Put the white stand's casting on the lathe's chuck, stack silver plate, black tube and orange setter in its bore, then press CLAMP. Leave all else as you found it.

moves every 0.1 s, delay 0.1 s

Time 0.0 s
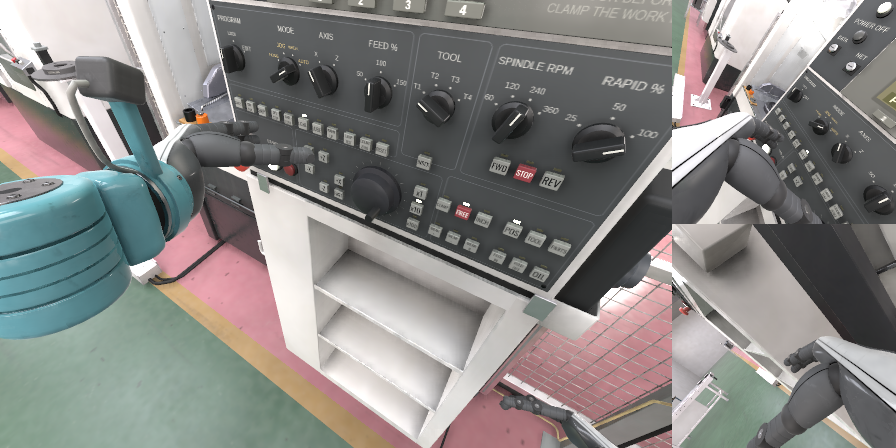C542 R576642281401513498500513599096t515488623i521606624m504606625e629568240 L483539327578520560563484424096t515512623i521394624m504394625e392534273 E487543

hold
B497504496
B490515488
B482527479
B478533474
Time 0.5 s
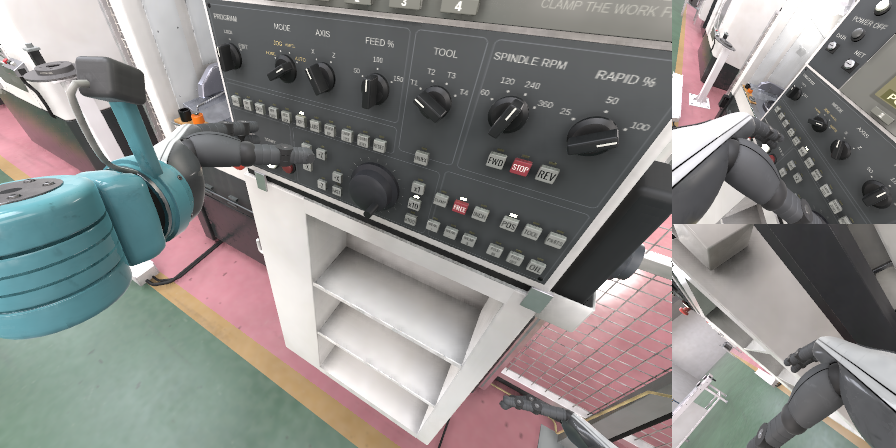C542 R576643281401513498499514599096t515488623i521606624m504606625e629568241 L483539327577521560563484424096t515512623i521394624m504394625e392533272 E487543

B480530476
B487518486
B497509496
B503515499
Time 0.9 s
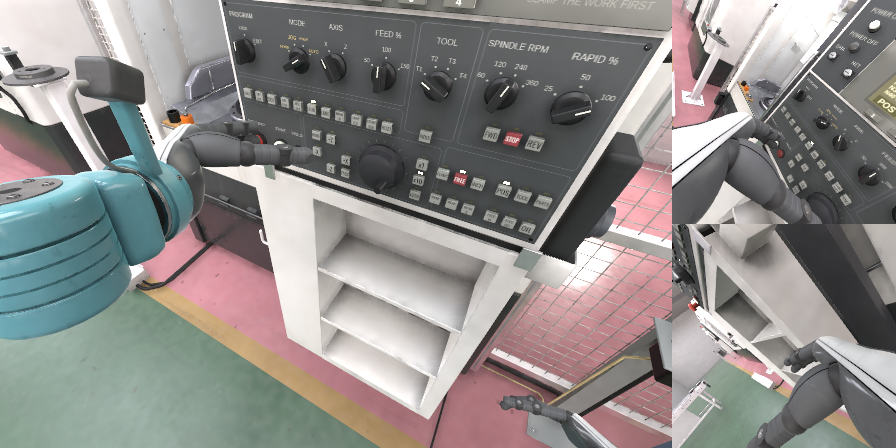C542 R576642282401513498500513599096t515488623i521606624m504606625e630568242 L483538327578520560563484424096t515512623i521394624m504394625e393534275 E487543

B505530498
B504543497
B504550497
B504548497
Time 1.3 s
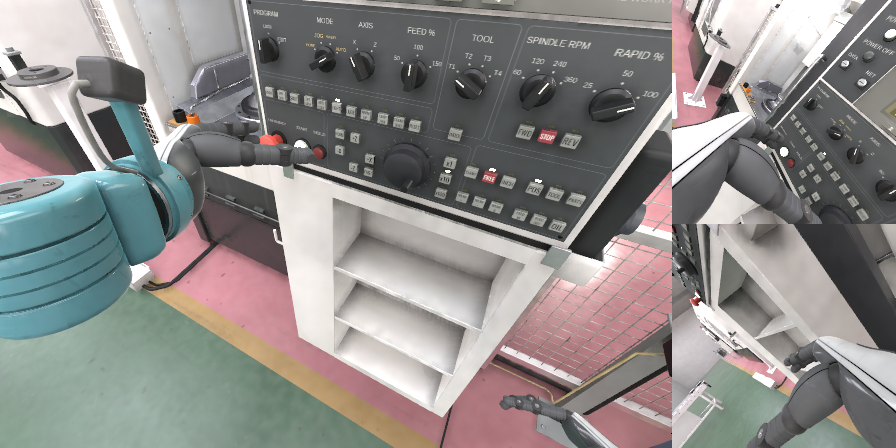C542 R576642281401513498499513599096t515488623i521606624m504606625e632568241 L483539327577520560563484424096t515512623i521394624m504394625e395534274 E487543

B504539497
B502524498
B501509500
B503502501
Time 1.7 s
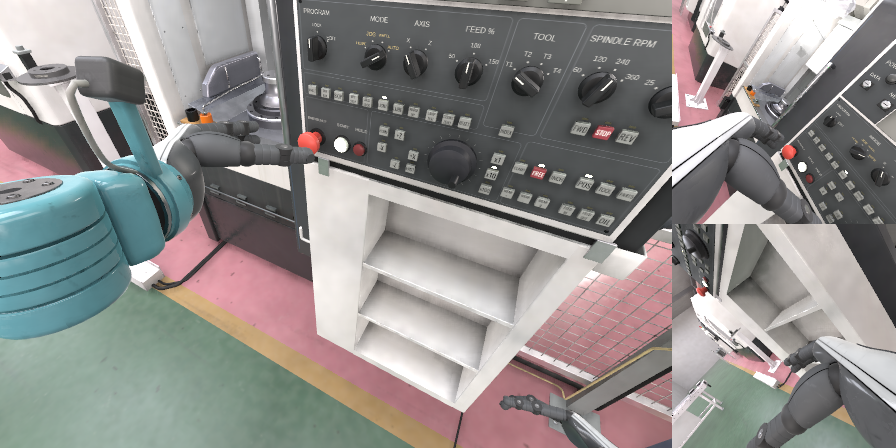C542 R577642281401513498500513599096t515488623i521606624m504606625e630568240 L483539327578520560563484424096t515512623i521394624m504394625e394534273 E487543

B507506500
B511513500
B516519501
B520525502
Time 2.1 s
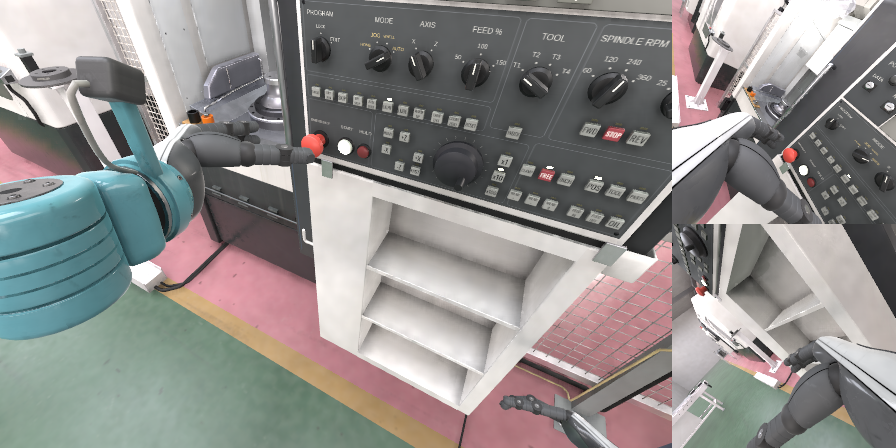C542 R576643281401513498500513599096t515488623i521606624m504606625e629568239 L483539327577520560563484424096t515512623i521394624m504394625e393534273 E487543

B524529502
B528533502
B531537503
B534541503
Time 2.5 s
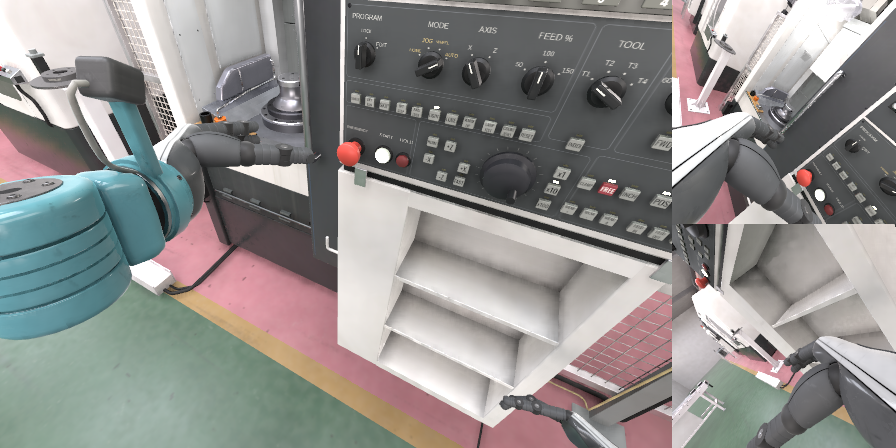C542 R576643281401513498500513599096t515488623i521606624m504606625e630568239 L483538327577520560563484424096t515512623i521394624m504394625e394534272 E487543

B537544503
B539547503
B541549503
B543551504
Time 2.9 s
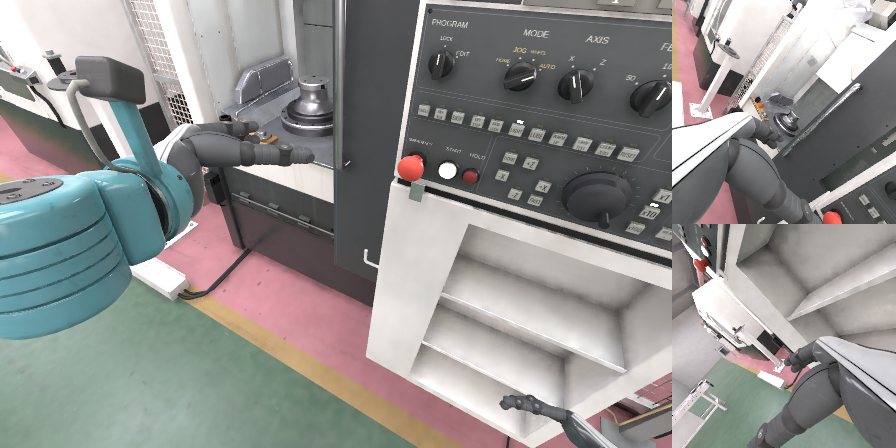C542 R576643281401513498500513599096t515488623i521606624m504606625e632568238 L483539327577520560563484424096t515512623i521394624m504394625e395534272 E487543

B544553504
B545554504
B545554503
B545554503
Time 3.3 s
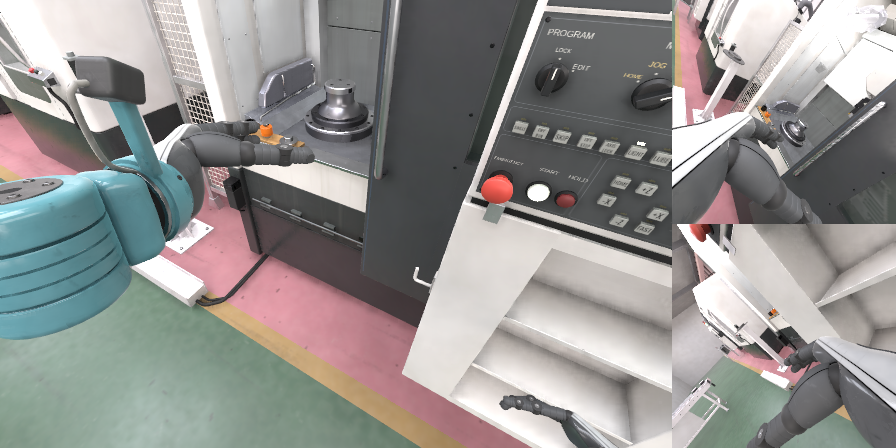C542 R576642281401513498500513599096t515488623i521606624m504606625e632568238 L483539327578520560563484424096t515512623i521394624m504394625e396534272 E487543

B545553504
B544552504
B542551503
B541549503
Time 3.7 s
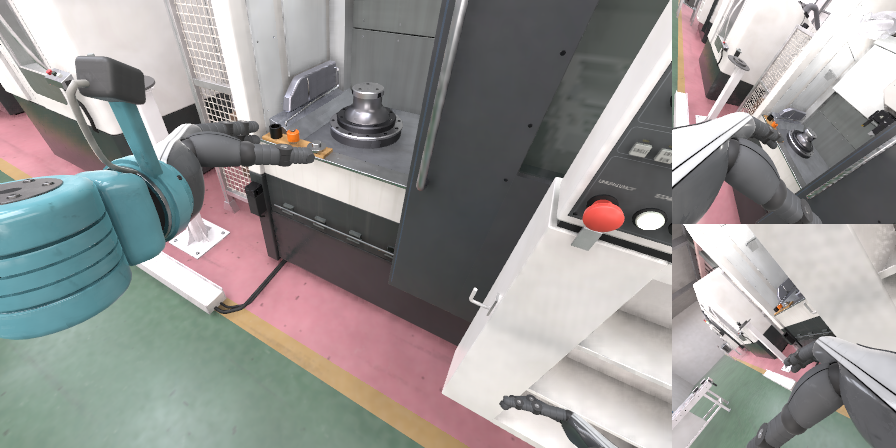C542 R576642281401513498500513599096t515488623i521606624m504606625e632568238 L483539327578520560563484424096t515512623i521394624m504394625e396534271 E487543

B539546503
B536543503
B533539503
B530535503
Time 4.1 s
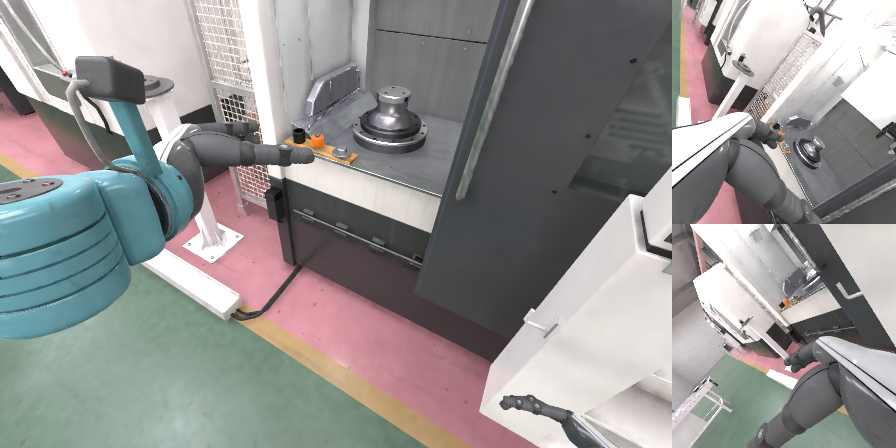C542 R576642281401513498500513599096t515488623i521606624m504606625e632568238 L483539327578520560563484424096t515512623i521394624m504394625e395533272 E487543

B526532502
B523528502
B519522501
B515517501
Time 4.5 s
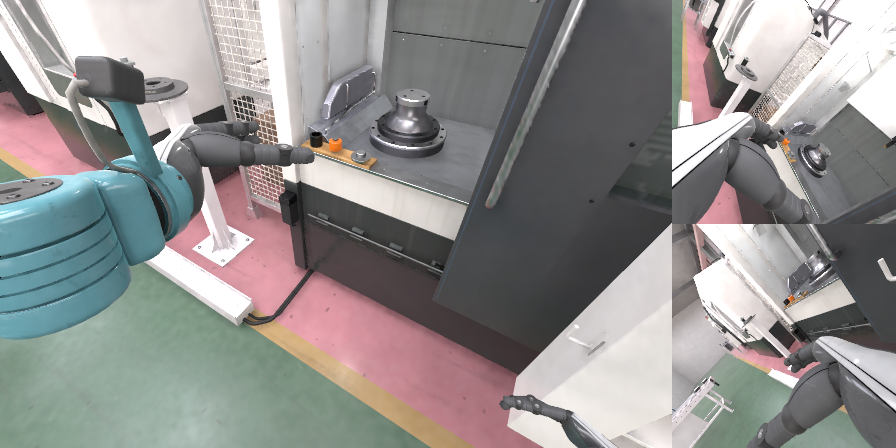C542 R576642281401513498500513599096t515488623i521606624m504606625e631568239 L483539327578520560563484424096t515512623i521394624m504394625e394534272 E487543

B510512501
B506507501
B503503500
B503502500
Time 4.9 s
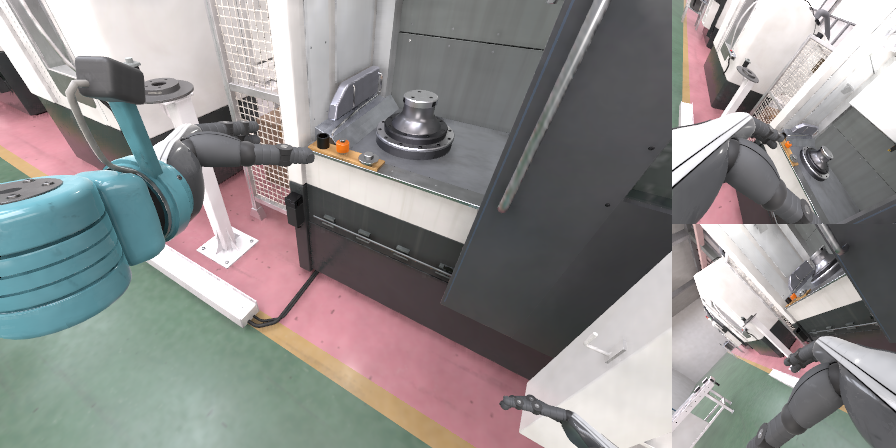C542 R576642281401513498500513599096t515488623i521606624m504606625e629568240 L483539327578520560563484424096t515512623i521394624m504394625e392534273 E487543

B506504501
B512508502
B517511502
B521514502
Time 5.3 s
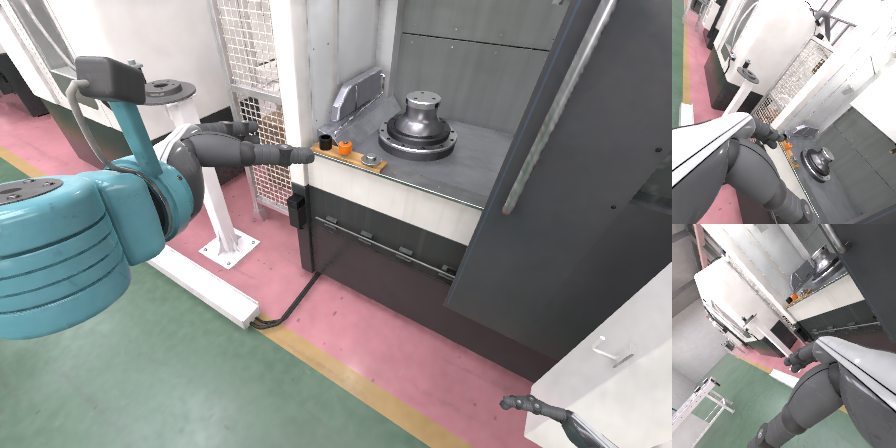C542 R576643281401513498500513599096t515488623i521606624m504606625e629568240 L483538327577520560563484424096t515512623i521394624m504394625e392534273 E487543

B525516503
B528519504
B532521504
B536523505
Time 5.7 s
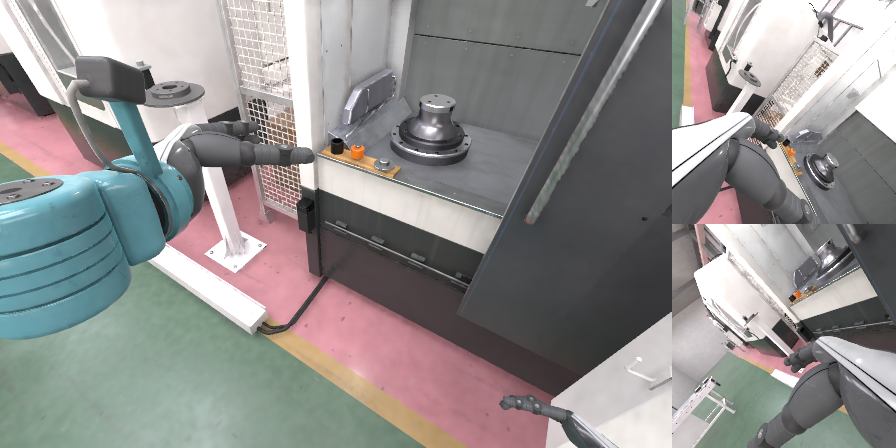C542 R576643281401513498500513599096t515488623i521606624m504606625e630568239 L483538327577520560563484424096t515512623i521394624m504394625e393534272 E487543

B540526505
B543528506
B545530506
B548532506
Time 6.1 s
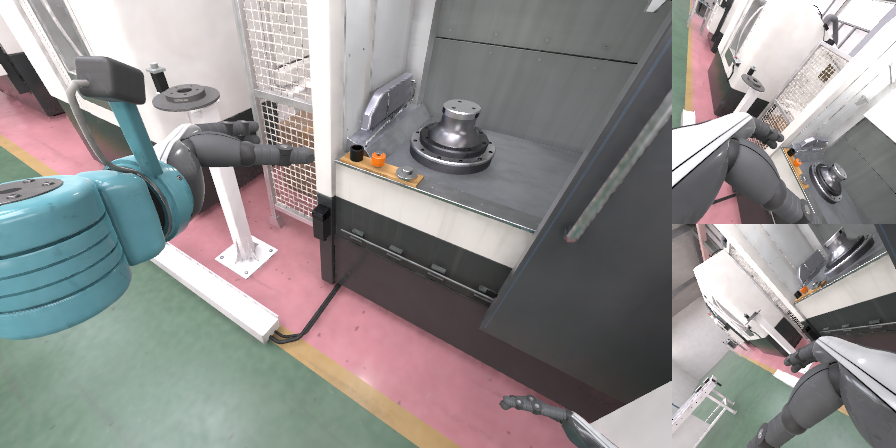C542 R576642281401513498500513599096t515488623i521606624m504606625e631568238 L483539327577520560563484424096t515512623i521394624m504394625e394534271 E487543

B551534506
B553535507
B555536508
B557537508
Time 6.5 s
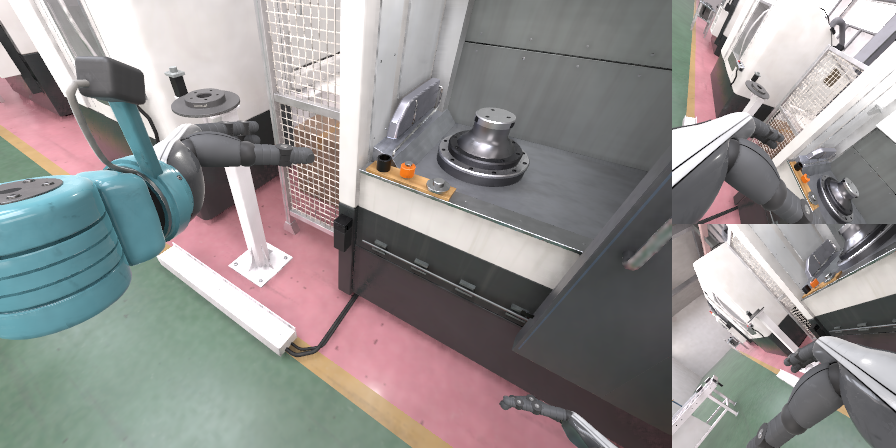C542 R576642281401513498500513599096t515488623i521606624m504606625e631568237 L483539327578520560563484424096t515512623i521394624m504394625e395534271 E487543

B558538507
B559539507
B560539508
B561540508
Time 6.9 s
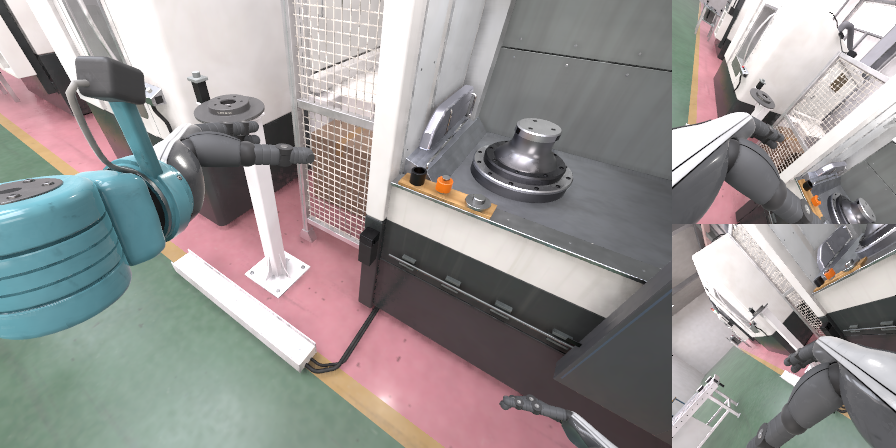C542 R576642281401513498500513599096t515488623i521606624m504606625e632568237 L483539327578520560563484424096t515512623i521394624m504394625e395534271 E487543

B561540508
B560540508
B560539508
B559539507
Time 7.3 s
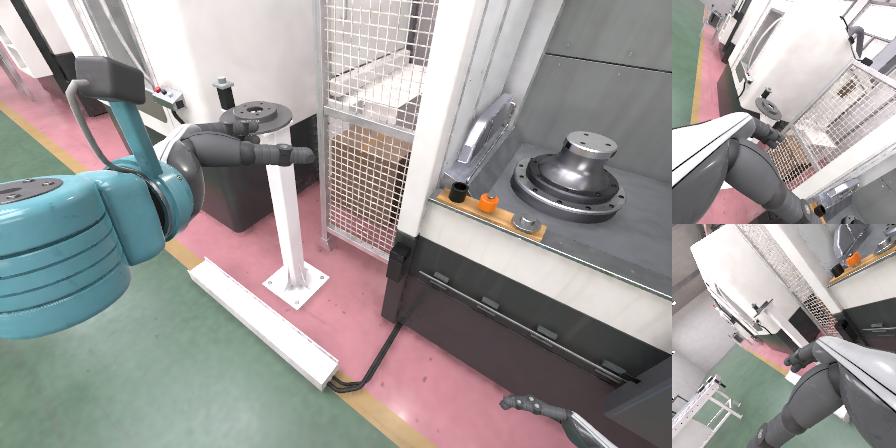C542 R576642281401513498500513599096t515488623i521606624m504606625e632568237 L483539327578520560563484424096t515512623i521394624m504394625e395534271 E487543

B558538507
B556537508
B554536508
B552534507
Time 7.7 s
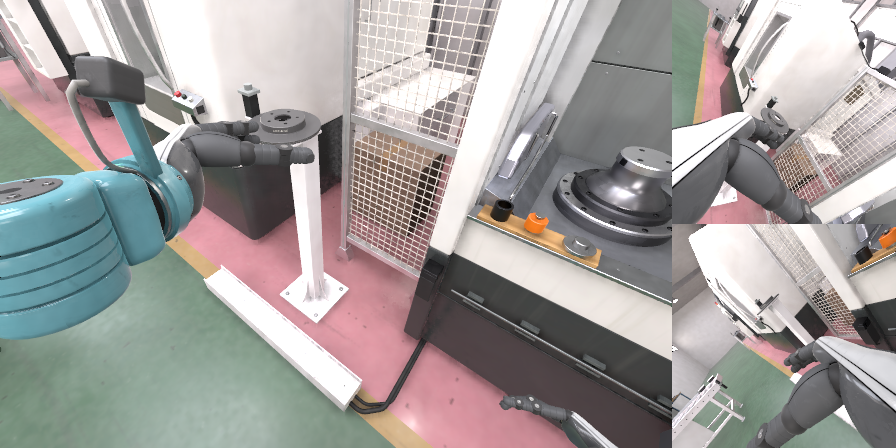C542 R576642281401513498500513599096t515488623i521606624m504606625e632568237 L483539327578520560563484424096t515512623i521394624m504394625e395534271 E487543

B550532506
B548531506
B545529506
B542527505
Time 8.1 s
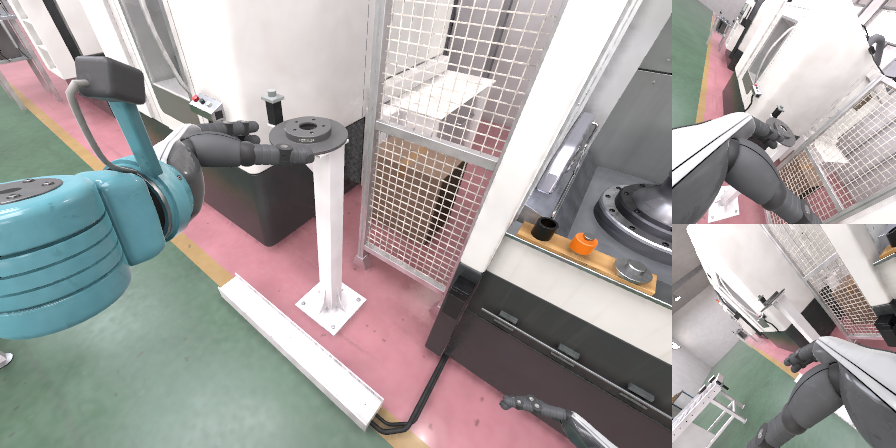C542 R576642281401513498500513599096t515488623i521606624m504606625e631568238 L483539327578520560563484424096t515512623i521394624m504394625e394534271 E487543

B538525505
B534523504
B531520504
B527517504
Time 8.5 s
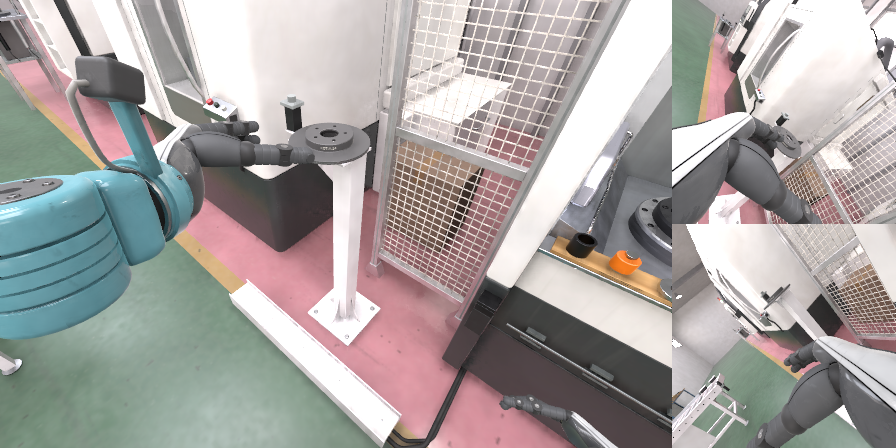C542 R576642281401513498500513599096t515488623i521606624m504606625e630568238 L483539327578520560563484424096t515512623i521394624m504394625e394534272 E487543

B523515503
B519512502
B514510502
B510507501
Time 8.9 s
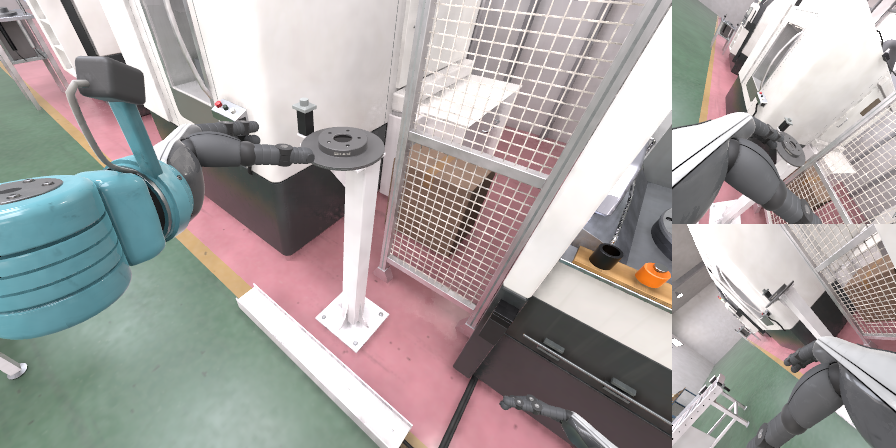C542 R576642281401513498500513599096t515488623i521606624m504606625e630568239 L483539327578520560563484424096t515512623i521394624m504394625e393534272 E487543

B506504501
hold
hold
hold
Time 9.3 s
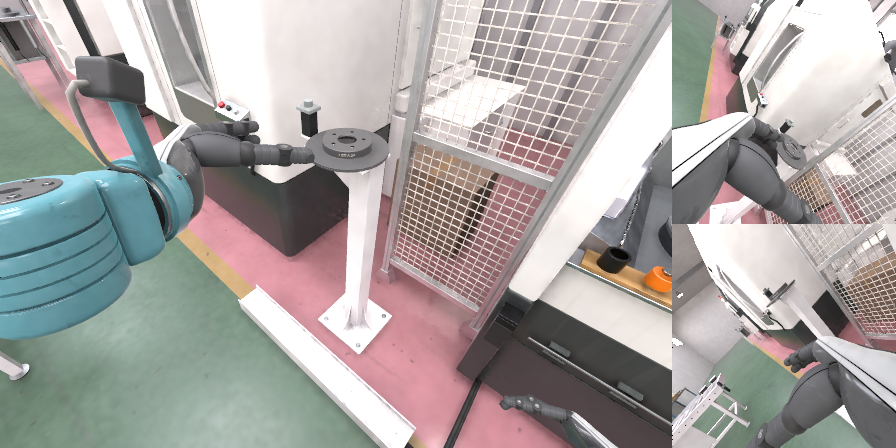C542 R576642281401513498500513599096t515488623i521606624m504606625e629568240 L483539327578520560563484424096t515512623i521394624m504394625e392534273 E487543

hold
hold
hold
hold
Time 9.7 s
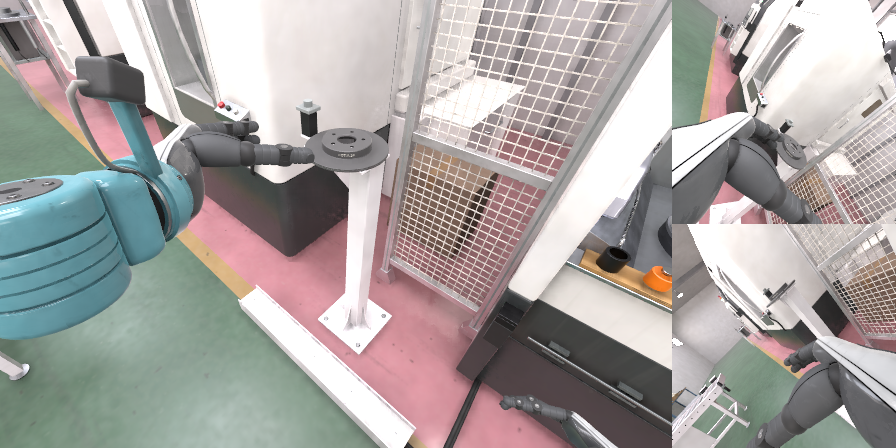C542 R576642281401513498500513599096t515488623i521606624m504606625e629568240 L483539327578520560563484424096t515512623i521394624m504394625e392534273 E487543

hold
E502491
E506476
E508466
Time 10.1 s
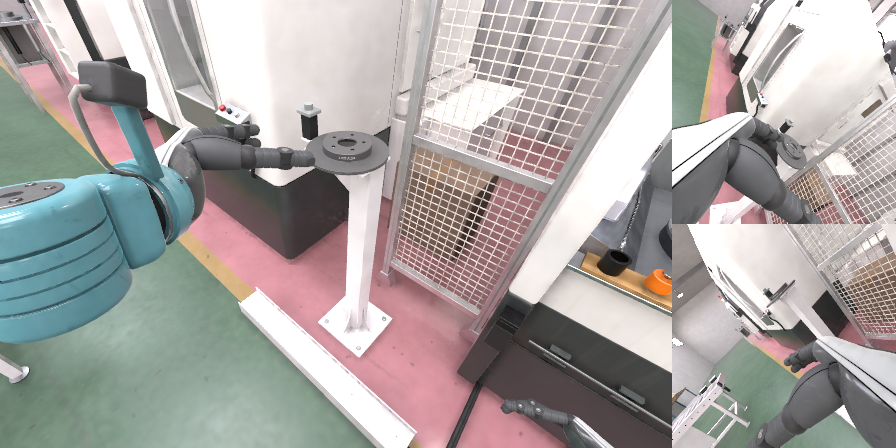C541 R576643281401513498500513599096t515488623i521606624m504606625e629569239 L484539327578520560563484424096t515512623i521394624m504394625e392534273 E487541

E507472
hold
hold
hold
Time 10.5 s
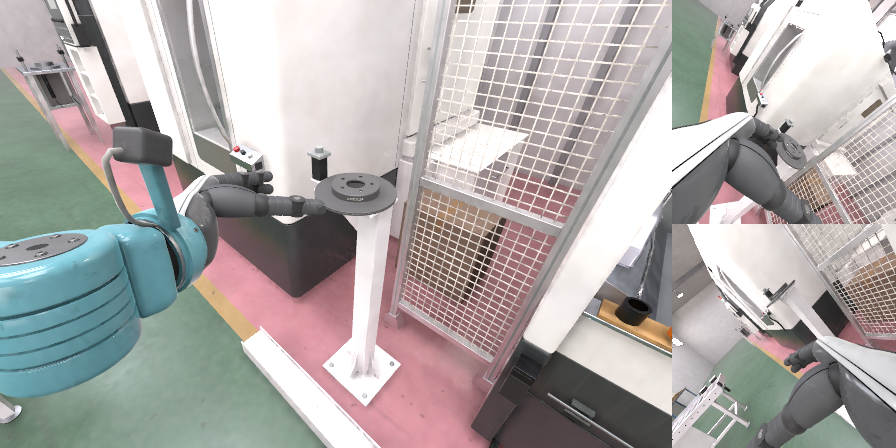C535 R578645277401513501503513599096t515488623i521606624m504606625e629571235 L486541326579520557560484422096t515512623i521394624m504394625e394536275 E489535

hold
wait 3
R500504500e500504501 L500504500e501515502
R500512500e500511503 L500512500e502533504
R500520500e500519504 L500521501e503545505
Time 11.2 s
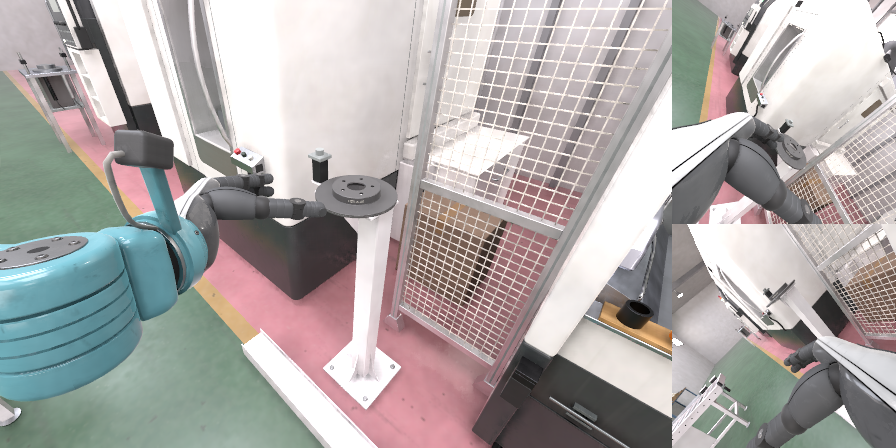C535 R578646277401513501503513599096t515488623i521606624m504606625e629571234 L486541326579520557560484422096t515512623i521394624m504394625e394538275 E489535

R500526500e499524504 L500526501e504548505
R500527500e498526503 L501528500e504547504
R500524500e499523503 L500524500e504539504
R500522500e500521503 L500522500e503535504
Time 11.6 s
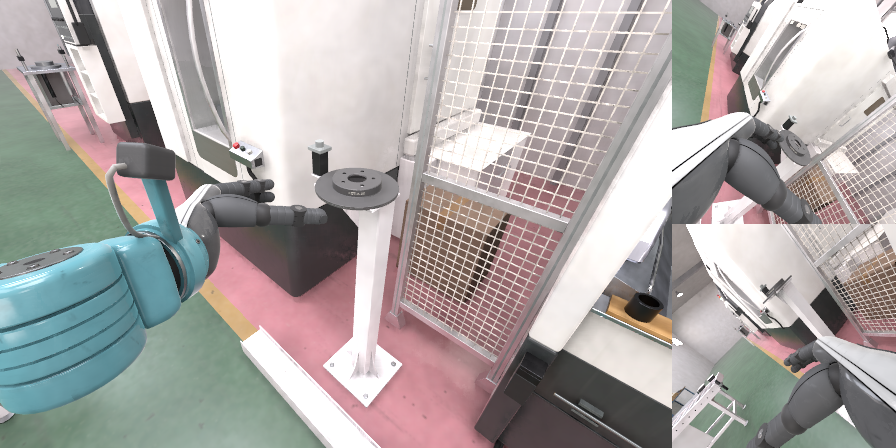C535 R578647276401513501503513599096t515488623i521606624m504606625e629572235 L487543325579520557560484422096t515512623i521394624m504394625e395549276 E489535

R500521500e501520504 L500521500e504535505
R500516500e503515506 L500515500e505531506
Re503507505 L500507500e505520504
L500501499e502508501
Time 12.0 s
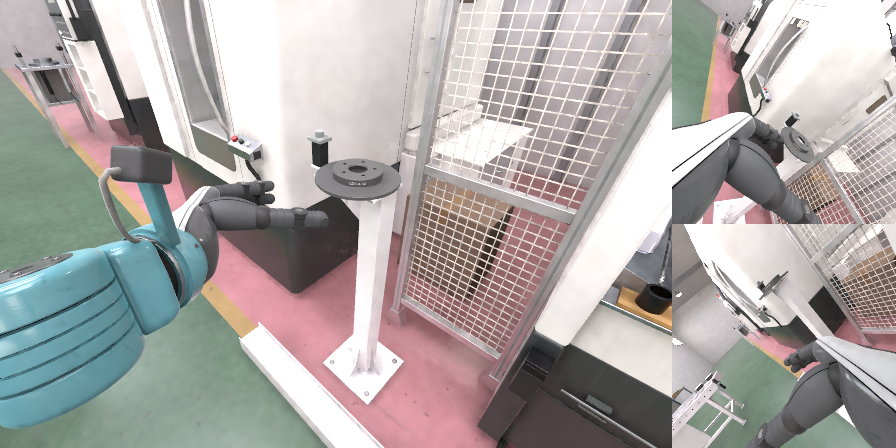C535 R578646274401513501503513599096t515488623i521606624m504606625e629571235 L487542324579520557560484422096t515512623i521394624m504394625e397553276 E489535

R500500500 Le502502500
hold
hold
hold
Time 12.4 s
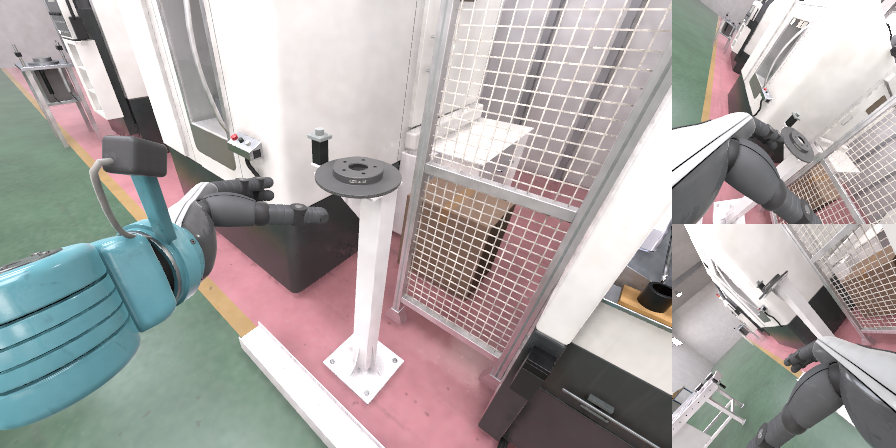C535 R578645274401513501503513599096t515488623i521606624m504606625e630570235 L487541323579520557560484422096t515512623i521394624m504394625e398555277 E489535

L501501500
L502502500499501499500
L504504500496502497500
L507506499494503495500e501502500
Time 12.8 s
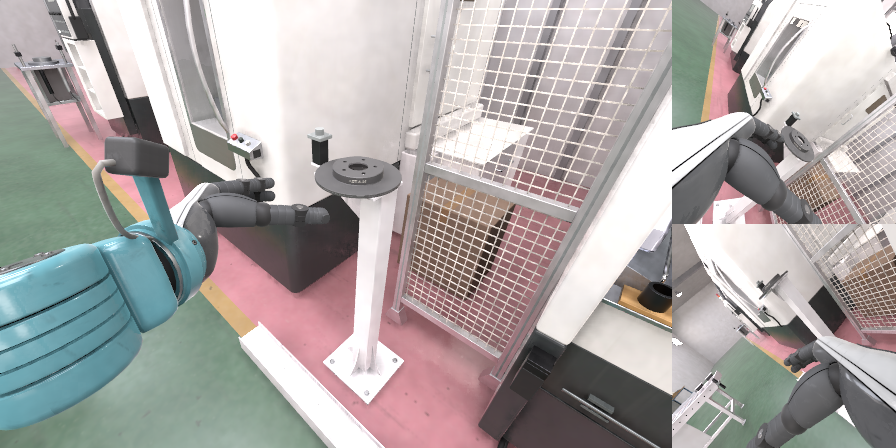C535 R578645274401513501503513599096t515488623i521606624m504606625e630570235 L488541323580520557560484422096t515512623i521394624m504394625e398555277 E489535

L511508498491505492500e501502500
L514511497488506490500e502504500
L516512496485507487500e501507499
L519513494482508484500e501508499
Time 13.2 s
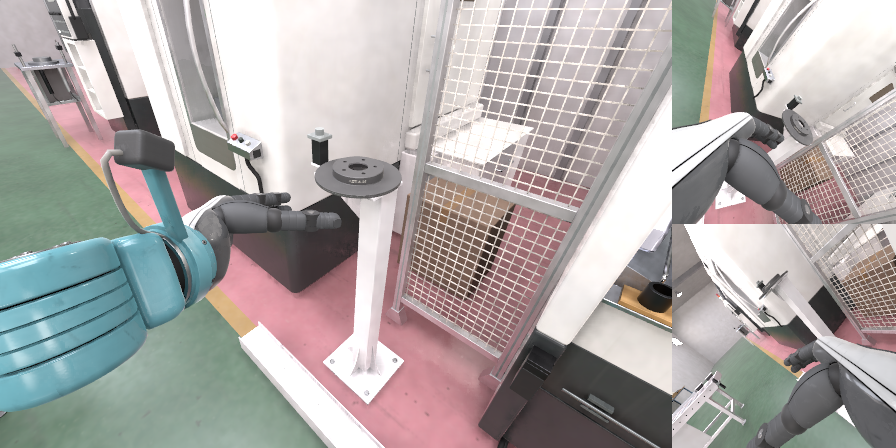C535 R578645274401513501503513599096t515488623i521606624m504606625e630570235 L492545322585518549552467421096t515512623i521394624m504394625e399556277 E489535

L521512491479509482500e502509499
L523510489476509479500e503510499
L524507488472509475500e503511498
L524504486468509472500e503512498
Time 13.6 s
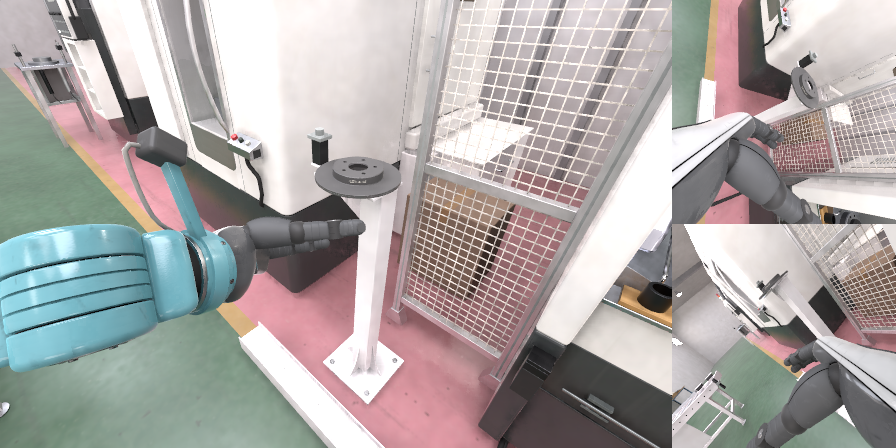C535 R578645274401513501503513599096t515488623i521606624m504606625e630570235 L501549318594506534529434431096t515512623i521394624m504394625e400560277 E489535

L523498485465508470500e503513498
L520491487461507467500e503514497
L517484490458506465500e504515497
L513477494455505463500e505516497
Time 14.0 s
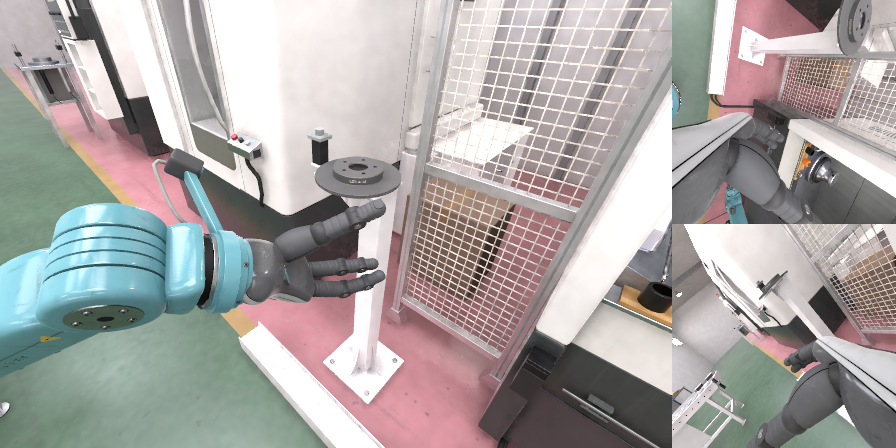C535 R578645274401513501503513599096t515488623i521606624m504606625e630570235 L511548312594478527486405473096t515512623i521394624m504394625e402566276 E489535

L507472501451505461500e506516496
L499468510448504459500e505518494
L491466520446503457500e506518494
L483469531444503456500e506518494
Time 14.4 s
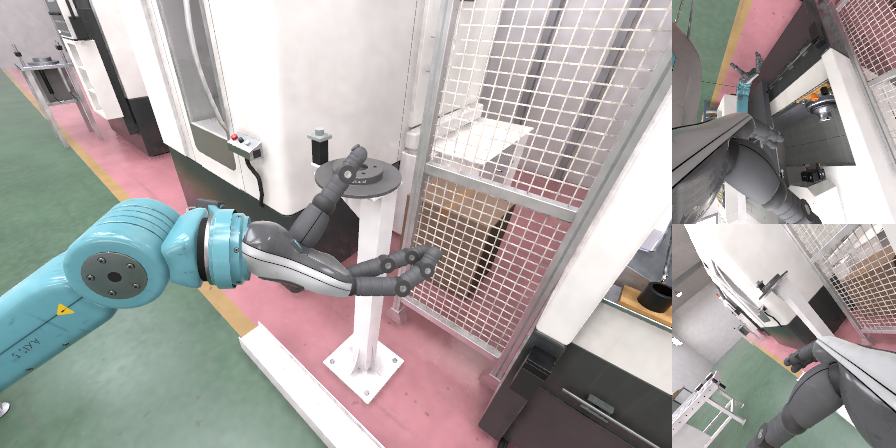C535 R578645274401513501503513599096t515488623i521606624m504606625e630570235 L513535313576454547436433538096t515512623i521394624m504394625e404572274 E489535

L474474542442502454500e507518493
L465484551441501453500e507519492
L458497558441501452500
L453512562441500451500
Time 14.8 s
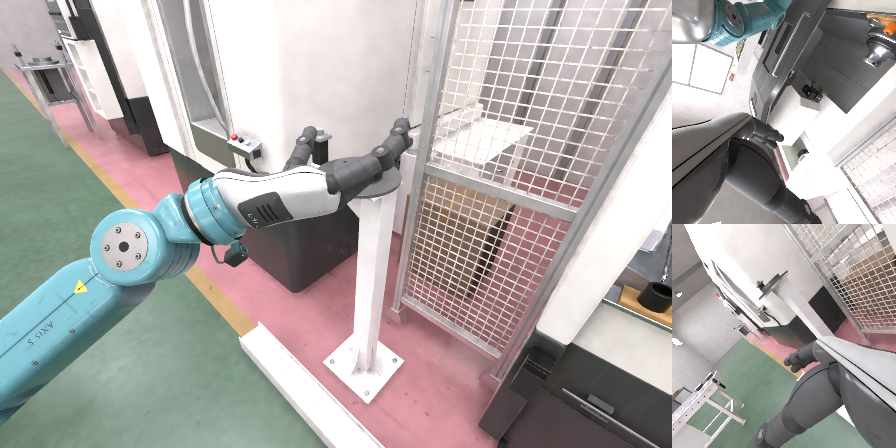C535 R578645274401513501503513599096t515488623i521606624m504606625e630570235 L502525331549468581424530558096t515512623i521394624m504394625e407579272 E489535

L451528563441499450500
L450545560442497449500e509519490
L451560554443495449500e511520489
L456573544444494450500
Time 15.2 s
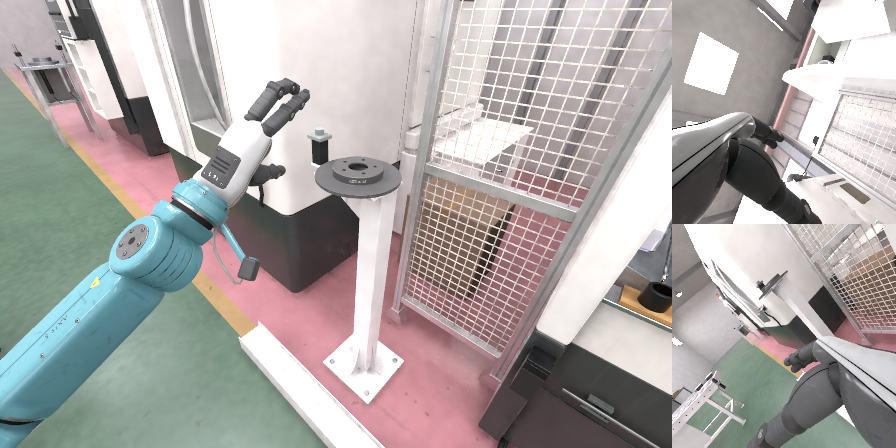C535 R578645274401513501503513599096t515488623i521606624m504606625e630570235 L481537358542513590477597496096t515512623i521394624m504394625e410586268 E489535

L462580532446493450500
L468579520448492448500e508515489
L474573508452491446500e507513490
L480566499455490446500e507512489
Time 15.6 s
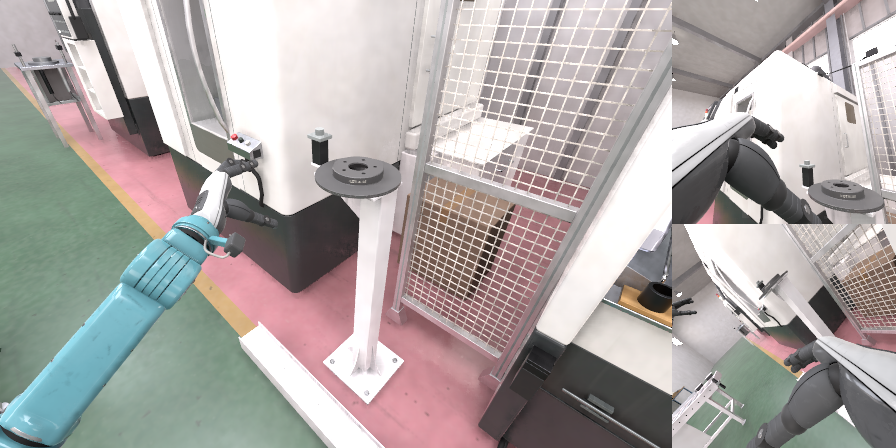C535 R578645274401513501503513599096t515488623i521606624m504606625e630570235 L465570371558542570545556430096t515512623i521394624m504394625e413593263 E489535

L486560494458489448500e507511490
L491551491460488453500e505507494
L494542490463488460500e503503499
L497533489466489466500e501499502
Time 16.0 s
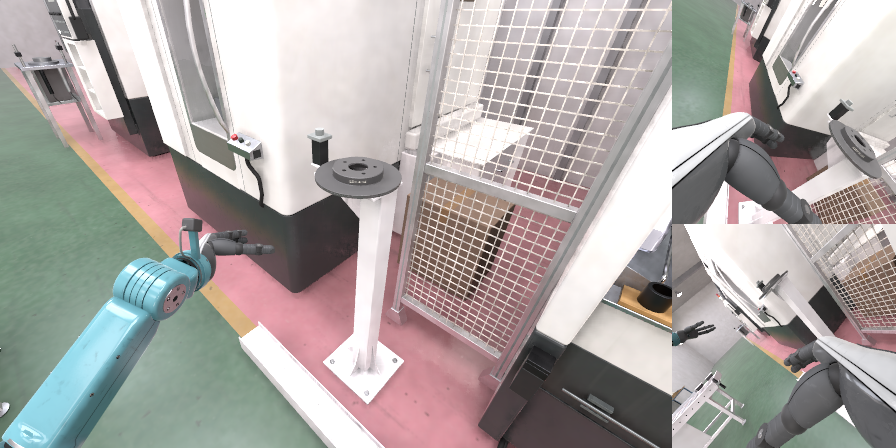C535 R578645274401513501503513599096t515488623i521606624m504606625e630570235 L459595369577528557564463432096t515512623i521394624m504394625e416598260 E489535

L499526489469491470500e500497504
L500519488471493474500e499496505
L501514488474494478500e499496505
L503511488477495482500e499496504
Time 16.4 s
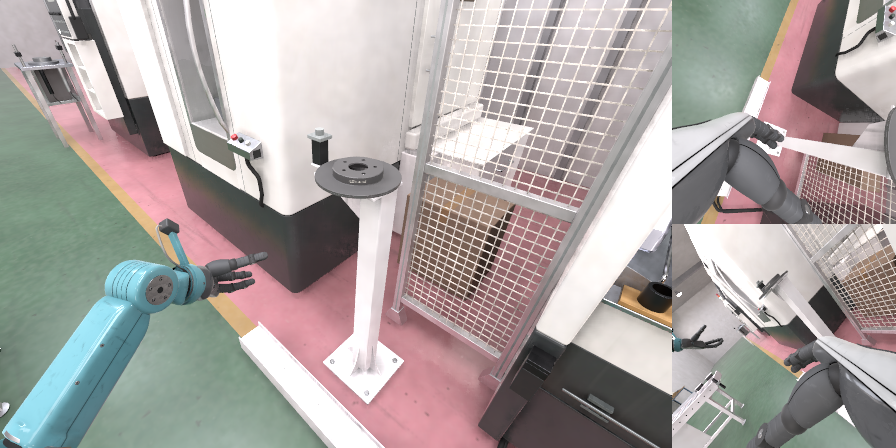C535 R578645274401513501503513599096t515488623i521606624m504606625e630570235 L459606364580518558541414470096t515512623i521394624m504394625e416597260 E489535

L504508489480496485500e500497504
L503505490484497488500e500497503
L503503492487498490500e500498502
L502502494491498493500e500498501
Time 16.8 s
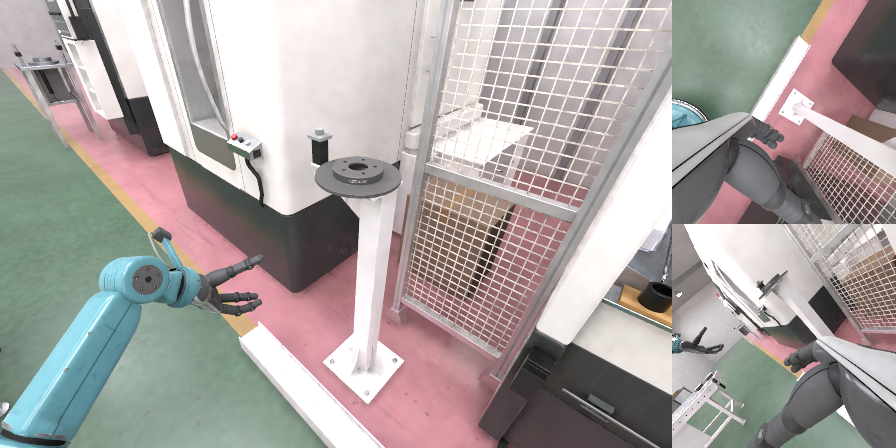C535 R578645274401513501503513599096t515488623i521606624m504606625e630570235 L460610359580516558520402500096t515512623i521394624m504394625e416596262 E489535

L501502496494499496500e500499501
hold
hold
hold
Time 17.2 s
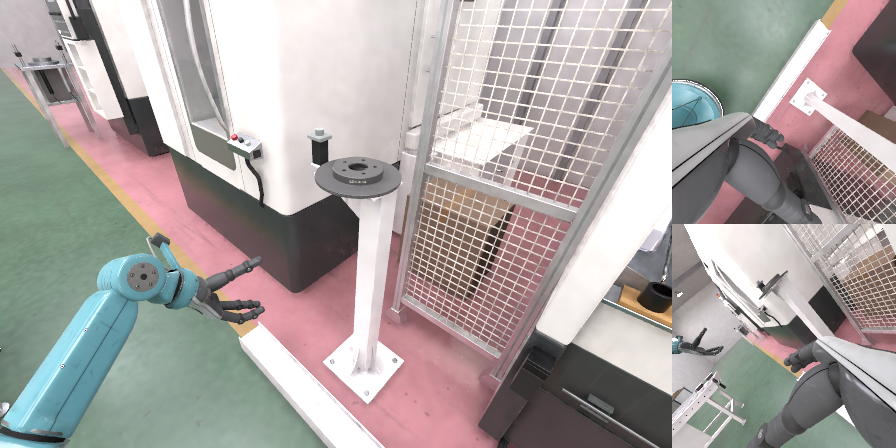C535 R578645274401513501503513599096t515488623i521606624m504606625e630570235 L461611357580516558513401509096t515512623i521394624m504394625e416596262 E489535

hold
R500501502
R499503507499501499500
R497506513499503498500
R496509520498505497500
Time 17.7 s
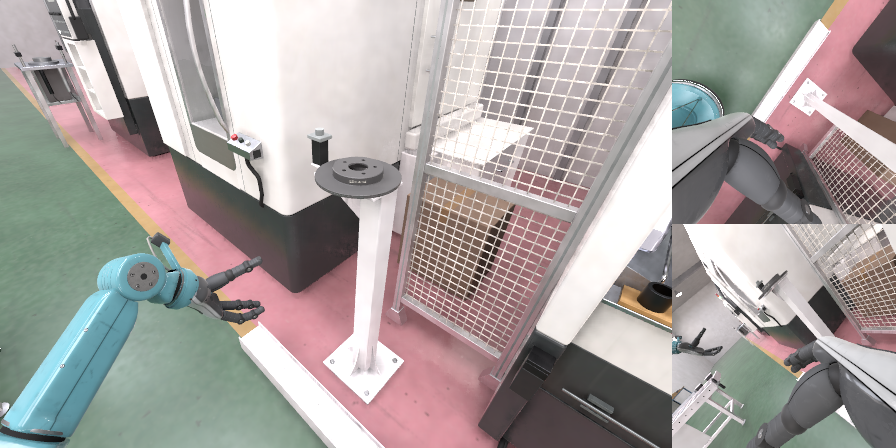C535 R578646275401514502503514599096t515488623i521606624m504606625e629571235 L461611357580516558513401509096t515512623i521394624m504394625e416596262 E489535

R496511527497506497500
R496512533496507496500
R496512539496509496500e495511500
R496512545495510495500e494512500
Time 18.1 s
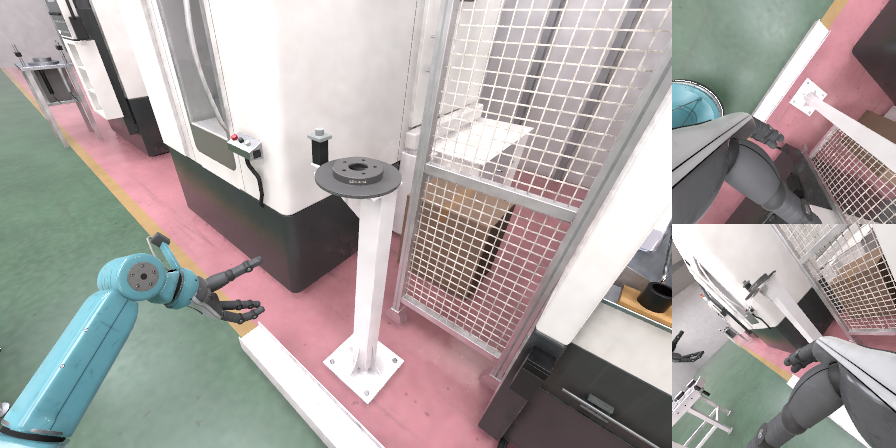C535 R577651286402518509512517598096t515488623i521606624m504606625e628574237 L461611358580516558513401509096t515512623i521394624m504394625e416596262 E489535

R497512550493512496500e492514502
R498510554492514497500e491515504
R499507556491515497500e490517505
R499503558490516498500
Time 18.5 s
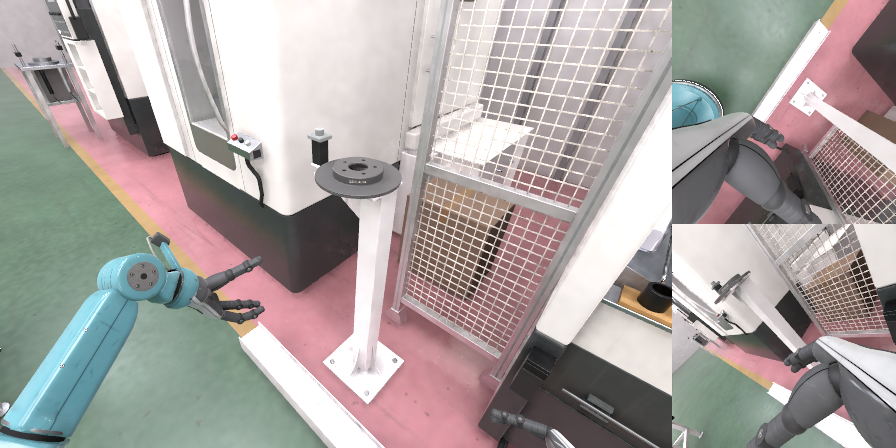C535 R575656308406524523529525592096t515488623i521606624m504606625e625580238 L460611358580516558513401509096t515512623i521394624m504394625e416596262 E489535

R500499559489518500500
R501496558488518502500
R501493556487518504500
R501489553487518505500
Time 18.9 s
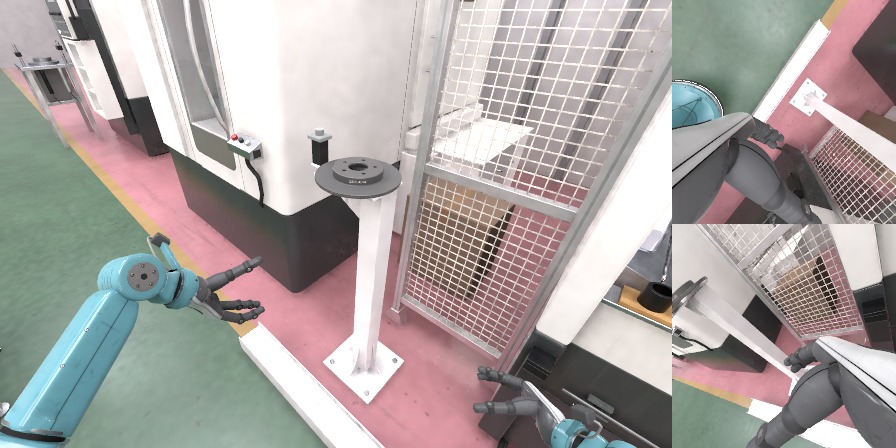C535 R575656333414529541550539577096t515488623i521606624m504606625e620587243 L461611358580516558513401509096t515512623i521394624m504394625e416596262 E489535

R500485548486518506500e481521513
R498482543484517508500e482518517
R497479538484516509500e481516520
R494476531484514511500e480514521
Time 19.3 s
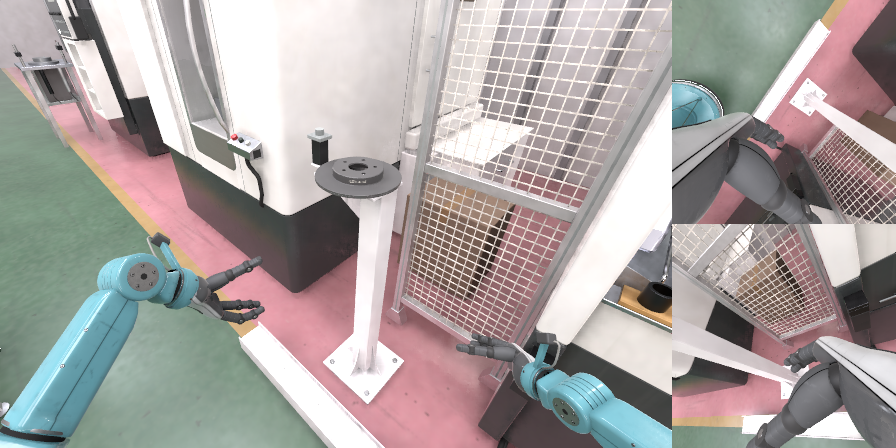C535 R575650355423531555562559553096t515488623i521606624m504606625e613595249 L461611357580516558513401509096t515512623i521394624m504394625e416596262 E489535

R492474526484513511500e480512522
R490473520484511511500e480510523
R489472515484509511500e481508523
R488471510484507512500e481506523
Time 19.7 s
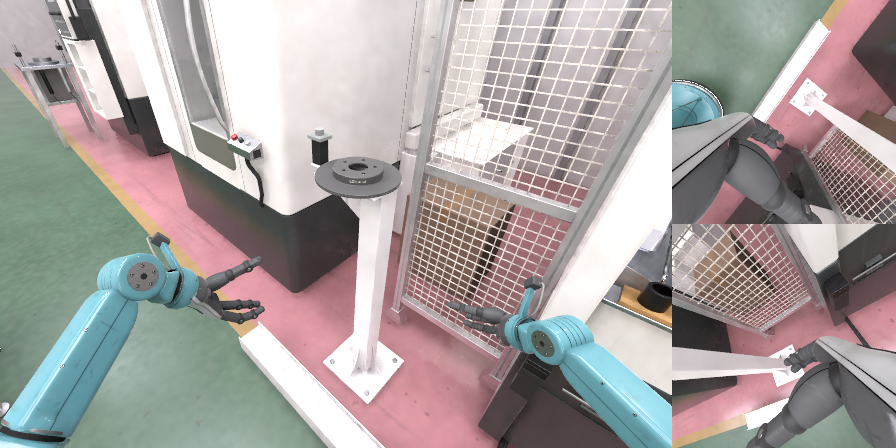C535 R572639366429533562558578525096t515488623i521606624m504606625e605600258 L461611357580516558513401509096t515512623i521394624m504394625e416596262 E489535

R487471505485505511500e482504523
R486471501486504510500e483502521
R487473498487503509500e484500520
R488475496488501508500e485499519
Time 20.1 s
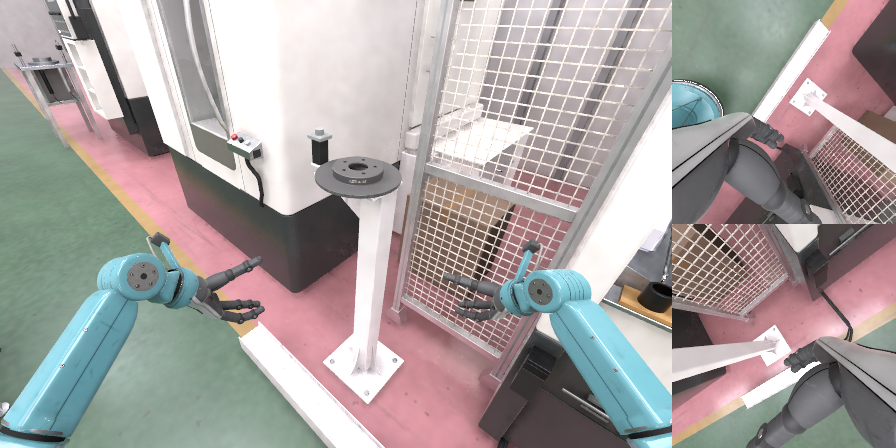C535 R567626369429535561545589502096t515488623i521606624m504606625e597602268 L461611357580516558513401509096t515512623i521394624m504394625e416596262 E489535

R489476495489500507500e486499518
R491478494491500506500e488499516
R492481494492499505500e490498513
R493485494493499504500e492497511
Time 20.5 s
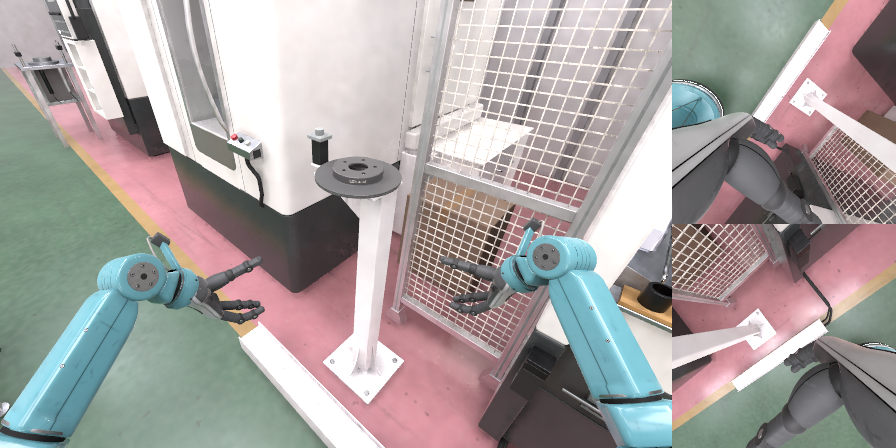C535 R562616366426537557536592487096t515488623i521606624m504606625e591601275 L461611357580516558513401509096t515512623i521394624m504394625e416596262 E489535

R495488495495499503500e493498509
R497492497497499502500e495499506
R498495498498499501500
R499498499499500501500
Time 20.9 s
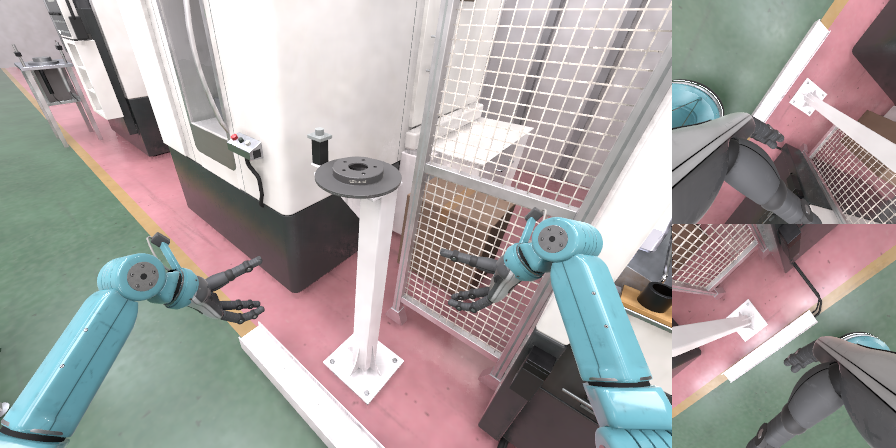C535 R560611364424537553532593480096t515488623i521606624m504606625e588601279 L461611357580516558513401509096t515512623i521394624m504394625e416596262 E489535

hold
hold
B502500500
B508499499
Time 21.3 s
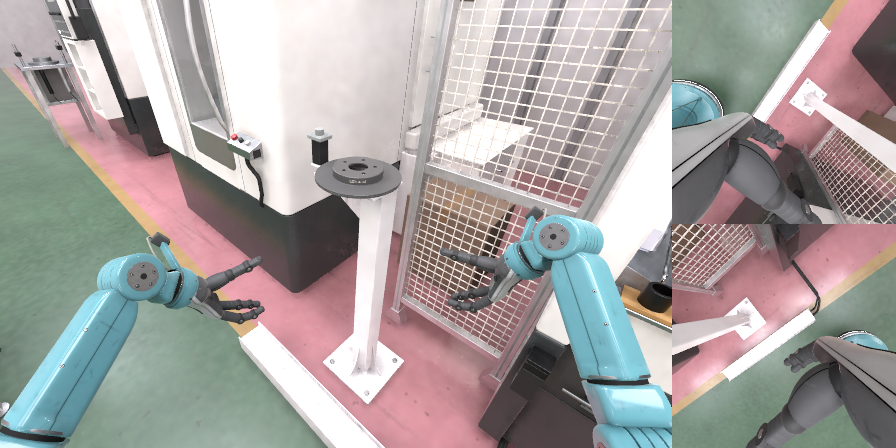C535 R560610364423537552531593479096t515488623i521606624m504606625e588601279 L461611357580516558513401509096t515512623i521394624m504394625e416596262 E489535

B517497498
B526496497
B535495497
B543494496
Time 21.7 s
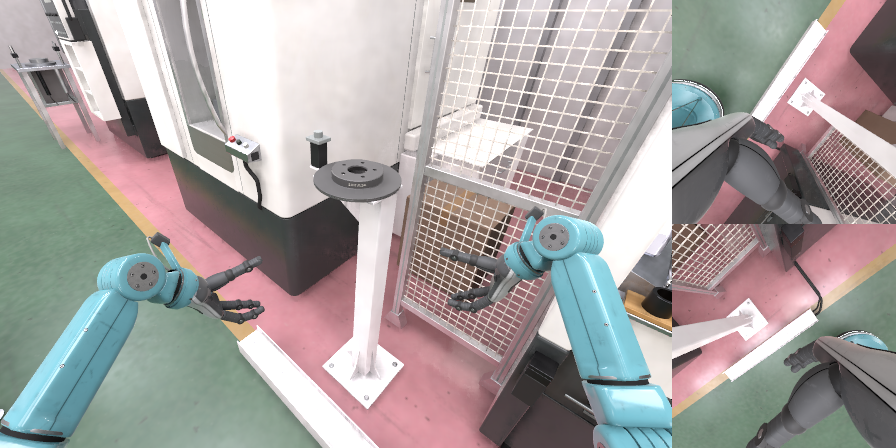C534 R560610364423537552531593479096t515488623i521606624m504606625e588601279 L460611358580516558513401509096t515512623i521394624m504394625e416596263 E489535

B550493495
B556492494
B561491494
B564491494
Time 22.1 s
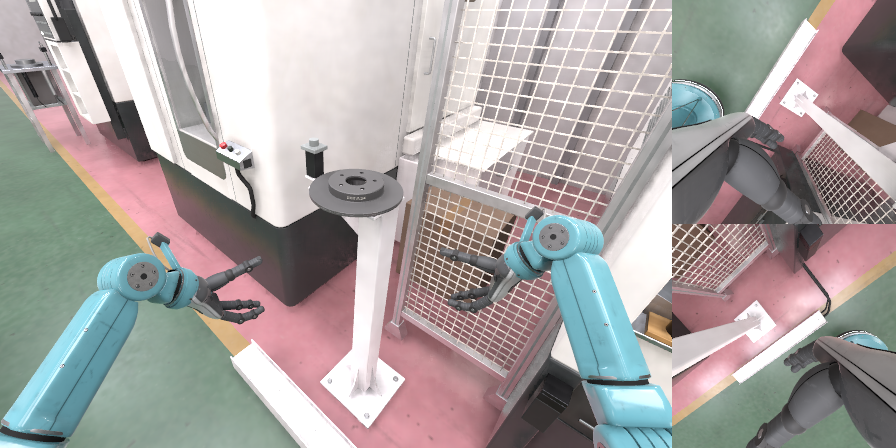C534 R560610364423537552531593479096t515488623i521606624m504606625e588601279 L461611358580516558513401509096t515512623i521394624m504394625e416596263 E489535

B566491494
B566491493
B565490493
B563490494
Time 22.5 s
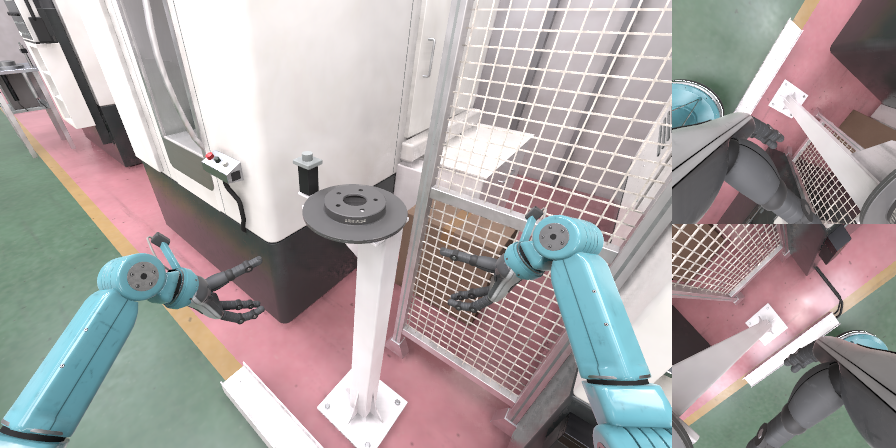C535 R560611364423537552531593479096t515488623i521606624m504606625e588601279 L461611357580516558513401509096t515512623i521394624m504394625e416596262 E489535

B560491494
B556492494
B550493495
B543494496
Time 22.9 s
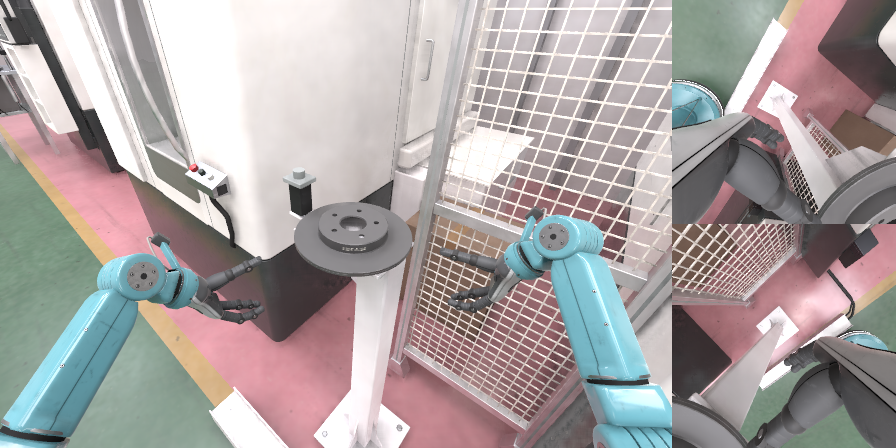C535 R560611364423537552531593479096t515488623i521606624m504606625e588601279 L461611357580516558513401509096t515512623i521394624m504394625e416596262 E489535

B535495497
B527497497
B517498498
B508499499
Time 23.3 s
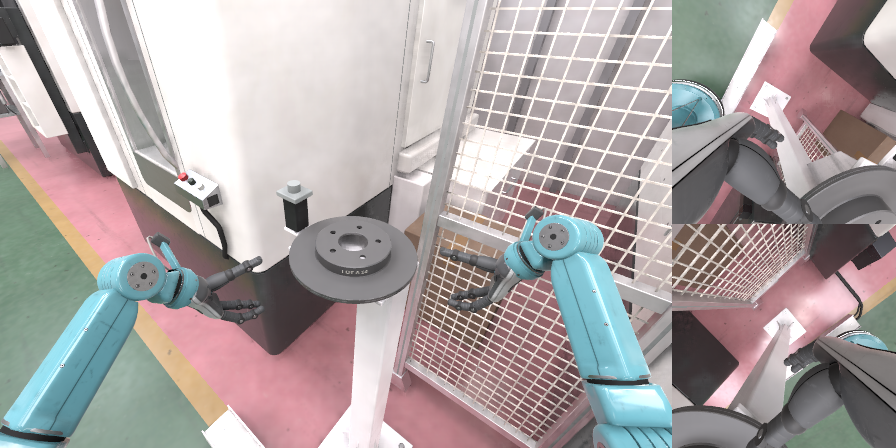C535 R560611364423537552531593479096t515488623i521606624m504606625e588601278 L460611357580516558513401509096t515512623i521394624m504394625e416596262 E489535

hold
hold
hold
hold
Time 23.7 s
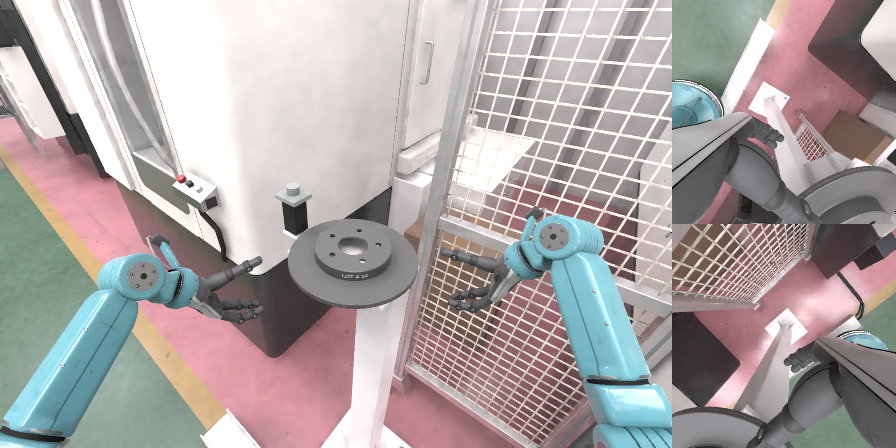C534 R560610364423537552531593479096t515488623i521606624m504606625e588601279 L461611358580516558513401509096t515512623i521394624m504394625e416596263 E489535

hold
hold
R502500513t500501500i500499500m500499500 L505500503t500499500i500501500m500501500
R503501527t500506501i500494501m500493500 L510500506t500494501i500506501m500507500
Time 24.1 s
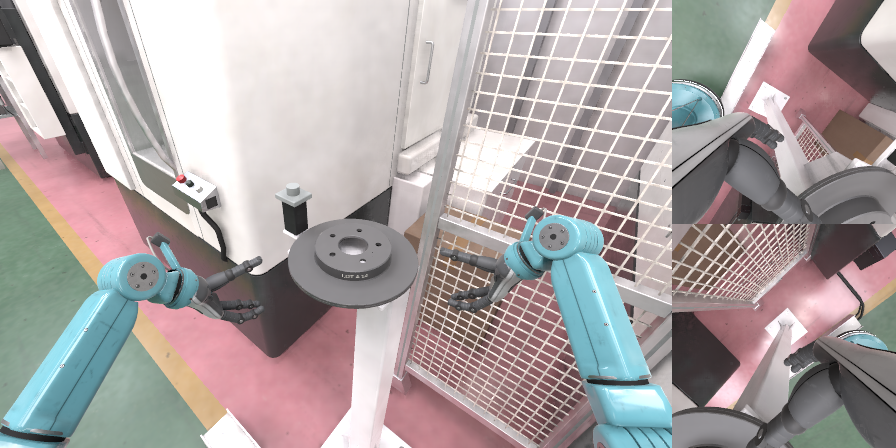C535 R560611364423537552531593479096t515488623i521606624m504606625e588601279 L461611358580516558513401509096t515512623i521394624m504394625e416596262 E489535

R502502537t500511501i500489501m500488500 L514500509t500489501i500511501m500512500
R498502540t500515501i500486501m500488500 L515501510t500485501i500514501m500512500
R490500536500501500500t500513500i500488500m500488500 L516501509t500487500i500512500m500512500
R484500530t500512500i500489500m500488500 L515501509t500488500i500511500m500512500
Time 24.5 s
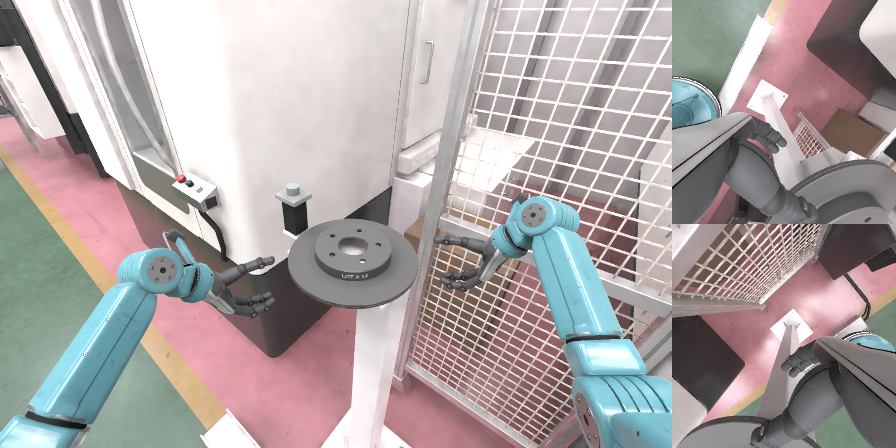C535 R559611380423537552530593479077t515501624i521592626m504594625e585594289 L467611361580516557513401509077t515499625i521408626m504406625e420595265 E489535

R479500524t500513500i500489500m500488500 L515500509t500488500i500511500m500512500
R476500521t500512500i500488500m500488500 L515500509t500488500i500512500m500512500
R474500519t500504500i500498500m500499500 L516500509500501500500t500496500i500502500m500501500
R473500518t501515498i500491499m500496499 L516500510t501484498i500509499m500504499
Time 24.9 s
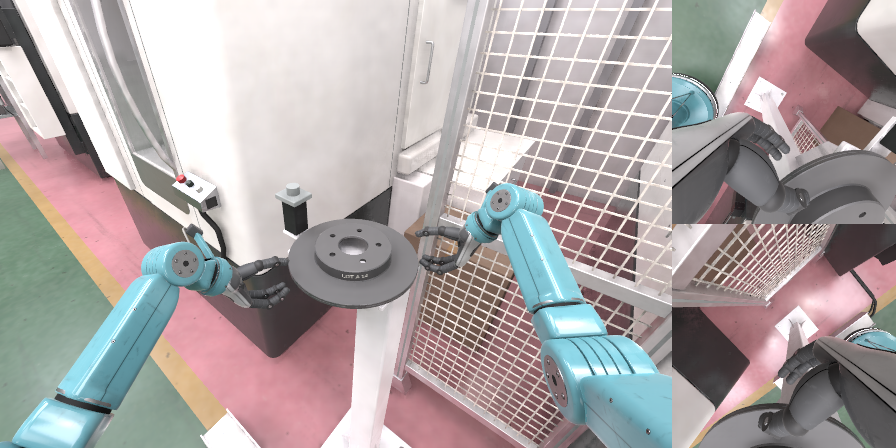C535 R550611390423537552530593479049t515515624i521579626m504580625e578587298 L473611365580516557513401509049t515485624i521421626m504420625e425593269 E489535

R472500517t500501500i500497500m500496500 L515501509t500499500i500503500m500504500
R473500516t500501500m500495500 L514500508t500498500m500505500
R476500515t500501500i500498500m500499500 L511500507t500499500i500503500m500501500
R481500512t500499500i500501500m500498500 L509500505t500501500i501500500m500501500
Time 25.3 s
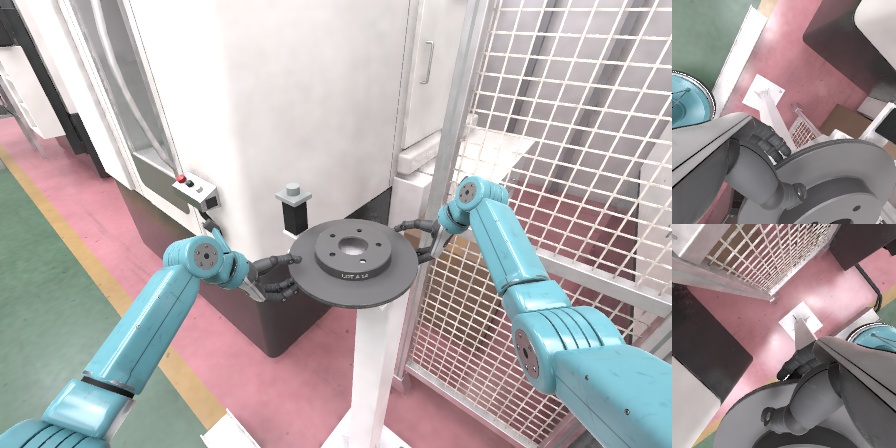C535 R539611397423537553530593479042t515519624i521575625m504576625e570582304 L479611369581516557513401509041t516481624i521425625m504424625e430590273 E489535

R490500507i500501500m500499500 Li500499500m500501500
R496500502i500501500 L502500501i500498500
hold
hold
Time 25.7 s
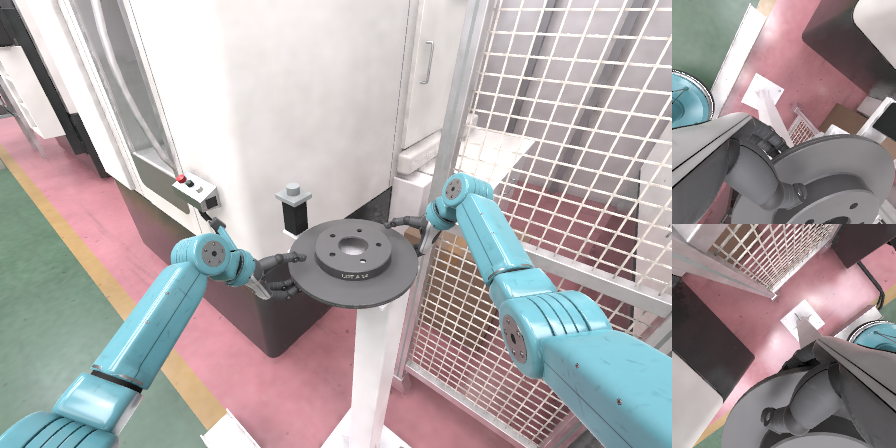C535 R535611399424537553530593479041t515519624i521575625m504576625e566578307 L481611370581516557513401509041t516481624i521425625m504424625e431589274 E489535

hold
Rt500504500i500495500m500495500 Lt500496500i500505500m500505500
hold
Rt500504500i500495500m500495500 Lt500496500i500505500m500505500
Rt500503500i500495500m500502500 Lt499497500i500505500m500505500
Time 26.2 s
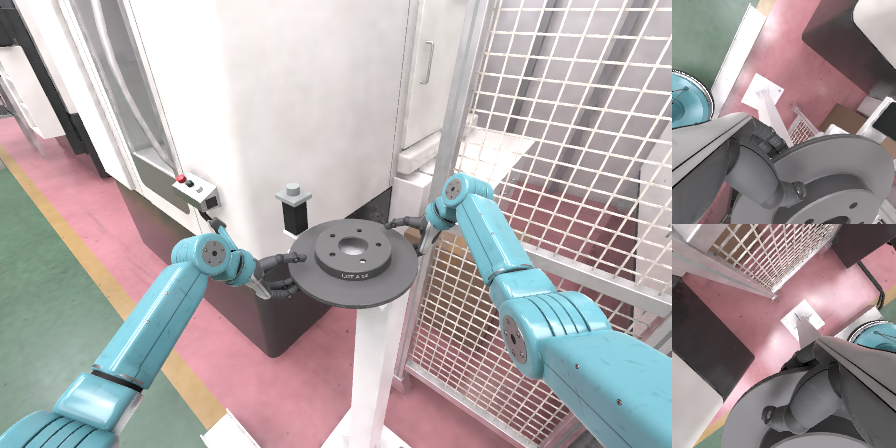C535 R535611399424537553530593479034t516522624i521571625m504572625e566578307 L481611370581516557513401509034t516478624i521429625m504429625e432589274 E489535

Rt500503500i500495500 Lt499497500i500505500m500505500
Rt499503500i500495500 Lt500497500i500505500m500505500
Rt499503500i500495500 Lt500496500i500505500m500505500
Rt500504500i500495500 Lt500496500i500505500m500505500
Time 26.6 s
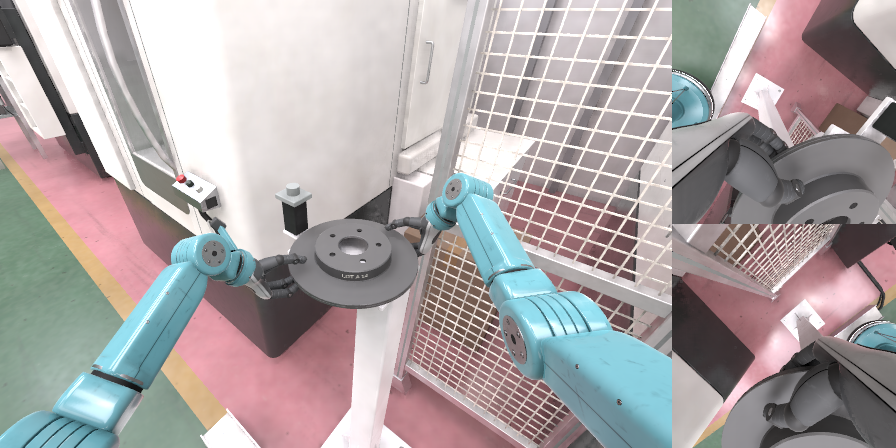C535 R535611399424537553530593479030t515525624i521565625m504574625e566578307 L481611370581516557513401509025t515475624i521434625m504434625e432589274 E489535

Ri500495500 Lt500496500i500505500m500505500
Rt500504500i500499500 Lt500496500i500505500m500505500
Rt500503500 Lt500496500i500501500m500499500
R500499500t500503500 Lt500496500i500499499
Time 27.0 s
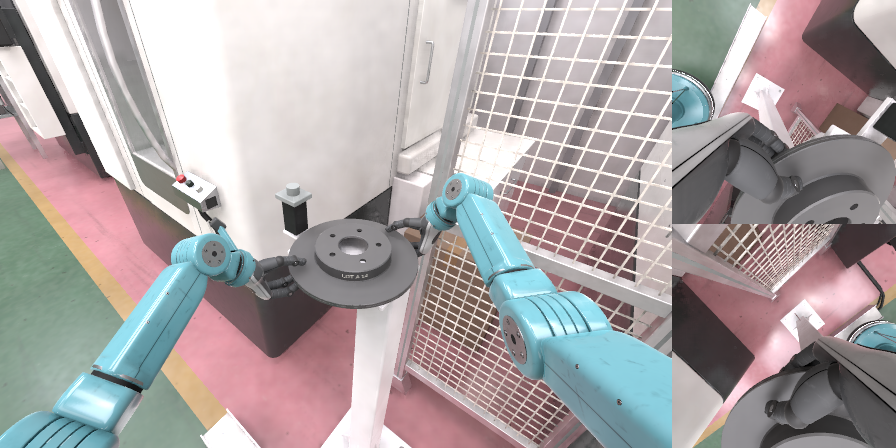C535 R535611399424537553530593479024t515529624i521563626m504574625e566578307 L481612370581516557513401509016t515470624i521439626m504439626e432589274 E489535

Rt500503500 Lt500496500m500499499
Rt500503500 Lt500496500
Rt500503500 Lt500496500
Rt500503500 Lt500496500i500499500
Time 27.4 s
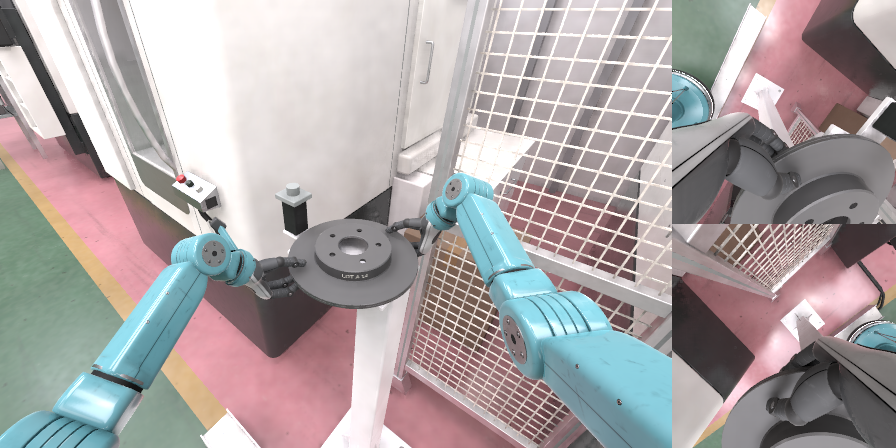C535 R535611399424537553530593479021t515533624i521563626m504574625e566578307 L481611370581516557513401509013t515465624i521437625m504437625e432589274 E489535

Rt500503500 Lt500496500
Rt500503500 Lt500496500
Rt500503500 Lt500496500i500499500
Rt499503500 Lt501489496i499507498m500504499
Lt503476488i499516494m500509496
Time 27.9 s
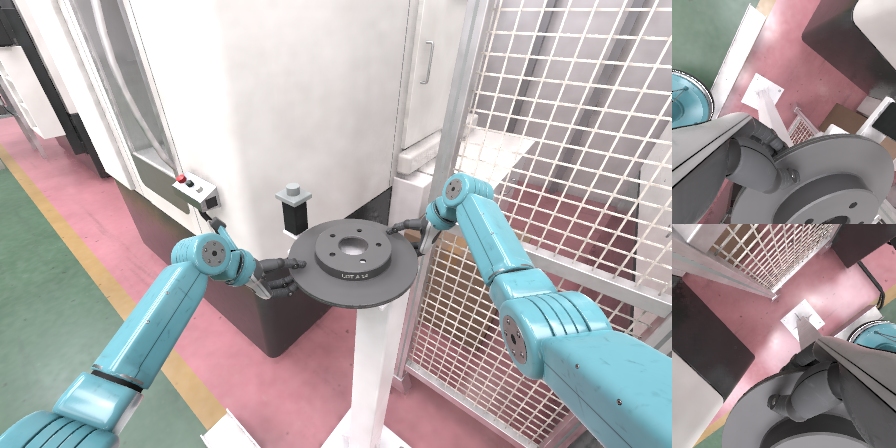C535 R535611399424537553530593479017t516537624i521563626m504574625e566578307 L481611370581516557513401509010t515461625i521436625m504437625e432589274 E489535

Rt500505498i500494498m500498499 Lt504466480i499523490m500514494
Rt502519492i499484495m500493498 Lt504467481i499522491
Rt504531484i499476490m500488497 Lt504468482
R501496500t505533482i499475489m500489497 L499496499
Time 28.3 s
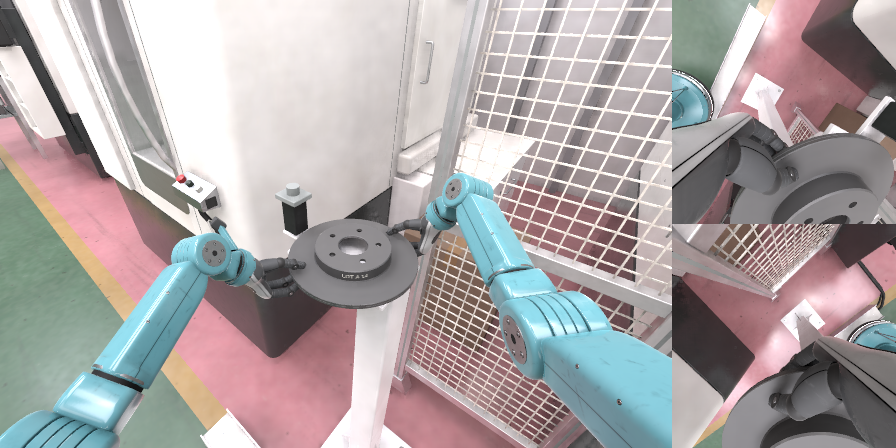C535 R535611399424537553530593479012t515539623i521562625m504570624e566578307 L481611370581516557513401509006t515459623i521438624m503438625e432589274 E489535

R502489499498500500500t505533482i498474488m500493498 L500487498498500500500
R504482498m500497500 L502478498498500501500
R505474495498501500500i502472487 L504470497499501500500
R509466494499502500500t506530483i500473488m500493498 L508462496
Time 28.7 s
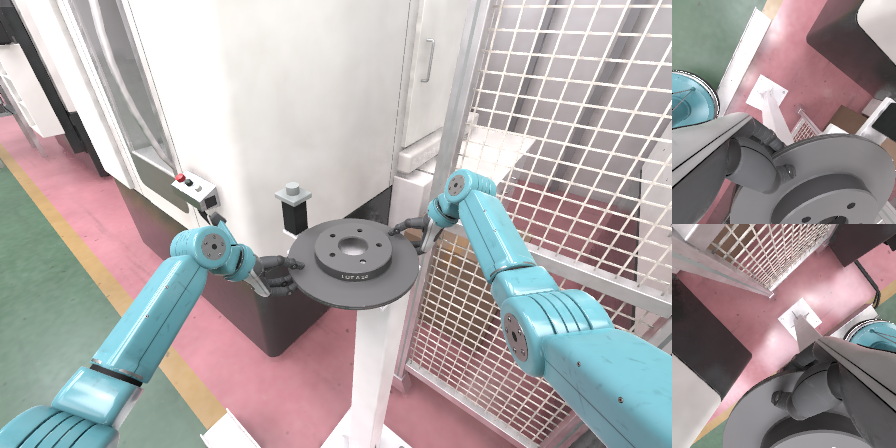C535 R535610398423538551529593476008t514543622i520564626m505567624e566577305 L481609368580520556515402513005t515452621i520432626m503432627e431588274 E489535

R513461492500503499500 L512457496501502499500t504479487i500531488
R517456490500503499500t505526485 L513455495501503499500
R518460488500504499500 L514459494501504499500
R517465488500504499500 L513465495
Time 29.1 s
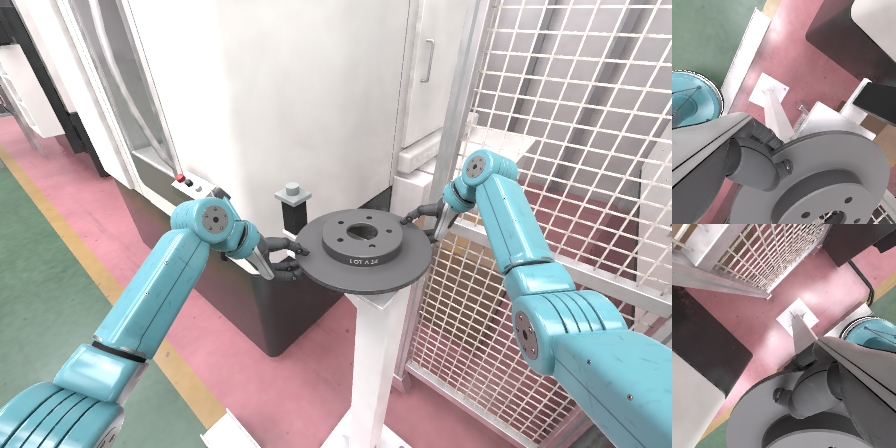C535 R541598395424537554527593474006t514546621i519566626m504568624e569577306 L486596368582520553516402513004t516448619i519429627m503429628e433583277 E489535

R513472489 L510472495501502499500e502489507
R508479492499502498500 L506479496501502499500e501491505
R503485495 L502485497e499495502
Le499497501
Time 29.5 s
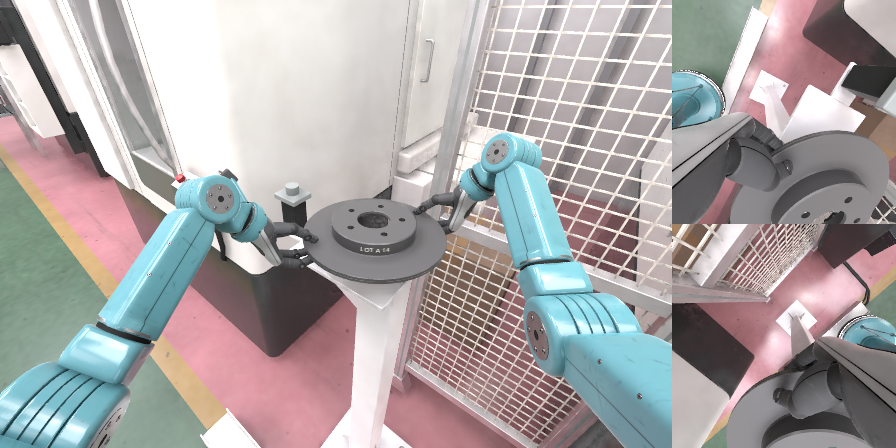C535 R546591393426537556526593474006t514546621i519566626m504568624e572577305 L490589368584520550516402513004t516448619i519429627m503429628e434579280 E489535

hold
hold
hold
B495500499
B488499499
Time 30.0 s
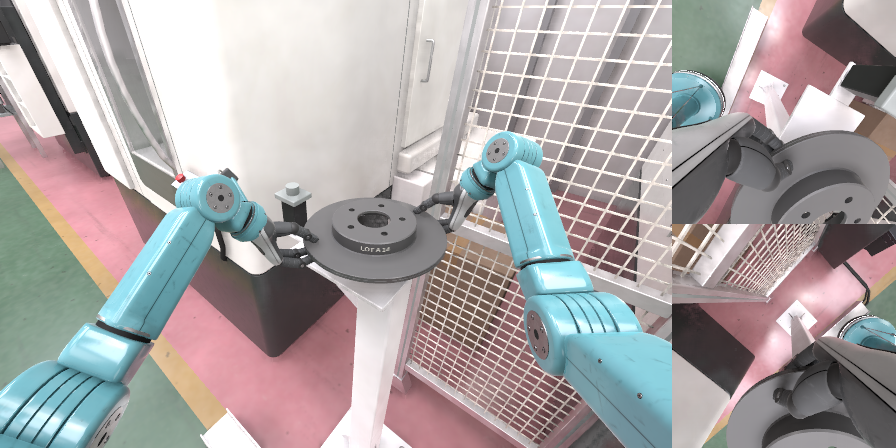C535 R546590393426537556526593474006t514546621i519566626m504569624e573577305 L490589368584520550516402513004t516448619i519429627m503429628e434579280 E489535

B479498498
B471497497
B463496496
B456495495
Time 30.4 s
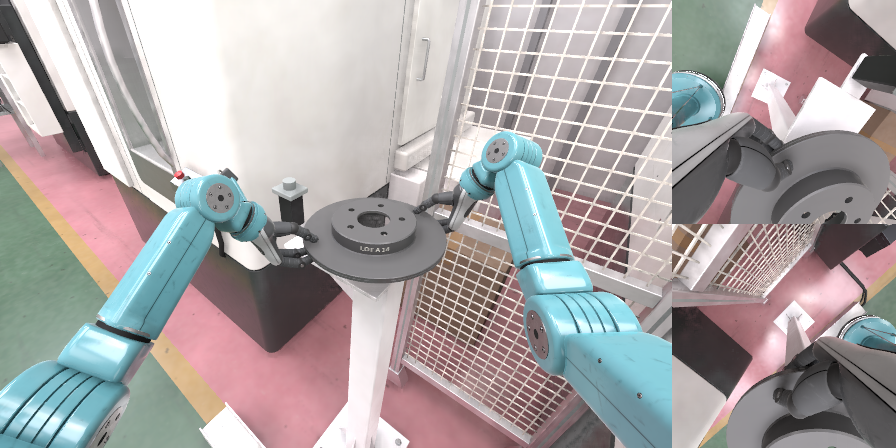C535 R546591393426537556526593474006t514546621i519566626m504569624e573577305 L490589367584520550516402513004t516448619i519429627m503429628e434579280 E489535

B450495494
B445494494
R501491494 B440494494
L500490495 B437494493
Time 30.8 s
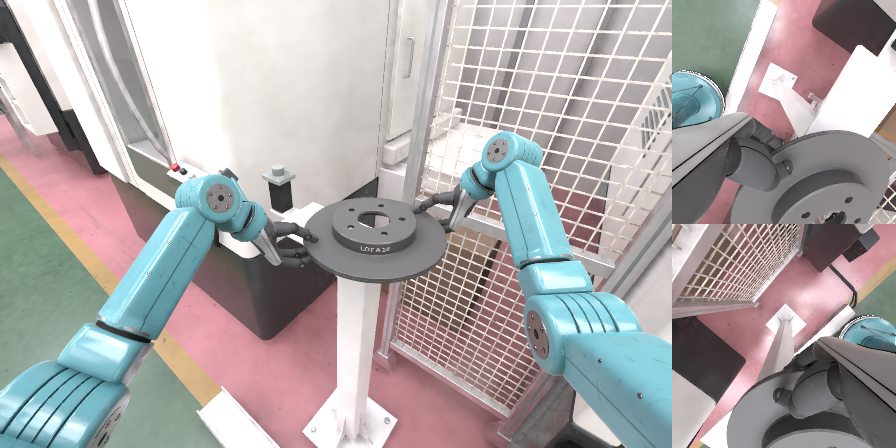C535 R546591393426537556526593474006t514546621i519566626m504569624e573577305 L490589367584520550516402513004t516448619i519429627m503429628e434579280 E489535

B434494492
B433493492
B432493493
B433493493
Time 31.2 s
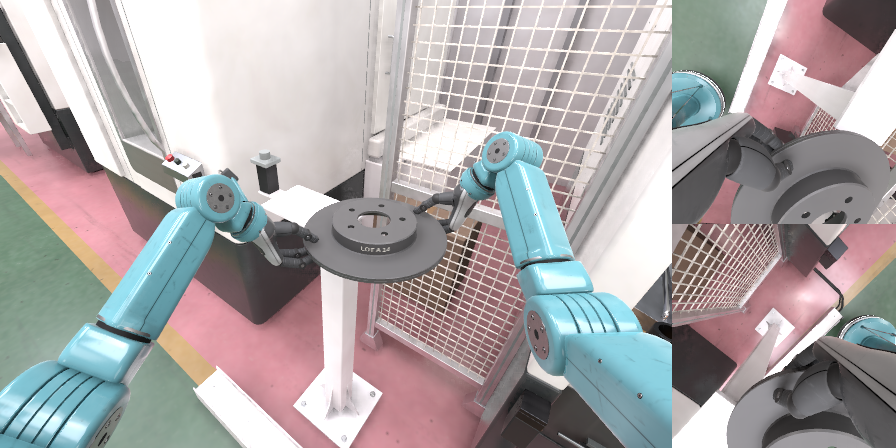C535 R546590393426537556526593474006t514546621i519566626m504569624e573577305 L490589367584520550516402513004t516448619i519429627m503429628e434579280 E489535

B434493493
B437494493
B441494493
B445495494
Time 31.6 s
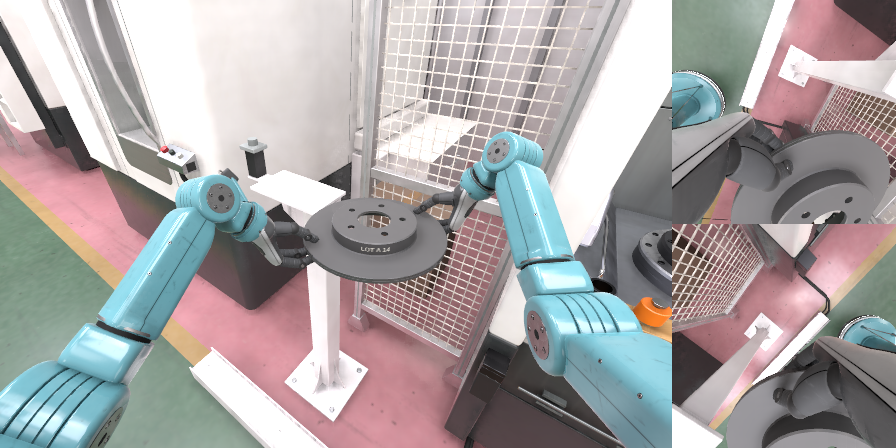C535 R546590393426537556526593474006t514546621i519566626m504569624e573577305 L490589368584520550516402513004t516448619i519429627m503429628e434579281 E489535

B451495495
B458496495
B465496496
B472497497
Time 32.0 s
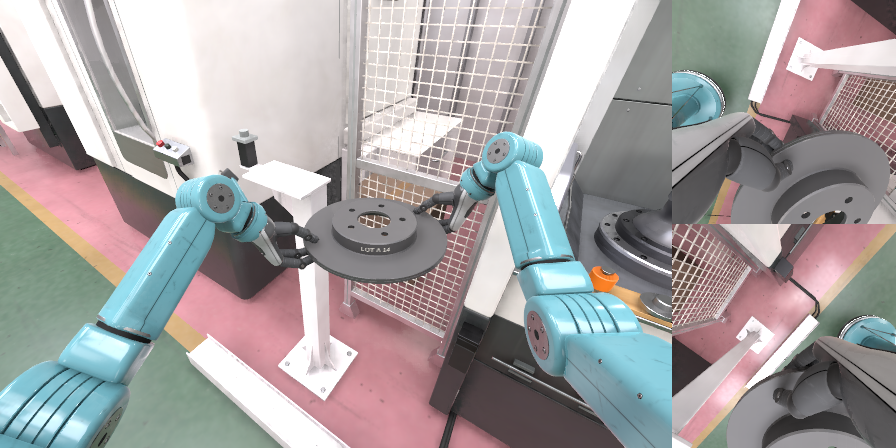C535 R546590393426537557526593474006t514546621i519566626m504569624e573577306 L490589368584520550516402513004t516448619i519429627m503429628e434579281 E489535

B480498498
B488499498
B495498498
B494492495
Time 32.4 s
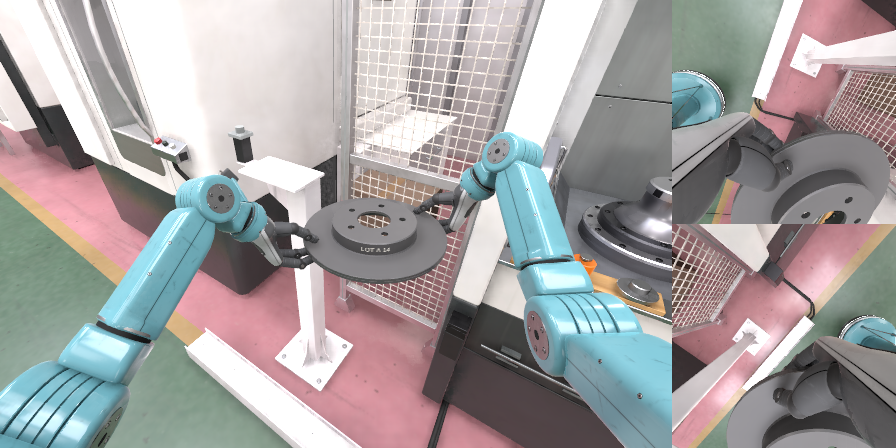C535 R546590393426537557526593474006t514546621i519566626m504569624e573577306 L490589368584520550516402513004t515448619i519429627m503429628e434579281 E489535

B486483489
B476472482
B468464476
B463458473
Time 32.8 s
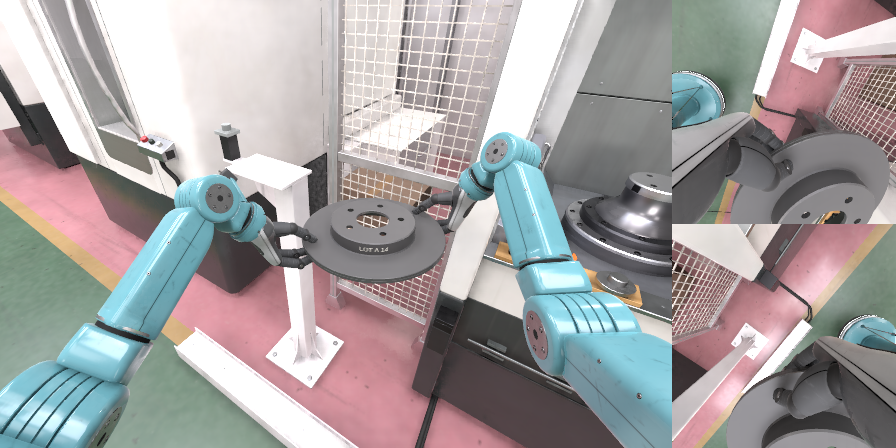C535 R546591393426537556527593473006t514546621i519566626m504569624e574577304 L490590367584520550516402513004t516448619i519429627m503429628e435579279 E489535

B461455471
B462455471
B464458473
B469464476
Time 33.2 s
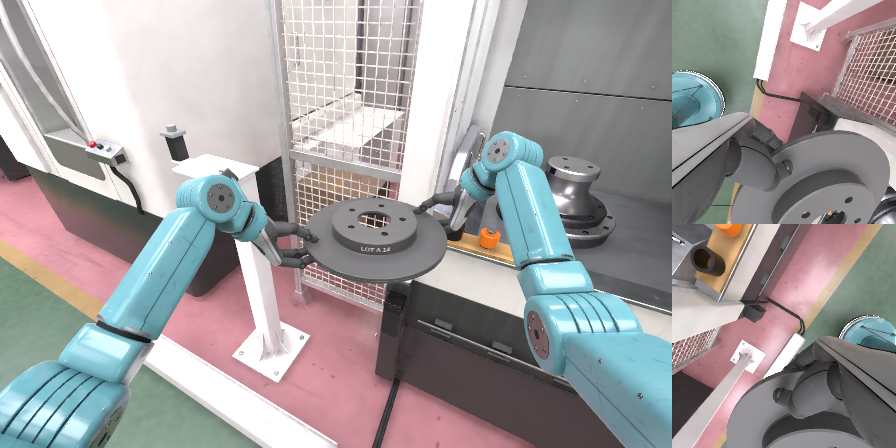C535 R546591393426537556526593474006t514546621i519566626m504569624e573577305 L490589367584520550516402513004t516448619i519429627m503429628e434579280 E489535

B476472481
B484481488
B493491495
B500494497
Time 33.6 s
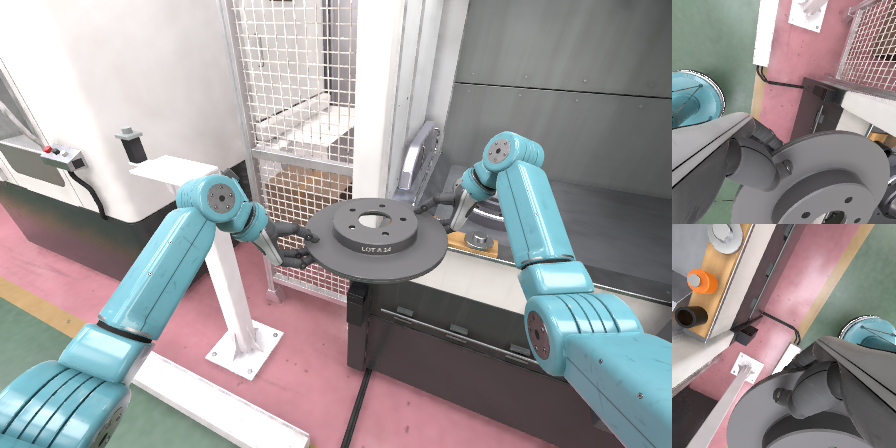C535 R546590393426536556526593474006t514547621i519566626m504569624e572577306 L490589368584520550516402513004t515448619i519429627m502429628e433579281 E489535

B504487494
B507474489
B509461484
B510451480
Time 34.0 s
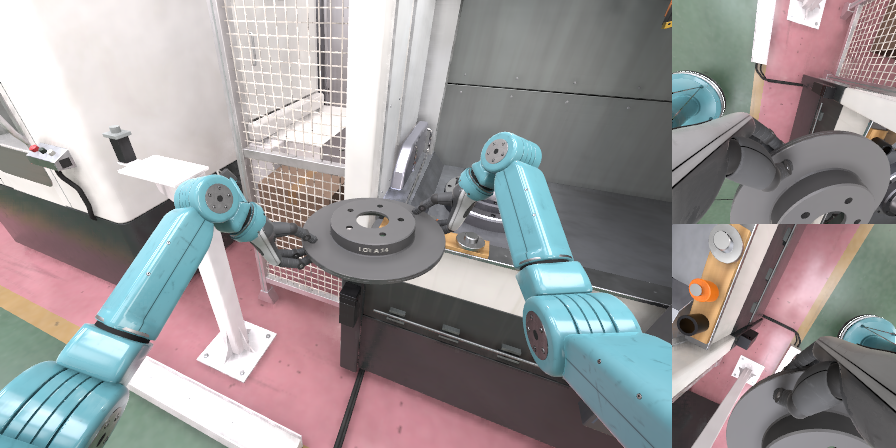C535 R546590393426537556527593474006t514546621i519566626m504569624e575577305 L490589368584520550516402513004t516448619i519429627m503429628e436579281 E489535

B511444478
B512440476
B512439476
B512440476
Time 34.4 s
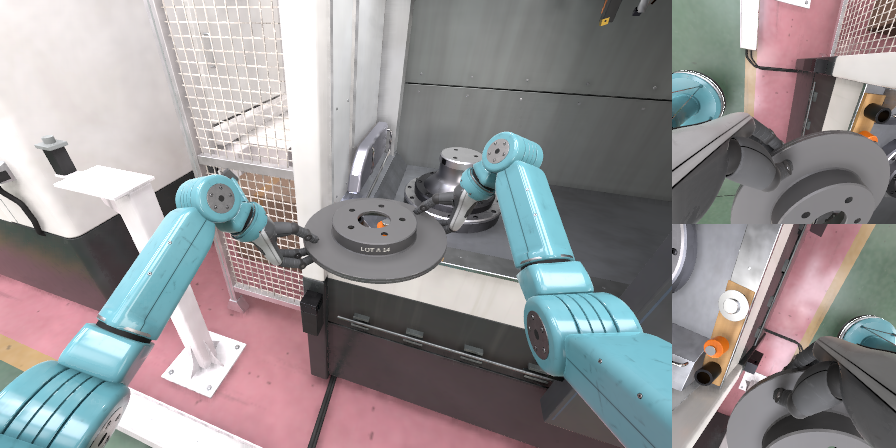C535 R546590393426537556526593474006t514547621i519566626m504569624e573577305 L490589368584520550516402513004t515448619i519429627m503429628e434579280 E489535

B511444477
B510450480
B509458483
B507468487
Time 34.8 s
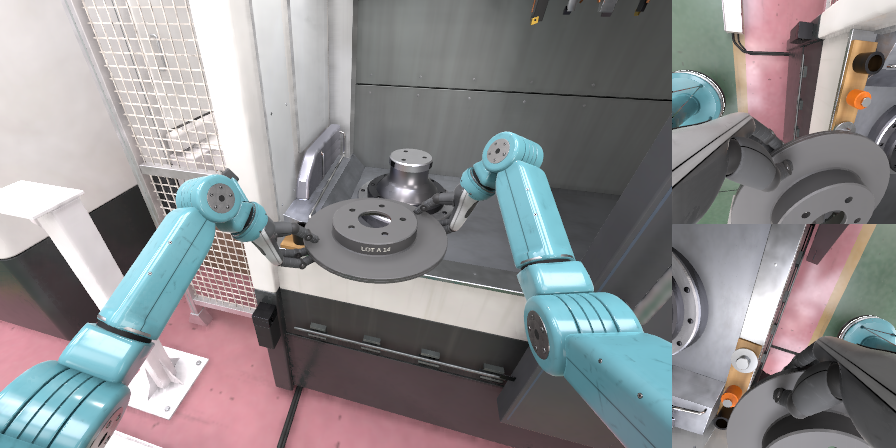C535 R546591393426537556526593474006t514547621i519566626m504569624e572577305 L490589367584521550516402513004t515448619i519429627m503429628e433579280 E489535

B505480492
B502492497
hold
hold
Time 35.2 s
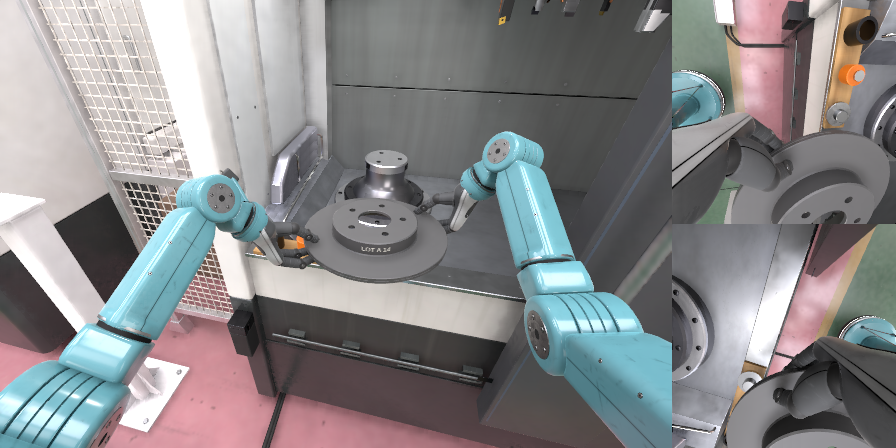C535 R546591393426537556526593474006t514547621i519566626m504569624e572577305 L490589367584521550516402513004t515448619i519429627m503429628e433579280 E489535

hold
hold
hold
hold
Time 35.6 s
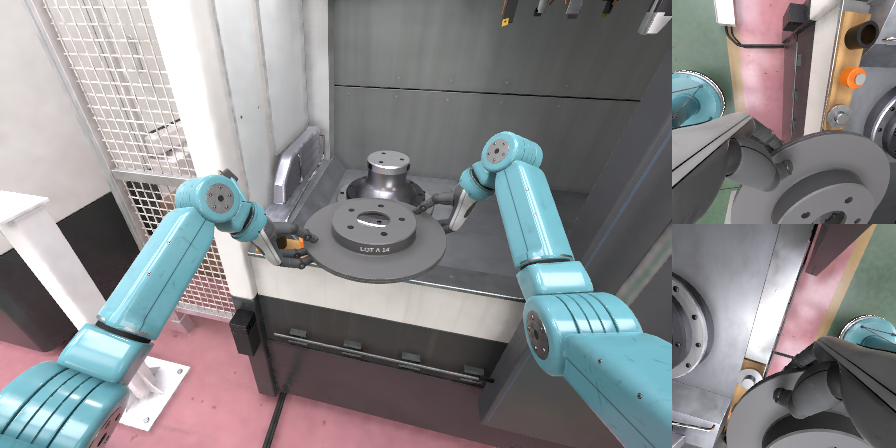C535 R546590393426537556526593474006t514547621i519566626m504569624e573577305 L490589367584520550516402513004t515448619i519429627m503429628e434579280 E489535

hold
R500492495501500500500 L498493495501500500500
B504499500
B511496500
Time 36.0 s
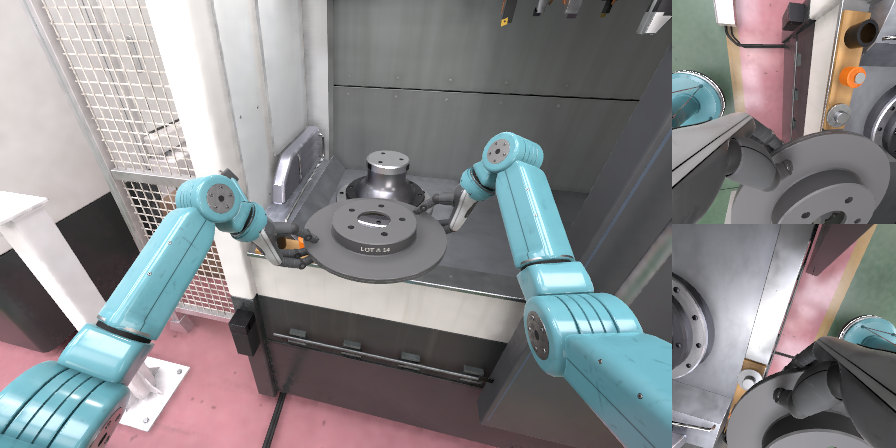C535 R546590393425535556525593475006t514547621i519567626m504569624e573578305 L490589367584521550516402513004t515448619i519429627m503429628e434579280 E489535

B519492499
L499491499500500499500 B527488499
L500492499 B534485499
B541483499
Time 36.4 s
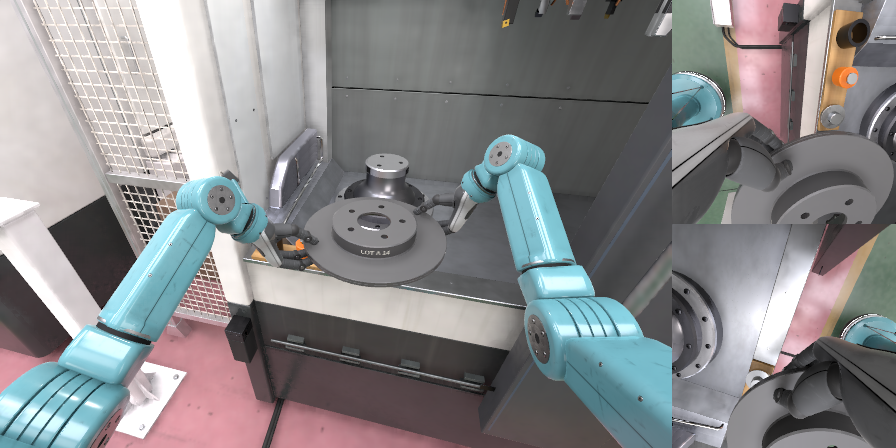C535 R546590393425534557525594476006t514547621i519566626m504569624e573578305 L490590367584521550517402513004t515448619i519429627m503428628e434579281 E489535

B547480499
B552478499
B556476499
B559475498
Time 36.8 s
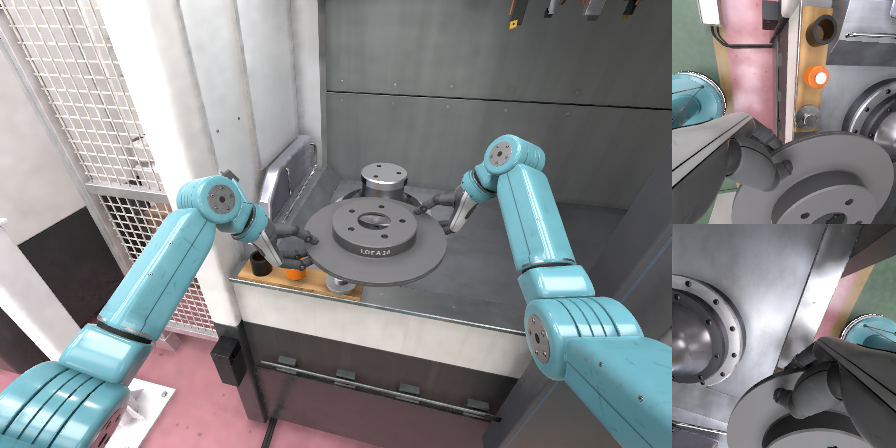C535 R546590393425535557525594476006t514547621i519566626m504569624e573578305 L490590367584521550517402513004t515448619i519429627m503428628e434579281 E489535

R501492496 B561474498
B563474499
B563474499
B561474498
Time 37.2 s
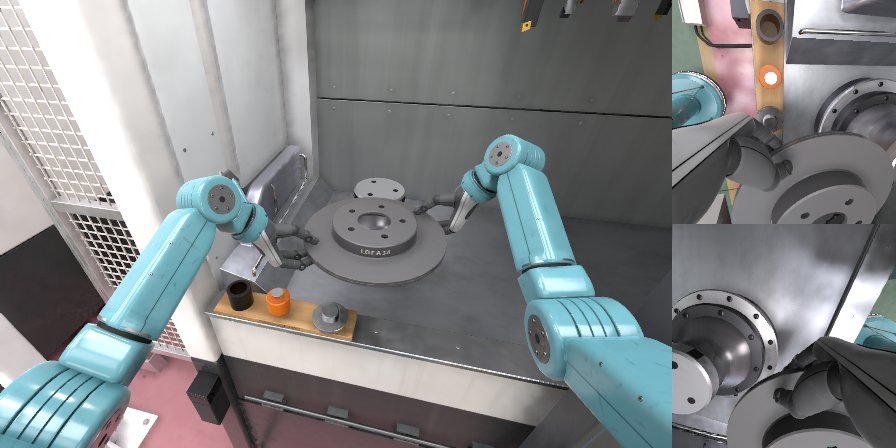C535 R546591393425535557525594476006t514547621i519566626m504569624e573578304 L490590367584521550517402513004t515448619i519429627m503428628e434579281 E489535

L499490496 B559475498
B556476499
B552478499
B547480499
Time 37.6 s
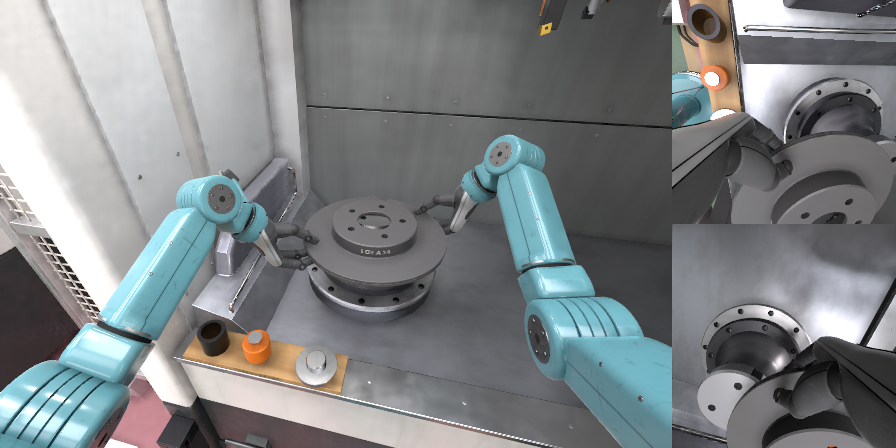C535 R546591393425535557525594475006t514547621i519567626m504569624e573578304 L490590367584521550517402513004t515448619i519429627m503428628e434579280 E489535

B542483499
B535485499
B528488499
B520492499
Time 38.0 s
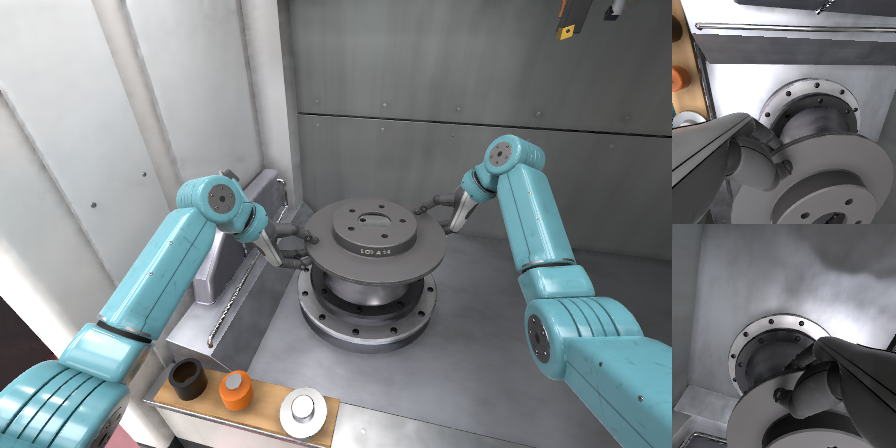C535 R546591393425535557525594475006t514547621i519567626m504569624e573578304 L490590367584521550517402513004t515448619i519429627m503428628e434579280 E489535

B512495500
hold
hold
hold
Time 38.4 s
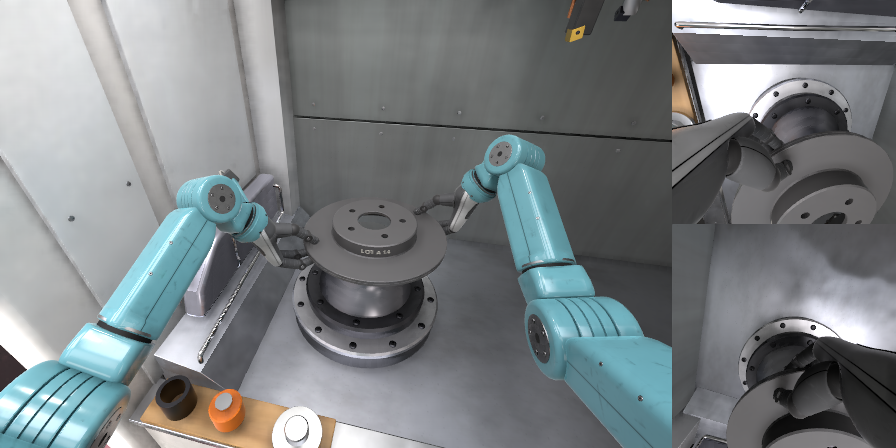C535 R546591393425535557525594475006t514547621i519567626m504569624e573578304 L490590367584521550517402513004t515448619i519429627m503428628e434579280 E489535

hold
hold
hold
hold
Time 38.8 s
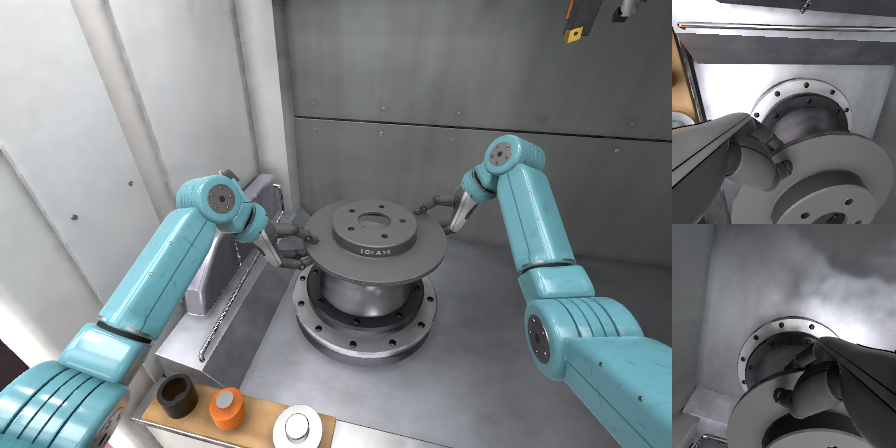C535 R546591393425535557525594475006t514547621i519567626m504569624e573578304 L490590367584521550517402513004t515448619i519429627m503428628e434579280 E489535

hold
R499496503501500500500 L498496504501500500500e499492504
R498500512 L497500513e499484508
R498503516500500500500 L496502517501500500500e499481509
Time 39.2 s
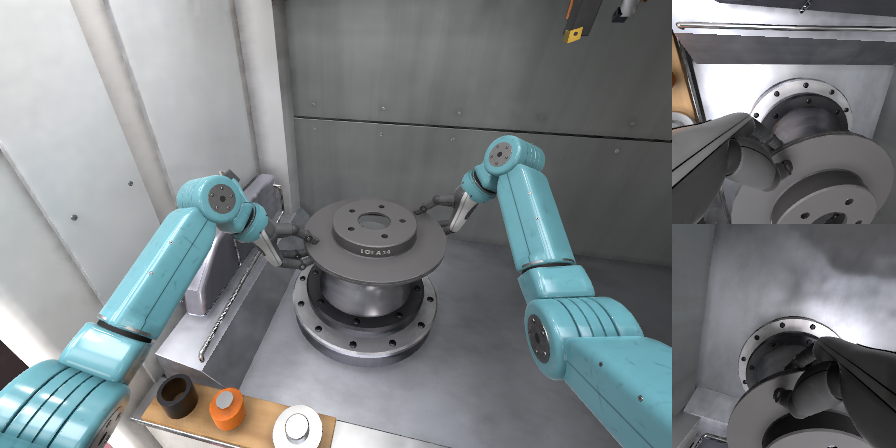C535 R546591394425533557524594477006t514547621i519567626m504569624e573578305 L490590369584521550517402513004t515448619i519429627m503428628e434578281 E489535

R498502514 L496500514502500500500e500483508
R499502506500501498500 L497501507e499488505
R500502500 L498502501e498494502
R500504497 L498504498e498498500
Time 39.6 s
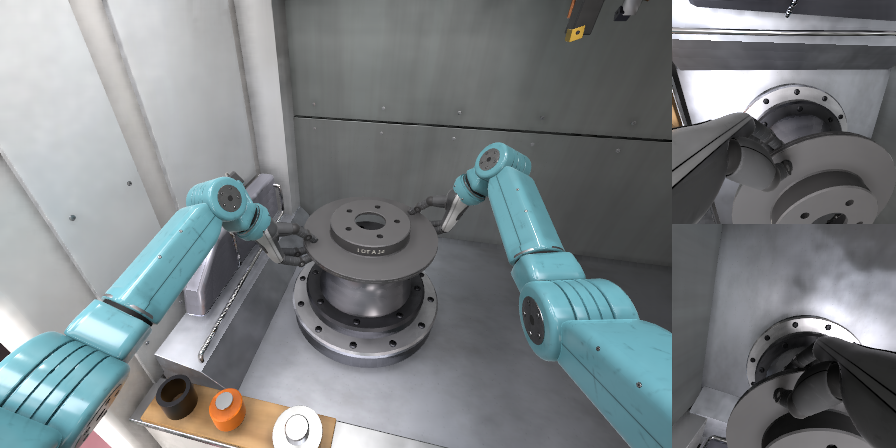C535 R545596401424531557523595478006t514547621i519567626m504569624e571573307 L489595375584522550518402512004t515448619i519429627m503428628e435572284 E489535

R500505497 L498504497e498500499
R500504497 L498504497e499501499
R501503496 L499502496e499502500
R501502495 L499501496e500502500
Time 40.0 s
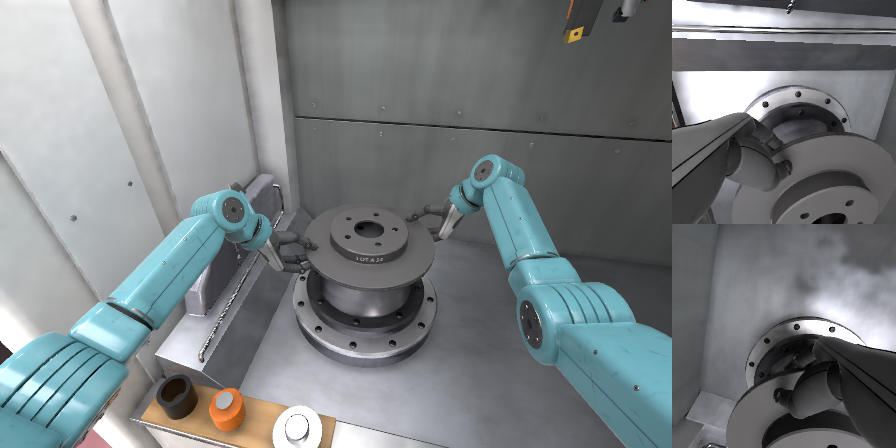C535 R545602402424531557523595478006t514547621i519567626m504569624e570575307 L489601376584522550518402512004t515448619i519429627m503428628e435573283 E489535

R501502495 L499501496e500501500
R501501496 L499501496e501501500
R501501496 L499501496e501501500
R501502496 L499501497
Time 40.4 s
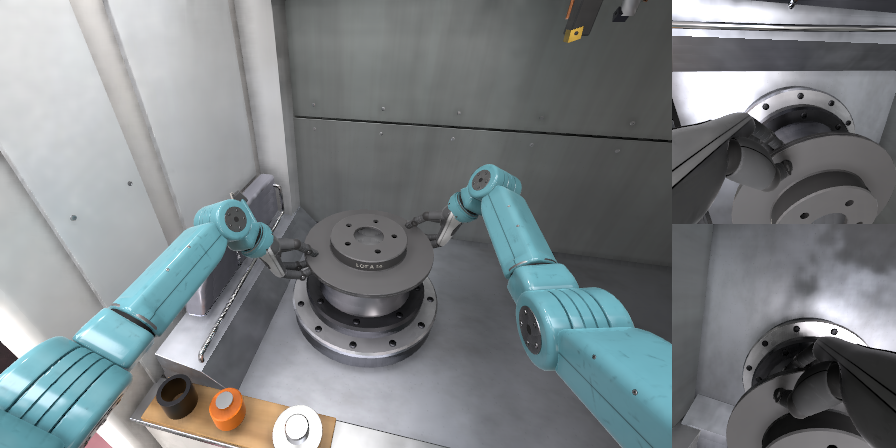C535 R545607401424531557523595478006t514547621i519567626m504569624e570576306 L489606376584522550518402512004t515448619i519429627m503428628e435574283 E489535

R500502496 L498501497e498499501
L498501497e497499501
R500500497 Le498500500
hold
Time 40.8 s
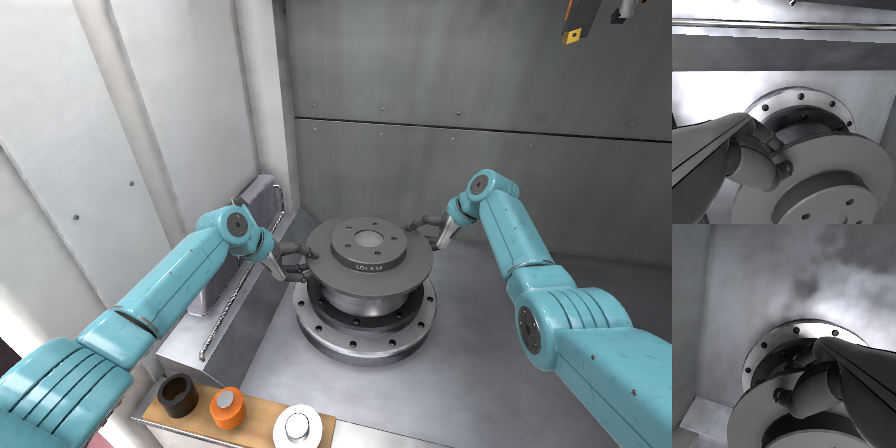C535 R545608402425532558523595479006t514547621i519566626m504569624e570576307 L489607376584521550518402511004t515450619i519430626m503430627e435574284 E489535

L499499497
R500500497 Lt505477486i501529489m502519492
hold
R499504498t502514494i501485496m500496499 L500503498t502488494i501515496m501510497
Rt500501500i500501500m500501500 Lt499500500i500501500m499500500
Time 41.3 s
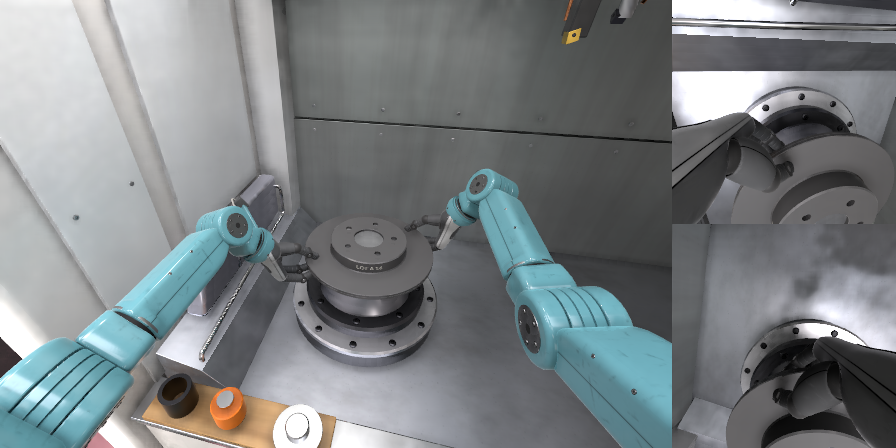C535 R545608402425532557524595478006t514546621i519566626m504568624e570576307 L489608376584521550518402511004t515450620i519431626m503431627e435574284 E489535

Rt500499500 Lt500501500i500499500m499499500
Ri499502500m500502500 Lt499501500i499498500m499498500
Rt500499499i499502500m500502500 Lt500501500i499498500m500498500
Rt500499499i500503500m500503500 Lt500502500i499497500m500497500
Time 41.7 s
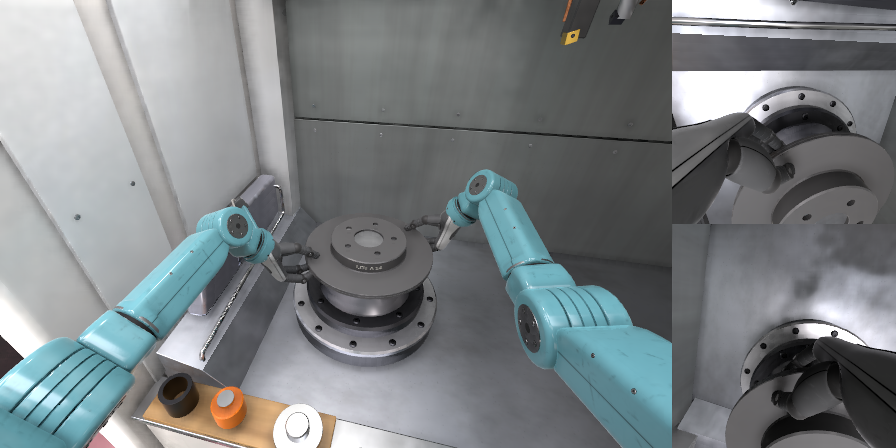C535 R545609403425532558524595478011t514543622i519567626m504569624e570576308 L489608377584520550517402511009t515453621i519429627m502429628e436574284 E489535

Rt500484501i501507499m500511500 Lt499517502i501494499m501494499
Rt500474502i502510500m500514501 Lt499530503i502490499m501491498
Rt501472502i502506500m500510501 Lt500529502i502494499m501495498
Rt501486501m500503501 Lt500516502i502499500m501500499
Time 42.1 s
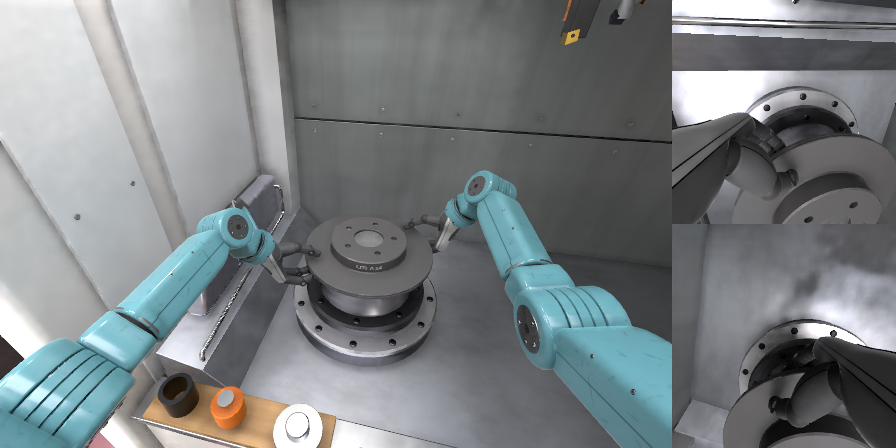C535 R545610402425533557524594477031t514530623i520574626m504579624e570576308 L489608376584521550518402511029t515467623i519423626m503423627e436574284 E489535

Rt500497500m500498500 Lt500504501i501503500
Rm500496500 Li501503500
R504500497m500496500 L499501500i500502500
R509500492500500498500m500496500 L498502498501499499500
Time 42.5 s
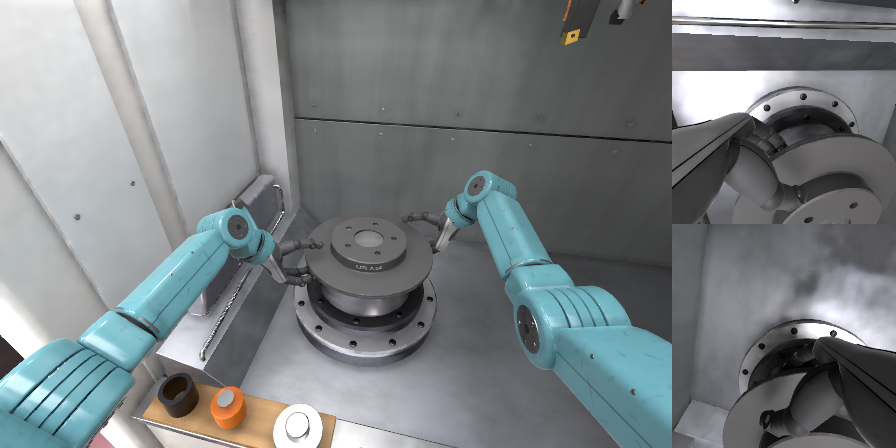C535 R545610402425533557524594477047t515516624i521577626m504581625e570576308 L489608376584521550518402511045t515483625i521423626m504423626e436574284 E489535

R514500488499500497500m500497500 L498503497501499498500
R516500486499500497500 L498502497502499497500
R516500487499500497500 L499502498
R514501488 L499503498501499498500
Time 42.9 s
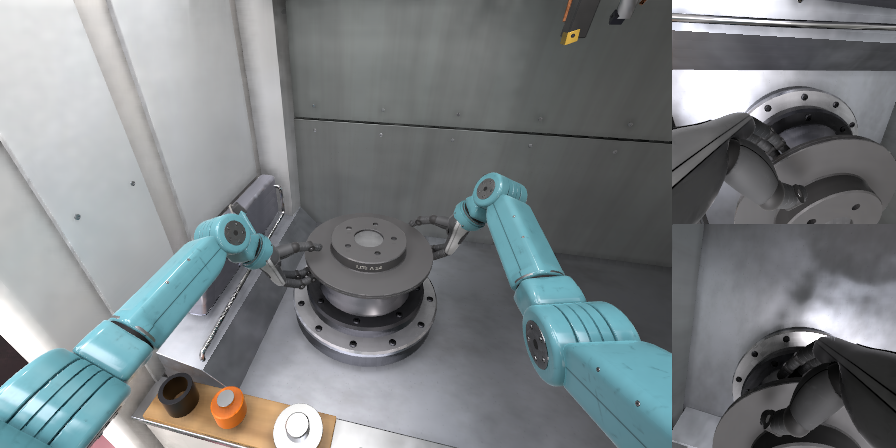C535 R550610398426536557527593476045t515517624i521577626m504577625e573580304 L488609376584518551515402510044t515482625i521424626m504423626e434577283 E489535

R510500492500500498500 L499502498
R504500496 L499501499
hold
hold
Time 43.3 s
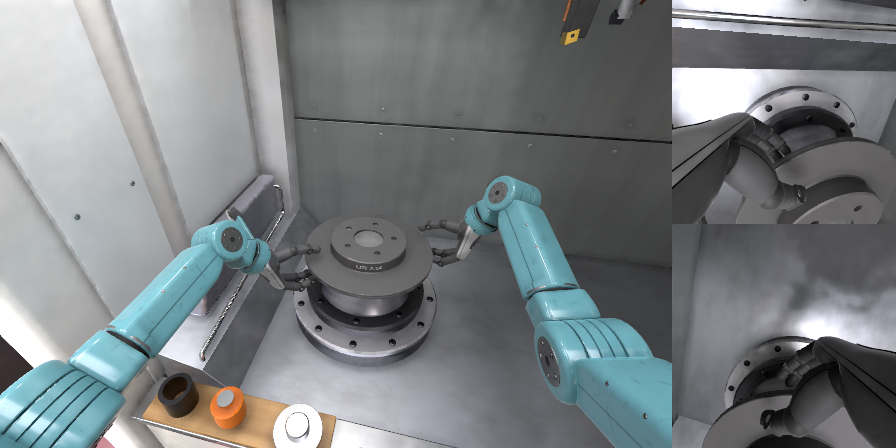C535 R554610394428539557530592476045t515517624i521577626m504577625e576584302 L488610375584516552513401509044t515482625i521424626m504423626e433579282 E489535

hold
B497503499
B488512495
B477523491
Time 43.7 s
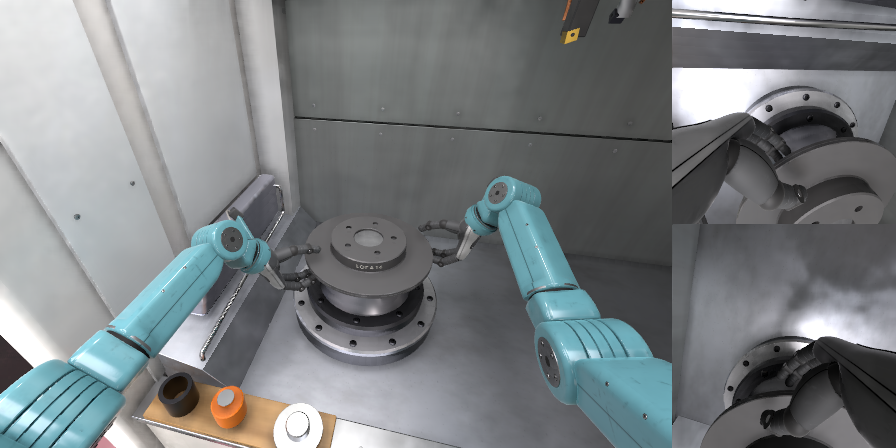C535 R554611394427539557530592476045t515517624i521577626m504577625e576584302 L488610375584516552513401509044t515482625i521424626m504423626e433579281 E489535

B470530488
B470531488
B475525490
B486515494
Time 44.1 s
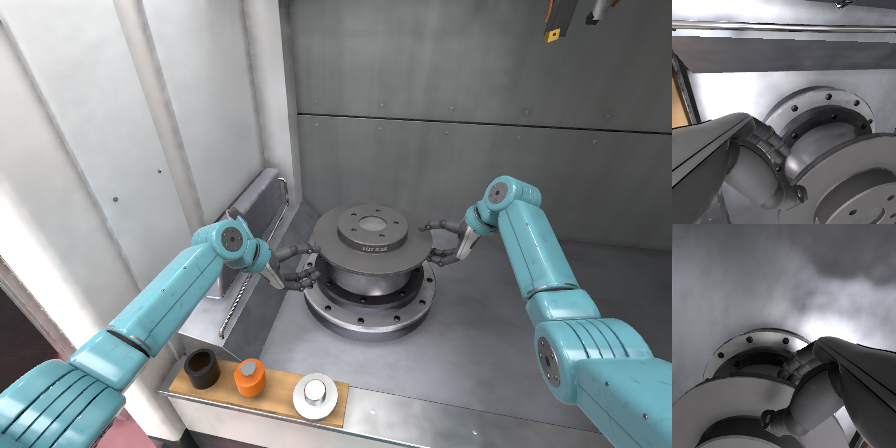C534 R555610394427538557530592476045t515517624i521577626m504577625e578584305 L488610375584516552513401509044t515482625i521424626m504423626e434579284 E489535

hold
hold
hold
hold
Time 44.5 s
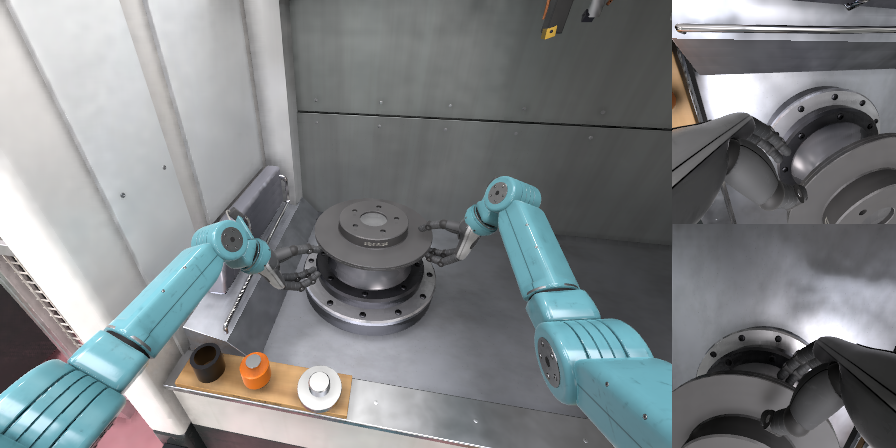C535 R554610394427539557530592476045t515517624i521577626m504577625e576584301 L488610375584516552513401509044t515482625i521424626m504423626e433579281 E489535

hold
hold
hold
R509496493t500497500i500503499m500503500 L503502488503499497500
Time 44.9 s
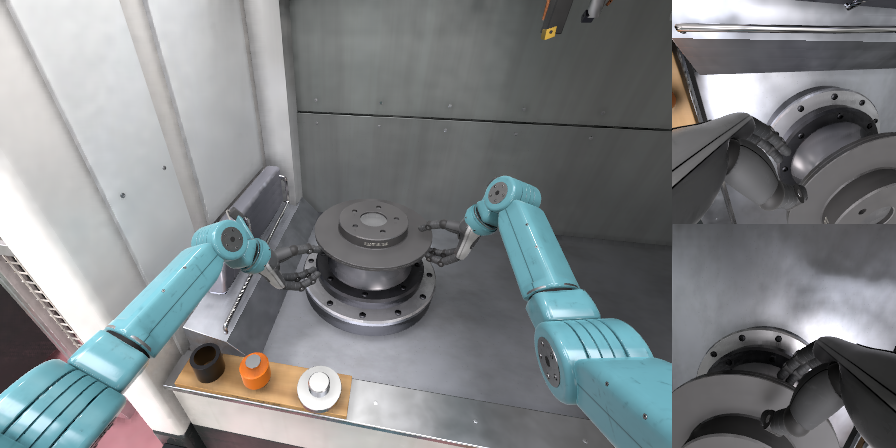C535 R554610394427539557530592476045t515517624i521577626m504577625e576584302 L488610375584516552513401509044t515482625i521424626m504423626e433579281 E489535

R516491485500501501500t500492500i500508499m500509500 L506504474507499494500
R514492478500505503500t500486500i500514499m500514500 L506506459511498492500
R505496472499508506500t500483500i500517500m500516500 L504506450513498489500
R492500463500510508500i500512500 L500507445514498488500
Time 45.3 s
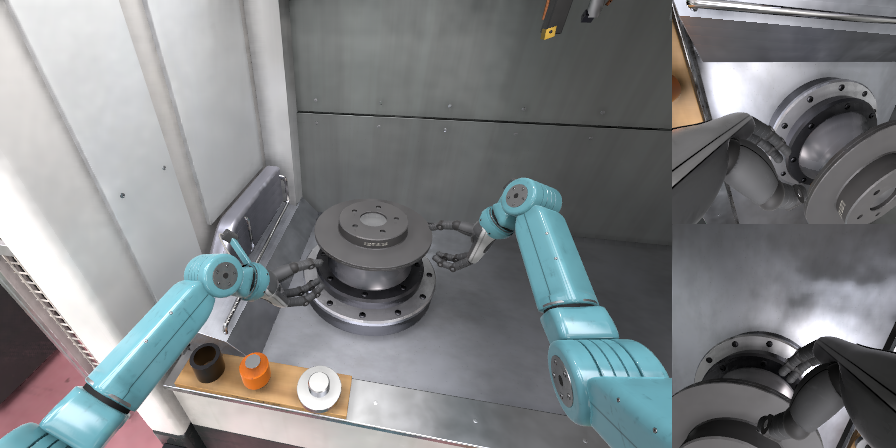C535 R559608388429537560526593475065t515507624i521587625m504587625e580588298 L490611363583503555505400498043t515482625i521424626m504423626e427591272 E489535

R480502456501510507500 L496506444515498487500
R469502457502507504500 L492505444515497487500e479529434
R461501463504503499500m500501500 L489506445514496487500e480520434
R454503470507497493500 L487510447512495488500
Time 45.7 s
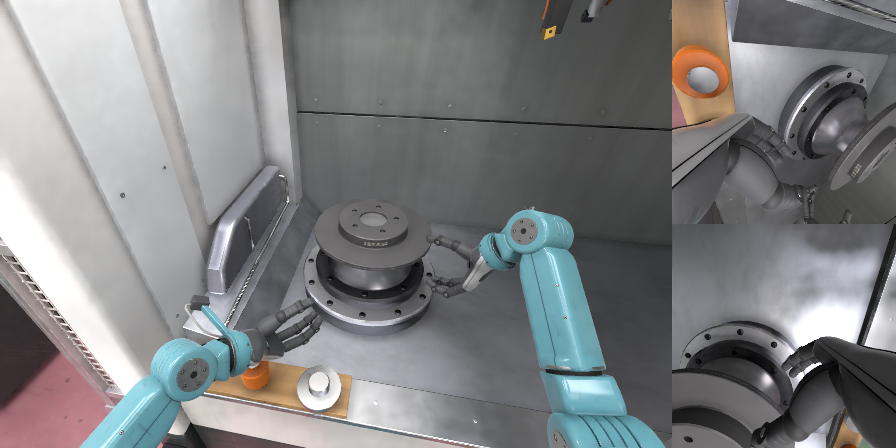C535 R550607371435530570516595474083t515497624i521596625m504595625e577602283 L488612340579477557488403477043t515482625i521424626m504423626e418607245 E489535

R452504474508492488500 L485514448509494490500
R454505475509488484500e494509485 L484522452503492493500
R457507475510485482500e499506487 L482529456497491496500
R462510474511484481500e502505488 L481534462491492501500
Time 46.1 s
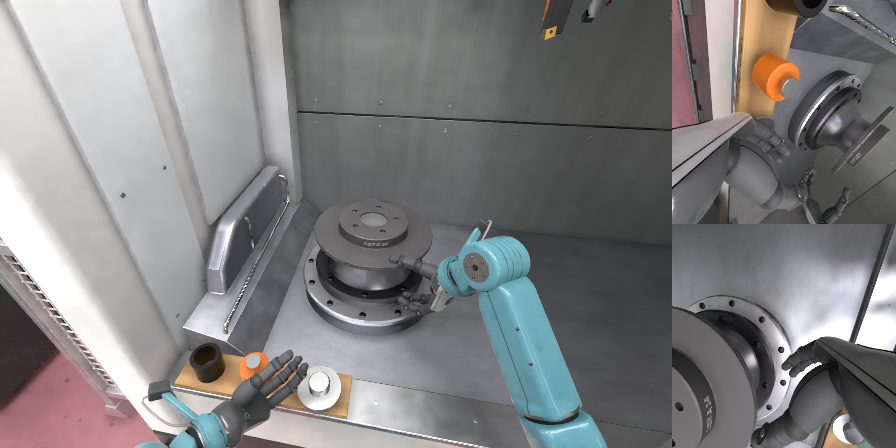C535 R531610359433534566537592489083t515497624i521596625m504596625e572609274 L481619319569463562479408467043t515482625i521424626m504423626e413611219 E489535

R466511473511484481500e504505488 L480537466486493504500
R471511471510484480500 L479538469484493505500
R474512469509484480500 L477539471483494506500
R476512468510484481500 L476539473483494506500
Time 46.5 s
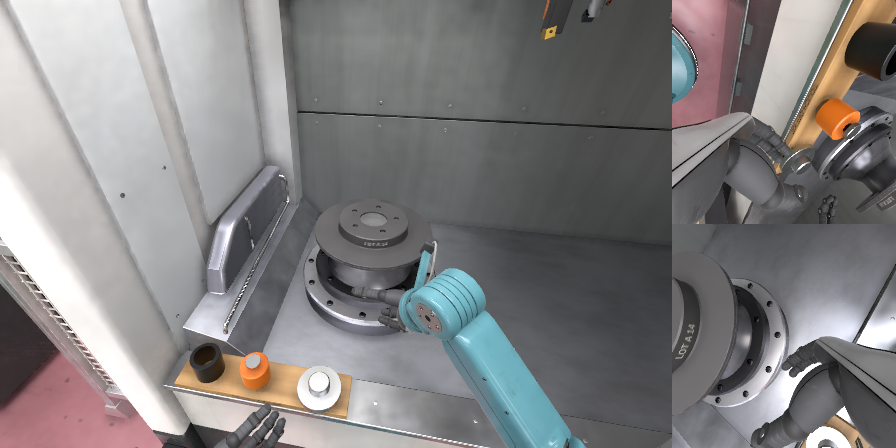C535 R517614347430545556562577515083t515497624i521596625m504596625e573611269 L472635305563480575487402484043t515482625i521424626m504423626e414610200 E489535

R478512468510484481500 L476539474483494506500
R481512469510484480500e507500495 L476539474483495507500
R482512469509485480500e506499497 L475539475483495507500
R484511470509485481500e505499498 L474540477483495507500e509499489
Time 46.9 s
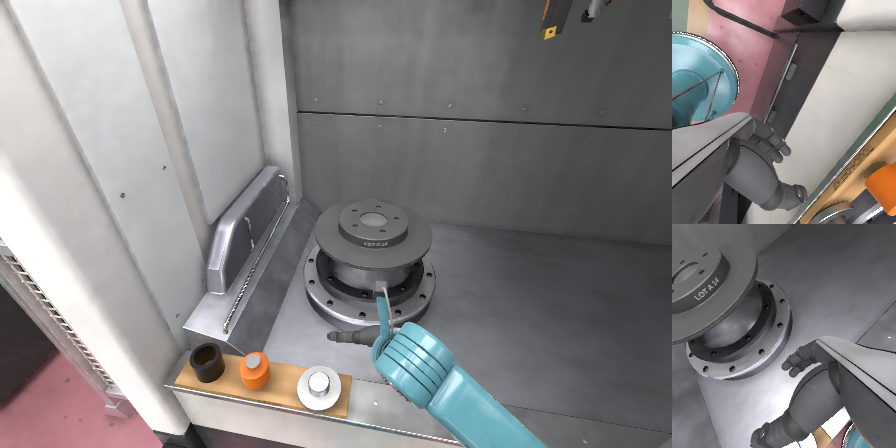C535 R508620333433558547574553540083t515497624i521596625m504596625e576611265 L462653294558505581497400508043t515482625i521424626m504423626e416608190 E489535

R486511472510484481500 L474540478483495506500e511501493
R489510475510484480500 L474540480483495506500e507502498
R491507479509485481500 L474540482483495507500e510504502
R492505486508486483500 L477537486484495507500e515507505
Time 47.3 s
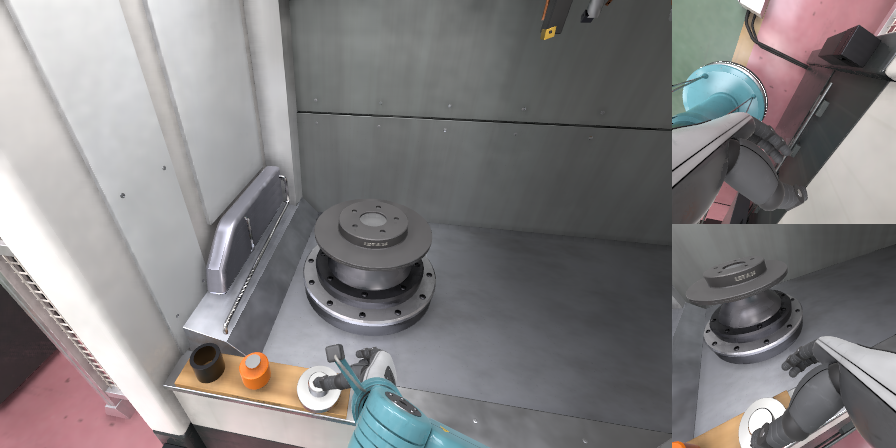C535 R504624322440568543575527561083t515497624i521596625m504596625e577611265 L452669286552527581503405530043t515482625i521424626m504423626e419607187 E489535

R495503491507488485500 L481533489486496505500e512508509
R498502494506491488500 L486526493489497504500e506506510
R498501497504493492500 L489518496493498503500
R499501499502496496500 L494510497496499502500
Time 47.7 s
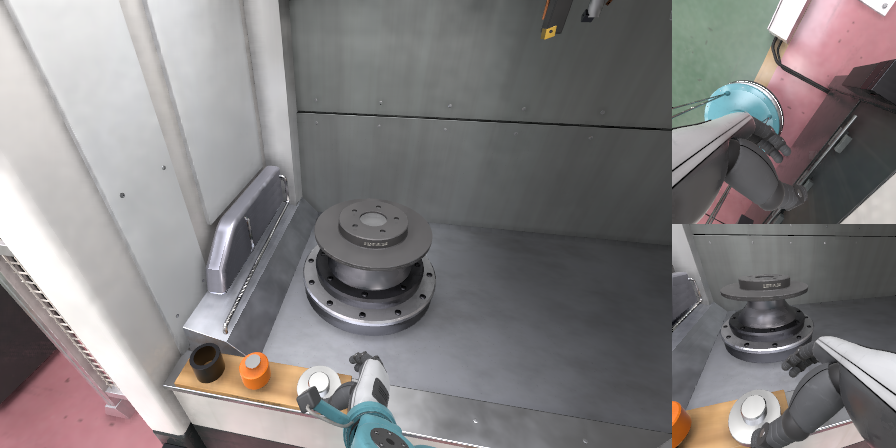C535 R502626317450576541565502576083t515497624i521596625m504596625e578610267 L442684280544548576508413549043t515482625i521424626m504423626e423610190 E489535

hold
hold
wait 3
Rt500499500i499502500m500494499
Rt500496500i497505500m500473492
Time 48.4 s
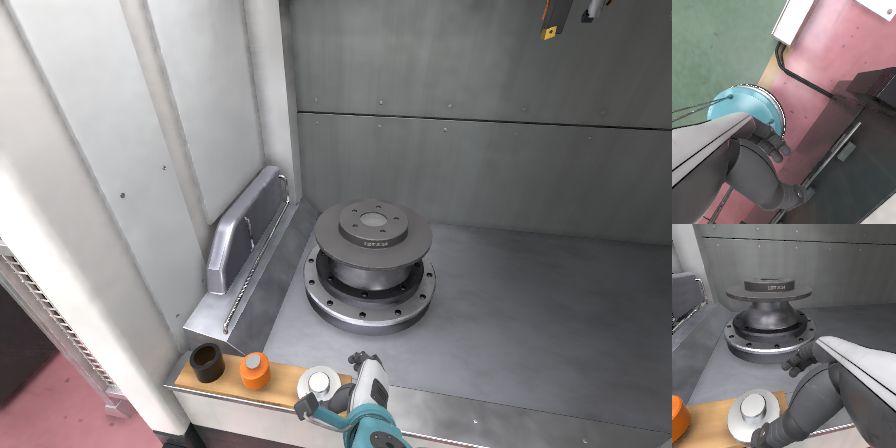C535 R502626317450577541564500577083t515497624i521596625m504596625e579610268 L441686280543550575509415551043t515482625i521424626m504423626e423610191 E489535

Rt501493500i496508499m501453471
Rt501492499i496507498m502457455
Rm502475462
Rt500497499i498502499
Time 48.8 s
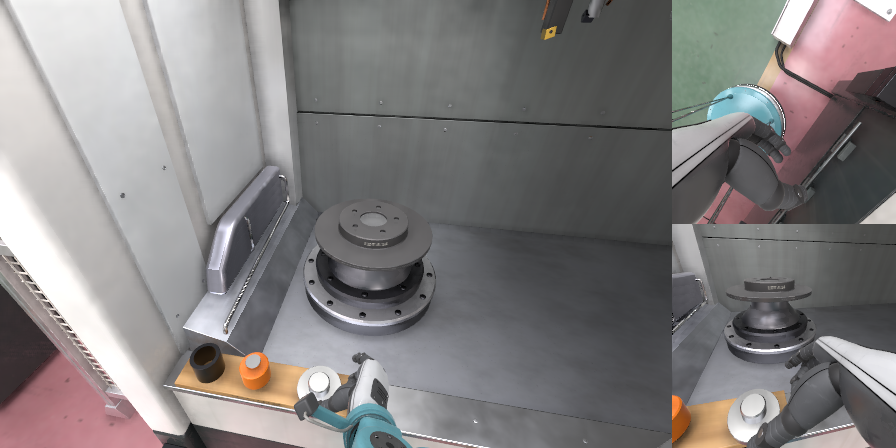C535 R502626317450577541564500577071t515490624i517604624m505547590e579610268 L441686280543550575509415551043t515482625i521424626m504423626e423610191 E489535

Ri499501500m500498493
Rm500500495
Rm500500496
hold
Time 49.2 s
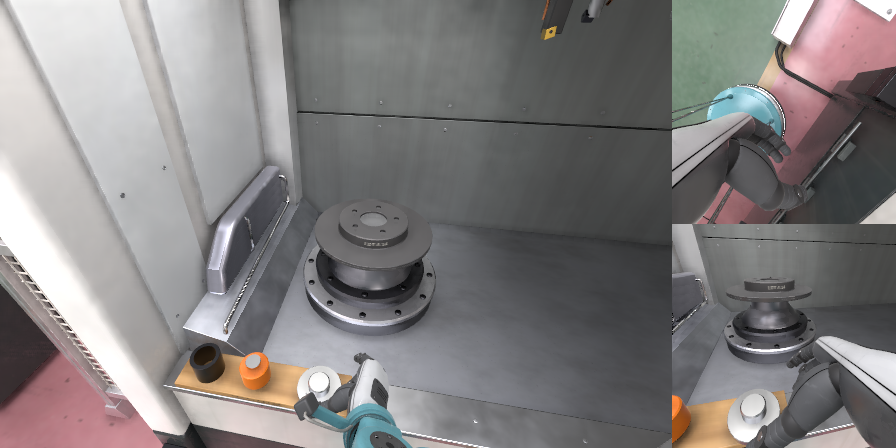C535 R502626317450577541564500577072t515488623i515606623m506544576e579610268 L441686280543550575509415551043t515482625i521424626m504423626e423610191 E489535

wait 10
R494508504t500509502i500491502
R489517508t500514502i500485502
R486521511t500516501i500483501
R486521512t500512500i500488500
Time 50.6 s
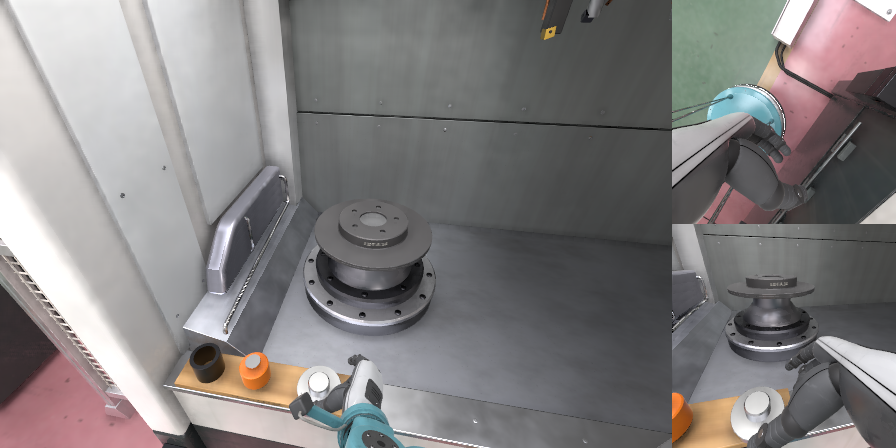C535 R499630319450577541564500577061t515494624i515597625m506544574e577610268 L441686280543550575509415551043t515482625i521424626m504423626e423610191 E489535

R487519511t500509500i500496500
R489516508i500497500e490500504
R494509505t500507500i500492500m500500499
R498503502t500501500i500498500m501500500
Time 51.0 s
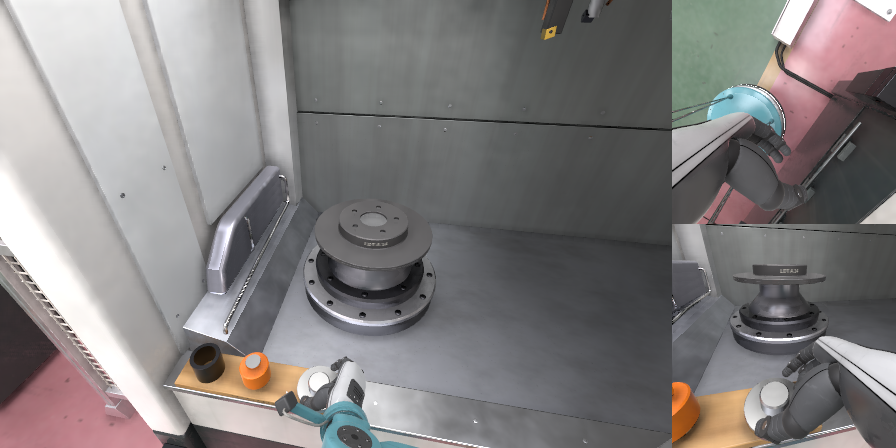C535 R494638323451577541564500577042t515508625i515587625m506544574e572611268 L441686280543550575509415551043t515482625i521424626m504423626e423610191 E489535

Rt500507500i500493500m500500499
Rt500498500i500503500m500500501
hold
Rt500502500i500496500
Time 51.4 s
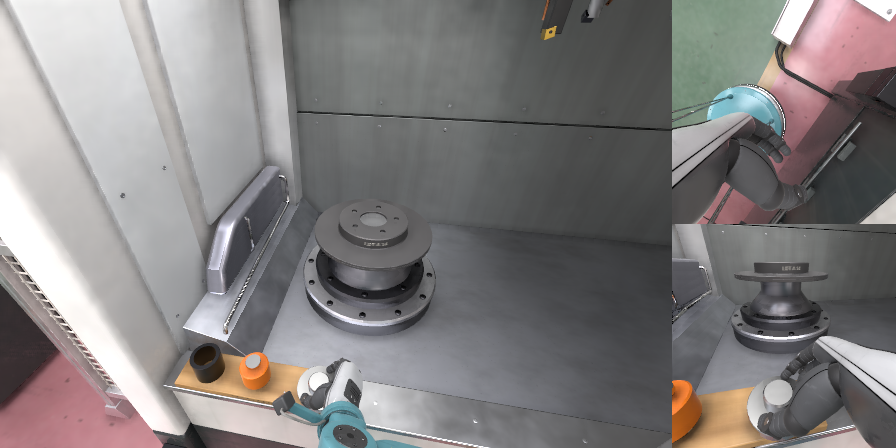C535 R493639323450577541564500577036t515512625i515582626m506544574e571611269 L441686280543550575509415551043t515482625i521424626m504423626e423610191 E489535

Ri500495500
hold
Rt500504500i500495500
Rt500504500i500495500
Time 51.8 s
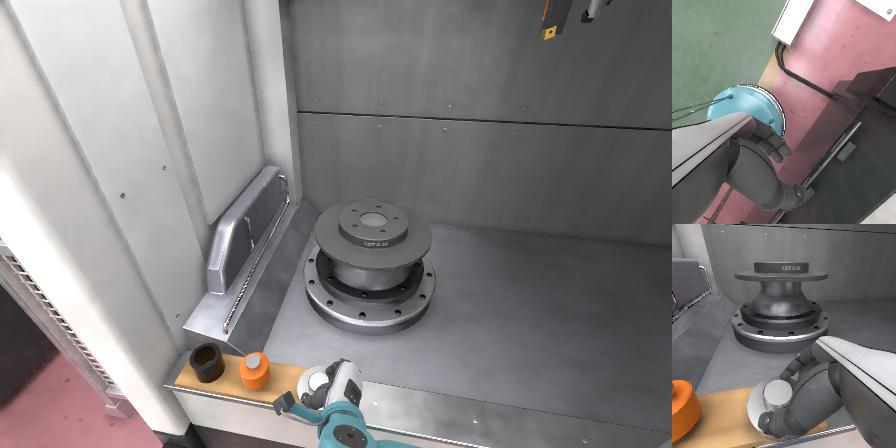C535 R493639323450577541564500577032t515514625i515578626m506544575e571611269 L441686280543550575509415551043t515482625i521424626m504423626e423610191 E489535

Ri500495500
Rt500504500i500495500
Rt500505500i500495500
Rt500505500i500499500
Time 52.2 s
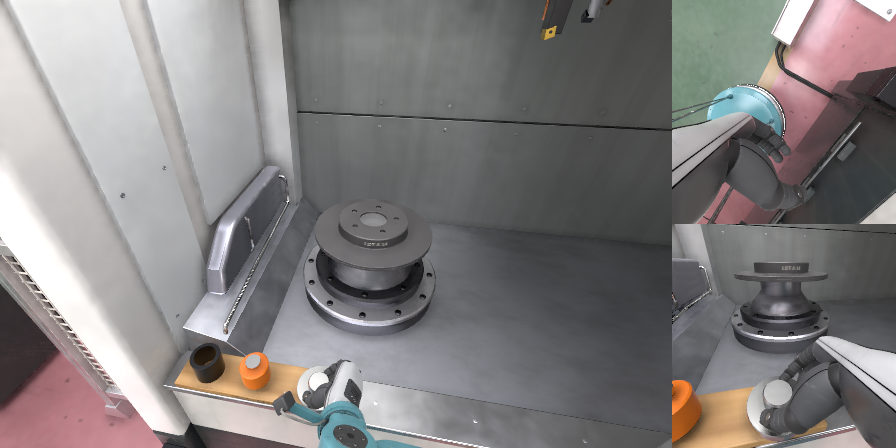C535 R493639323450577541564500577025t516518625i515573626m506544575e571611269 L441686280543550575509415551043t515482625i521424626m504423626e423610191 E489535

Rt500505500
Rt500507498i501491498m500500499
Rt501521494i502476493m500500497
Rt503533488i505464486
Rt504537486i506462484m500500497
R501494501t504537486m500500497
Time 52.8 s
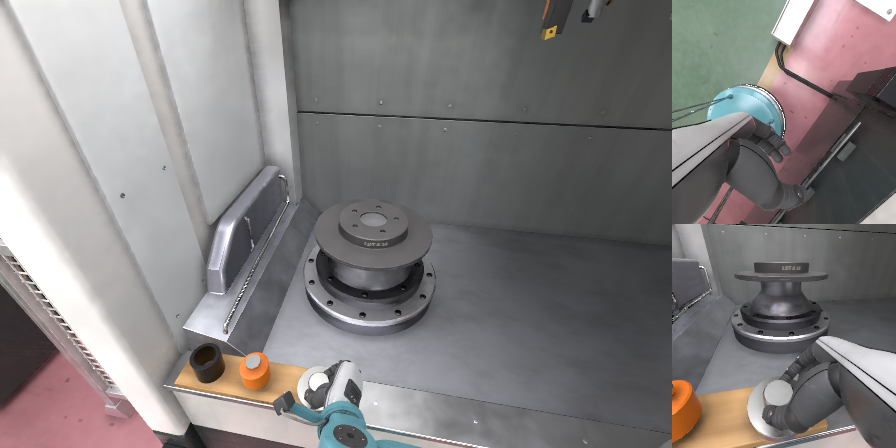C535 R493639323450577541564500577019t515523624i514570625m506544572e571611269 L441686280543550575509415551043t515482625i521424626m504423626e423610191 E489535

R501483503m500500497
R504470513m500500497
R507462524m500500497
R511458532e503487526
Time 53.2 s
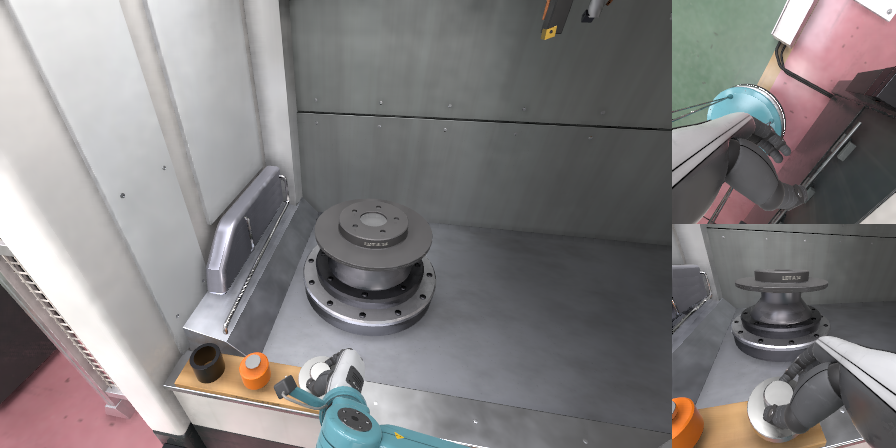C535 R495631327451577541564500577019t514523624i514570625m506544568e571610271 L441686280543550575509415551043t515482625i521424626m504423626e423610191 E489535

R513457534m500500497e503485528
R513458535e503484527
R512460535m500500497e502483525
R513460536e501481525
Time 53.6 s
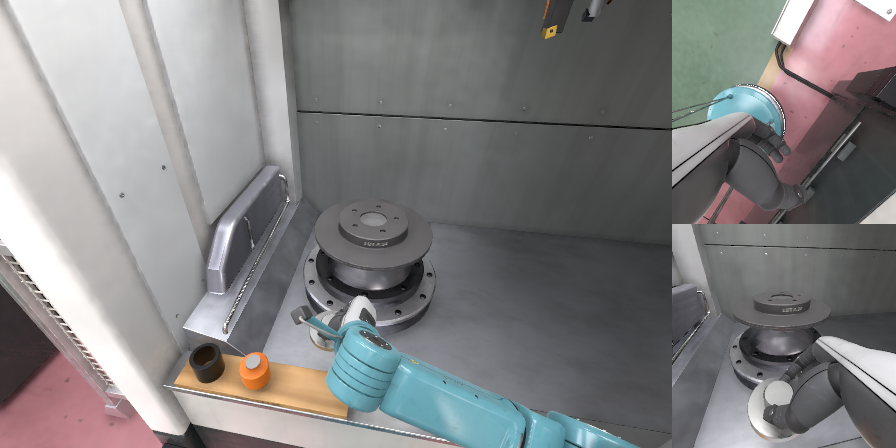C535 R499614341450577541564500577019t514523624i514570625m506544565e572604281 L441686280543550575509415551043t515482625i521424626m504423626e423610191 E489535

R514461537e501480524
R515463538m500501499e501480524
R515464539e501479523
R516467540e502478521
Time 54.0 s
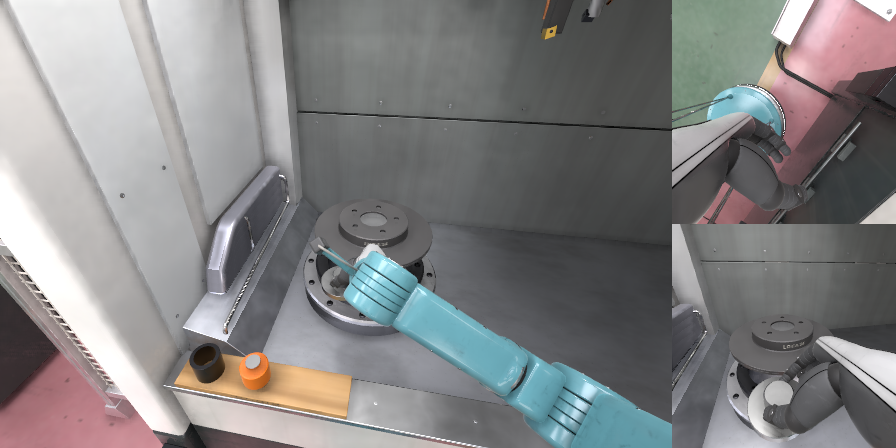C535 R505599358451577540564500577020t514523624i514570625m506544563e573596291 L441686280543550575509415551043t515482625i521424626m504423626e423610191 E489535

R517470542e502477519
R519477544e503479516
R520485547e502481514
R520494548e501484512
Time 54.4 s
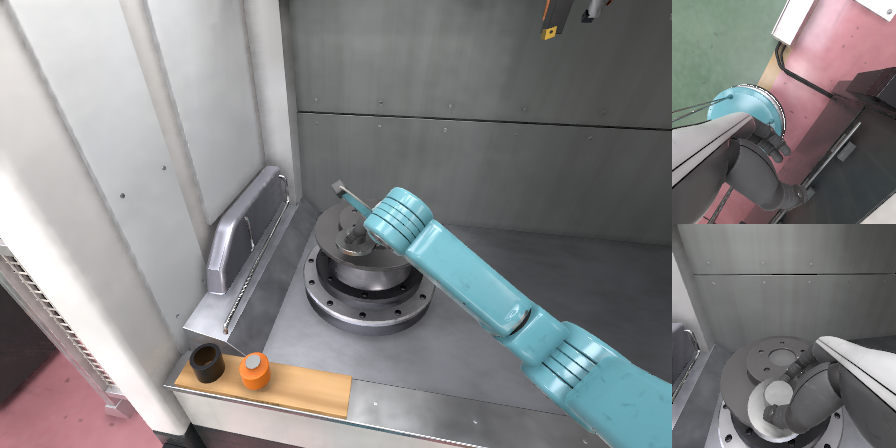C535 R512589376450577540564501577020t514523624i514570625m506545563e573587300 L441686280543550575509415551043t515482625i521424626m504423626e423610191 E489535

R520501548e499485511
R519504545e497486510
R517504540e495486509
R513503532e494488508
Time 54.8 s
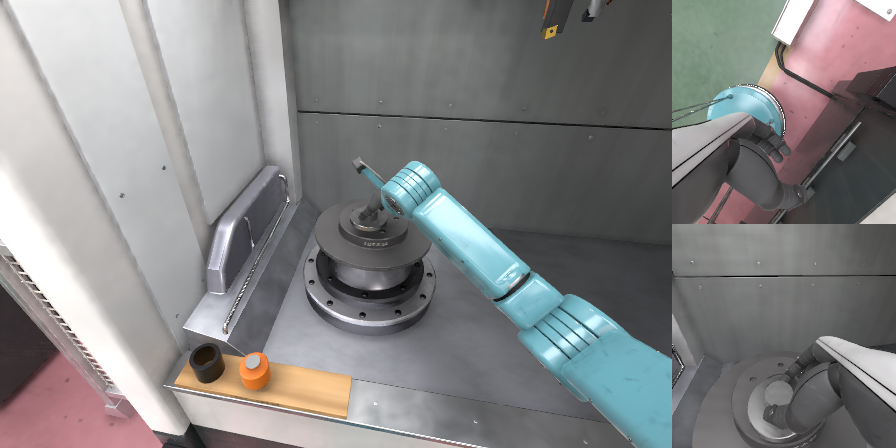C535 R520590396450577540564501577020t514523624i514570625m506545563e573580304 L441686280543550575509415551043t515482625i521424626m504423626e423610191 E489535

R510502524e494490506
R506501514e496494504
R503500505
R500499500
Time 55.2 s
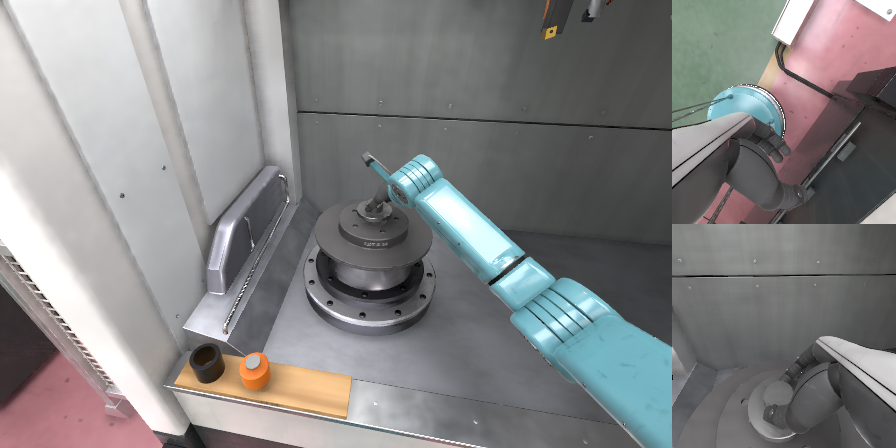C535 R524591405450577541564500577020t514523624i514570625m506545563e570576307 L441686280543550575509415551043t515482625i521424626m504423626e423610191 E489535

hold
hold
hold
R500502498
R500506498t507537485
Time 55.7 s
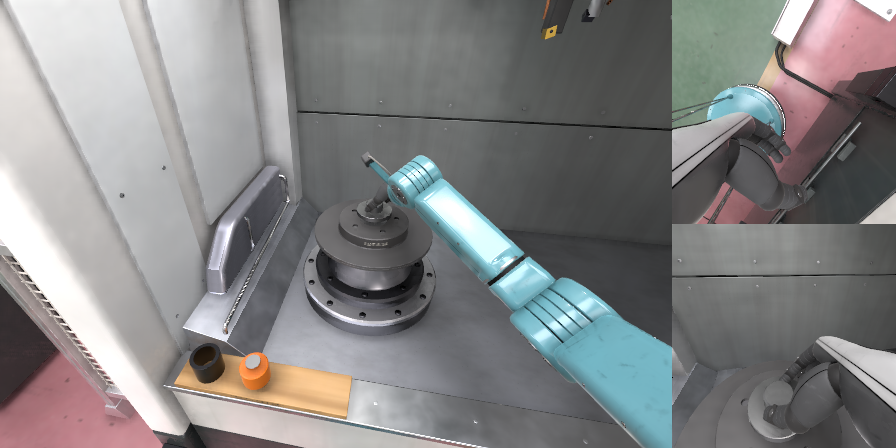C535 R524592405450577541564500577020t514523624i514570625m506545563e570576307 L441686280543550575509415551043t515482625i521424626m504423626e423610191 E489535

R500507498
R500505499
R500505499
R501505499
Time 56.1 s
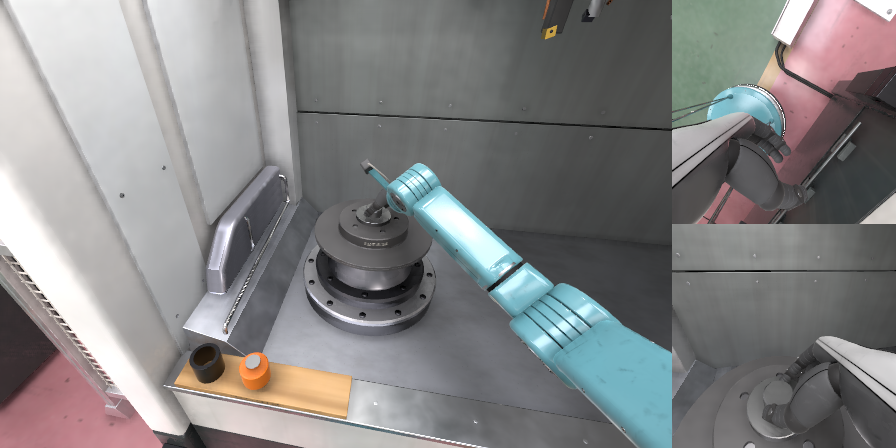C535 R523595405450577541564500577020t515523624i514570625m506545563e570578306 L441686280543550575509415551043t515482625i521424626m504423626e423610191 E489535

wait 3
R499502500t502520495i503480495
Rt499500500i500499500
R500501500t500499500i500501500
Rt500498500i500501500
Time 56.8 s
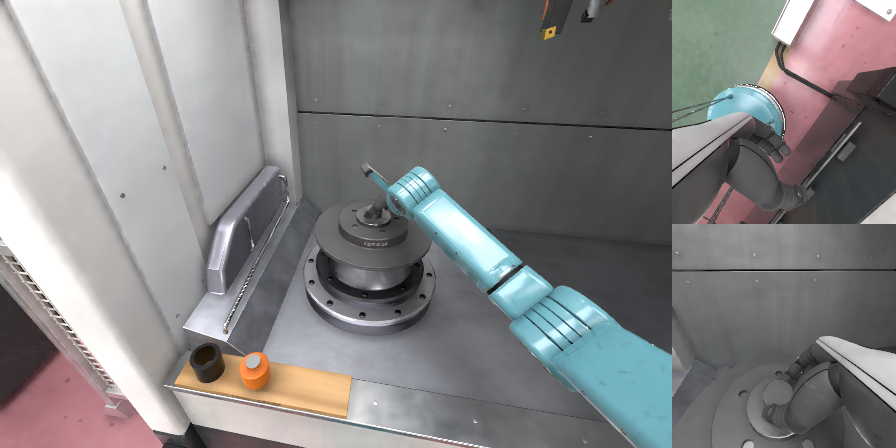C535 R524596405451576541564500577021t516522624i514571625m506545563e570578306 L441686280543550575509415551043t515482625i521424626m504423626e423610191 E489535

R500500500i500501500
R500497499t500498500i500502500
R503489497499500499500t500491500i501508500m500499504
R505480492498501499500t500487500i501515500m500499507
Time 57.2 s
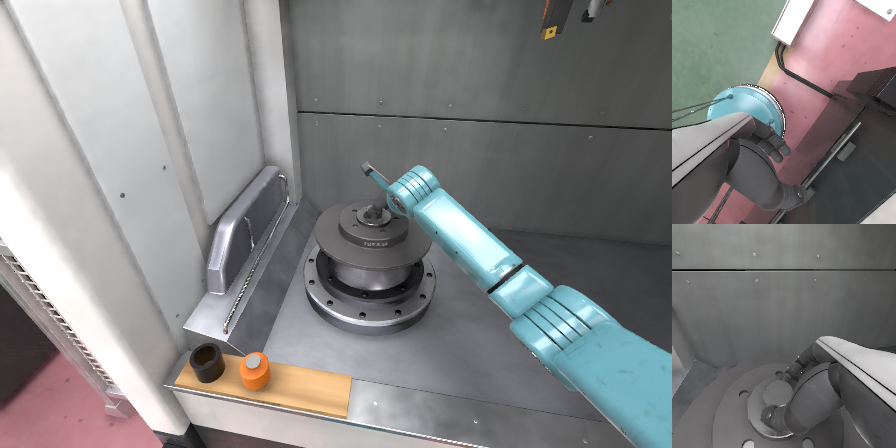C535 R524595405451577541564500577025t516519624i514574625m506545563e570578306 L441686280543550575509415551043t515482625i521424626m504423626e423610191 E489535

R499476478495500498500t500484500i501518500m500498507
R490477464493499497500t500484500i501517500m500500506
R481486456495497498500i500509500m500500505e506503497
R475497452497496499500
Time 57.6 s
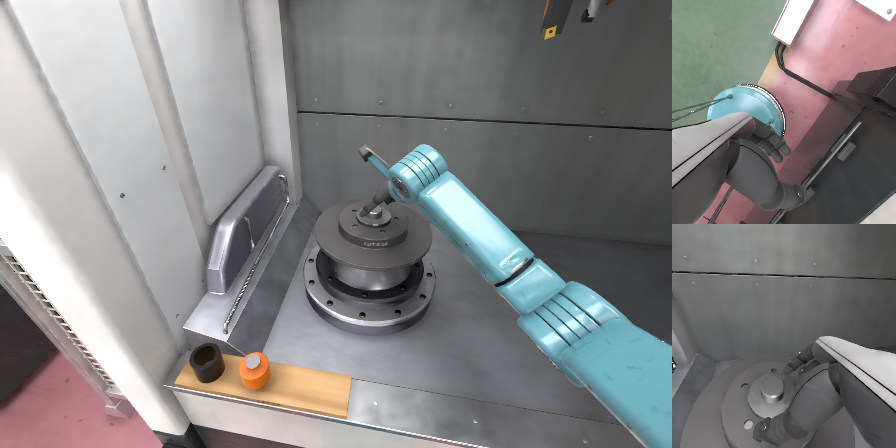C535 R522586394453581536563503577053t515501625i515595626m506543571e572577307 L441686280543550575509415551043t515482625i521424626m504423626e423610191 E489535

R471505451499494500500
R469509452501494501500
R468512453501494502500
R467514454501495502500e494518488
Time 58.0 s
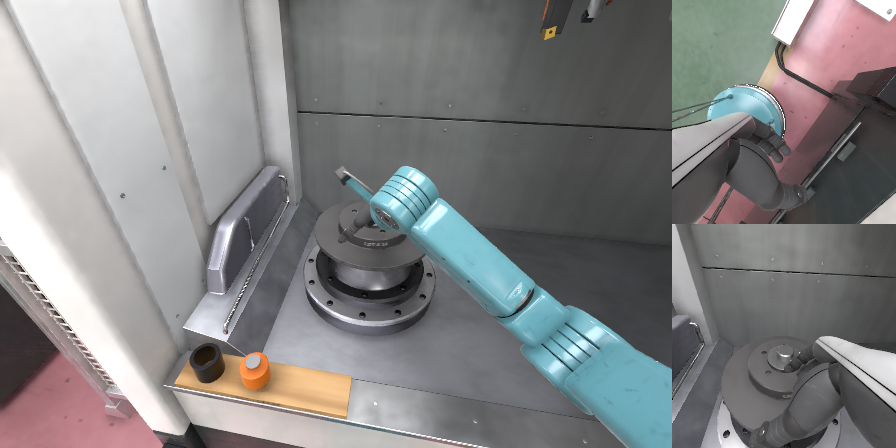C535 R510588373450580532557503582058t515497624i515596626m506543574e574583303 L441686280543550575509415551043t515482625i521424626m504423626e423610191 E489535

R465516456501495502500e491517489
R464518458501495501500
R463520461501495501500
R461522463501496501500
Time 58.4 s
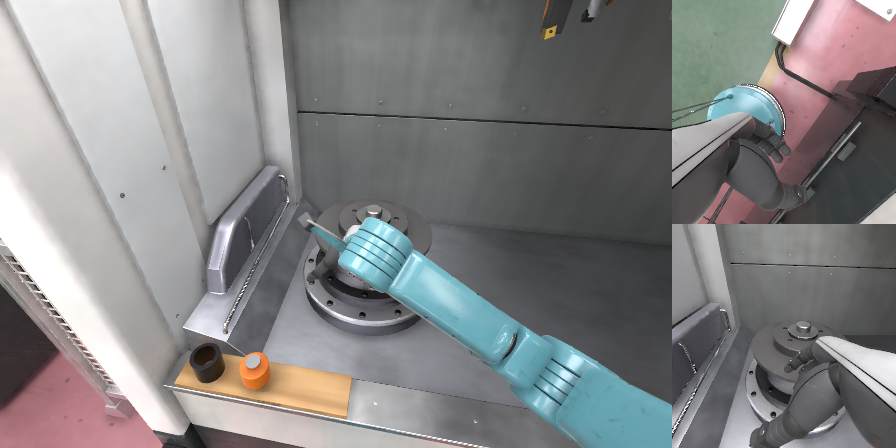C535 R495595355446579530552502586058t515497624i515596626m506543574e570591297 L441686280543550575509415551043t515482625i521424626m504423626e423610191 E489535

R459524466501496502500e479515487
R459526470502496502500e478513487
R458527474502496501500e476512487
R457528476501496501500e473511487
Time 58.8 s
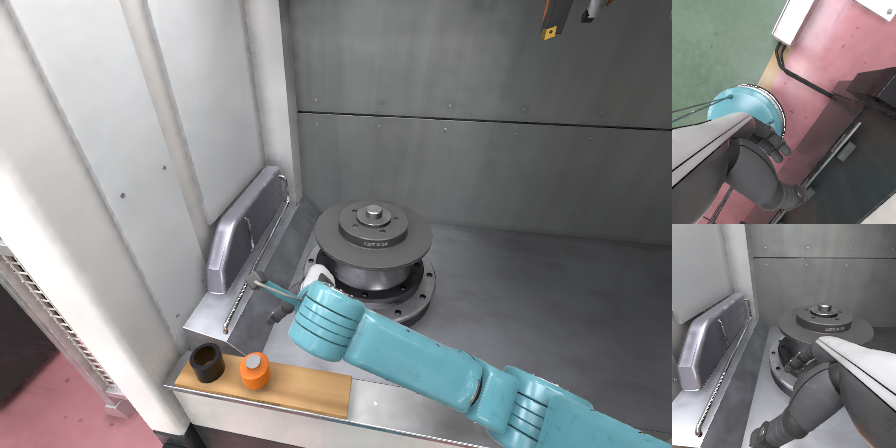C535 R478605341443577529547501588058t515497624i515596626m506543574e561598292 L441686280543550575509415551043t515482625i521424626m504423626e423610191 E489535

R455529479501497501500e471508487
R456530482501497501500e471506487
R459528486501497501500e473503488
R465525490501497501500e477498494
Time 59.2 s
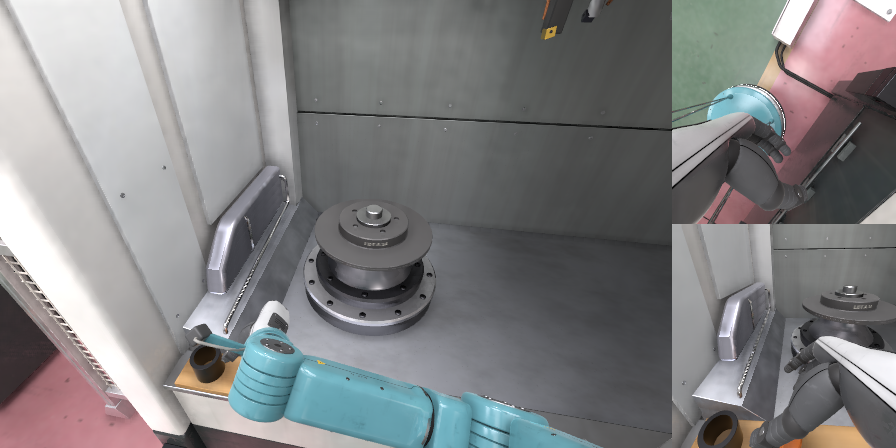C535 R459617333441576527542500591058t515497624i515596626m506543574e548601286 L441686280543550575509415551043t515482625i521424626m504423626e423610191 E489535

R472519493501498501500e483493502
R481514496e488492506
R490507498e494495505
hold
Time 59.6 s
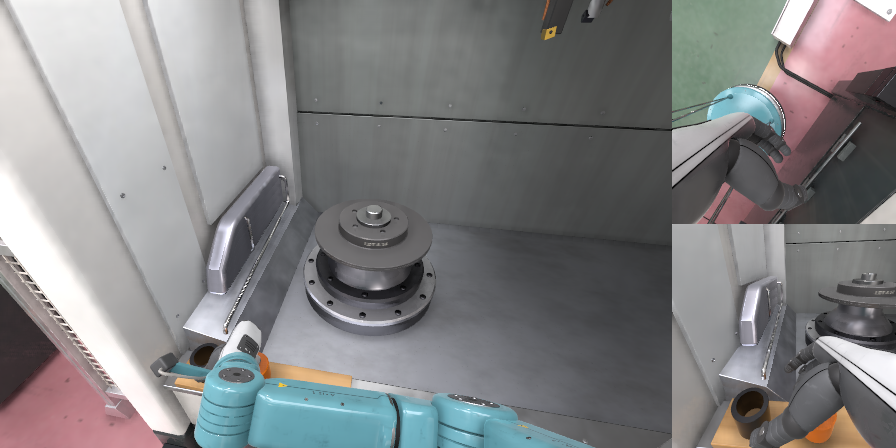C535 R449625330439575527540500592058t515497624i515596626m506543574e540599286 L441686280543550575509415551043t515482625i521424626m504423626e423610191 E489535

R500500500
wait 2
Rm500500501
Rt500498500i502503500m499501512
Rt500495500i504506500m498512533
Rt500492499i505508499m498542547
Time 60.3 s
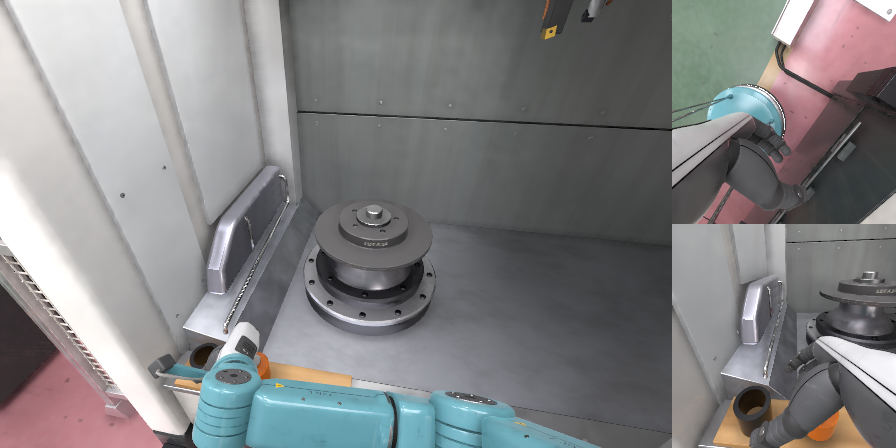C535 R448625330439575527540500592058t515497624i515597626m506543577e539599286 L441686280543550575509415551043t515482625i521424626m504423626e423610191 E489535

Rt500493499i504506499m499555539
Rm500546518
Rm500528503
Ri501501500m500513499
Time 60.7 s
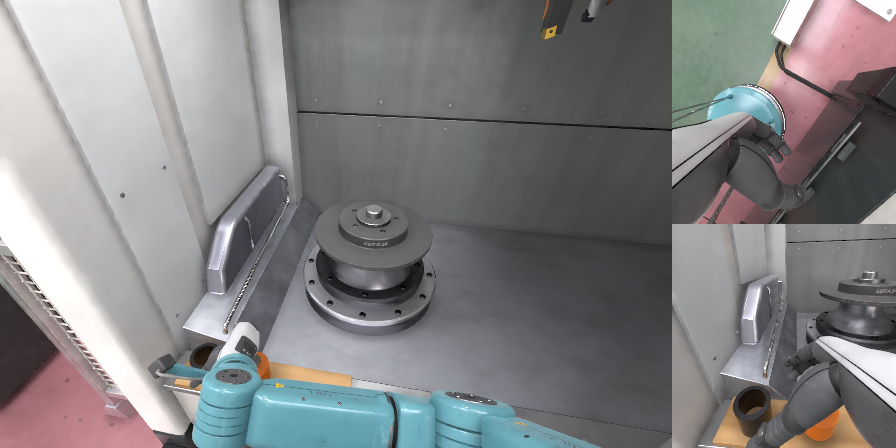C535 R448625330439575527540500592095t515489623i520605624m504593626e539599286 L441686280543550575509415551043t515482625i521424626m504423626e423610191 E489535

hold
hold
hold
Rm500501500
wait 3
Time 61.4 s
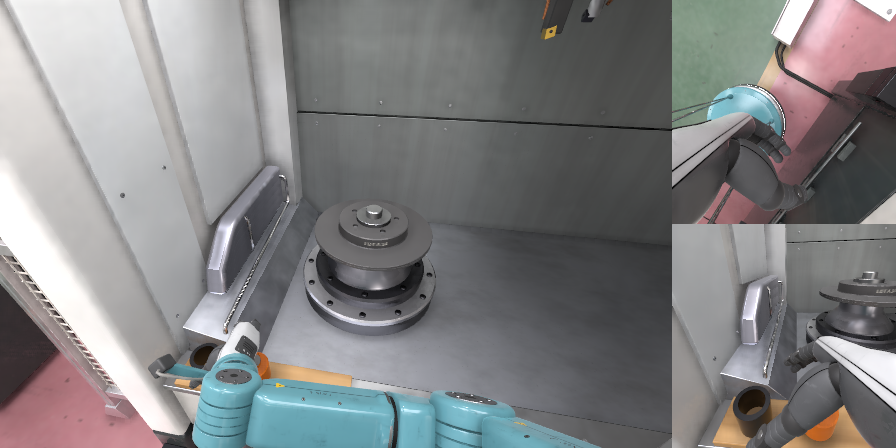C535 R448625330439575527540500592096t515488623i521606624m504606625e539599286 L441686280543550575509415551043t515482625i521424626m504423626e423610191 E489535

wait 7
R493508502t500509501i500492501m500496500e496495503
R486516505m500490500e489491506
R482520507t500508501i500493501m500489500e485488506
R483521507t500504500i500496500m500495500e483488504
R485518506t500503500e483488503
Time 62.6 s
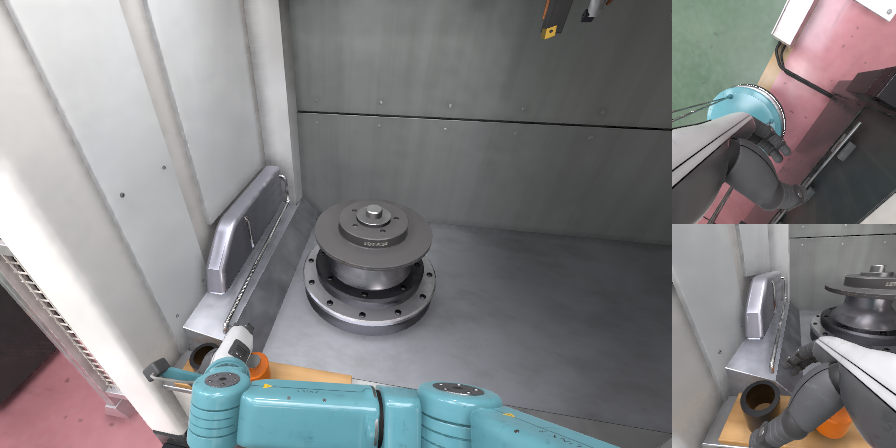C535 R444631331439575527540500591086t516497624i521598625m504598625e535595288 L441686280543550575509415551043t515482625i521424626m504423626e423610191 E489535

R487516505t500511501i500493501m500498500e485489502
R492509503t499500500i500499500m500498500e491494501
Re498498500
hold
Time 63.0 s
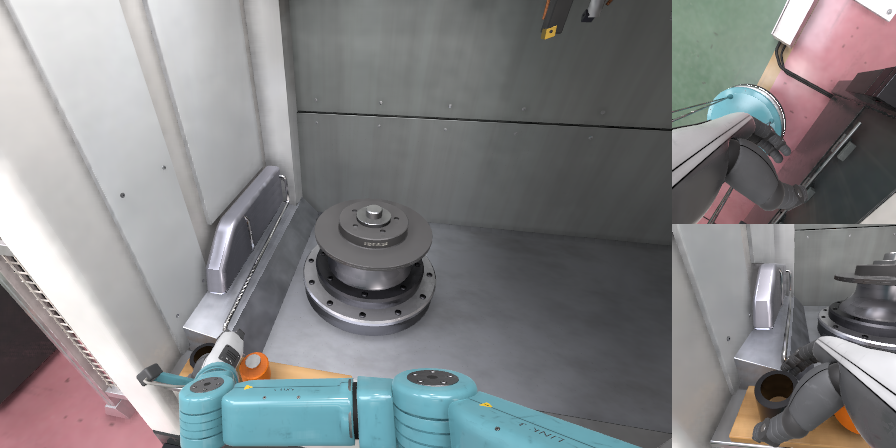C535 R438637334439575527540500592075t515504625i521592626m504595625e529591289 L442686280543550575509415551043t515482625i521424626m504423626e423610191 E489535

hold
Rt500499500
Rt500505500i500495500m500495500
hold
Ri500495500m500495500
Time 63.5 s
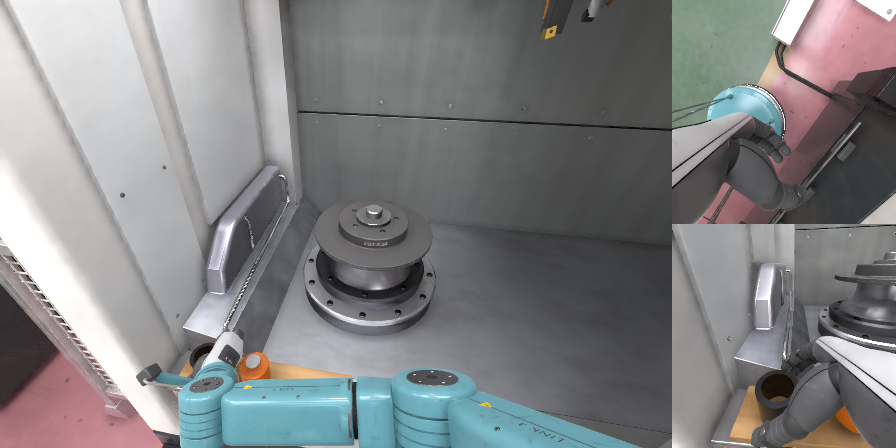C535 R438637334439575527540500592079t515500624i521593625m504594625e529591289 L441686280543550575509415551043t515482625i521424626m504423626e423610191 E489535

Rt500504500i500495500m500495500
Rt500504500i500495500m500495500
Rt500504500i500495500m500495500
Rt500504500i500495500m500495500
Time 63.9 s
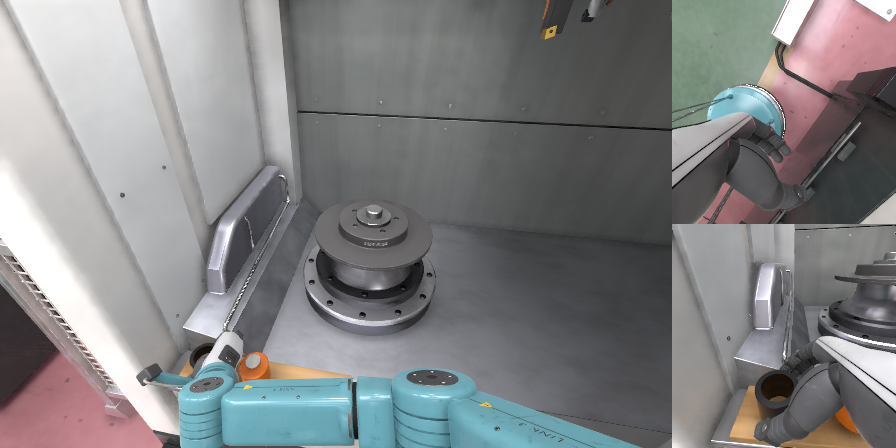C535 R438637334439575527540500592068t515505624i521587625m504588625e529591289 L441686280543550575509415551043t515482625i521424626m504423626e423610191 E489535

Rt500504500i500495500m500495500
Rt500504500i500495500m500495500
Rt500504500i500495500m500495500
Rt500504500i500500499m500495500
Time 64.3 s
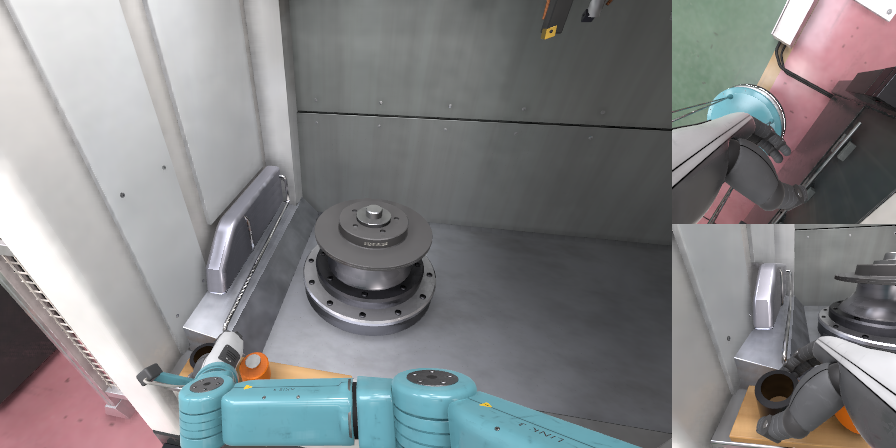C535 R438637334439575527540500592056t515510624i521581625m504581625e529591289 L441686280543550575509415551043t515482625i521424626m504423626e423610191 E489535

Rt500504500i500501500m499500500
Rt501506500i500496500m500498500
Rt502521497i499485498m500493498
Rt503534491i499476495m500487496
Rt503538489i499474494m500485496
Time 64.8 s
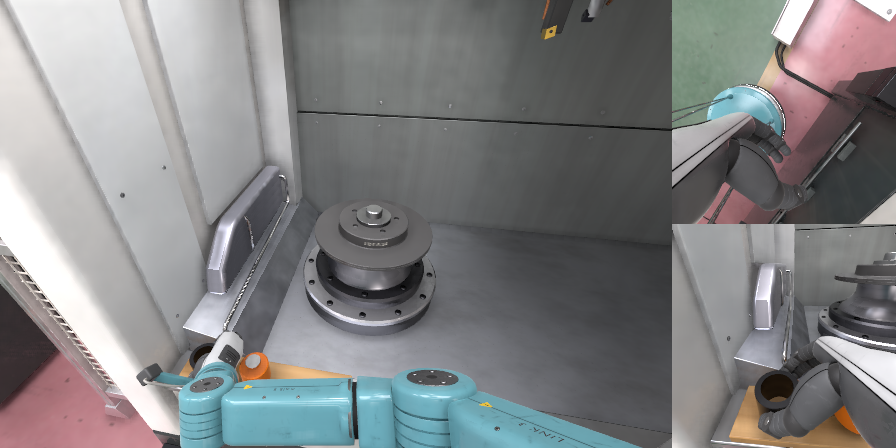C535 R438637334439575527540500592051t515514625i521579625m504580626e529591289 L441686280543550575509415551043t515482625i521424626m504423626e423610191 E489535

R500493500t503539488i499473493m500484496
R502482502e505490512
R505466505499500501500m501484496e509483521
R510454509497499500500e514475528
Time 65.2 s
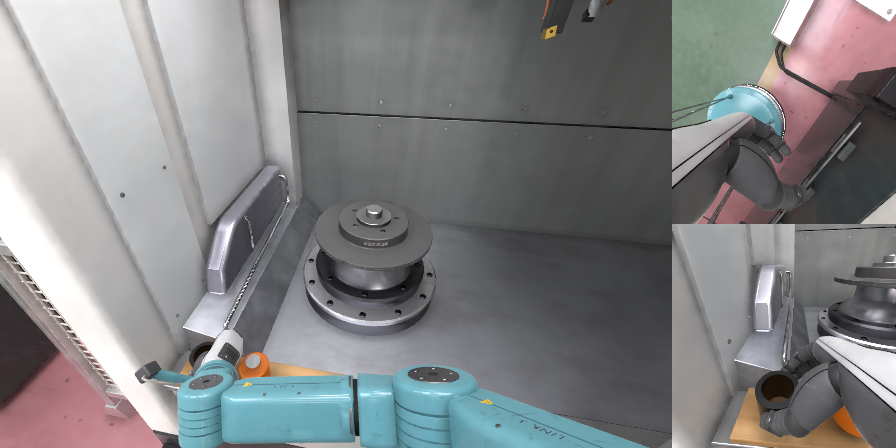C535 R439634334439575527540500592048t514515624i520578625m503578625e529590290 L441686280543550575509415551043t515482625i521424626m504423626e423610191 E489535

R516451514496499500500e519474529
R523453520496499500500e524479525
R529459524496499499500e528484521
R533463528496499499500e531483519
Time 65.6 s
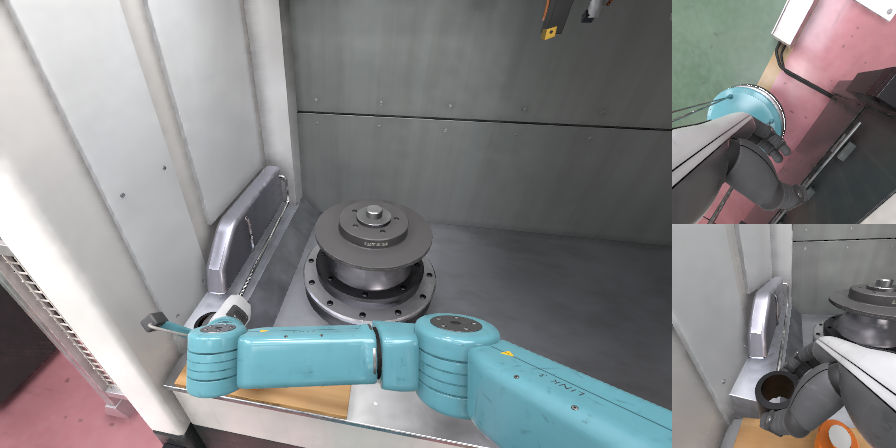C535 R445616339439576523539504592048t514515624i520578625m504578625e537581301 L441686280543550575509415551043t515482625i521424626m504423626e423610191 E489535

R536466530497499500500e532483517
R537469531497500500500e533483515
R538472531497500500500e532484512
R538474532497499500500e531484510
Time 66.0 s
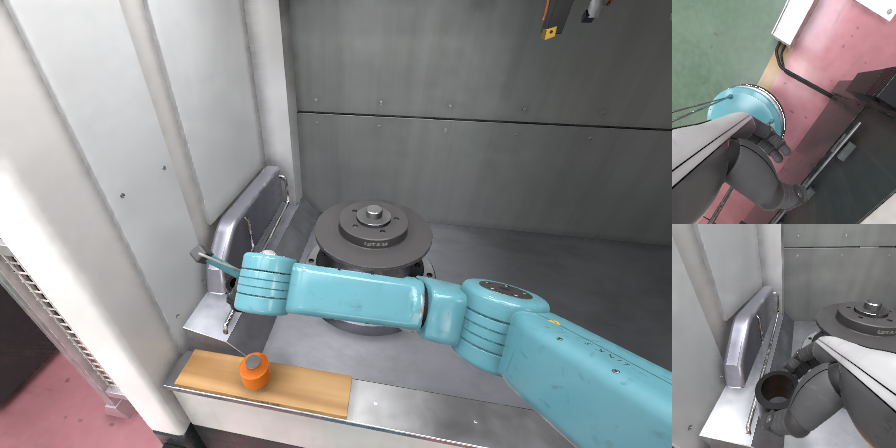C535 R460602351439577518538509592048t514515624i520578625m504578625e550574309 L441686280543550575509415551043t515482625i521424626m504423626e423610191 E489535

R539476532497499500500e529483508
R540478533497500499500e528483506
R540479533497500499500e526484504
R540480533497499500500e524485503
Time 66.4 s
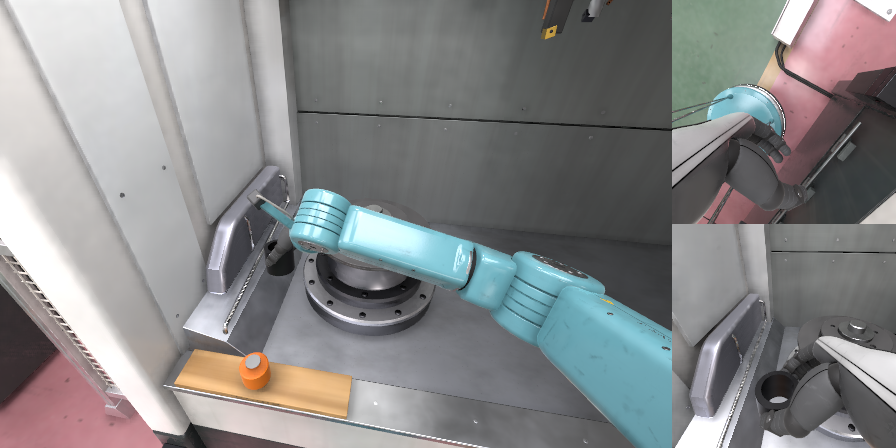C535 R476592365440579514538513592048t514515624i520578625m504578625e563567312 L441686280543550575509415551043t515482625i521424626m504423626e423610191 E489535

R540481534497499500500e522485502
R541481534497500499500e517484502
R541484534e516486500
R541487534503501500500e517490499 L500500500
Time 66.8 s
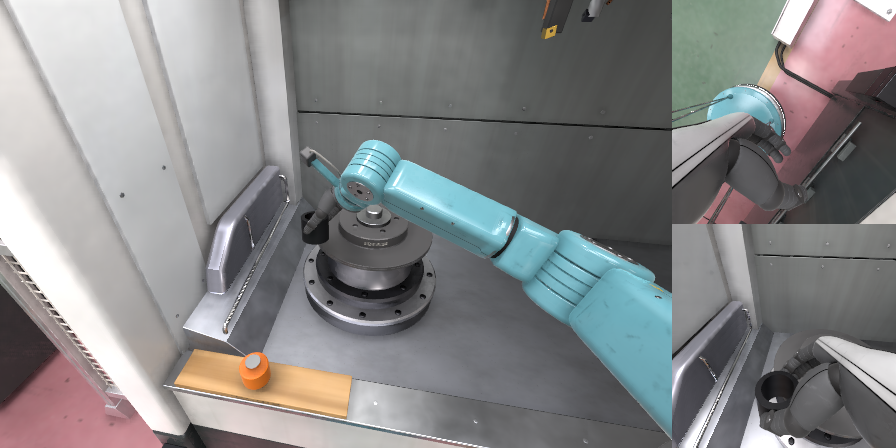C535 R493584379440580509537517591048t514515624i520578625m504578625e572561313 L441686280543550575509415551043t515482625i521424626m504423626e423610191 E489535

R541491534506501501500e518495497
R542495534508502501500e517499496
R539499531509502501500e516502495
R535502527509502501500e514503495
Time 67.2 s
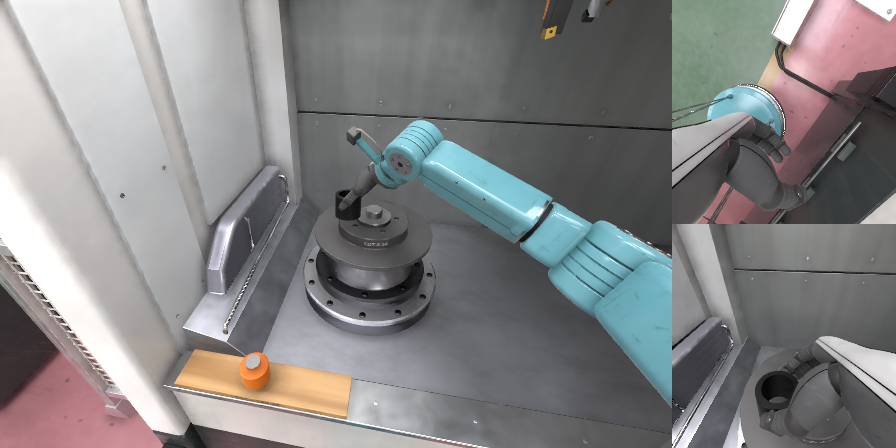C535 R510581394440578515538512592048t514515624i520578625m504578625e579558312 L441686280543550575509415551043t515482625i521424626m504423626e423610191 E489535

R528502522508502501500
R522503516507502500500
R514503510505501500500
hold
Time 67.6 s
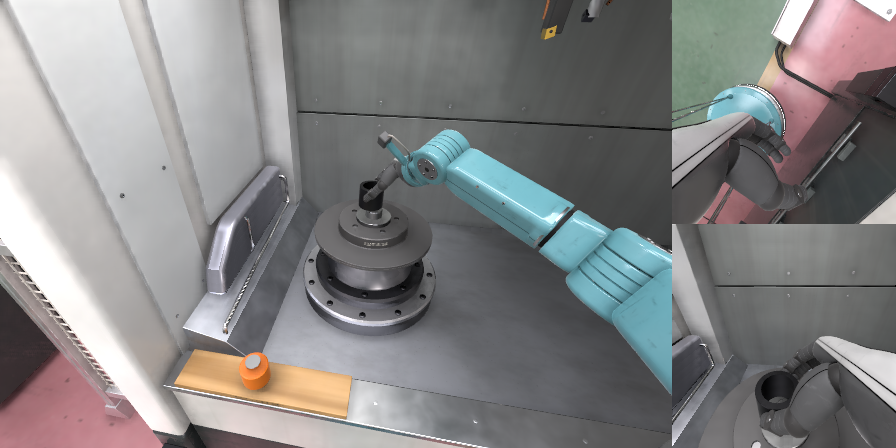C535 R522582404440576525540502592048t514515624i520578625m504578625e583560310 L441686280543550575509415551043t515482625i521424626m504423626e423610191 E489535

hold
hold
hold
R501503498
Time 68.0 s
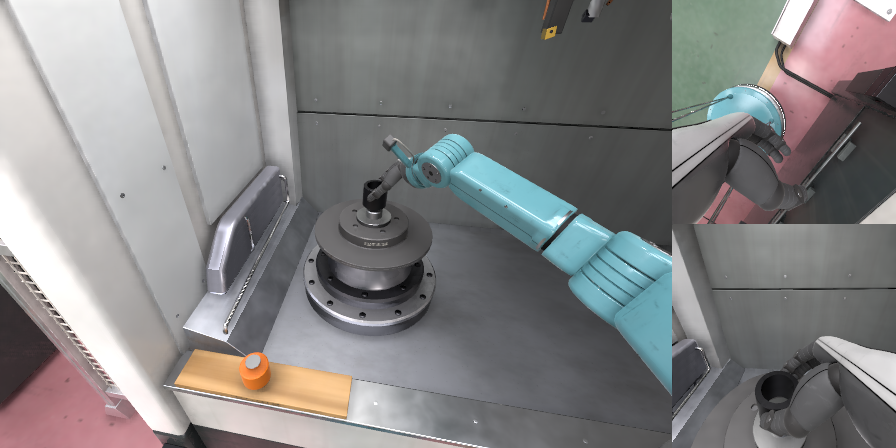C535 R524583405439575527540500592048t514515624i520578625m504578625e584560310 L441686280543550575509415551043t515482625i521424626m504423626e423610191 E489535

R501508497
R501510498
R500508499
R500507500
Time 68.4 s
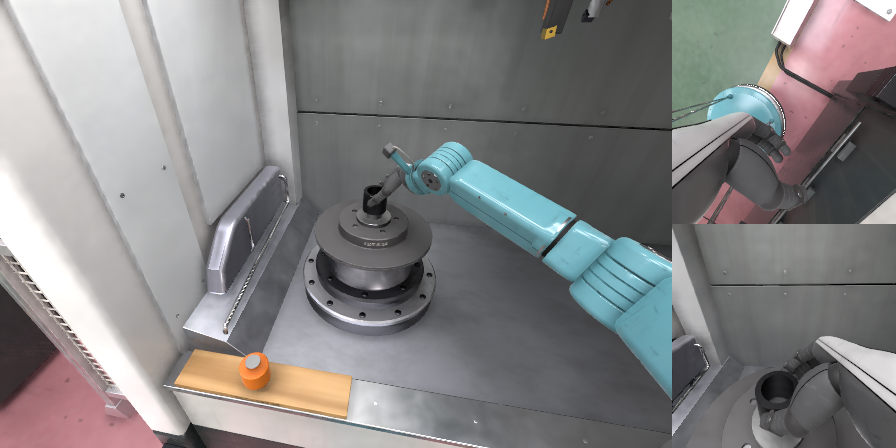C535 R524586405439575527540500592048t514515624i520578625m504578625e584562309 L441686280543550575509415551043t515482625i521424626m504423626e423610191 E489535

R500508499
R500508499
R500507500
R500504500
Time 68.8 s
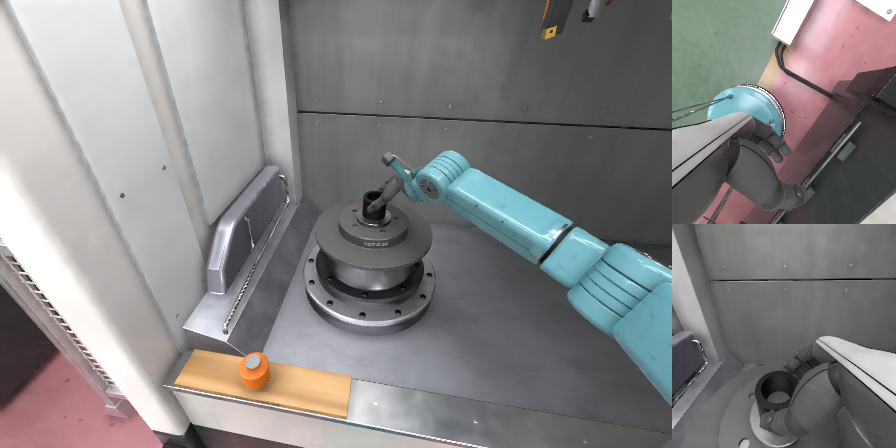C535 R524590405439575527540500592048t514515624i520578625m504578625e584564309 L441686280543550575509415551043t515482625i521424626m504423626e423610191 E489535

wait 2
R500503499t502530493i500480496m501489498
R500502500t500510499i500493500m500496500
Rt500499500i500501500m500501500
Rt500499500
Rt500499500i499502500m500502500
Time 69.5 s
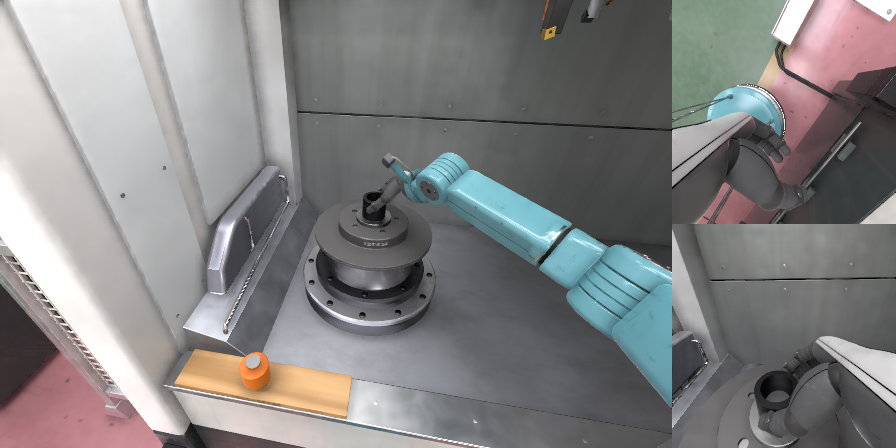C535 R524590405439575527540500591052t515513625i521580625m504579625e584564309 L441686280543550575509415551043t515482625i521424626m504423626e423610191 E489535

Rt499499500i499502500m500502500
Rt499494500i500505500m500506500
Rt500489499i501511500m500511500
R500499500t500487499i501515500m500515500
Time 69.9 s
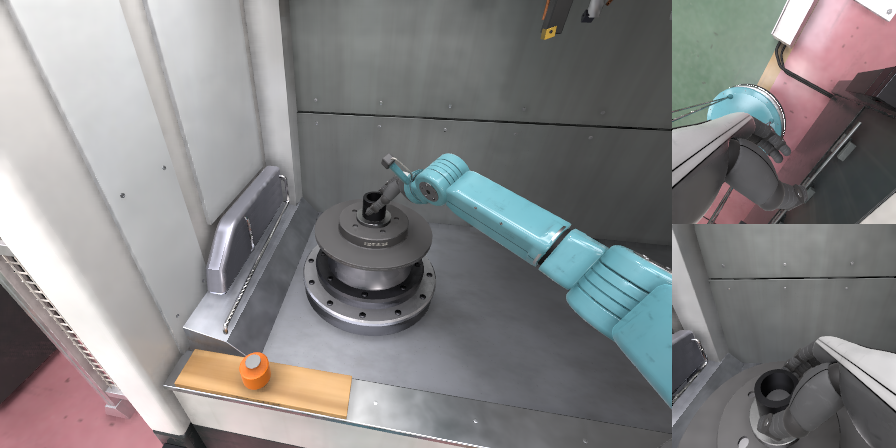C535 R524591405439575527540500592059t515509625i520583625m504583625e584564309 L441686280543550575509415551043t515482625i521424626m504423626e423610191 E489535

Rt501490500i501511500m500511500
Rt500495500i500504500m500504500
hold
Rt500501500i500499500
hold
R500499500
hold
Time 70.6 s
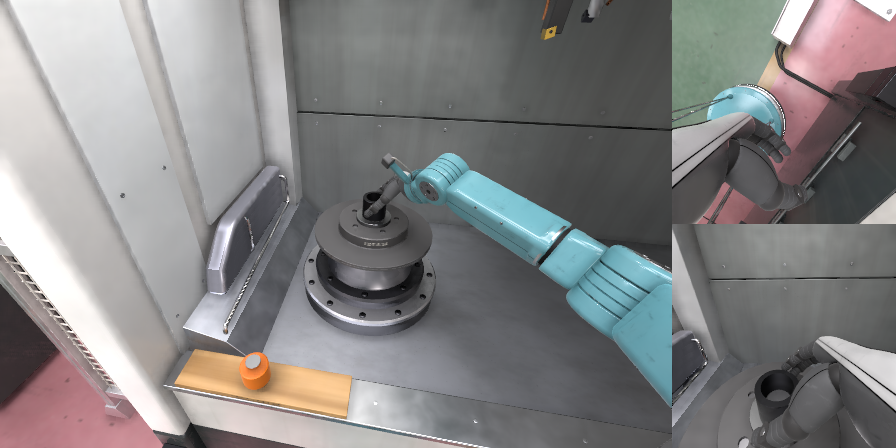C535 R524591405439575527540500592081t515499624i521595626m504595626e584564309 L441686280543550575509415551043t515482625i521424626m504423626e423610191 E489535

R501497500
R503491498
R505484497
R502479498503499500500
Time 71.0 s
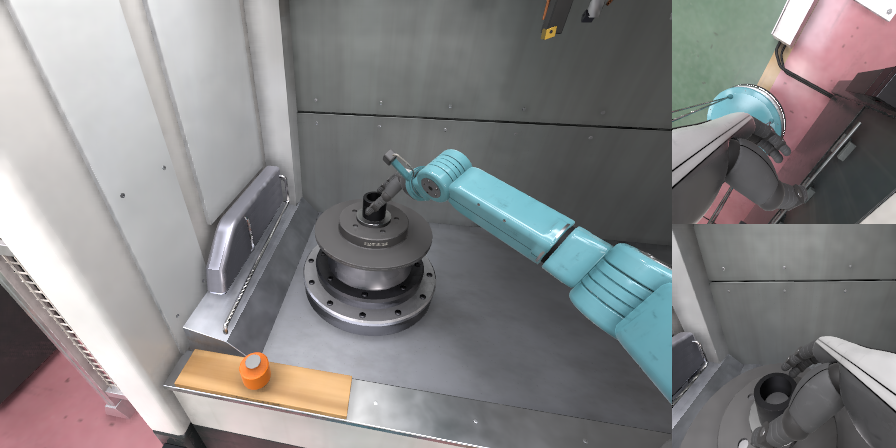C535 R525588404439575527540500591081t515499624i521595626m504595626e585564309 L441686280543550575509415551043t515482625i521424626m504423626e423610191 E489535

R494477498506498501500
R476478496509498501500e496498502
R460483492510499501500e488502504
R453495482509499501500
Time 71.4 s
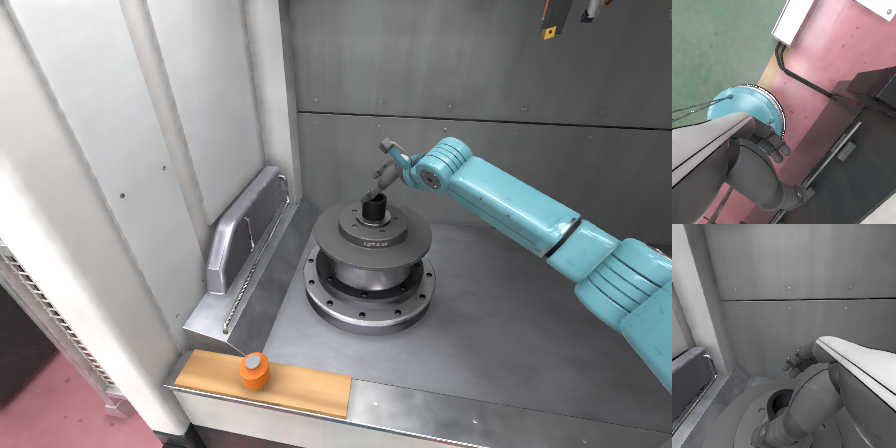C535 R519579403438571533538491592081t515499624i521595626m504595626e586562309 L441686280543550575509415551043t515482625i521424626m504423626e423610191 E489535

R456507473506500500500
R464517466504501500500
R470523462502501501500
R475528459501502501500
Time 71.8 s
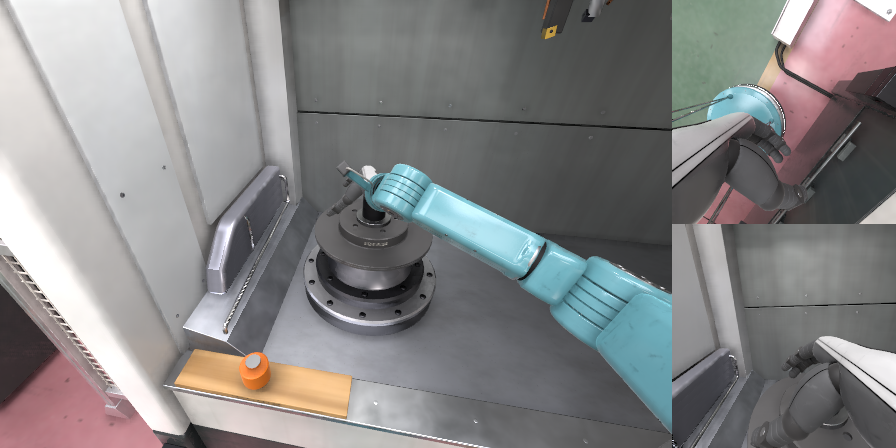C535 R502582391438568539539483591081t515499624i521595626m504595626e580568309 L441686280543550575509415551043t515482625i521424626m504423626e423610191 E489535

R477529458e495522490
R479529458499502500500e494521490
R481529458498502500500e492522489
R481530457498502500500e490523488
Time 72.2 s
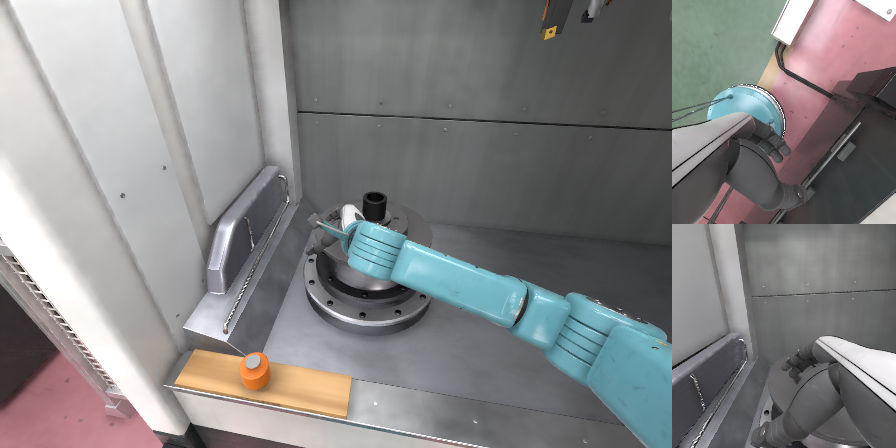C535 R493594374439568541542484589081t515499624i521595626m504595626e578578304 L441686280543550575509415551043t515482625i521424626m504423626e423610191 E489535

R482529457498503500500e488522487
R482529457497503500500e486522487
R482529456497503500500e484522486
R482528456497503500500e482522485
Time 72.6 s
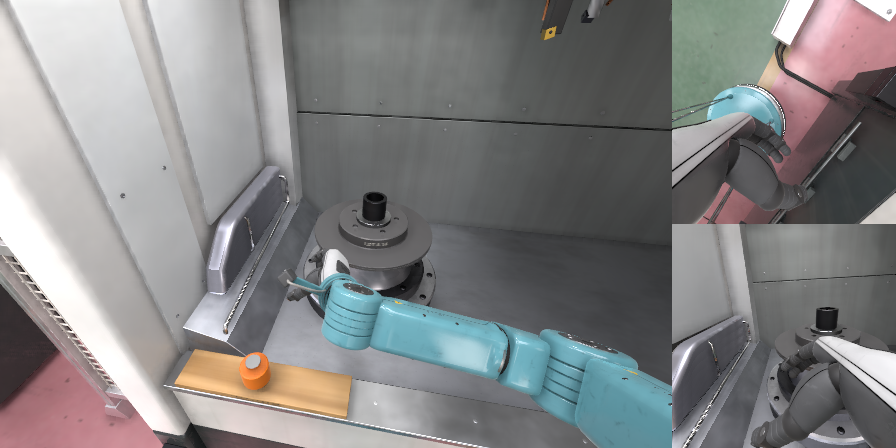C535 R485606355440569541546487588081t515499624i521595626m504595626e573588299 L441686280543550575509415551043t515482625i521424626m504423626e423610191 E489535

R482527456496504500500e480521483
R482526456495504500500e478520482
R482525457495504500500e477519481
R483522461495505500500e476517482
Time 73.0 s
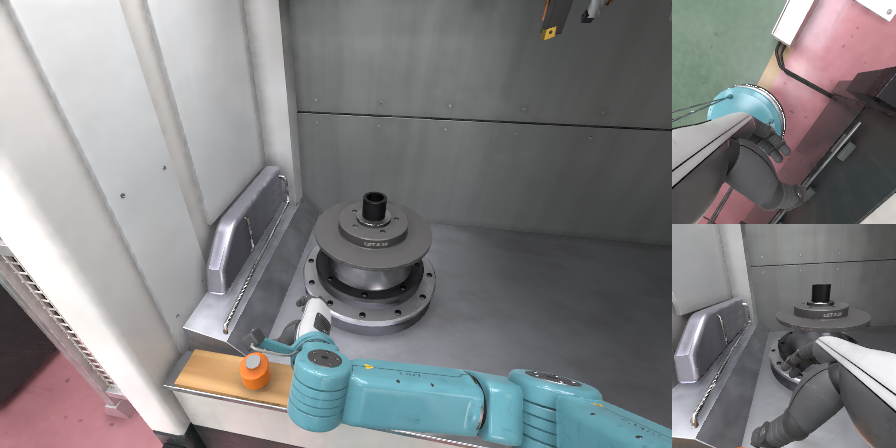C535 R478618336442571541551492586081t515499624i521595626m504595626e565597292 L441686280543550575509415551043t515482625i521424626m504423626e423610191 E489535

R485518466495505500500e477514483
R489513476495505500500e481509487
R493508485495504500500
R497504494497503500500
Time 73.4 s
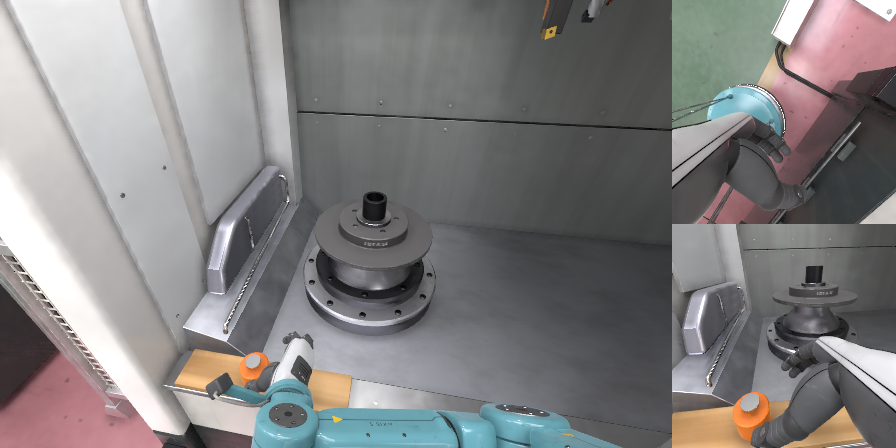C535 R472625324445574540557498582081t515499624i521595626m504595626e556603285 L441686280543550575509415551043t515482625i521424626m504423626e423610191 E489535

R499501498
R500500500
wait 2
R494508504
R488516508
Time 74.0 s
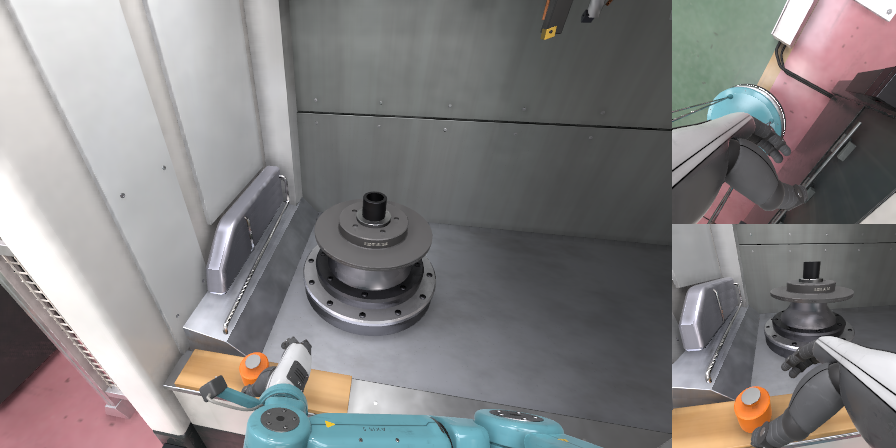C535 R472625323446574539558500581081t515499624i521595626m504595626e554604283 L441686280543550575509415551043t515482625i521424626m504423626e423610191 E489535

R484521510
R484521511
R486519510
R489515508
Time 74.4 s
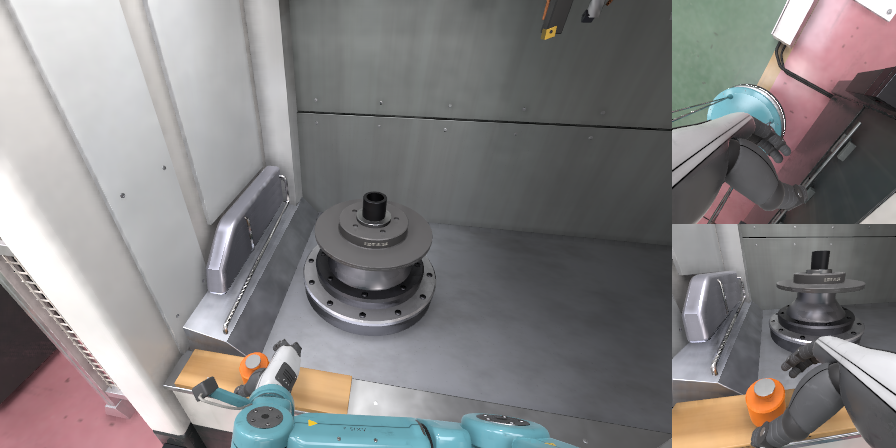C535 R466633327446574539558499581081t515499624i521595626m504595626e549604282 L441686280543550575509415551043t515482625i521424626m504423626e423610191 E489535

R494509504e494497502
Re498498503
R500500500
hold
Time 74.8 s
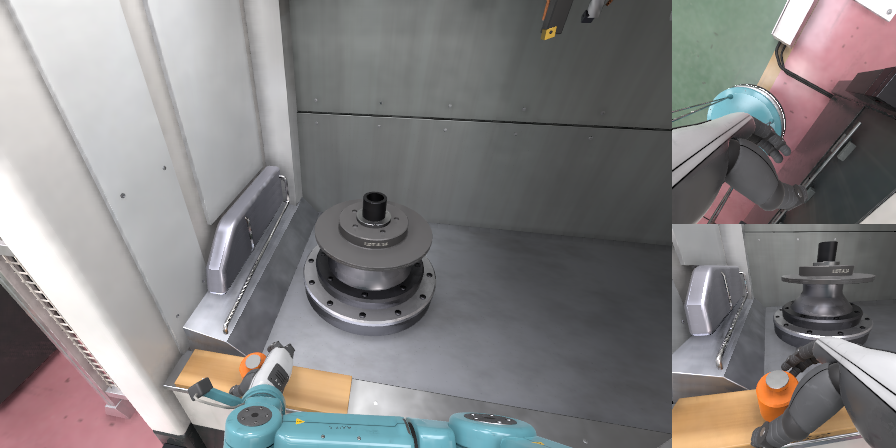C535 R463637329446574540558499581081t515499624i521595626m504595626e546603282 L441686280543550575509415551043t515482625i521424626m504423626e423610191 E489535

hold
Rt500506500i500496500m500495500
hold
Rt500506500i500496500
Rt500506500i500496500m500495500
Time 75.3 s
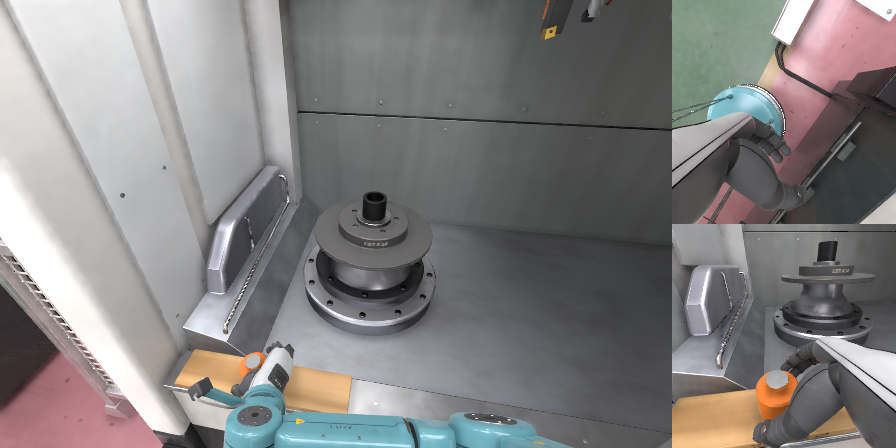C535 R463637329446574539558500581073t515503624i521592626m504591626e546603282 L441686280543550575509415551043t515482625i521424626m504423626e423610191 E489535

Rt500506500i500496500m500495500
Rt500505500i500496500m500495500
Rt500505500i500496500m500495500
Rt500505500i500495500m500495500
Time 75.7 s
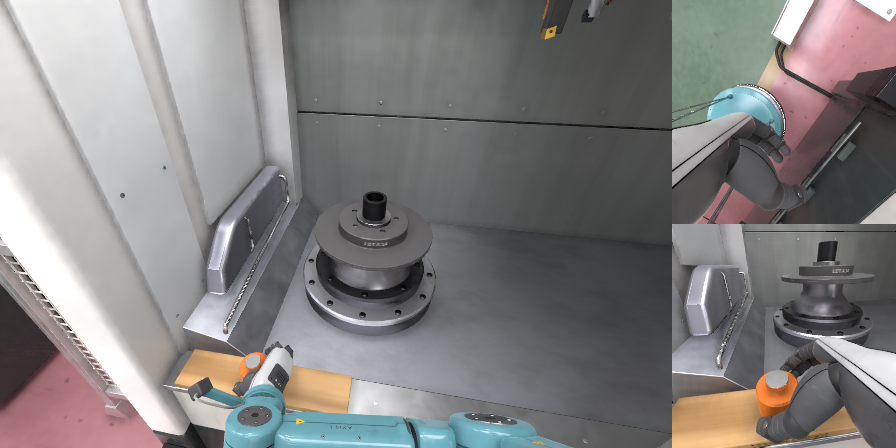C535 R463637329446574539558500581062t515509624i521587625m504585626e546603282 L441686280543550575509415551043t515482625i521424626m504423626e423610191 E489535

Ri500495500m500495500
Rt500504500i500495500m500495500
Rt500504500i500495500m500495500
Rt500504500i500495500m500499500
Rt500499500i501500500
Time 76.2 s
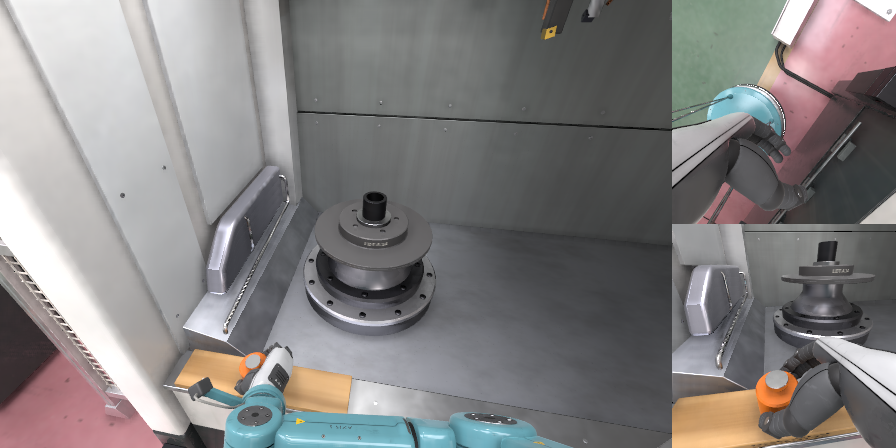C535 R463637329446574539558499581051t515514624i521580626m504580626e546603282 L441686280543550575509415551043t515482625i521424626m504423626e423610191 E489535

Rt501514498i500492499m500494498
Rt502528494i499482497m501489497
Rt503539488i499475494m501485496
R501494502
R503484504t504538488i499474494m500484496
R509473512
R519467522
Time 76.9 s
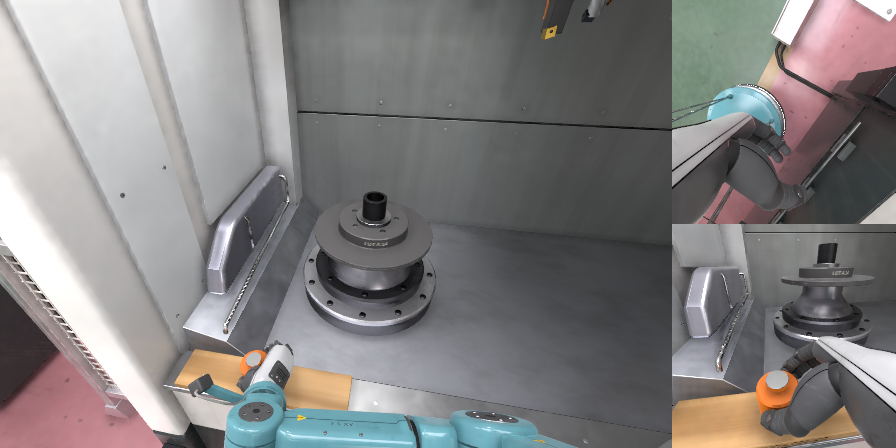C535 R463635329446574539558500581047t514517624i521578625m504579625e547603283 L441686280543550575509415551043t515482625i521424626m504423626e423610191 E489535

R526465530500500500500t505539487e522487521
R528465533e523484522
R527466533e522484520
R527466533e521484518
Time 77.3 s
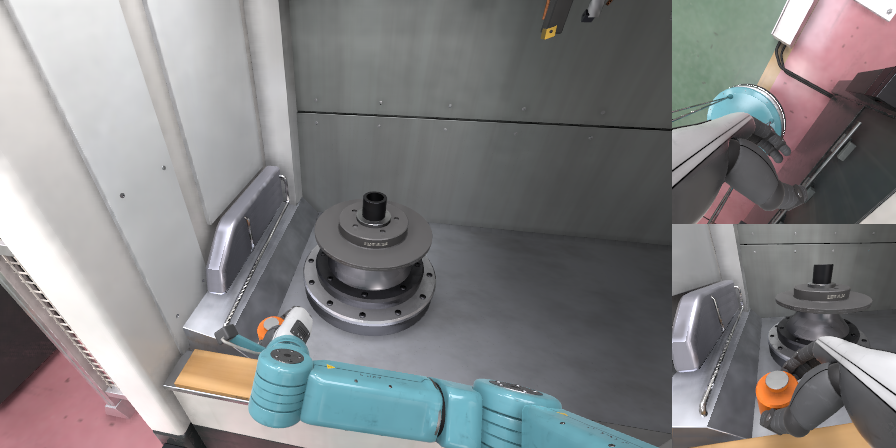C535 R473621341446574539558500581046t515517624i520578625m503578625e555598291 L441686280543550575509415551043t515482625i521424626m504423626e423610191 E489535

R528466533500500500500e521483517
R528466533e520482516
R528466533e519481515
R528466533e518480514
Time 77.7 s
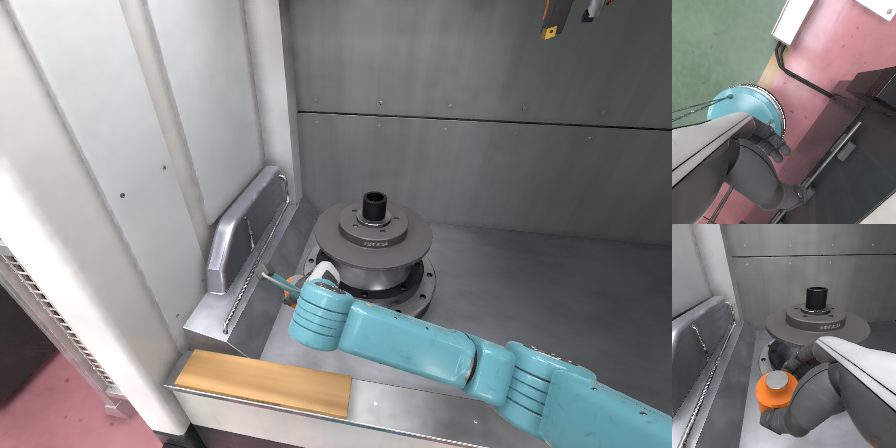C535 R484607355446575539558500581046t515517624i520578625m503578625e564591298 L441686280543550575509415551043t515482625i521424626m504423626e423610191 E489535

R528466533e517480513
R528467534e515479512
R528467534e513479511
R528467533e512478511
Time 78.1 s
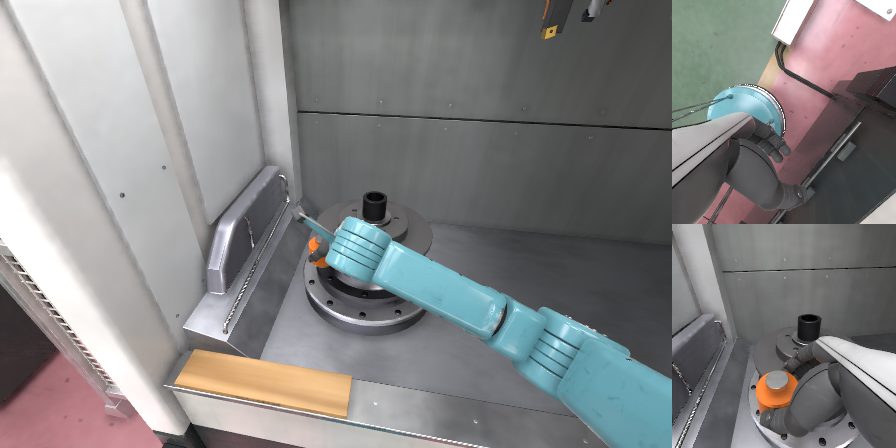C535 R496593369446575539558500581046t515517624i520578625m503578625e571583303 L441686280543550575509415551043t515482625i521424626m504423626e423610191 E489535

R528467533e511478510
R528467535e509477510
R528471536e506478509
R529476537e505480507
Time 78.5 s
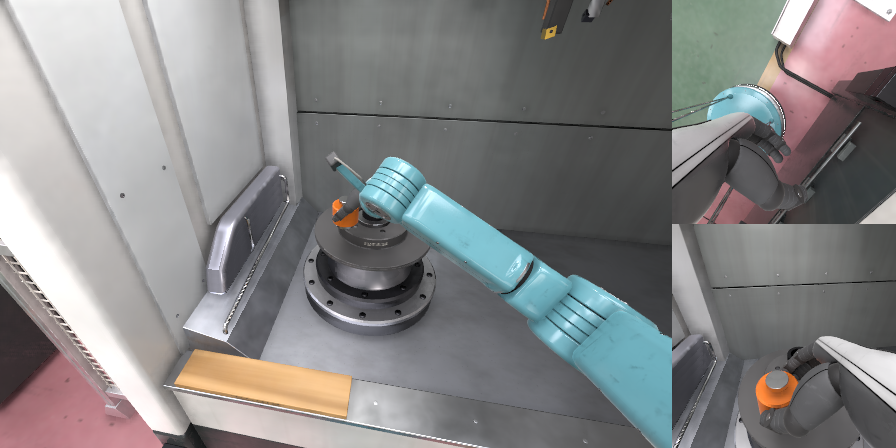C535 R507580384446575539558500581046t515517624i520578625m503578625e575573308 L441686280543550575509415551043t515482625i521424626m504423626e423610191 E489535

R528485536e503484506
R526495534501501500500e502489504
R522503528e501493502
R517504521t503539488
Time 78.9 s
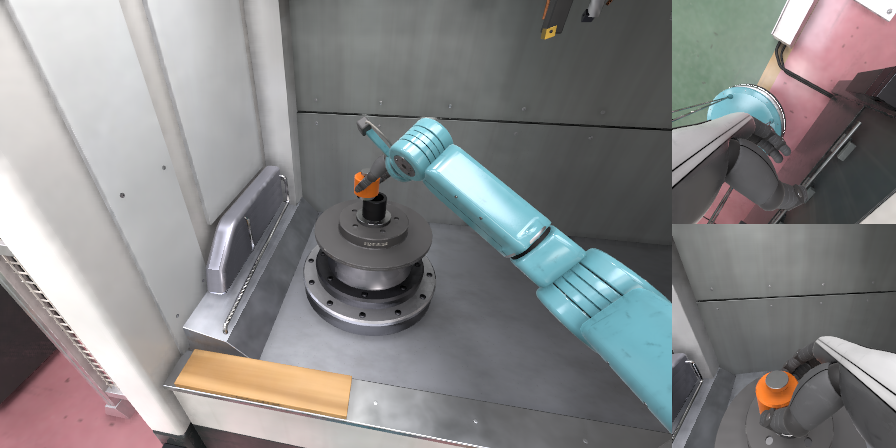C535 R519573399446575539558500581046t515517624i520578625m503578625e577566310 L442686280543550575509415551043t515482625i521424626m504423626e423610191 E489535

R511502513
R505500505501500500500
hold
hold
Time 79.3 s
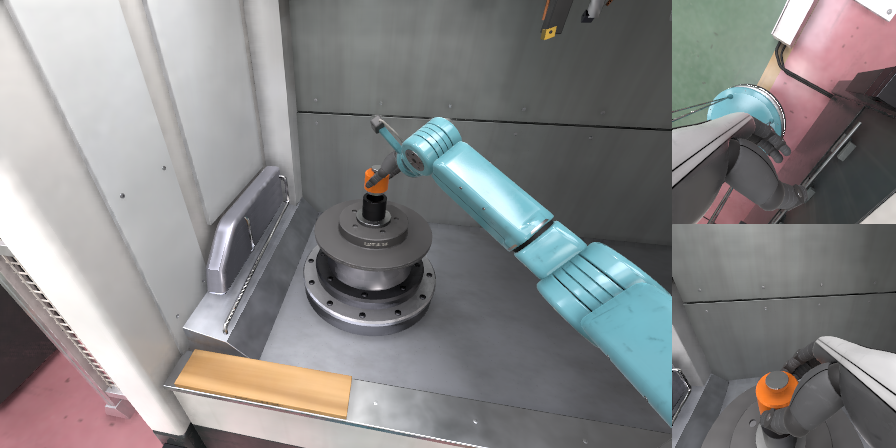C535 R524575406446574539558500581046t515517624i520578625m503578625e577565311 L441686280543550575509415551043t515482625i521424626m504423626e423610191 E489535

R499505498
R499510497
R499511497
R500509499
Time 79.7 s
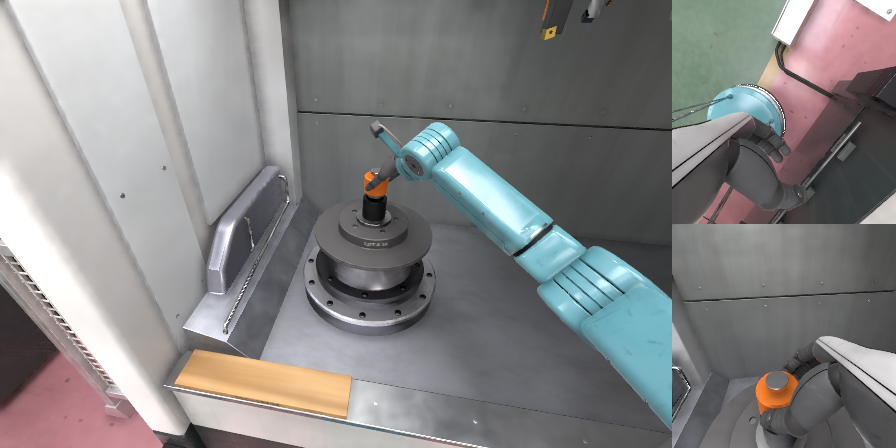C535 R524577405446574539558500581046t514517624i520578625m503578625e577567310 L441686280543550575509415551043t515482625i521424626m504423626e423610191 E489535

R500510499
R500509500
hold
R500503499
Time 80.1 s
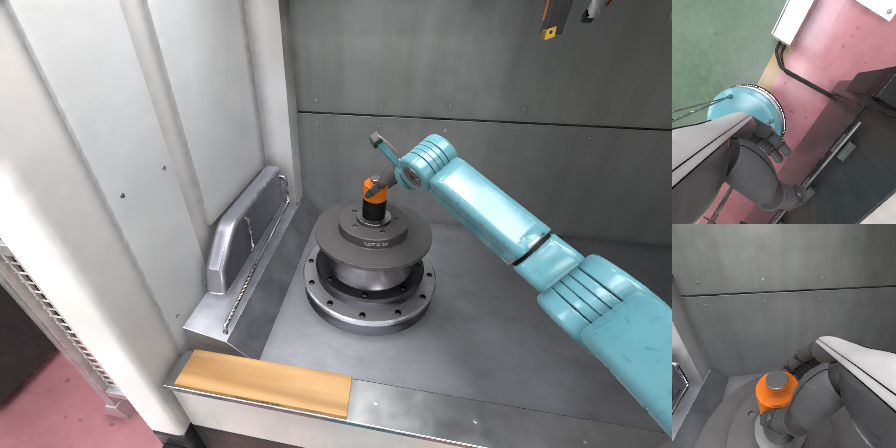C535 R524581405446574540558499581046t515517624i520578625m503578625e577569309 L441686280543550575509415551043t515482625i521424626m504423626e423610191 E489535

hold
R500503500
hold
Rt501521496i500487498m501493499
Rt499500500i500499500m500499500
R500502500t500499500i500501500m500501500
Rt500499500i500502500m500502500
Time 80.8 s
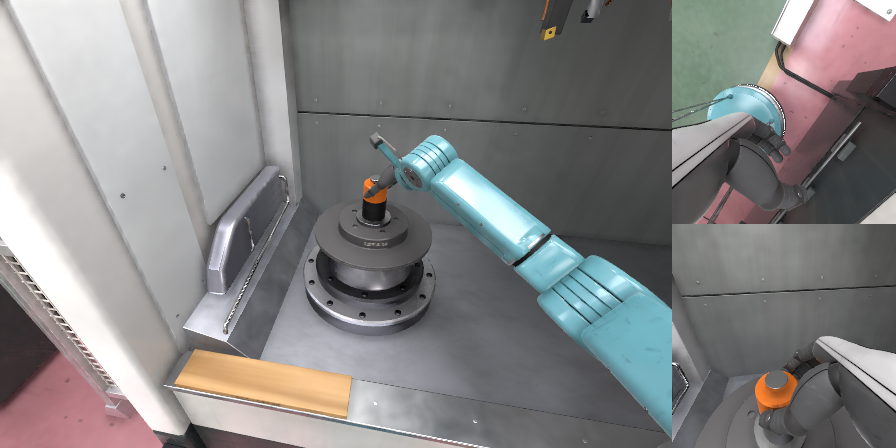C535 R524581405446574540558499581049t515515625i521579625m503579625e577569309 L441686280543550575509415551043t515482625i521424626m504423626e423610191 E489535

R499501500t500499500i500502500m500502500
R500500500t500498500i500502500m500503500
R502494498t500490499i500508500m500509500
R505485496t500487500i500513500m500513500
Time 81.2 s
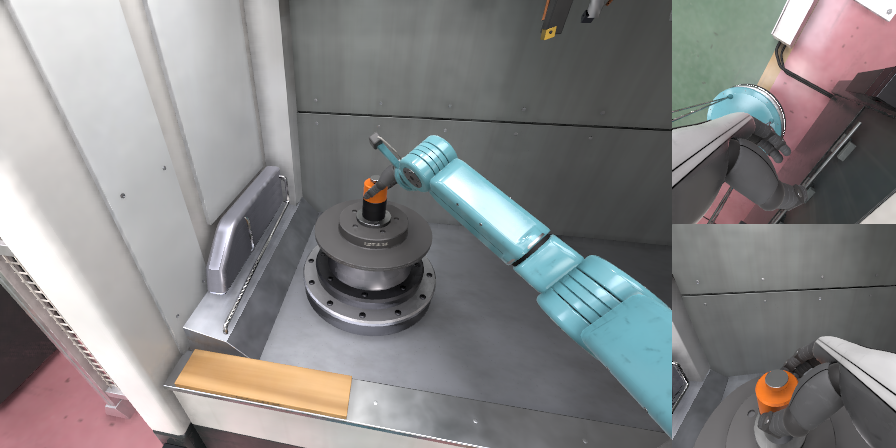C535 R524581405446574539558499581054t515513625i521582625m503582625e577569309 L441686280543550575509415551043t515482625i521424626m504423626e423610191 E489535

R506479496502499501500t500486500i500515500m501514500
R504479497505497502500t500492500i500508500m501508500
R498481500509495503500i500502500m501502500
R490481505513493504500
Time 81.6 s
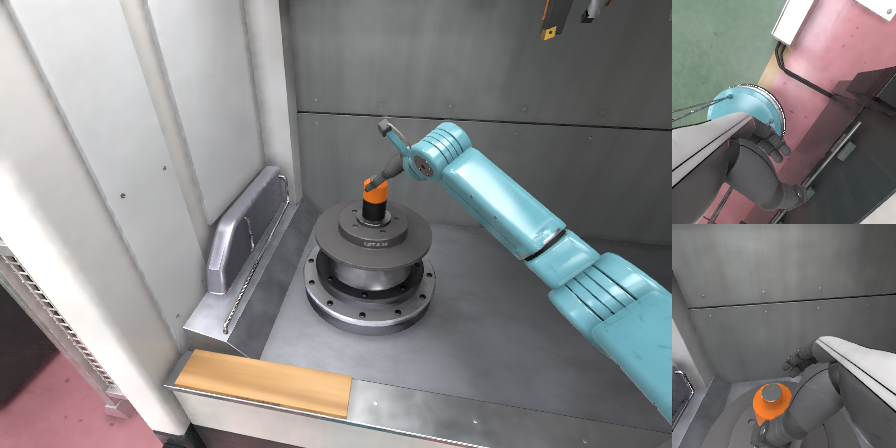C535 R525573403444571542556496583082t515499624i521596626m504596625e580568309 L441686280543550575509415551043t515482625i521424626m504423626e423610191 E489535

R481481507516491505500i500499500m500499500e501504498
R473482505517491506500e497506499
R468486496517492505500
R464493483517493504500
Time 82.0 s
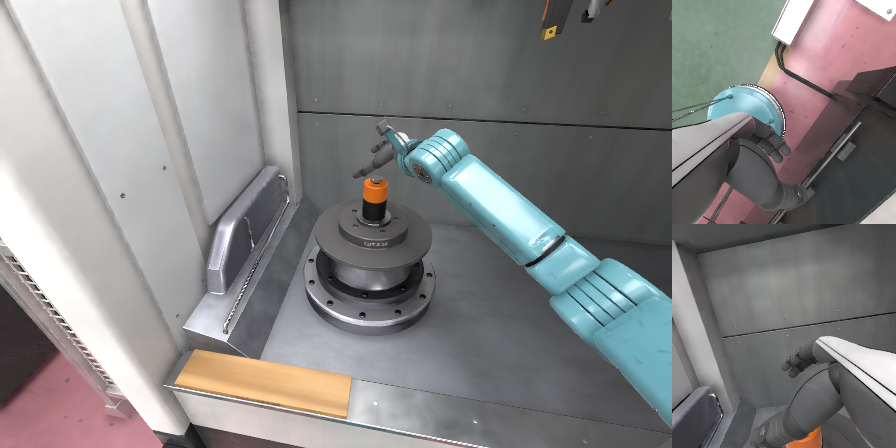C535 R516565406433557549547481586081t515499624i521595626m504595625e581569308 L441686280543550575509415551043t515482625i521424626m504423626e423610191 E489535

R465502470516495503500
R469511459513497502500
R474516453510500501500
R479517450507503500500e495534476
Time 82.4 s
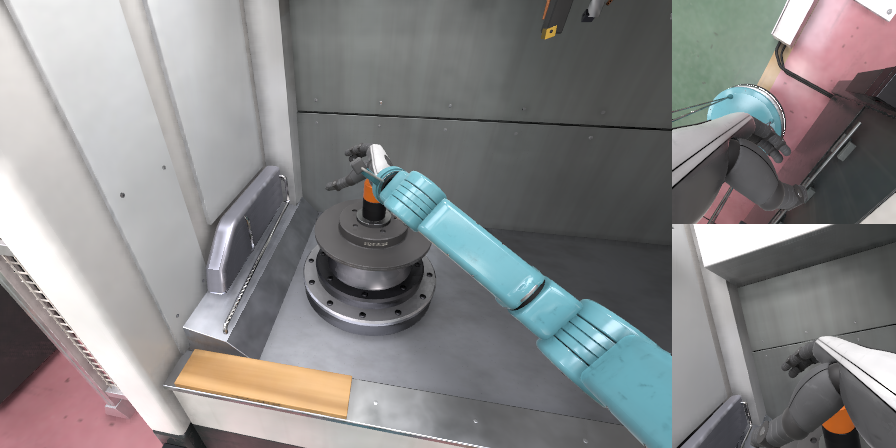C535 R502566392429544555542464583081t515499624i521595626m504595625e578581303 L441686280543550575509415551043t515482625i521424626m504423626e423610191 E489535

R482516447504505498500
R483515446501507497500
R483510446499510496500
R482502446498513494500e467517488
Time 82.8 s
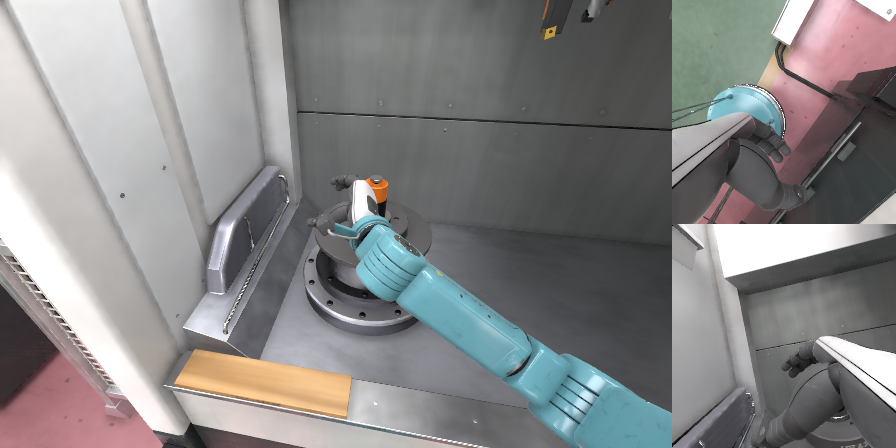C535 R495572370435542563548459577081t515499624i521595626m504595625e574594293 L441686280543550575509415551043t515482625i521424626m504423626e423610191 E489535

R483495448497514493500e460510494
R485491454496514494500e456505497
R488492462495512495500e459501498
R491494471496509496500e468498499
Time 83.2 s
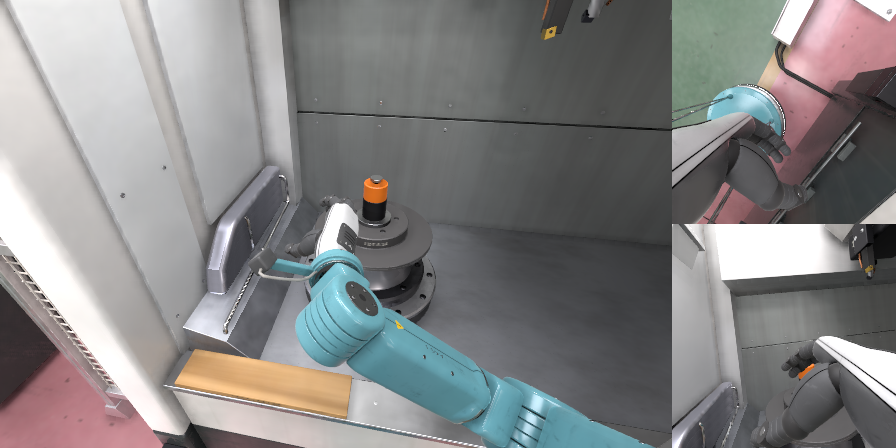C535 R489570350451549572559457569081t515499624i521595626m504595625e559600289 L441686280543550575509415551043t515482625i521424626m504423626e423610191 E489535

R494497481497505497500
hold
R500500498499501499500
hold
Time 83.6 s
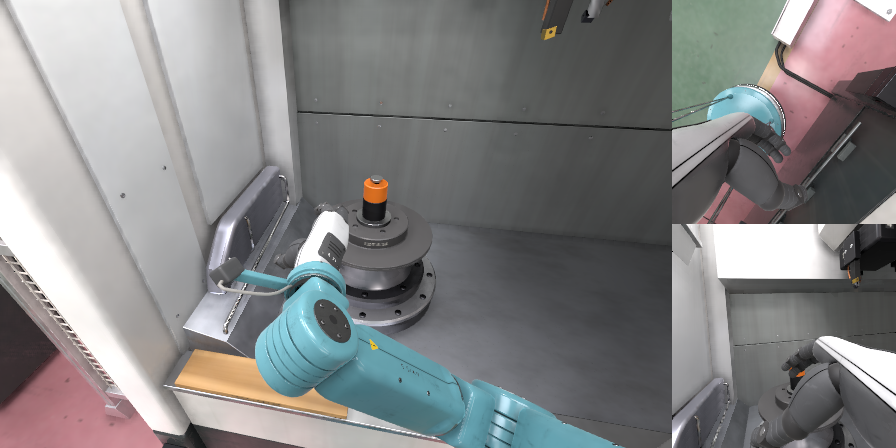C535 R488569343458553574562458566081t515499624i521595626m504595625e550600288 L441686280543550575509415551043t515482625i521424626m504423626e423610191 E489535

hold
hold
B497499499
B491497496
B483496493
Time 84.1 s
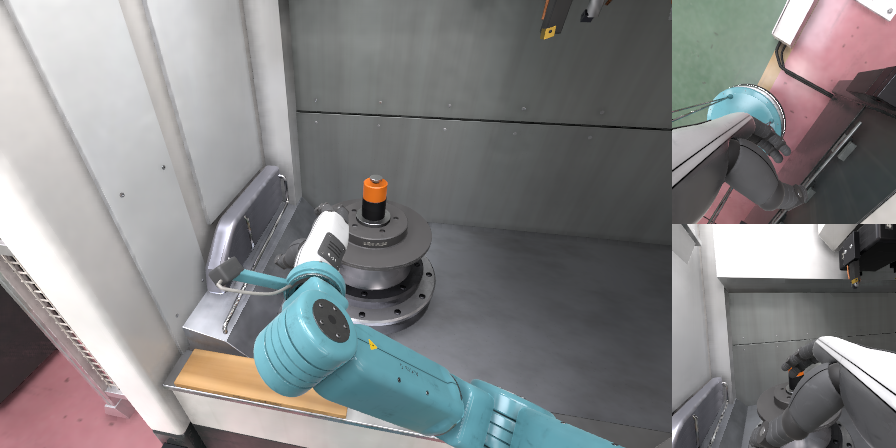C535 R488569343458553574562458566081t515499624i521595626m504595625e550599288 L442686280543550575509415551043t515482625i521424626m504423626e424610191 E489535

R501499498 B476495491
B470494488
B464492485
B458491483
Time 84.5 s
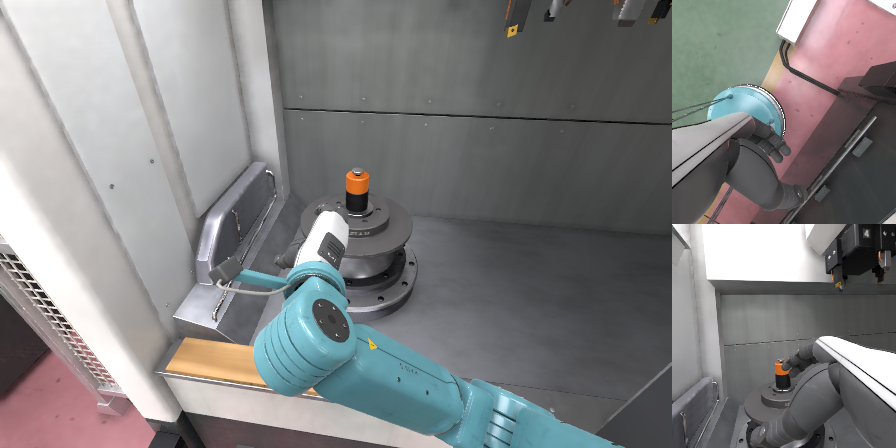C535 R488569343458553574562458566081t515499624i521595626m504595625e549599290 L442686280543550575509415551043t515482625i521424626m504423626e423610192 E489535

B453490481
B449489480
B444488478
B440487476
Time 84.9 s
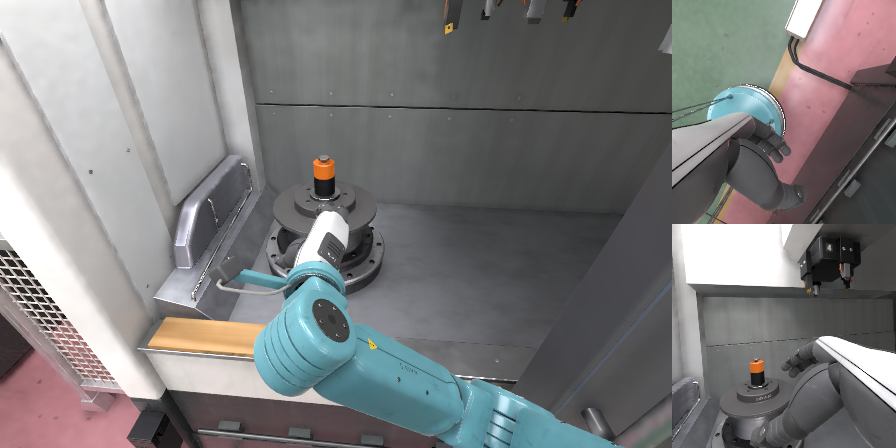C535 R488569343458553574562458566081t515499624i521595626m504595625e548599292 L442686280543550575509415551043t515482625i521424626m504423626e422610193 E489535

B437487474
B435486474
B433486473
B432486472
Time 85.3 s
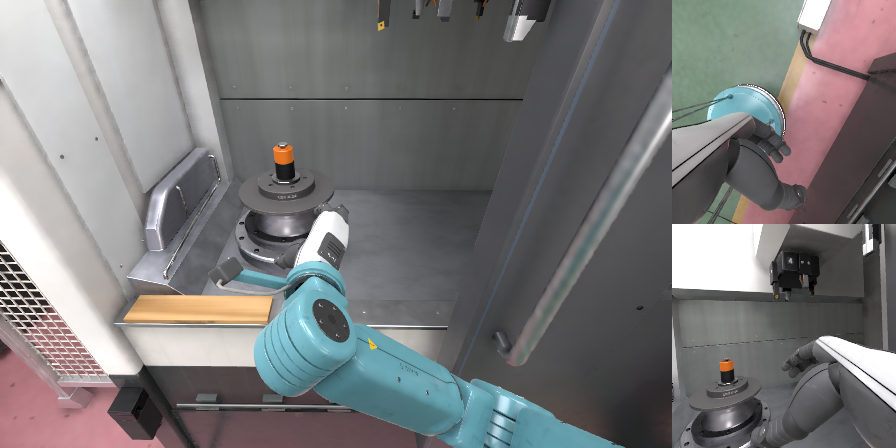C535 R488569343458553574562458566081t515499624i521595626m504595625e547599292 L441686280543550575509415551043t515482625i521424626m504423626e422610194 E489535

B431486472
B431486473
B432486473
B434486473
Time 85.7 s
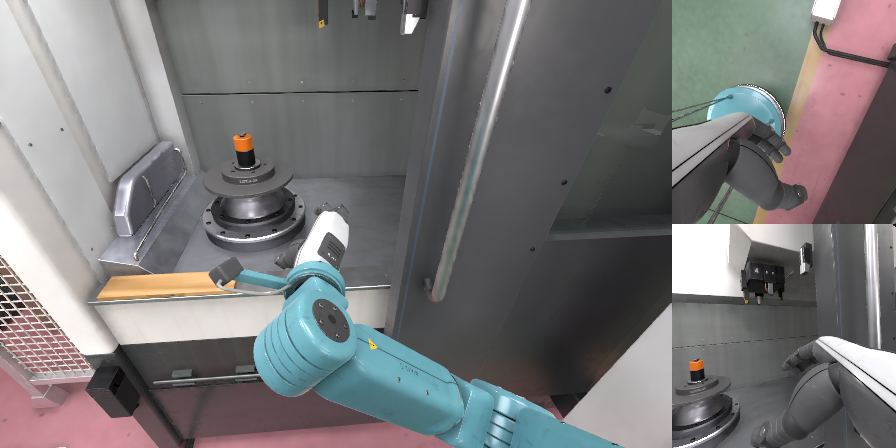C535 R488569343458553574562458566081t515499624i521595626m504595625e547600293 L441686280543550575509415551043t515482625i521424626m504423626e422610194 E489535

B436486474
B439487476
B443488477
B447489478
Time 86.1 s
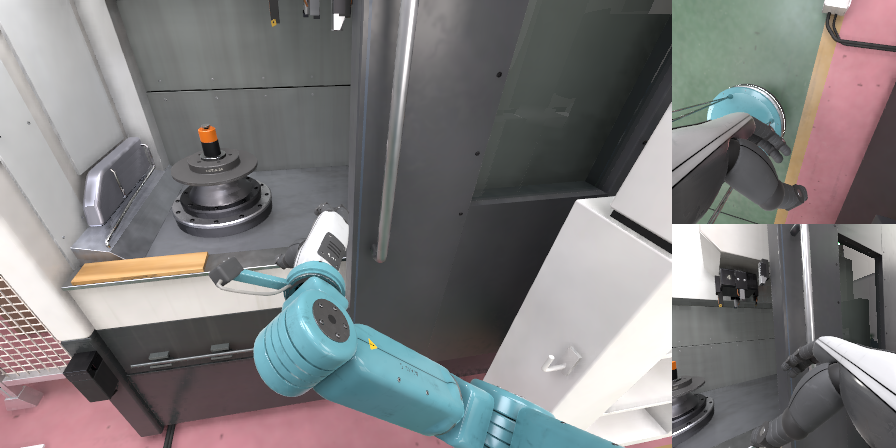C534 R488569343458553574562458566081t515499624i521595626m504595625e547600292 L441686280543550575509415551043t515482625i521424626m504423626e422610194 E489535

B451490480
B456490483
B462491485
B468493487
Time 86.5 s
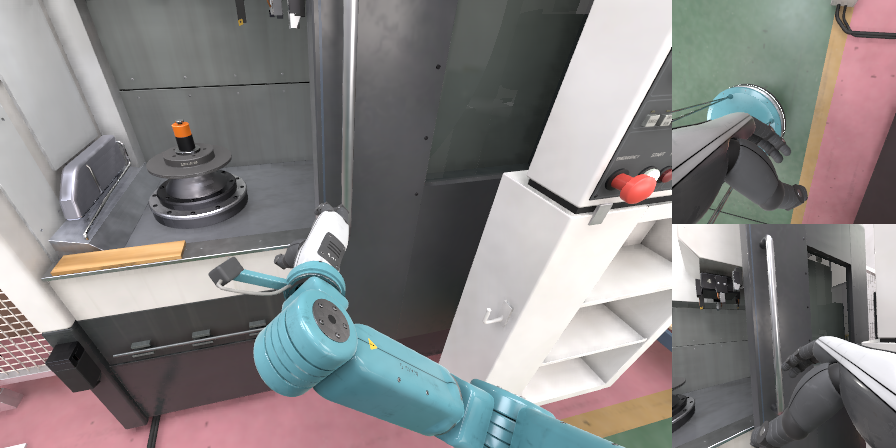C534 R488569343458553574562458566081t515499624i521595626m504595625e548600291 L441686280543550576509415551043t515482625i521424626m504423626e422610193 E489535

B474495489
B480496492
B487497495
B494498498
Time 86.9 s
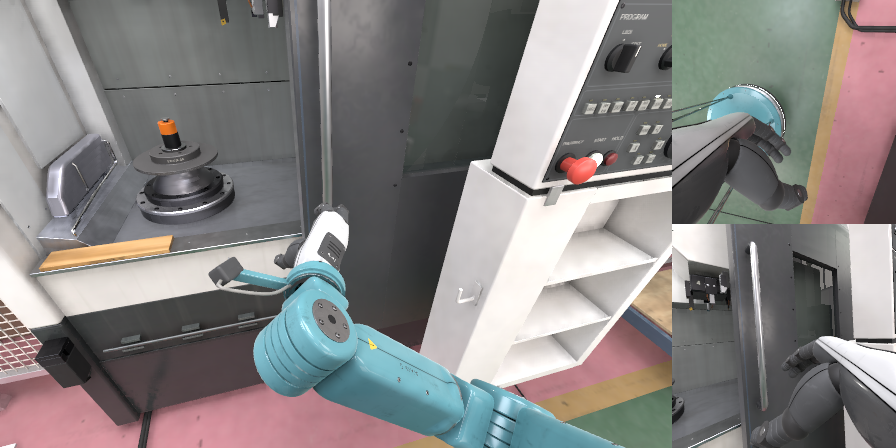C534 R488569343458553574562458566081t515499624i521595626m504595625e549600290 L441686280543550576509415551043t515482625i521424626m504423626e423610192 E489535

B497495497
B493487492
B486476485
B479465479
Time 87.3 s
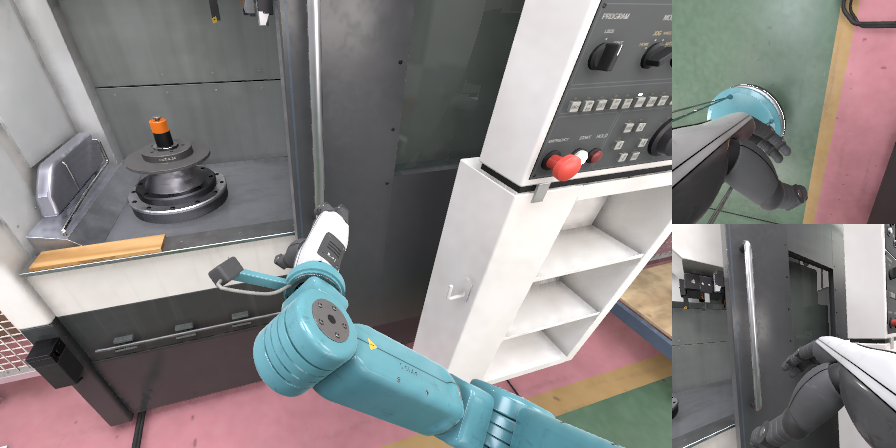C535 R488569343459554574562457566081t515499624i521595626m504595625e549599289 L442686280543550575509415551043t515482625i521424626m504423626e423610191 E489535

B474456474
B471451470
B469449469
B469448469
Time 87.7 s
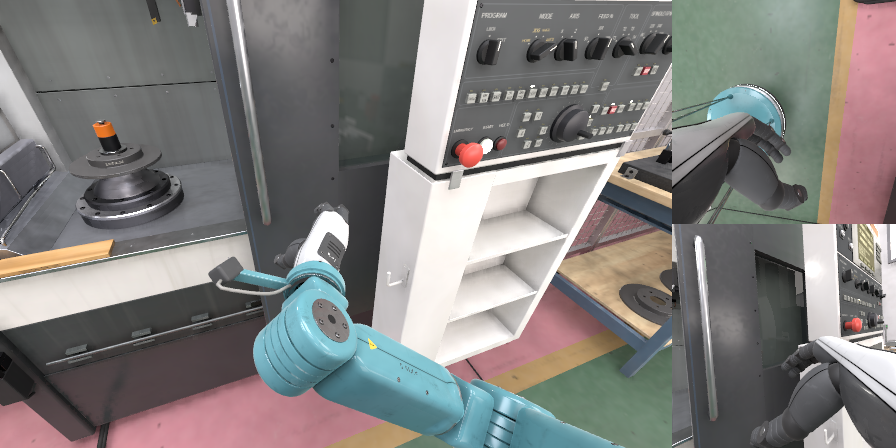C535 R488569343458553574562458566081t515499624i521595626m504595625e546599290 L441686280543550575509415551043t515482625i521424626m504423626e421610191 E489535

B471451470
B474456473
B479464478
B484473483
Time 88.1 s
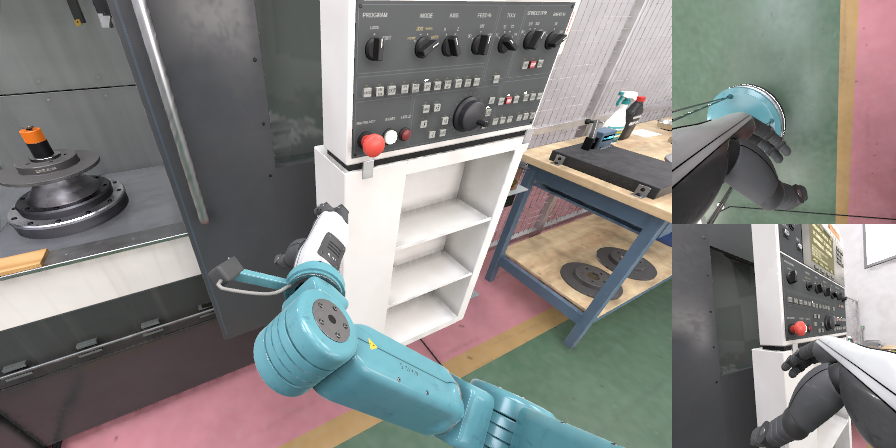C535 R488569343458553574562458566081t515499624i521595626m504595625e546600290 L441686280543550575509415551043t515482625i521424626m504423626e421610191 E489535

B491484490
B498493496
B505492498
B511481496
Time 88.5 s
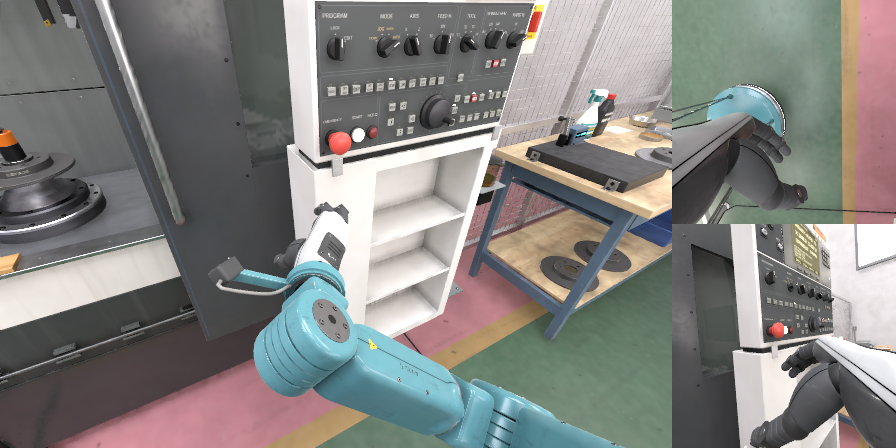C534 R488569343458553574562458566081t515499624i521595626m504595625e549600289 L441686280543550576509415551043t515482625i521424626m504423626e423610191 E489535

B517467493
B522456490
B525450488
B526448488
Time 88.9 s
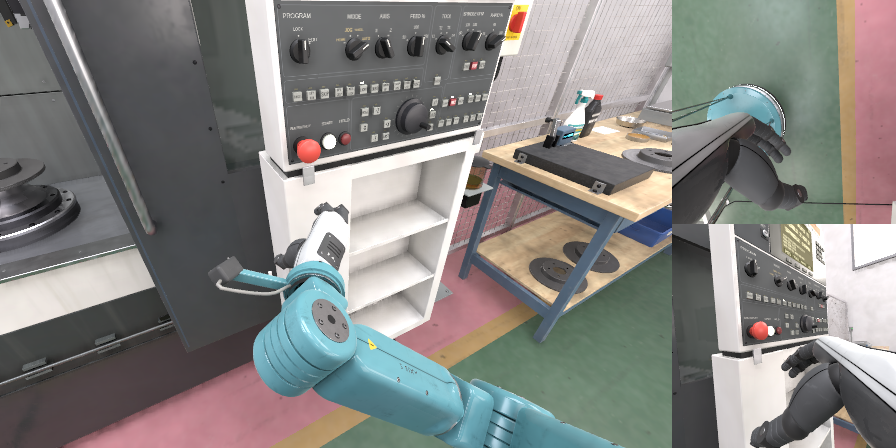C535 R488569343458553574562458566081t515499624i521595626m504595625e547599287 L441686280543550575509415551043t515482625i521424626m504423626e421610189 E489535

B526448488
B524452489
B521460491
B515470493
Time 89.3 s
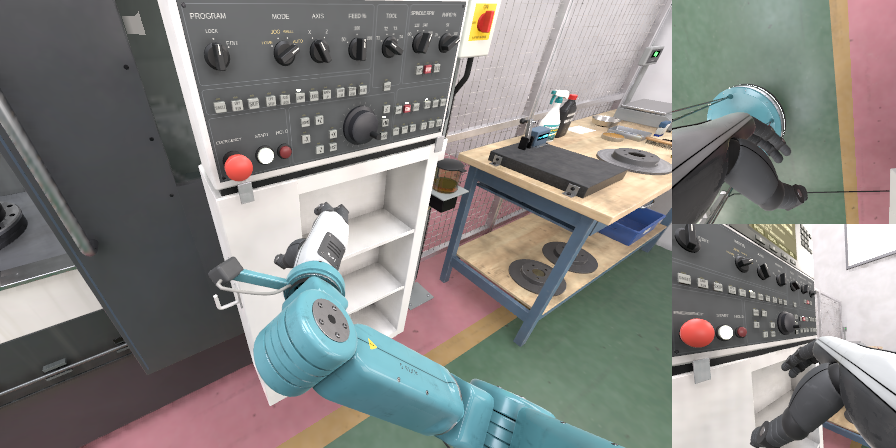C535 R488569343458553574562458566081t515499624i521595626m504595625e547599287 L441686280543550575509415551043t515482625i521424626m504423626e421610189 E489535

B509483496
hold
hold
hold
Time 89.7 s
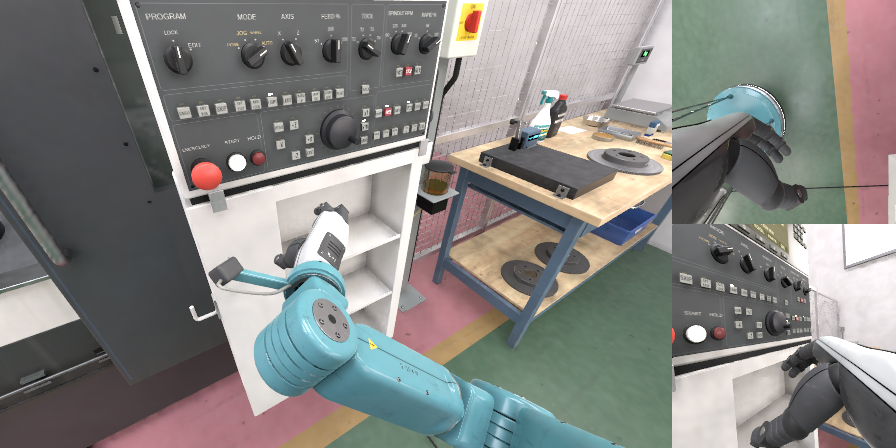C535 R488569343458553574562458566081t515499624i521595626m504595625e549599288 L441686280543550575509415551043t515482625i521424626m504423626e423610191 E489535

hold
hold
hold
hold
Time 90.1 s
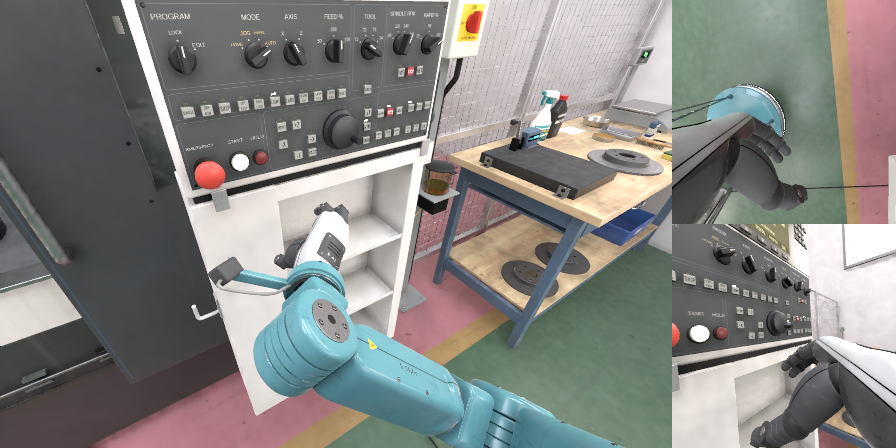C535 R488569343458553574562458566081t515499624i521595626m504595625e549599288 L441686280543550575509415551043t515482625i521424626m504423626e423610191 E489535

hold
hold
Rt501501500i500501500
Rt521509501i501509498m500506500
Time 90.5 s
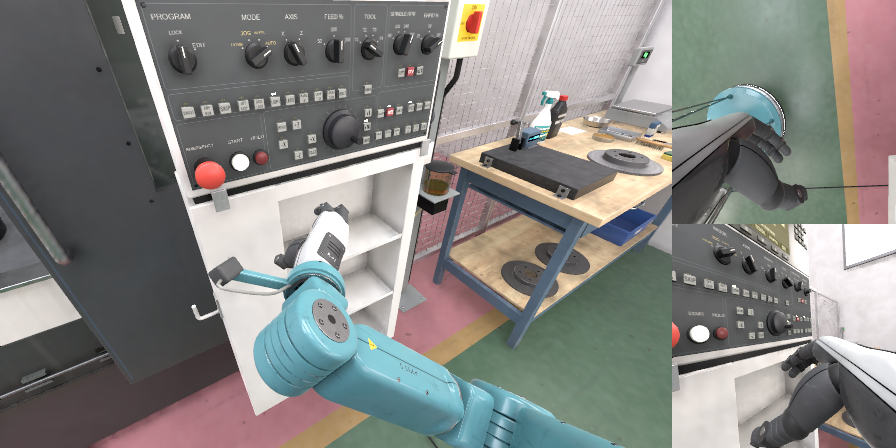C535 R488569343458553574562458566081t515499624i521595626m504595625e550599288 L441686280543550575509415551043t515482625i521424626m504423626e423610191 E489535

Rt548538493i503524491m500523498
Rt556565476i505541478m500544488
Rt534582458i505538474m500544483
Rt500573455m500531483
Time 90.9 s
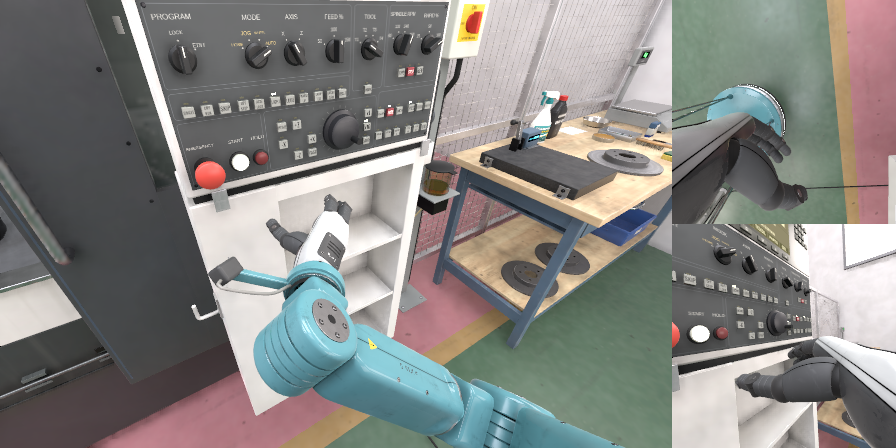C535 R488569343458553574562458566070t571542613i524627612m504627621e550599289 L441686280543550575509415551043t515482625i521424626m504423626e423610191 E489535

Rt482546471m500516488
Rt485519489i499500500m500506494
Rt490502502i495486514m500489508
Rt493485510i490453529m499448520
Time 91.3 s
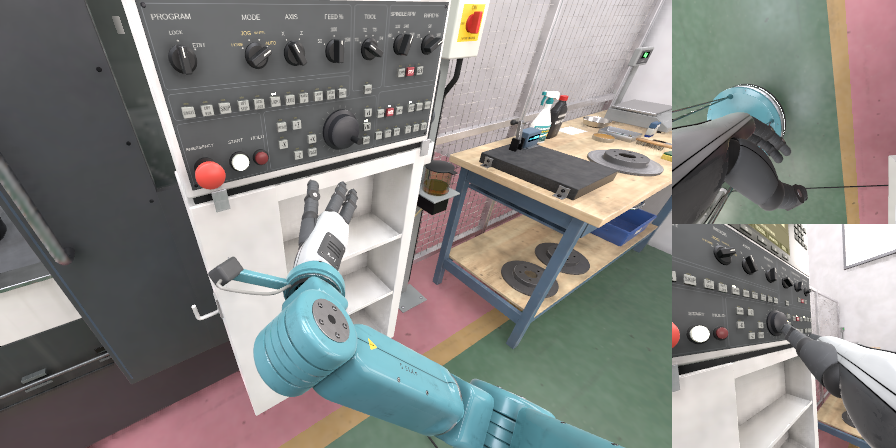C535 R488569343458553574562458566030t562601576i526641599m504650606e550599289 L441686280543550575509415551043t515482625i521424626m504423626e423610191 E489535

Rt485471513i492423526m501406498
Rt475458506i496426514m502410466
Rt470458495i500448499m502446450
Rt478469495i501477496
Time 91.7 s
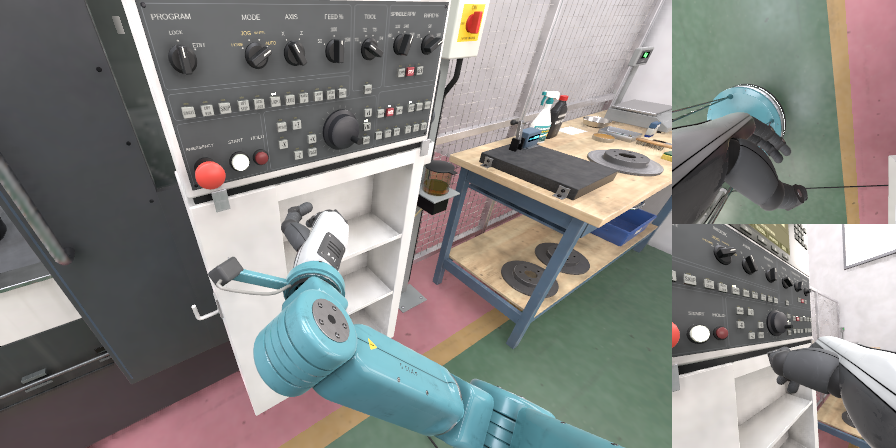C535 R488569343458553574562458566000t540569588i517564628m505550598e550599289 L441686280543550575509415551043t515482625i521424626m504423626e423610191 E489535

Rt487485496i500490498
Rt495494498m500499496
R503498502i500496499
R511493508501500500500t498498499i500498499
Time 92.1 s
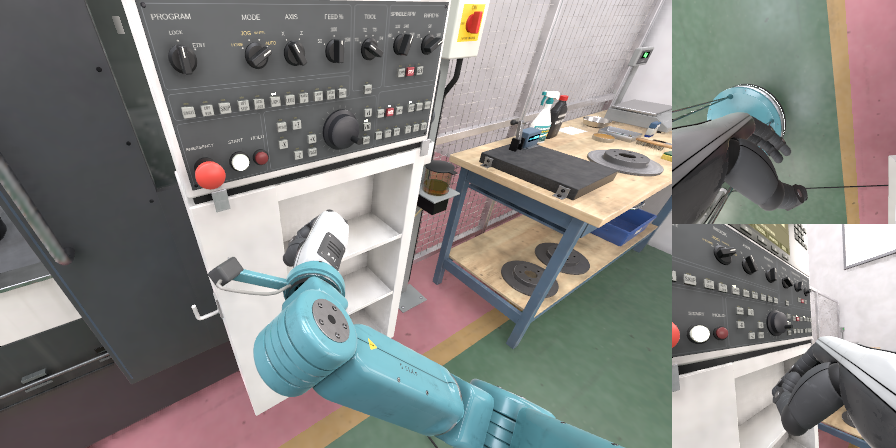C535 R488569343458553574562458566000t523546582i517549625m506543575e550599289 L441686280543550575509415551043t515482625i521424626m504423626e423610191 E489535

R520487515503500501500t499499499
R530482521504500502500t499499499
R536479525504501502500t499500499i500499500e529492511
R538476527505501502500i500500501e532489512
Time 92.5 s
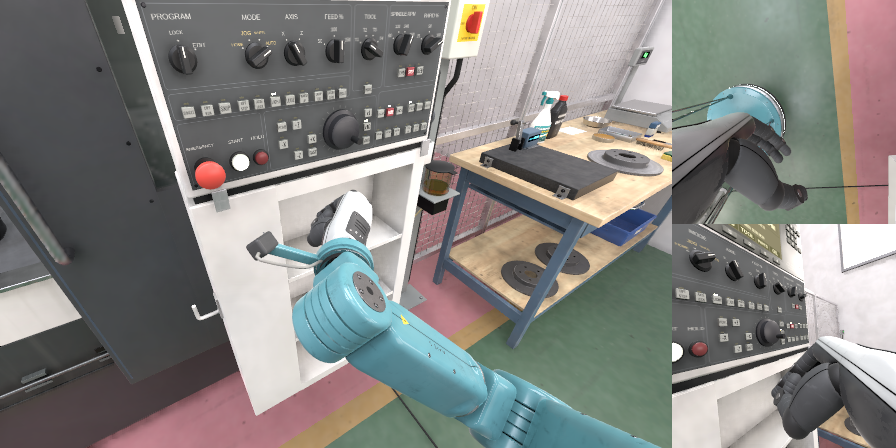C535 R498563350458550576563456564000t522544581i517548624m506543574e556598291 L441686280543550575509415551043t515482625i521424626m504423626e423610191 E489535

R539475527505501502500e531489510
R539476527505501501500e531489507
R539476527505501501500e530488506
R539476528505501502500e529488504
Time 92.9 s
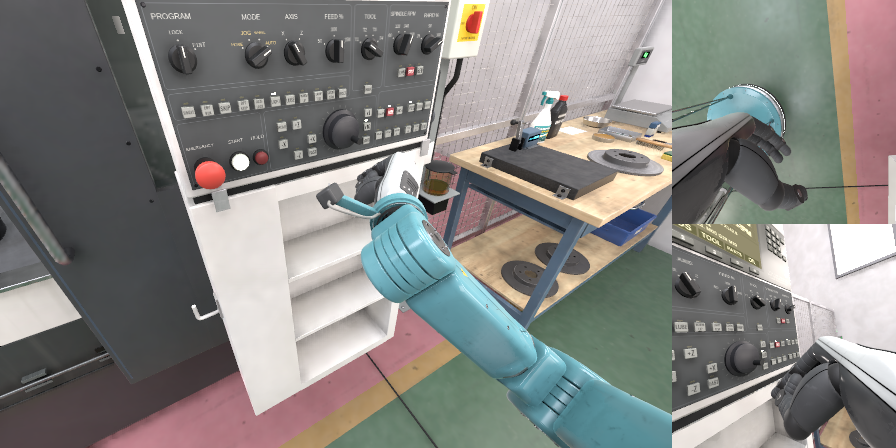C535 R514552362458543579565453560000t521544580i517547624m506543574e569594295 L441686280543550575509415551043t515482625i521424626m504423626e423610191 E489535

R537477529504500502500e526487504
R531479531504500502500e520487505
R523482532504501501500e513487507
R513486532503501501500
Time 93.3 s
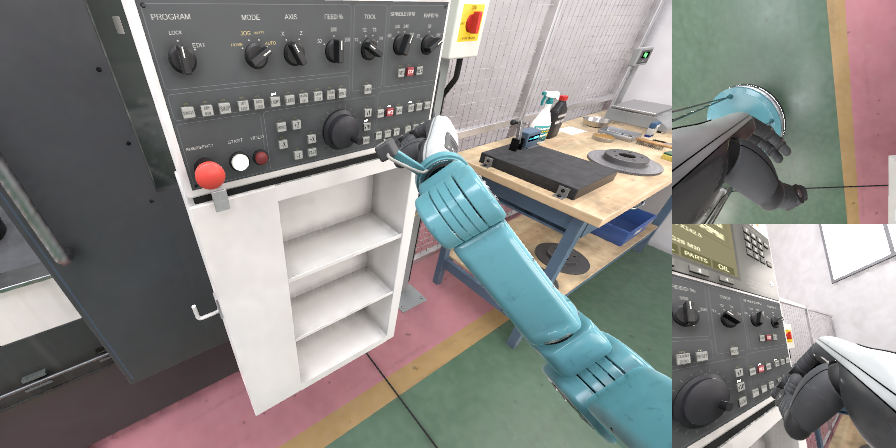C535 R528543375457537582566452557000t521544580i517547624m506543574e579588297 L441686280543550575509415551043t515482625i521424626m504423626e423610191 E489535

R504490531502501501500
R496494529502500501500
R491496528
R489498525
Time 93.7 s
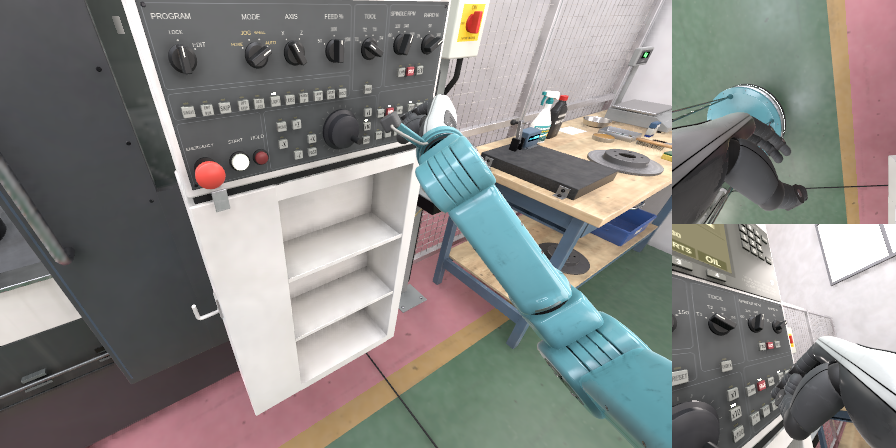C535 R529538388457535583567451555000t521544580i517547624m506543574e578584301 L441686280543550575509415551043t515482625i521424626m504423626e423610191 E489535

R488499521
R490500516e491492506
R493500511
R495500509
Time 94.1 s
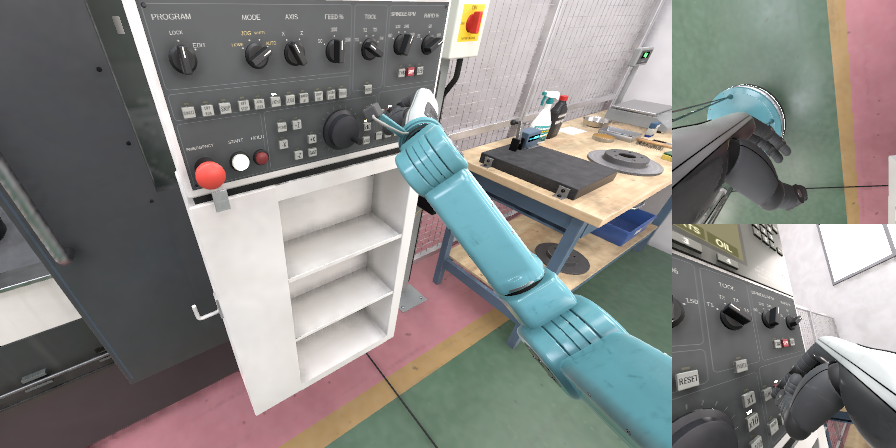C535 R524538396457534583567451555000t521544580i517547624m506543574e572581305 L441686280543550575509415551043t515482625i521424626m504423626e423610191 E489535

R495500508
hold
R498500502
hold
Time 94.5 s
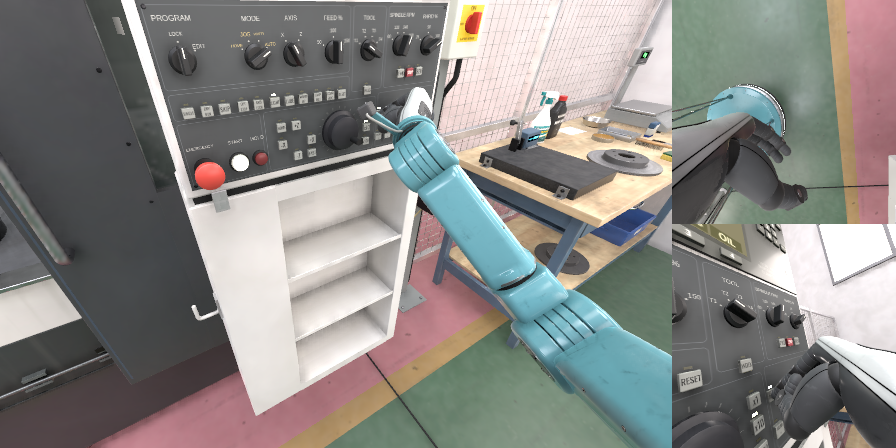C534 R523538399457534583567450555000t521544580i518546624m506543574e570579306 L441686280543550575509415551043t515482625i521424626m504423626e423610192 E489535

Ri499503501
hold
R502501494i499504501
R508501484
R516502474i499503501
R521504467499500499500i500502501e526511487
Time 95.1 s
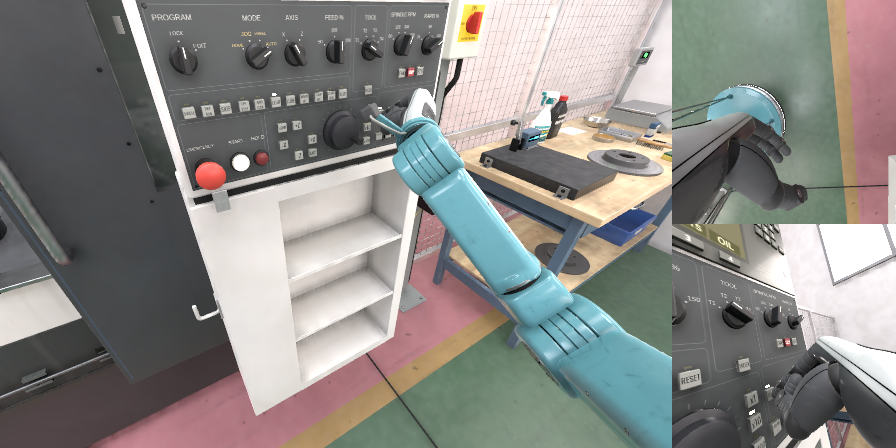C535 R525538395457534583567451555000t521544580i517547624m506543574e573581304 L442686280543550575509415551043t515482625i521424626m504423626e424610191 E489535

R523510464497499498500i500501500e531510484
R522517464495499497500e532510480
R520520467494498497500
R518520470493498497500i500499500
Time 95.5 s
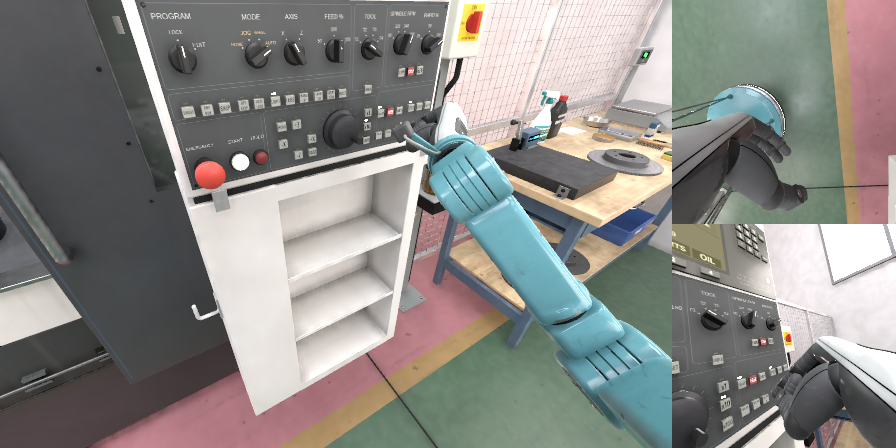C535 R534542381457538582565451557000t521544580i517548624m506543574e584585298 L441686280543550575509415551043t515482625i521424626m504423626e423610191 E489535

R515517476494499497500i500498500
R511513482496499497500i500499500
R506508489497499498500i500501500
Ri500501500
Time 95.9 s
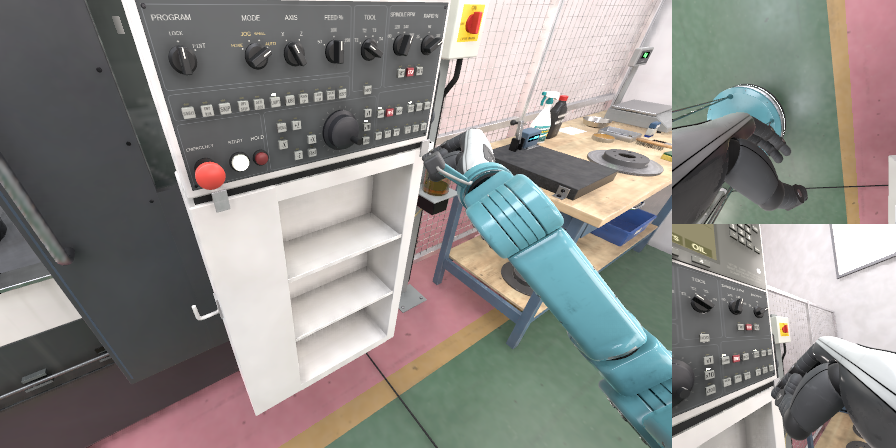C535 R540550371457546578562453562000t521544580i517547624m506543574e594588290 L441686280543550575509415551043t515482625i521424626m504423626e423610191 E489535

hold
R500500501
hold
hold
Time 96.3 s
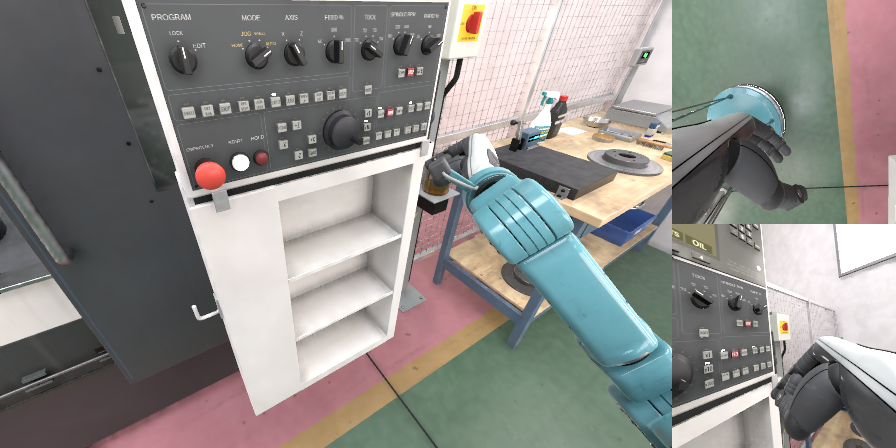C535 R541551369457547577562453563000t521544580i518546624m506543574e595588289 L441686280543550575509415551043t515482625i521424626m504423626e423610191 E489535

Ri500502501
hold
hold
hold
hold
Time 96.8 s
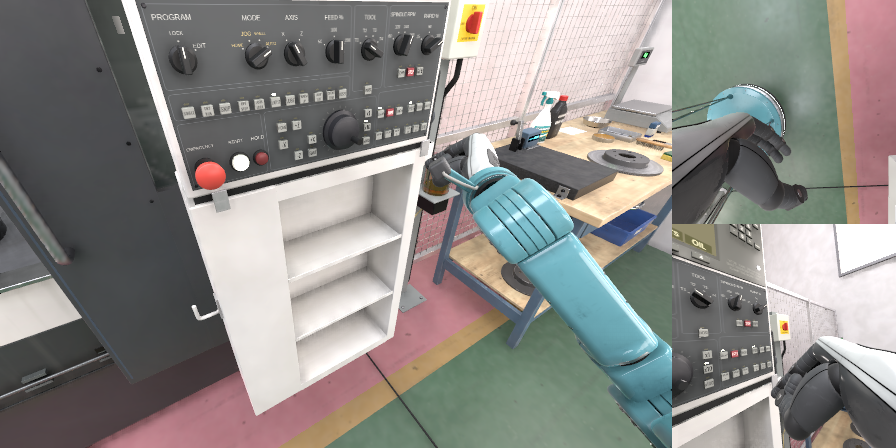C535 R541551370457547577562453563000t521544580i518547624m506543574e595588289 L441686280543550575509415551043t515482625i521424626m504423626e423610191 E489535

hold
hold
hold
hold
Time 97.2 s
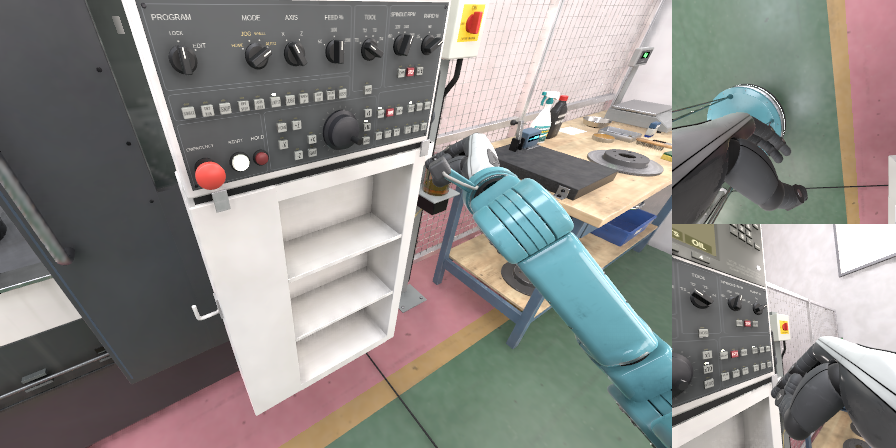C535 R541551370457547577562453563000t521544580i518547624m506543574e595588289 L441686280543550575509415551043t515482625i521424626m504423626e423610191 E489535

hold
hold
hold
hold
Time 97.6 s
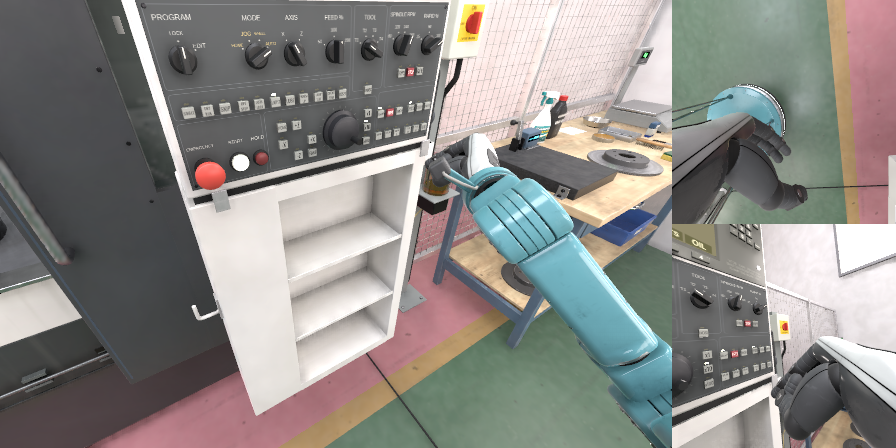C535 R541551370457547577562453563000t521544580i518547624m506543574e595588289 L441686280543550575509415551043t515482625i521424626m504423626e423610191 E489535

done
